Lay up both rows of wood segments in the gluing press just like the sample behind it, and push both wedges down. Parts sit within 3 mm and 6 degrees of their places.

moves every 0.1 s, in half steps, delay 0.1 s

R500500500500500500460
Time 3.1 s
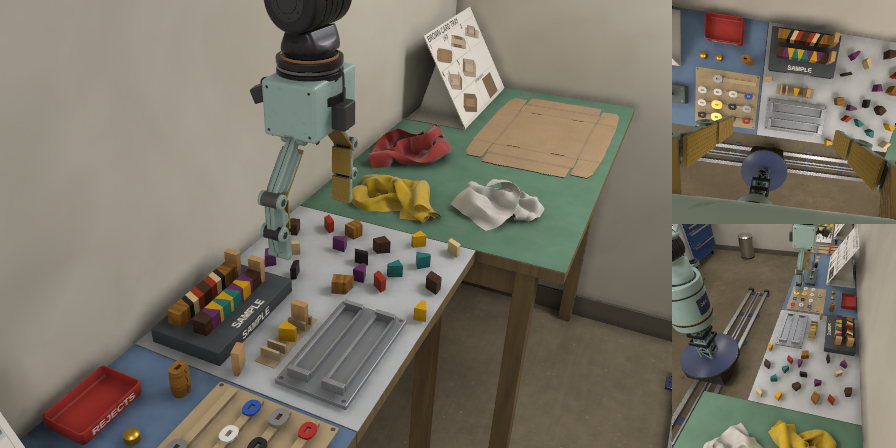C530 R491631476500600500546500589176e573485417

R502508508500498500460
R504520524500496500460
R509546551500492500460
R517572580500488500460
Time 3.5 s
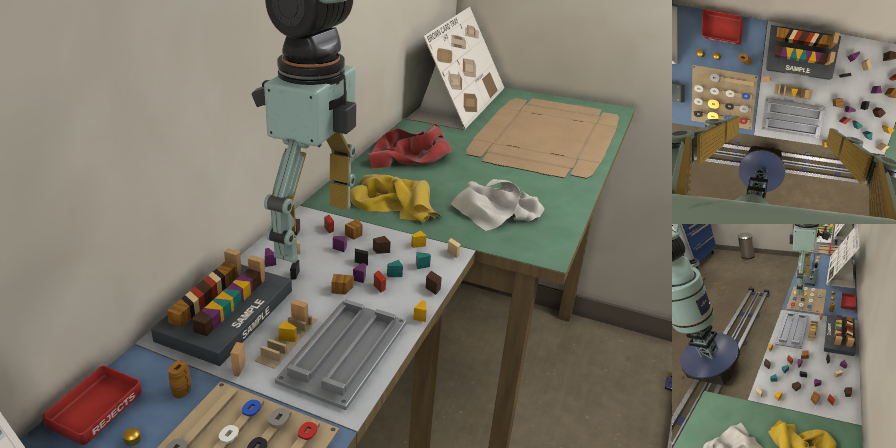C530 R491634479500600500544500590154e572486419

R521592602500482500460
R522600616501480502460
R523604620502480501460
R526606621502480501460
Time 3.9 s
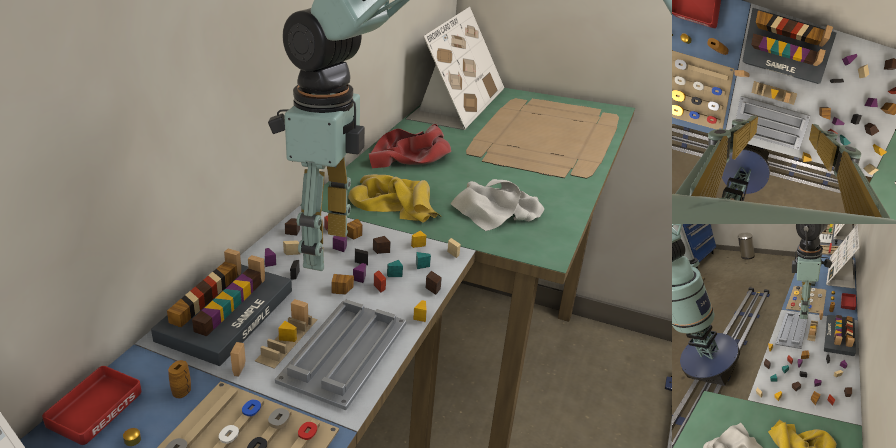C530 R496653501501600498532502595096e566497436

R524606616505480503460
R523604610505482503466
R519588586507486502500
R512568561507490502500
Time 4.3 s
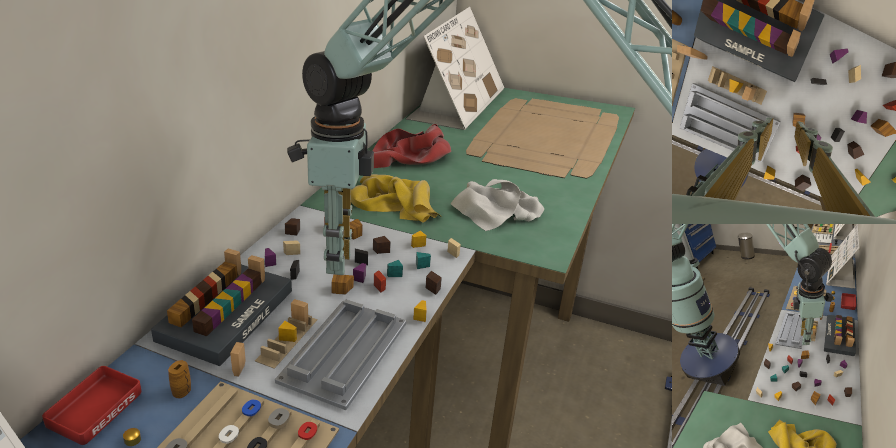C530 R501678526501600497518503598040e561518460

R506540530
R501518512
hold
hold
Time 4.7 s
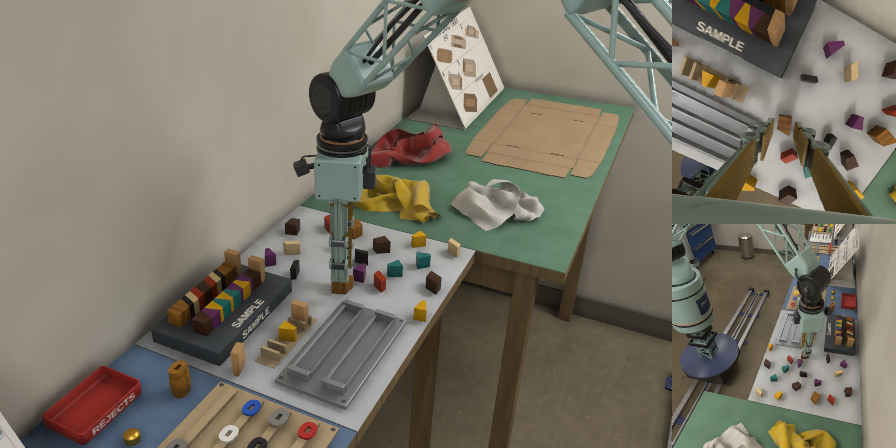C530 R502683530500600499516501599040e561522464

hold
R500500500
hold
R500514500
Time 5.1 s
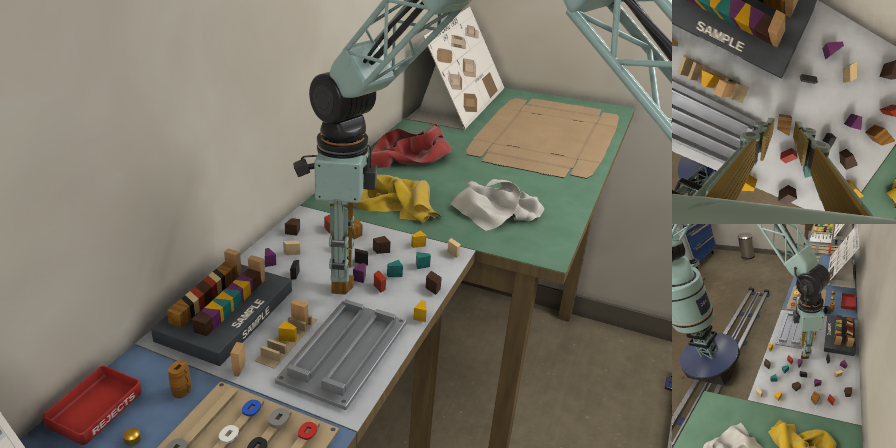C530 R502683530500600500516500599040e561521463

R500534500
R500538500
R500522500
R500506500
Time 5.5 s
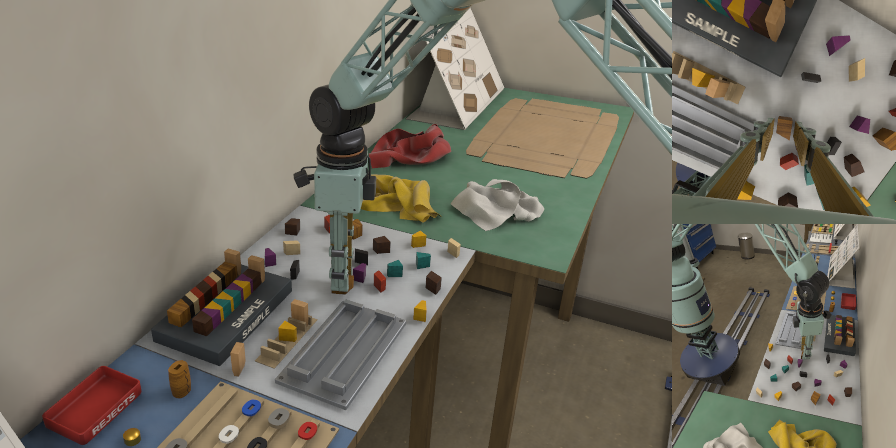C530 R502689530500600500516500599040e559524464

hold
hold
hold
R500500500500500500460
hold
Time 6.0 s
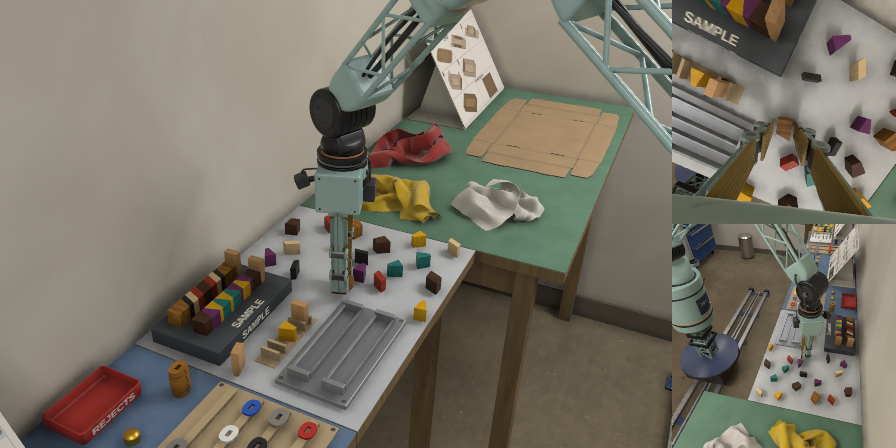C530 R502689530500600500516500599040e559525465

hold
hold
hold
hold
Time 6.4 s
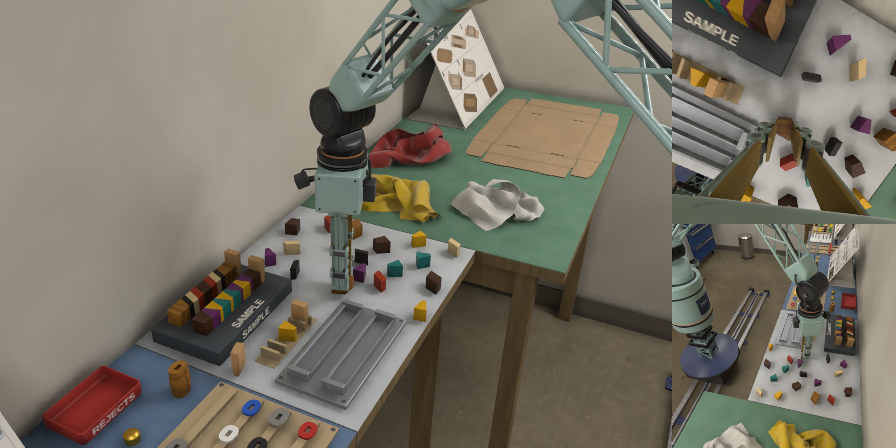C530 R502689530500600500516500599027e559525465

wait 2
R495478483500490500500
R490458463500478500500
R484440430502458499500
R474444403499442498500
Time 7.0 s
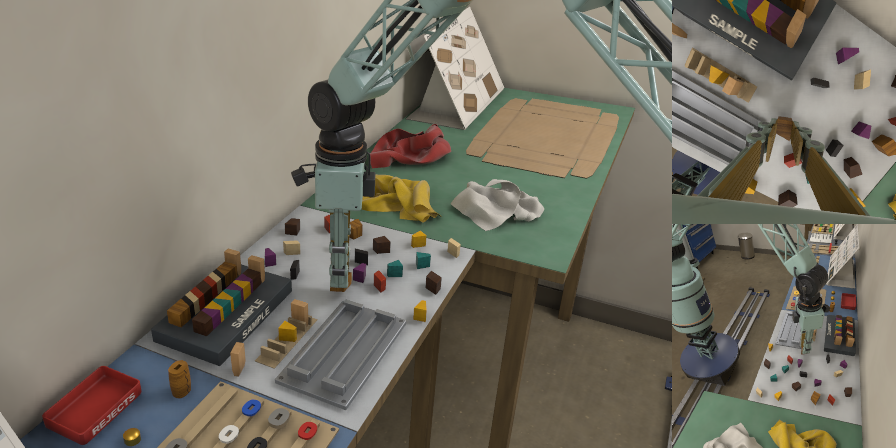C530 R500683525499600501504499600027e560521461

R471464382499430496500
R469486376497426497500
R467502374495424497500
R467500374496426499500
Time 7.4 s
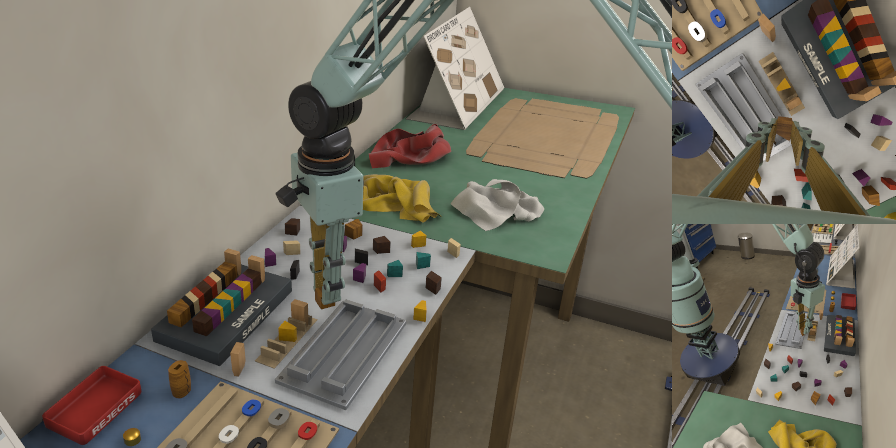C530 R494677500500600502454498589027e557510445

R470500380496428499500
R473500389496434499500
R479502419496450499500
R486506448496468499500
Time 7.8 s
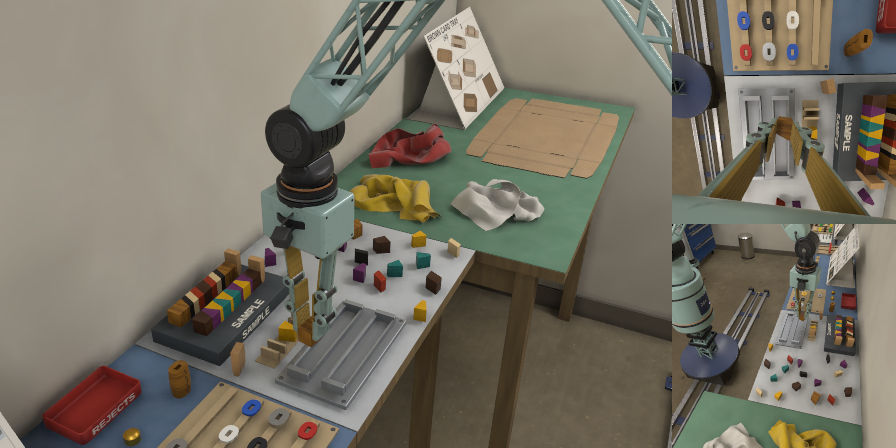C530 R488677476500600502417499555027e553504431

R494504477
R498502494496496501500
R500500500
hold
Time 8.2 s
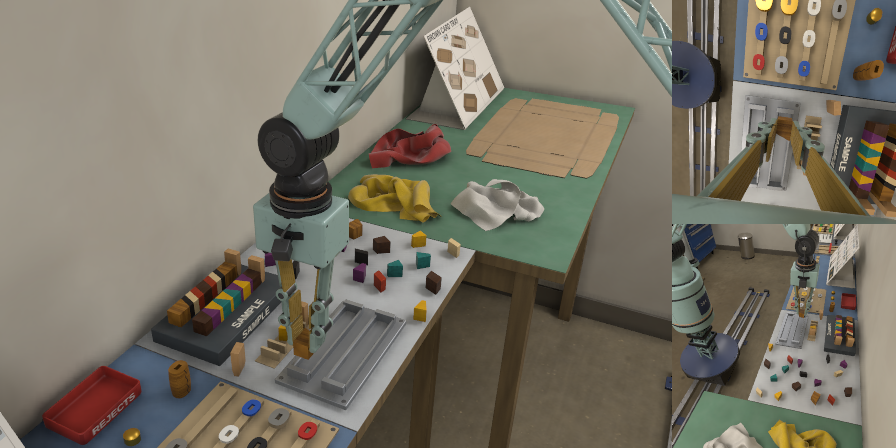C530 R487678471500600500412500547027e551504428

R500502500
R500512500
R500524500
R500528500
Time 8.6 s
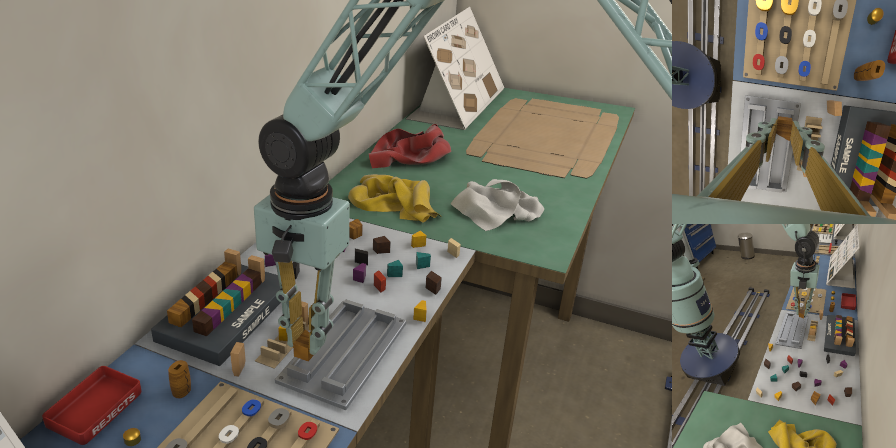C530 R487679471500600500412500547027e551504429

R500528500
R499524498
R499522498
R499514498
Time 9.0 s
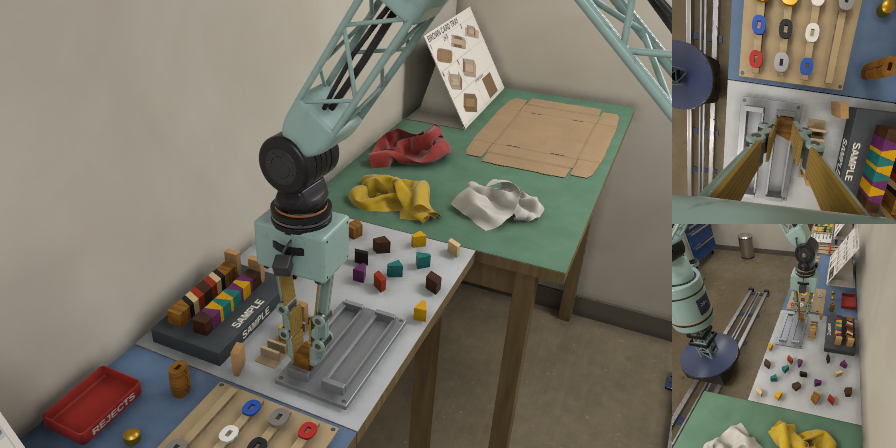C530 R487686471500600500412500547027e547508431

R498510499500500500515
hold
hold
hold
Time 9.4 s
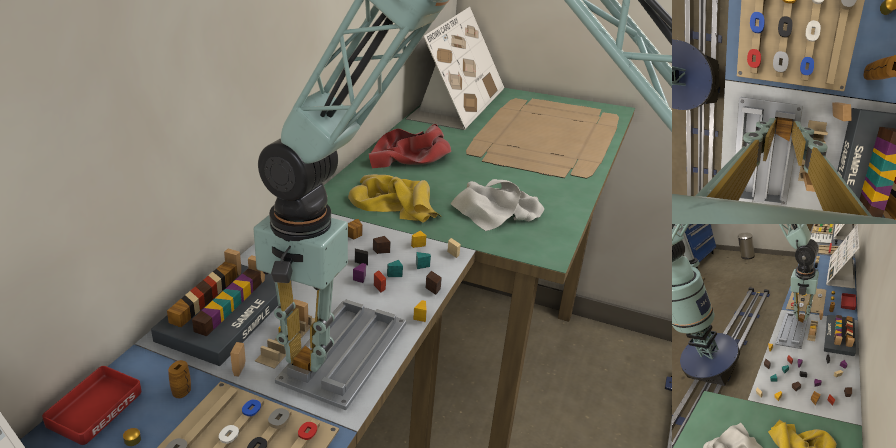C530 R487687471501600500412500547042e547509431

hold
hold
R500484500
R501466502500502500500
R499456511500504500500
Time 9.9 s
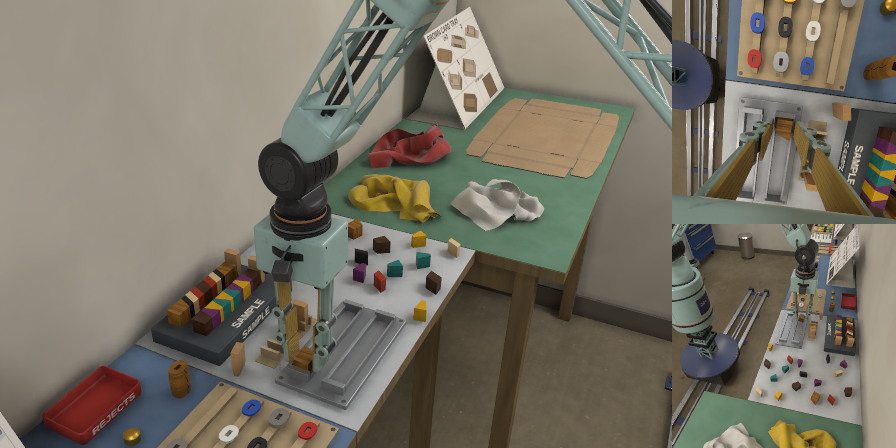C530 R487685471500600500412500547042e548507430

R499462527500510500500
R496480557500520500500
R493492584498528501500
R491502606498534501500
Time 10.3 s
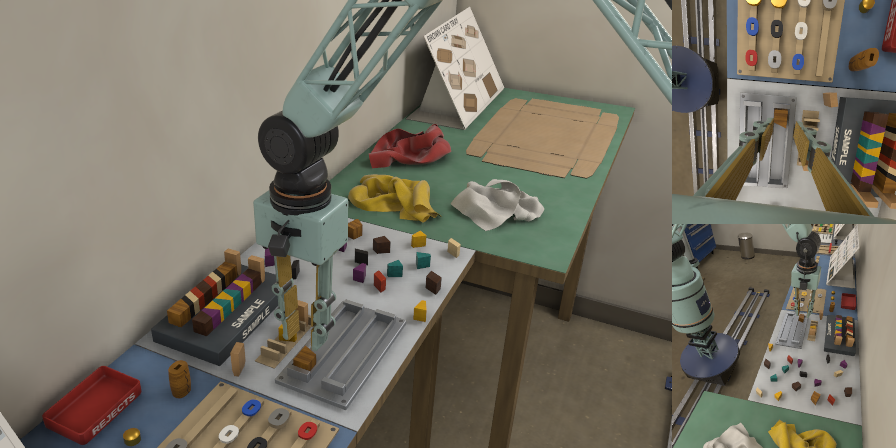C530 R486678477500600501416500554042e551506431

R493502616500538500500
R492502620502540499500
R490502620502542501500
R492502620504542501500
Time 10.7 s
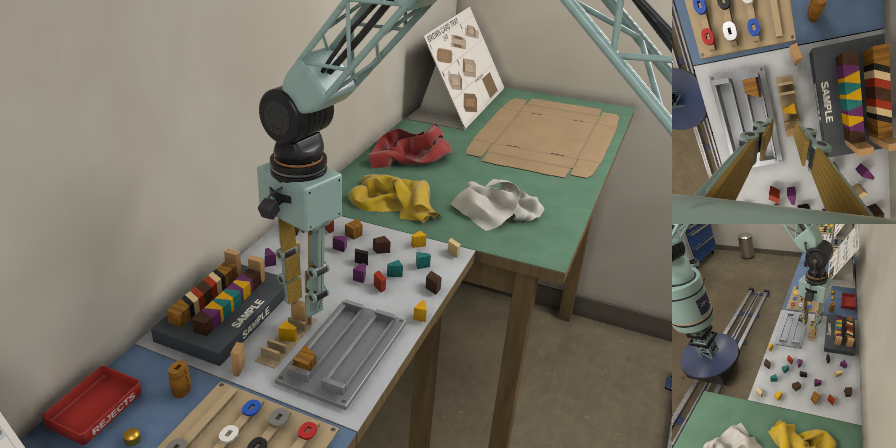C530 R485678500501600498433502574042e551514445

R492502620504540501500
R490504620504540501500
R491502616504538501500
R494502601504534501500
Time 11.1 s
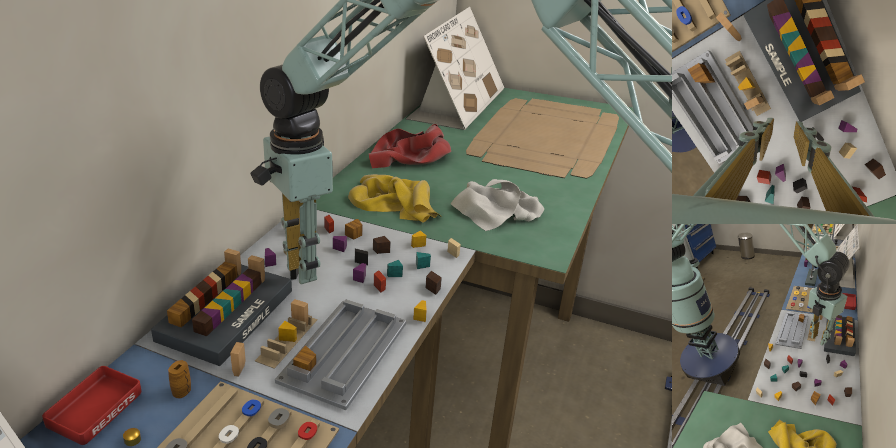C530 R483678525501600498458502591042e551526459

R495504582505528503500
R495510551505516503500
R496520526504508501500
R498536507
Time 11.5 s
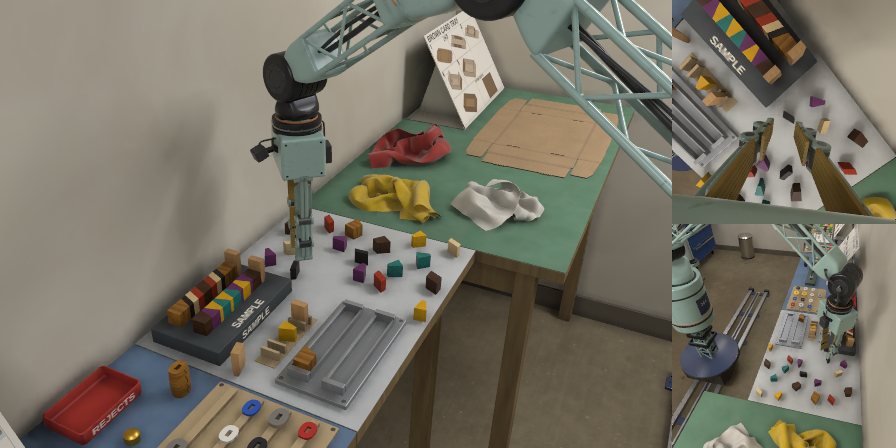C530 R482679543500600498478502597042e551538469

R499546502504500501500
R500538500
R498526501
R499514498
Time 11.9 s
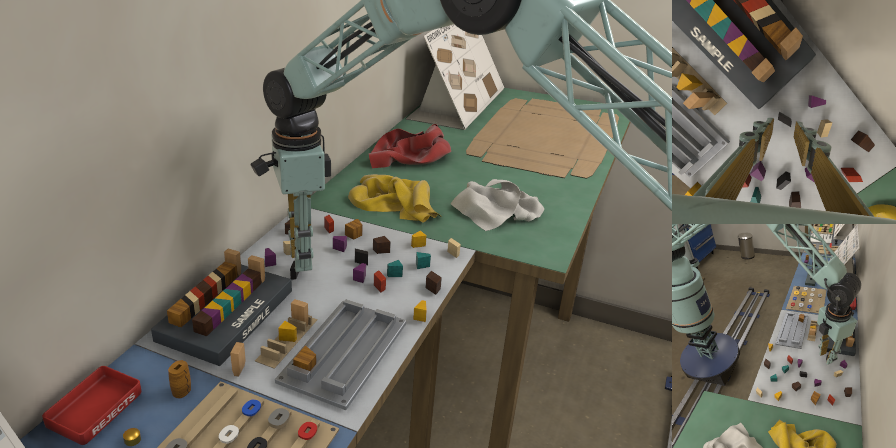C530 R482687544500600499478501598042e549541470

R499510498
hold
hold
hold
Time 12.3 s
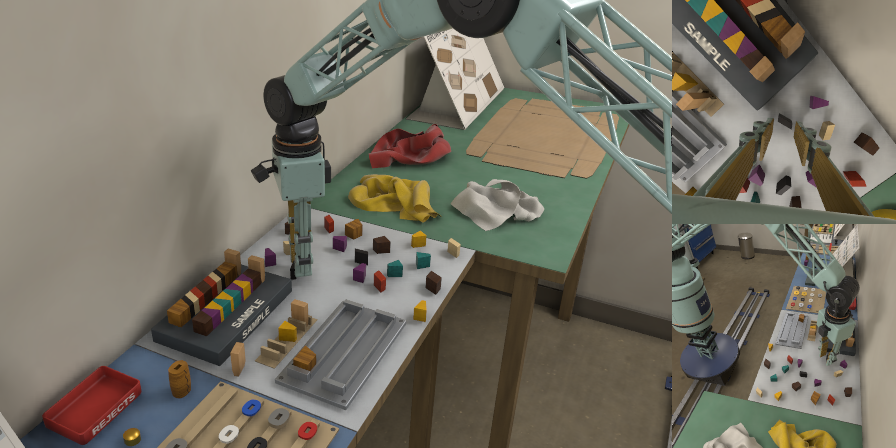C530 R481689544500600500478500598042e549542470

R500500500500500500460
R500500500500500500460
R500500500500500500460
R500500500500500500467
hold
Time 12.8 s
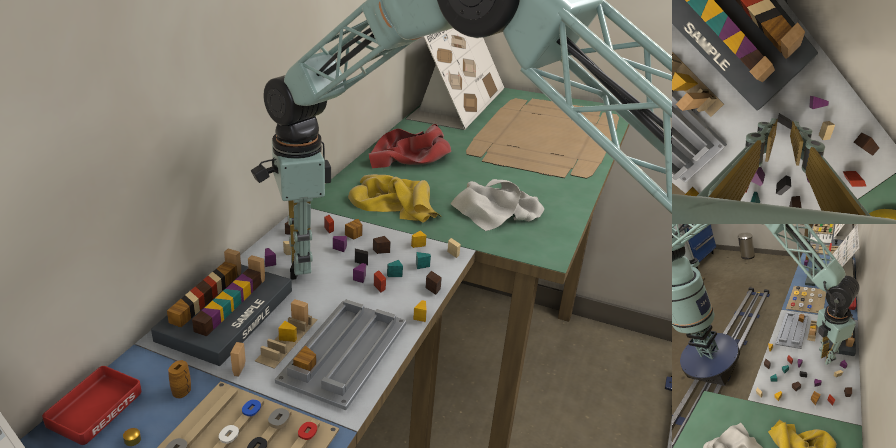C530 R481689544500600500478500598028e549541470

hold
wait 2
R503482487500496500500
R506460469500488500500
R509436442500478500500
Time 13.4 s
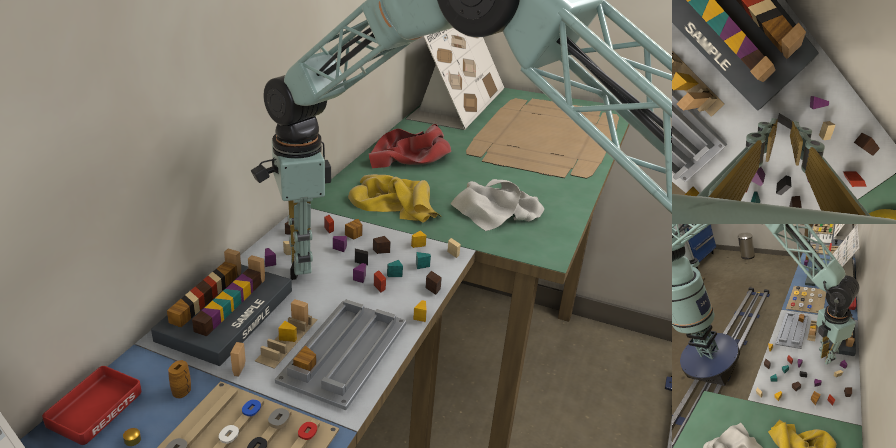C530 R482687542500600500476500597027e550537468

R513428416500468500500
R516434396499460498500
R518446388497456497500
R519472385495456495500
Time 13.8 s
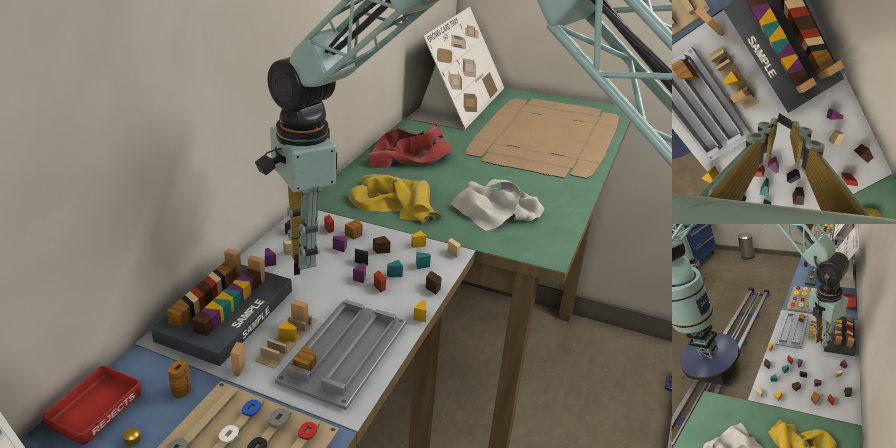C530 R484675527498600502457497590027e554522457

R519490385495456495500
R519502383495456497500
R519508383495456497500
R517518392495458497500
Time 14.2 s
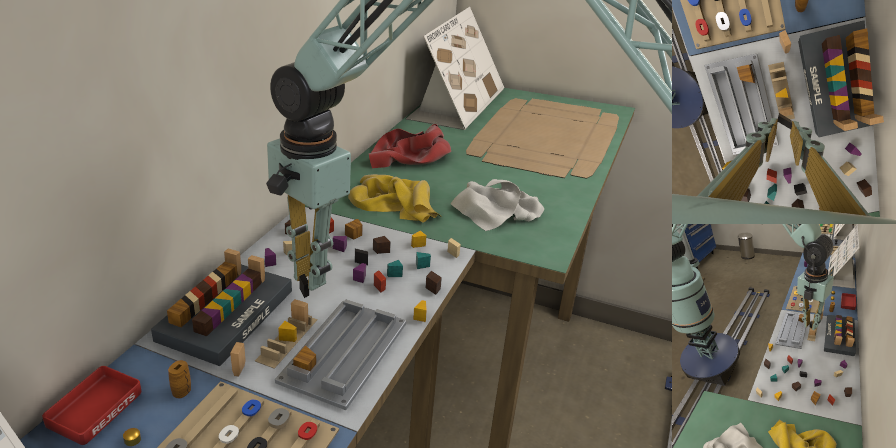C530 R489671499499600502427498568027e556506439

R514530405495464497500
R511532431495474497500
R508524459498484499500
R503512481498492499500
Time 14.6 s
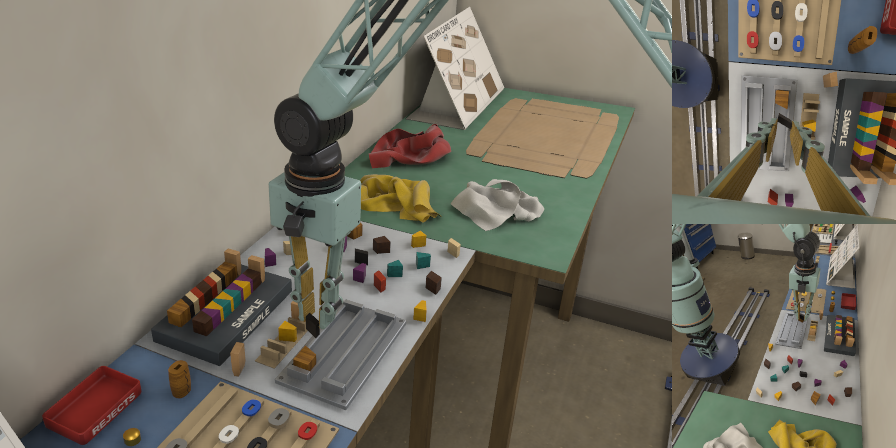C530 R491677481500600501413499550027e554504433

hold
hold
R501500502498500501500
hold
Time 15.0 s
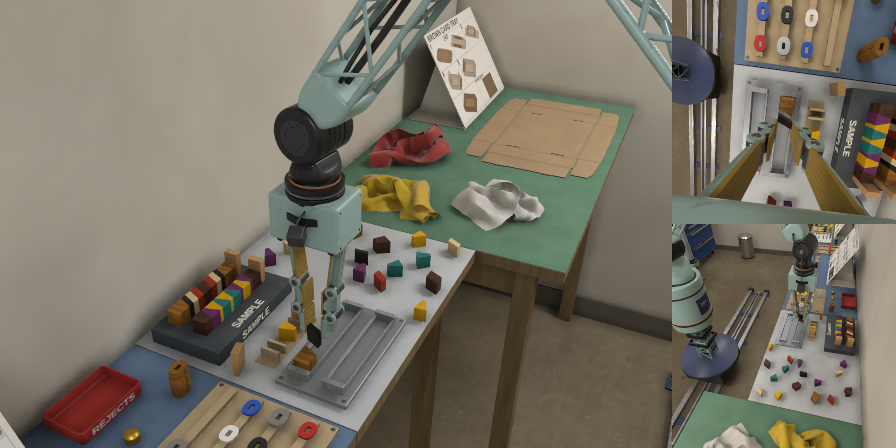C530 R492678480500600500412500548027e554504433

hold
R499512498500498500500
R500524500
R500532500
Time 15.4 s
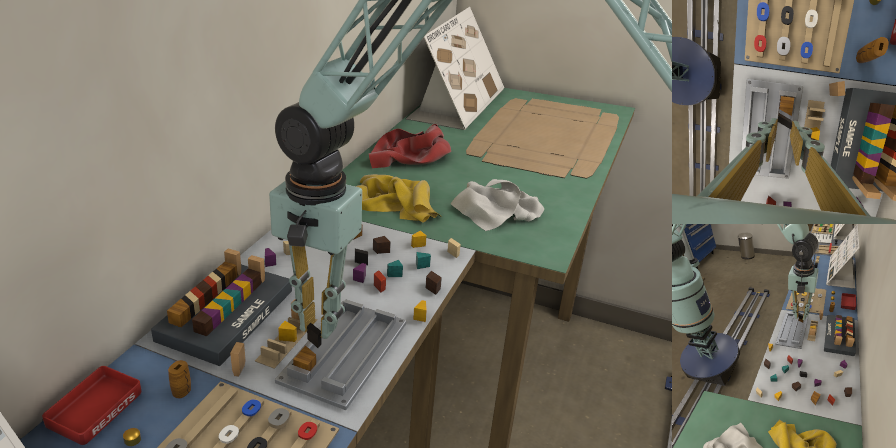C530 R492678480500600500412500547027e554505434

R500528500
R498524499
R497520497
R499516496
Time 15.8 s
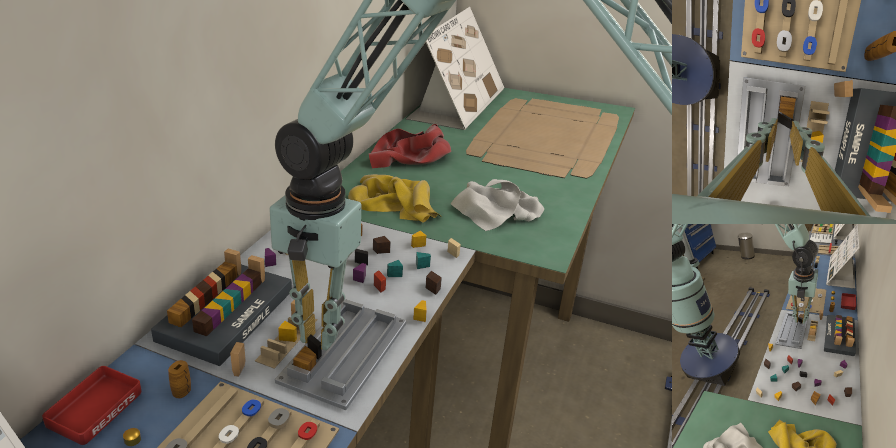C530 R491685480500600500412500547027e551509436

R499510496500500500515
hold
hold
hold
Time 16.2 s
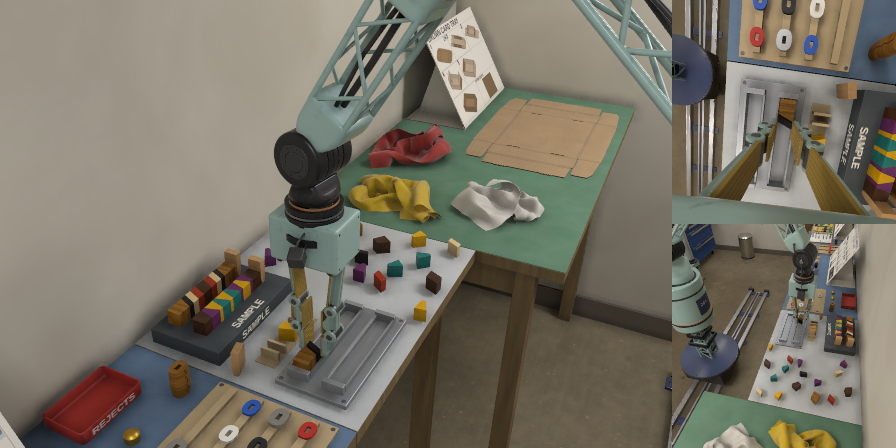C530 R491687479500600500412500547039e550509436

hold
hold
R500482500
R501466502
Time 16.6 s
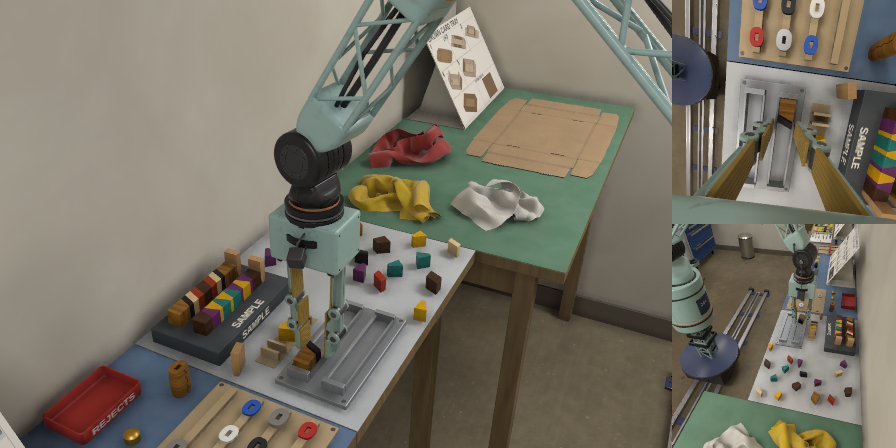C530 R491686479500600500412500547042e550509436

R499458513500508500500
R495466528500522500500
R488480557500544500500
R485492583500562500500
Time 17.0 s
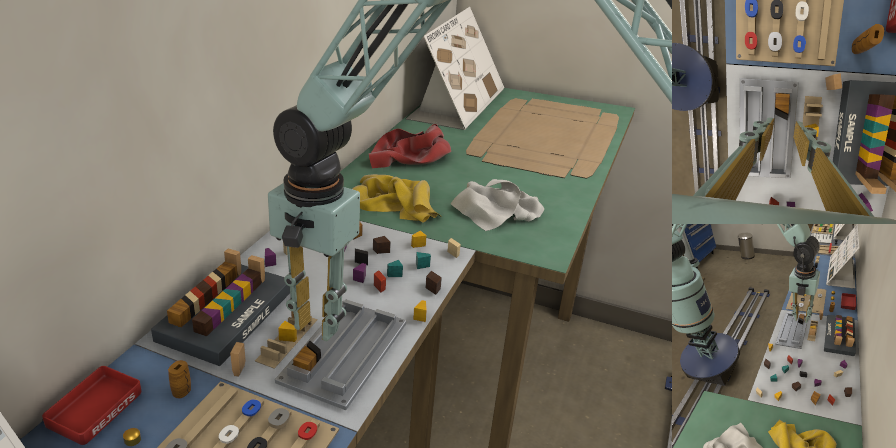C530 R490679483500600500417500556042e553506435

R483502606500576500500
R481502615500584500500
R479500617502588499500
R479504617502588501500
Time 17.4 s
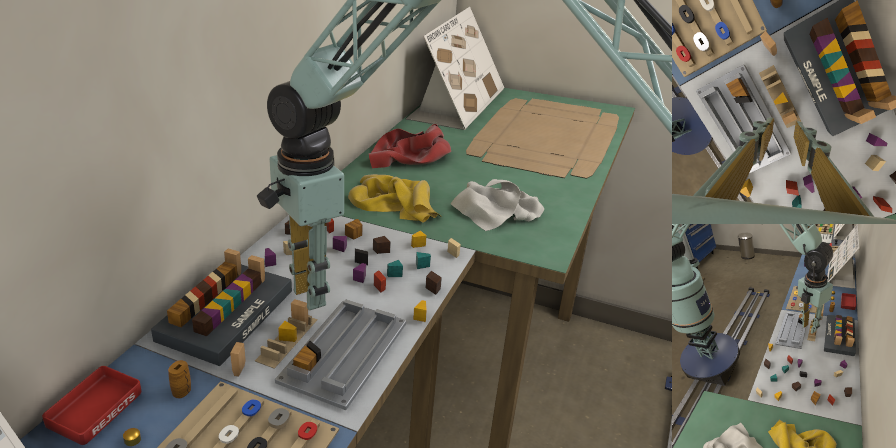C530 R486678508501600499469502595042e552517449

R481502617504588501500
R480502619504588501500
R477504618504588501500
R479504617504588501500
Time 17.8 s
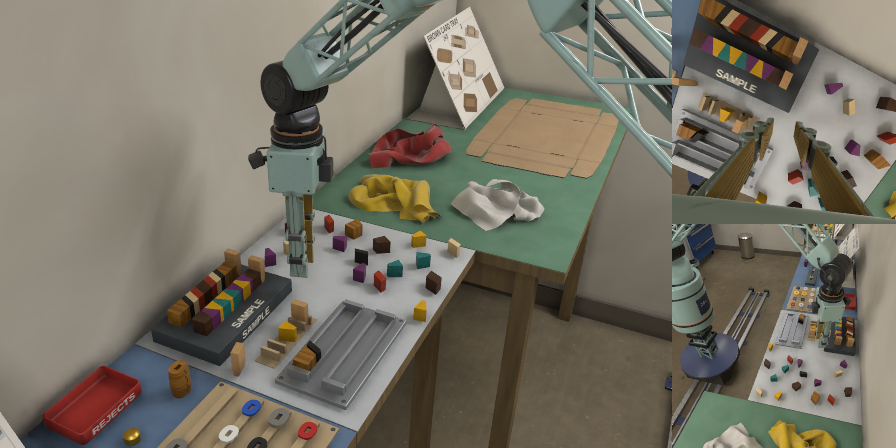C530 R482678533501600498533501594042e551531463

R481502617505586503500
R480504613505582503500
R483512593505568503500
R485524570504552501500
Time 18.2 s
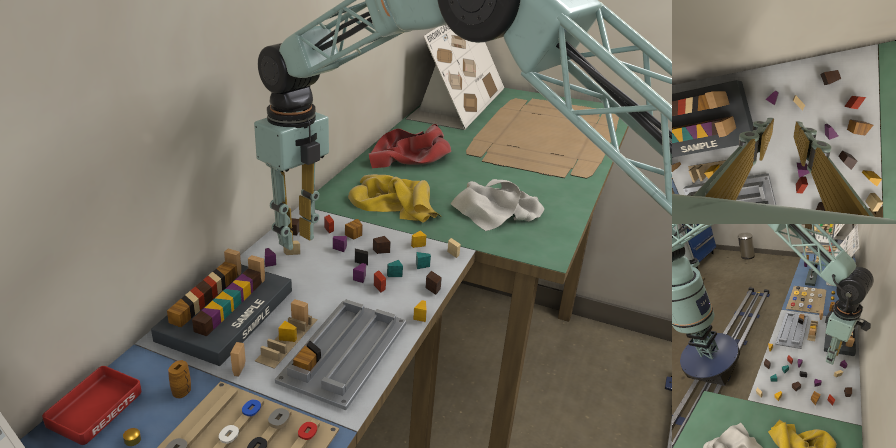C530 R479678553501600498577501564042e550544473

R494538541504530501500
R497546519505512503500
R499542504505504503500
R498528501504500501500
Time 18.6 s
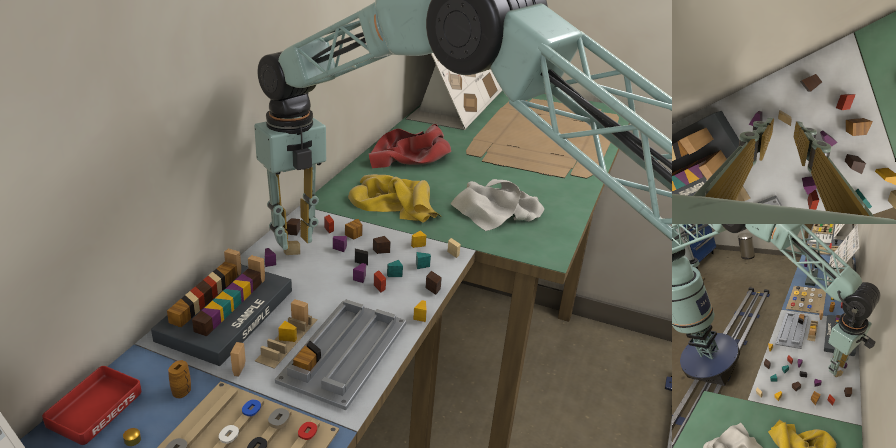C530 R477686561500600498588501548042e548556479

R498516501
R500508500
R500504500
hold
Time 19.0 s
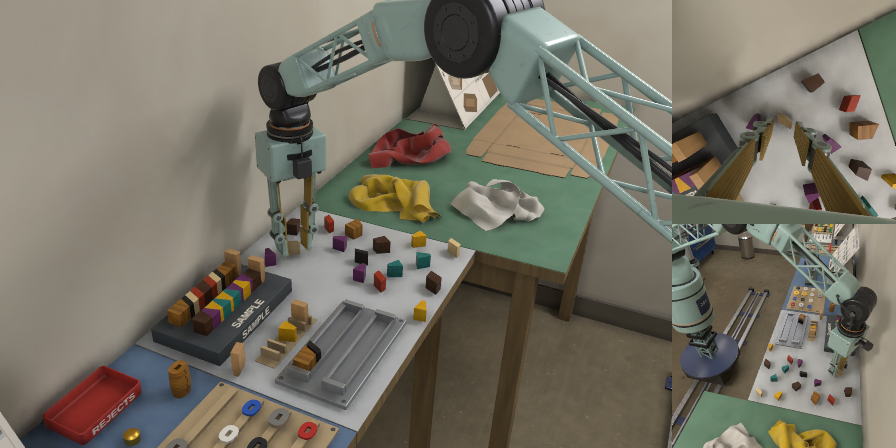C530 R477689561500600500588500548042e548557479

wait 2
R499500498500500500460
R499500498500500500460
R500500500500500500460
R501500502500500500467
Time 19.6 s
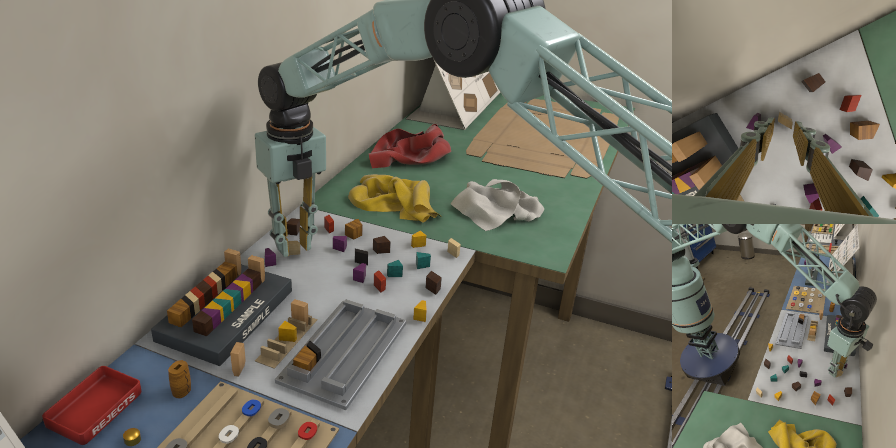C530 R477689561500600500588500548028e548557479

hold
hold
hold
hold
R502480485500488500500
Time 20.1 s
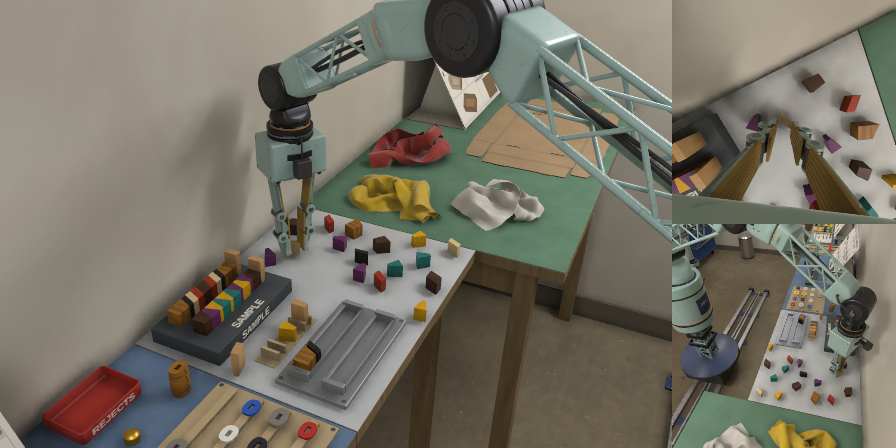C530 R477689561500600500588500548027e548557479

R507456465500474500500
R514432436502452499500
R518430412500432500500
R522448395499418498500
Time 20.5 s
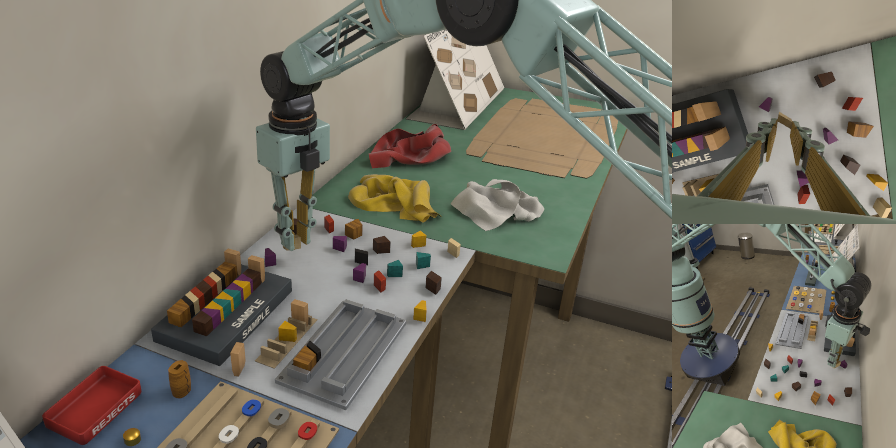C530 R480678549498600502567500574027e551538470

R524472386497412497500
R523494384497410495500
R525498384495408495500
R525498384495408495500
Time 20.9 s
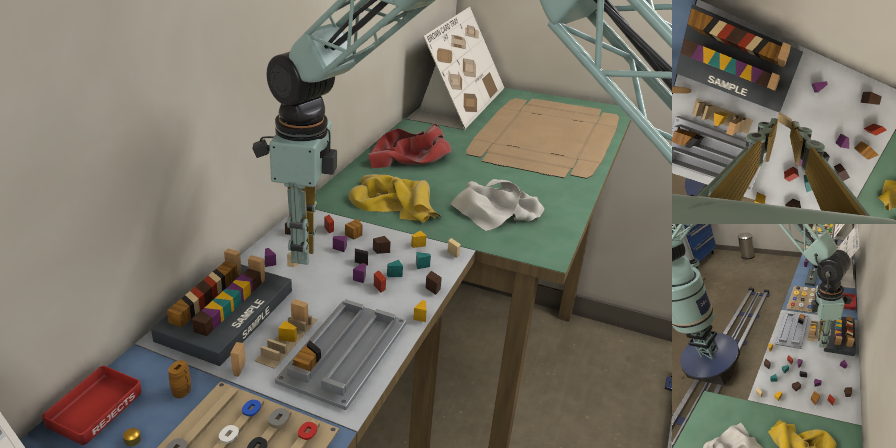C530 R485674524498600502507498600027e554520456

R523500384497410495500
R523500384497410497500
R524502386497408497500
R523506391495412497500
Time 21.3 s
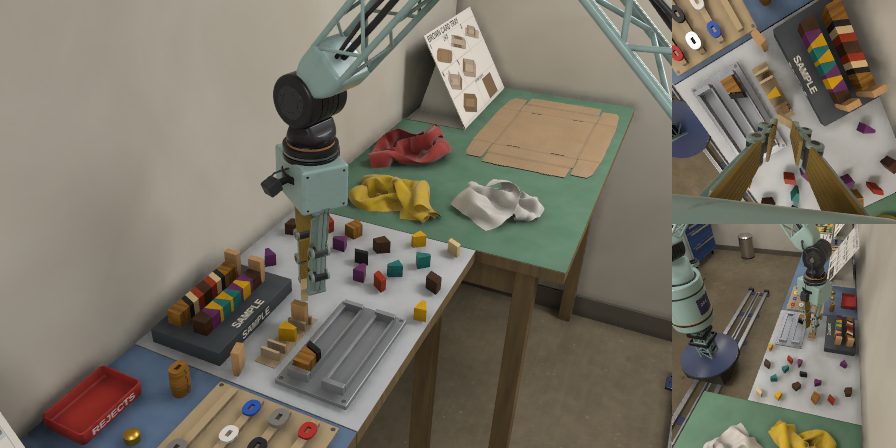C530 R490674500499600502443497582027e556508442

R519512400495422495500
R515516426495442497500
R511518454495464497500
R505514480496482499500
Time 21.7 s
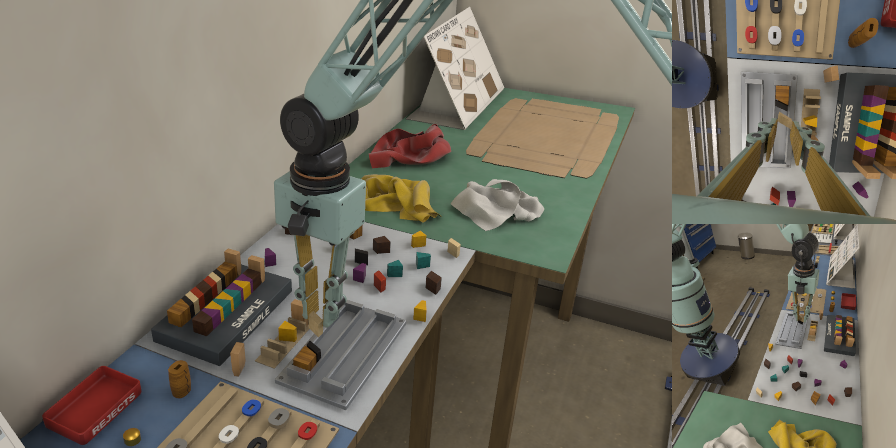C530 R493677483499600501413499549027e556504435

R499508496498494499500
hold
hold
hold
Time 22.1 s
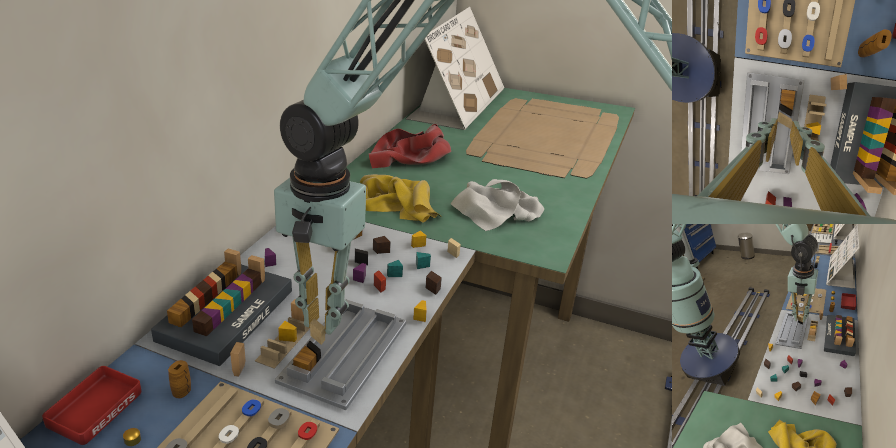C530 R493678483500600500412500547027e555505435

hold
R500512500
R500522500
R500530500
R500528500
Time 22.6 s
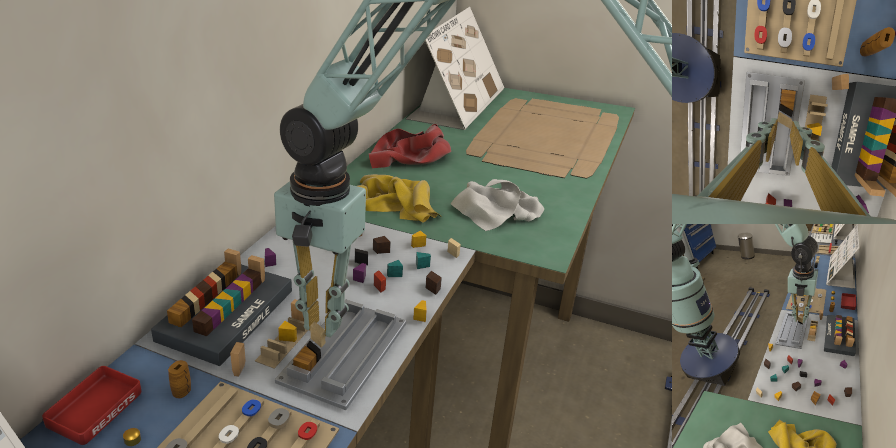C530 R493680483500600500412500547027e554506436

R498524499
R497522497
R498514494
R497508495
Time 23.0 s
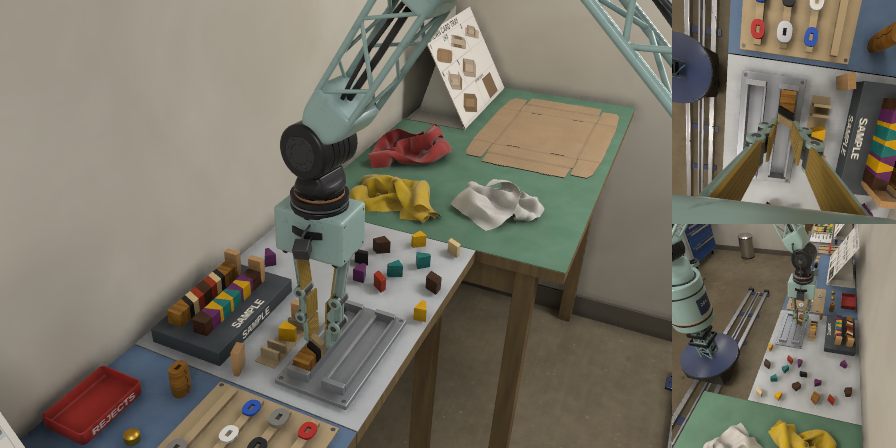C530 R493686483500600500412499547027e552509437

hold
R499502496500498500515
R499502498
R499502498
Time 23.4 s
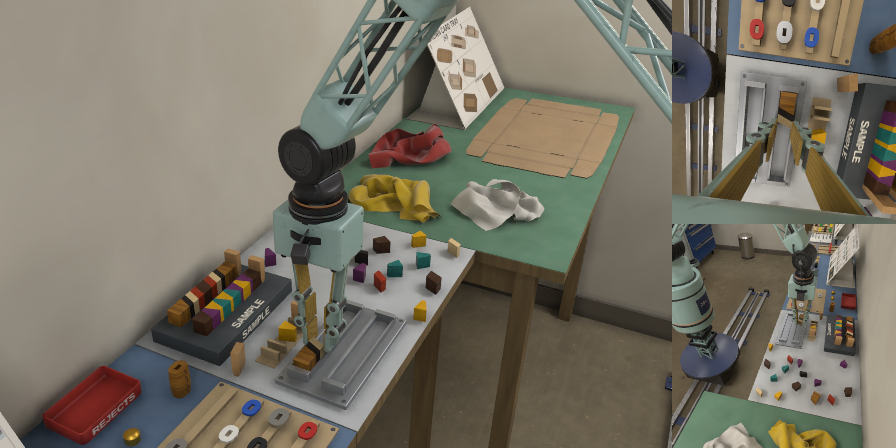C530 R493686482500600500411500546027e551509437

hold
hold
hold
hold
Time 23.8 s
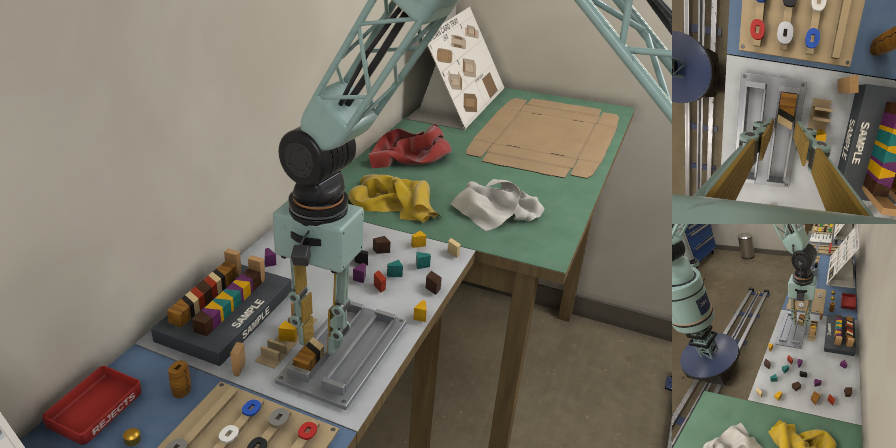C530 R492687482500600500411500546042e551509437

hold
R500484500
R501466502
R501456512500502500500
R501464529
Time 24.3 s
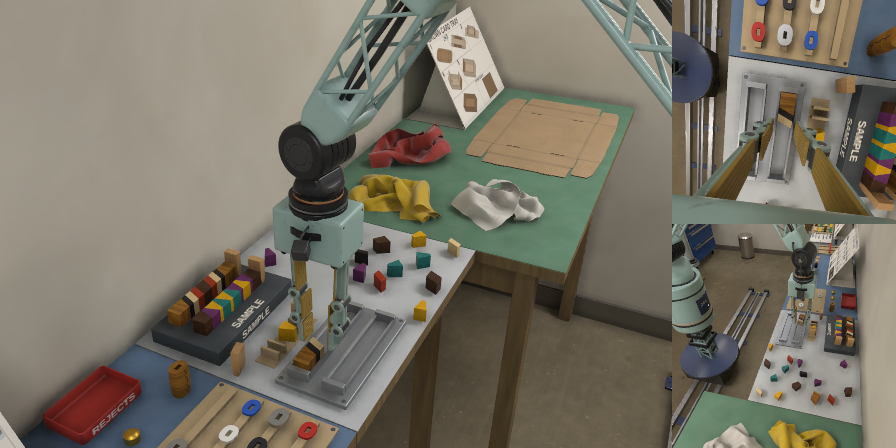C530 R493682482500600501411499546042e553506436

R501480560498504499500
R503492588498508501500
R504502611500510500500
R506502618500510500500
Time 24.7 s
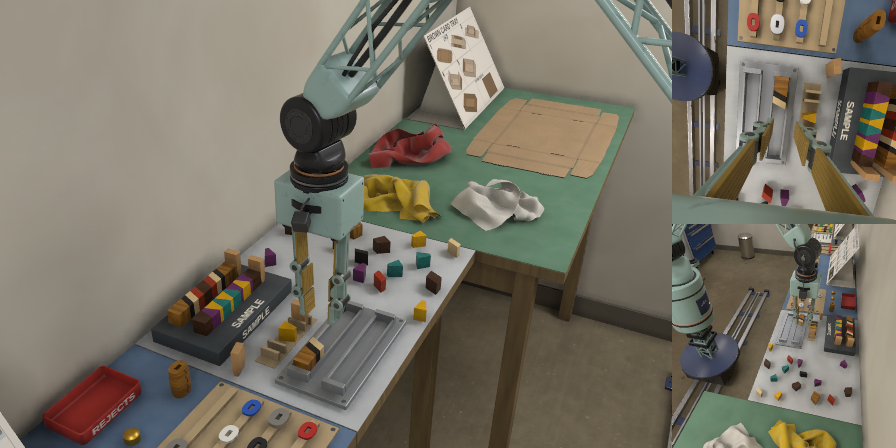C530 R493678496500600499414500550042e556510444

R505502621502510499500
R507504622502510501500
R507500620504508501500
R507502622504508501500
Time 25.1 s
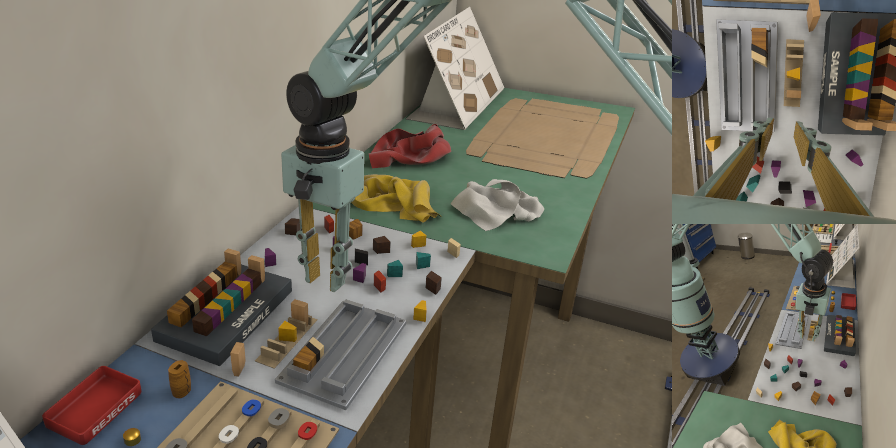C530 R494678518500600498417501556042e557517455

R505502621504510501500
R506502623504510501500
R506504623504510501500
R506504623504510501500
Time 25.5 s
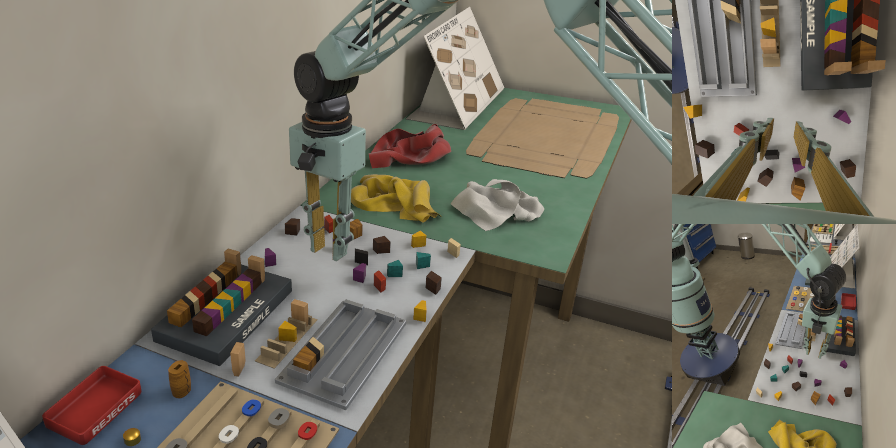C530 R496678544500600498421501561042e559529469

R506504623504510501500
R506502623504510501500
R505504621505510503500
R504506617505510503500
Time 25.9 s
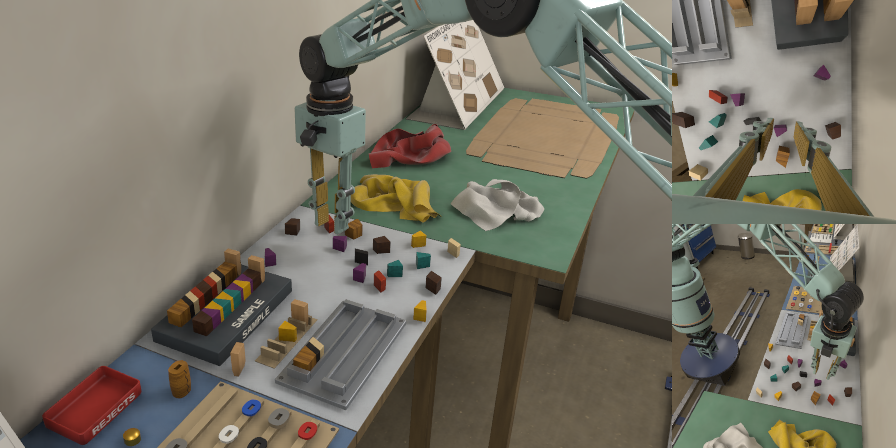C530 R497678572501600498426502567042e560552487

R503512598504508501500
R503524574
R501538543506502500500
R497548521
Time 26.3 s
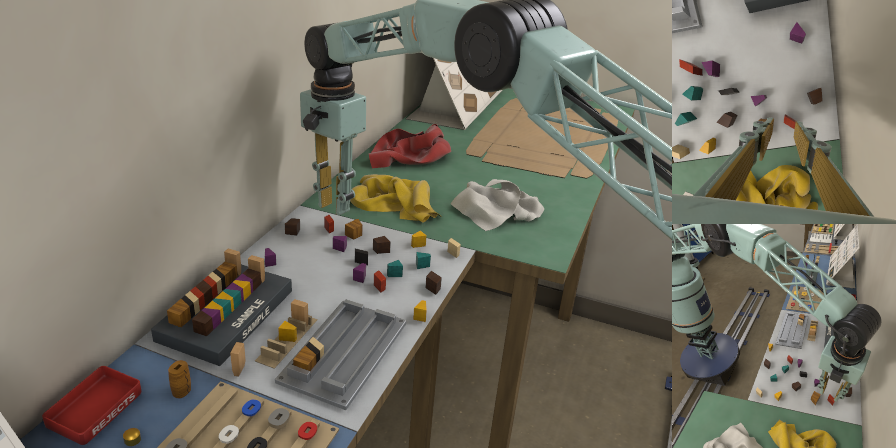C530 R498680589501600497429502571042e561570495

R496542507
R498528501
R499514498
R500508500
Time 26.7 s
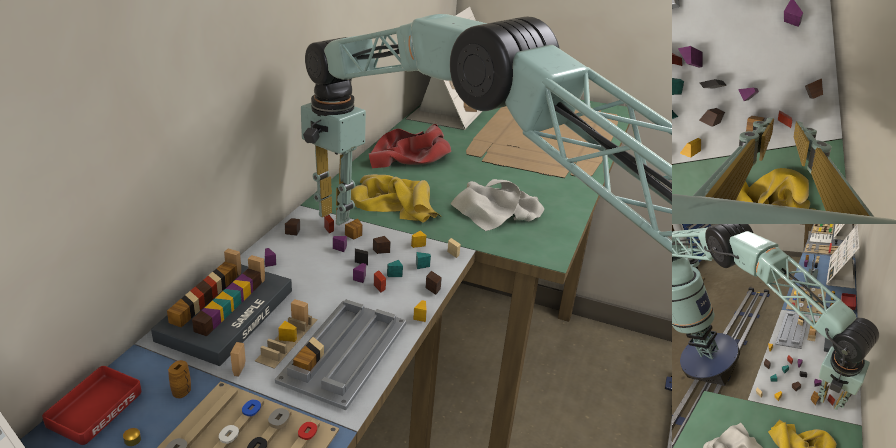C530 R498688592501600499430501571042e560575496

hold
hold
hold
hold
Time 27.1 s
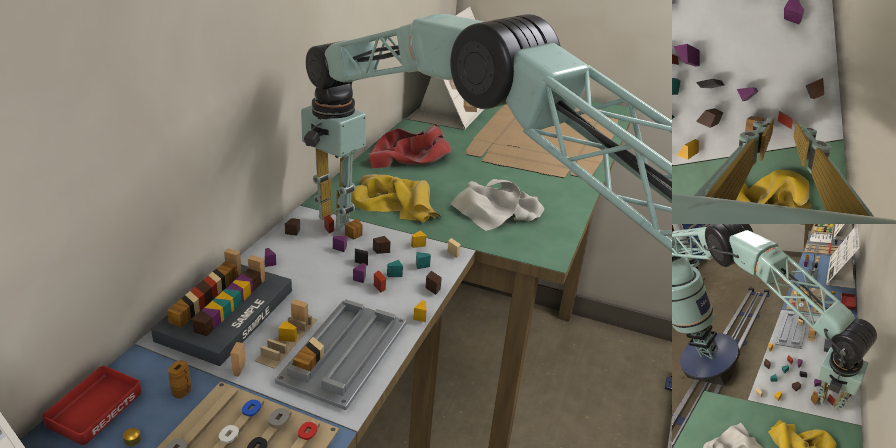C530 R498689592500600500430500571042e560574496

R500500500500500500460
R500500500500500500460
R500500500500500500460
R500500500500500500460
hold
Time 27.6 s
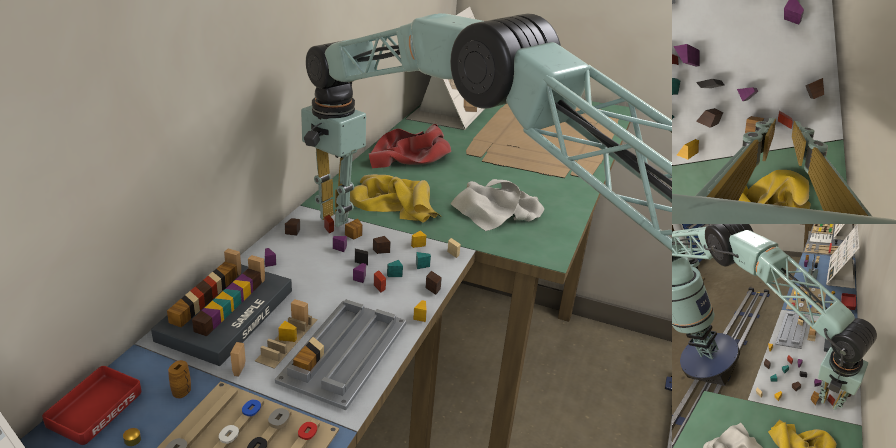C530 R498689592500600500430500571028e560574496

hold
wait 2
R498482486
R498460468500498500500
R499436440500496500500
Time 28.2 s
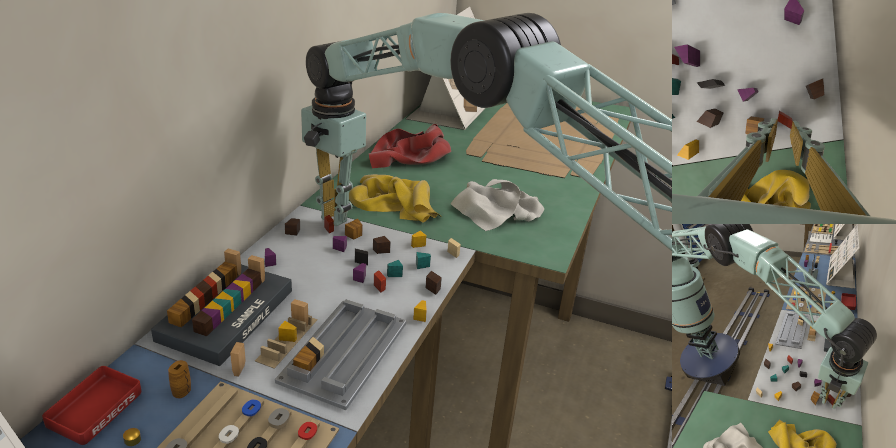C530 R498688591500600500430500571027e560572496

R497430420500494500500
R499436401498492499500
R497446387498490499500
R497468381495490497500
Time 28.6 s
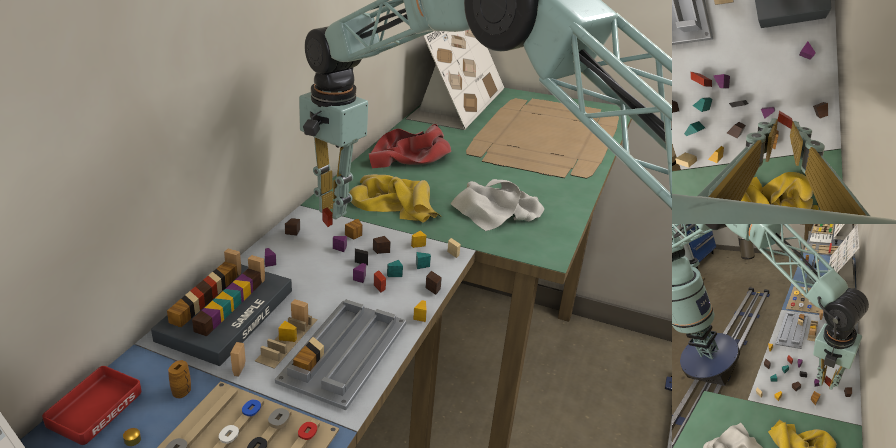C530 R497675576499600502427498568027e562547484

R496484377495490497500
R497498379493490498500
R497500379495490497500
R497500379495490497500
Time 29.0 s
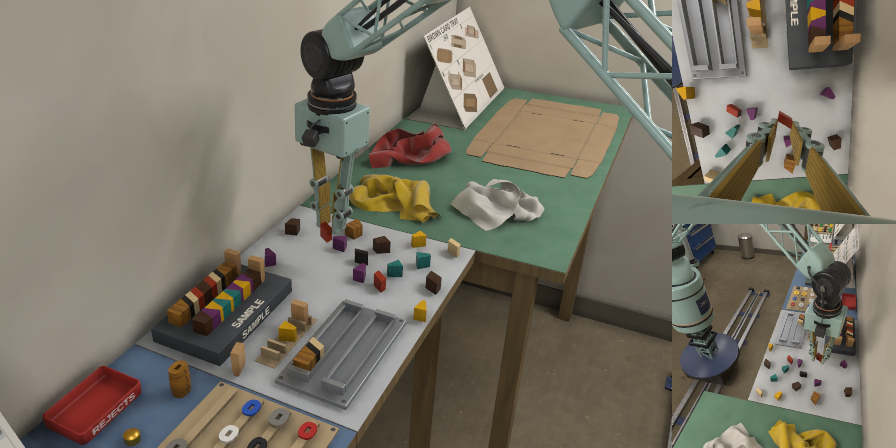C530 R497671550499600502422498562027e562527469

R494500377495490497500
R495500379495490497500
R495500379496490499500
R497500379496490499500
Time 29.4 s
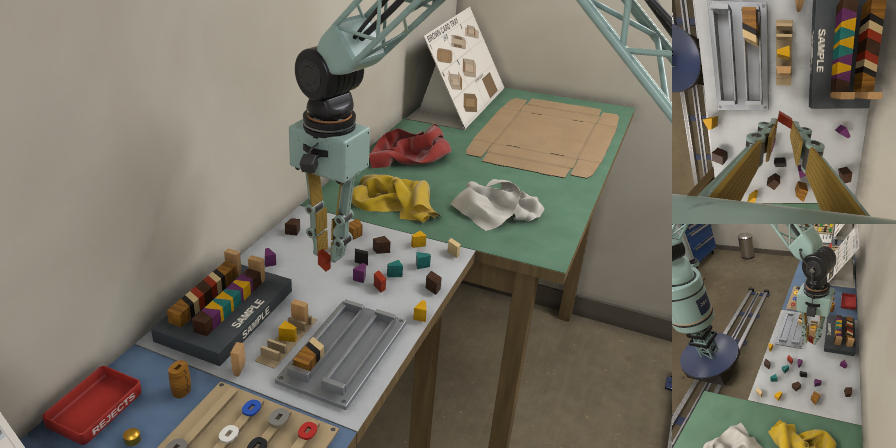C530 R496671521499600502417498556027e560511451

R497502379495490497500
R497514385495490497500
R497528393495490497500
R497532418496492499500
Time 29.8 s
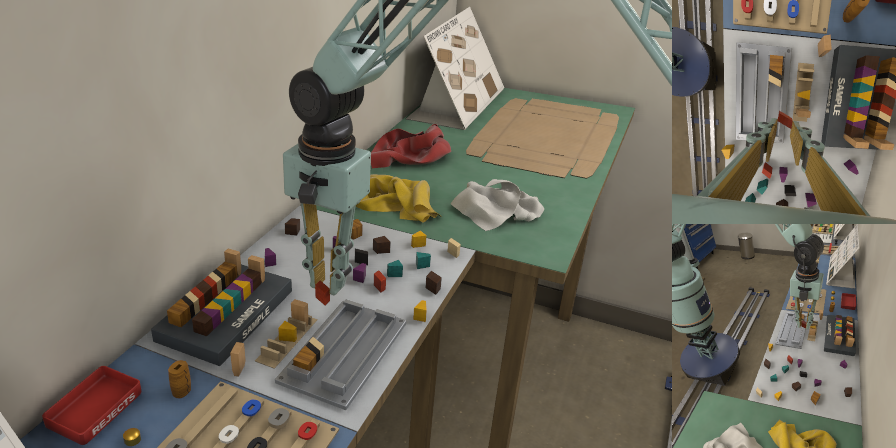C530 R495673496500600502413499550027e558504439

R496528445
R497518474
hold
R500502500
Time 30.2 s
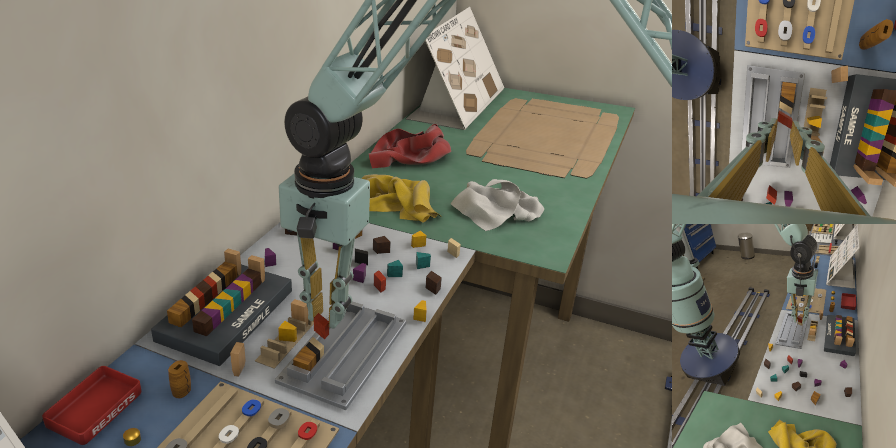C530 R495678486500600501412500547027e556505436

R501500502498498501500
hold
hold
R500512500
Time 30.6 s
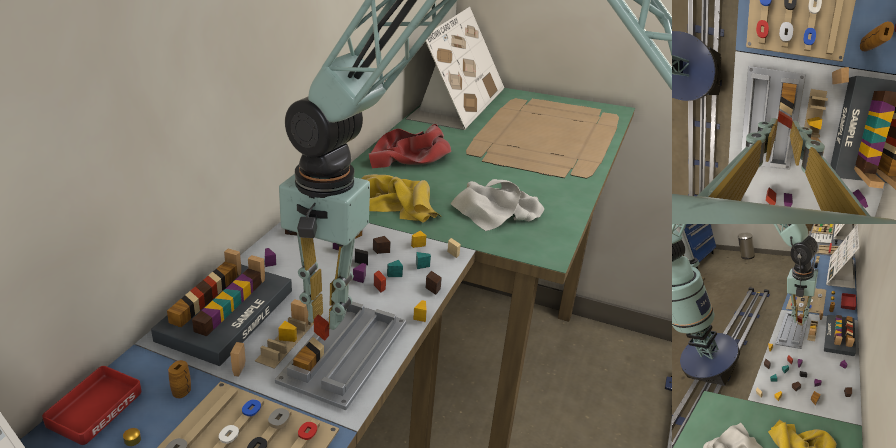C530 R495678486500600500411500547027e556505437

R500524500
R498532501
R498528499
R498524499
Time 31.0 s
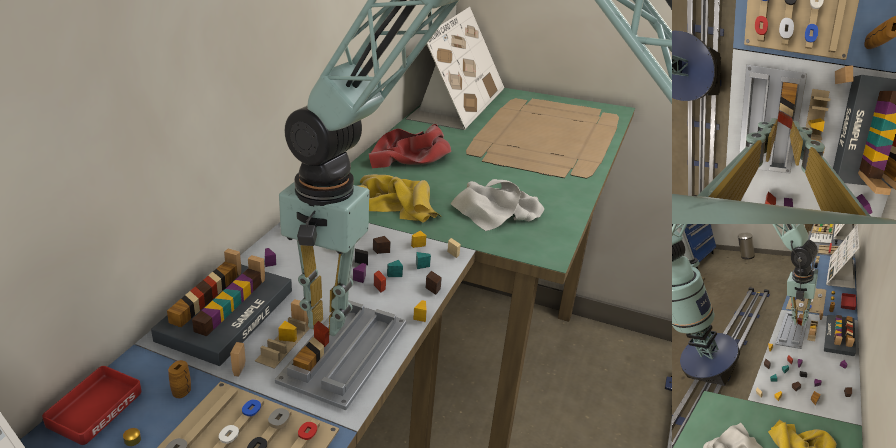C530 R495683486500600500412500547027e554508439

R499520496
R499514496
R499510496500500500515
hold
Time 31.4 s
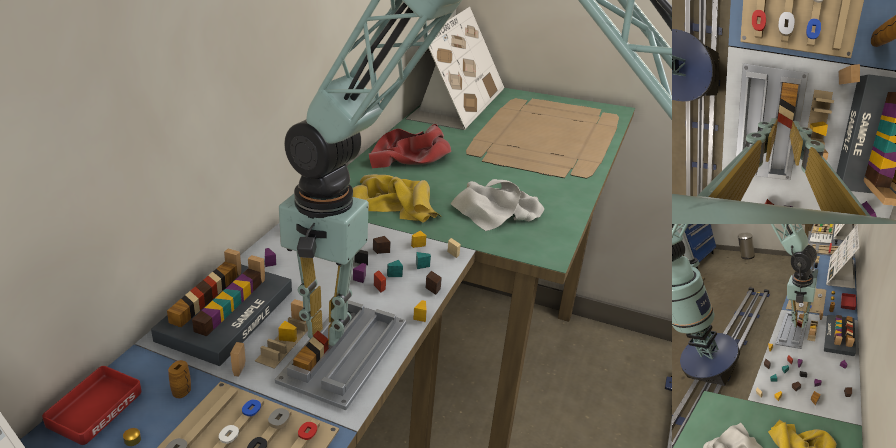C530 R494686485500600500412500547027e552510439

hold
hold
hold
hold
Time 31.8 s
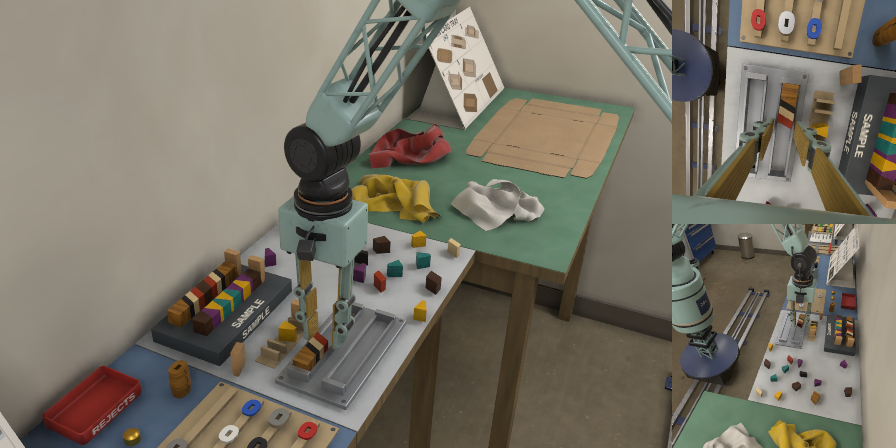C530 R494687485500600500412500547042e552510440

hold
hold
R503480503
R508458508
R529444525
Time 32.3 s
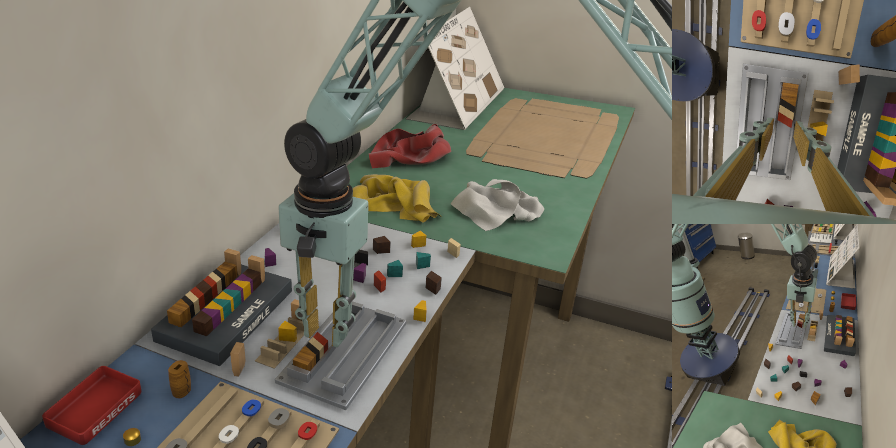C530 R495683486500600500411500547042e554507438

R549448545
R574468567500502500500
R589488580500504500500
R595502587499504498500
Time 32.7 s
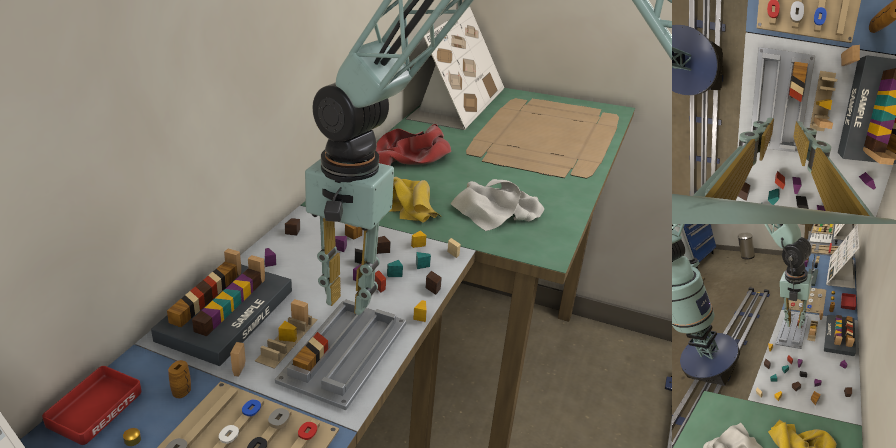C530 R509675499499600500412499548042e566502444

R595500585499504498500
R595500585
R595500587501504498500
R595502587
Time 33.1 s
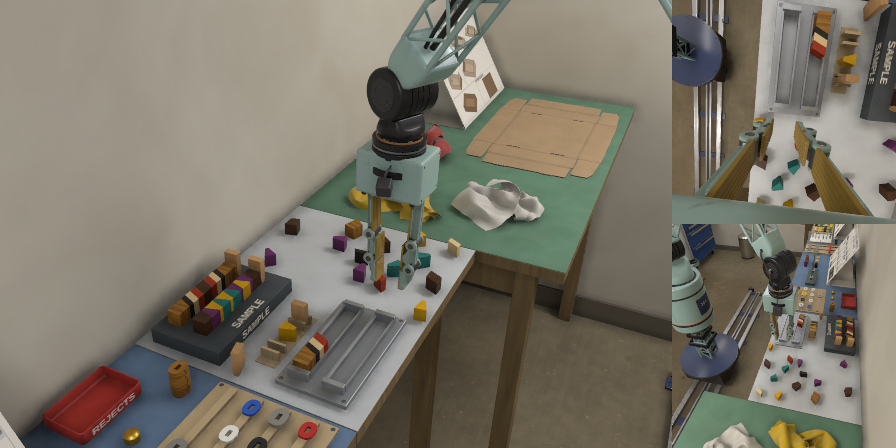C530 R529675517498600499413499550042e578503455

R592504583501504498500
R581516572
R563530558503502497500
R538548535
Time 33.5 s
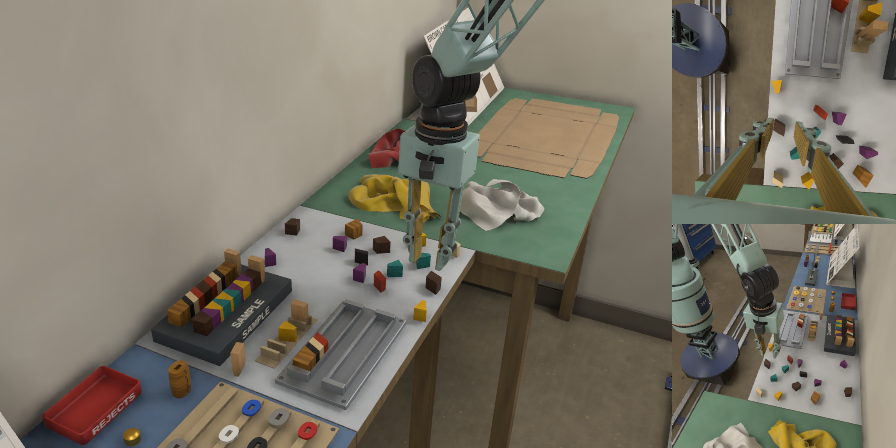C530 R545677531498600498414499551042e586504463

R517556516
R503548503
R499534498
R499516498
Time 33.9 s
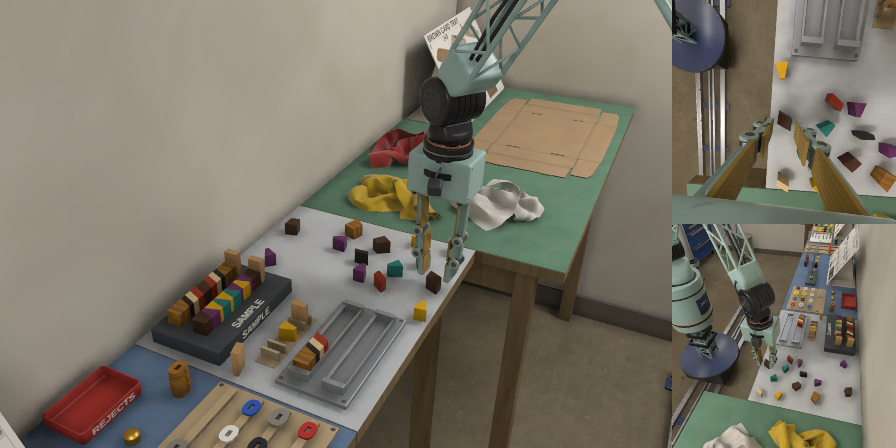C530 R549687534499600499414500552042e586511470

R500510500
hold
hold
hold
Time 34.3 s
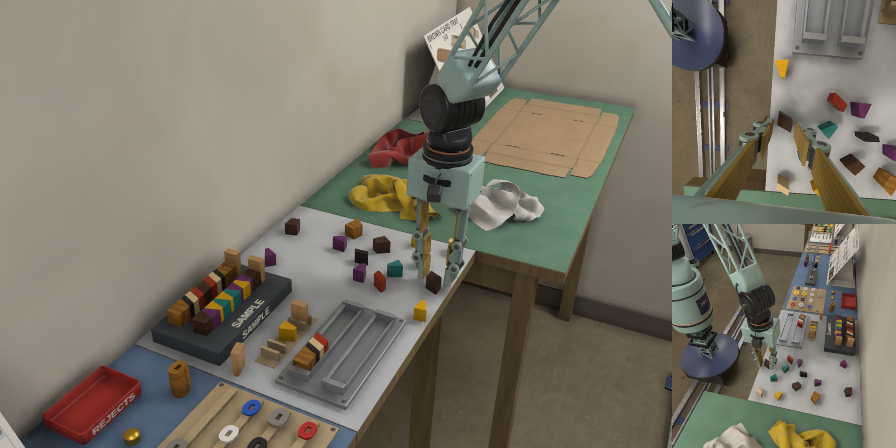C530 R549689534500600500414500551042e585512471

R499500498500502500460
R499500498500502500460
R500500500500500500460
R498500501500500500460
hold
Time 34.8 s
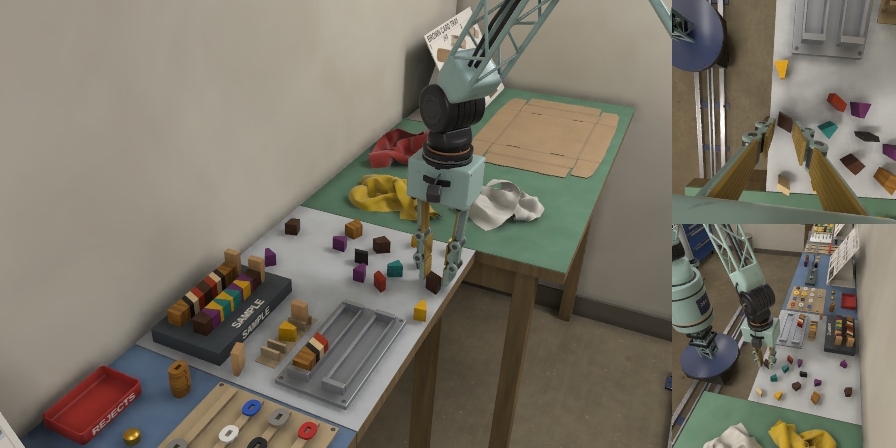C530 R549689534500600500415500552029e585512470

R500500500
hold
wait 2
R489482490
R474462478500498500500
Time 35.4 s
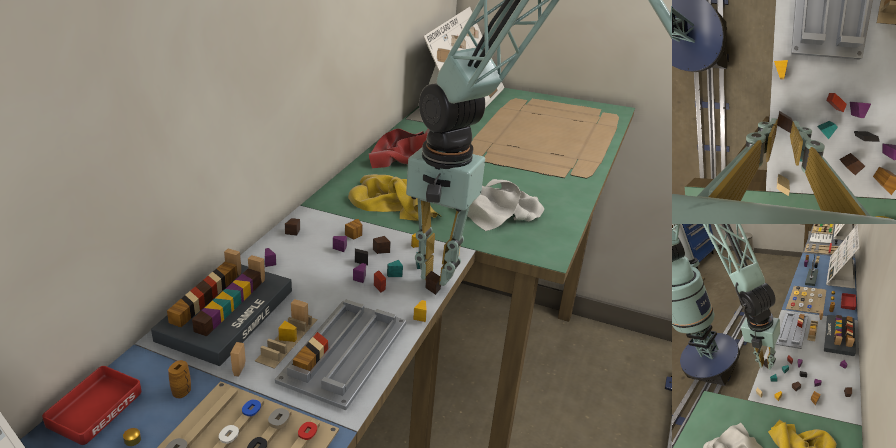C530 R549689534500600500415500552027e585511470

R451444457
R431444442499498498500
R415462427498498499500
R409484421
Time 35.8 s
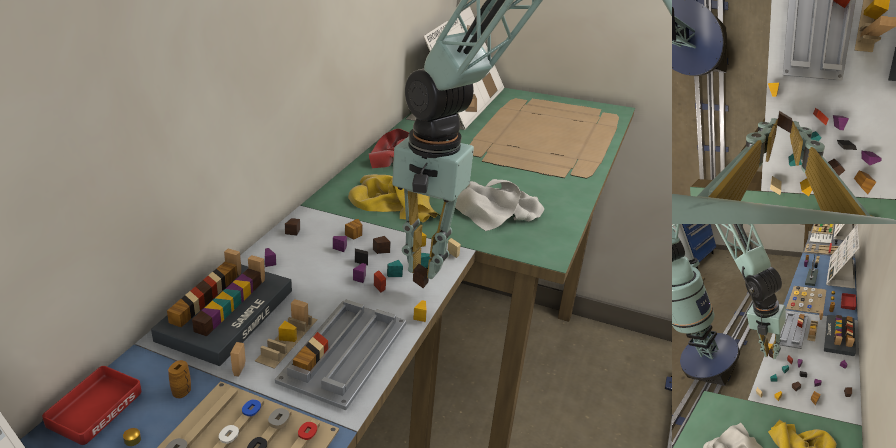C530 R539679526500600501414499551027e582505461

R406500419498496501500
R408502419
R408500419497496503500
R409500421
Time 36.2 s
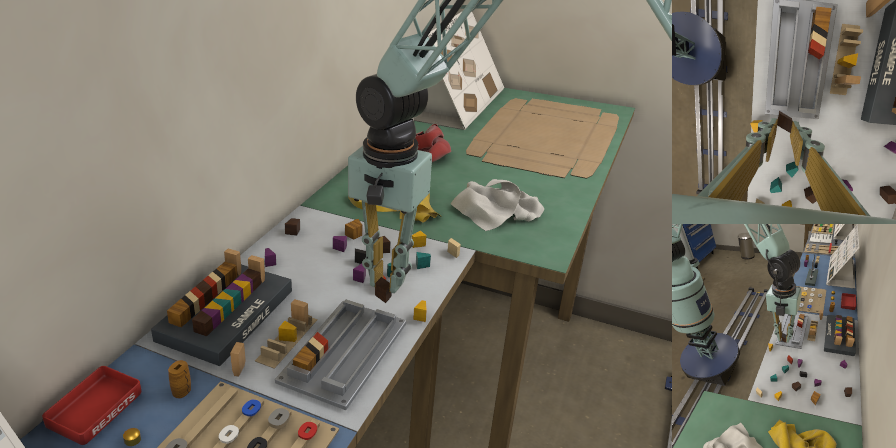C530 R520677509501600501413500550027e570504450

R412500426497498503500
R420502432
R441504449499498502500
R465504470
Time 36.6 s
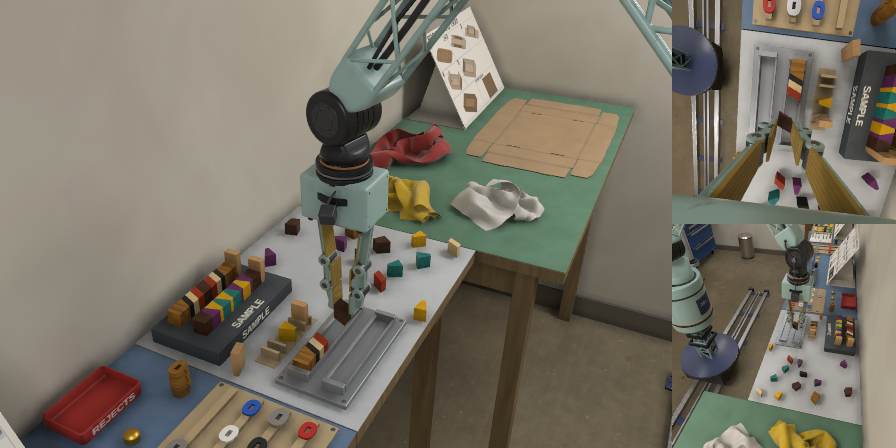C530 R501677493501600501412501548027e560505441

R484504488
R495502497497500503500
hold
hold
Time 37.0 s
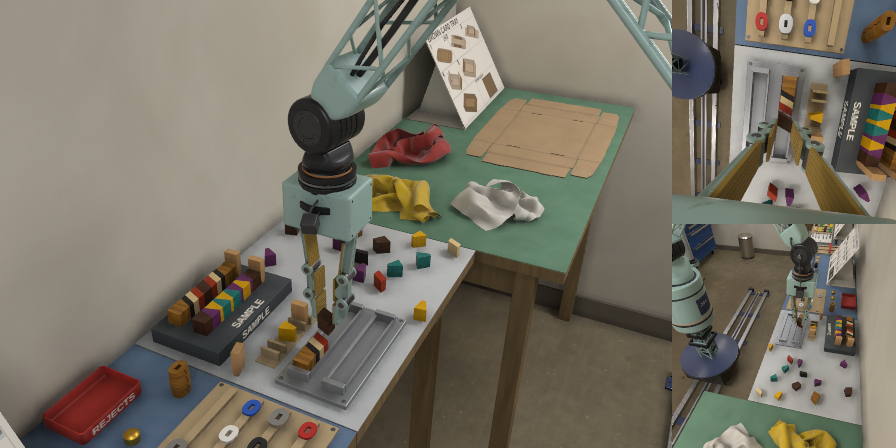C530 R496678489500600500412500547027e557505439

R501512502
R501524502500498500500
R501530502
R500526500
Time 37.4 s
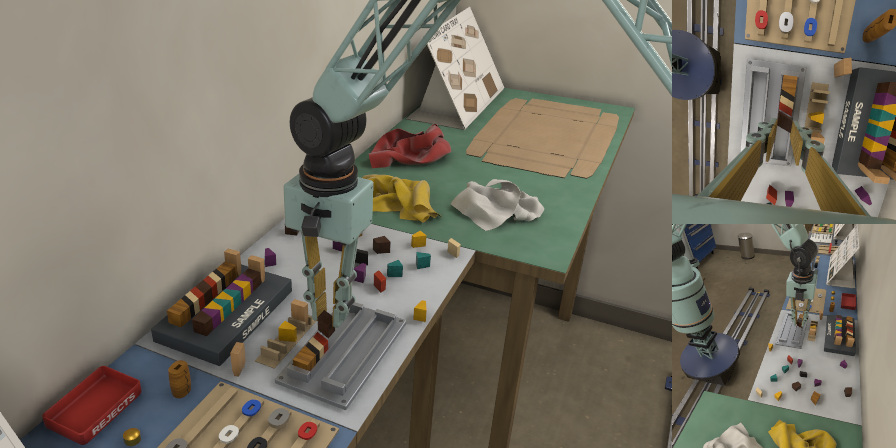C530 R496680489500600500412500547027e556507440

R499524498
R499524496
R499516496
R499508496500500500514
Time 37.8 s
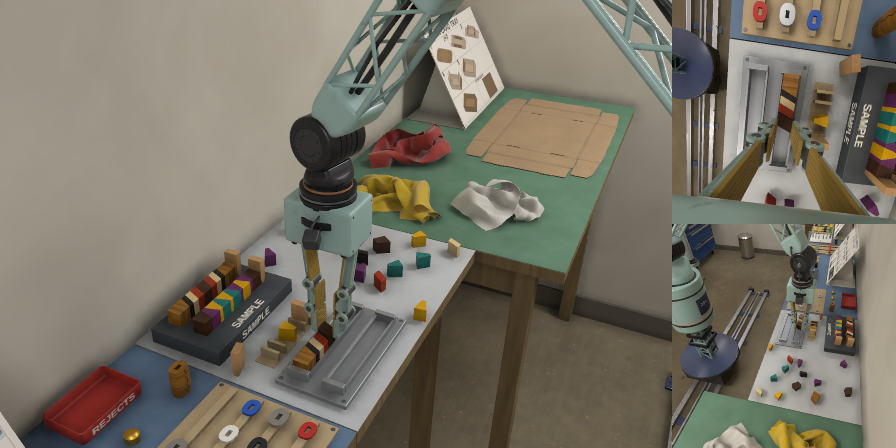C530 R496686489500600500412500547027e554510441

R499502498
hold
hold
hold
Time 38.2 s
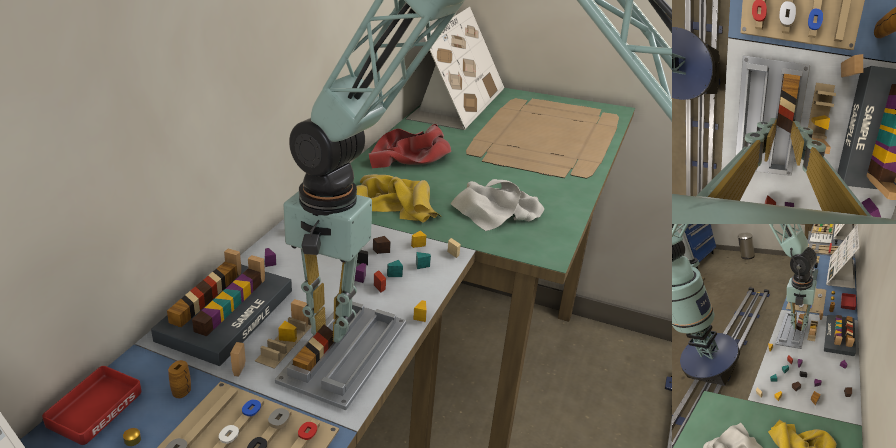C530 R496687488500600500412500547041e553510442

hold
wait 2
R506482513
R516466529500504500500
R533458553500508500500
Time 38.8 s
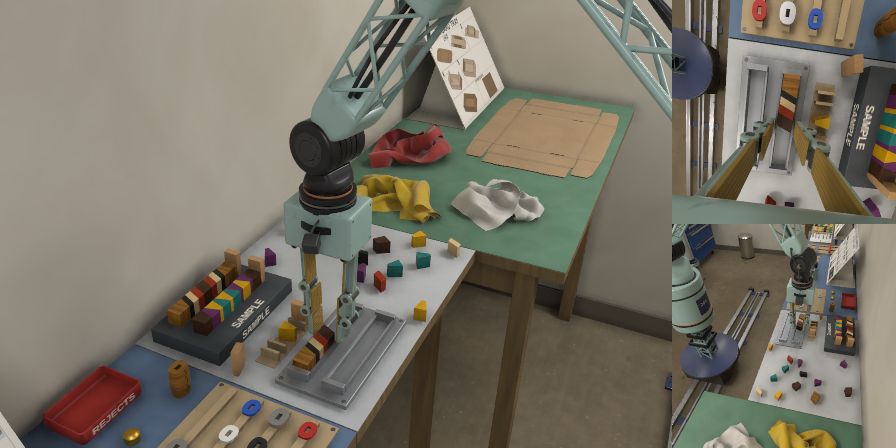C530 R497684490500600500412500547041e556509442

R545466575500512500500
R554480593500514500500
R558492603500516500500
R561502604500516500500
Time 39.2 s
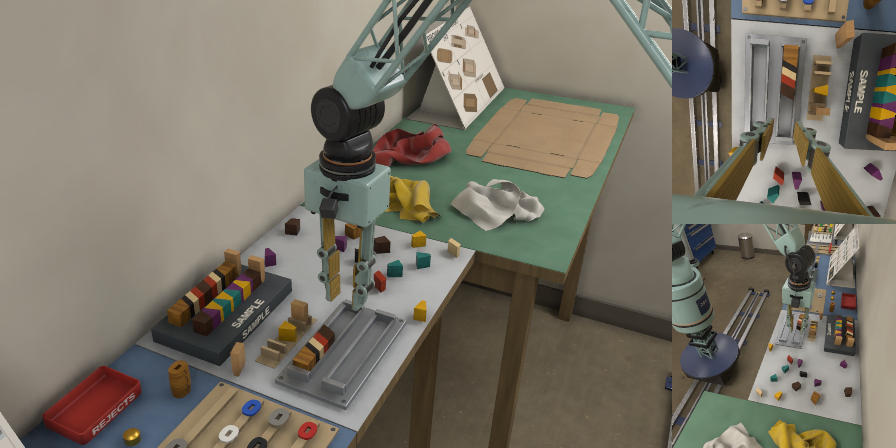C530 R507678507499600500416500555041e565508451

R560504602502514499500
R557510597504514499500
R550518588504514499500
R536522565504510499500
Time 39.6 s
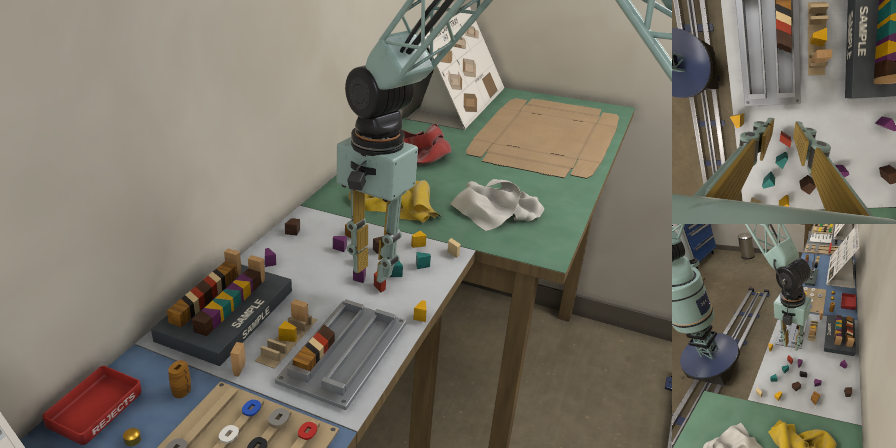C530 R518679525499600499422500563041e571512460

R523522539
R508516516503502497500
R503510503
hold
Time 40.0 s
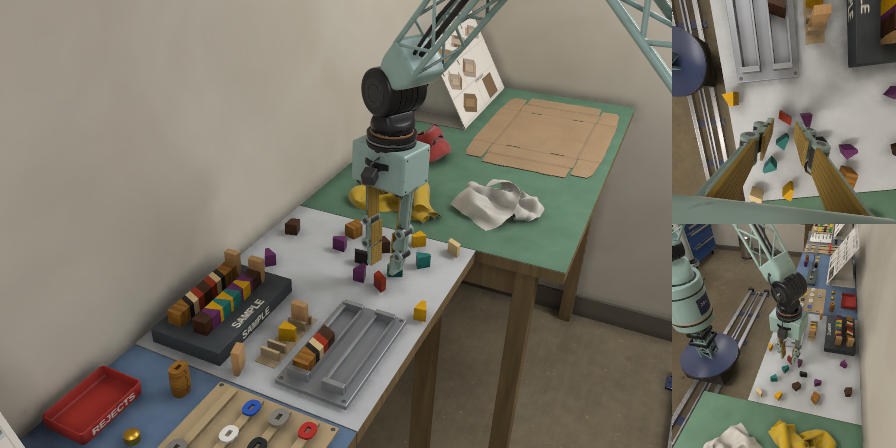C530 R523683535499600499425500566041e573516467

hold
hold
hold
R500520500
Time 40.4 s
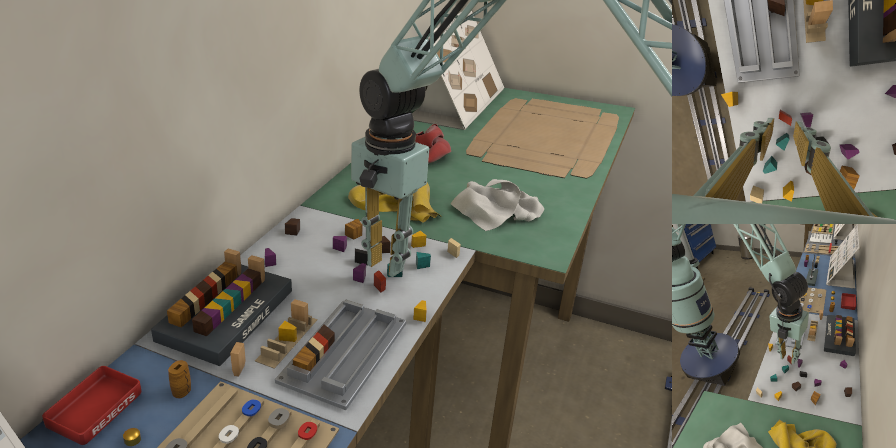C530 R523683535500600500425500566041e572516467

R500536500
R501532502
R500512500
R500502500
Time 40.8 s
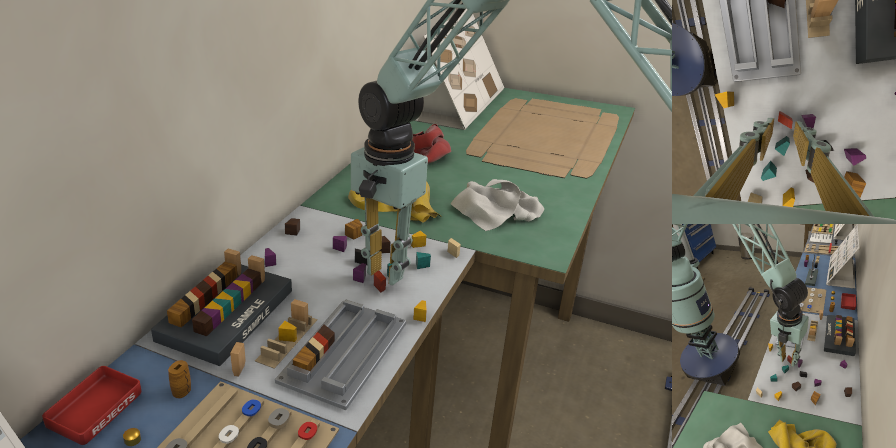C530 R523689535501600500425501566041e571519469

hold
hold
hold
R500500500500500500460
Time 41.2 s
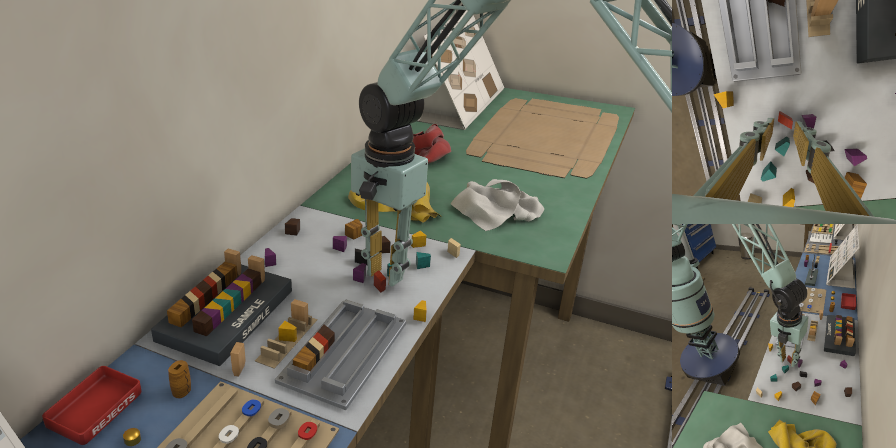C530 R523689535500600500425500566041e571519469

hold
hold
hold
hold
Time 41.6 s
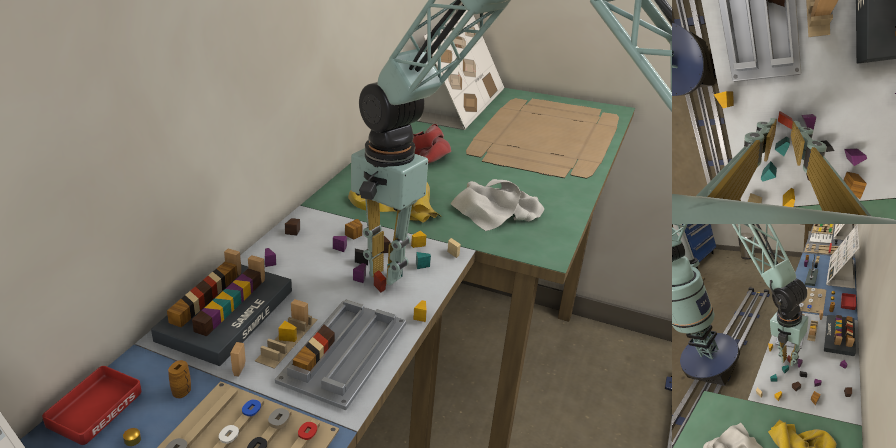C530 R523689535500600500425500566028e571519469

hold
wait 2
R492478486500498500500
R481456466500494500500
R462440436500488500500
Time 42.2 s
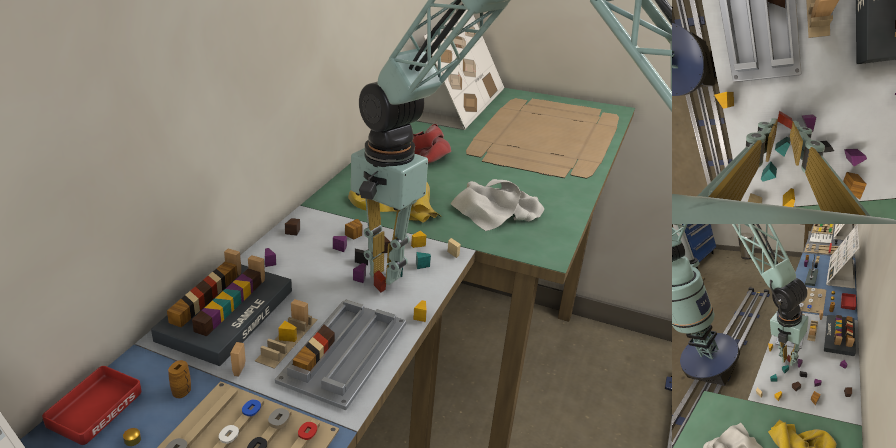C530 R522687533500600500425500566027e571516466

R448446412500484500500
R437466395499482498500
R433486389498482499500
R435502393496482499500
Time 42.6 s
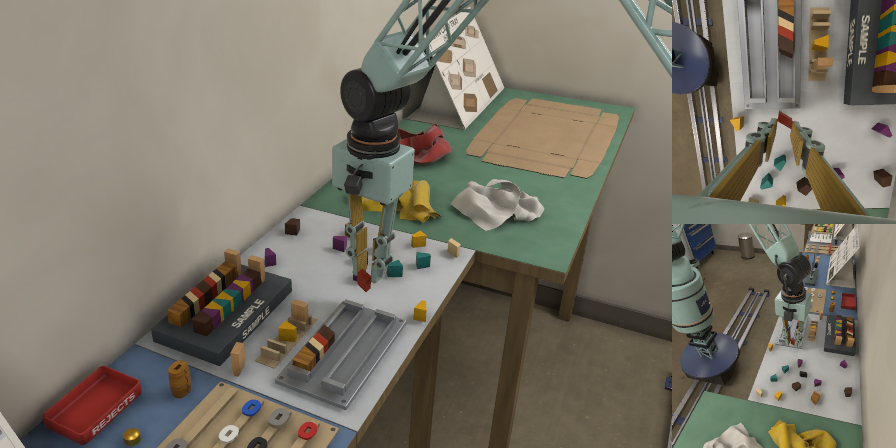C530 R513677517500600502418499558028e568508454

R443502401496484501500
R457502424496488501500
R473504453496492501500
R486504479
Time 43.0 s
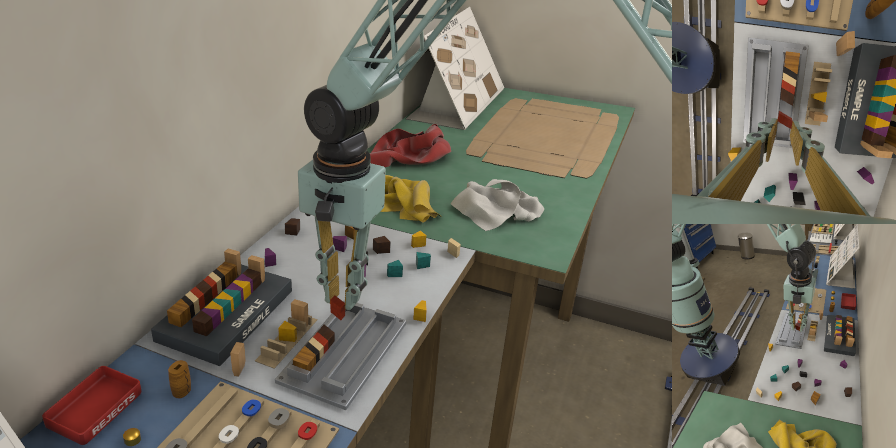C530 R501677497501600502412499548027e560506442

R497502495
hold
hold
R500512500
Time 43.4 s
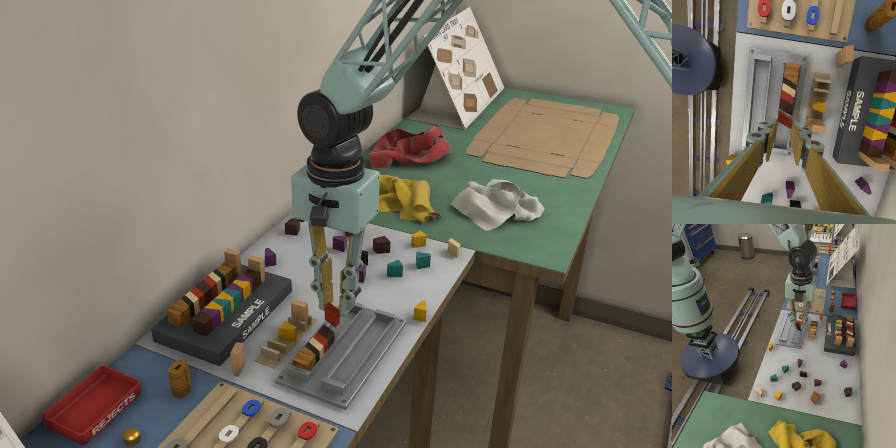C530 R499678495500600500412500547027e559506442

R500524500
R500530500
R500526500
R499524498
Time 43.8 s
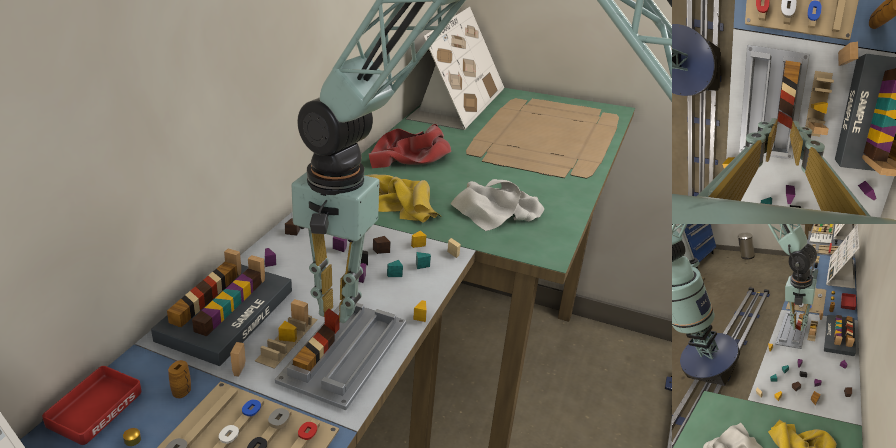C530 R499682495500600500412500547027e557508443

R499524496
R499516496
R499508498500498500515
R500504500
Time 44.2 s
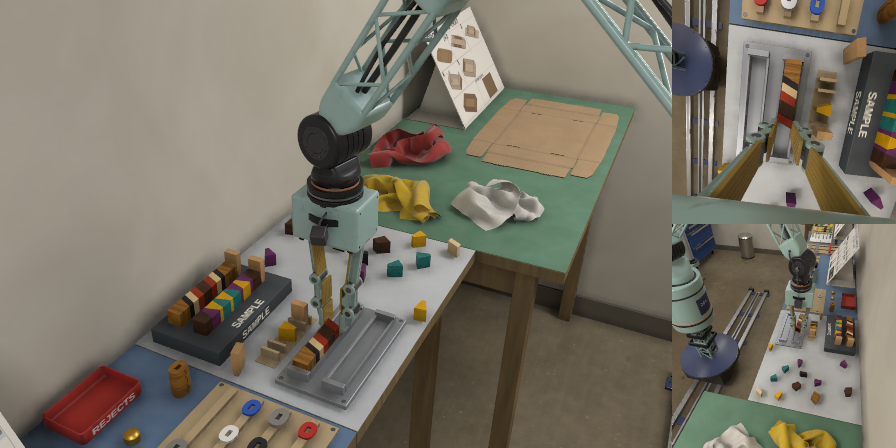C530 R499687494500600500412500547027e555511445

R500502500
hold
hold
hold
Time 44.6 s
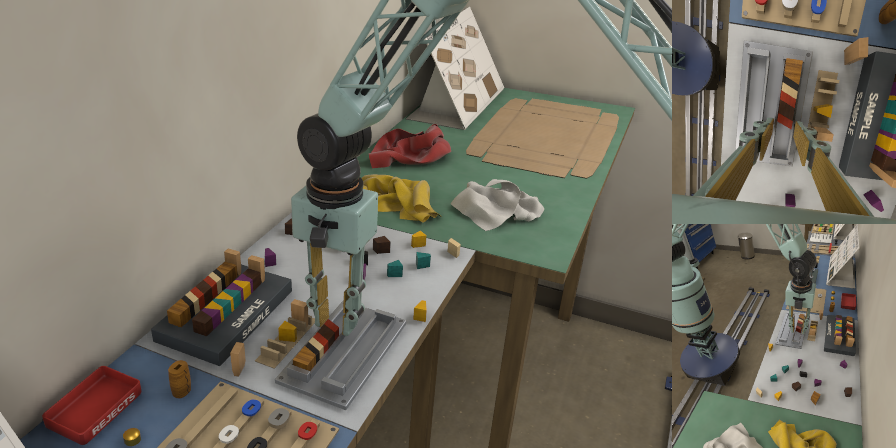C530 R499687494500600500411500546042e555511445

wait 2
R503480503
R509462510
R526456528501502502500
R545468552500504500500
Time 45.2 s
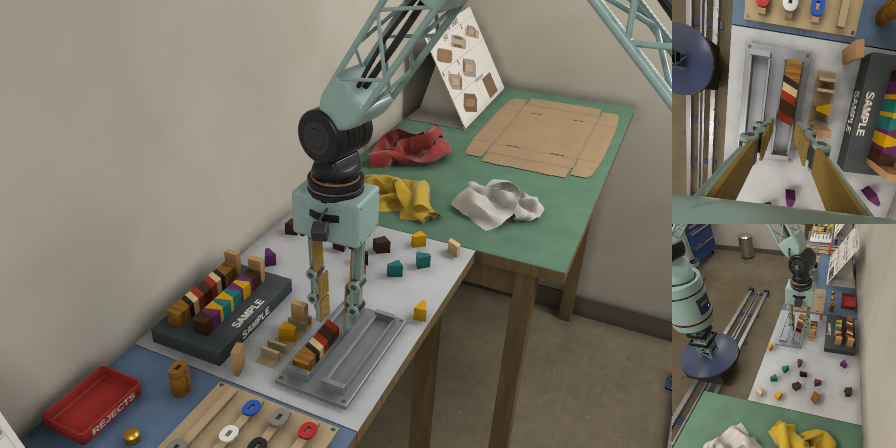C530 R500681495500600500411500546042e559507444

R565482574498504501500
R579492589498504501500
R586500597500506500500
R586502597501506498500
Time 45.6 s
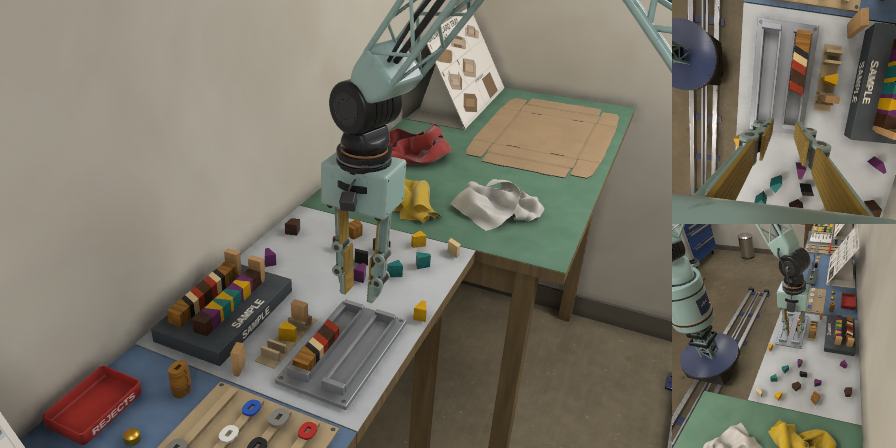C530 R512678509499600500412499548042e567506451

R585500595501506498500
R585502595
R585502595503504497500
R585502595503506497500
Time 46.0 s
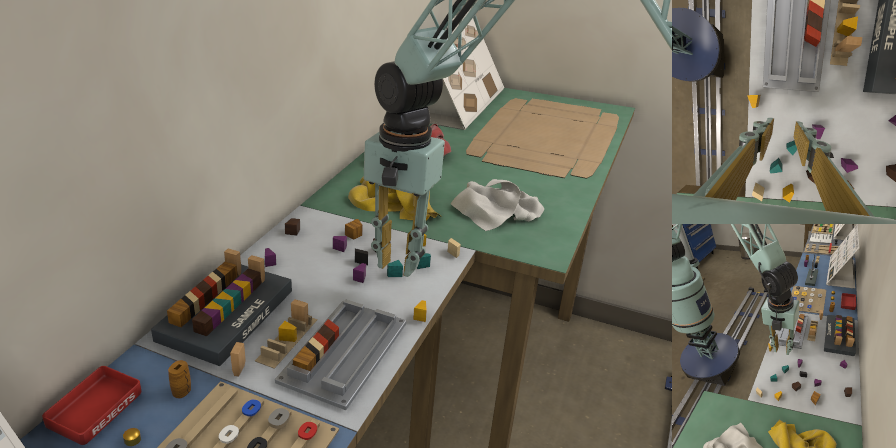C530 R533678532499600499414500552042e581510466

R585500595504506499500
R585502595504506499500
R585508593
R580516591501504498500
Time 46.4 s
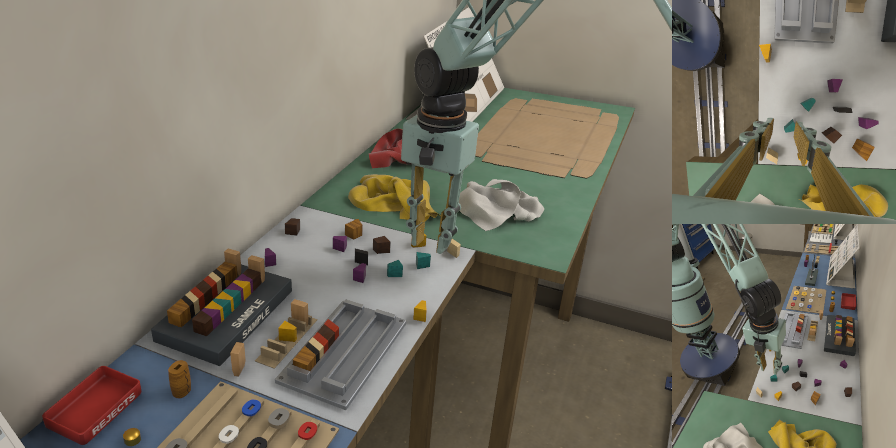C530 R549678550499600499417499555042e589513474

R565534574503504497500
R547548552503504497500
R522544527
R507530511
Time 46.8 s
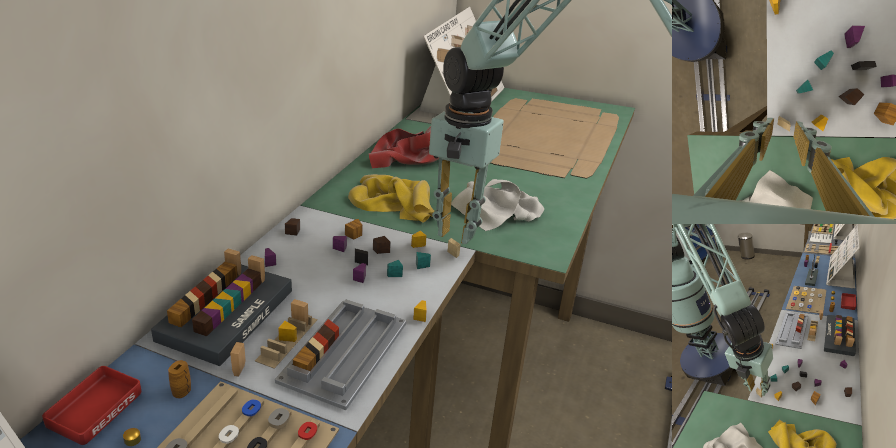C530 R564686566499600498418500558042e597523486

R500516500
R499510498
hold
hold
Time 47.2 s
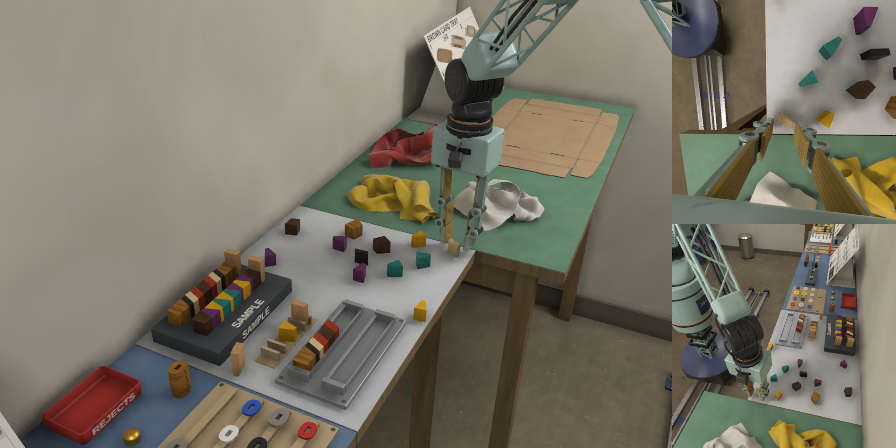C530 R564689566500600500418500558042e596524487

hold
R500500500500500500460
R500500500500500500460
R500500500500500500460
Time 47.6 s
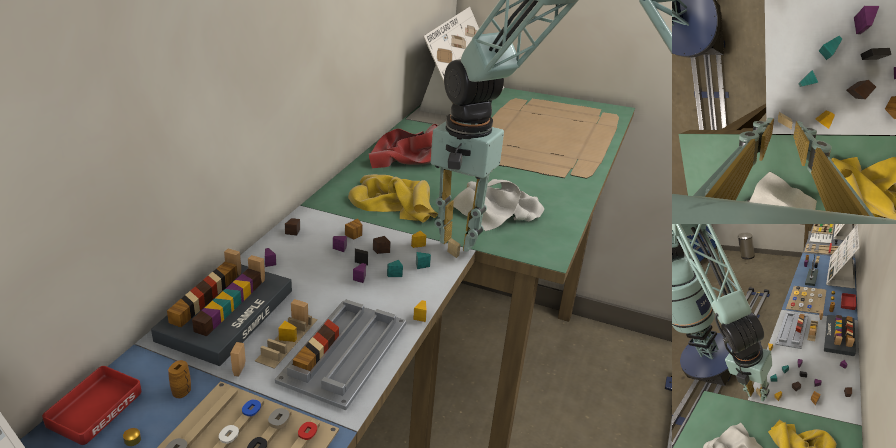C530 R564689566500600500418500558035e596524487

hold
hold
hold
R489482489
R477460475
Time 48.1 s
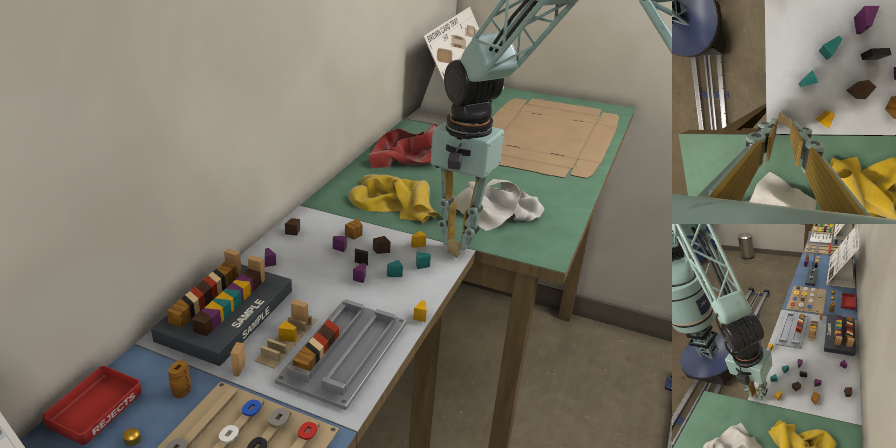C530 R564689566500600500418500558027e596524487

R457438454500498500500
R439432433500496500500
R427450420498494499500
R421470411498494499500
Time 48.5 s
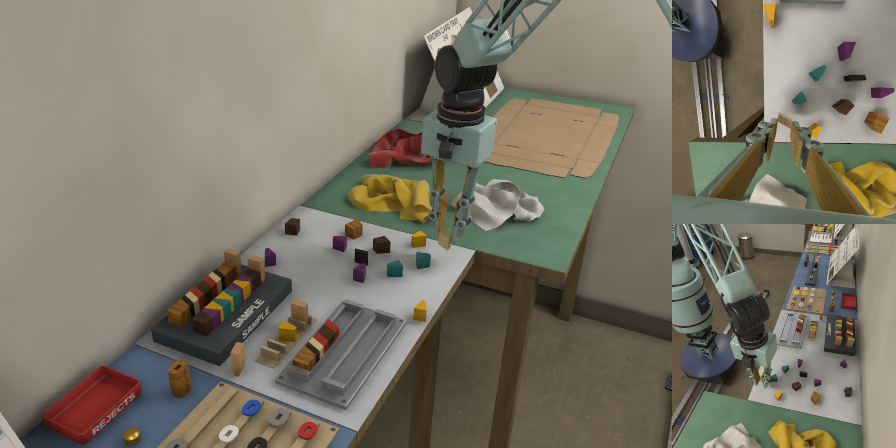C530 R554677555499600502417499556027e591512474

R418492410496496499500
R418496410496496501500
R418500410496494501500
R419502412496494501500
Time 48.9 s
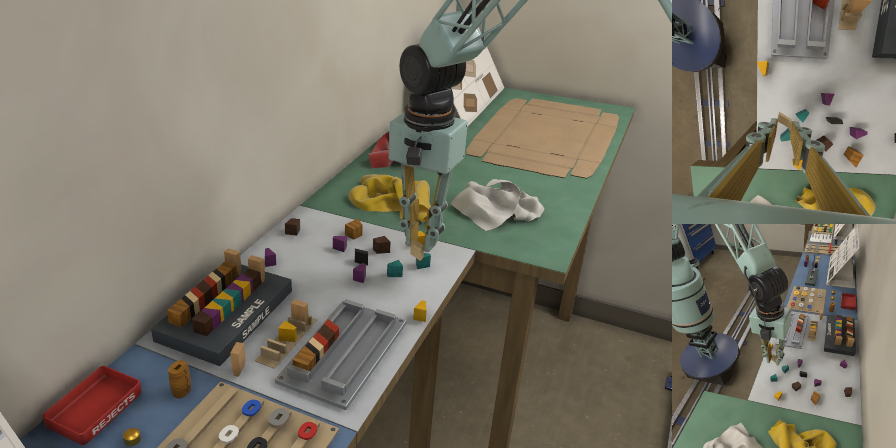C530 R536674536500600502415500553027e581507462

R417502412496496501500
R416500410497496503500
R418500410497494503500
R421500411
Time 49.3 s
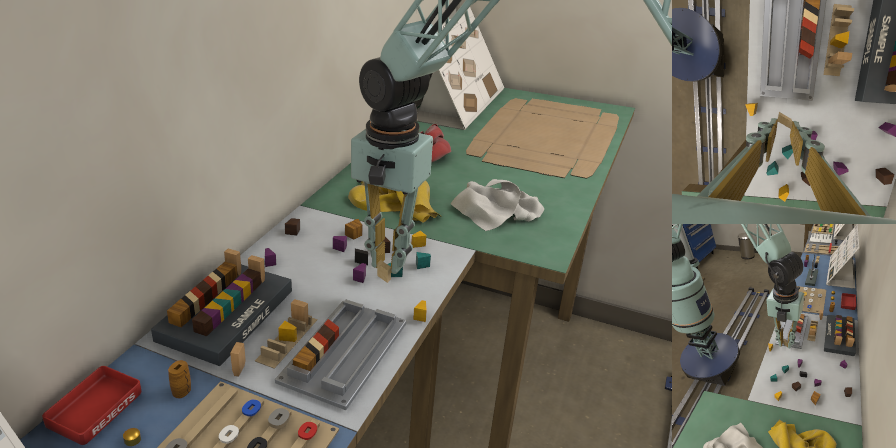C530 R521674520501600501414500551027e573506455

R424506417496496501500
R430512423496496501500
R448518443499496502500
R469520467
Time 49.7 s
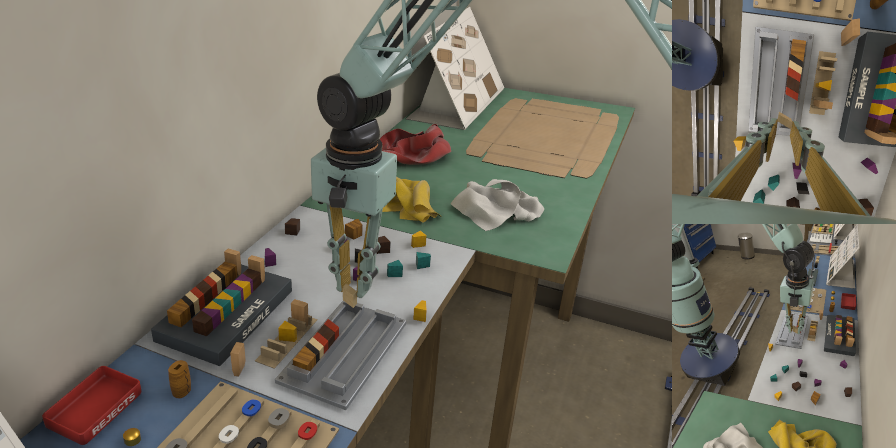C530 R505675502501600501412500548027e563505445

R486514487
R495504497497500503500
hold
hold
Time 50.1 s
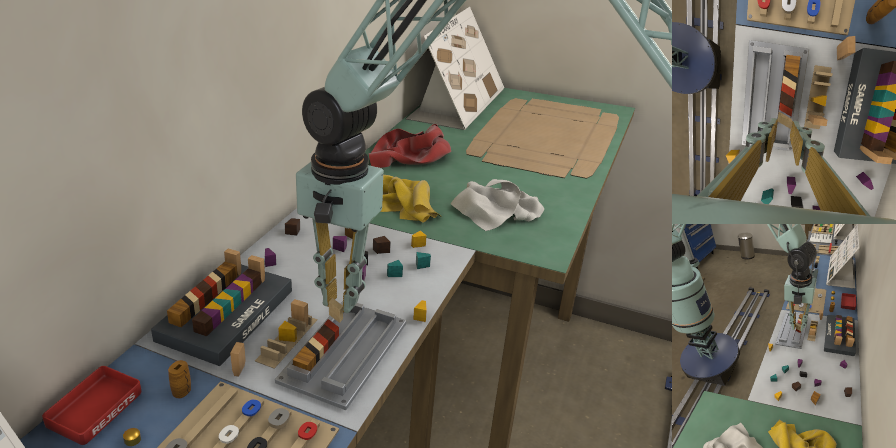C530 R501678498500600500412500547027e560506444

R500514500
R500524500
R500530500
R500526500500498500500
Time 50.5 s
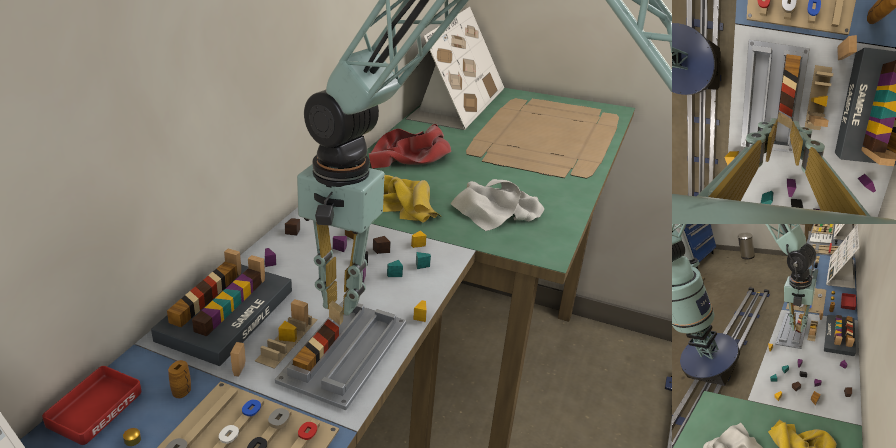C530 R501681498500600500412500547027e559508445

R499526498
R499524498
R499514498
R498508499500500500515
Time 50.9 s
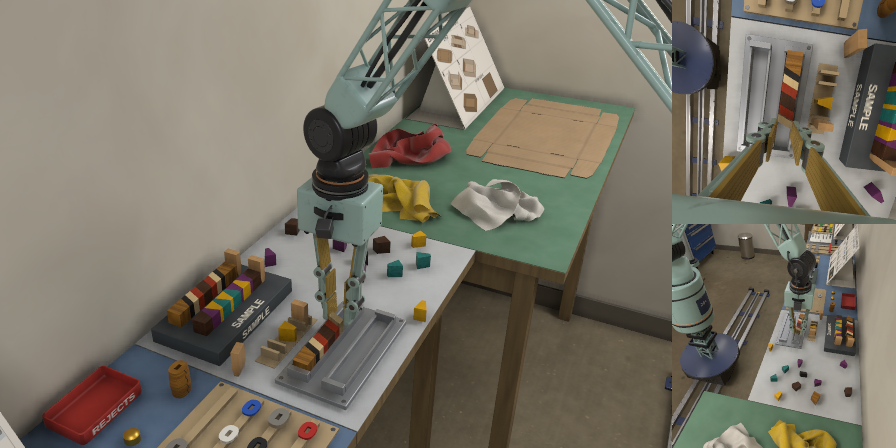C530 R501686497500600500411500546027e557511447

hold
hold
hold
hold
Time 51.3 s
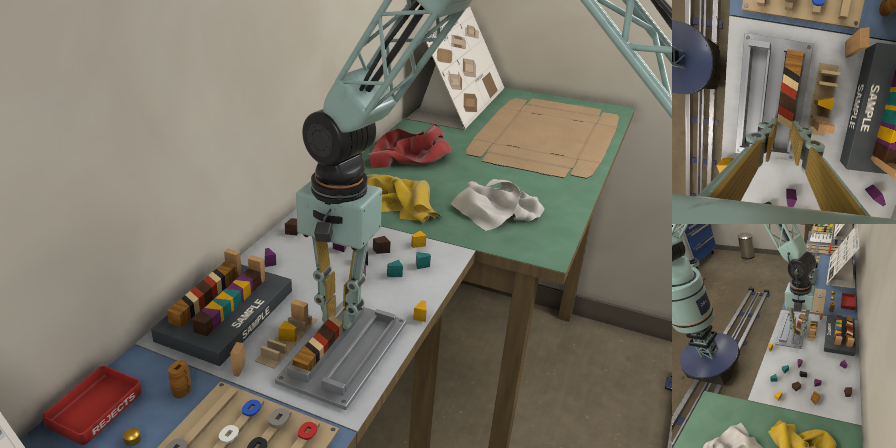C530 R501687497500600500411500546027e556511447

hold
hold
hold
hold
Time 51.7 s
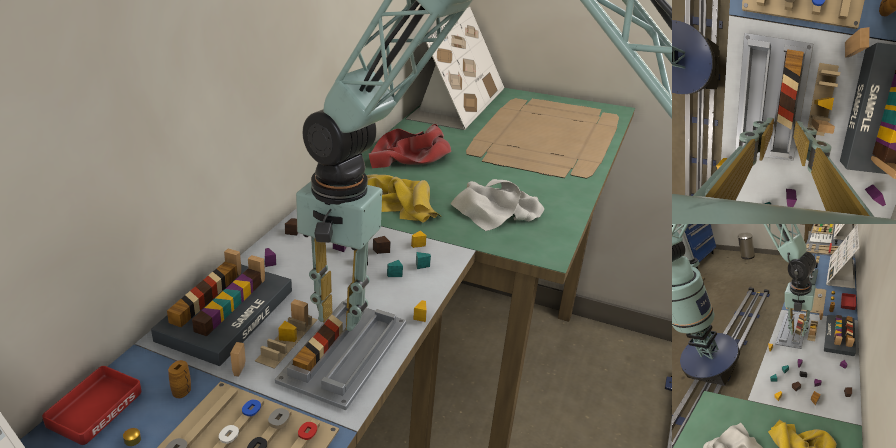C530 R500687497500600500411500546042e556511447

hold
R504482514500498500500
R507464533500494500500
R513456565500486500500
R518466590500482500500
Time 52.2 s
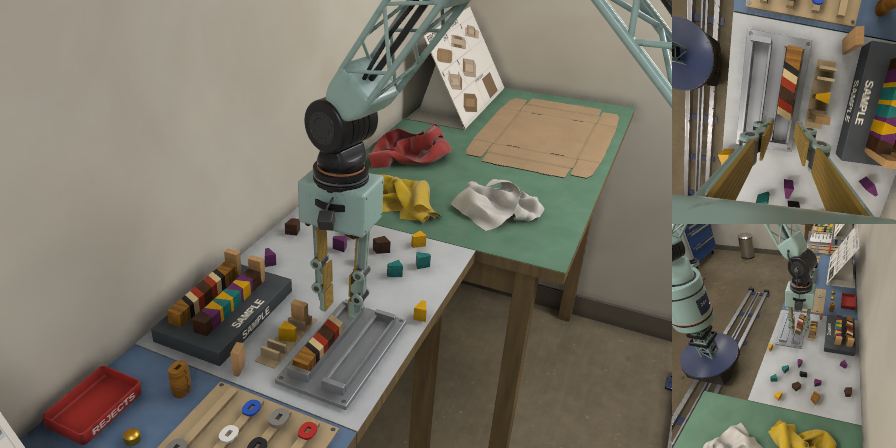C530 R502681504500600500409500542042e560510448

R521482610500478500500
R523494618500476500500
R524502622502474499500
R524504624502474499500
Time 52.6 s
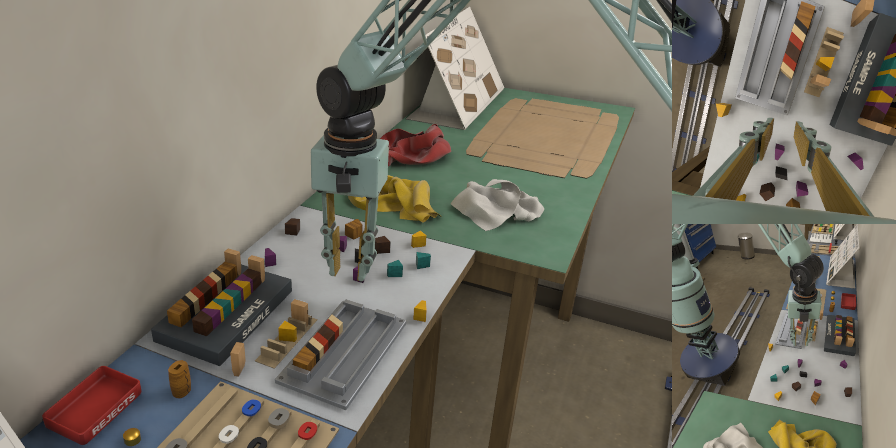C530 R506678525500600499404500528042e564514457

R524502622504476501500
R523504618504478501500
R520510598504480501500
R514520577504484501500
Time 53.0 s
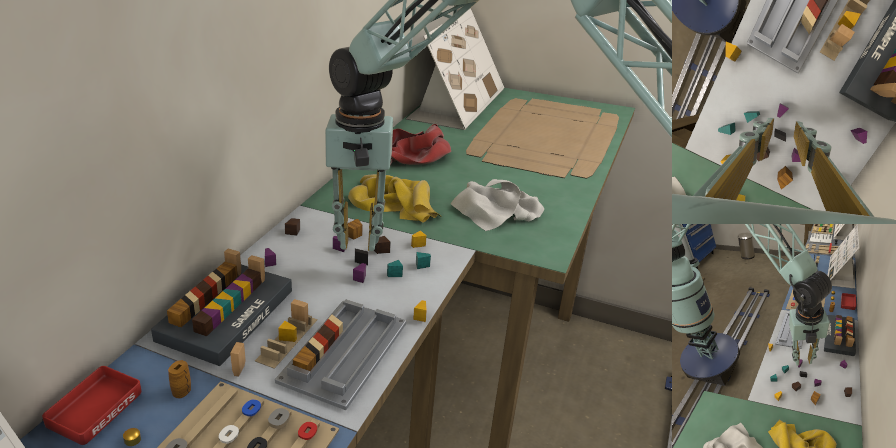C530 R511678552500600498400500509042e568527474

R510536547504490501500
R505548519
R501544504
R500530500
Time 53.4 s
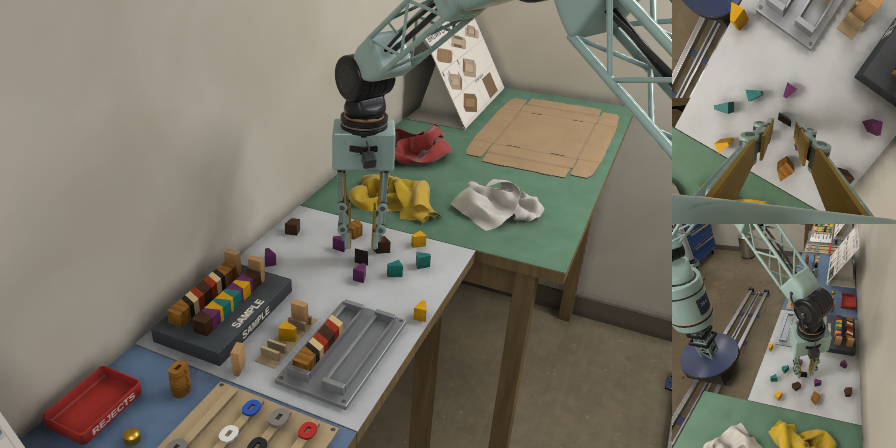C530 R512687558500600498400500504042e567535479

R500514500
R500508500
hold
hold
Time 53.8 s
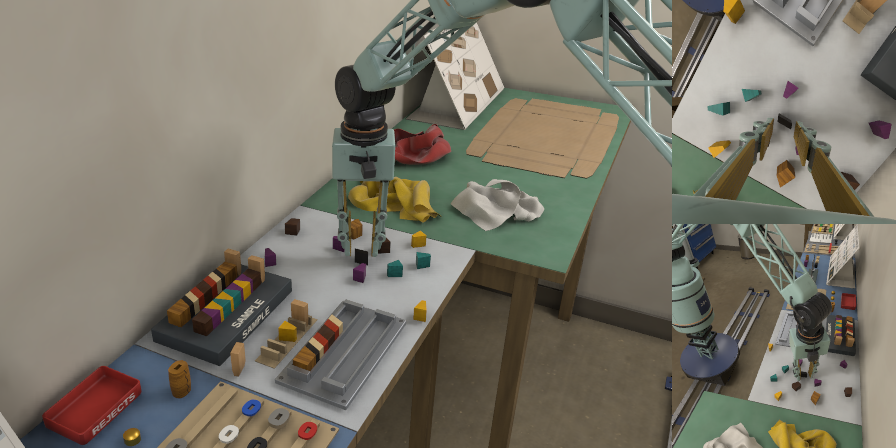C530 R512689558500600500400500504042e567535480

R500500500
hold
R500500500500500500460
R500500500500500500460
R500500500500500500460
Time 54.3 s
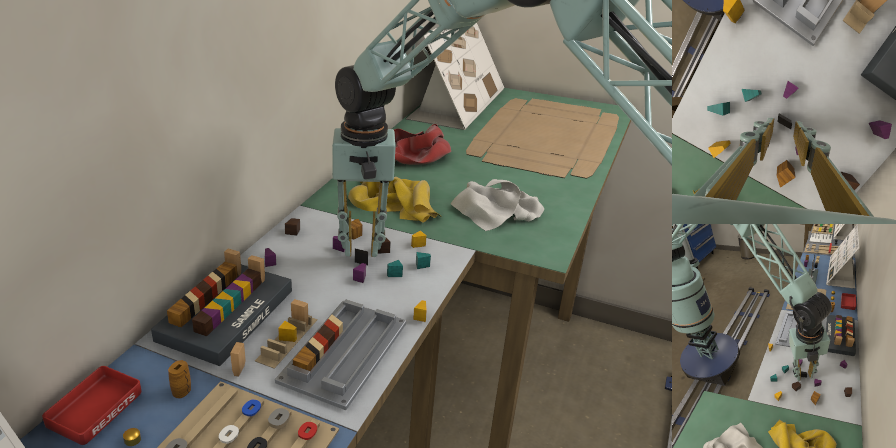C530 R512689558500600500400500504029e567535480

hold
hold
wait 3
R499482498
R497464490500502500500
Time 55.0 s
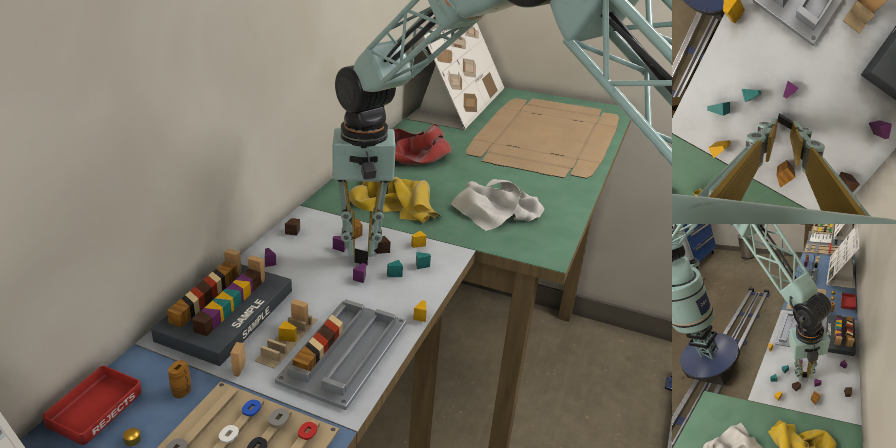C530 R512688558500600500400500504027e567534479

R496446470500506500500
R492446446499512498500
R486460417499518498500
R481480397498522499500
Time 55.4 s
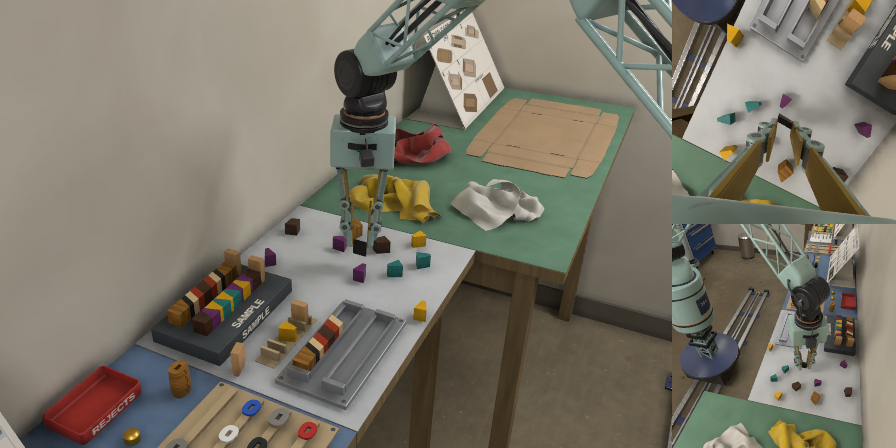C530 R511678550499600501401499511027e568526473

R481496387498524499500
R480498385496526499500
R480500385496526499500
R481502387496526499500
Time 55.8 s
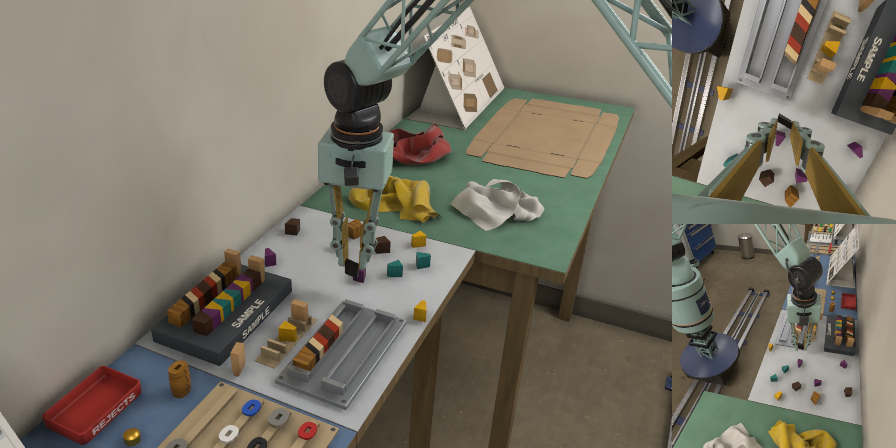C530 R507677526499600502404499529027e566515460

R482500391496524499500
R483500403496520499500
R488502431496514499500
R493504458496510499500
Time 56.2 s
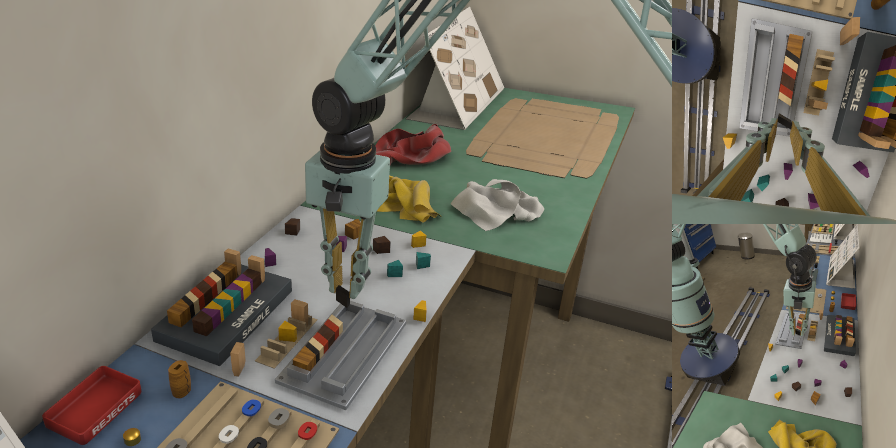C530 R503677503500600502411499545027e562507446

R497502482
hold
hold
hold
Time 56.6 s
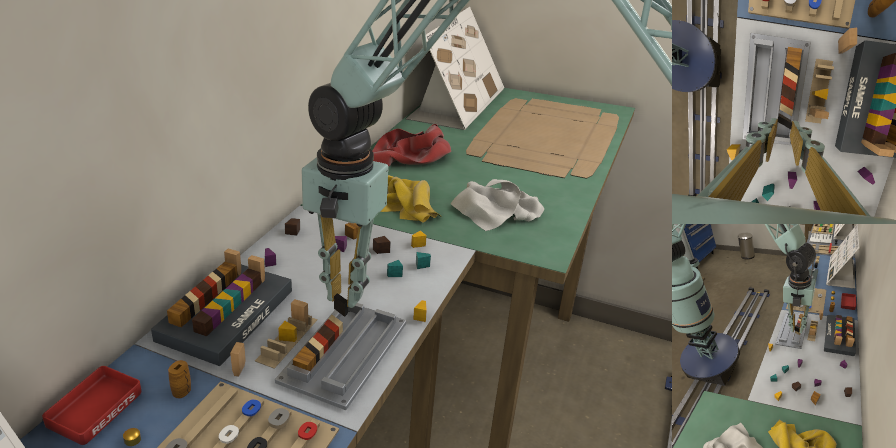C530 R503678501500600500412500547027e561507445

hold
R499512498
R499524498
R498530501
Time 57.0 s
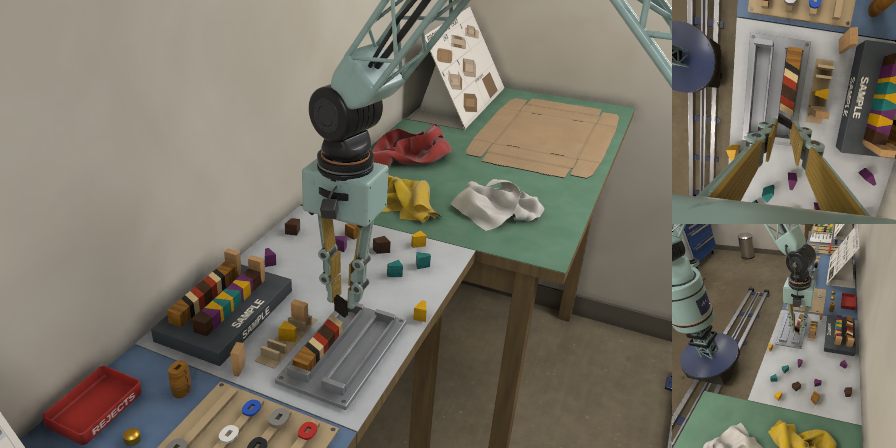C530 R503679501500600500412500547027e561507446

R498528501
R500526500
R499522498
R499514496
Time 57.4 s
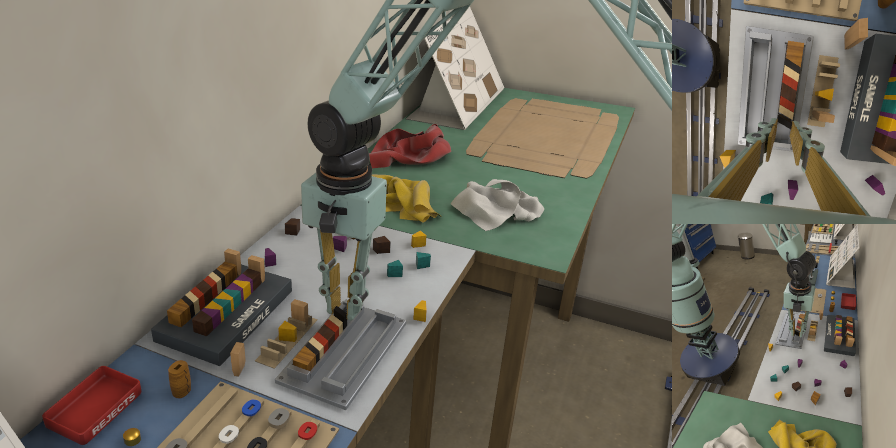C530 R503685501500600500412500547027e558511448

R498508499500498500515
hold
R500502500500500500500
hold
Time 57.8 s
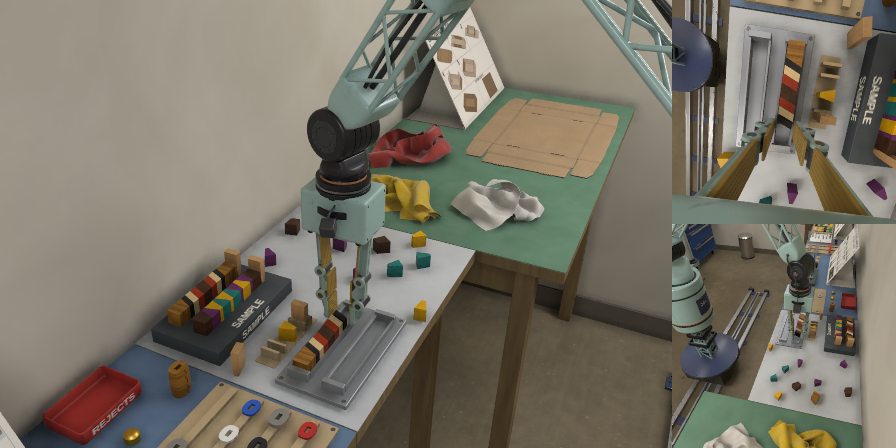C530 R502687500500600500411500546042e557512448

hold
hold
R501480504
R501462510500502500500
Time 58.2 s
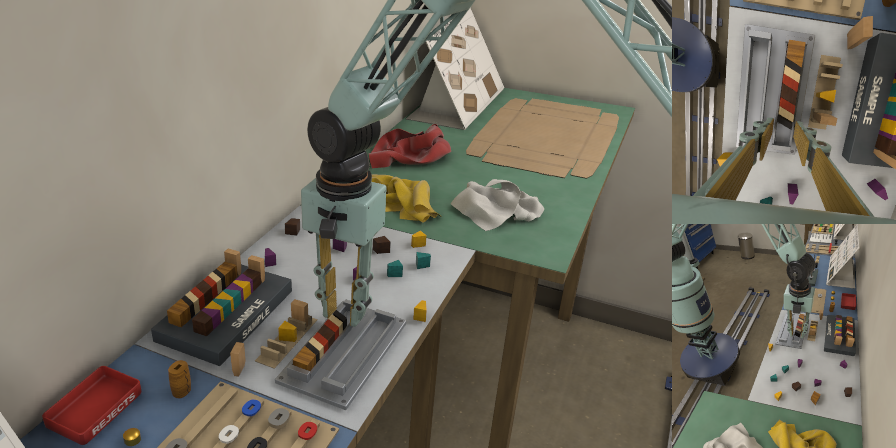C530 R502686501500600500412500547042e558511448

R502446532500504500500
R503448559500506500500
R507466589500510500500
R508486608500514500500
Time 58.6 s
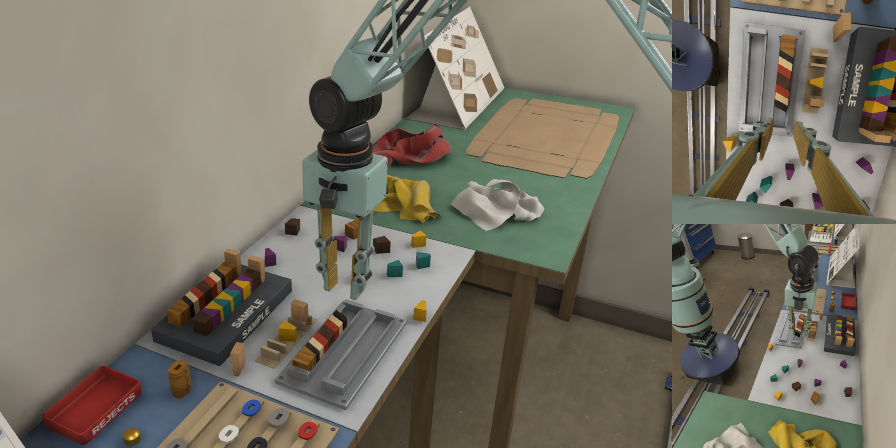C530 R503676509500600501413499550042e562508448

R507502620500516500500
R508502624500516500500
R509502622502514499500
R509504622502514501500
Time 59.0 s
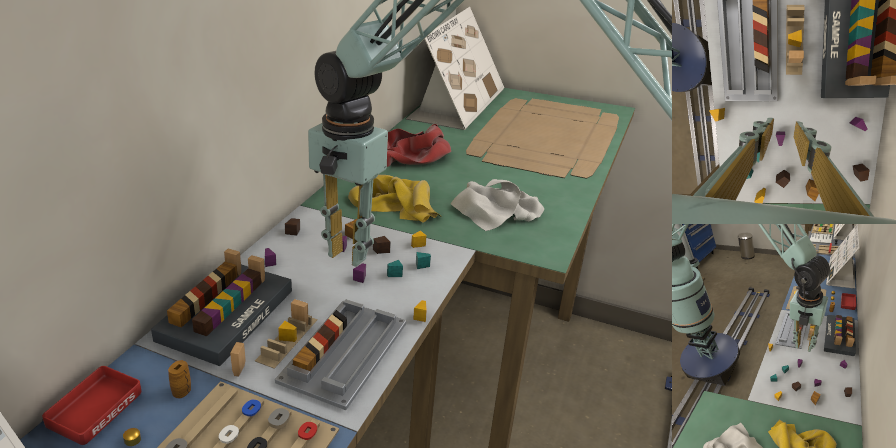C530 R505675534500600499419501559042e564517461

R509502622504514501500
R508502624504514501500
R507504622504514501500
R509504620504514501500
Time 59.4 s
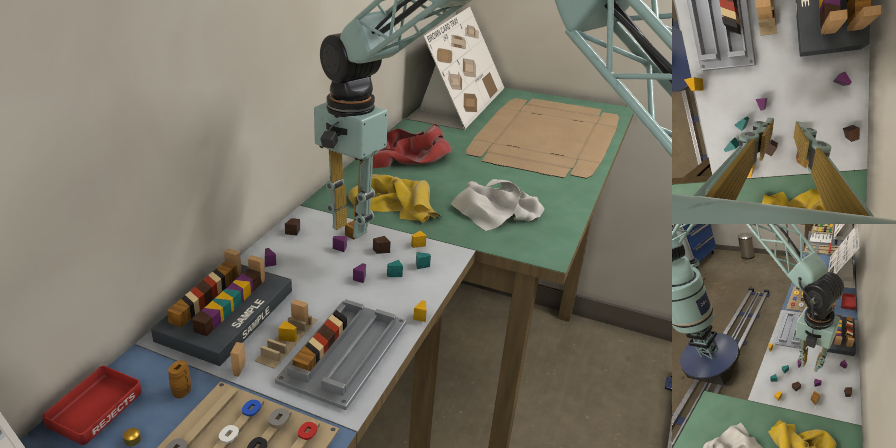C530 R506675559500600498426502567042e566531475

R507506606504514501500
R506510585504512501500
R504522555
R501536529
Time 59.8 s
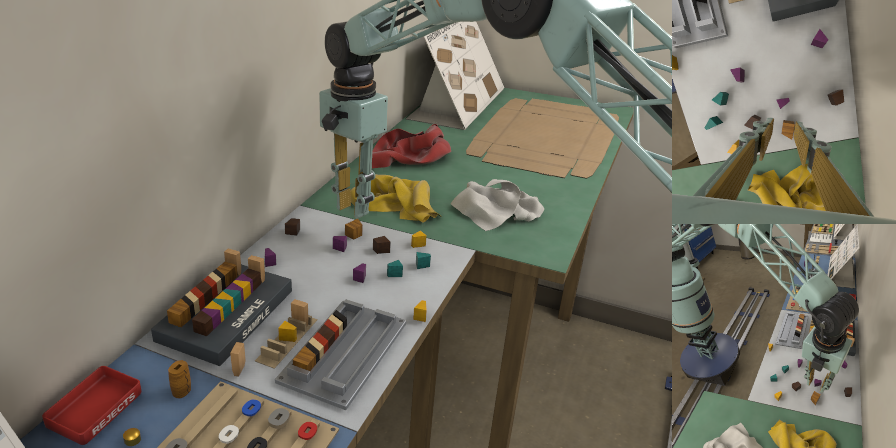C530 R508677581500600498432502573042e567550489

R499550511
R501556502
R500544500504502501500
R500526500
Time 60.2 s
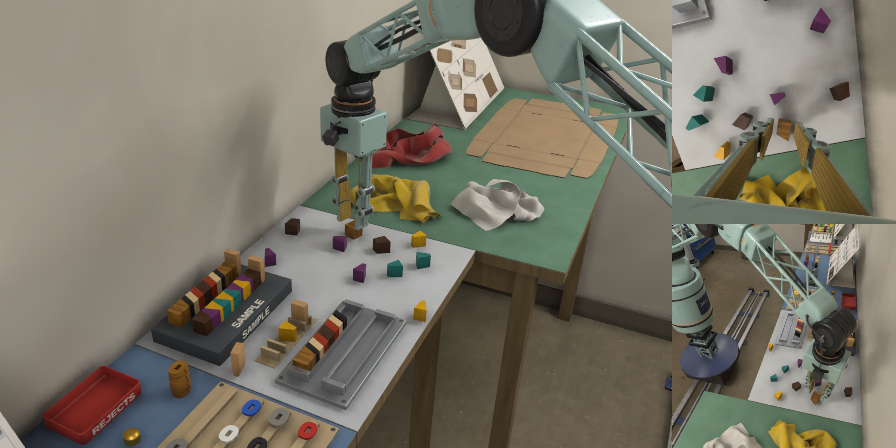C530 R508686582500600499432501573042e566554491

R500514500
R500512500
hold
hold
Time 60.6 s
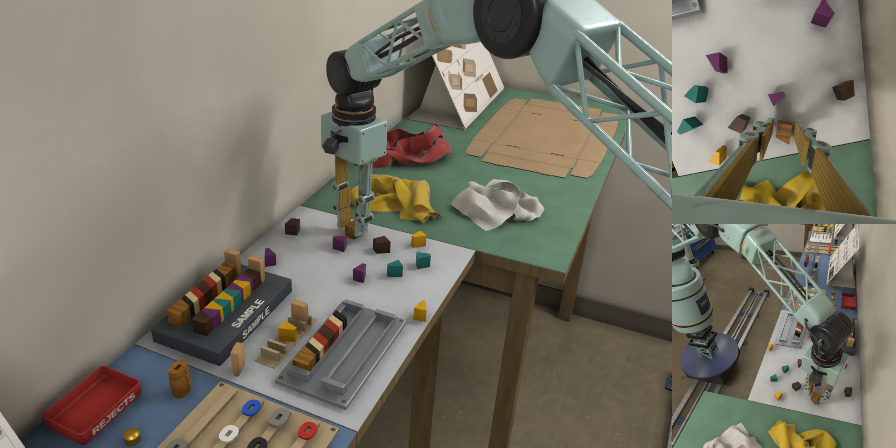C530 R508689582500600500433500574042e566555491

hold
R500500500500500500460
R500500500500500500460
R500500500500500500460
R500500500500500500467
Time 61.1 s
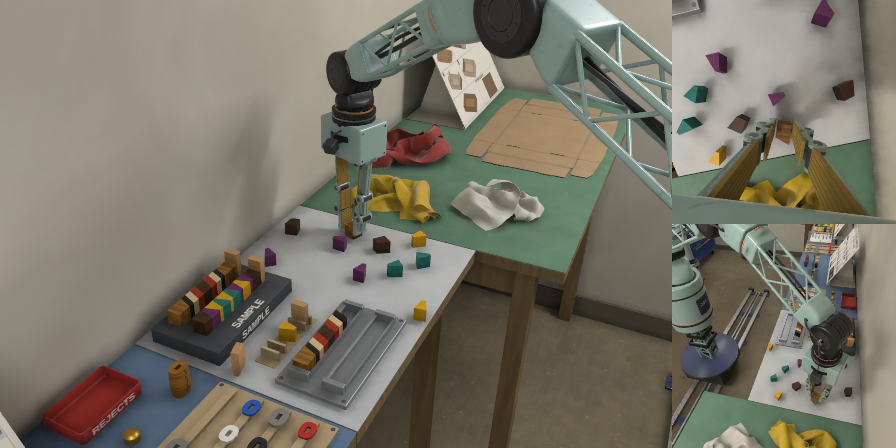C530 R508689582500600500433500574028e566555491

hold
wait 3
R499480490500510500500
R500460475500524500500
R498440453500548500500
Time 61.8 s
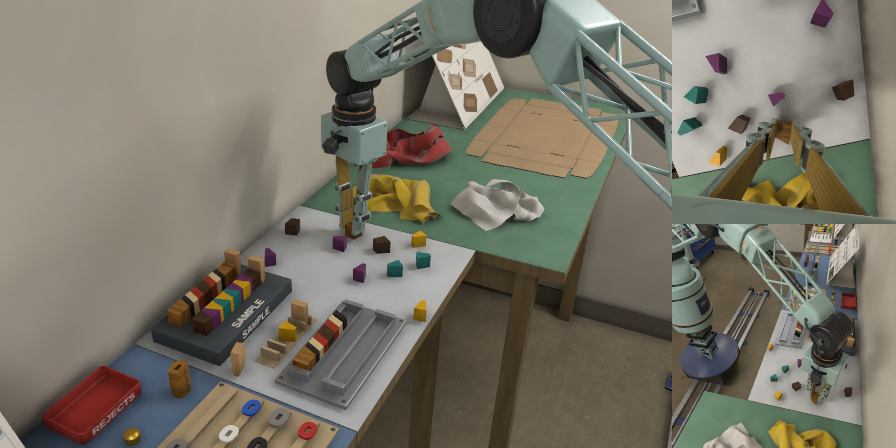C530 R508688581500600500435500576027e566553491

R497442435500568500500
R497462424498576499500
R496484422496578499500
R495500425496578499500
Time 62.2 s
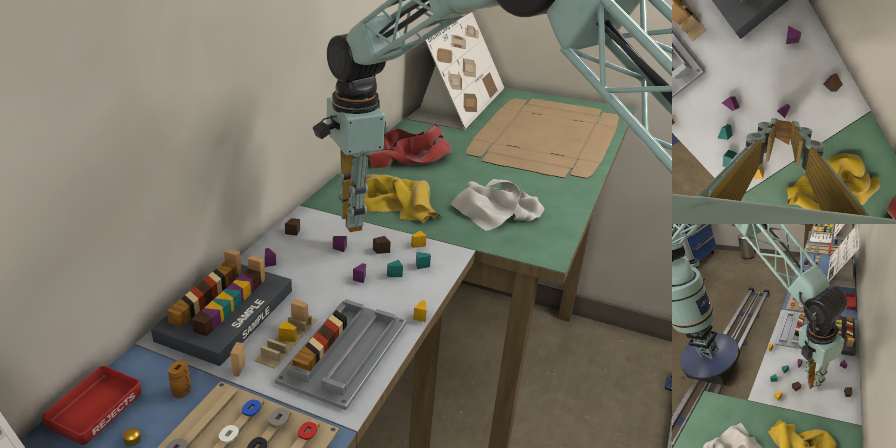C530 R508677567499600502481498598027e567534479

R497500426496576499500
R497498426496574499500
R498500428496574499500
R497500426496574499500
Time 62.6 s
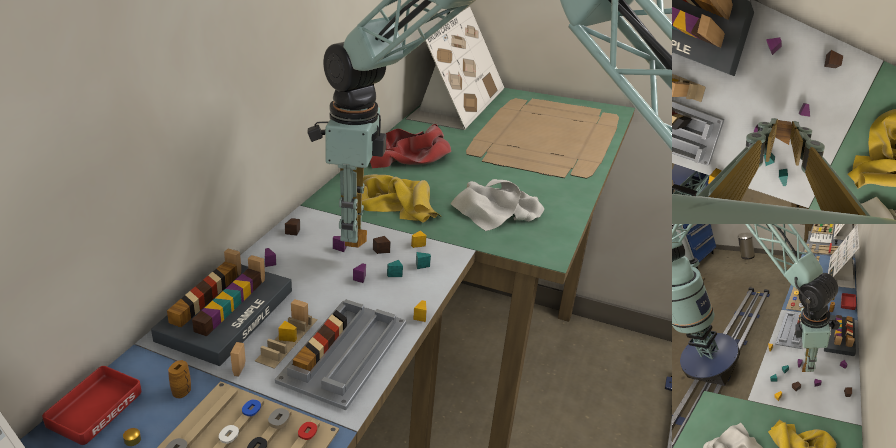C530 R507677551499600501537499593027e566525471

R495500427496574499500
R497500426498576499500
R498498428498576501500
R496498429498574501500
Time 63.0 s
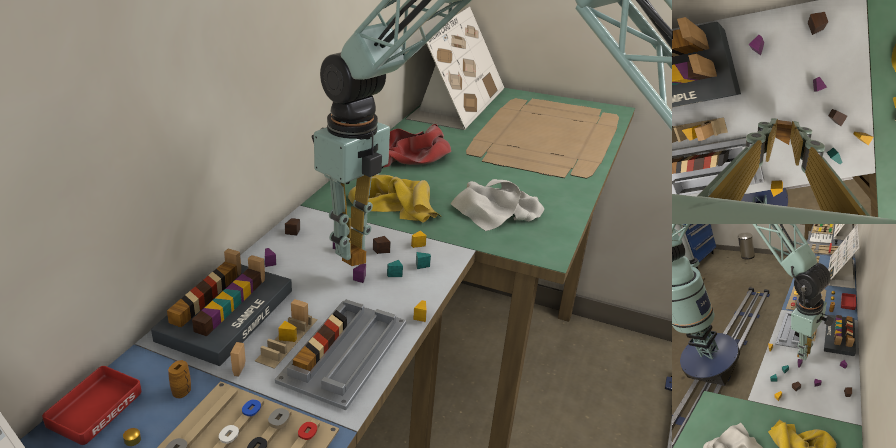C530 R506677538500600501577499564027e565520464

R496500429496574501500
R497500426496576499500
R497500426496576499500
R498498428496574499500
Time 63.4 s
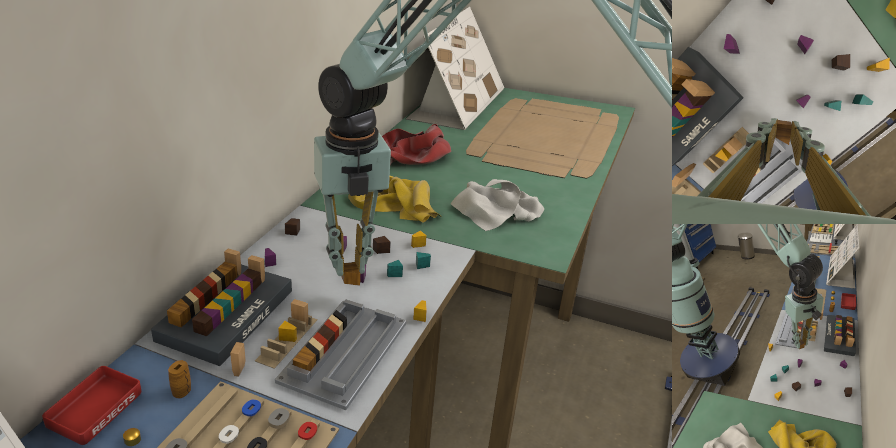C530 R505677522499600501599500514027e564513456

R496500429498574501500
R497500441498562501500
R499502457498542501500
R501504479496522499500
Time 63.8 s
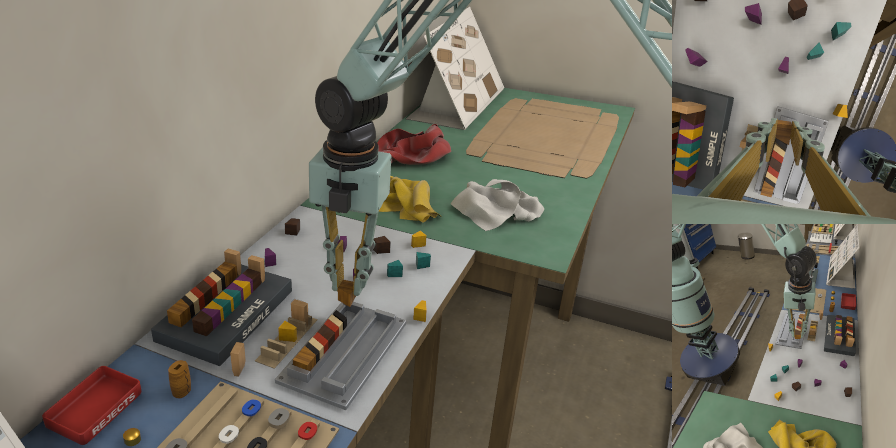C530 R505677506499600502591501459027e563507447

hold
R500500500
hold
hold
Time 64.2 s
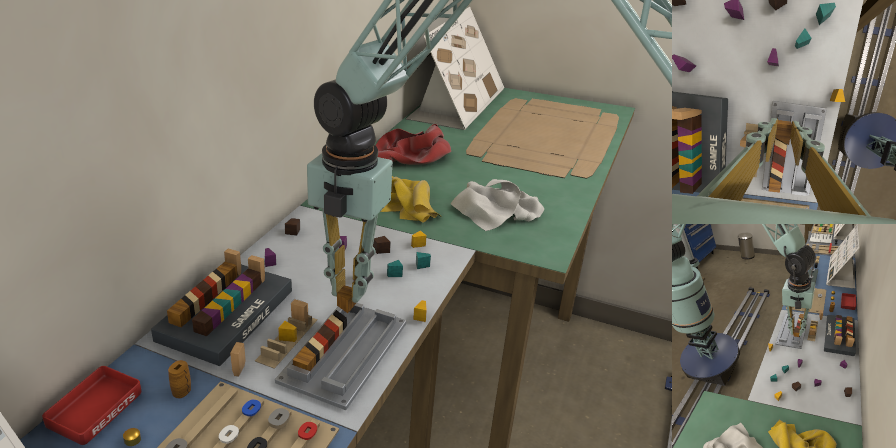C530 R505678505500600500588500453027e562507448

R500506500500502500500
R500518500
R501528502
R500530500
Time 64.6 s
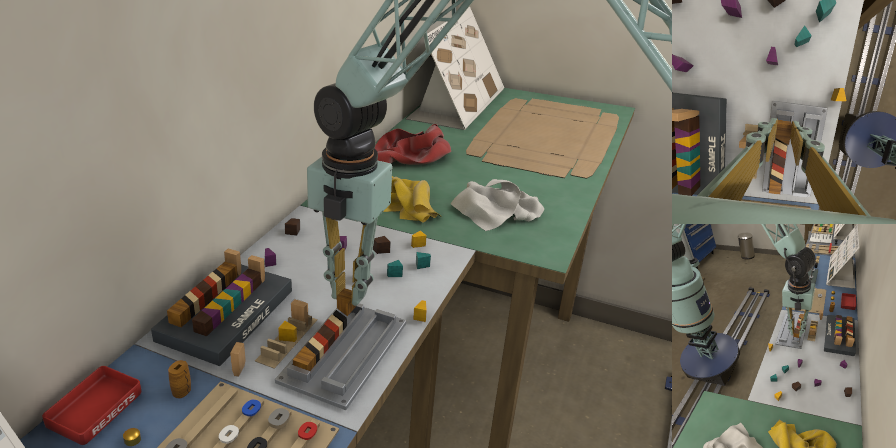C530 R505681505500600500588500452027e561509449

R499526498
R497522497
R497516497
R498510494
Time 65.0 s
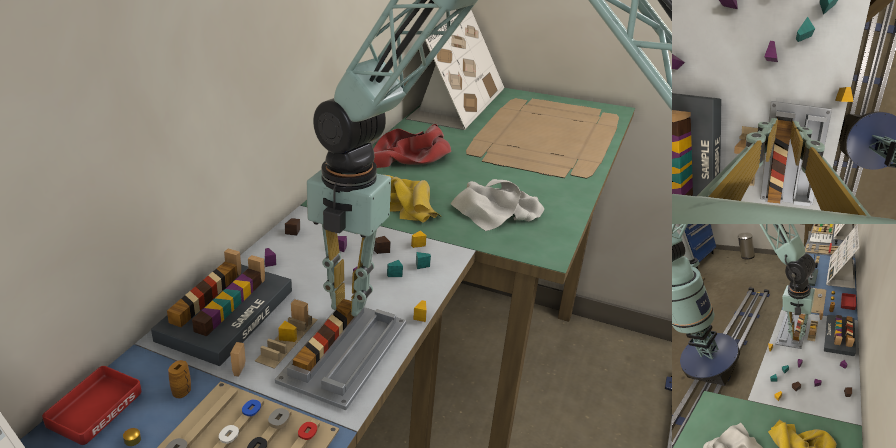C530 R504686504500600500588500452027e559512450

R498504494
R498504494500500500515
hold
R499502498
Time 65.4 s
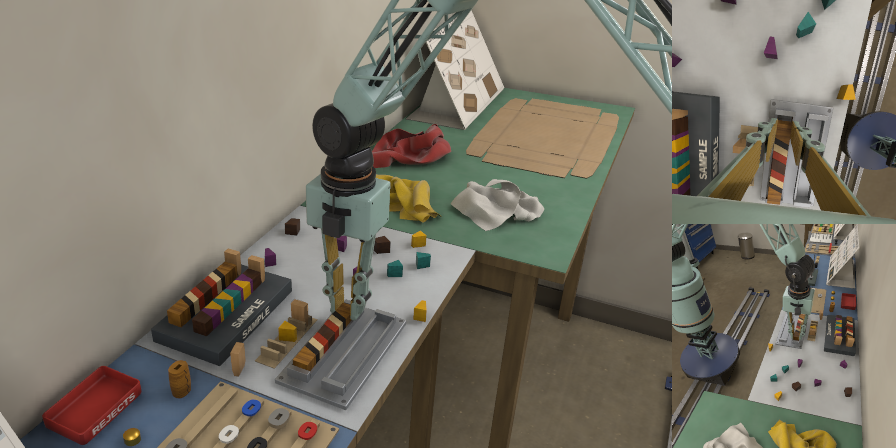C530 R504687503500600500588500452027e559512450

hold
hold
hold
hold
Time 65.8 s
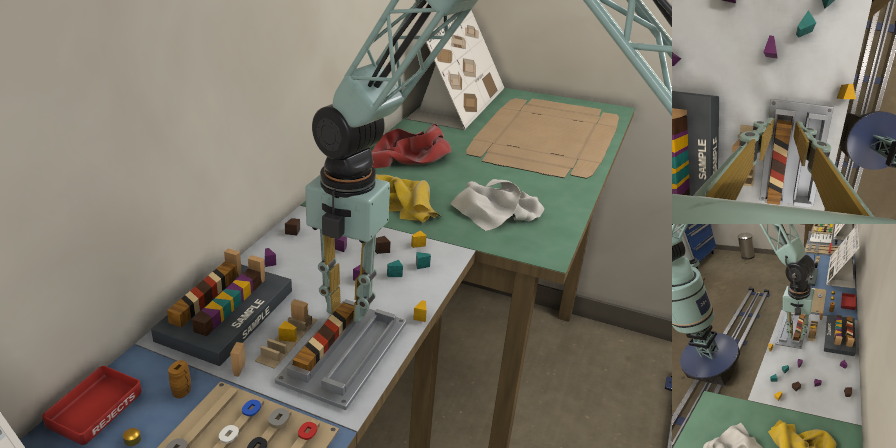C530 R504687503500600500588500452042e559512450

hold
R504482515500494500500
R509464533500486500500
R521456563500474500500
R527464588500462500500
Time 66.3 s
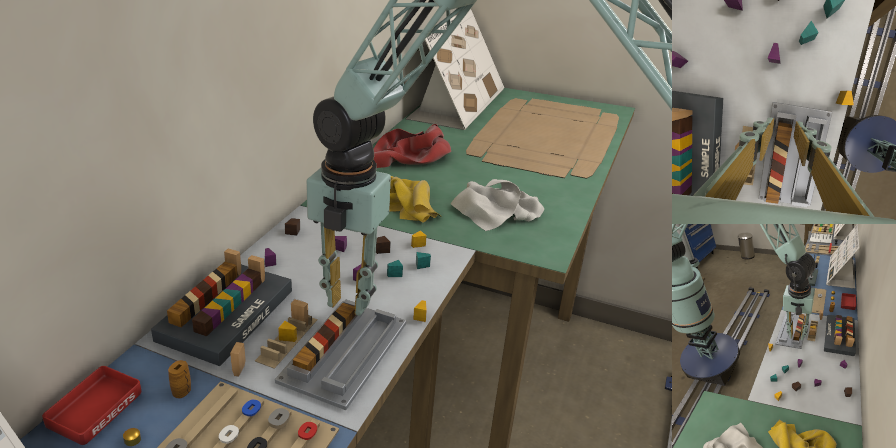C530 R505682508500600500591500459042e562510452

R534480607500456500500
R536494614500452500500
R537502618502450499500
R538504620502450499500
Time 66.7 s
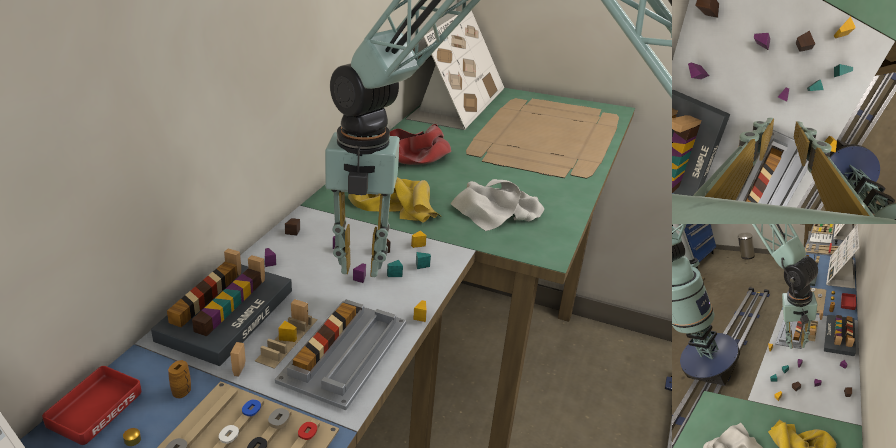C530 R513678530500600499600500491042e569516464

R539500618502452501500
R537504616504452501500
R533502603504456501500
R527504586504464499500
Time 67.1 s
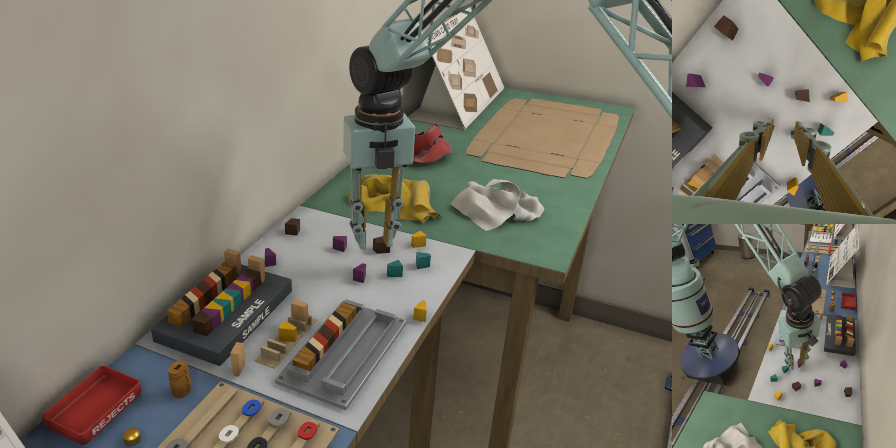C530 R521678555500600498596501527042e574526477

R519510557504478499500
R510518530506488500500
R503534512
R499544502
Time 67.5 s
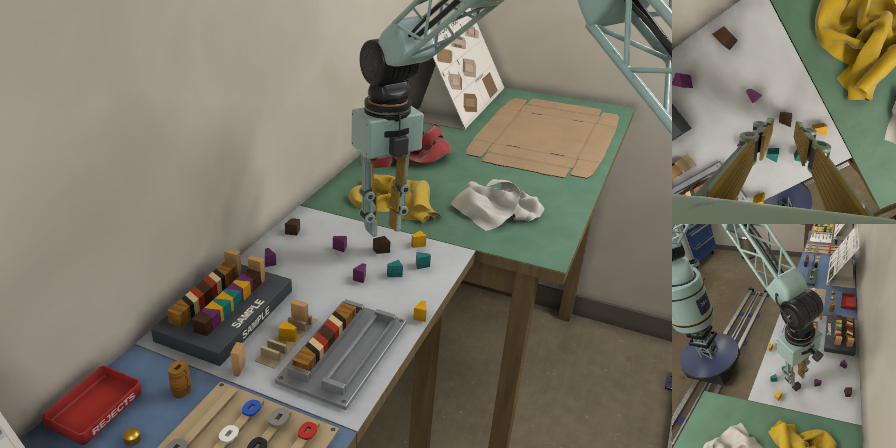C530 R524680565500600498591501541042e575531482

R498542501
R499528498
R500514500
R500510500
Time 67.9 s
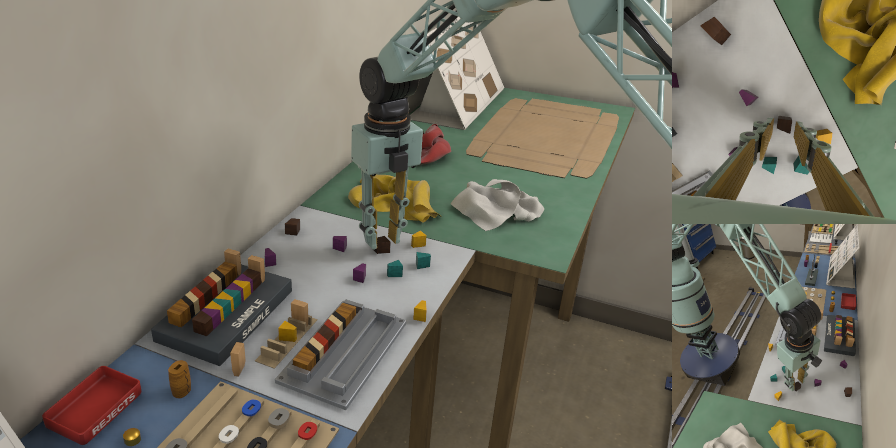C530 R524688565500600500591500542042e574534484

R499504498
hold
hold
hold
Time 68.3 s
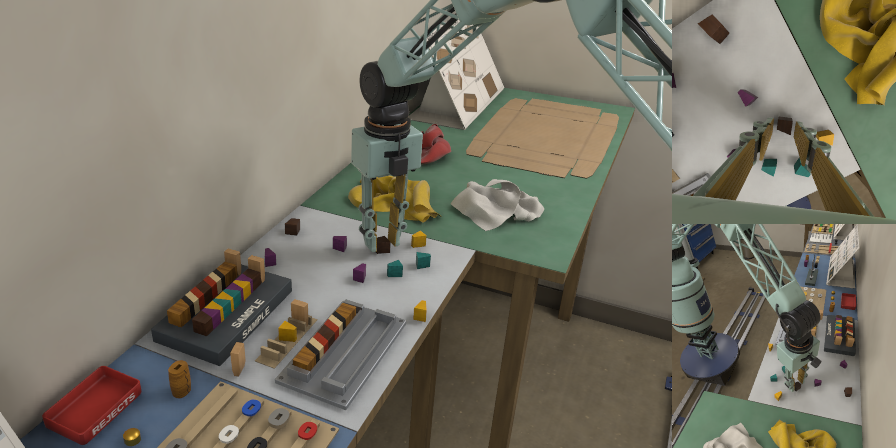C530 R524689565500600501591500541042e574534483

R500500500500500500460
R500500500500500500460
R500500500500500500460
hold
R500500500500500500467
hold
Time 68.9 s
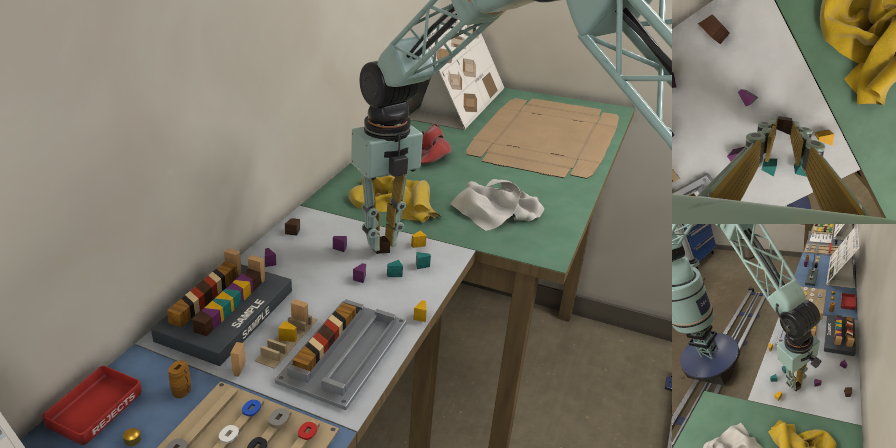C530 R524689565500600501591500541027e574534483

hold
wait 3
R499480496500498500500
R497460488500492500500
R493442465500478500500
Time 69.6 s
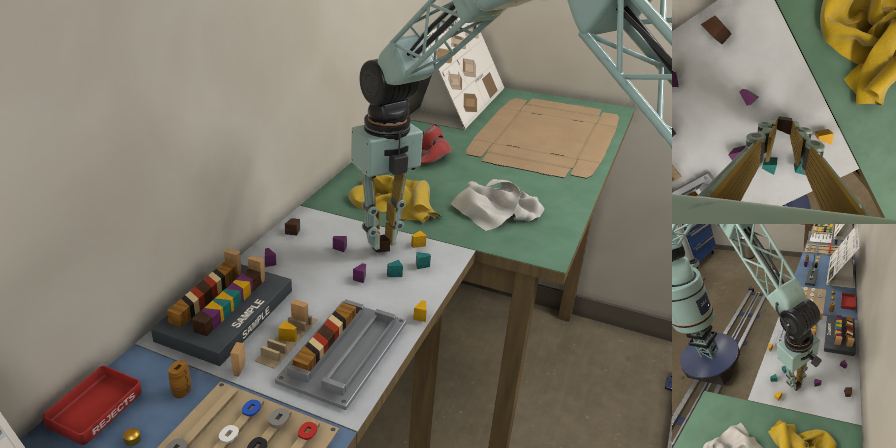C530 R524685564499600501590500544027e574531482

R486446438498462499500
R479462406498444499500
R475484389499430496500
R474500379497424497500
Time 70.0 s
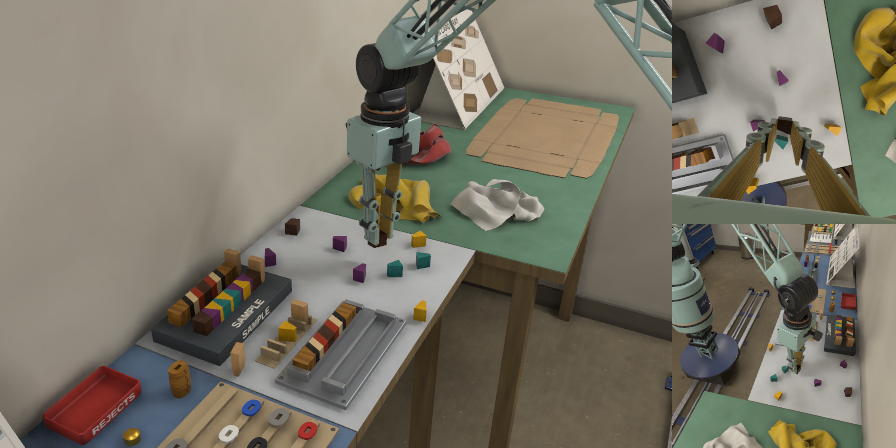C530 R520677550499600501572500570027e574522473

R474500377497424497500
R474498379496424499500
R472500377496424499500
R472500377496424499500
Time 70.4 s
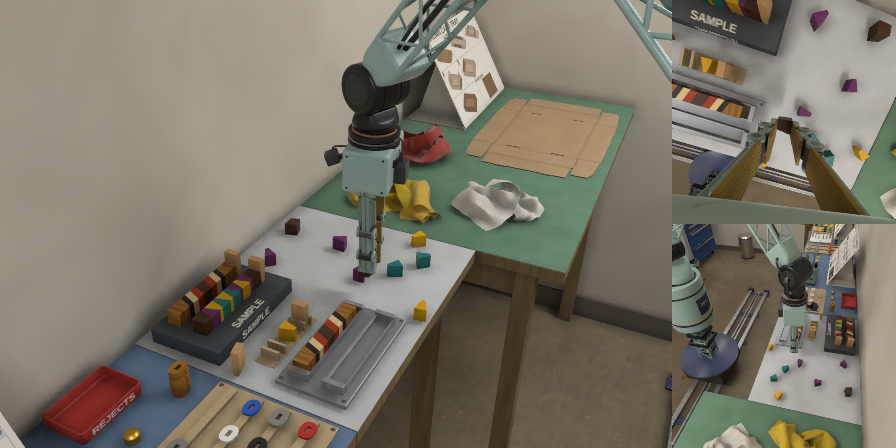C530 R514677520499600502516498599027e568509455

R474500377495424497500
R474500379495424497500
R472500379496424499500
R472500379496424499500
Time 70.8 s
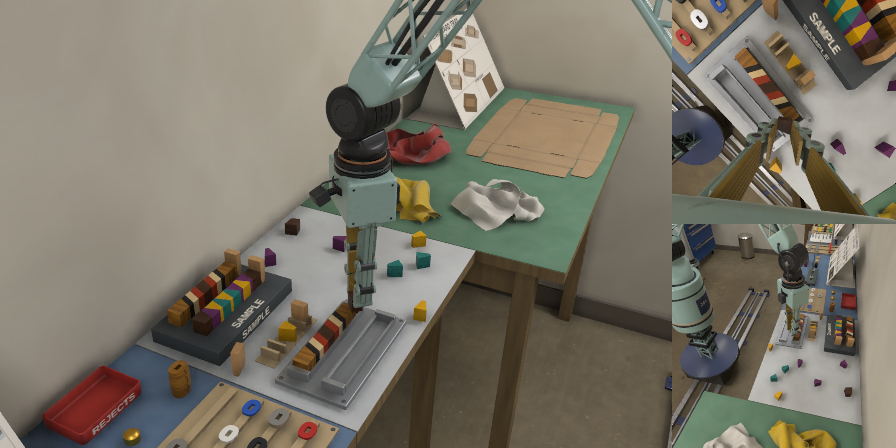C530 R508677494500600502460498592027e564502441

R472500379496426499500
R473500383496428499500
R476500395496436499500
R483502422496452499500
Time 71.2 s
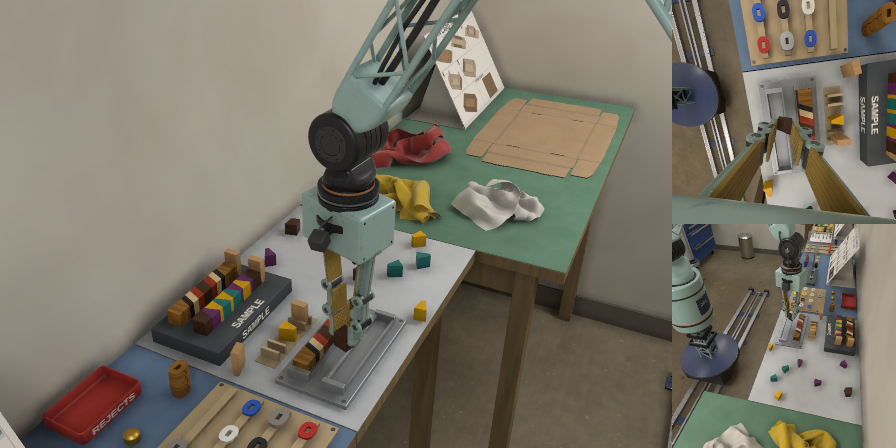C530 R503677470500600502420499559027e559497427

R490506453496470499500
R494504479494486502500
hold
hold
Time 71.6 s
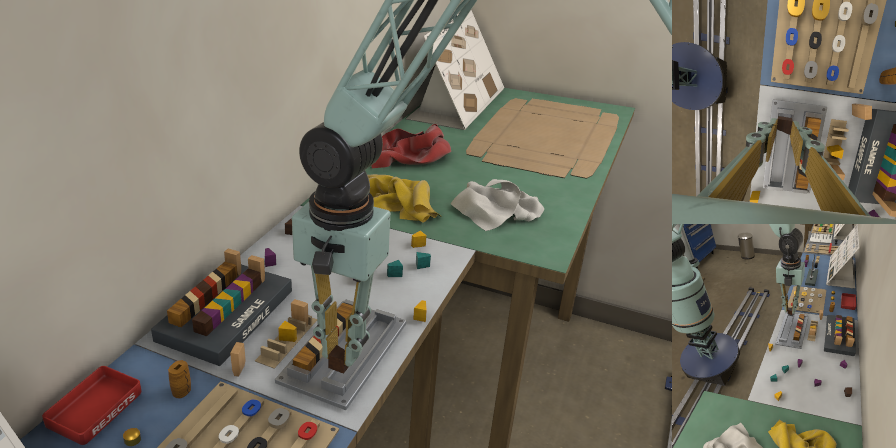C530 R501678463500600501412499547027e558497425

hold
R499512502500498500500
R499524502
R500530500
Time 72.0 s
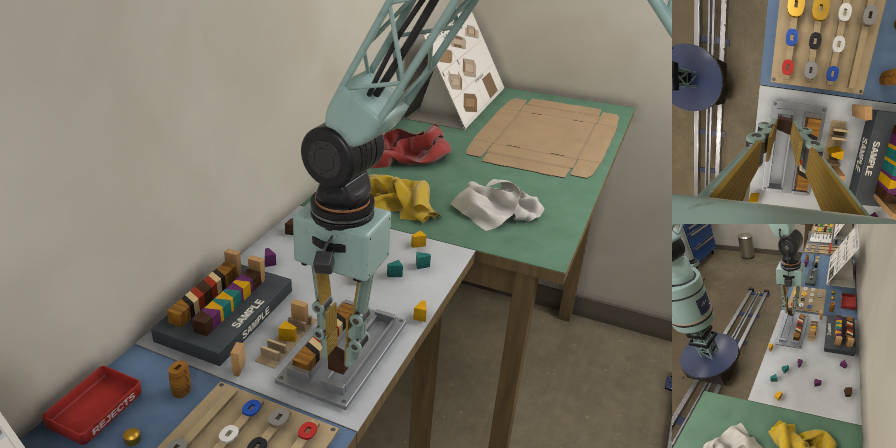C530 R501679464499600500412500547027e558497425

R502528499
R499524498
R497522497
R497514497
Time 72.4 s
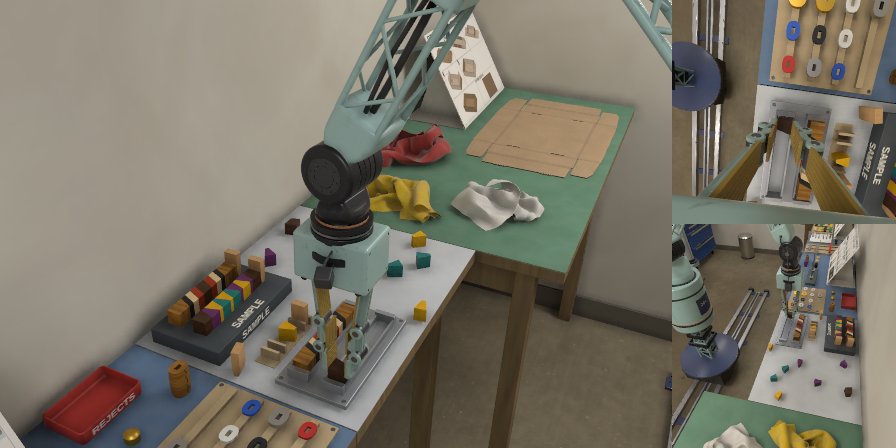C530 R501685463500600500412500547027e554501427

R499508498500500500515
R500504500
hold
hold
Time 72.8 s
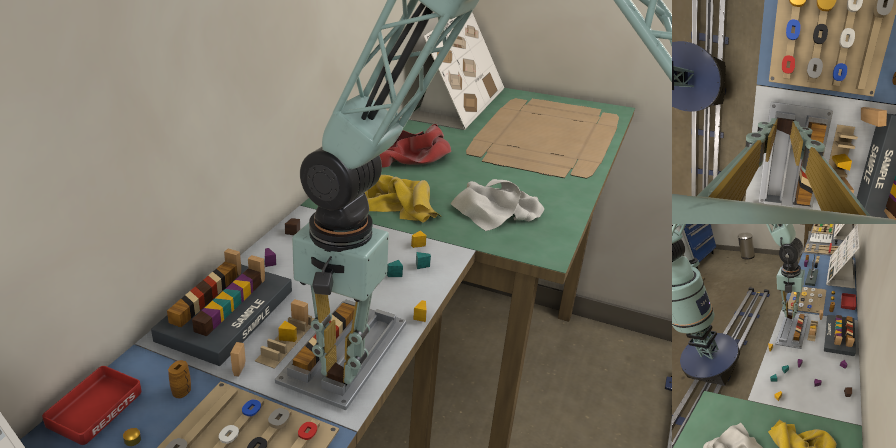C530 R501687463500600500412500547039e553502428

hold
hold
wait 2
R500482500
R499464502
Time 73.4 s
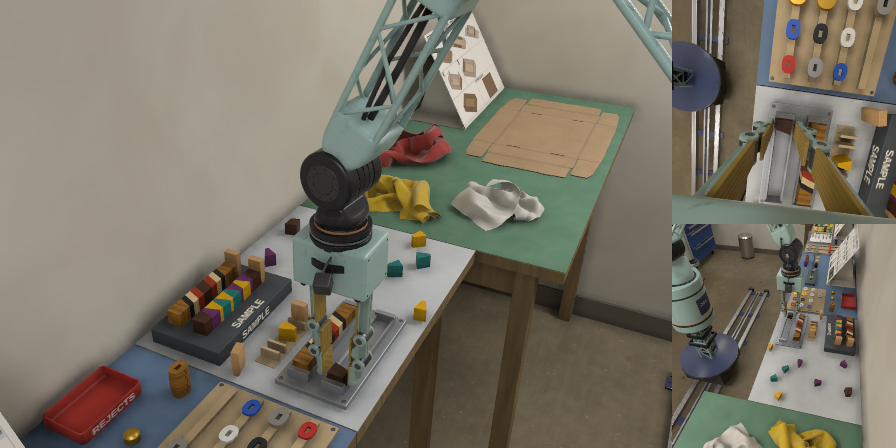C530 R501687463500600500412500547042e553502428

R495456514500504500500
R488466532500508500500
R478482564499514498500
R466492592500520500500
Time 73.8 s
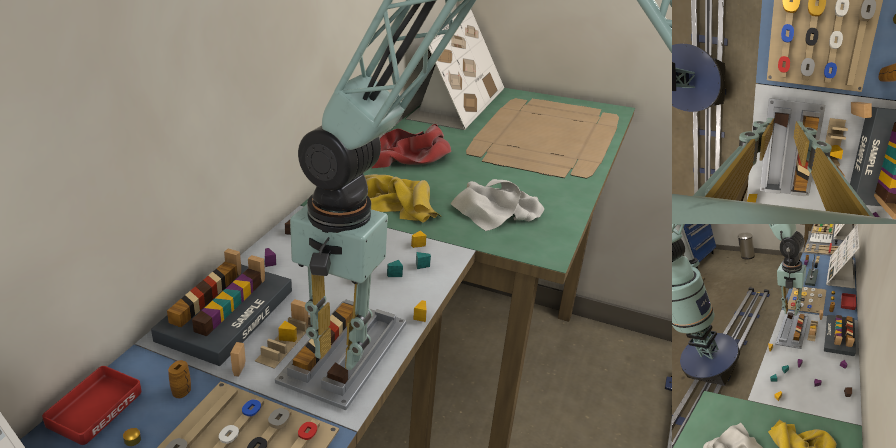C530 R499678468499600500414499550042e557500429

R457502611500526500500
R458502617500528500500
R456502621502528501500
R456504621502528501500
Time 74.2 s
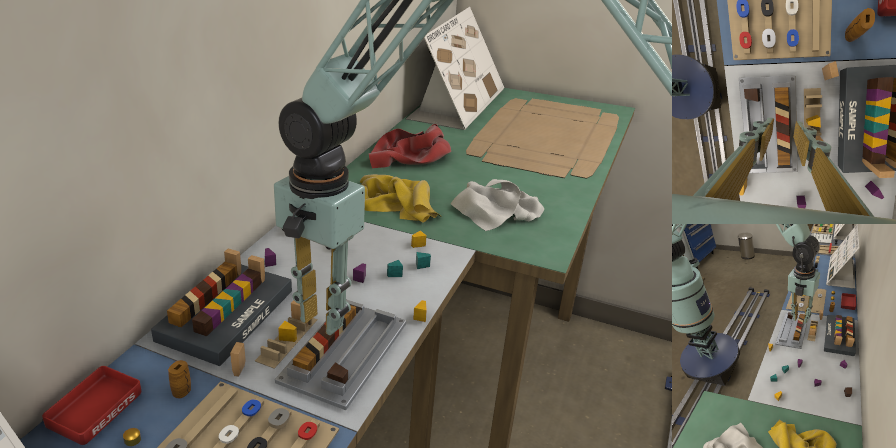C530 R491678491501600498424502565042e553510442

R456502621504528501500
R456502621505526503500
R457502621505528503500
R457502621505528503500
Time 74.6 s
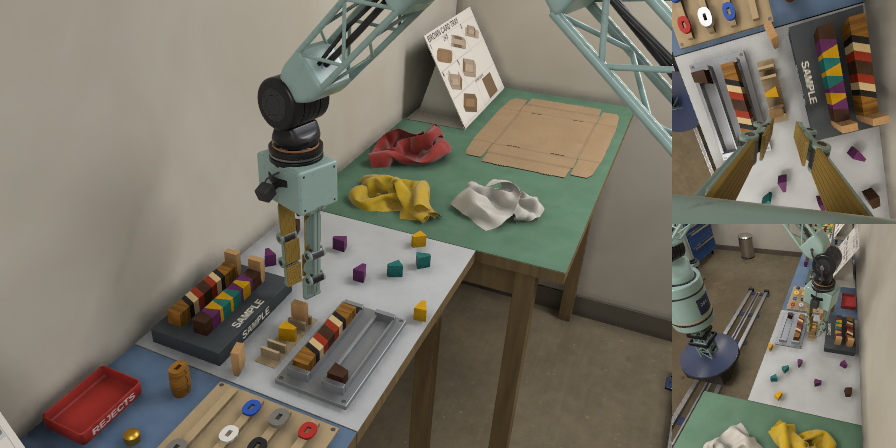C530 R483678513501600498437502578042e551521452

R456504621505528503500
R455504619505528503500
R456504615507526502500
R462504605507524502500
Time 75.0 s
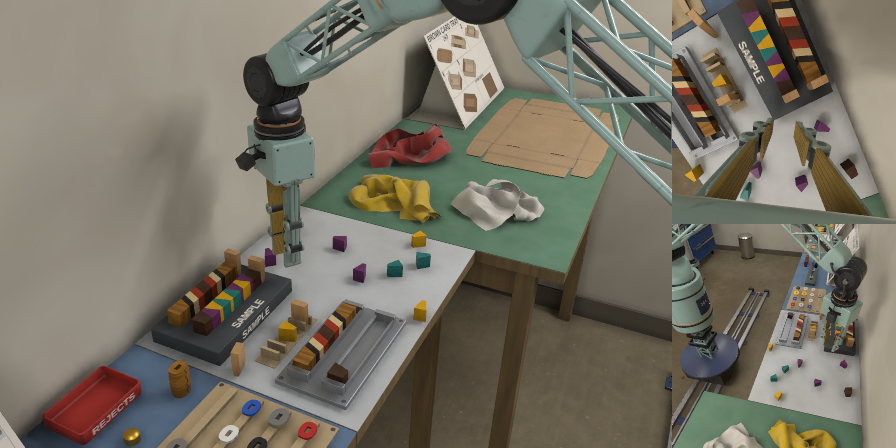C530 R473678541501600498457503590042e545544469

R471502578505518503500
R480504549505510503500
R490510523505504503500
R496518507505502503500
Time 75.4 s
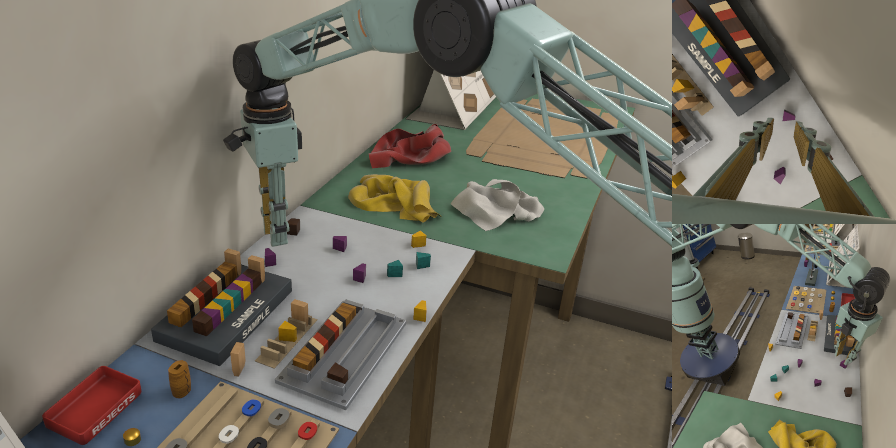C530 R468678555501600498467502594042e543556475

R499534502
R498546501
R498542501
R500530500
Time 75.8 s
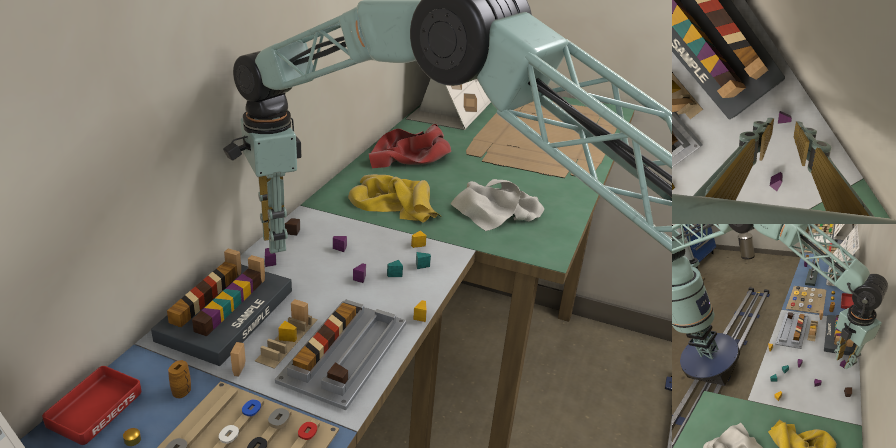C530 R467684556500600500467501595042e542559476

R500516500
R500510500
hold
hold
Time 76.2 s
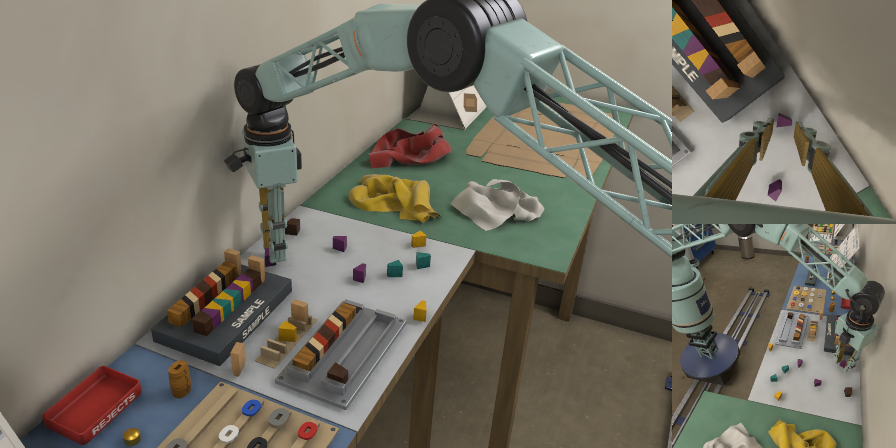C530 R467689556500600500467500595042e542561476

R500500500
hold
R500500500500500500460
R500500500500500500460
R500500500500500500460
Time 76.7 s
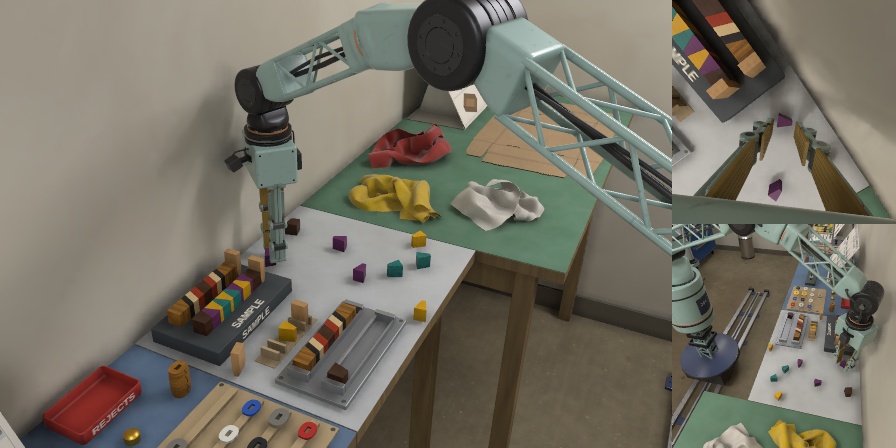C530 R467689556500600500467500595042e542560476

R500500500500500500468
hold
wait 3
R501480496
R505456488500496500500
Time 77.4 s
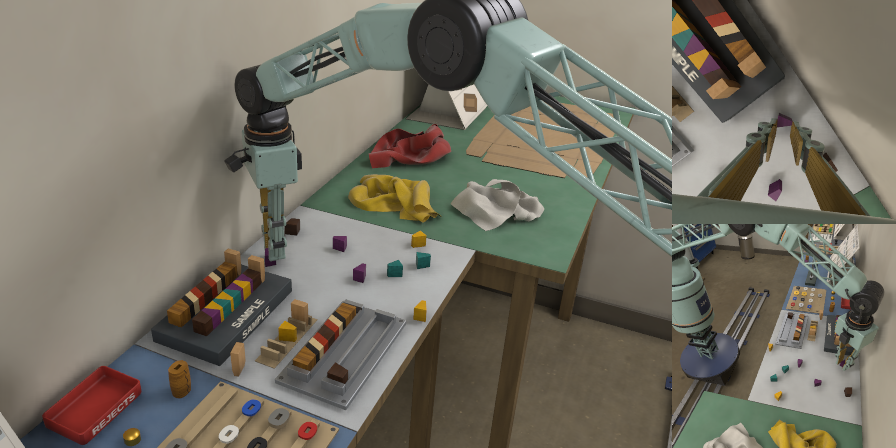C530 R467689556500600500467500595027e542559476

R517432464500490500500
R529430437500484500500
R539448407499478498500
R546472391498474499500
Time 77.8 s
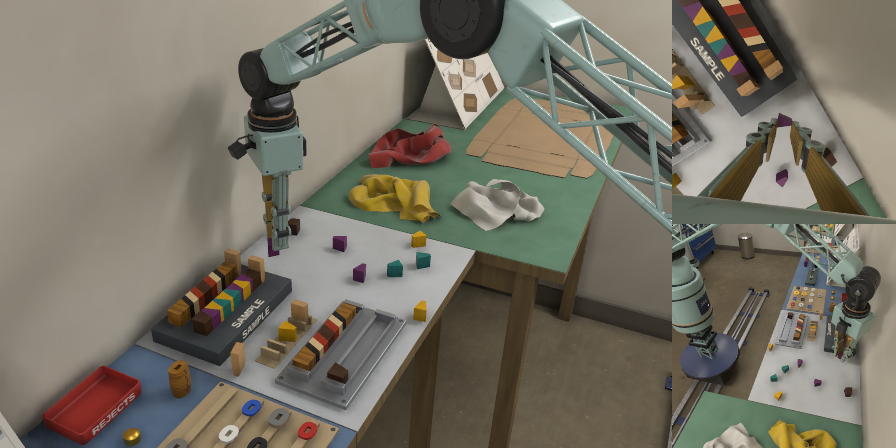C530 R470678549499600501461499592027e546545470

R549492381497470497500
R551496381495470495500
R551500381495470495500
R551502381495470495500
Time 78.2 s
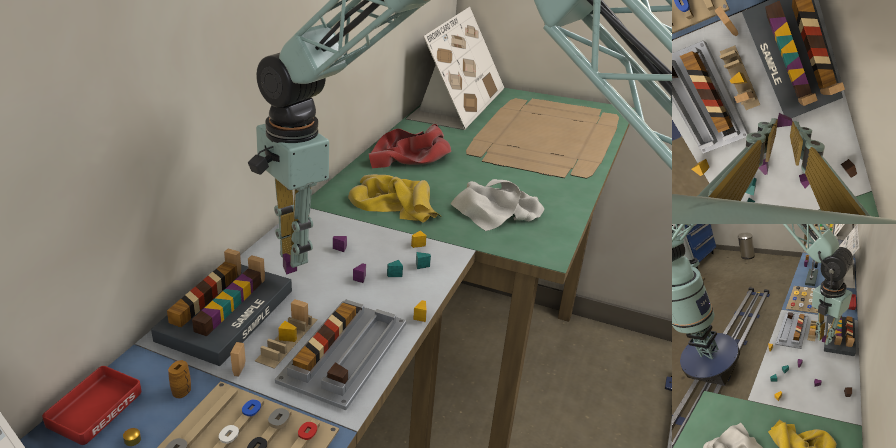C530 R482674522498600503441497581027e553518452

R551498381495470495500
R550498383495470495500
R549502381495470495500
R551502381495470497500
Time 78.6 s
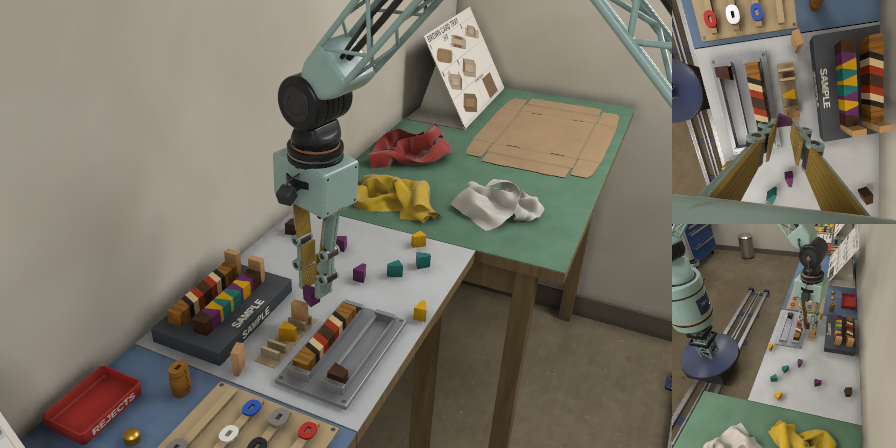C530 R493674497499600502424498565027e558505439

R549504388497472497500
R544508399495474497500
R531516423495482495500
R520520451495488495500
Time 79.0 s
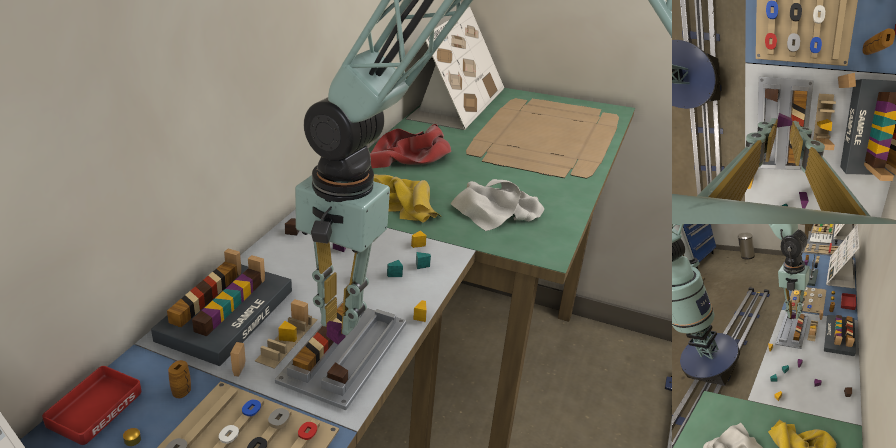C530 R502675474498600502413497549027e561497428

R509516479
hold
hold
R498502501
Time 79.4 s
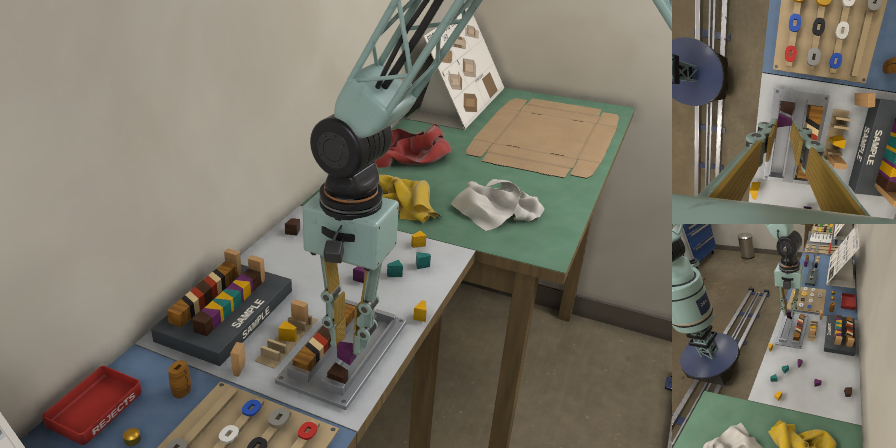C530 R505677470500600501411500546027e560497428

hold
hold
hold
R498500499
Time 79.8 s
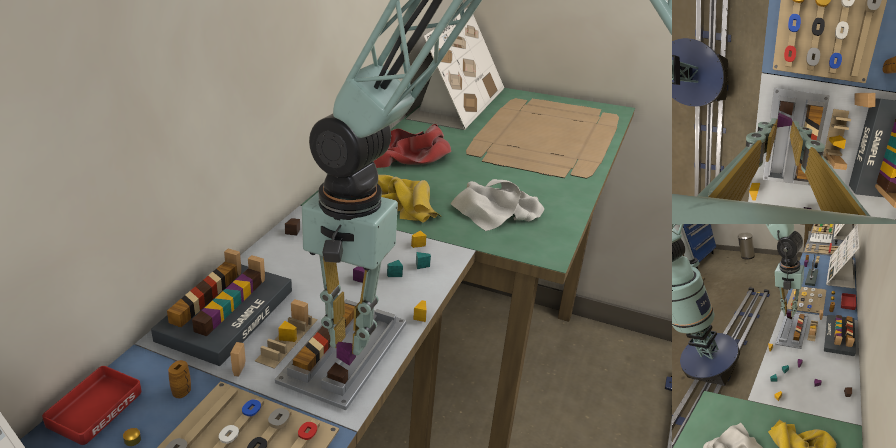C530 R504678470500600500411500546027e560497429

hold
hold
hold
R500512500
R500524500
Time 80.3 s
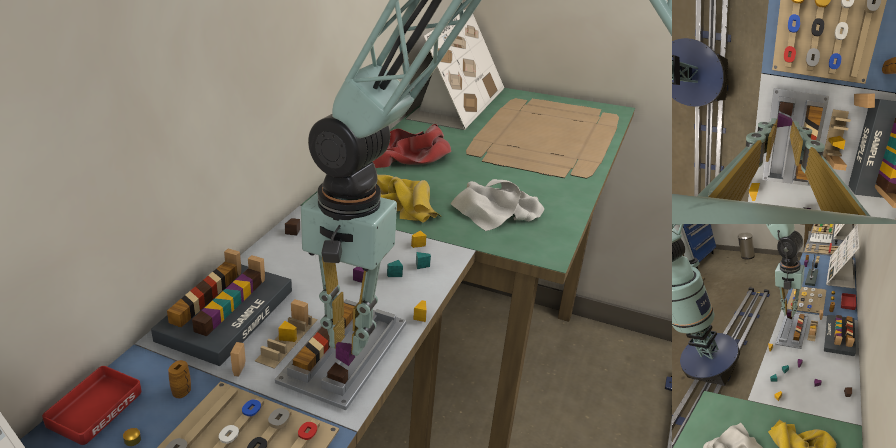C530 R504678470500600500411500546027e560497428

R500530500
R500526500
R498524499
R497522497
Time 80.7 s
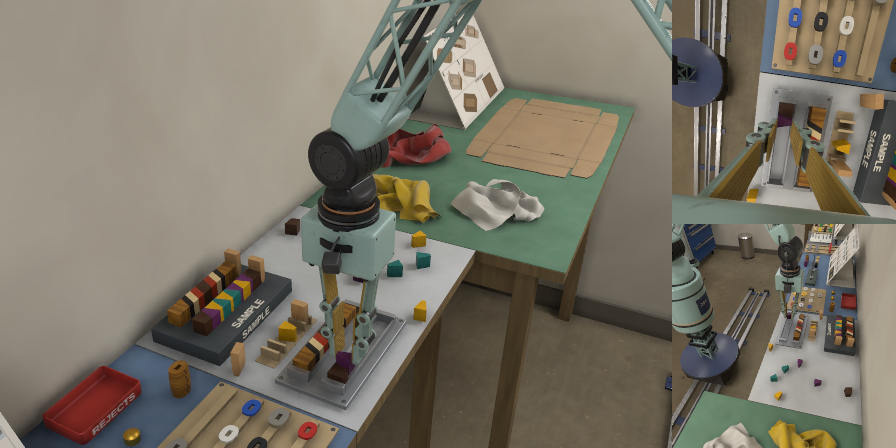C530 R504683469500600500411500546027e557501430

R497516497
R499510498501500502515
hold
hold
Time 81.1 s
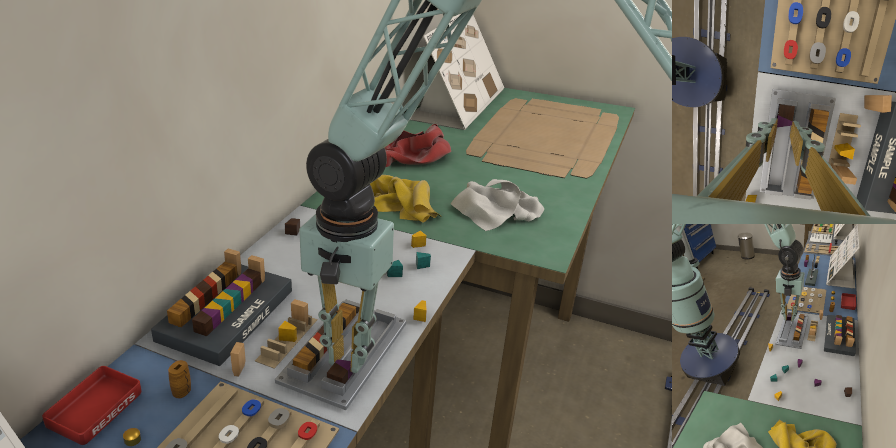C530 R504686469500600500411500546033e555503432

R500500500
hold
hold
hold
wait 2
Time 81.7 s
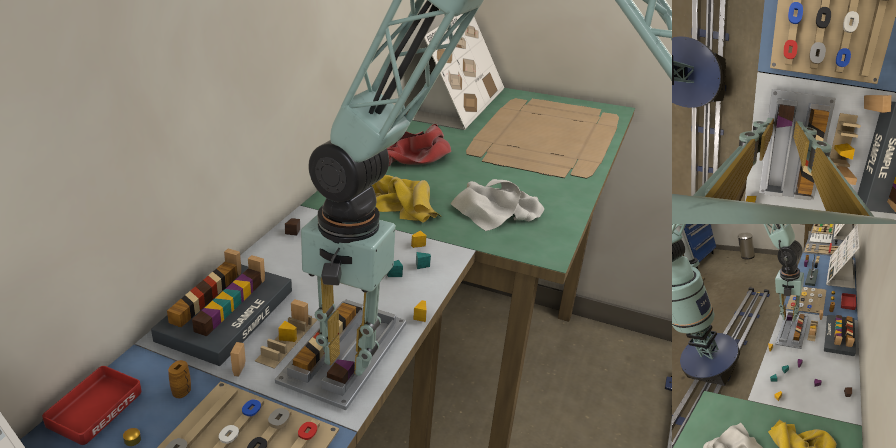C530 R504687469500600500411500546042e555503432

hold
R502498499
hold
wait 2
R509482512500512500500
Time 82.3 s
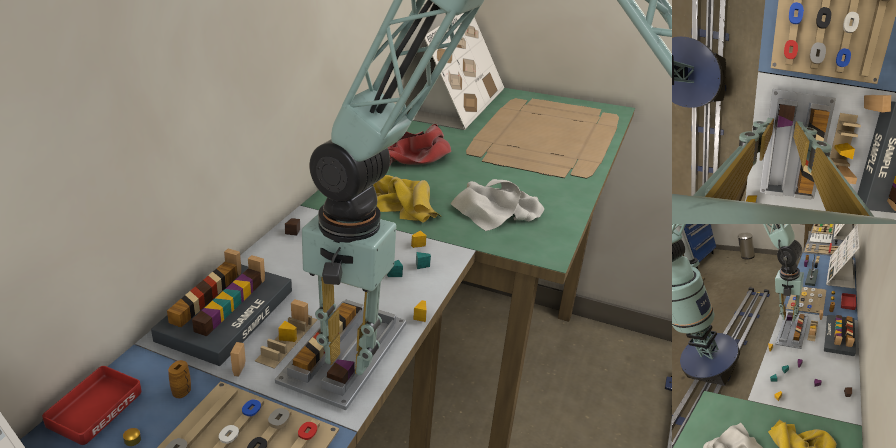C530 R504686469500600500411500546042e555502431

R520464528500528500500
R540458551500550500500
R554468573500570500500
R566482586500586500500
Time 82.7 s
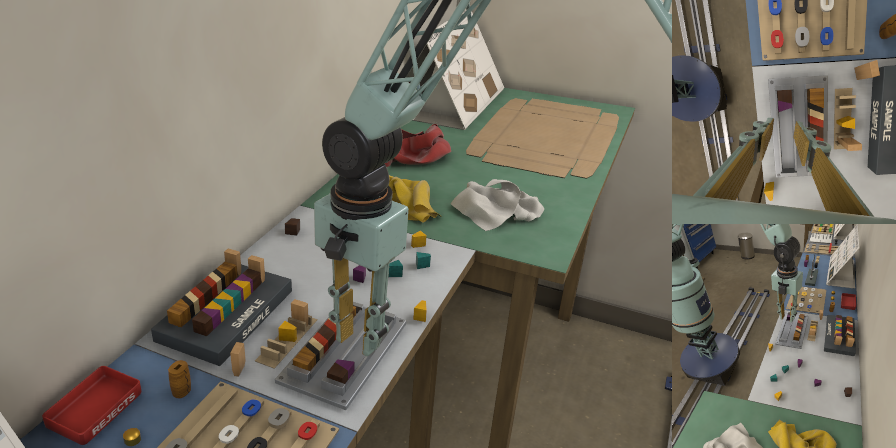C530 R511679479499600500432499573042e564498435

R570494591500592500500
R570502593499592498500
R570502593501590498500
R566500586501584498500
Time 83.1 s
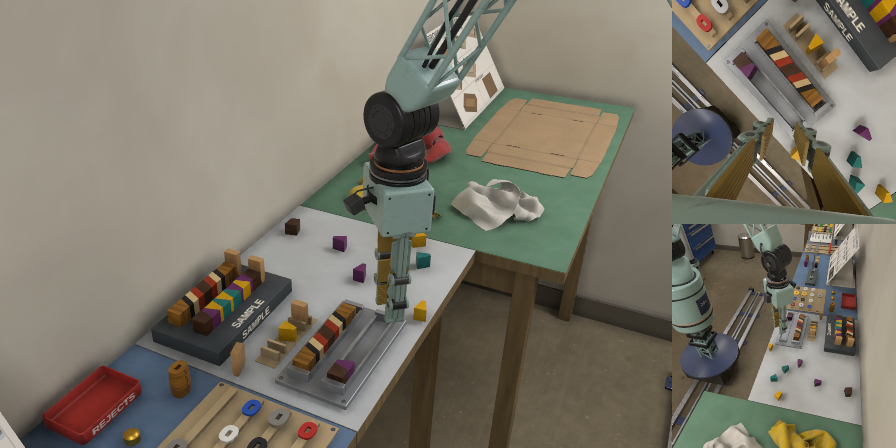C530 R526678498499600499494501600042e574499446

R557502574501574498500
R539506552503550497500
R522516527503528497500
R506532509
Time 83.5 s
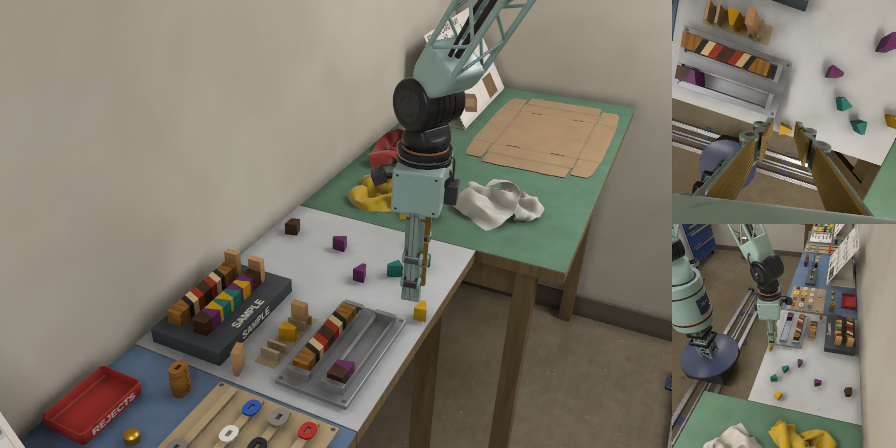C530 R535680510499600499533501594042e579501454

R501546502503502497500
R498544499
R499530498
R502516499
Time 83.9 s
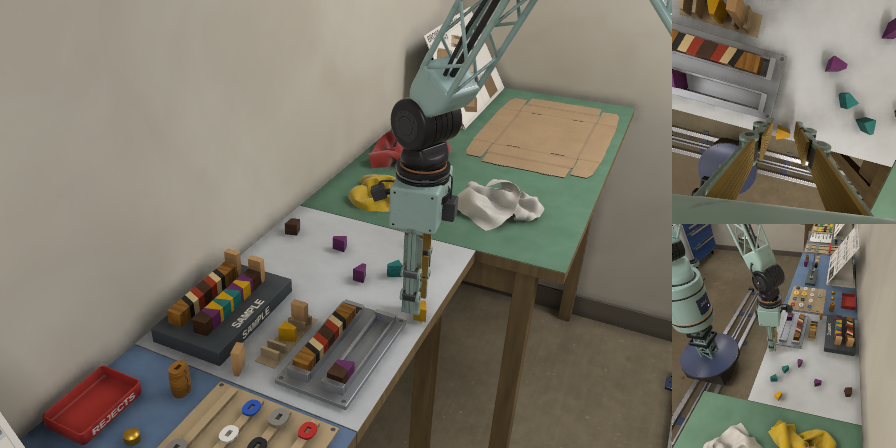C530 R535687510500600500534500594042e576505457

R500510500
R500502500
hold
hold
hold
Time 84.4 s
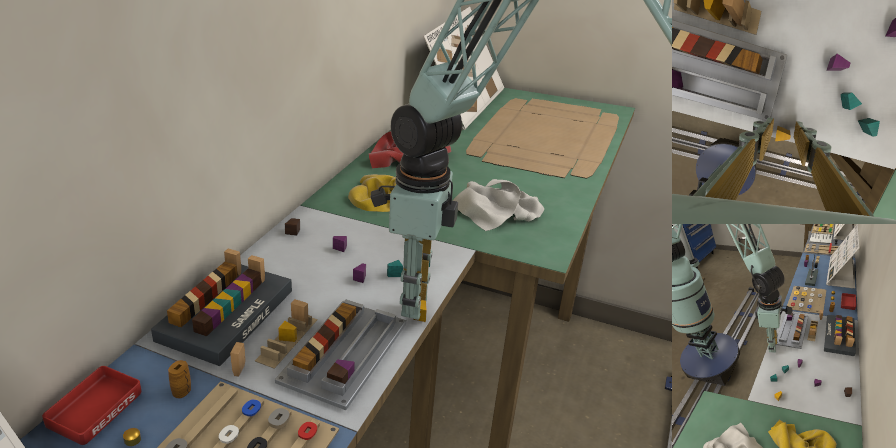C530 R535689510500600500534500594042e575506457

R500500500500500500460
R500500500500500500460
R500500500500500500460
R500500500500500500468
hold
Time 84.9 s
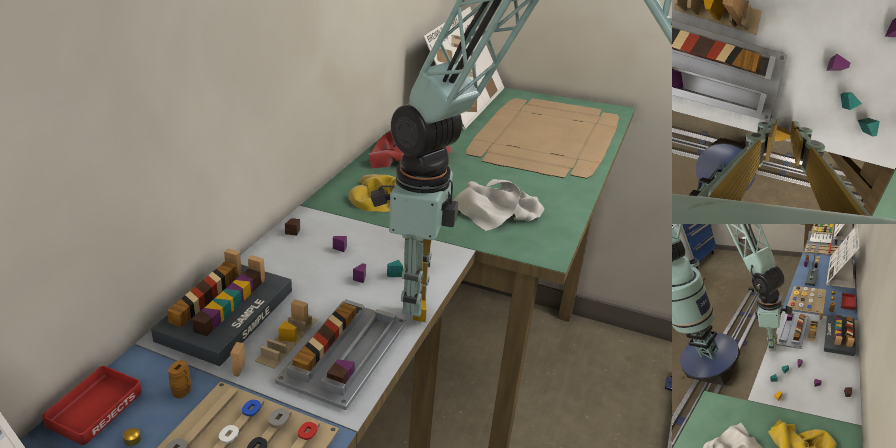C530 R535689510500600500534500594027e575506457

hold
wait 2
R494482493500510500500
R487462483500524500500
R474446465500544500500
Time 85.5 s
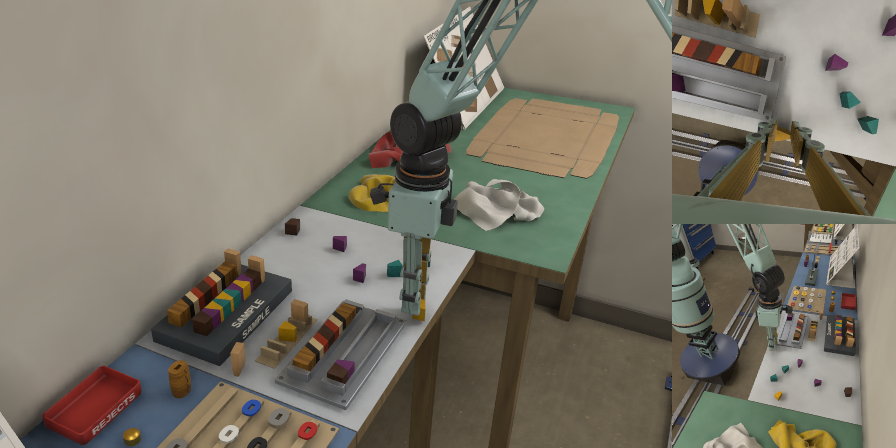C530 R534685508500600500542500591027e576504455

R463446454500560500500
R455462446498568501500
R457484445498572501500
R457500445496572501500
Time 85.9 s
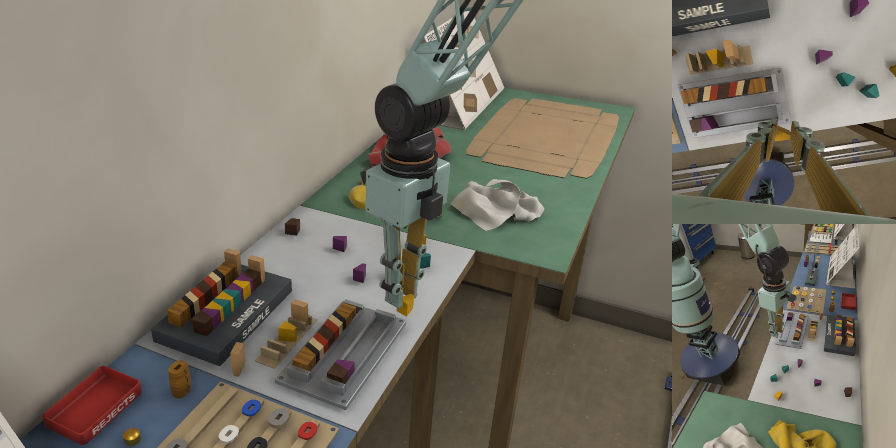C530 R527677499500600502575499566027e575498446

R456500443496572501500
R457500445499572502500
R457502445499572502500
R457500445499572502500
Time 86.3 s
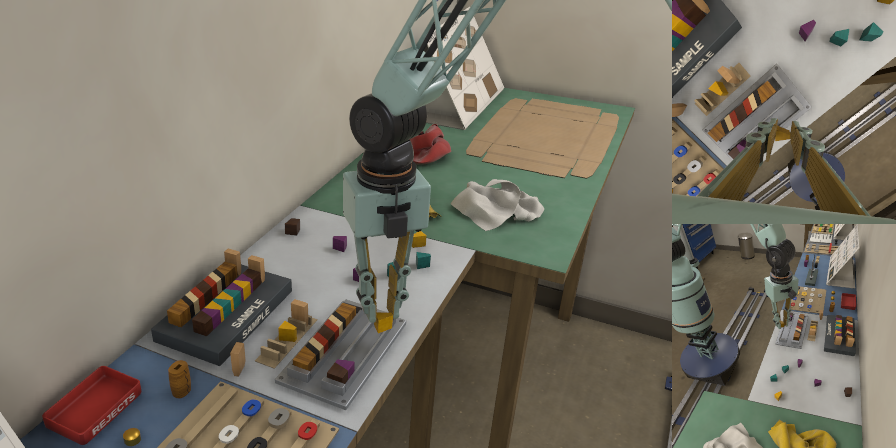C530 R516677486500600501599500511027e567497438

R457500447498572501500
R457500447498570501500
R464502456499558502500
R475502469499540502500
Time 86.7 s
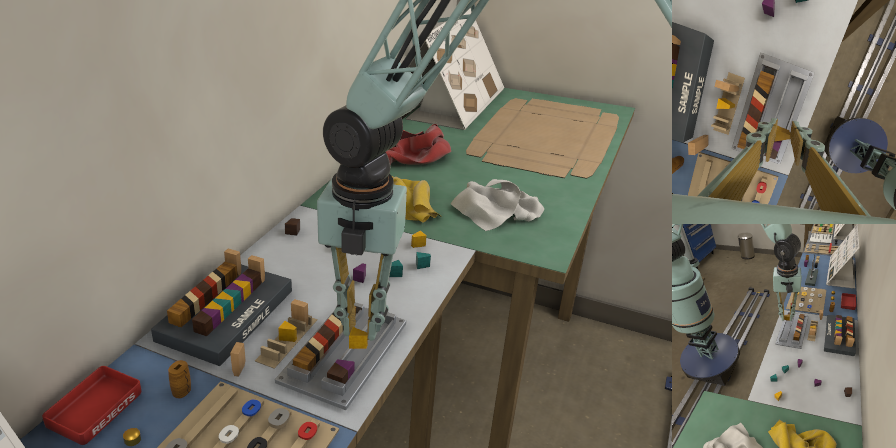C530 R508677476501600501594499467027e563497432

R488504485497522503500
hold
R500500500498502501500
hold
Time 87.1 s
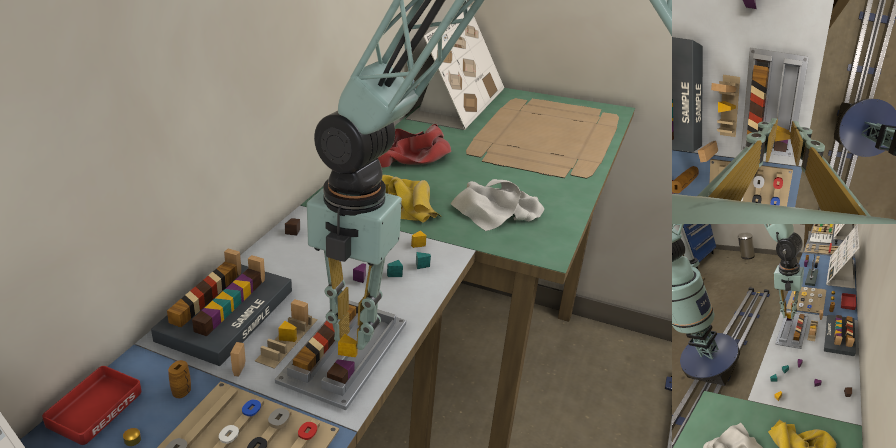C530 R506678473500600500589500453027e561498431

hold
R500502500
R500512500
R500524500
R501530502
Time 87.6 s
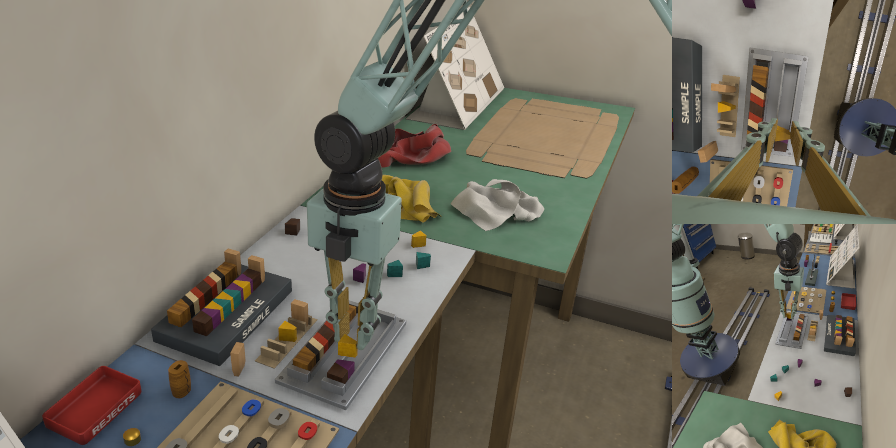C530 R506678473500600500588500453027e560498431

R500526500501500502500
R499522498
R499522498
R499516498
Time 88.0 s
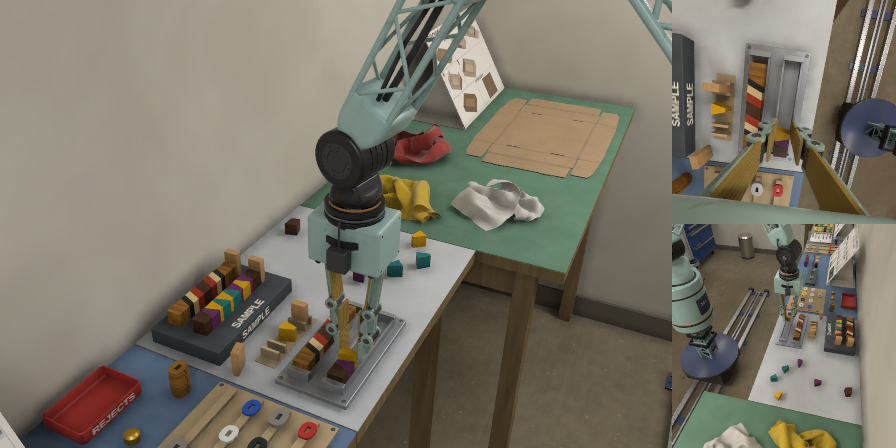C530 R506684473500600500588500453027e558501433

R498510499499500498515
hold
hold
hold
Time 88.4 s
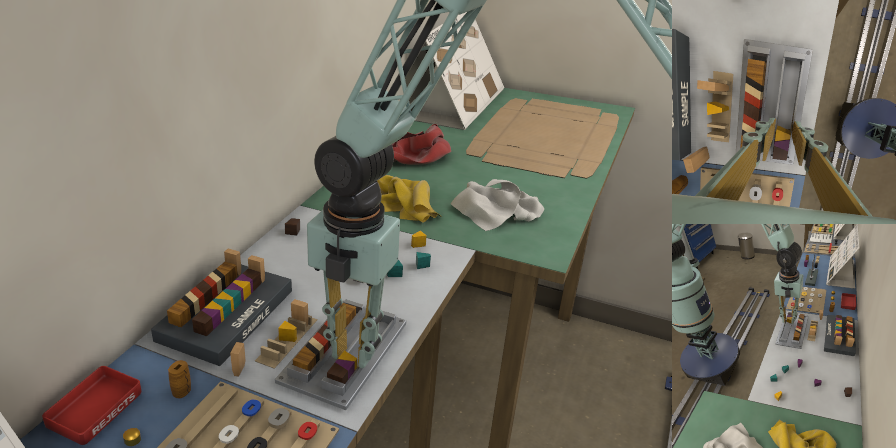C530 R506687473500600500588500453042e556503434

hold
hold
R506480513500496500500
R511456532500490500500
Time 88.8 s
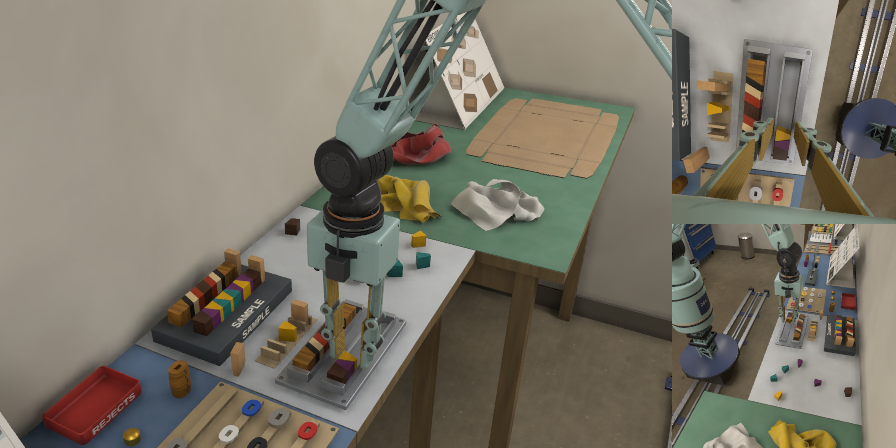C530 R506686474500600500589500454042e557502434

R519434565500480500500
R526428592500472500500
R533438609500468500500
R535452617500466500500
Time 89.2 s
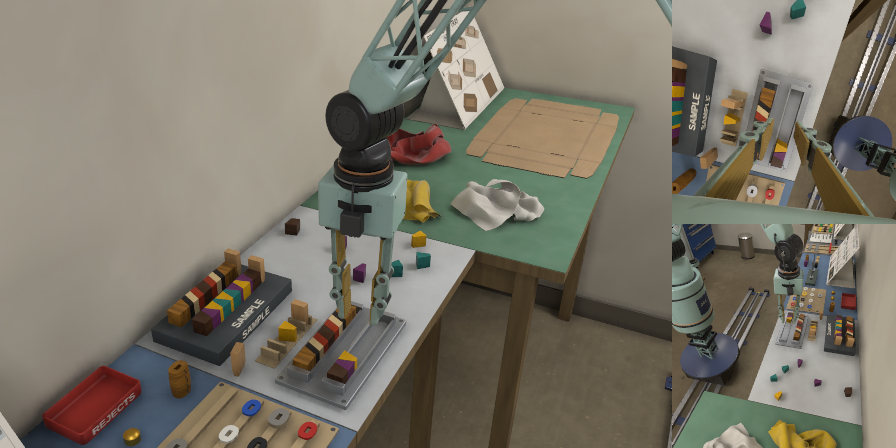C530 R510673488499600500595501469042e565498436

R534478621499464498500
R537494623501462498500
R536504621502464499500
R534506621504464499500
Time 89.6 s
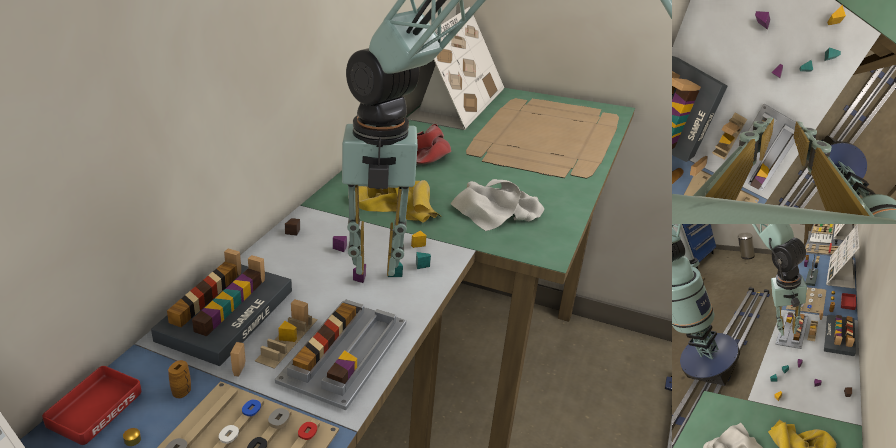C530 R518668513499600499600500495042e573501448

R534518621504464499500
R533532616504466499500
R531550601504470501500
R522564577504476501500
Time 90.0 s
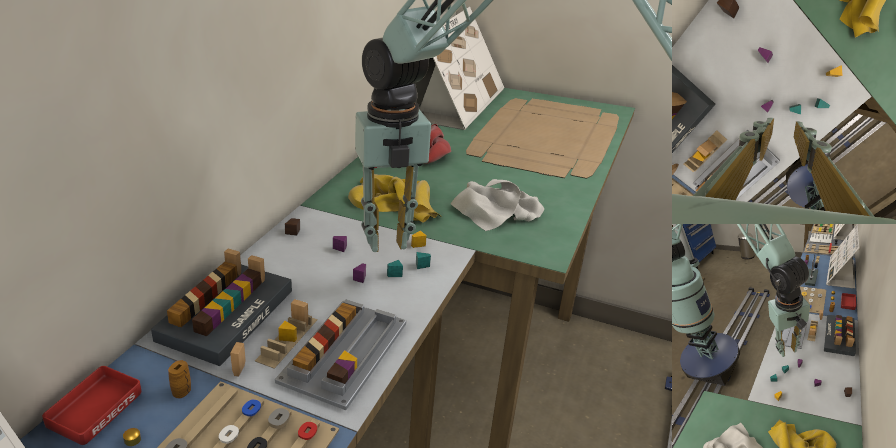C530 R525672538500600498598501520042e576510463

R514570546506486500500
R506566521
R501548504
R500532500
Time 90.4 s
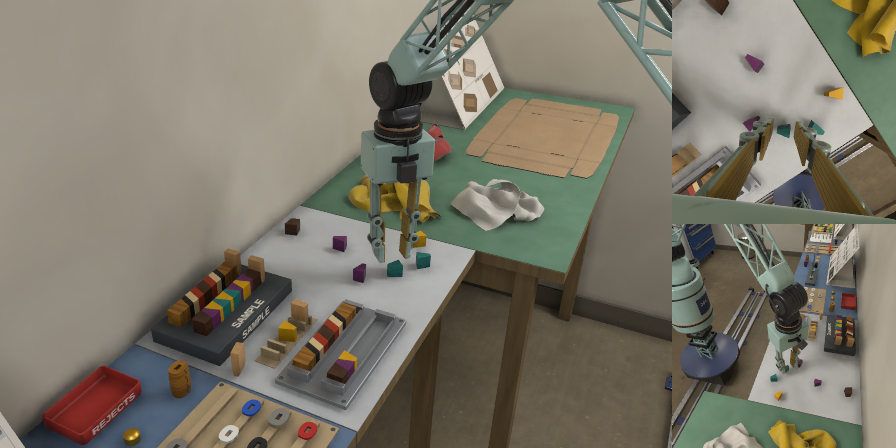C530 R528685547500600499596501529042e576521474

R500518500
R500508500
hold
hold
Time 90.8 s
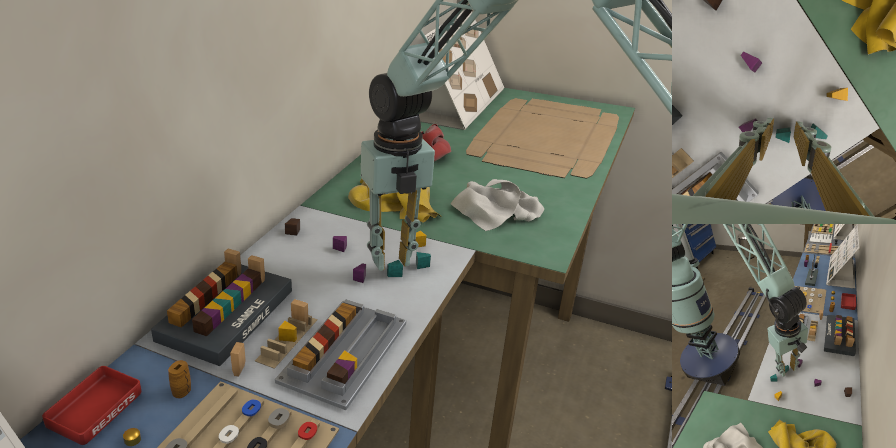C530 R528689547500600500596500529042e574523475

R500500500500498500500
hold
hold
R500500500500500500460
R500500500500500500460
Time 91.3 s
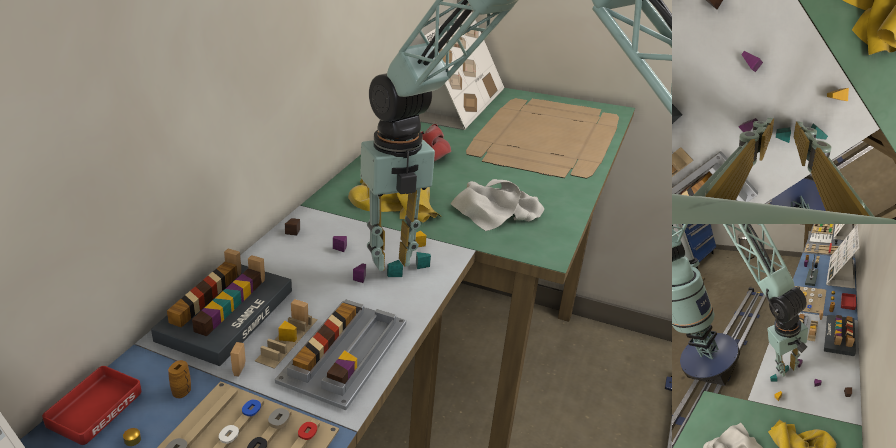C530 R528689547500600500595500530042e574523475

R500500500500500500460
R500500500500500500464
hold
hold
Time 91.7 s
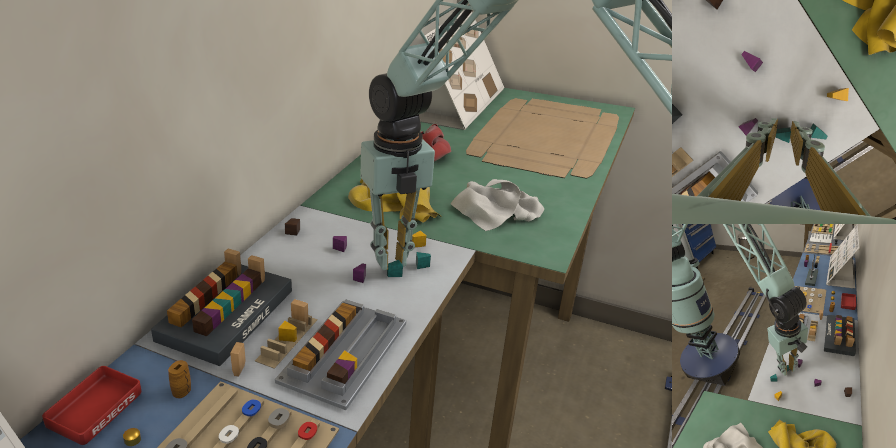C530 R528689547500600500595500530027e574523475

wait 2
R496480485500506500500
R490456463500512500500
R482434430500522500500
R473432406499530498500
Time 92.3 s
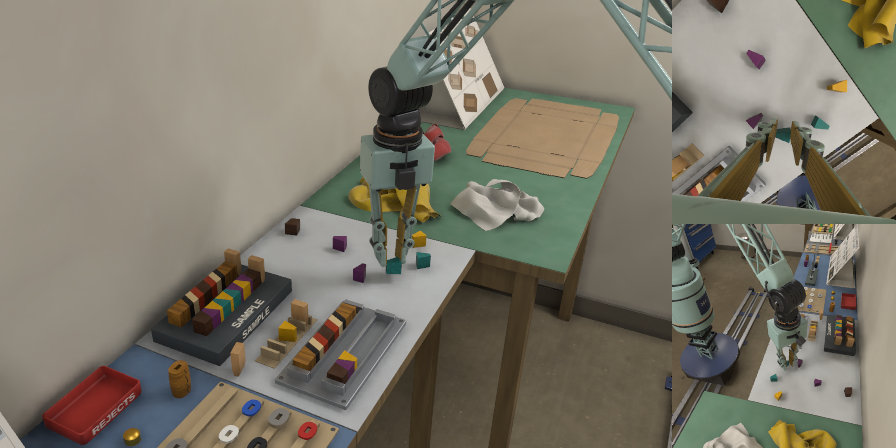C530 R526681539499600501598501521027e575515468

R468450388498536499500
R466474381496538499500
R466494379496540499500
R465498377496540499500
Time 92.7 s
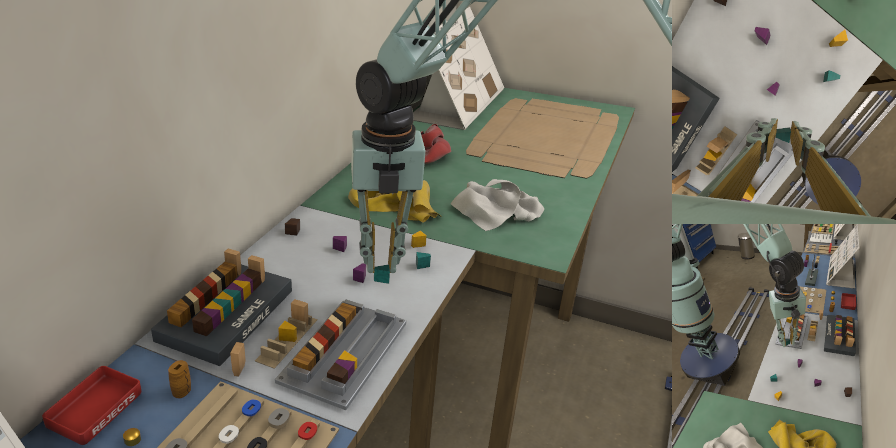C530 R519674518499600502600501497027e573505455

R465500375496540499500
R465502377494538500500
R469506384494536500500
R472508394494534502500
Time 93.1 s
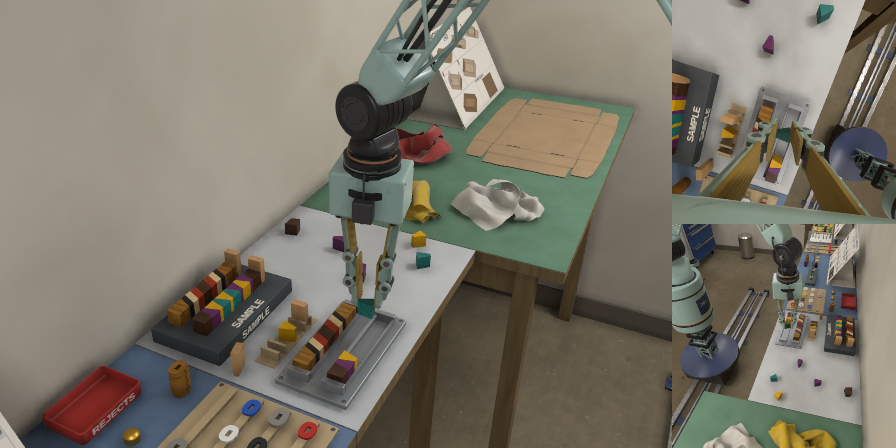C530 R512674489500600502594500465027e566498437

R477516421496526501500
R485520450496516501500
R494516477494508500500
hold
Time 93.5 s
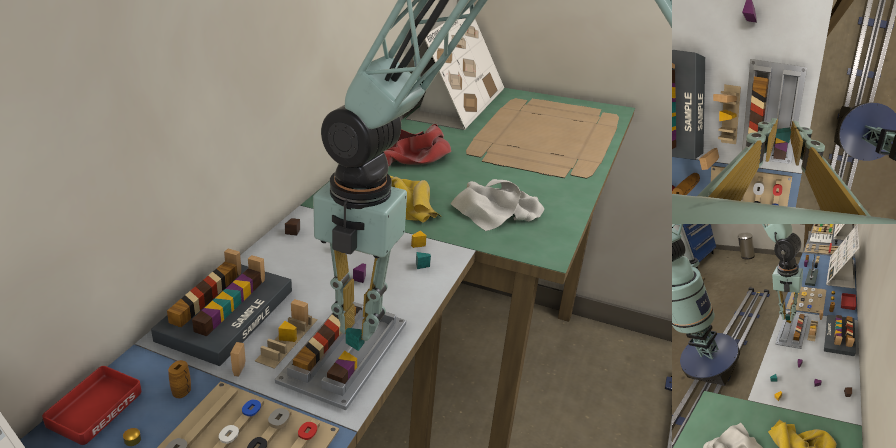C530 R508678477500600501588500453027e562498432

hold
hold
R501512502
R501524502
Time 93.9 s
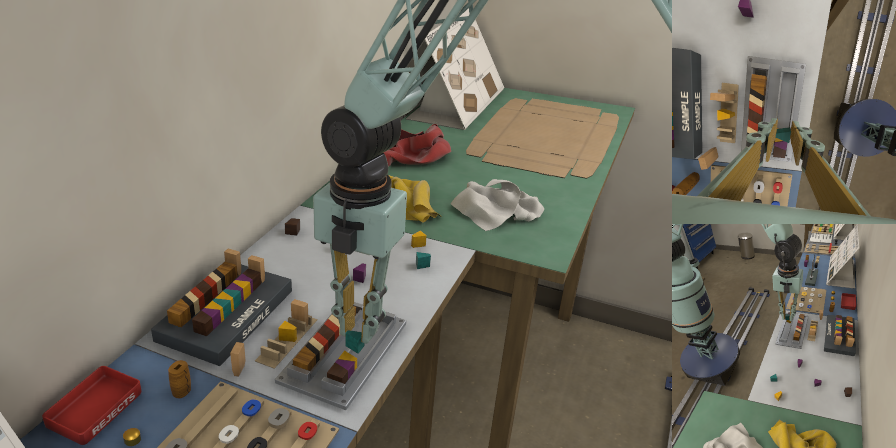C530 R508678477500600500588500452027e563498433

R500530500
R500526500502500501500
R499524498
R497522497
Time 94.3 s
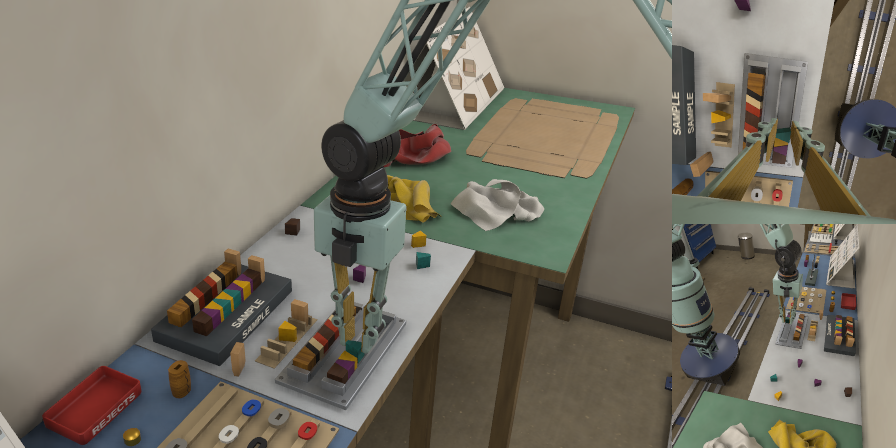C530 R508684477500600500588500452027e560501435

R497516497
R498508499500500500515
R500504500
hold
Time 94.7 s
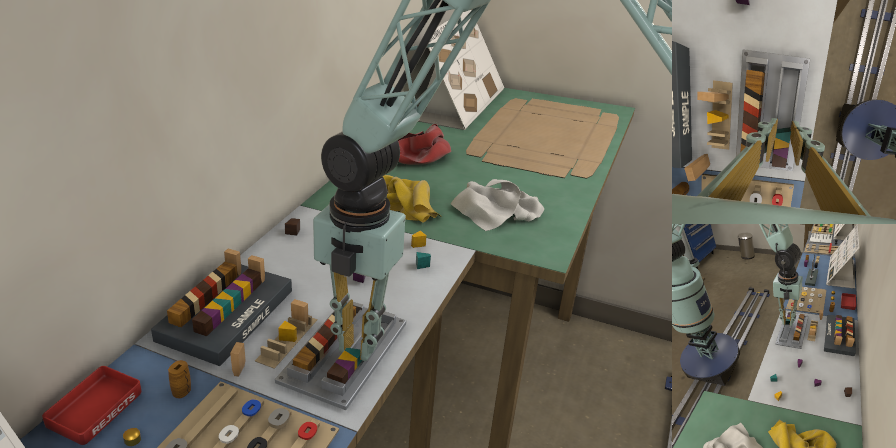C530 R508686477500600501588500452028e558503436

hold
hold
hold
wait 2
R500480500
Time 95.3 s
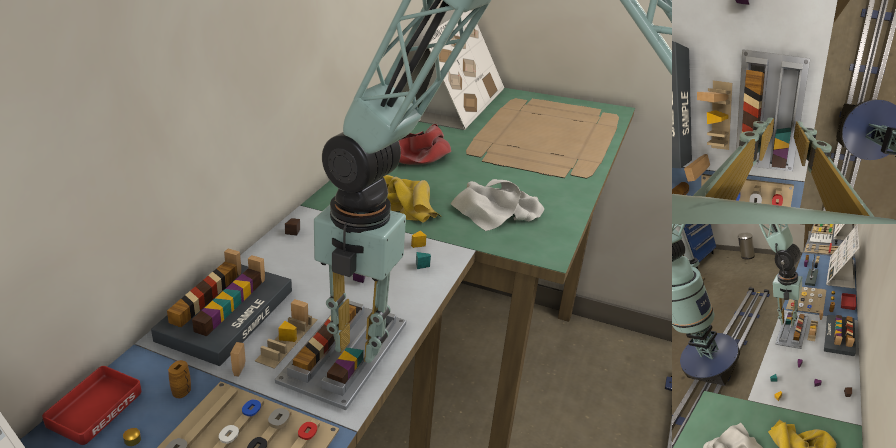C530 R508687477500600501588501452042e558503436

R496462501
R484456508500498500500
R466470521
R437484542498496499500
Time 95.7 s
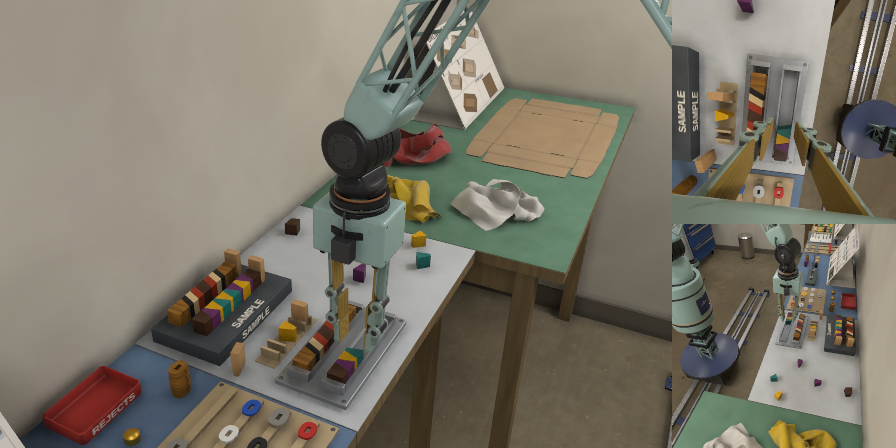C530 R507680477499600501588501453042e561500434

R413494556
R399510564500494500500
R404516560
R427520546502496501500
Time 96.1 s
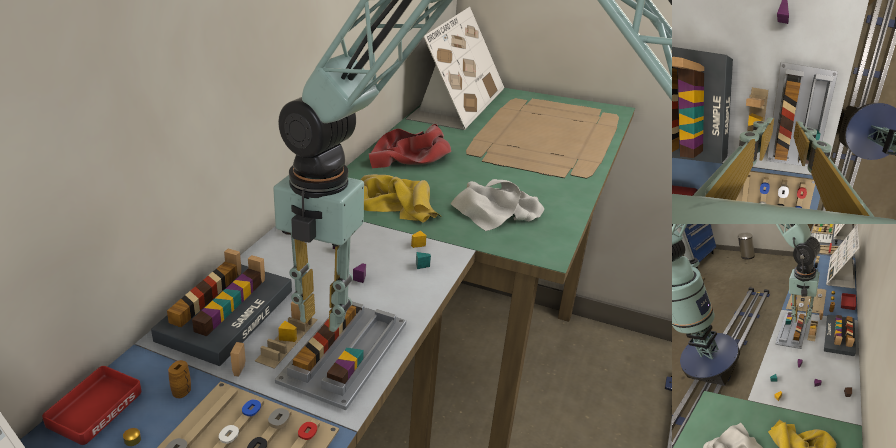C530 R488679489501600499590499456042e550511440

R452524531
R477518514503498505500
R493512506
hold
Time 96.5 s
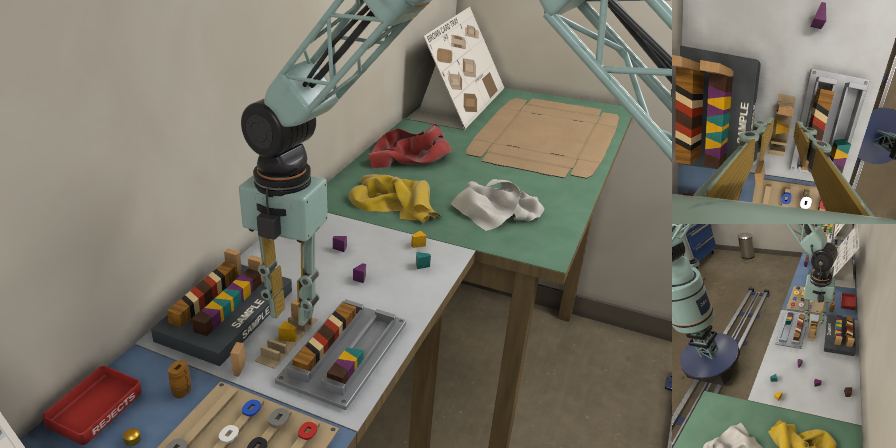C530 R479683495501600499591498458042e546517443

hold
hold
R500486500
R501474502
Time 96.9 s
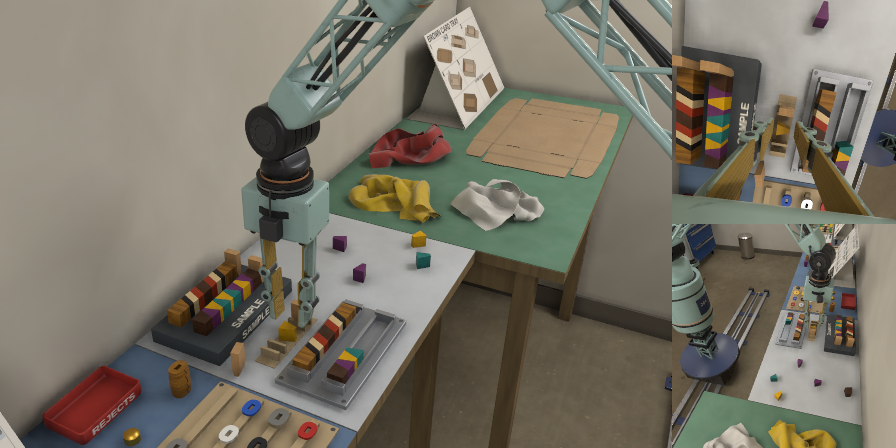C530 R479683495500600500591500458042e547516442

R508474508500496500500
R518486522500492500500
R538496544500486500500
R556496564500478500500
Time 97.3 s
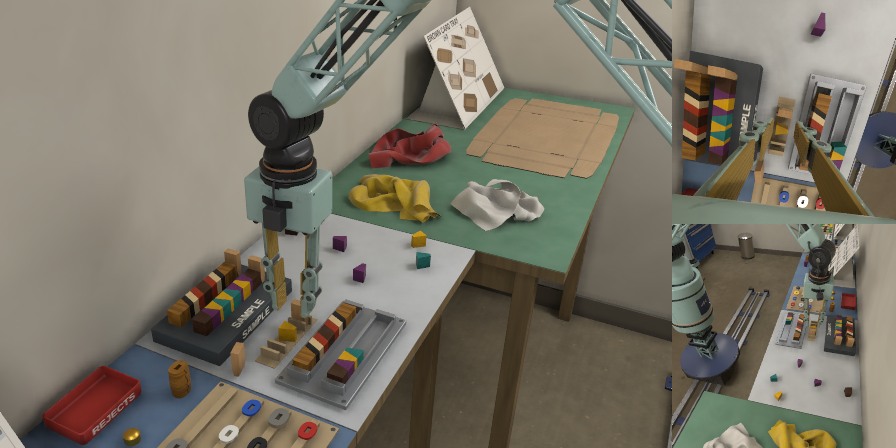C530 R481679497500600501592500460042e549514442

R569500579498472501500
R576500585499468498500
R580500591499468498500
R580500591502468499500
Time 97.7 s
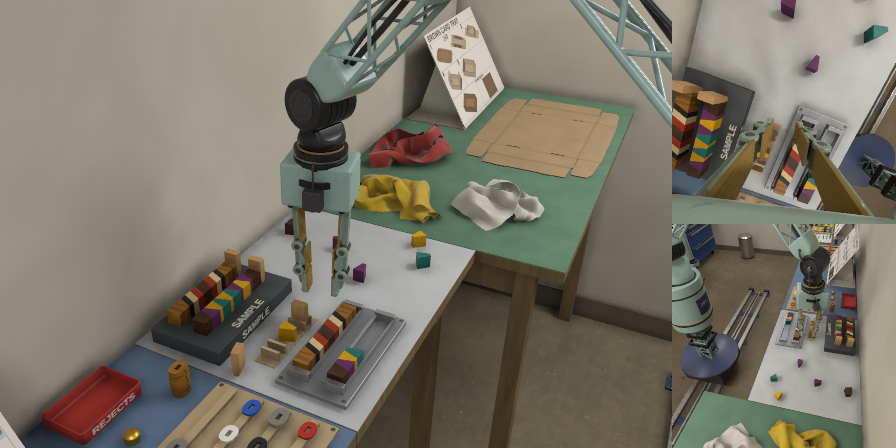C530 R497678515500600499598500482042e560515455

R580502591502468499500
R579500589501468498500
R579500589501468498500
R579502589504468499500
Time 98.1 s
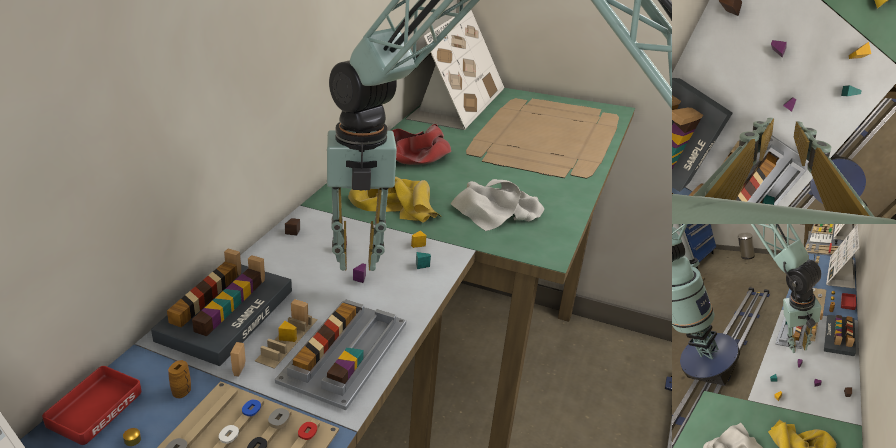C530 R514678534499600499600501506042e570517466

R579502589504470499500
R579500589503470497500
R579500589501468498500
R577500587502468499500
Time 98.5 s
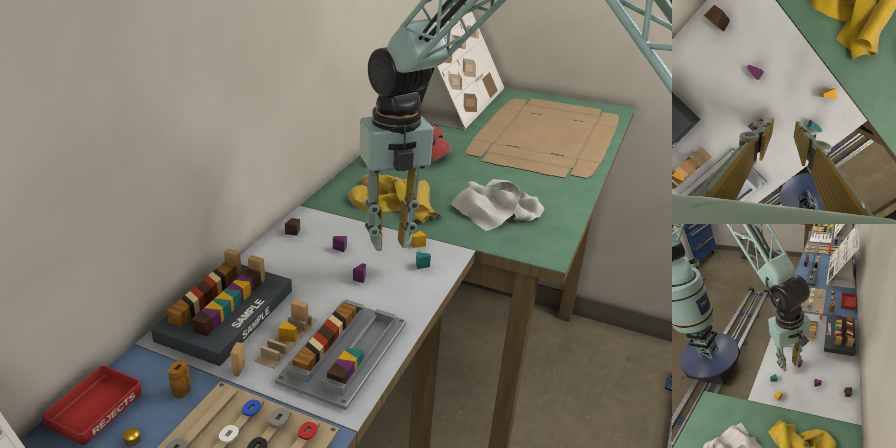C530 R531678553500600499596501529042e580521476

R567502575504474499500
R553502560504480499500
R533508537503488497500
R515520519503494497500
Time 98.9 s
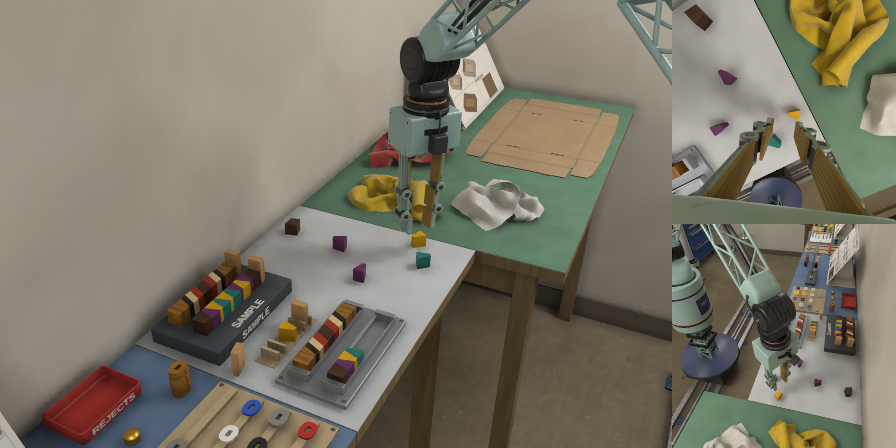C530 R544678567499600499589501546042e587525483

R502536506
R500544500
R500540500
R499526498
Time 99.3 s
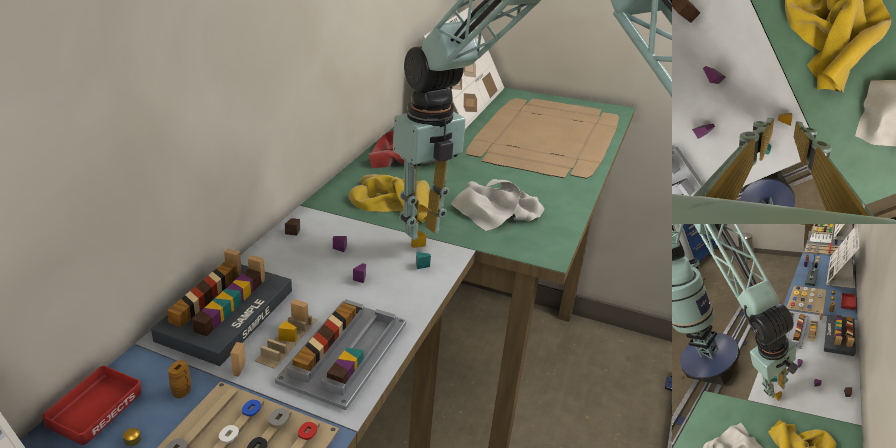C530 R545685569500600499588500548042e586528486

R499514498
R498508501
hold
R500500500
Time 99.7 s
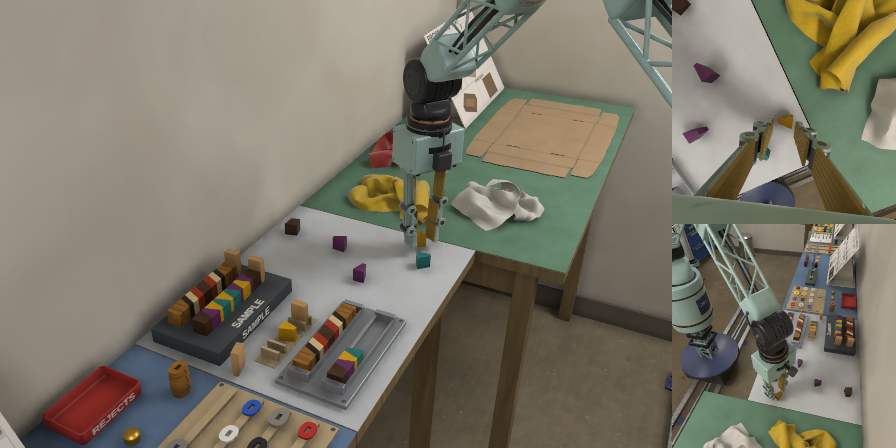C530 R545689569500600500588500547042e585530487

hold
hold
R500500500500500500460
R500500500500500500460
R500500500500500500460
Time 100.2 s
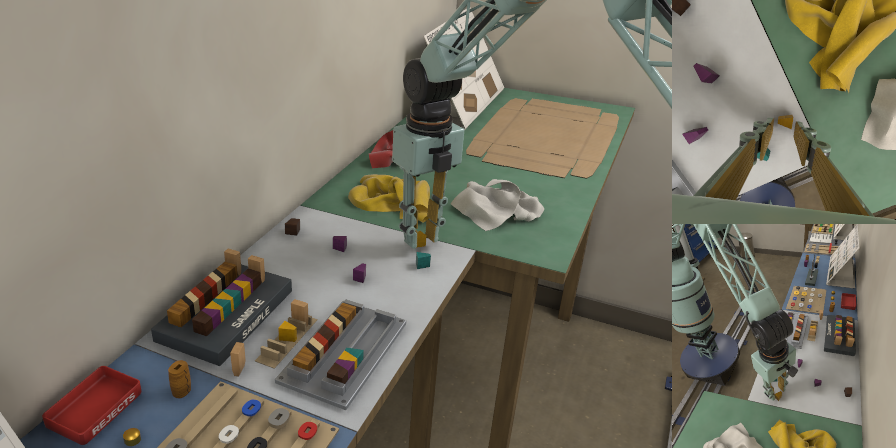C530 R545689569500600500588500547031e585530487

R500500500500500500469
hold
hold
R494480487500490500500
R487458468500478500500
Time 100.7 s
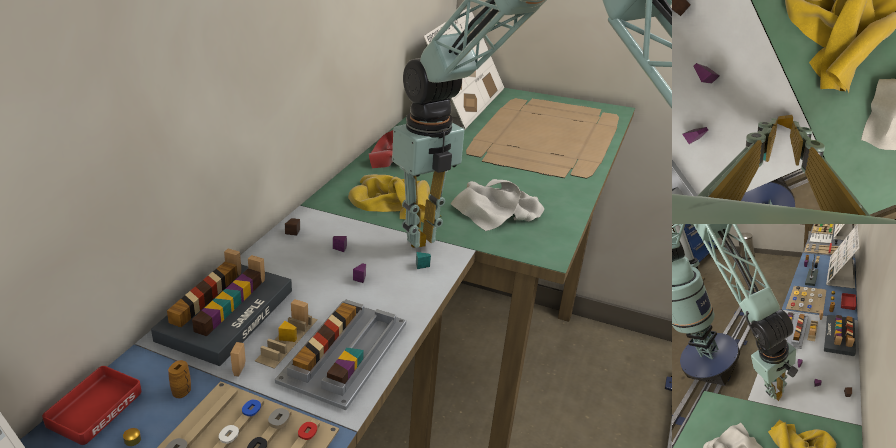C530 R545689569500600500588500548027e585529486

R475436438500458500500
R465434414500440500500
R460448395498428499500
R456470388497424497500
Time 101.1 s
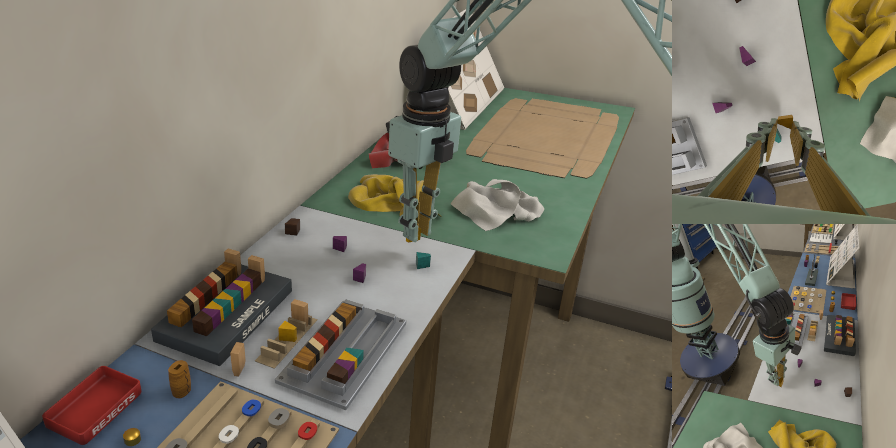C530 R540678557499600502570499571027e585518476

R455492386495420497500
R455498386495420497500
R455500386496422499500
R455502384496422499500
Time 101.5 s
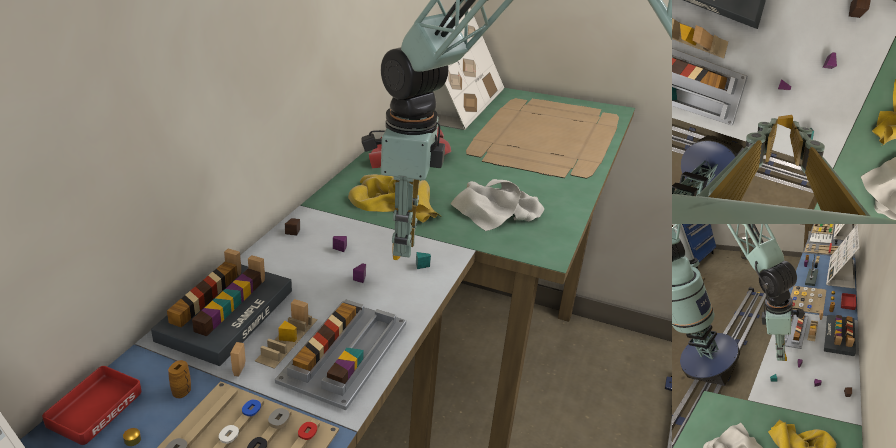C530 R530674530500600502513498599027e577506458

R455500384496420499500
R455502386494420500500
R455502386494420500500
R456502388496422499500
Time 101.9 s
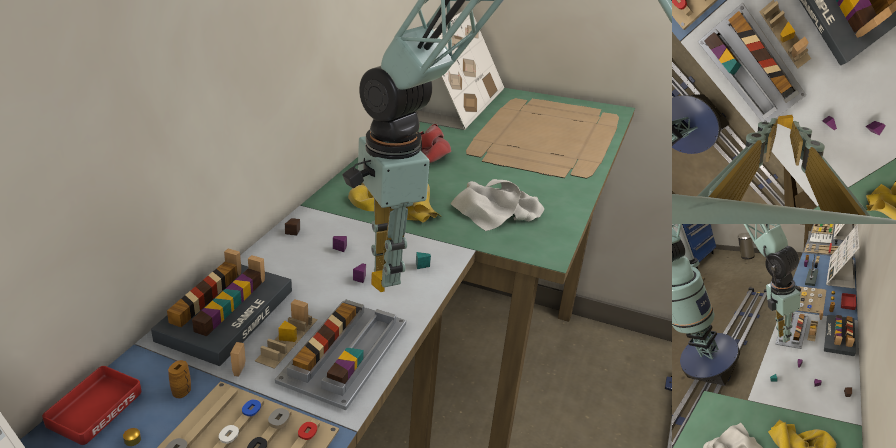C530 R520674506500600502456498590027e571500445

R457506391496426499500
R461510401496432499500
R470516427496450501500
R482518455496468501500
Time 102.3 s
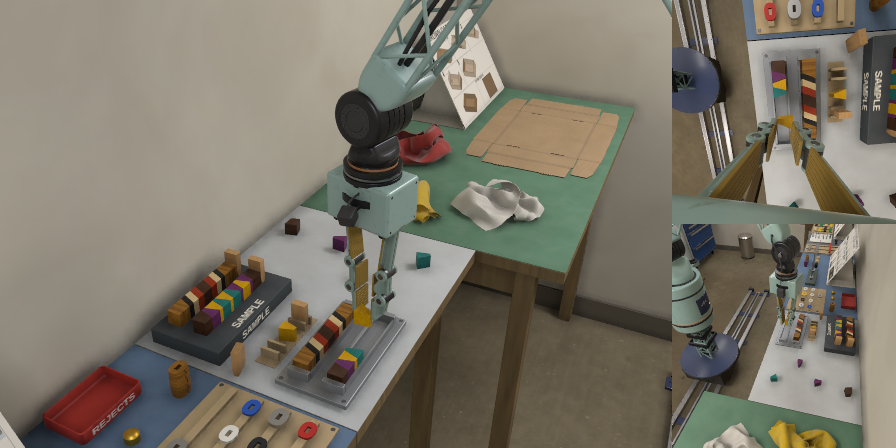C530 R512675484501600502417500555027e565497435

R491514482494484502500
R497508495
hold
hold
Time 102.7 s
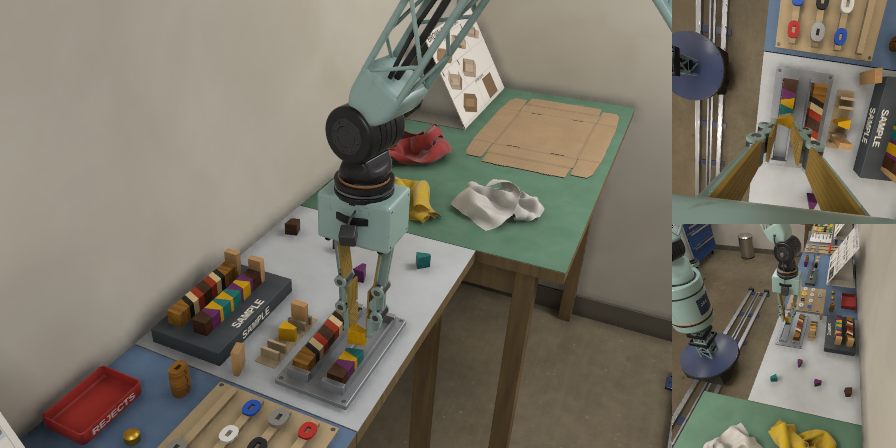C530 R510678480500600500412500547027e564498435

R500512500
R499524498
R498530499
R500528500
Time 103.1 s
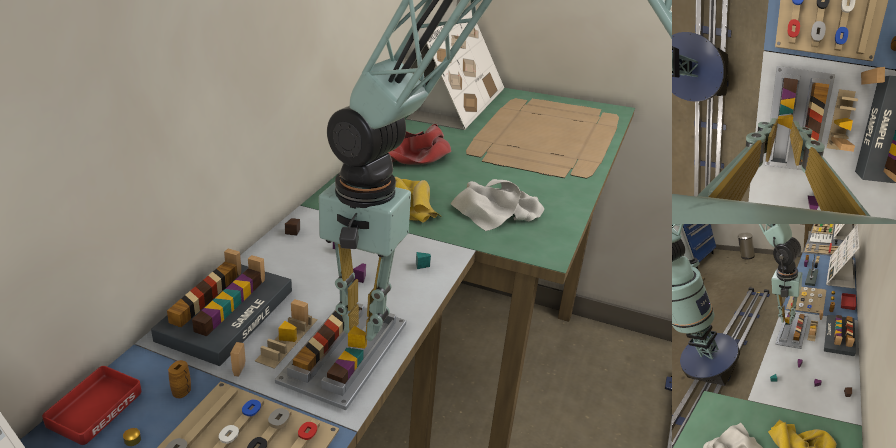C530 R510681480500600499412500547027e562501437

R499524498
R498522499
R497516497
R499510498502498499515
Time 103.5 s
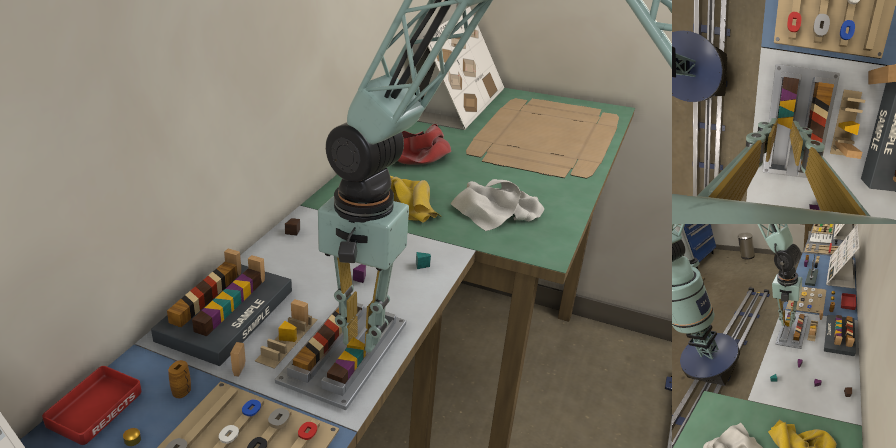C530 R510685480500600499412500547027e560503438

hold
R499504498500500500500
hold
hold
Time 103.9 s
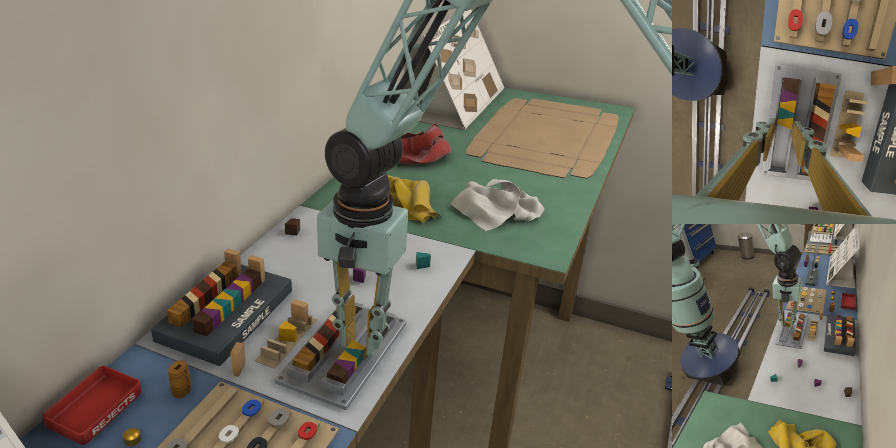C530 R509687479500600500411500546042e559504438

hold
hold
hold
R507482513500498500500
R516464531500494500500
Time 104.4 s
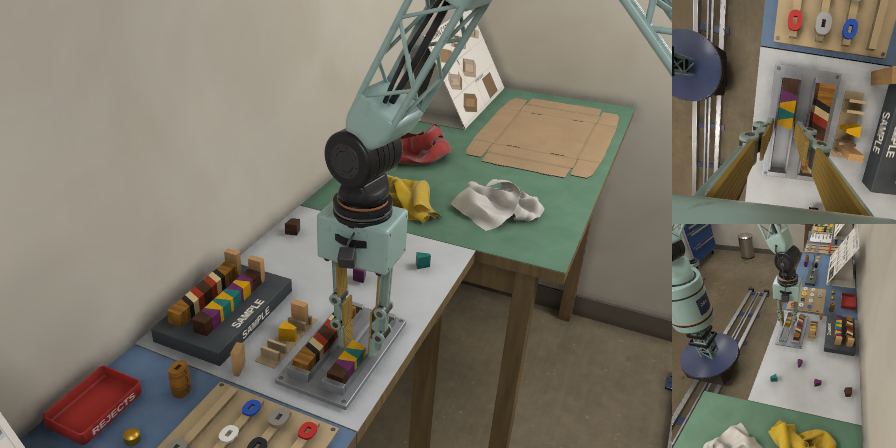C530 R510686480500600500411500546042e560503438

R530458558500488500500
R540466580500482500500
R551482598500480500500
R555492607500478500500
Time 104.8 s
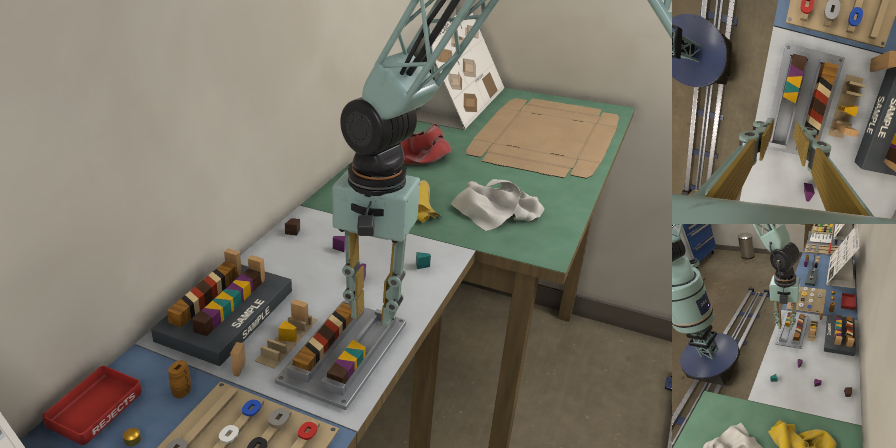C530 R518678496500600500406500535042e569501444

R556502609500476500500
R556502609502476499500
R556500609504478499500
R554502610504478499500
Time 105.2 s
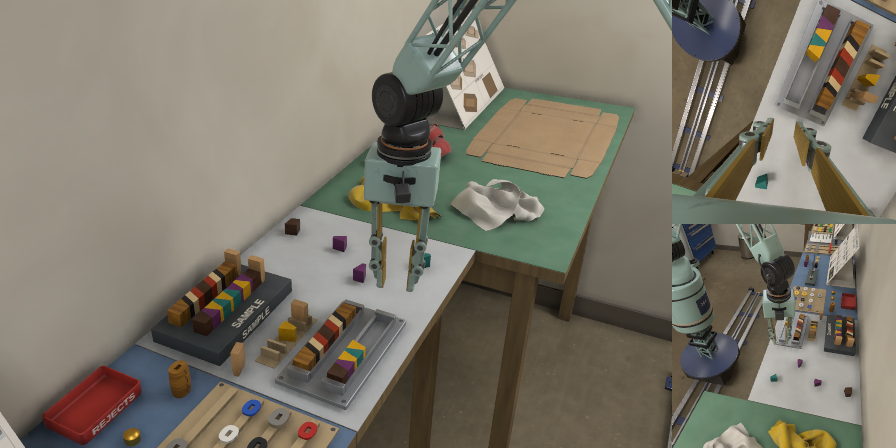C530 R528678516499600499402499520042e575504454

R555504607503478497500
R555502605504478499500
R548500595504480499500
R539502579504484499500
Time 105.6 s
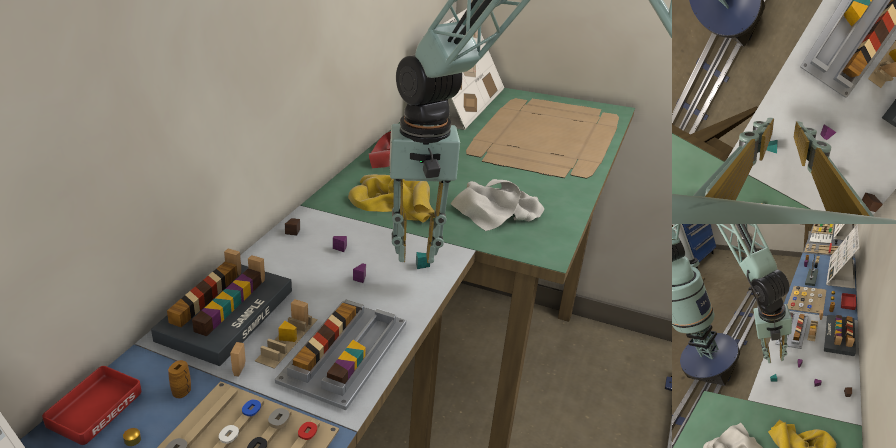C530 R541678541499600498400499502042e584511469

R523510550504490499500
R513520526
R504536509506498498500
R501544502
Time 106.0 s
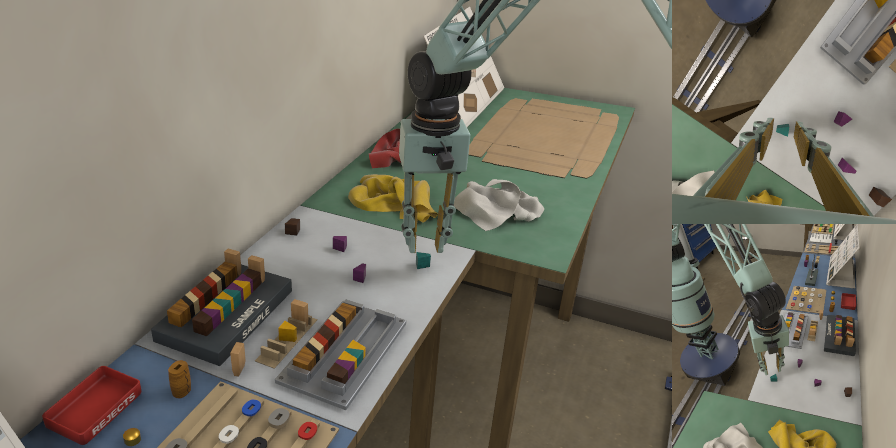C530 R544681548499600498400499497042e586515474

R499540498
R500528500
R500514500
R498508501
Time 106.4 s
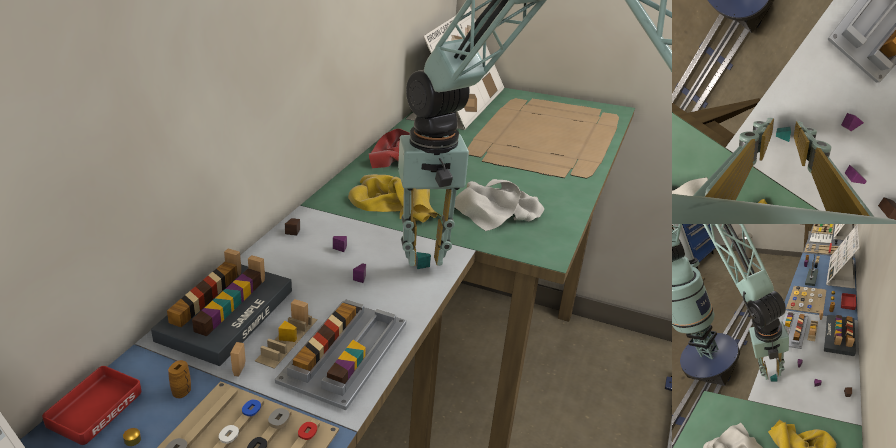C530 R545689548500600500400500497042e584519477

R500504500500500500500
hold
R500500500
hold
R500500500500500500460
R500500500500500500460
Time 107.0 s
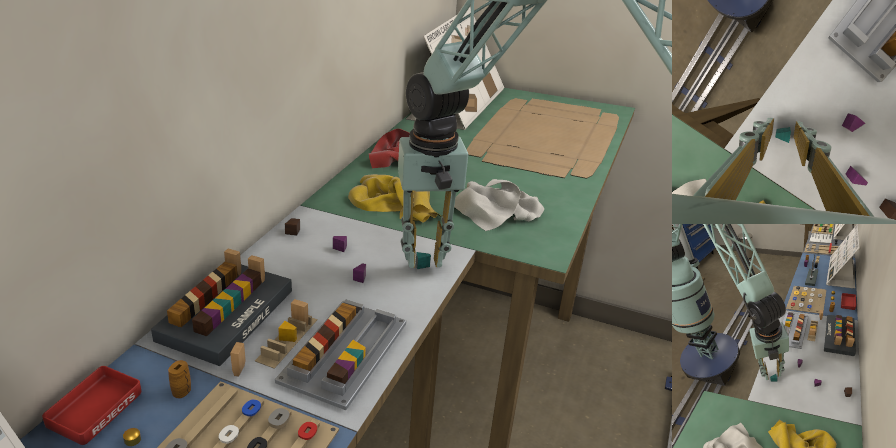C530 R544689548500600500400500497042e584519477

R500500500500500500460
R500500500500500500469
hold
hold
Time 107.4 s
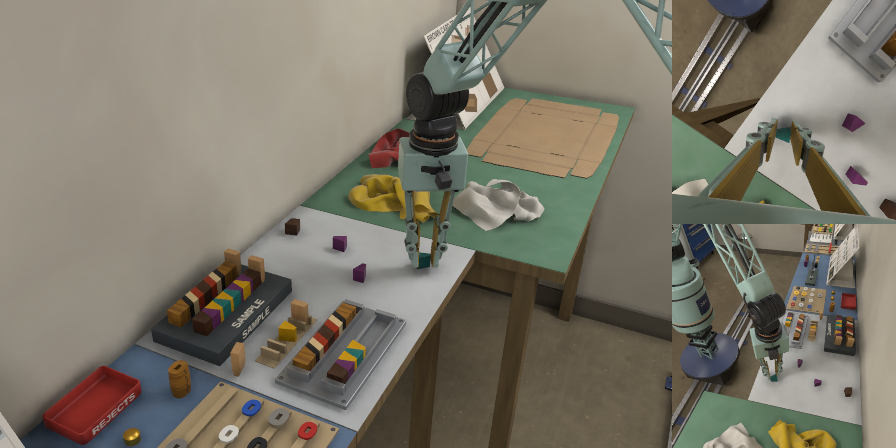C530 R544689548500600500400500497027e584519477

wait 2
R496482493500510500500
R492462486500524500500
R487444473500546500500
R482444461500564500500
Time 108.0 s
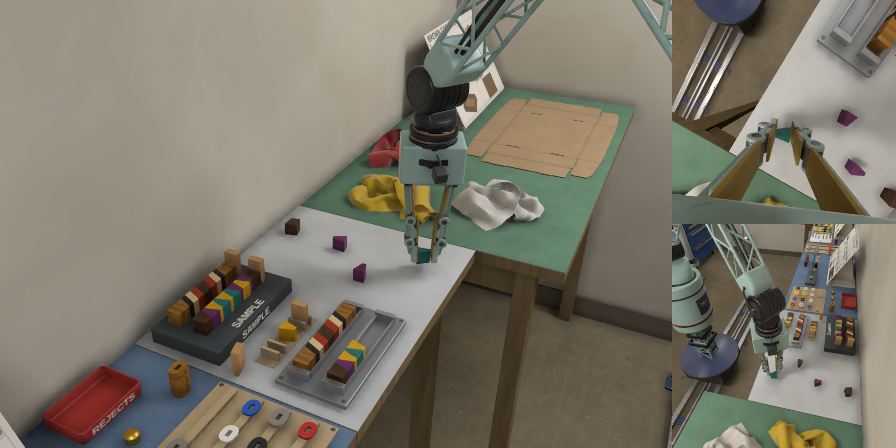C530 R543684546500600501400500509027e584516474

R477462452498572499500
R475484453498574499500
R476500455496576499500
R475500453498576501500
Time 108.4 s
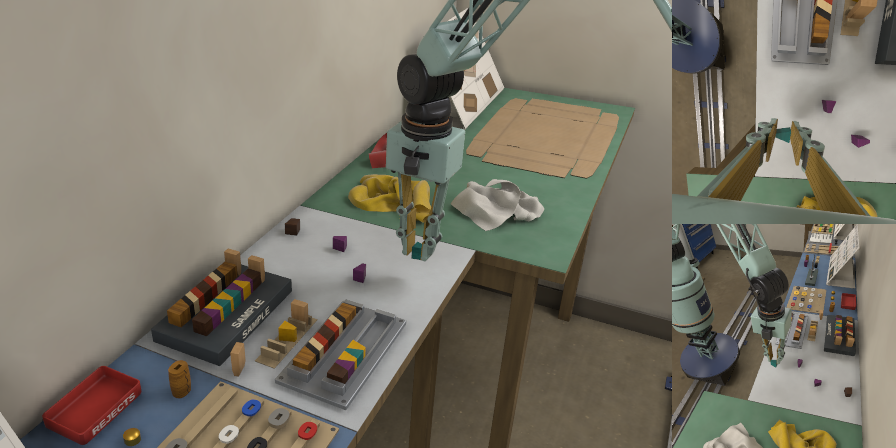C530 R538677535500600501424500565027e582508465

R475500453498576501500
R477500452498574501500
R478500454498574501500
R478500454498576501500
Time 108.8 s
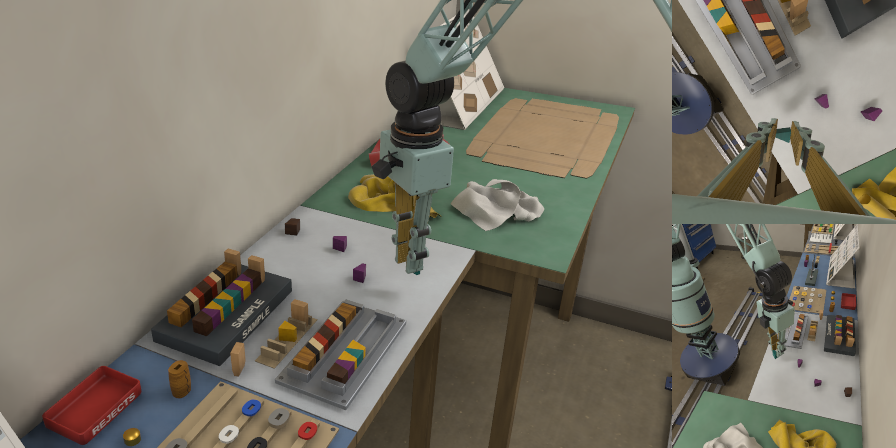C530 R533677525500600501470500595027e579506459

R476500455498576501500
R477500452498576501500
R477500452498576501500
R476500455498576501500
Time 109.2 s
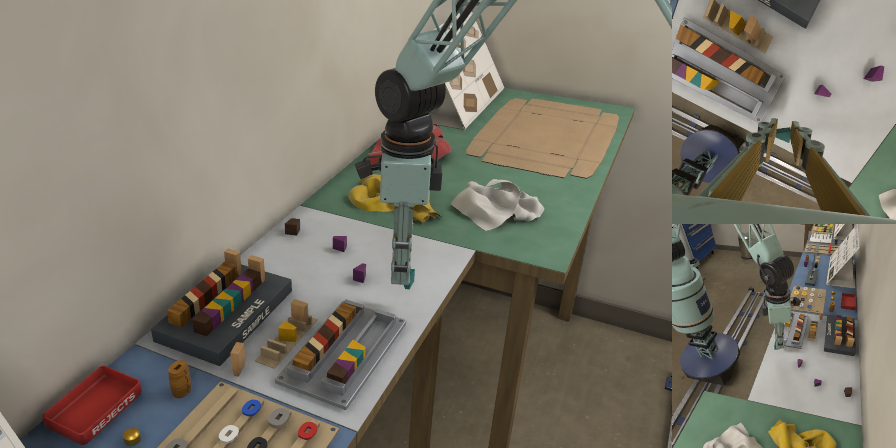C530 R528677515500600501526499596027e575503454

R476500455498576501500
R475498453499574502500
R477498452499574502500
R477500452498576501500
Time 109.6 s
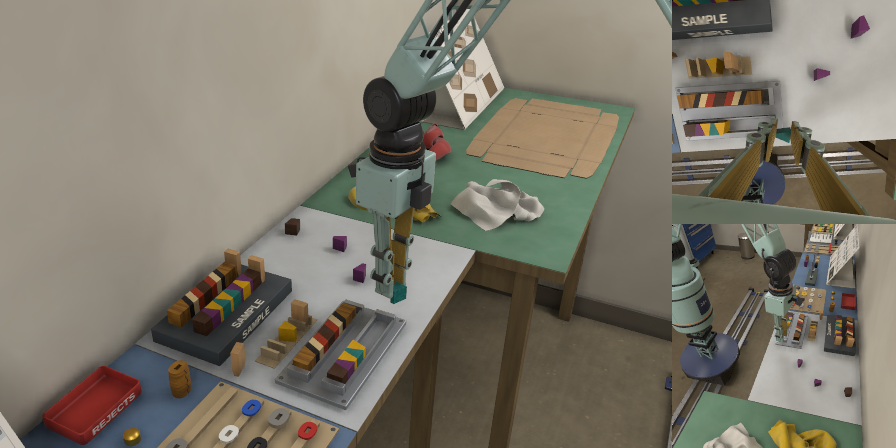C530 R523677507500600501568500573027e573502450

R476502455498576501500
R476502455498576501500
R478500454498576501500
R478498454498576501500
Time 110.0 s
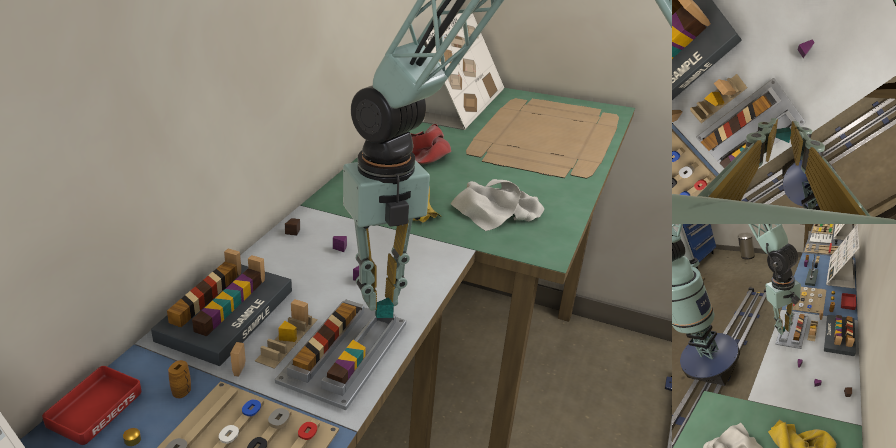C530 R518677497500600501597500524027e570500445

R477498452498574501500
R478500454498574501500
R479500460498566501500
R484502471498548501500
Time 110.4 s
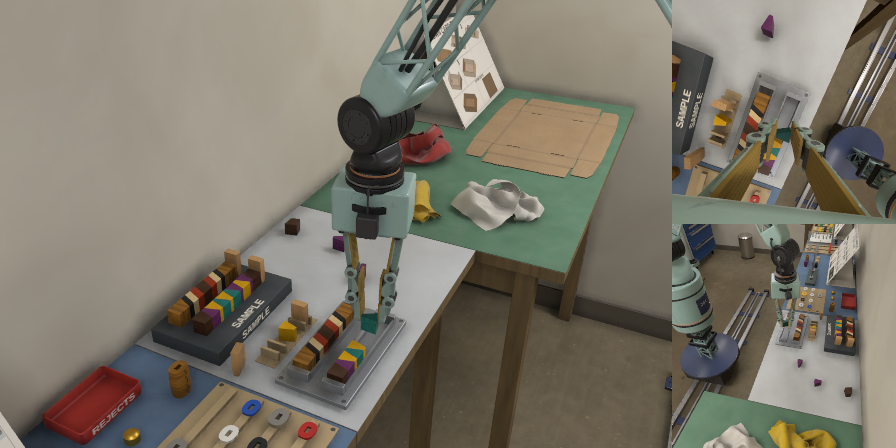C530 R513677486500600501594500465027e566499438

R492502484498526501500
R496502493499512502500
hold
hold
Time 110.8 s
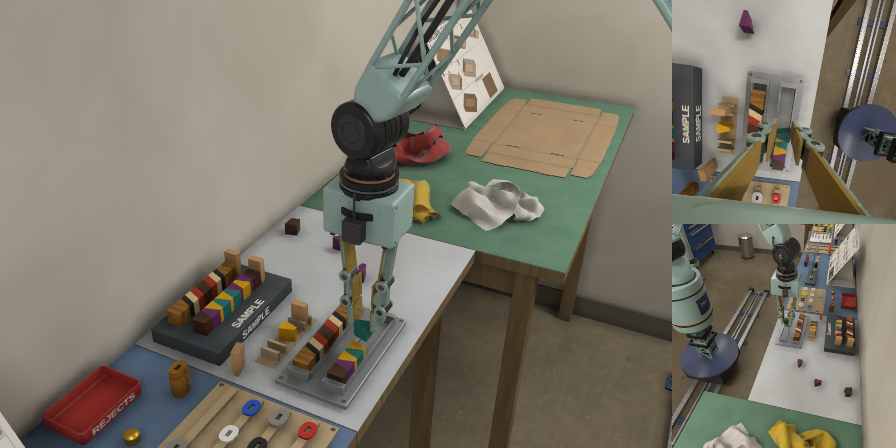C530 R512677484500600500588500453027e565499437

hold
R502512499
R500524500
R501532502
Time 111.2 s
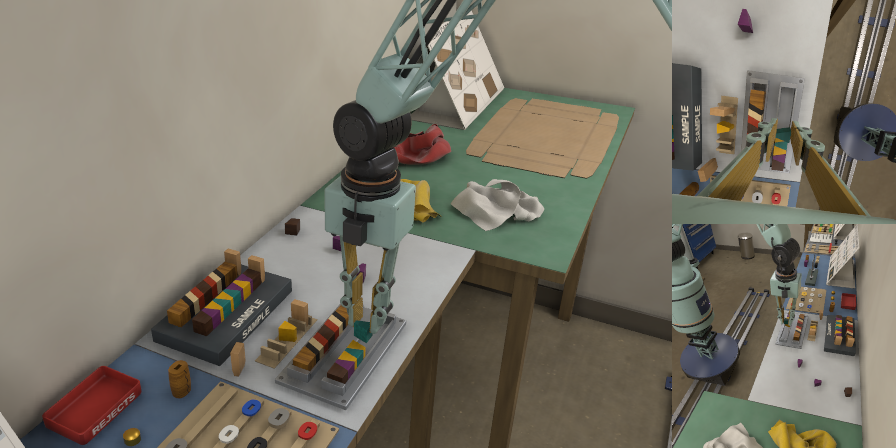C530 R512680484499600500588500453027e564500438

R500528500
R499524498
R499522496
R499514496
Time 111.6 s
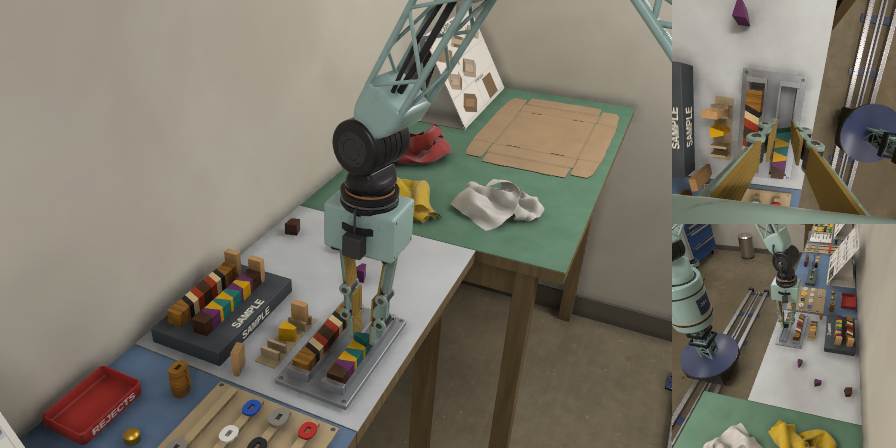C530 R512686484500600500588500453027e561503440

R499508498500500500515
hold
R500502500
hold
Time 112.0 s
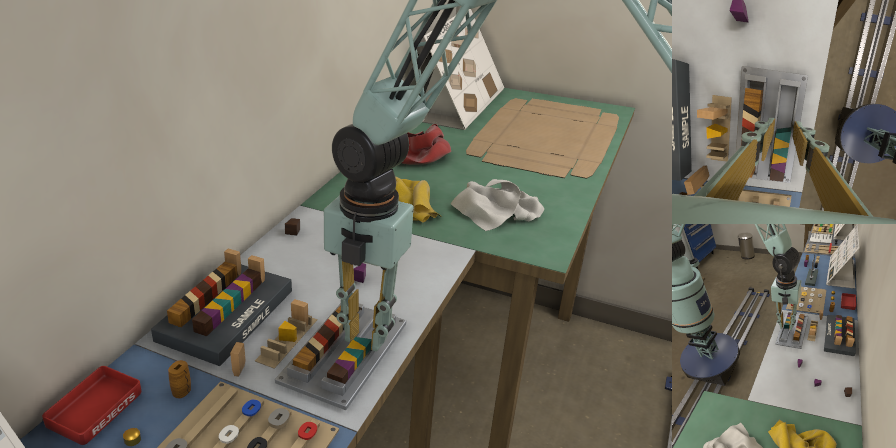C530 R512687483500600500588500453042e561504440

hold
hold
R499480504
R497460513
R495446535500496500500
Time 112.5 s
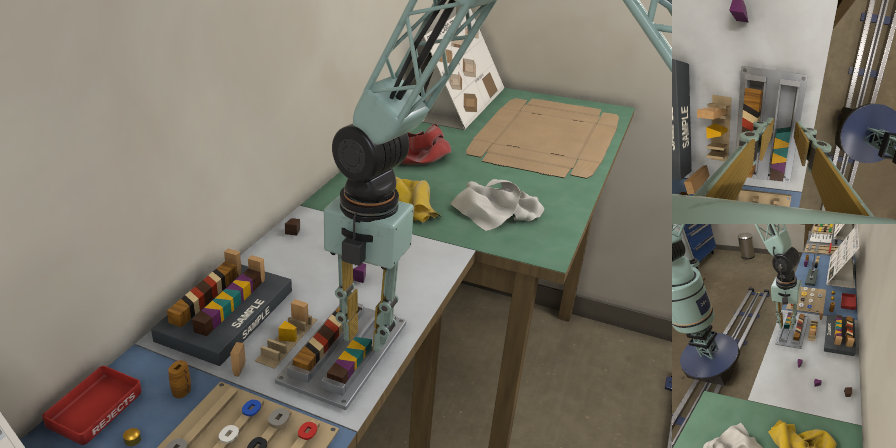C530 R511684484500600500588500453042e563502439

R492450562500494500500
R487468592499494498500
R484486612499492498500
R479502624500490500500
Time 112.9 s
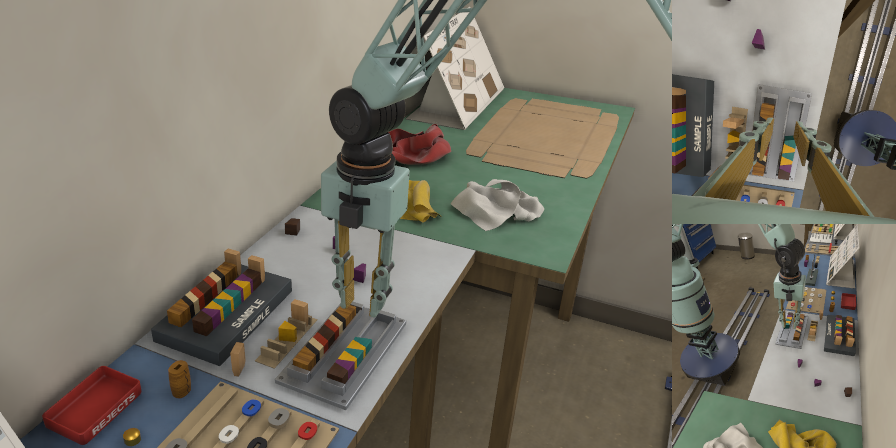C530 R510675496500600500590500456042e566501442

R481504625502490499500
R481502625502490501500
R481504625502490501500
R484502626504492501500
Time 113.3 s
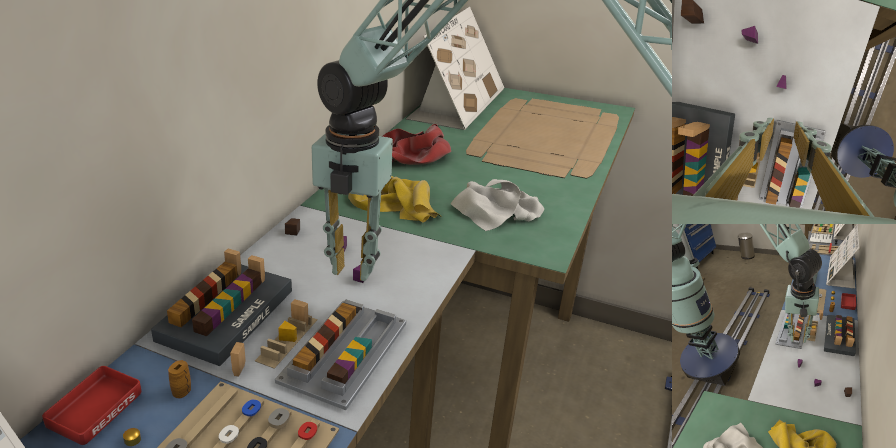C530 R505675525501600498593499464042e564516460

R482502627505492503500
R481504625505490503500
R482508621505490503500
R484522604507492502500
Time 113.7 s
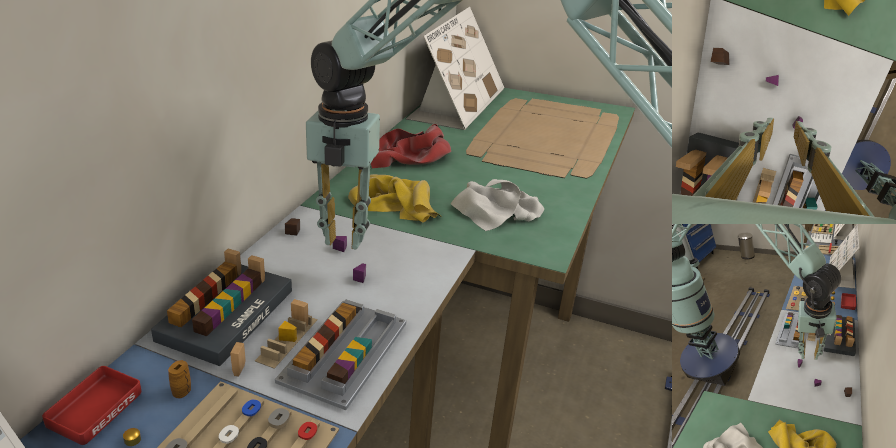C530 R503675547501600497595499469042e563527471

R488536580507494502500
R492550548
R496558524
R500548506504500501500
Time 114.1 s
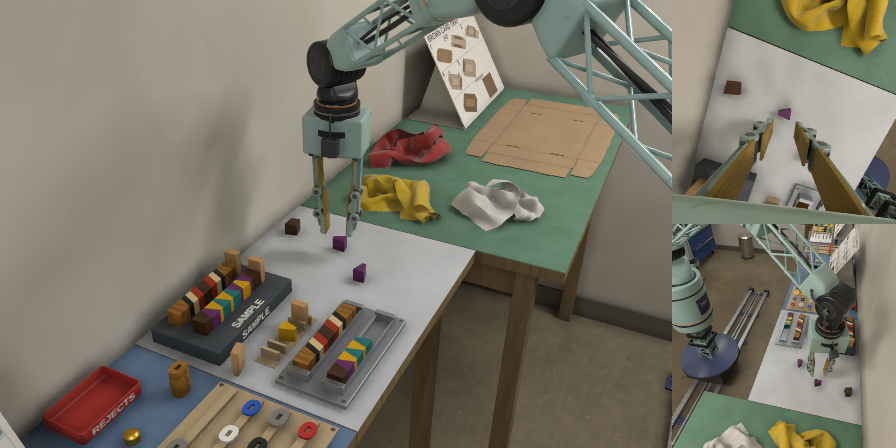C530 R500683565501600498596499473042e561544482

R498532501
R500518500
R500510500
hold
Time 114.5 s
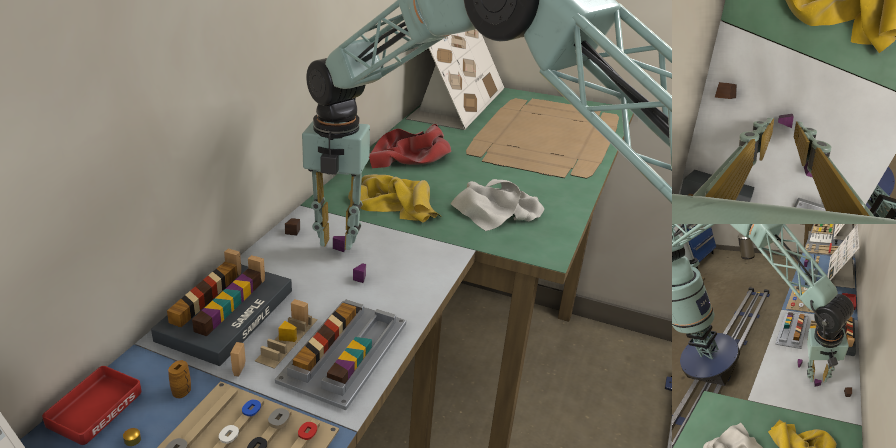C530 R500689565500600499596499473042e560546483

hold
R500500500500500500460
R500502500500500500460
R500502500500500500460
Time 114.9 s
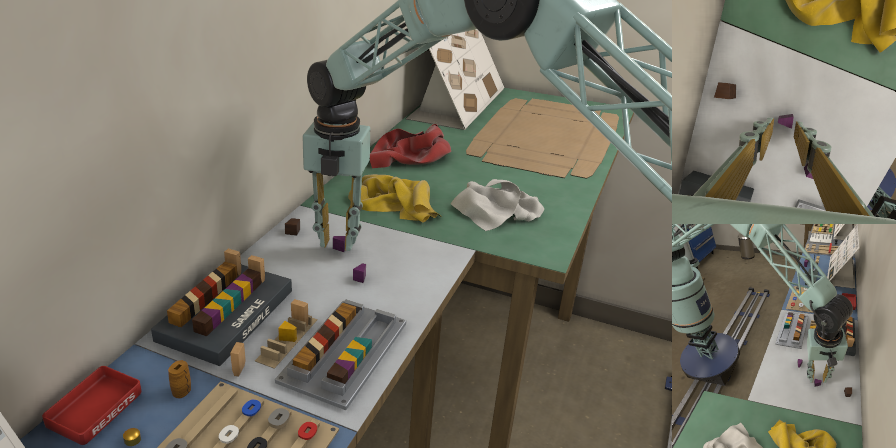C530 R500689565500600500596500473042e560546482

hold
R500500500500500500469
hold
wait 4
R501478489500488500500
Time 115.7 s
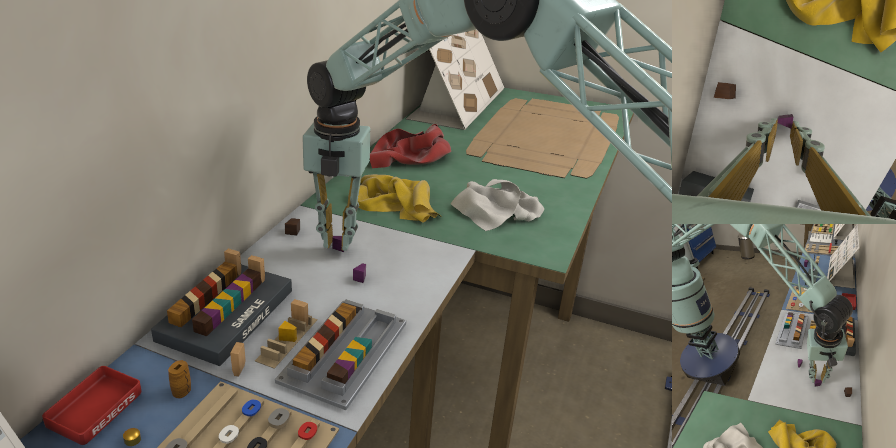C530 R500689565500600500596500473027e560546482

R504458476500472500500
R510440452500448500500
R512444435500428500500
R514462422499418498500
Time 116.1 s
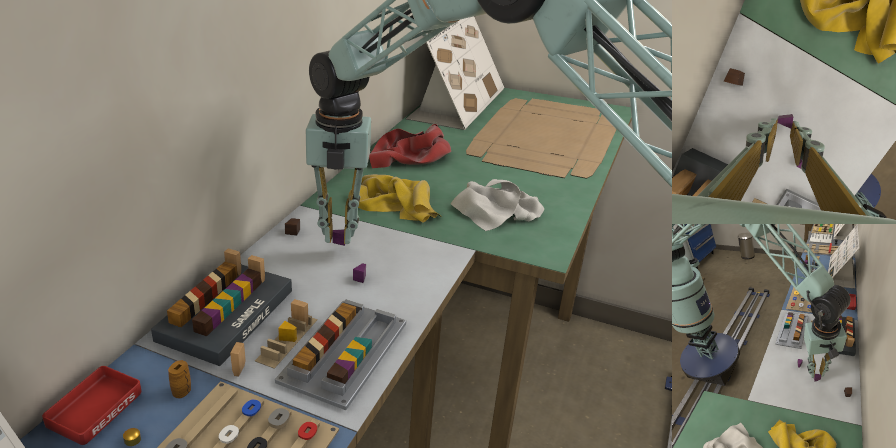C530 R501682560499600501600501494027e562537478

R514484420497416497500
R513500418497414497500
R515500417495412497500
R515498415497412497500
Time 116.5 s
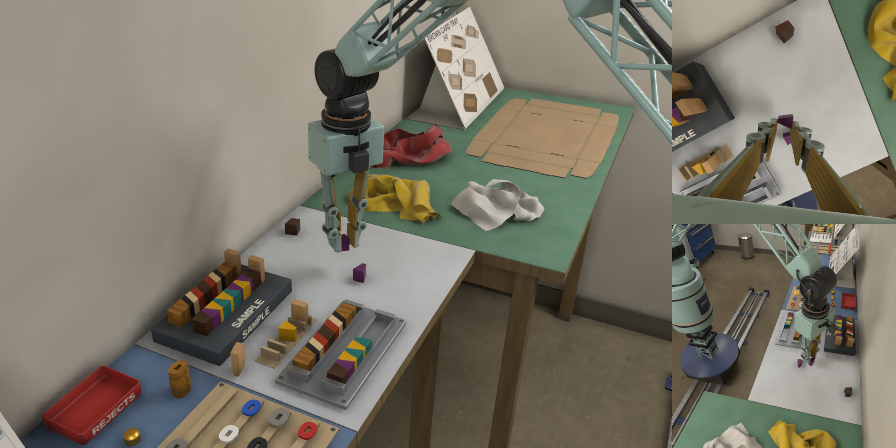C530 R504677541499600502580500560027e564521465

R515500417497412497500
R515500417497410497500
R515500417496410499500
R515500417498412499500
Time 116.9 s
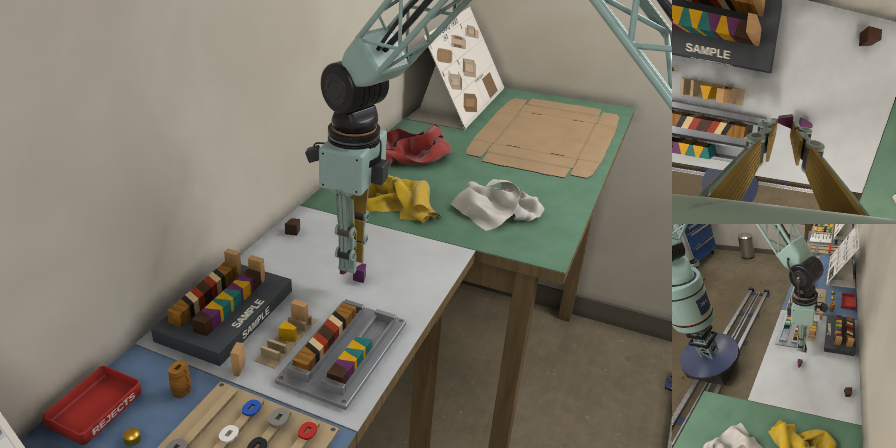C530 R507677526499600502533499594027e565514458

R515500417497412497500
R515498415497410497500
R515500415497410497500
R516500419498412499500
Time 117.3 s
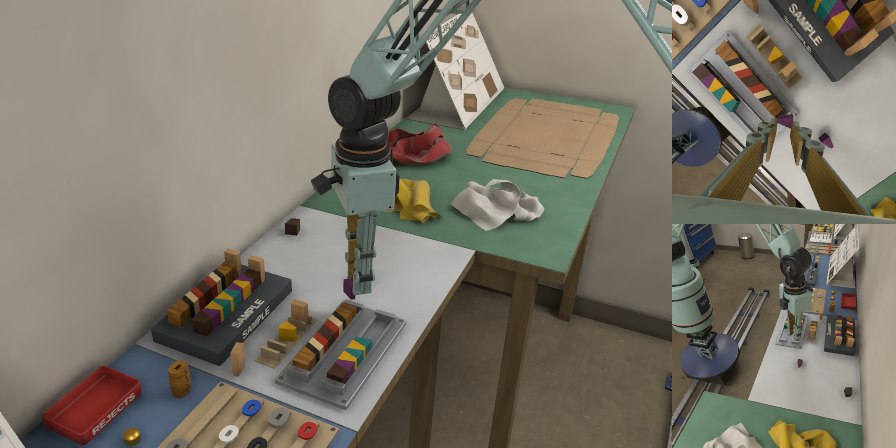C530 R510677508500600502468498595027e566506449

R514500422496416499500
R513500432495426497500
R510502450498446499500
R504504470498468499500
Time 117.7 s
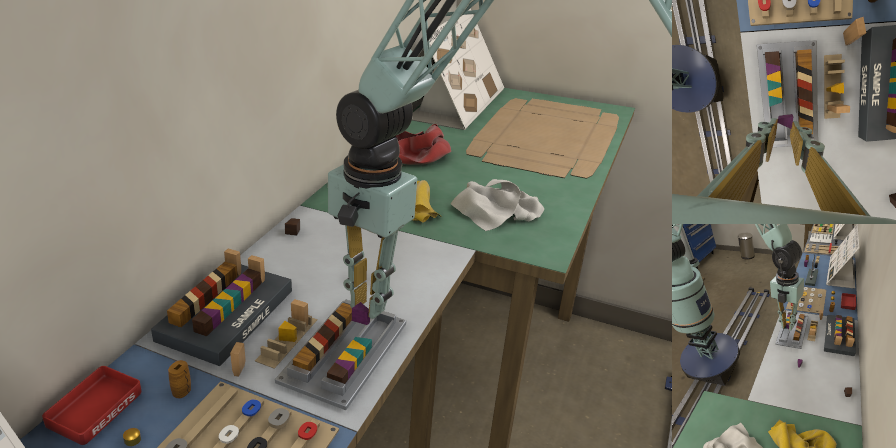C530 R513677490500600501416499555027e566499439

hold
hold
R499500502498500501500
R500500500
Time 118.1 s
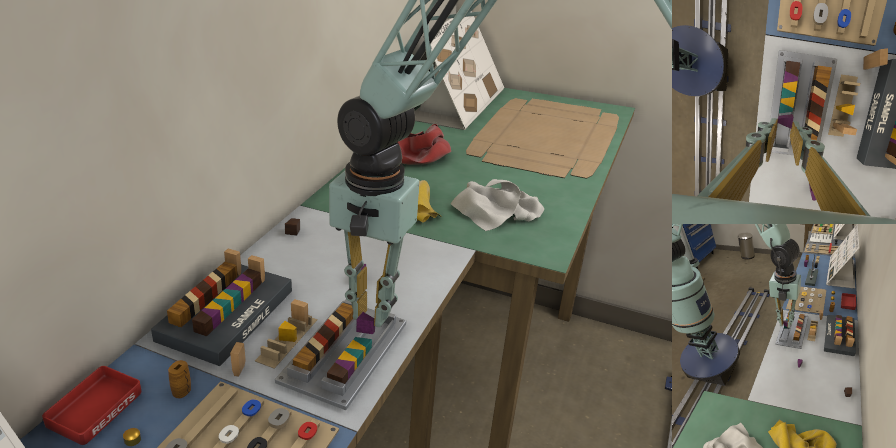C530 R514678488500600500412500547027e566499439

hold
R500504500
R498514501500498500500
R498524501
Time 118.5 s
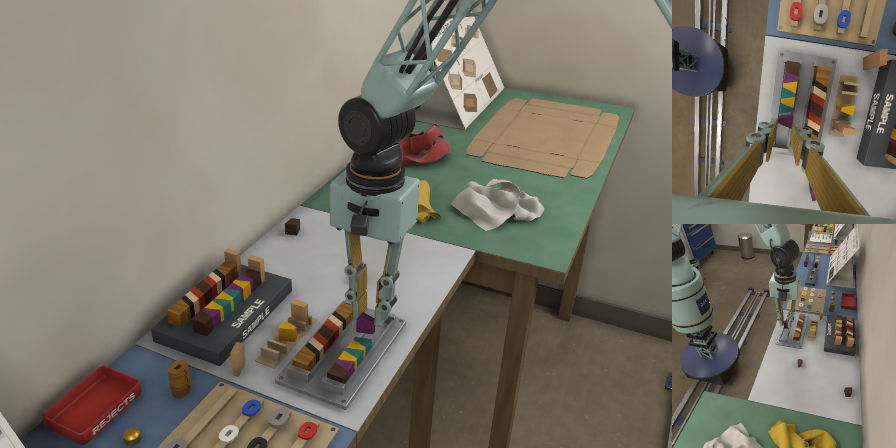C530 R514678488500600500412500547027e566499439

R500528500
R500528500
R499526498
R499520496
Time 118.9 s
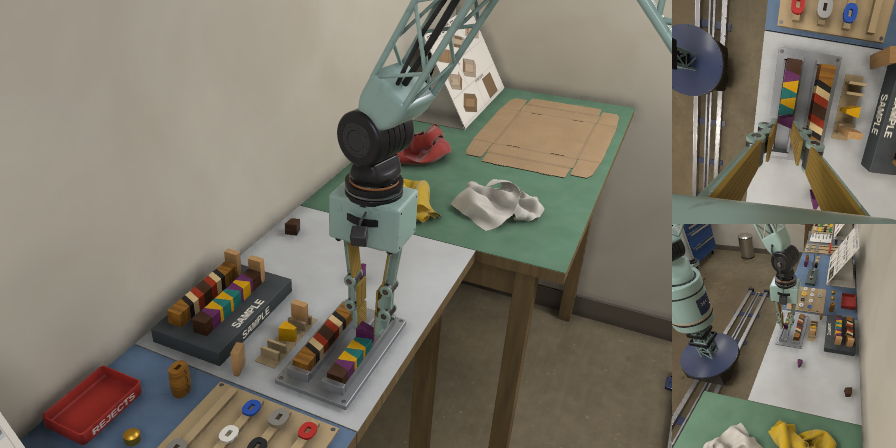C530 R514684488500600500411500546027e563503442

R499512496
R499508498500500500515
hold
hold
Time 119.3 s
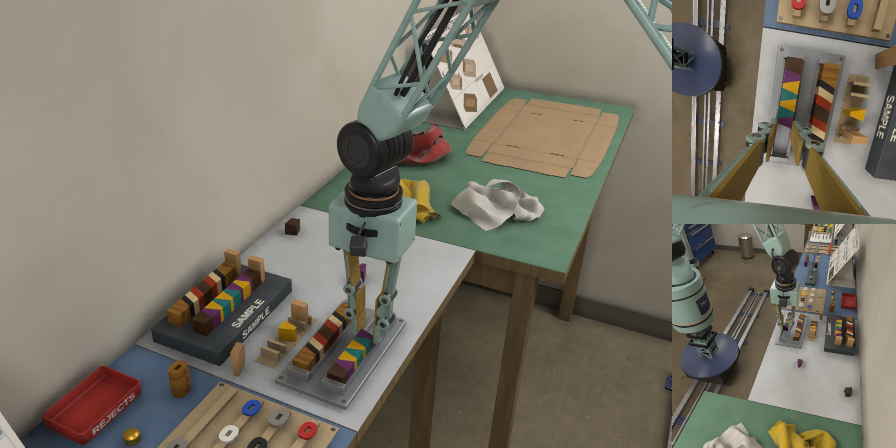C530 R513687487500600500411500546029e562504443

R500500500
hold
hold
R500484500
R498468501
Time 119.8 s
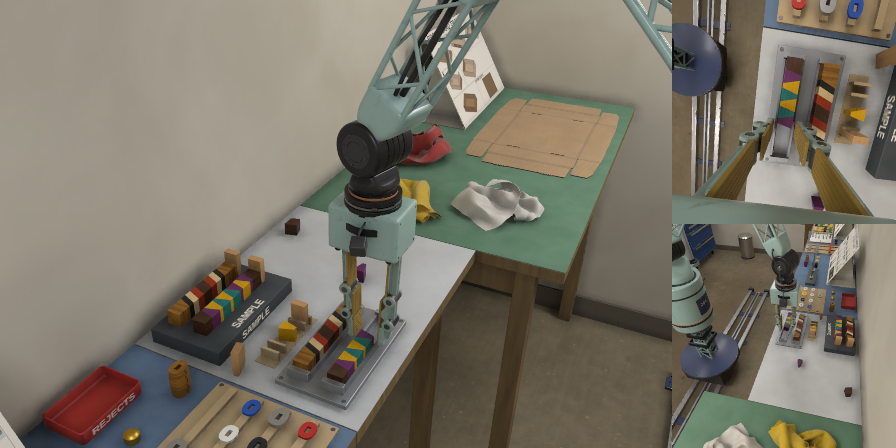C530 R513687487500600500411500546042e562504443

R490458501
R476462502
R449478503500498500500
R424492503
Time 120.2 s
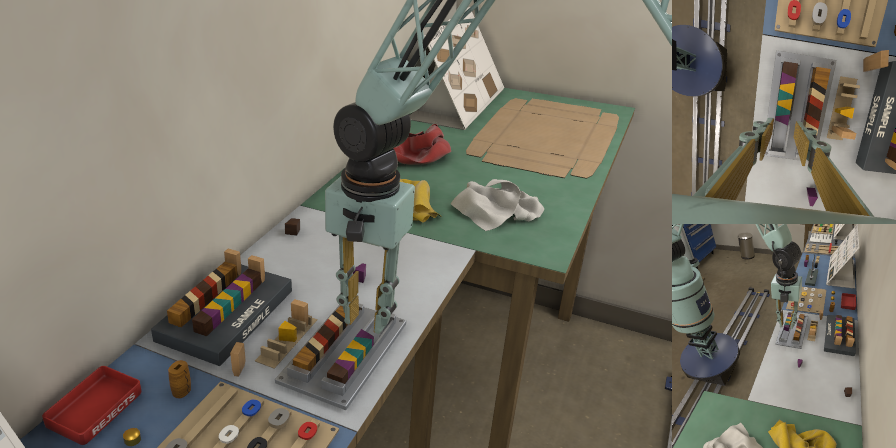C530 R511679487500600500411500546042e564501439

R402502505499498498500
R394504505500496500500
R396510505
R406518504
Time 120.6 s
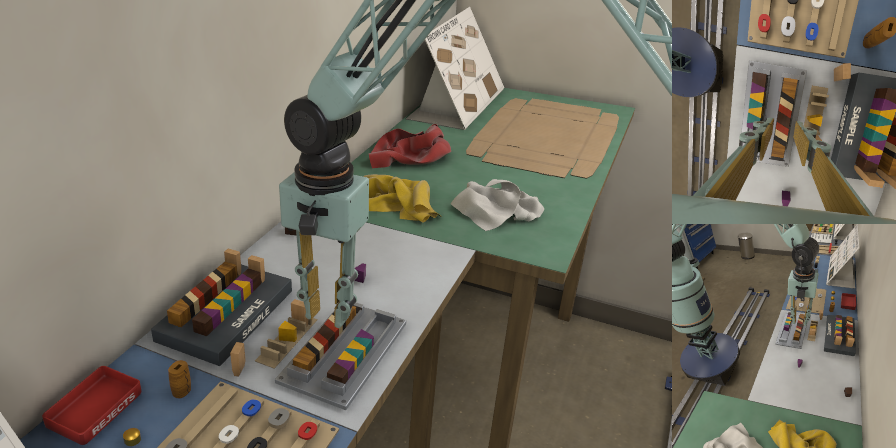C530 R490678488501600500410501544042e551510438

R433522503501498504500
R457520503501498504500
R482512503
R494508502
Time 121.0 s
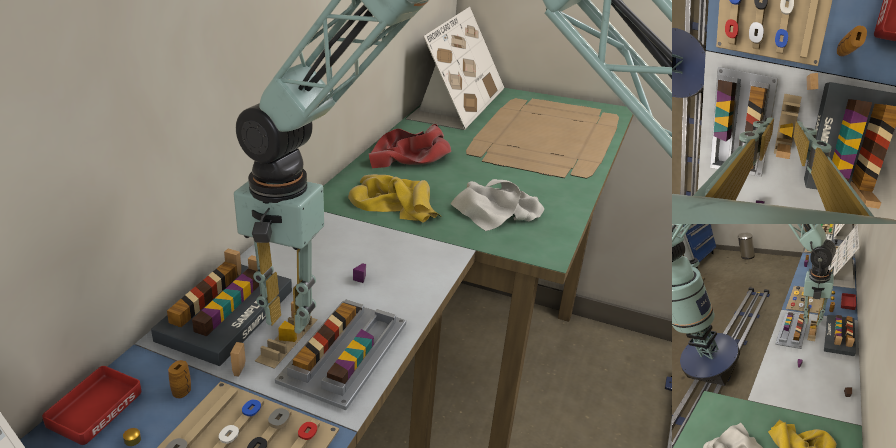C530 R477682489502600500410502543042e544516439

R500504500
hold
hold
hold
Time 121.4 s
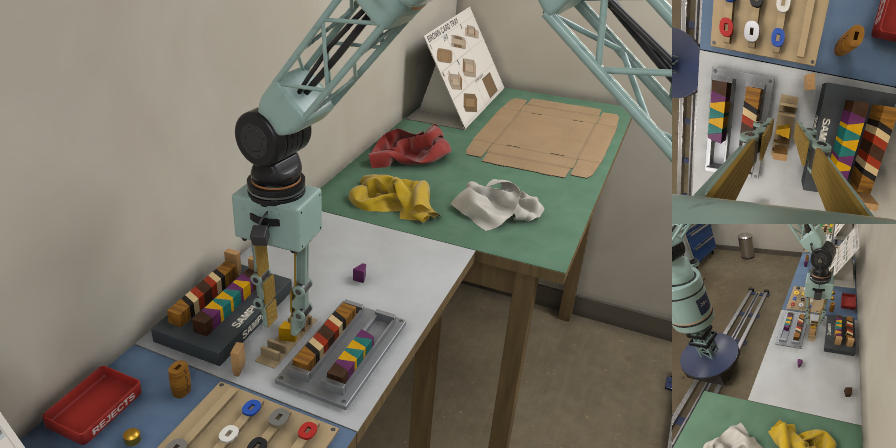C530 R476683489500600500410500543042e545516439

R500520500
R500534500500498500500
R500532500
R500514500
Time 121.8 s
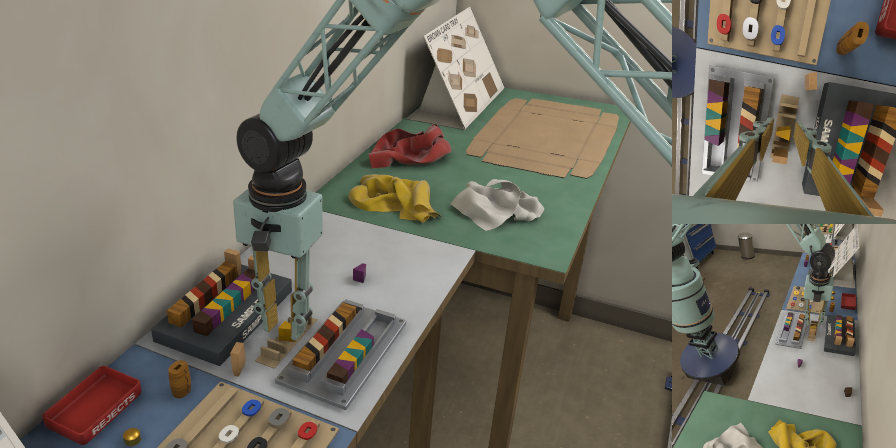C530 R476687489500600500409500542042e543518440

hold
hold
hold
R500500500500500500460
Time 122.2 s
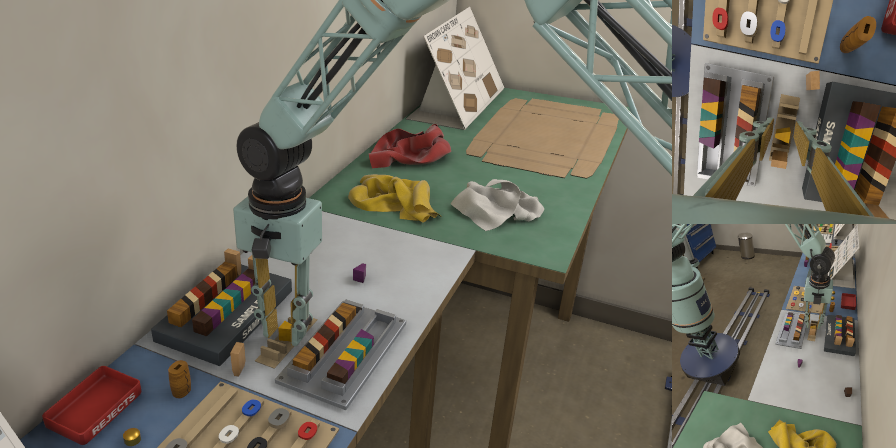C530 R477688489500600500409500542042e543519441

R500500500500500500460
R500500500500500500460
hold
R500500500500500500469
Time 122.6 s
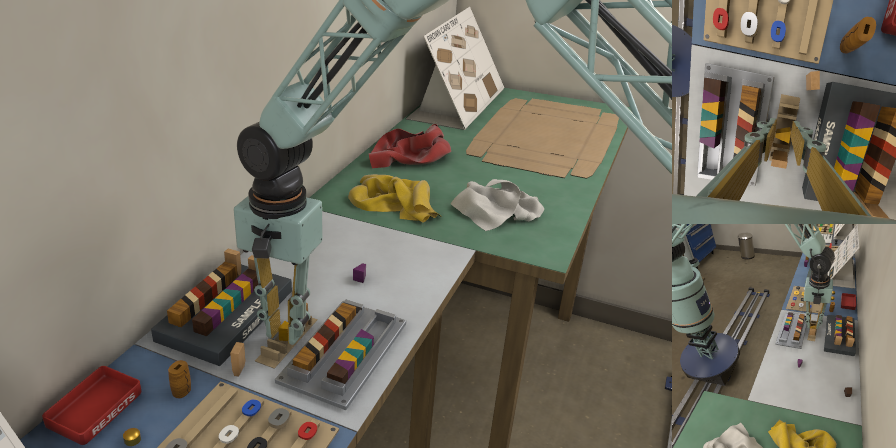C530 R477688489500600500409500542028e543519441

hold
hold
hold
R506480500500512500500
R513460501500528500500
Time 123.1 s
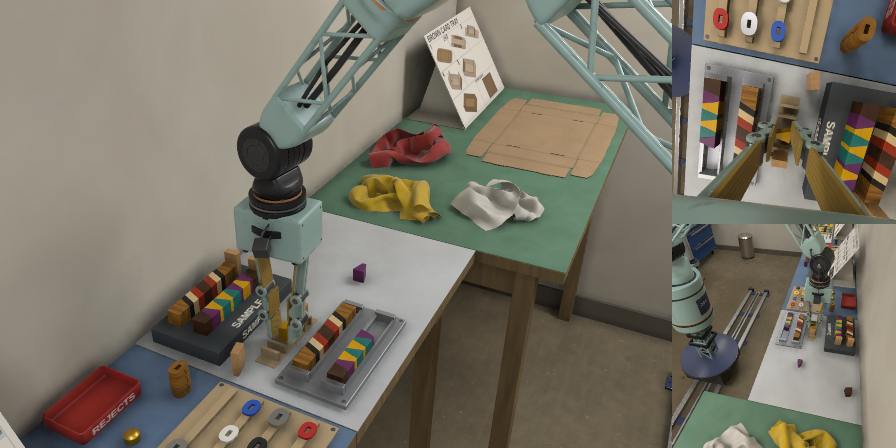C530 R477687489500600500411500545027e543518440

R521444501500550500500
R530448503500568500500
R535466501498580499500
R537486500498584499500
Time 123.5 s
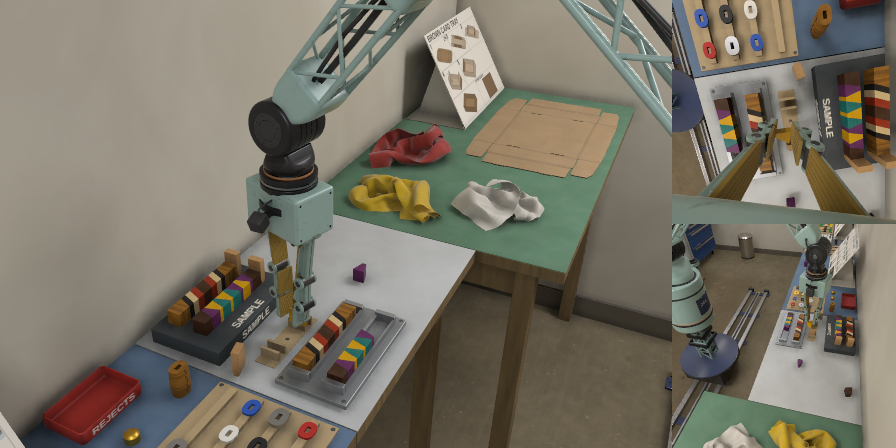C530 R482678490499600501434499576027e549512438

R536500503499586498500
R538502502499588498500
R538500502499588498500
R538500502498586499500
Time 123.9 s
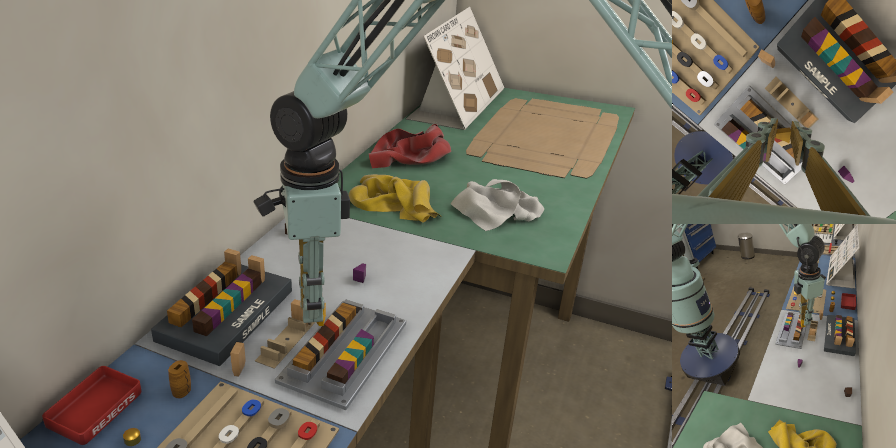C530 R491677490499600500502500600027e555507439

R535498501499586498500
R537500500499588498500
R538502502499588498500
R538500502500586500500
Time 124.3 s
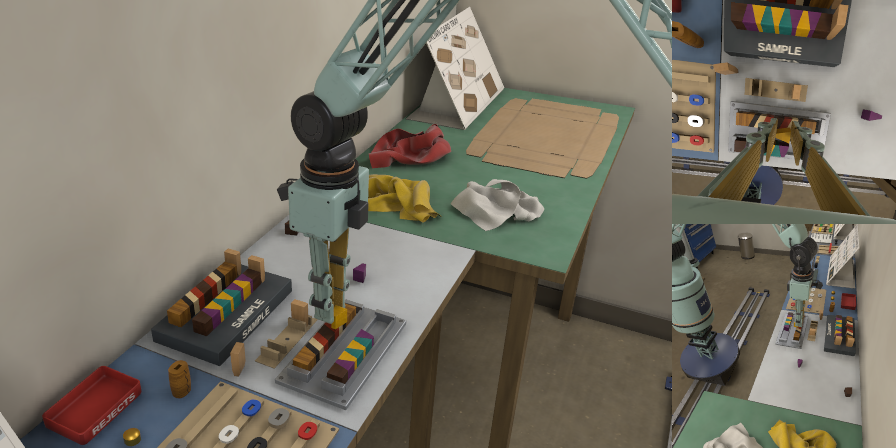C530 R498677490500600500555500583027e558505439

R535500501500586500500
R537498500499586498500
R538500502499588498500
R538500502498588499500
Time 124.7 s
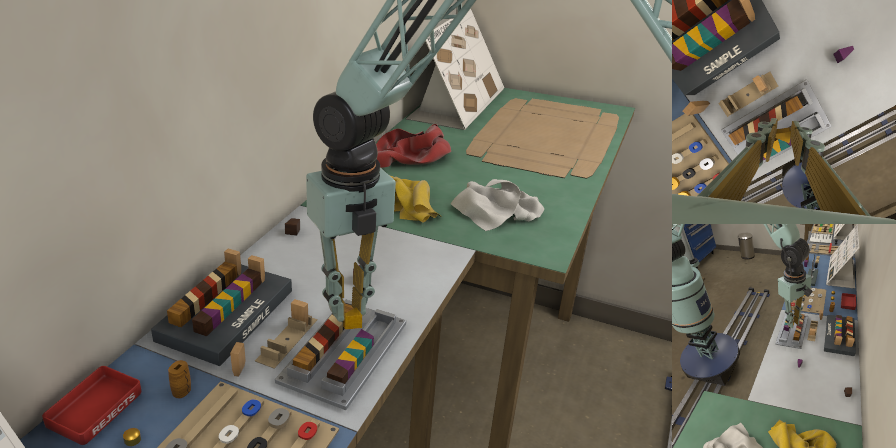C530 R505677491499600500594500533027e562502440

R536500503499586498500
R536500503499582498500
R531500500499572498500
R521502501500550500500
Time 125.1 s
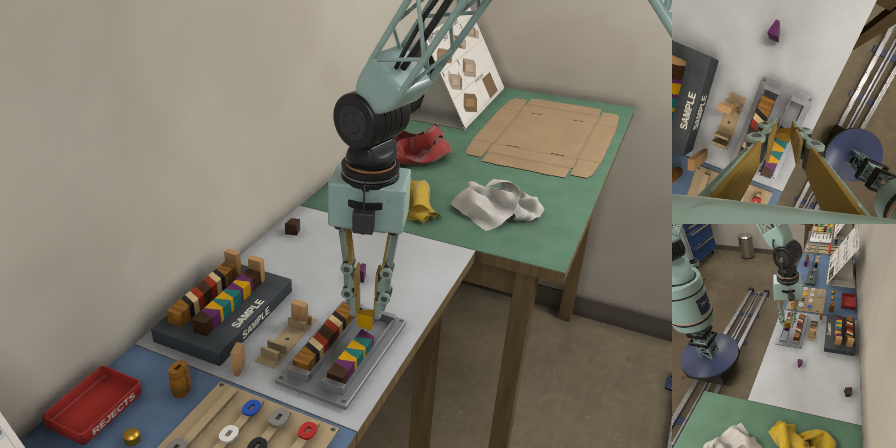C530 R514677491500600500594500466027e567500441

R513502501499530498500
hold
hold
R500498500500500500500
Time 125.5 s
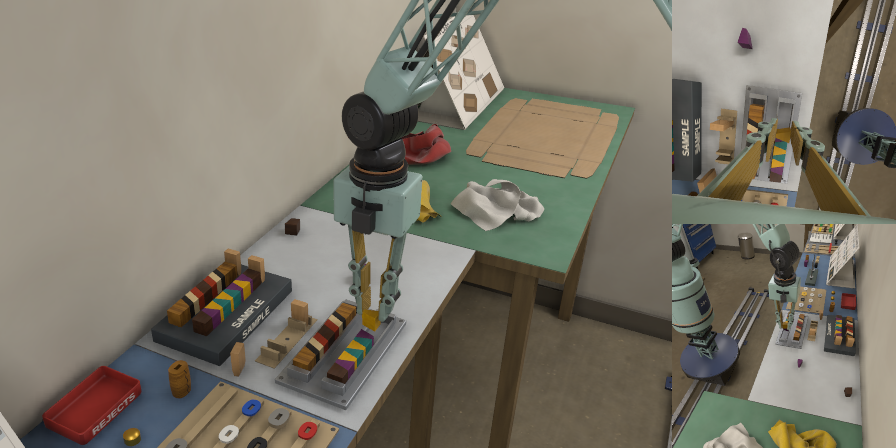C530 R516678491501600500589499454027e567500441

hold
R500500500
R500506500
R500516500500502500500
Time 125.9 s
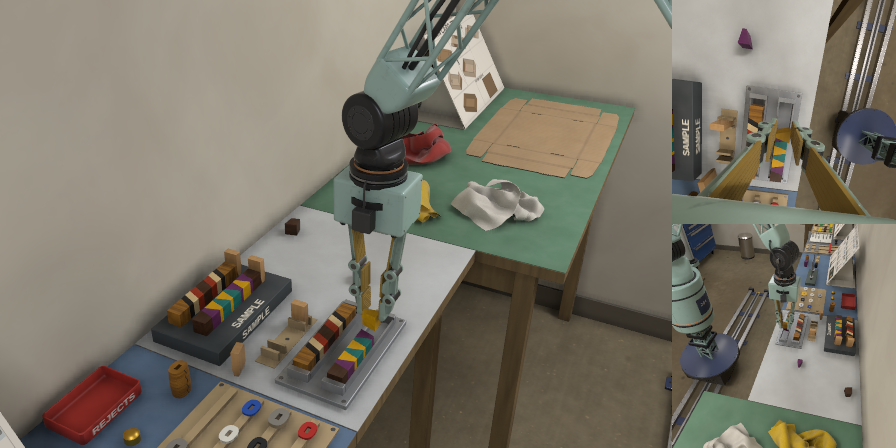C530 R516678491500600500589500454027e567500441

R500524500
R500528500
R500528500
R499526498
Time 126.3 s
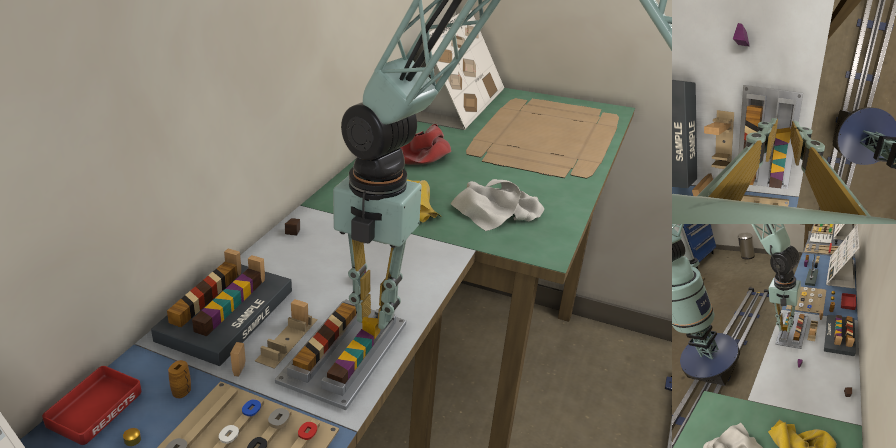C530 R516683491500600499588499453027e565502443

R499520496
R499512496
R499508498501500502515
hold
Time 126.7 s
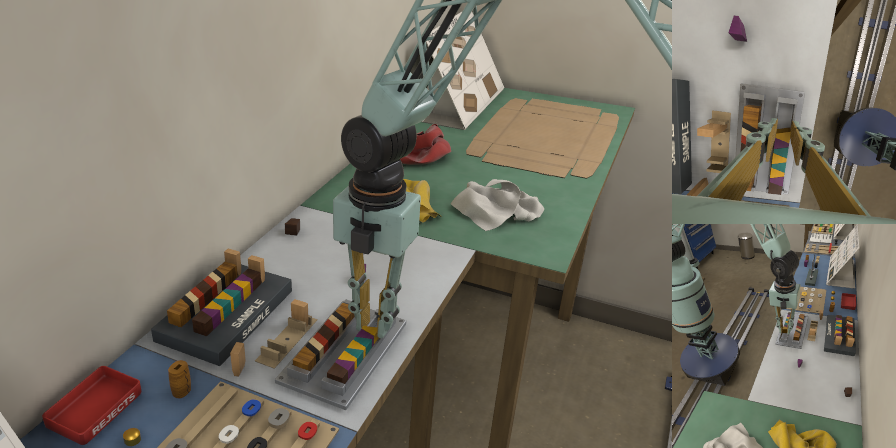C530 R515686491500600500588500453027e563504444

R500500500500500500500
hold
hold
hold
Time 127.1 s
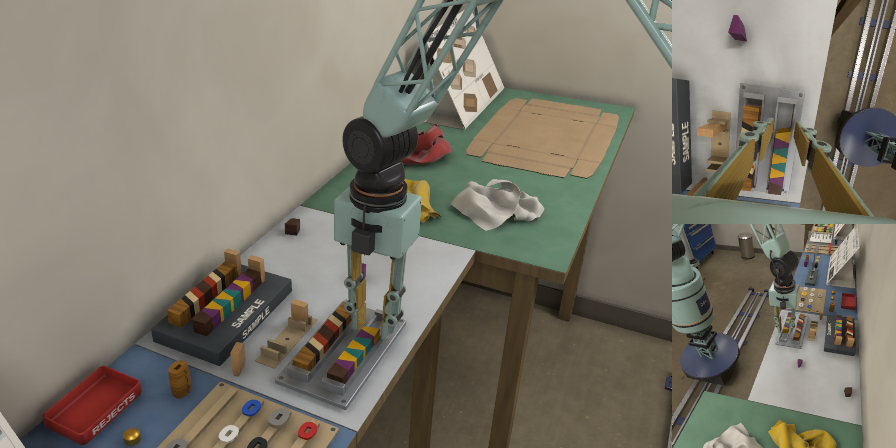C530 R515687491500600500588500453042e564504444

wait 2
R499482504500496500500
R499464511500490500500
R496456530500474500500
R492466554500454500500
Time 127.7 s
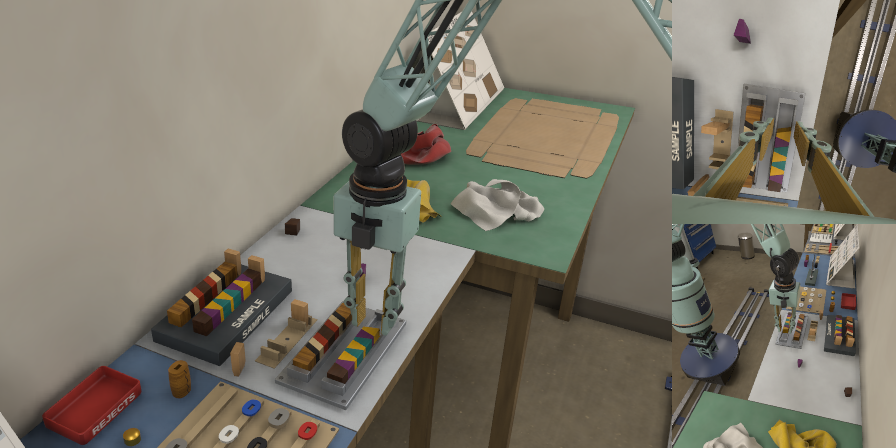C530 R515681492499600500591501458042e566502443

R488484573499436498500
R491496583499428498500
R488502588500424500500
R490502587502424501500
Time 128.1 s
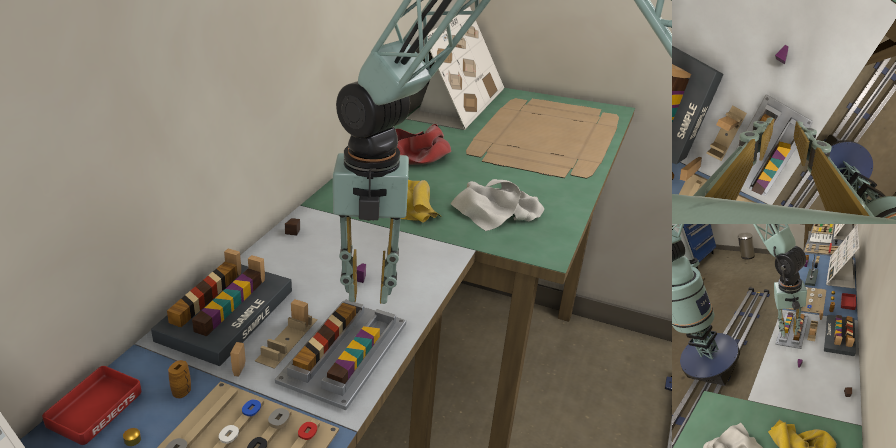C530 R513678508500600499600500504042e567507452

R488502588502424501500
R488502588502424501500
R489502590502424501500
R490502586504426501500
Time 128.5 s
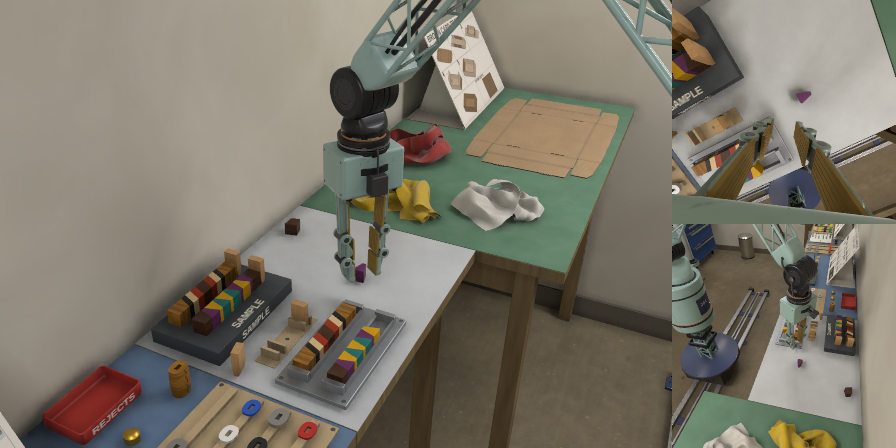C530 R511678526500600498582501557042e566516462

R488502582504430501500
R491506560504448501500
R497514534502470501500
R499530513504488501500
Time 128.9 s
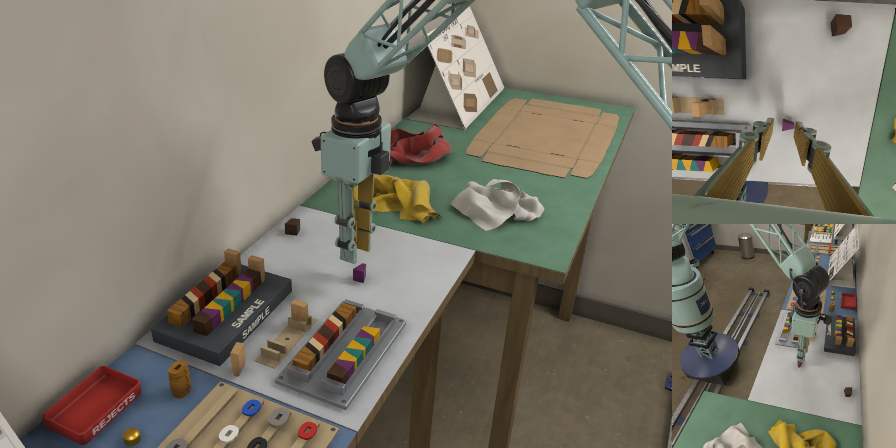C530 R509679541501600498549501587042e565523469

R499544504
R498546501502500501500
R500532500
R500516500
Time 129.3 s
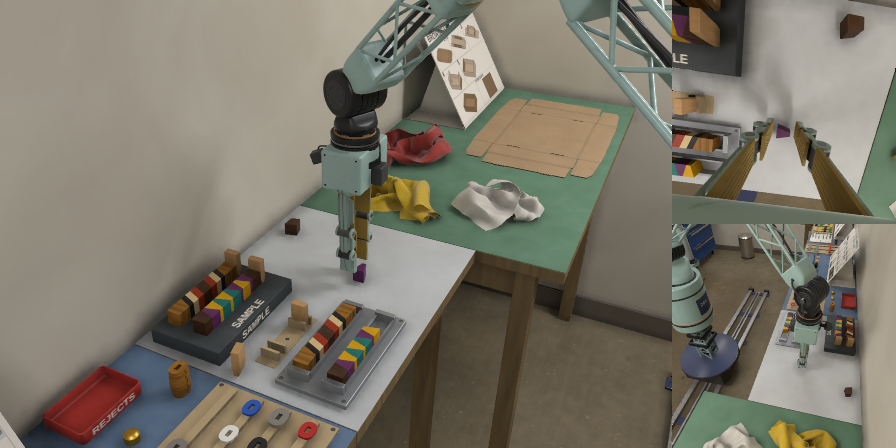C530 R508686542501600499546500589042e564527471

R499510498
hold
R502502499
hold
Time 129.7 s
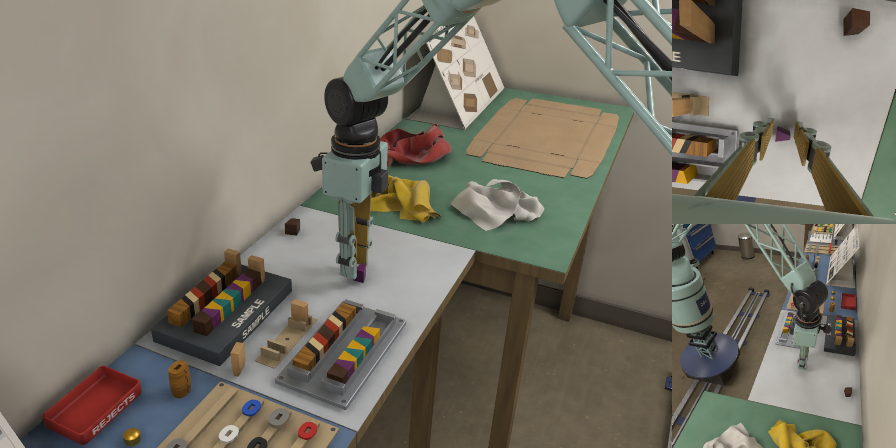C530 R508689542500600500546500589042e563528471

hold
R500500500500500500460
R500500500500500500460
R500500500500500500460
R500500500500500500460
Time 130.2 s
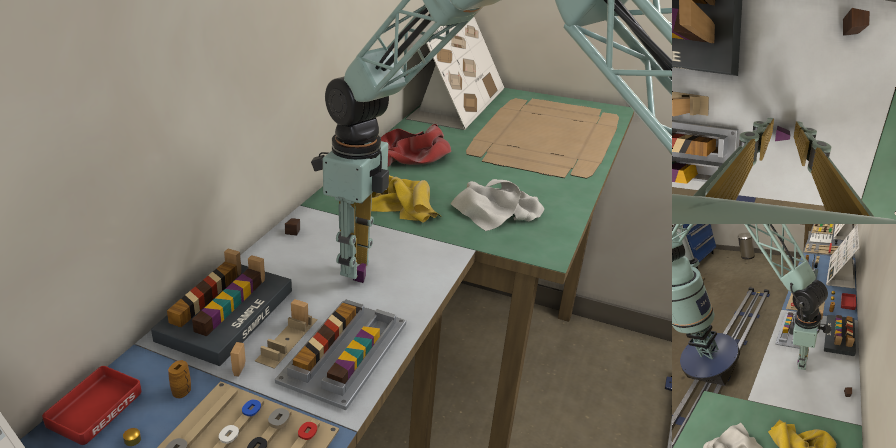C530 R509689542500600500546500589040e563528471

hold
hold
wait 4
R502484491500510500500
R505466478500522500500
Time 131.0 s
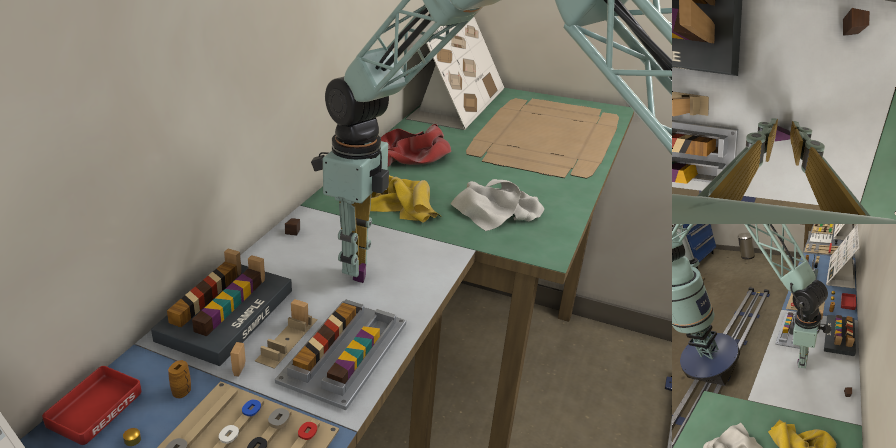C530 R509689542500600500547500588027e564527471

R509446456500540500500
R511442439500558500500
R513458424499570498500
R514480420498574499500
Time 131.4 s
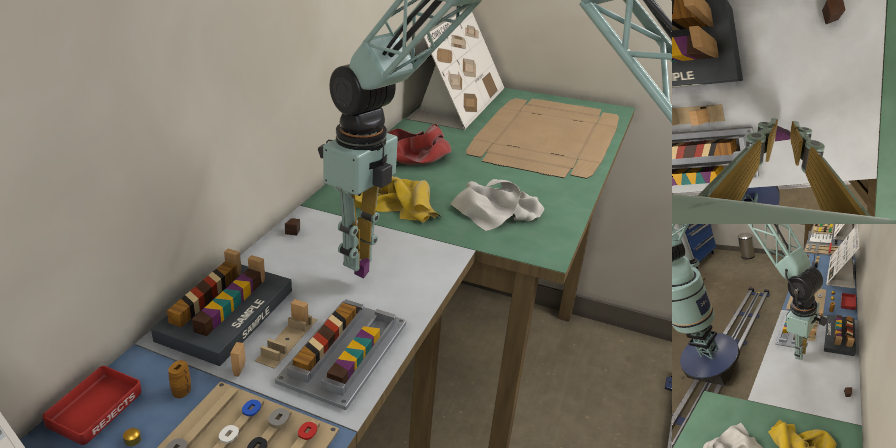C530 R510680534499600501569500572027e567517464

R515496417496576499500
R516498419496578499500
R514500420496576499500
R516502419496574499500
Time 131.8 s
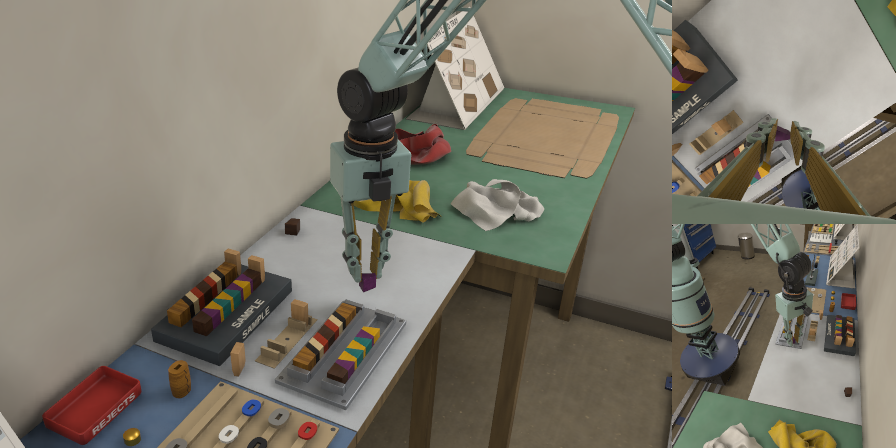C530 R513677517499600502597501524027e568508453

R515500424496572499500
R514498426496570499500
R509500442496556499500
R508502461498536499500
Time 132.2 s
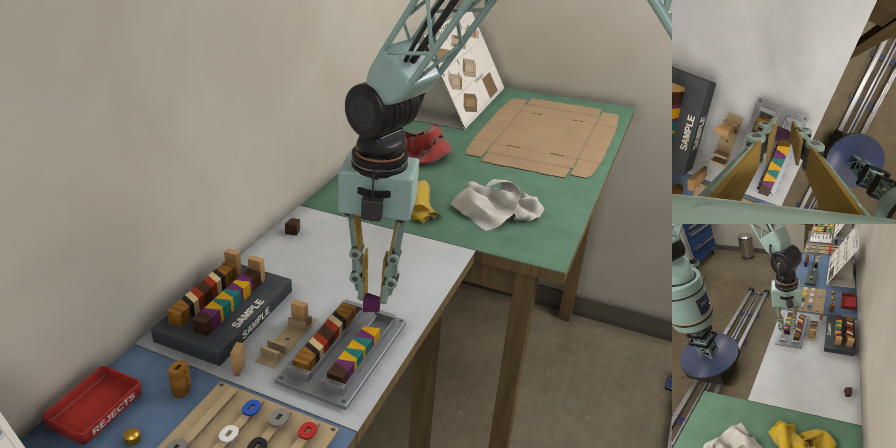C530 R516677500499600501595501470027e569501445

R505504480498518499500
hold
hold
R501500502498500501500
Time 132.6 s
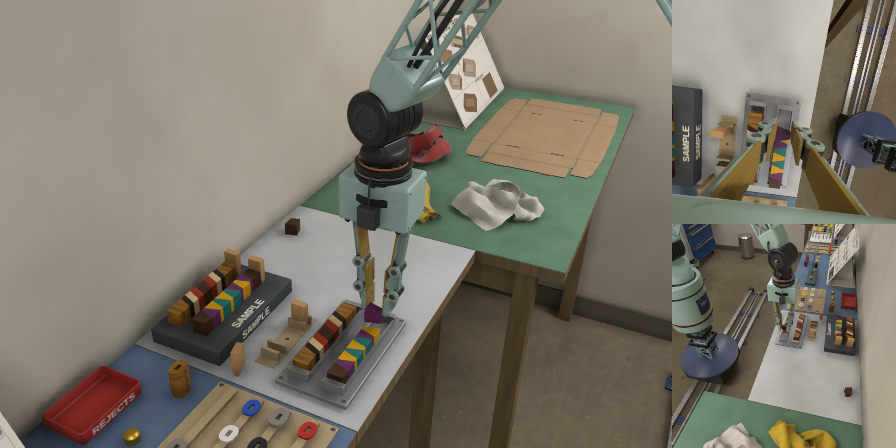C530 R518677495500600501589500454027e569500443

R500500500
hold
R498508501
R500518500
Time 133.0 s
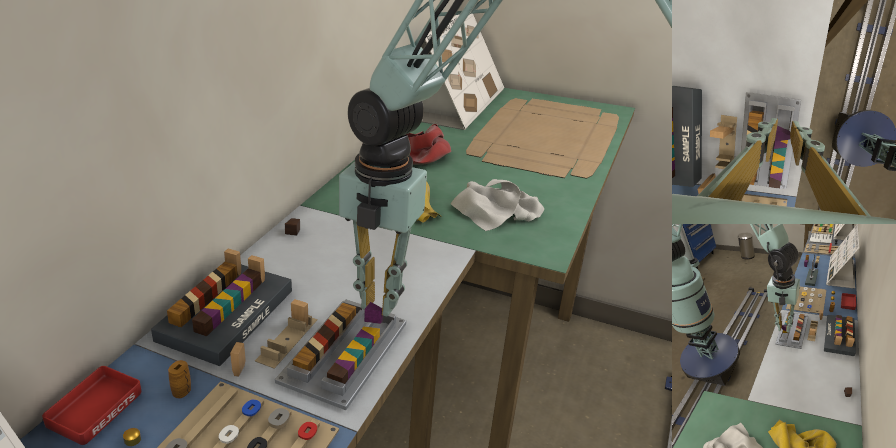C530 R518678495500600500589500454027e568500443

R500526500
R500528500
R500526500
R498524499
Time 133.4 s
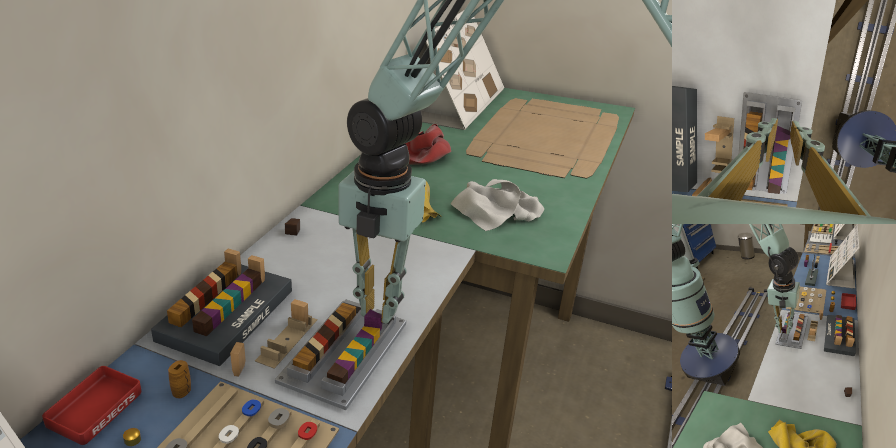C530 R517683495500600500589500454027e566503446

R499518496
R499512496500500500515
R499506498
hold
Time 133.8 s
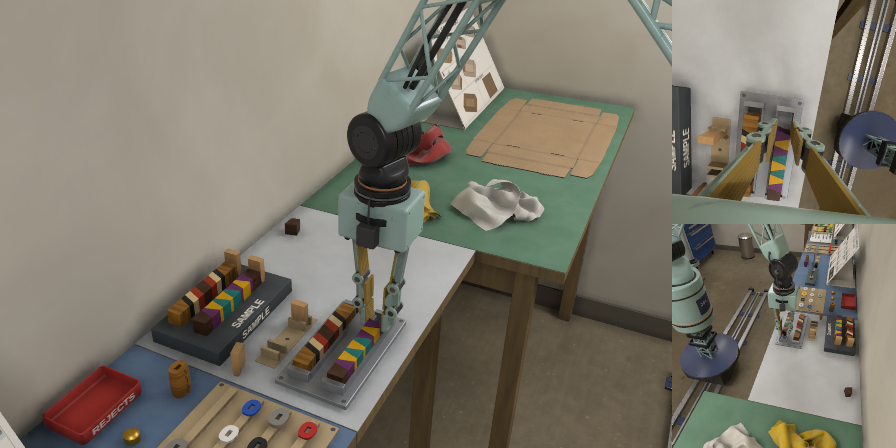C530 R517686494500600500589500454027e565505446

hold
hold
hold
R499480504500498500500
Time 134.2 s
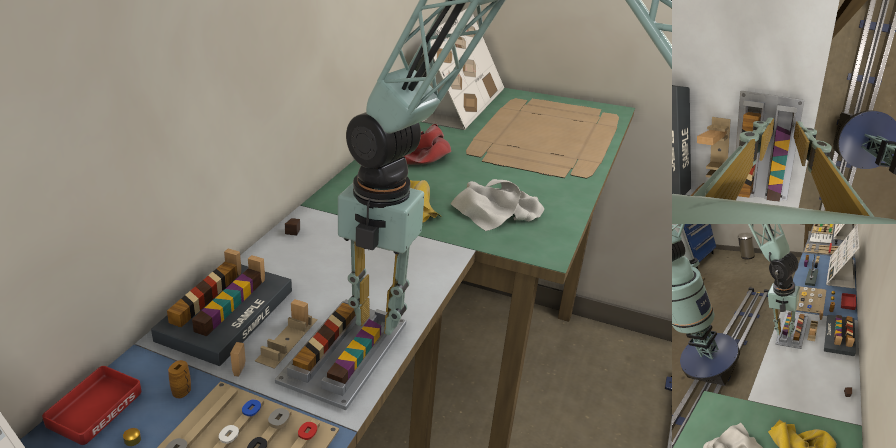C530 R517687494500600500589500454042e565505447

R495458512500494500500
R486438533500482500500
R474434559500468500500
R463452586500452500500
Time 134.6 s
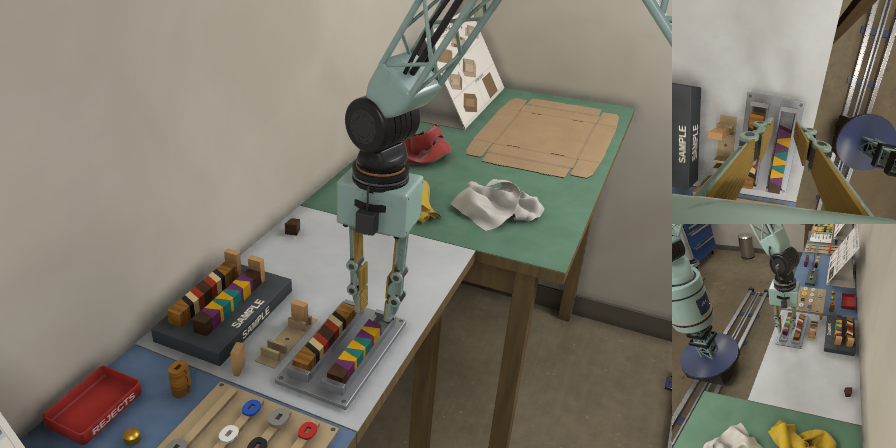C530 R515677499500600500593500462042e568502445

R453476603501440502500
R450496615502436501500
R450500617502434501500
R448502617505434503500
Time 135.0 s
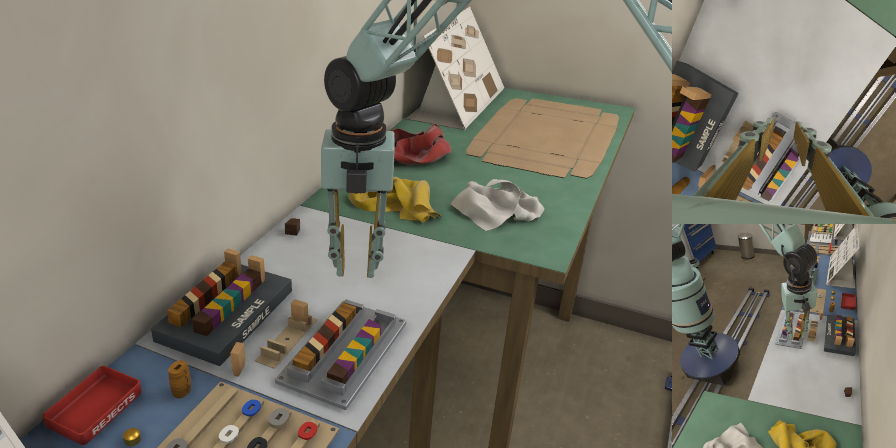C530 R507672518500600499600500498042e566508453

R448504617505436503500
R450502617507436504500
R448502617507434504500
R448504617507434504500
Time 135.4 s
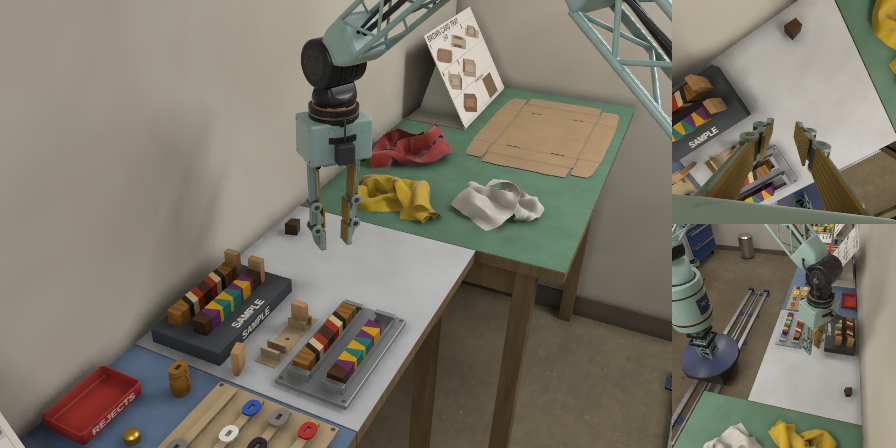C530 R497671542499600499589501545042e561524466

R450504617507436504500
R452504610507440504500
R455506603507444504500
R459508594507448504500
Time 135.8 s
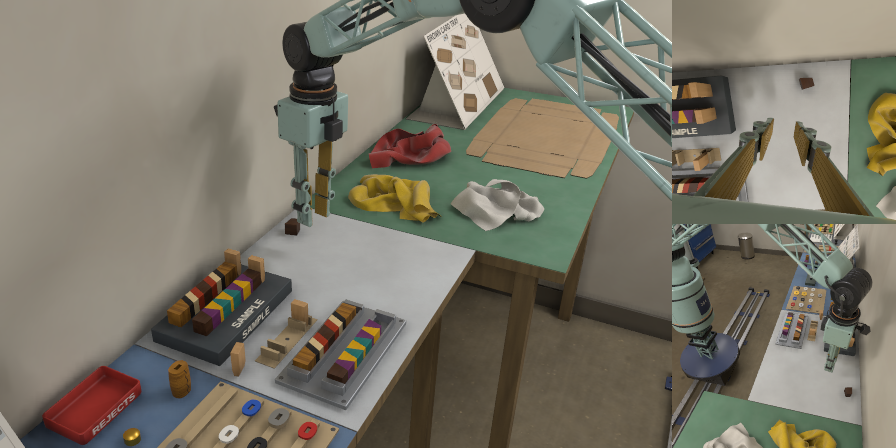C530 R485671568498600499555501583042e555551482

R463512588507452504500
R471522570507462504500
R481540544507476504500
R487554522507488504500
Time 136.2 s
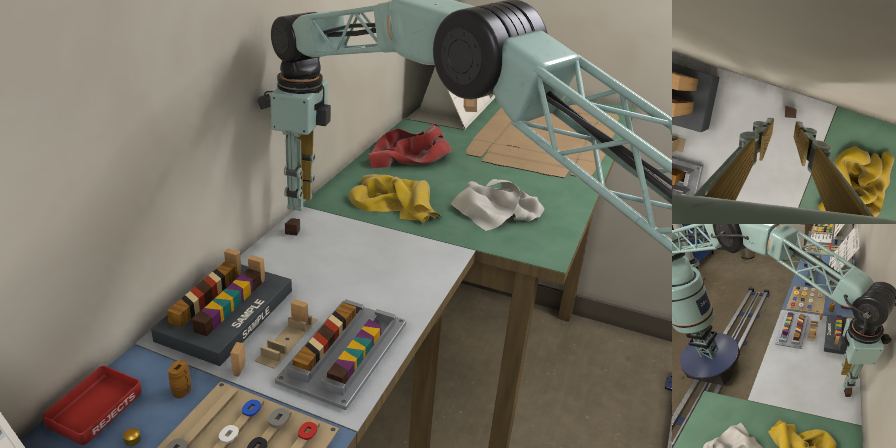C530 R479673583497600500529501596042e552570489

R494562510
R497558503
R498540501502502499500
R498520501
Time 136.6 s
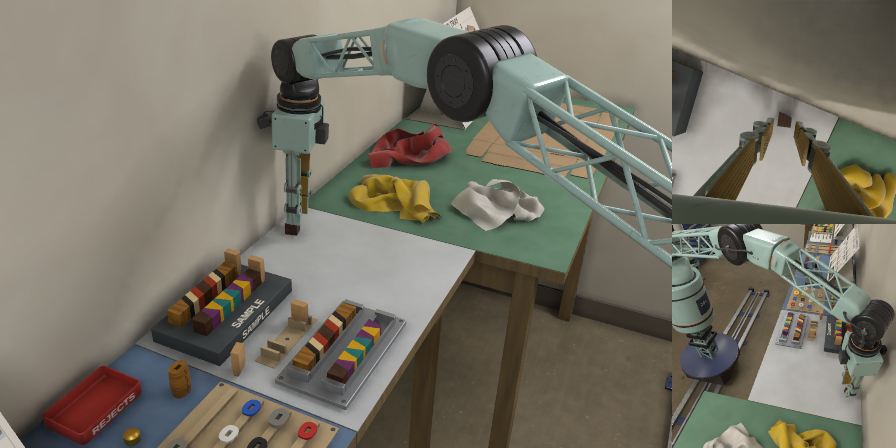C530 R478686586496600502524499597042e551578491

R498512501500500500500
R500508500
hold
hold
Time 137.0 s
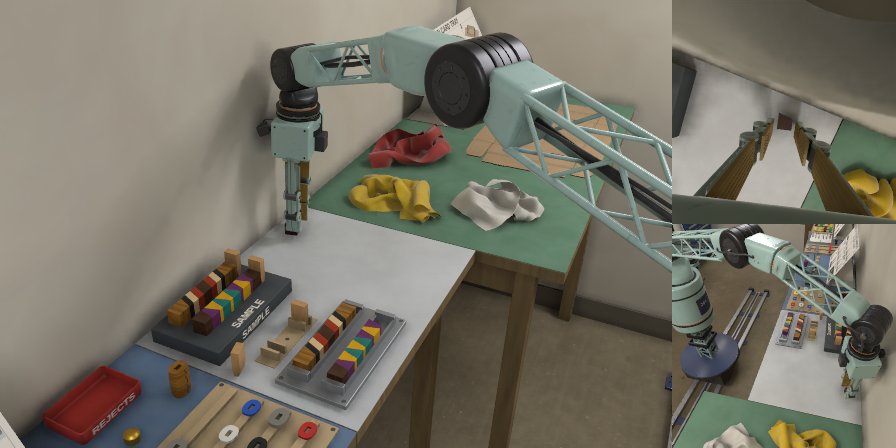C530 R478688586496600502524499597042e550580492

hold
hold
R500500500500500500460
R500500500500500500460
R500500500500500500460
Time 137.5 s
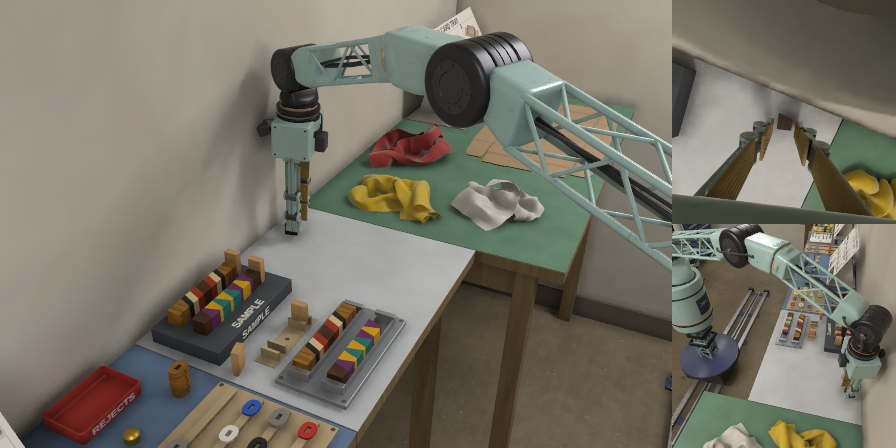C530 R478688586496600502524499597042e551580491

R500500500500500500467
hold
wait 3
R501482498500498500500
R504464491500496500500
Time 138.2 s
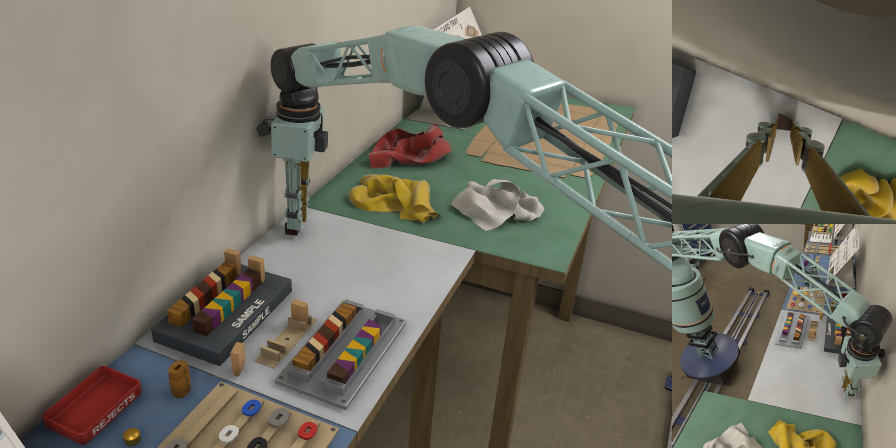C530 R478688586496600502524499597027e551579491

R513444472500488500500
R524442450500480500500
R534454427499470498500
R542476415499464496500
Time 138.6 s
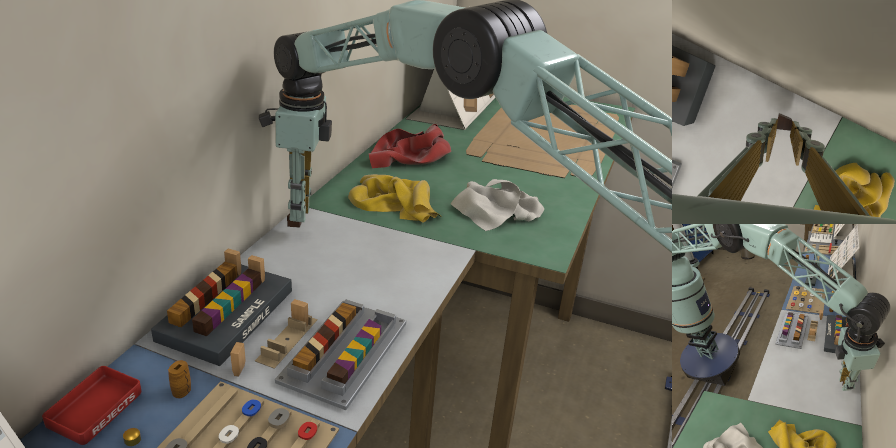C530 R481678578495600503513498599027e555556484

R545496405497460495500
R550498398495456495500
R553496395495454497500
R552498393495454497500
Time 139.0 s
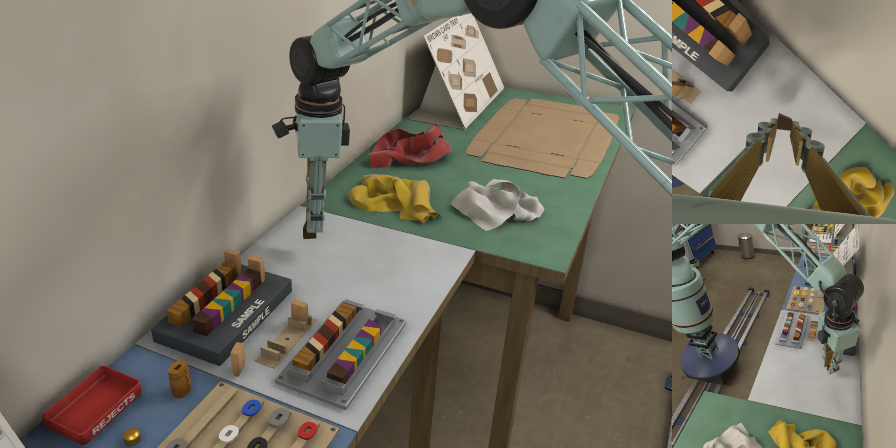C530 R489676560495600503486497599027e558538476

R550498394495454495500
R550500394495454495500
R550500394495454495500
R551500395495454497500
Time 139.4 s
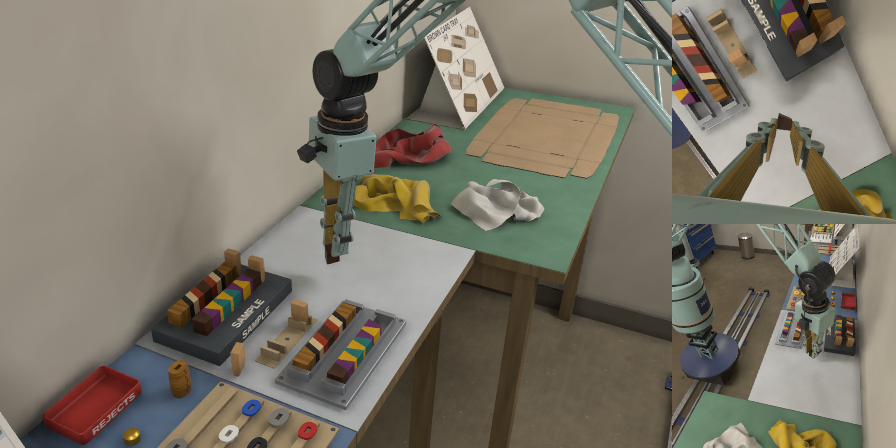C530 R502676535495600501450496586027e565516461

R551500395495454495500
R551498395495454495500
R548500398495456497500
R544500408495460497500
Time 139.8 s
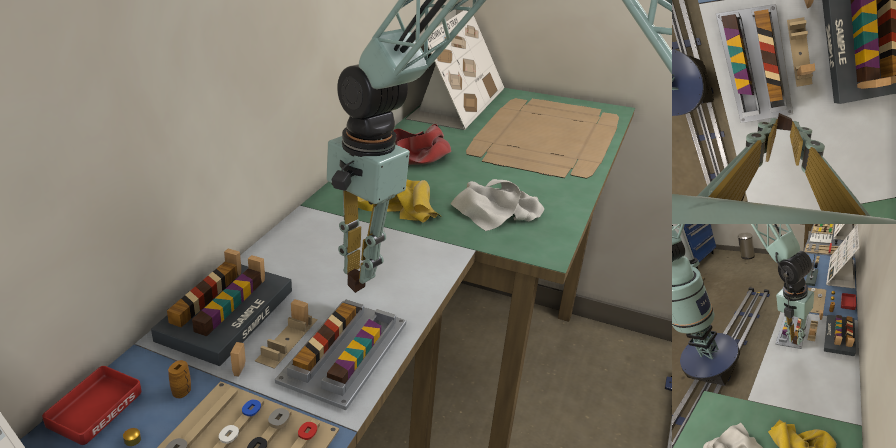C530 R511676515496600500427497568027e569507453

R535502429495468497500
R521504453495478497500
R510506477
R502504493495496497500
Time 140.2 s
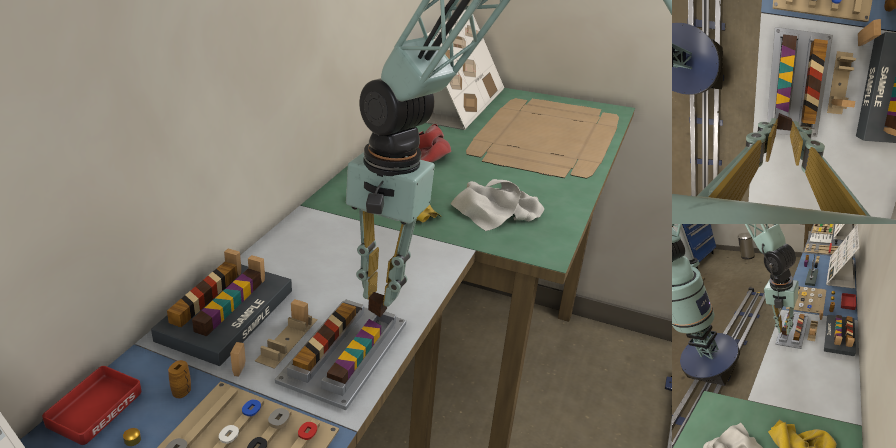C530 R519677498496600499412497548027e572499445

R499500502
hold
hold
hold
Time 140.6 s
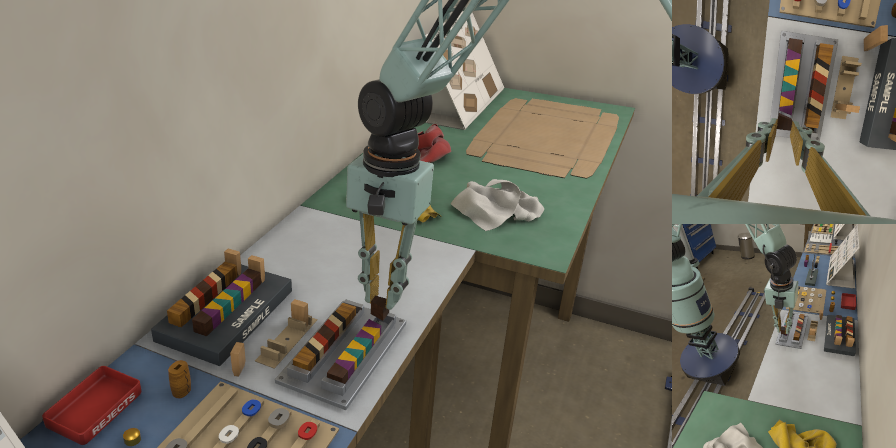C530 R519677498498600497412499547027e572500446

R499512498
R499524498
R498530499
R498528501
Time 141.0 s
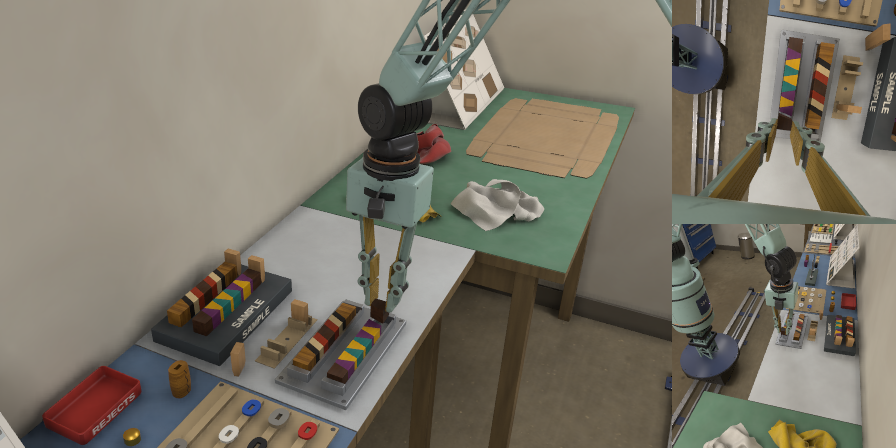C530 R519679498498600497412499547027e571501447

R499524498
R499522498
R499514498
R498510499500500500515
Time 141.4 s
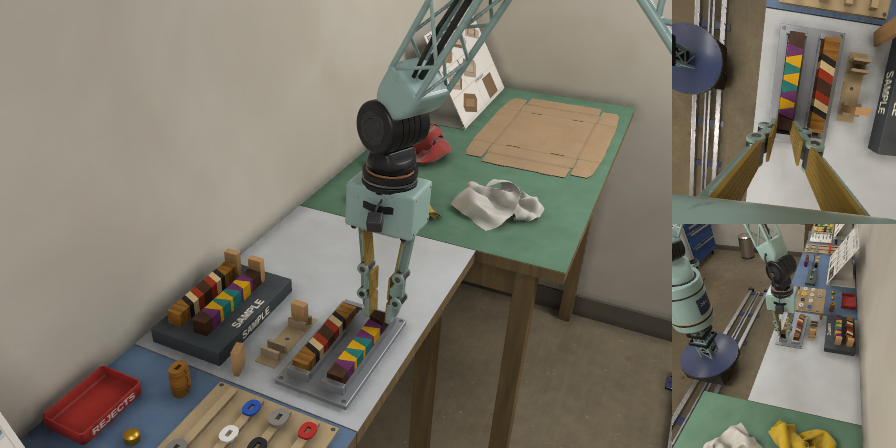C530 R519685498497600497412499547027e568505450

hold
hold
hold
hold
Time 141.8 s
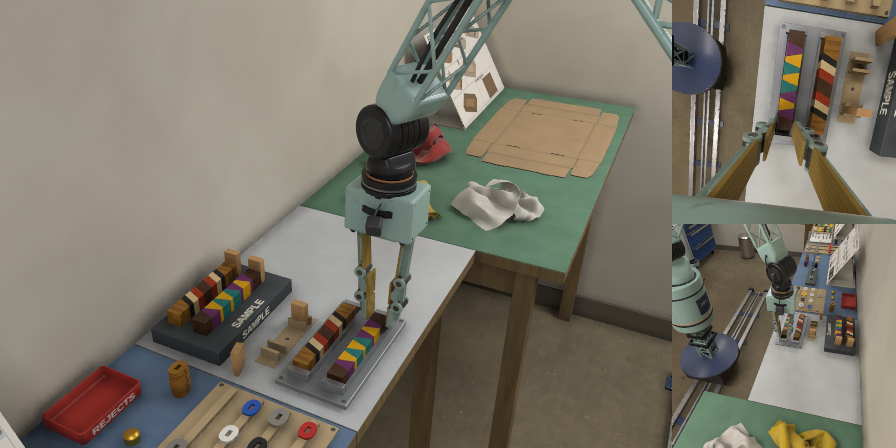C530 R519686498498600497412499547042e568505450

hold
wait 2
R498482499500502500500
R491460496500506500500
R472440487500518500500
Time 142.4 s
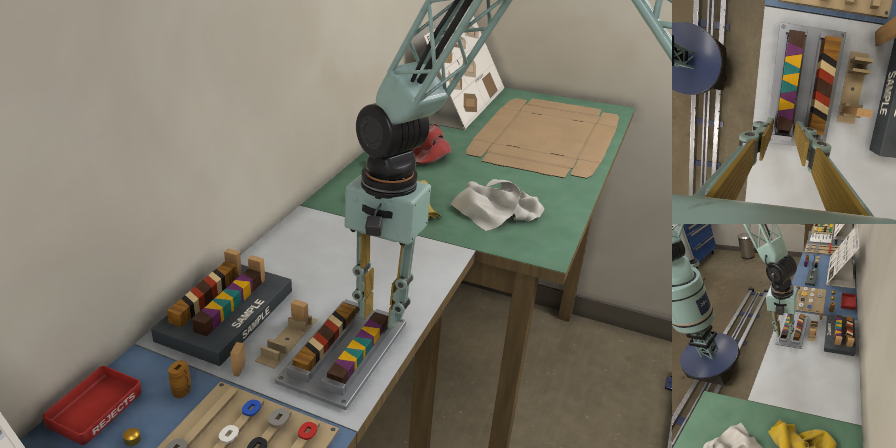C530 R519683497497600497412499548042e569503448

R446438477499534498500
R420456465499548496500
R404478459499558496500
R395494455499564496500
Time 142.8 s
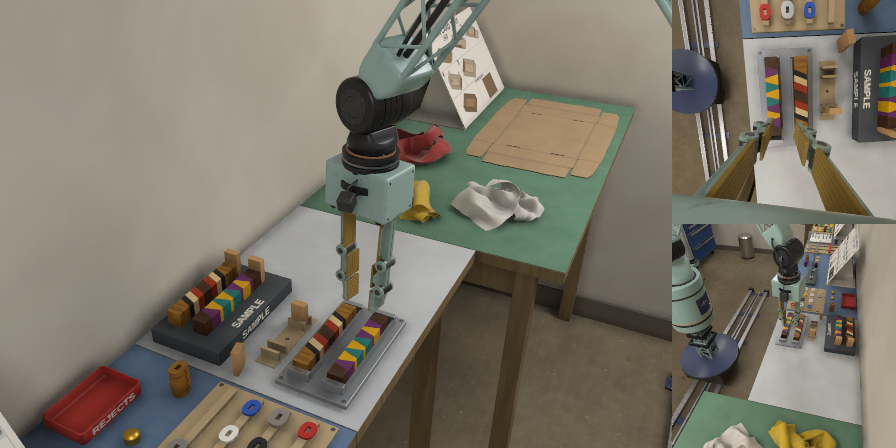C530 R508673493498600498425500566042e567500441

R393500456499564498500
R393502456500564500500
R395502455500564500500
R395500453502566501500
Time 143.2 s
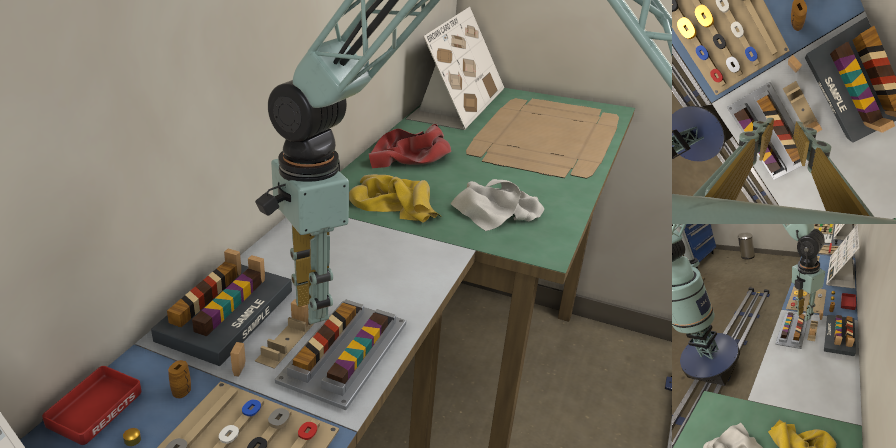C530 R484672483500600499469501595042e551507433

R391504454502566501500
R406512459501556502500
R426524470501544502500
R456538481501528504500
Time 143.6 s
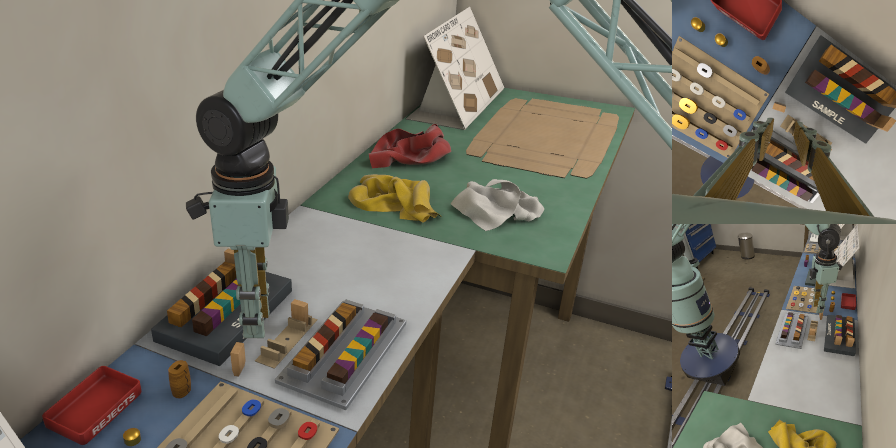C530 R464673475502600500509500600042e541513428

R479548491499512504500
R495546497499502504500
R501534502
R502518499
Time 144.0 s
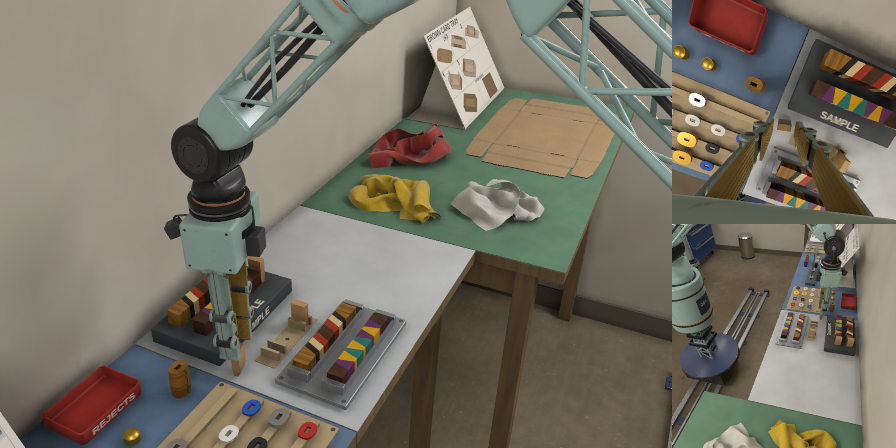C530 R458682472501600500522500597042e534520429

R500510500
R500506500
hold
hold
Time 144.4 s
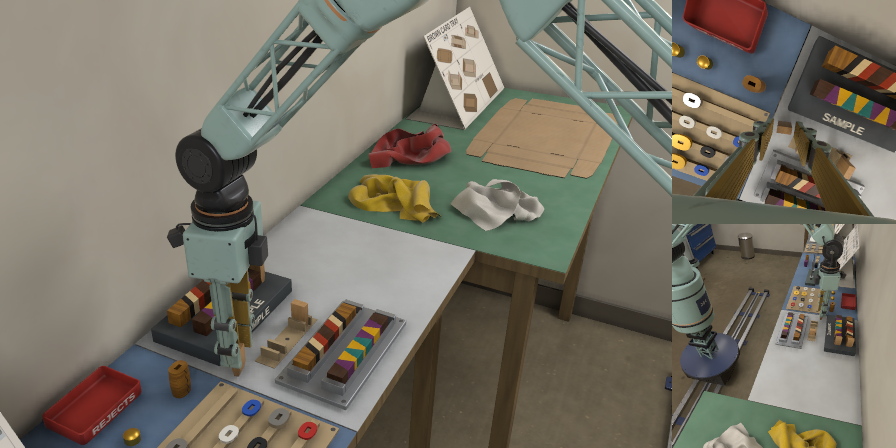C530 R458684472500600500522500598042e534520429

hold
R500500500500500500460
R500500500500500500460
R500500500500500500460
R500500500500500500463
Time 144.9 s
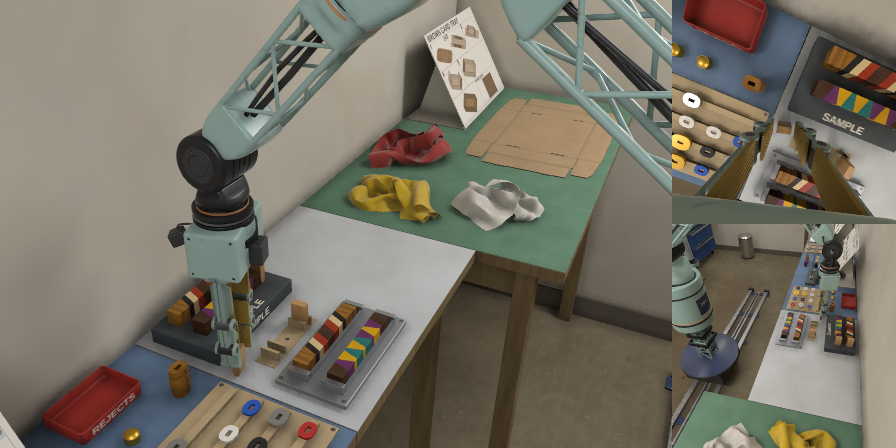C530 R458684472500600500522500598037e534520429

hold
hold
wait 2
R513480509500490500500
R530458521500478500500
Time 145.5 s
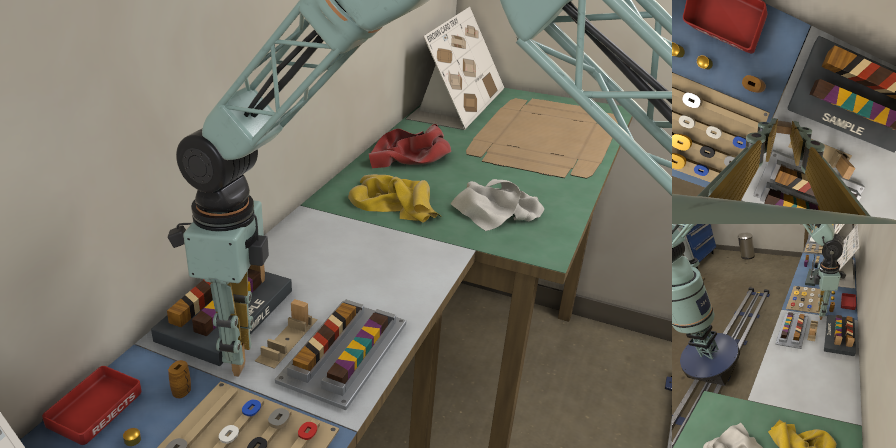C530 R458684472500600500521500598027e535519429

R556442541500458500500
R575446557500442500500
R587464564498434499500
R587484564499434498500
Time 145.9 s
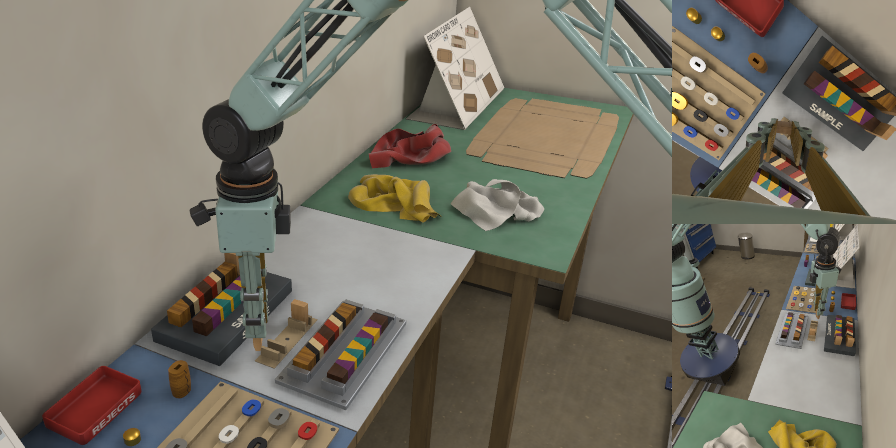C530 R471673482499600501487499599027e547510433

R585500564501434496500
R585500564501434496500
R585502564501432498500
R585500562501432498500
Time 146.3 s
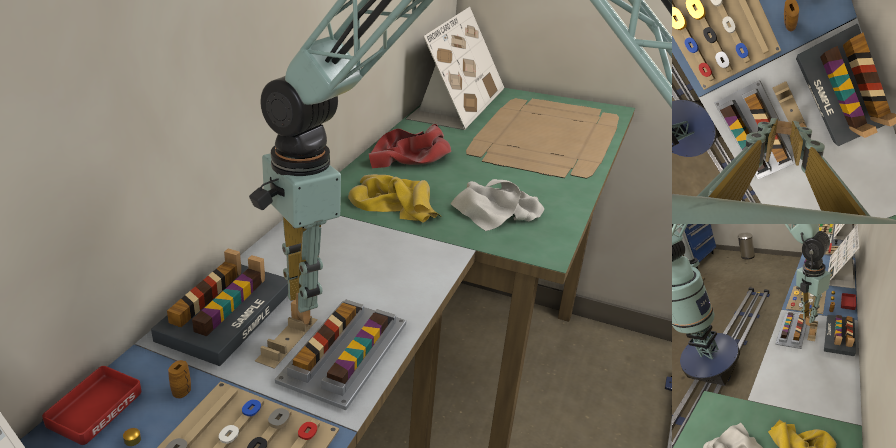C530 R489672495499600499441500581027e558507441

R582500559501436498500
R562500548501452498500
R541502530501468498500
R518504514503484497500
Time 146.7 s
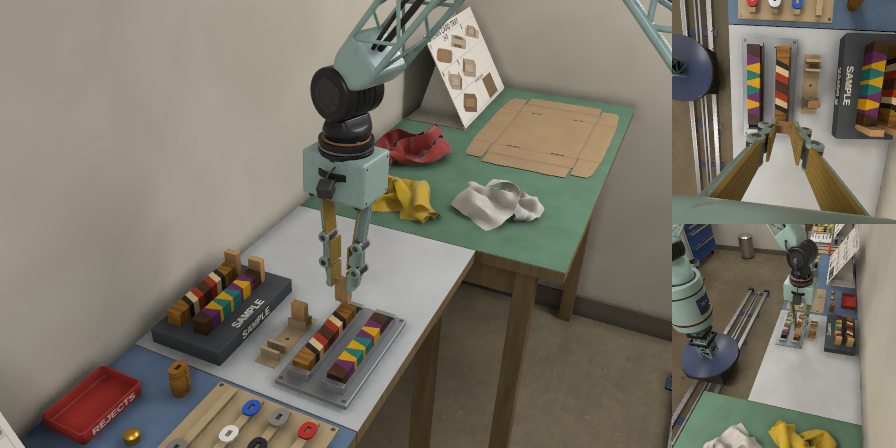C530 R505672506498600499414499550027e565505448

R505502503
R499500498501500498500
R499500498
R498502501
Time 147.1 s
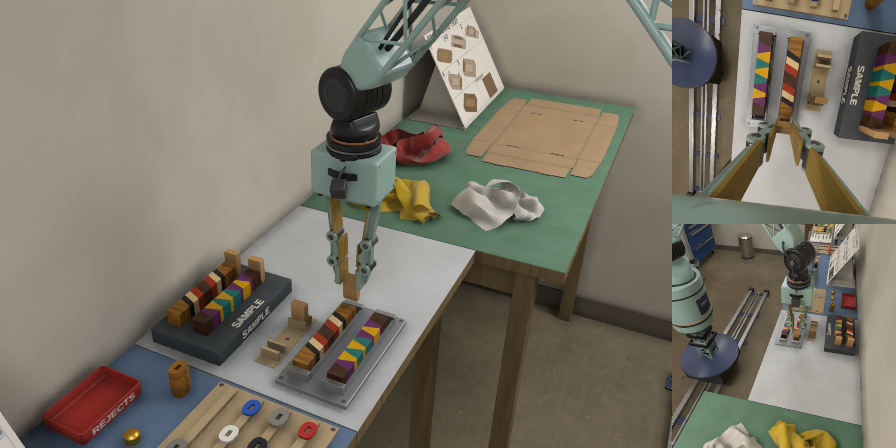C530 R506673507500600500411500546027e565505447

R498512501
R500522500
R500526500
R500522500
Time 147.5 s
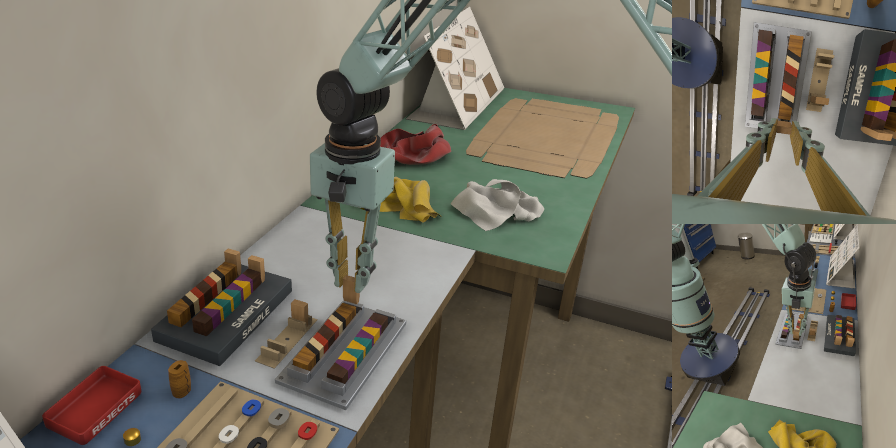C530 R506676507500600500411500547027e564507449

R499518498
R499518498
R500518500
R500516500
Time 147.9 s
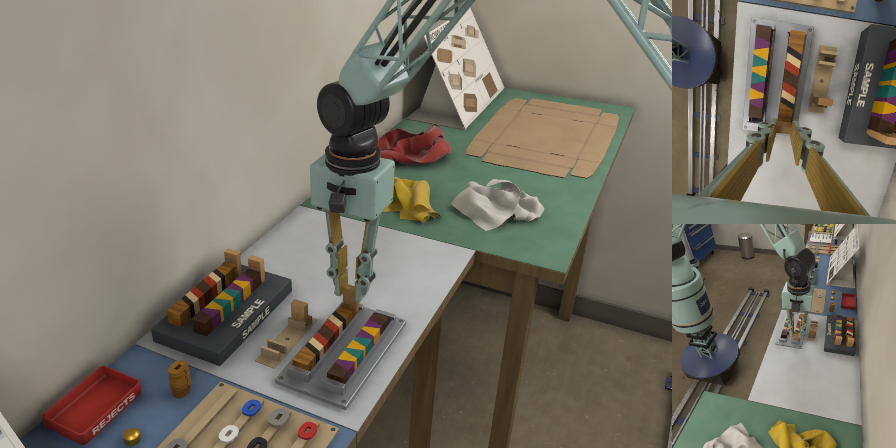C530 R506680507500600500411500547027e563509450

R500512500
R500508500
R500506500
R500508500
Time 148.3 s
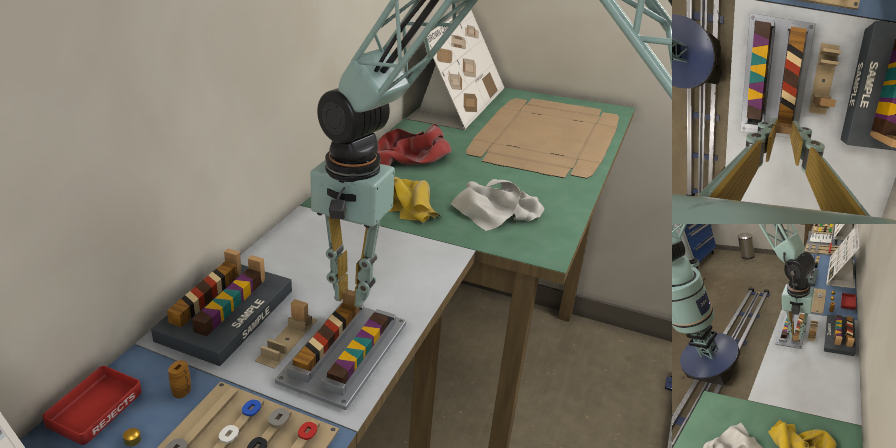C530 R506682507500600500411500547027e562510450

hold
hold
R500504500
R500502500500500500515
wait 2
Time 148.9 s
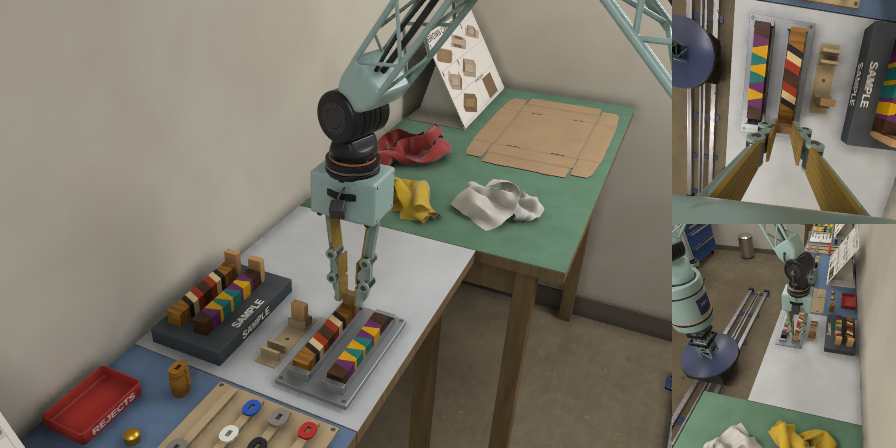C530 R506682507500600500411500547028e562510450

R499500502
hold
hold
hold
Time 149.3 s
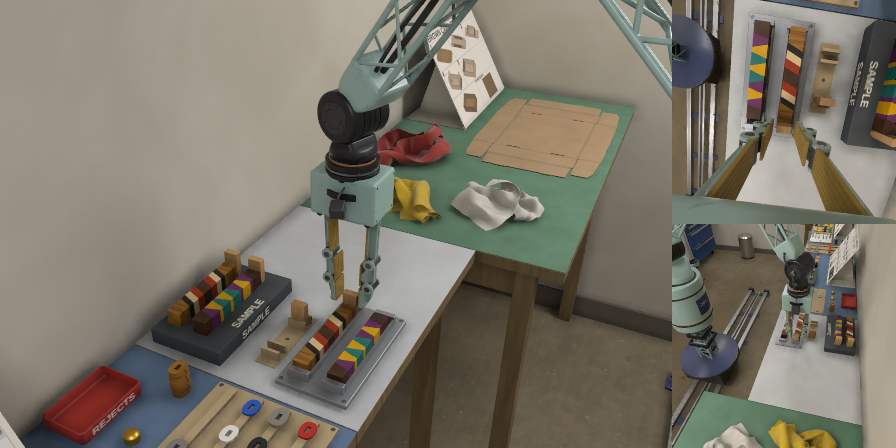C530 R506682507500600500411500547042e562510451

R500482500
R498464499
R488450495
R471456493
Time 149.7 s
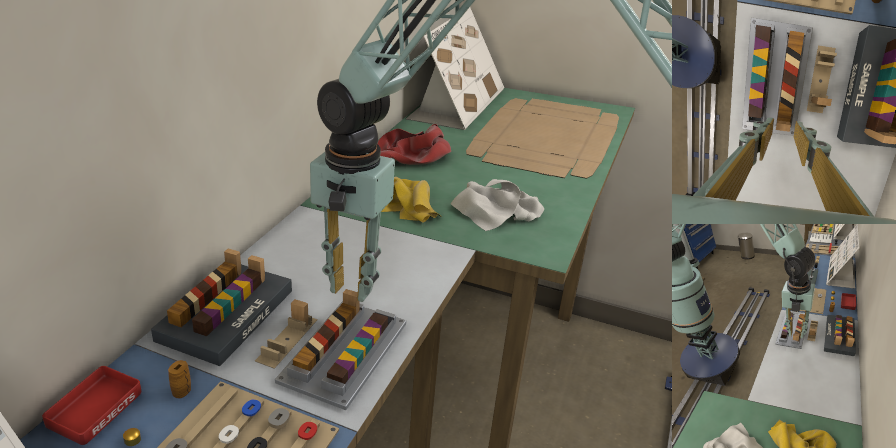C530 R505676507499600500411499547042e564507448

R443472488
R419490482
R410502480
R421506482
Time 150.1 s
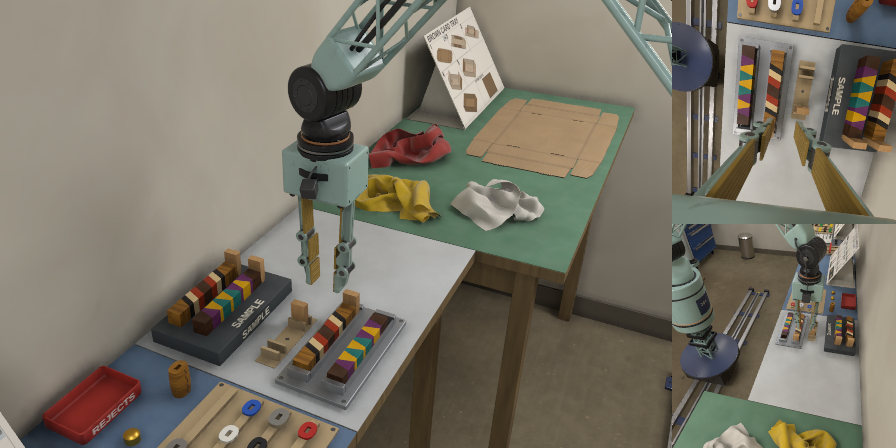C530 R492672504500600500412500547042e559508445

R447514489
R472526495
R491540498
R498548499
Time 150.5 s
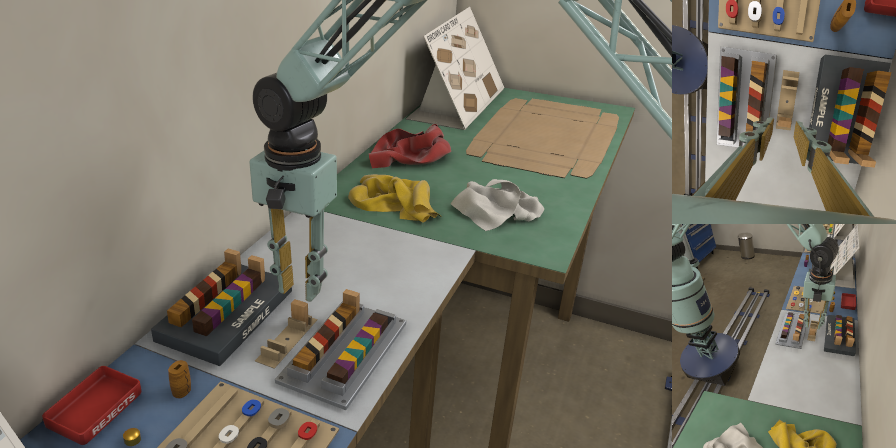C530 R483677502501600500411501547042e550515445

R500542500
R500528500
R500514500
R500508500
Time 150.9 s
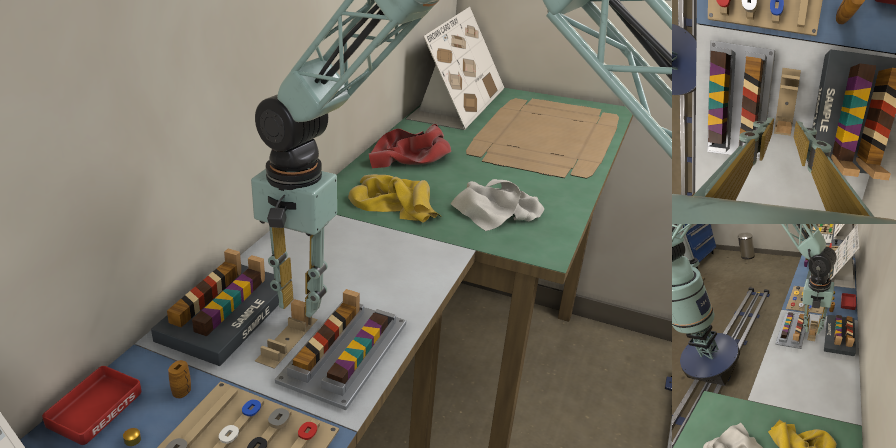C530 R482683502500600500411500547042e548518447

hold
hold
hold
R500500500500500500460
R500500500500500500460
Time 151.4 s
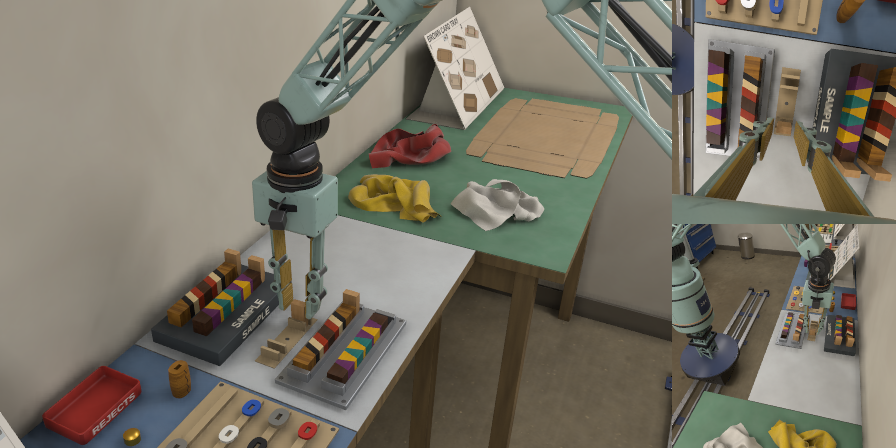C530 R483684502500600500411500547042e548518447

R500500500500500500460
R500500500500500500460
hold
hold
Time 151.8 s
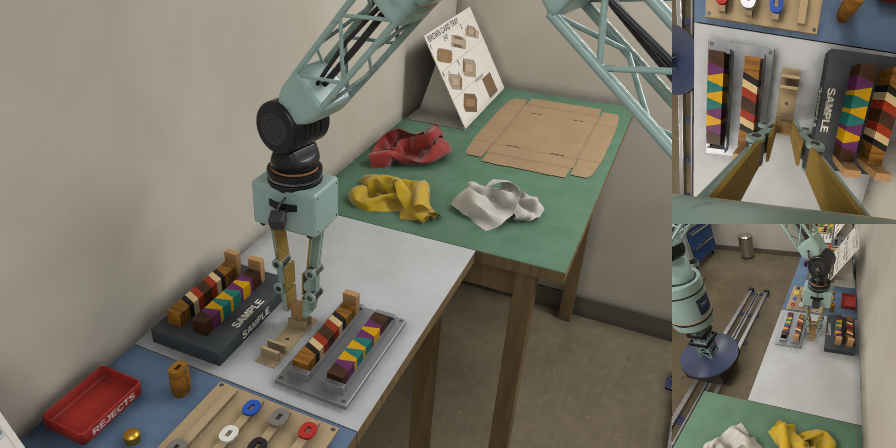C530 R483684502500600500412500547027e549518447

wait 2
R500482500
R502462499
R512442499
R525438500
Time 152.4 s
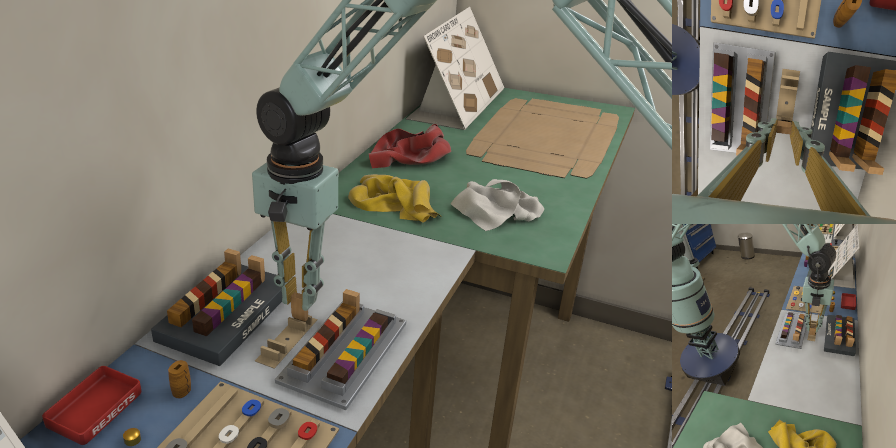C530 R483678502499600500411499547027e550516446

R551450497
R577470494
R598490495498502499500
R608496494
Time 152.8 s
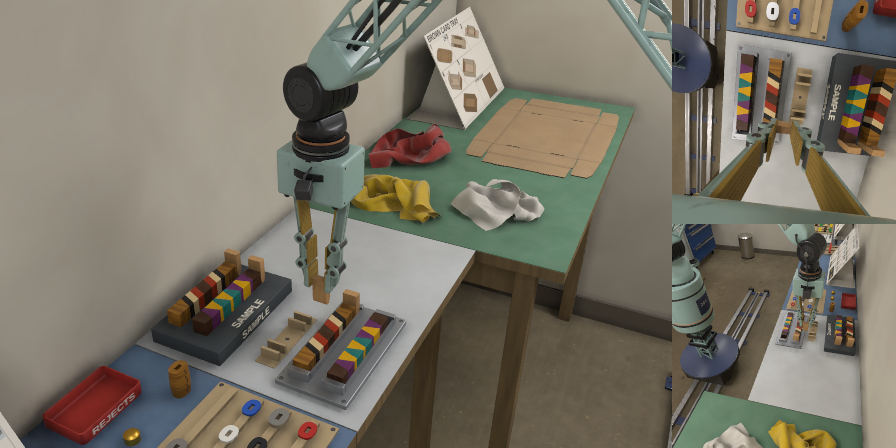C530 R498670501499600501412498547027e562504442

R606504495
R594510494
R569516496
R543516497
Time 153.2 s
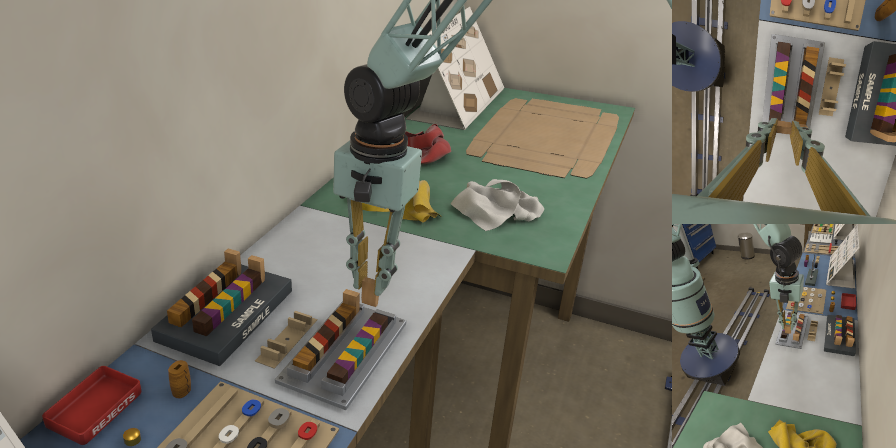C530 R518671500498600500412498547027e572498443

R518512499
hold
R498502501
hold
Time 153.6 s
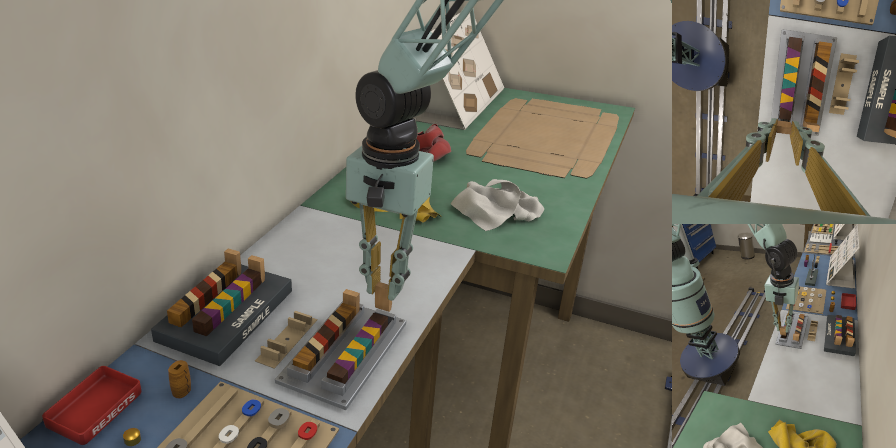C530 R520673500500600500412500547027e573498444

hold
hold
R500512500
R500522500
R500526500
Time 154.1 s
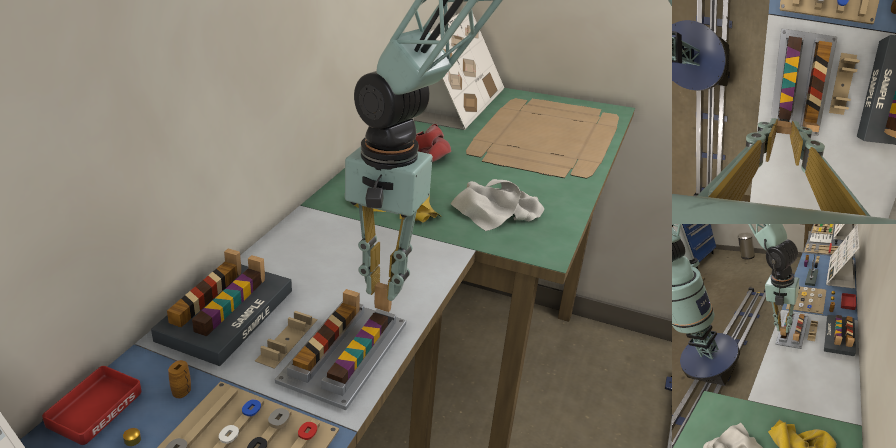C530 R520674500500600500412500547027e571500445

R500522500
R500520500
R500520500
R500516500
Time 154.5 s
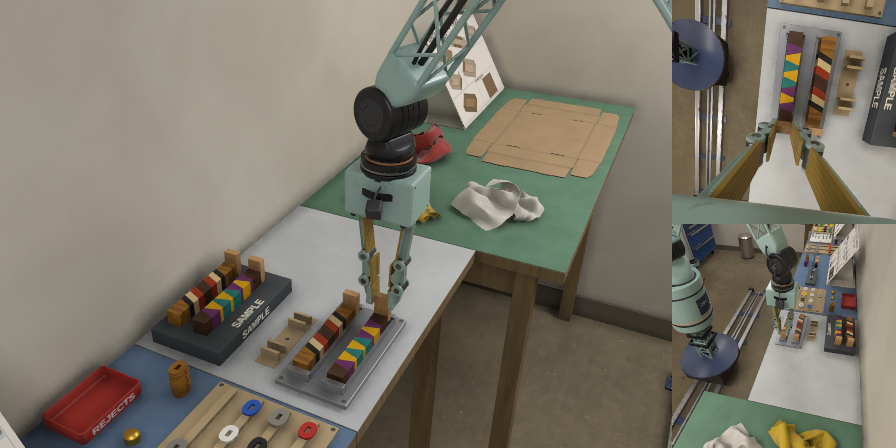C530 R520679500500600500412500547027e569502447

R500514500
R500512500
R500508500
R500506500
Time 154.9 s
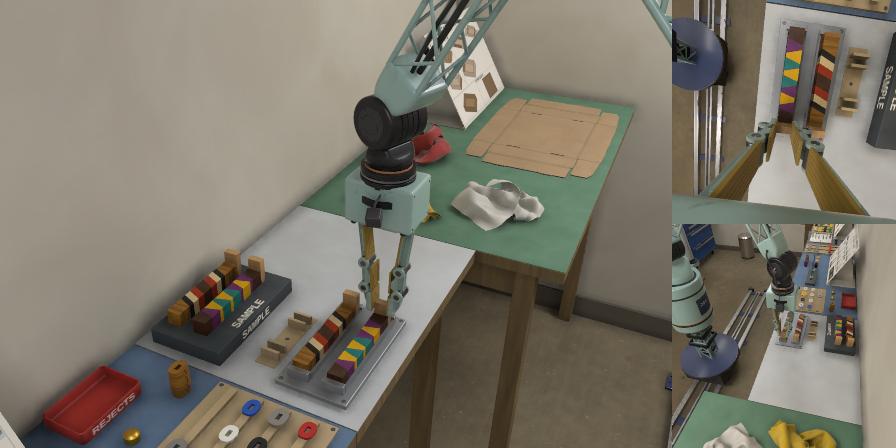C530 R520682500500600500412500547027e569503448

R500508500
hold
hold
R500504500
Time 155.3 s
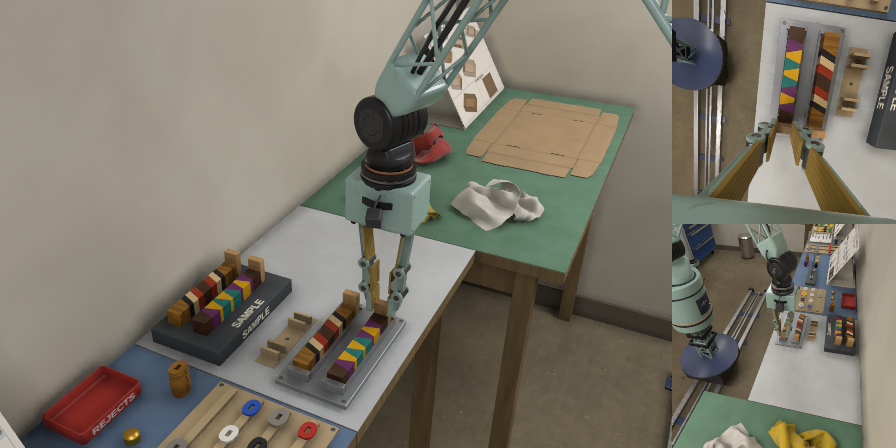C530 R520682500500600500412500547027e569503448

R500502500500500500515
hold
hold
hold
hold
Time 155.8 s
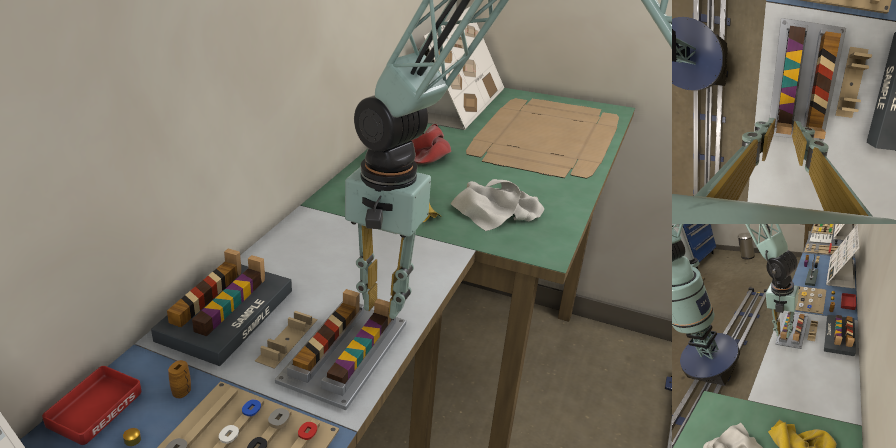C530 R520682500500600500412500547042e569503448

R500498500
hold
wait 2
R500484500
R500466500
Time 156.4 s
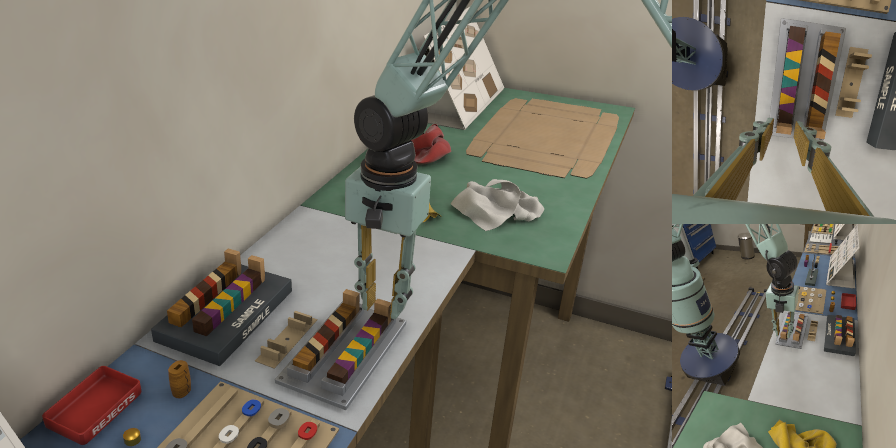C530 R520682500500600500412500547042e569503448

R502442499
R503428497499500498540
R514414492499500498540
R527410485500500500540
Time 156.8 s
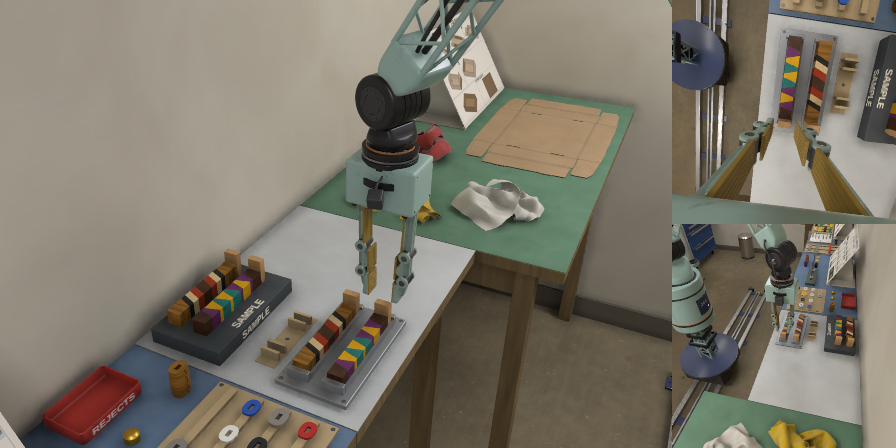C530 R521669499500600500412500547048e576494440

R540418479500500500536
R543428476
R535450483
R526470487
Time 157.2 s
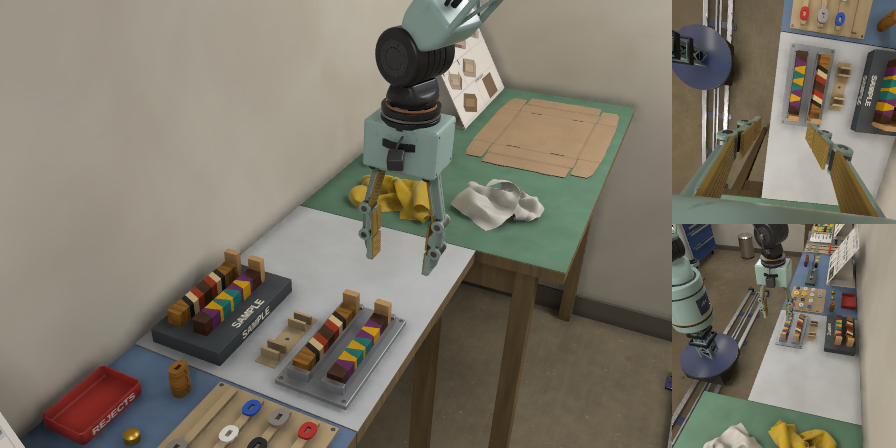C530 R528654495499600501412498547090e585486433

R513488494
hold
R500502500
hold
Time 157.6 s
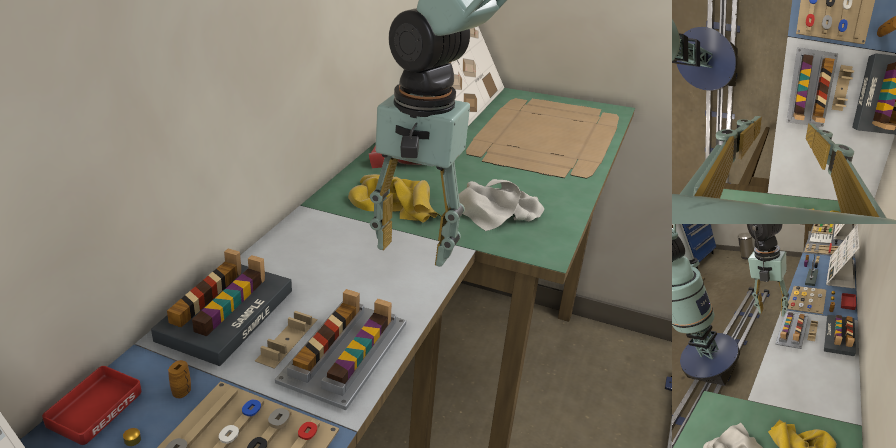C530 R531649494499600501412499547090e588483430

hold
hold
hold
hold
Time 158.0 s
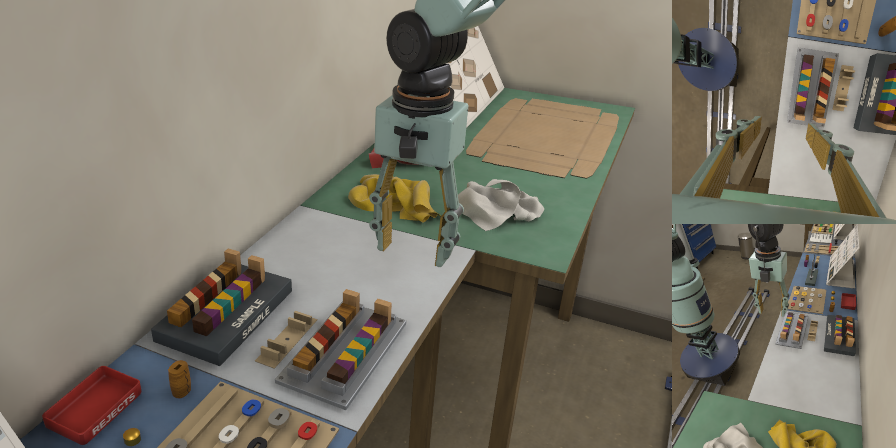C530 R531650494500600500412500547090e588483430

hold
hold
hold
hold
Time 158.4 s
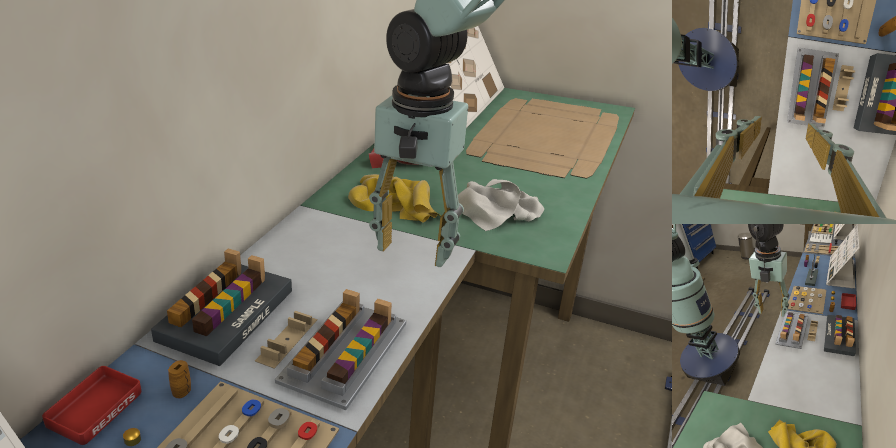C530 R531650494500600500412500547090e588483430

done
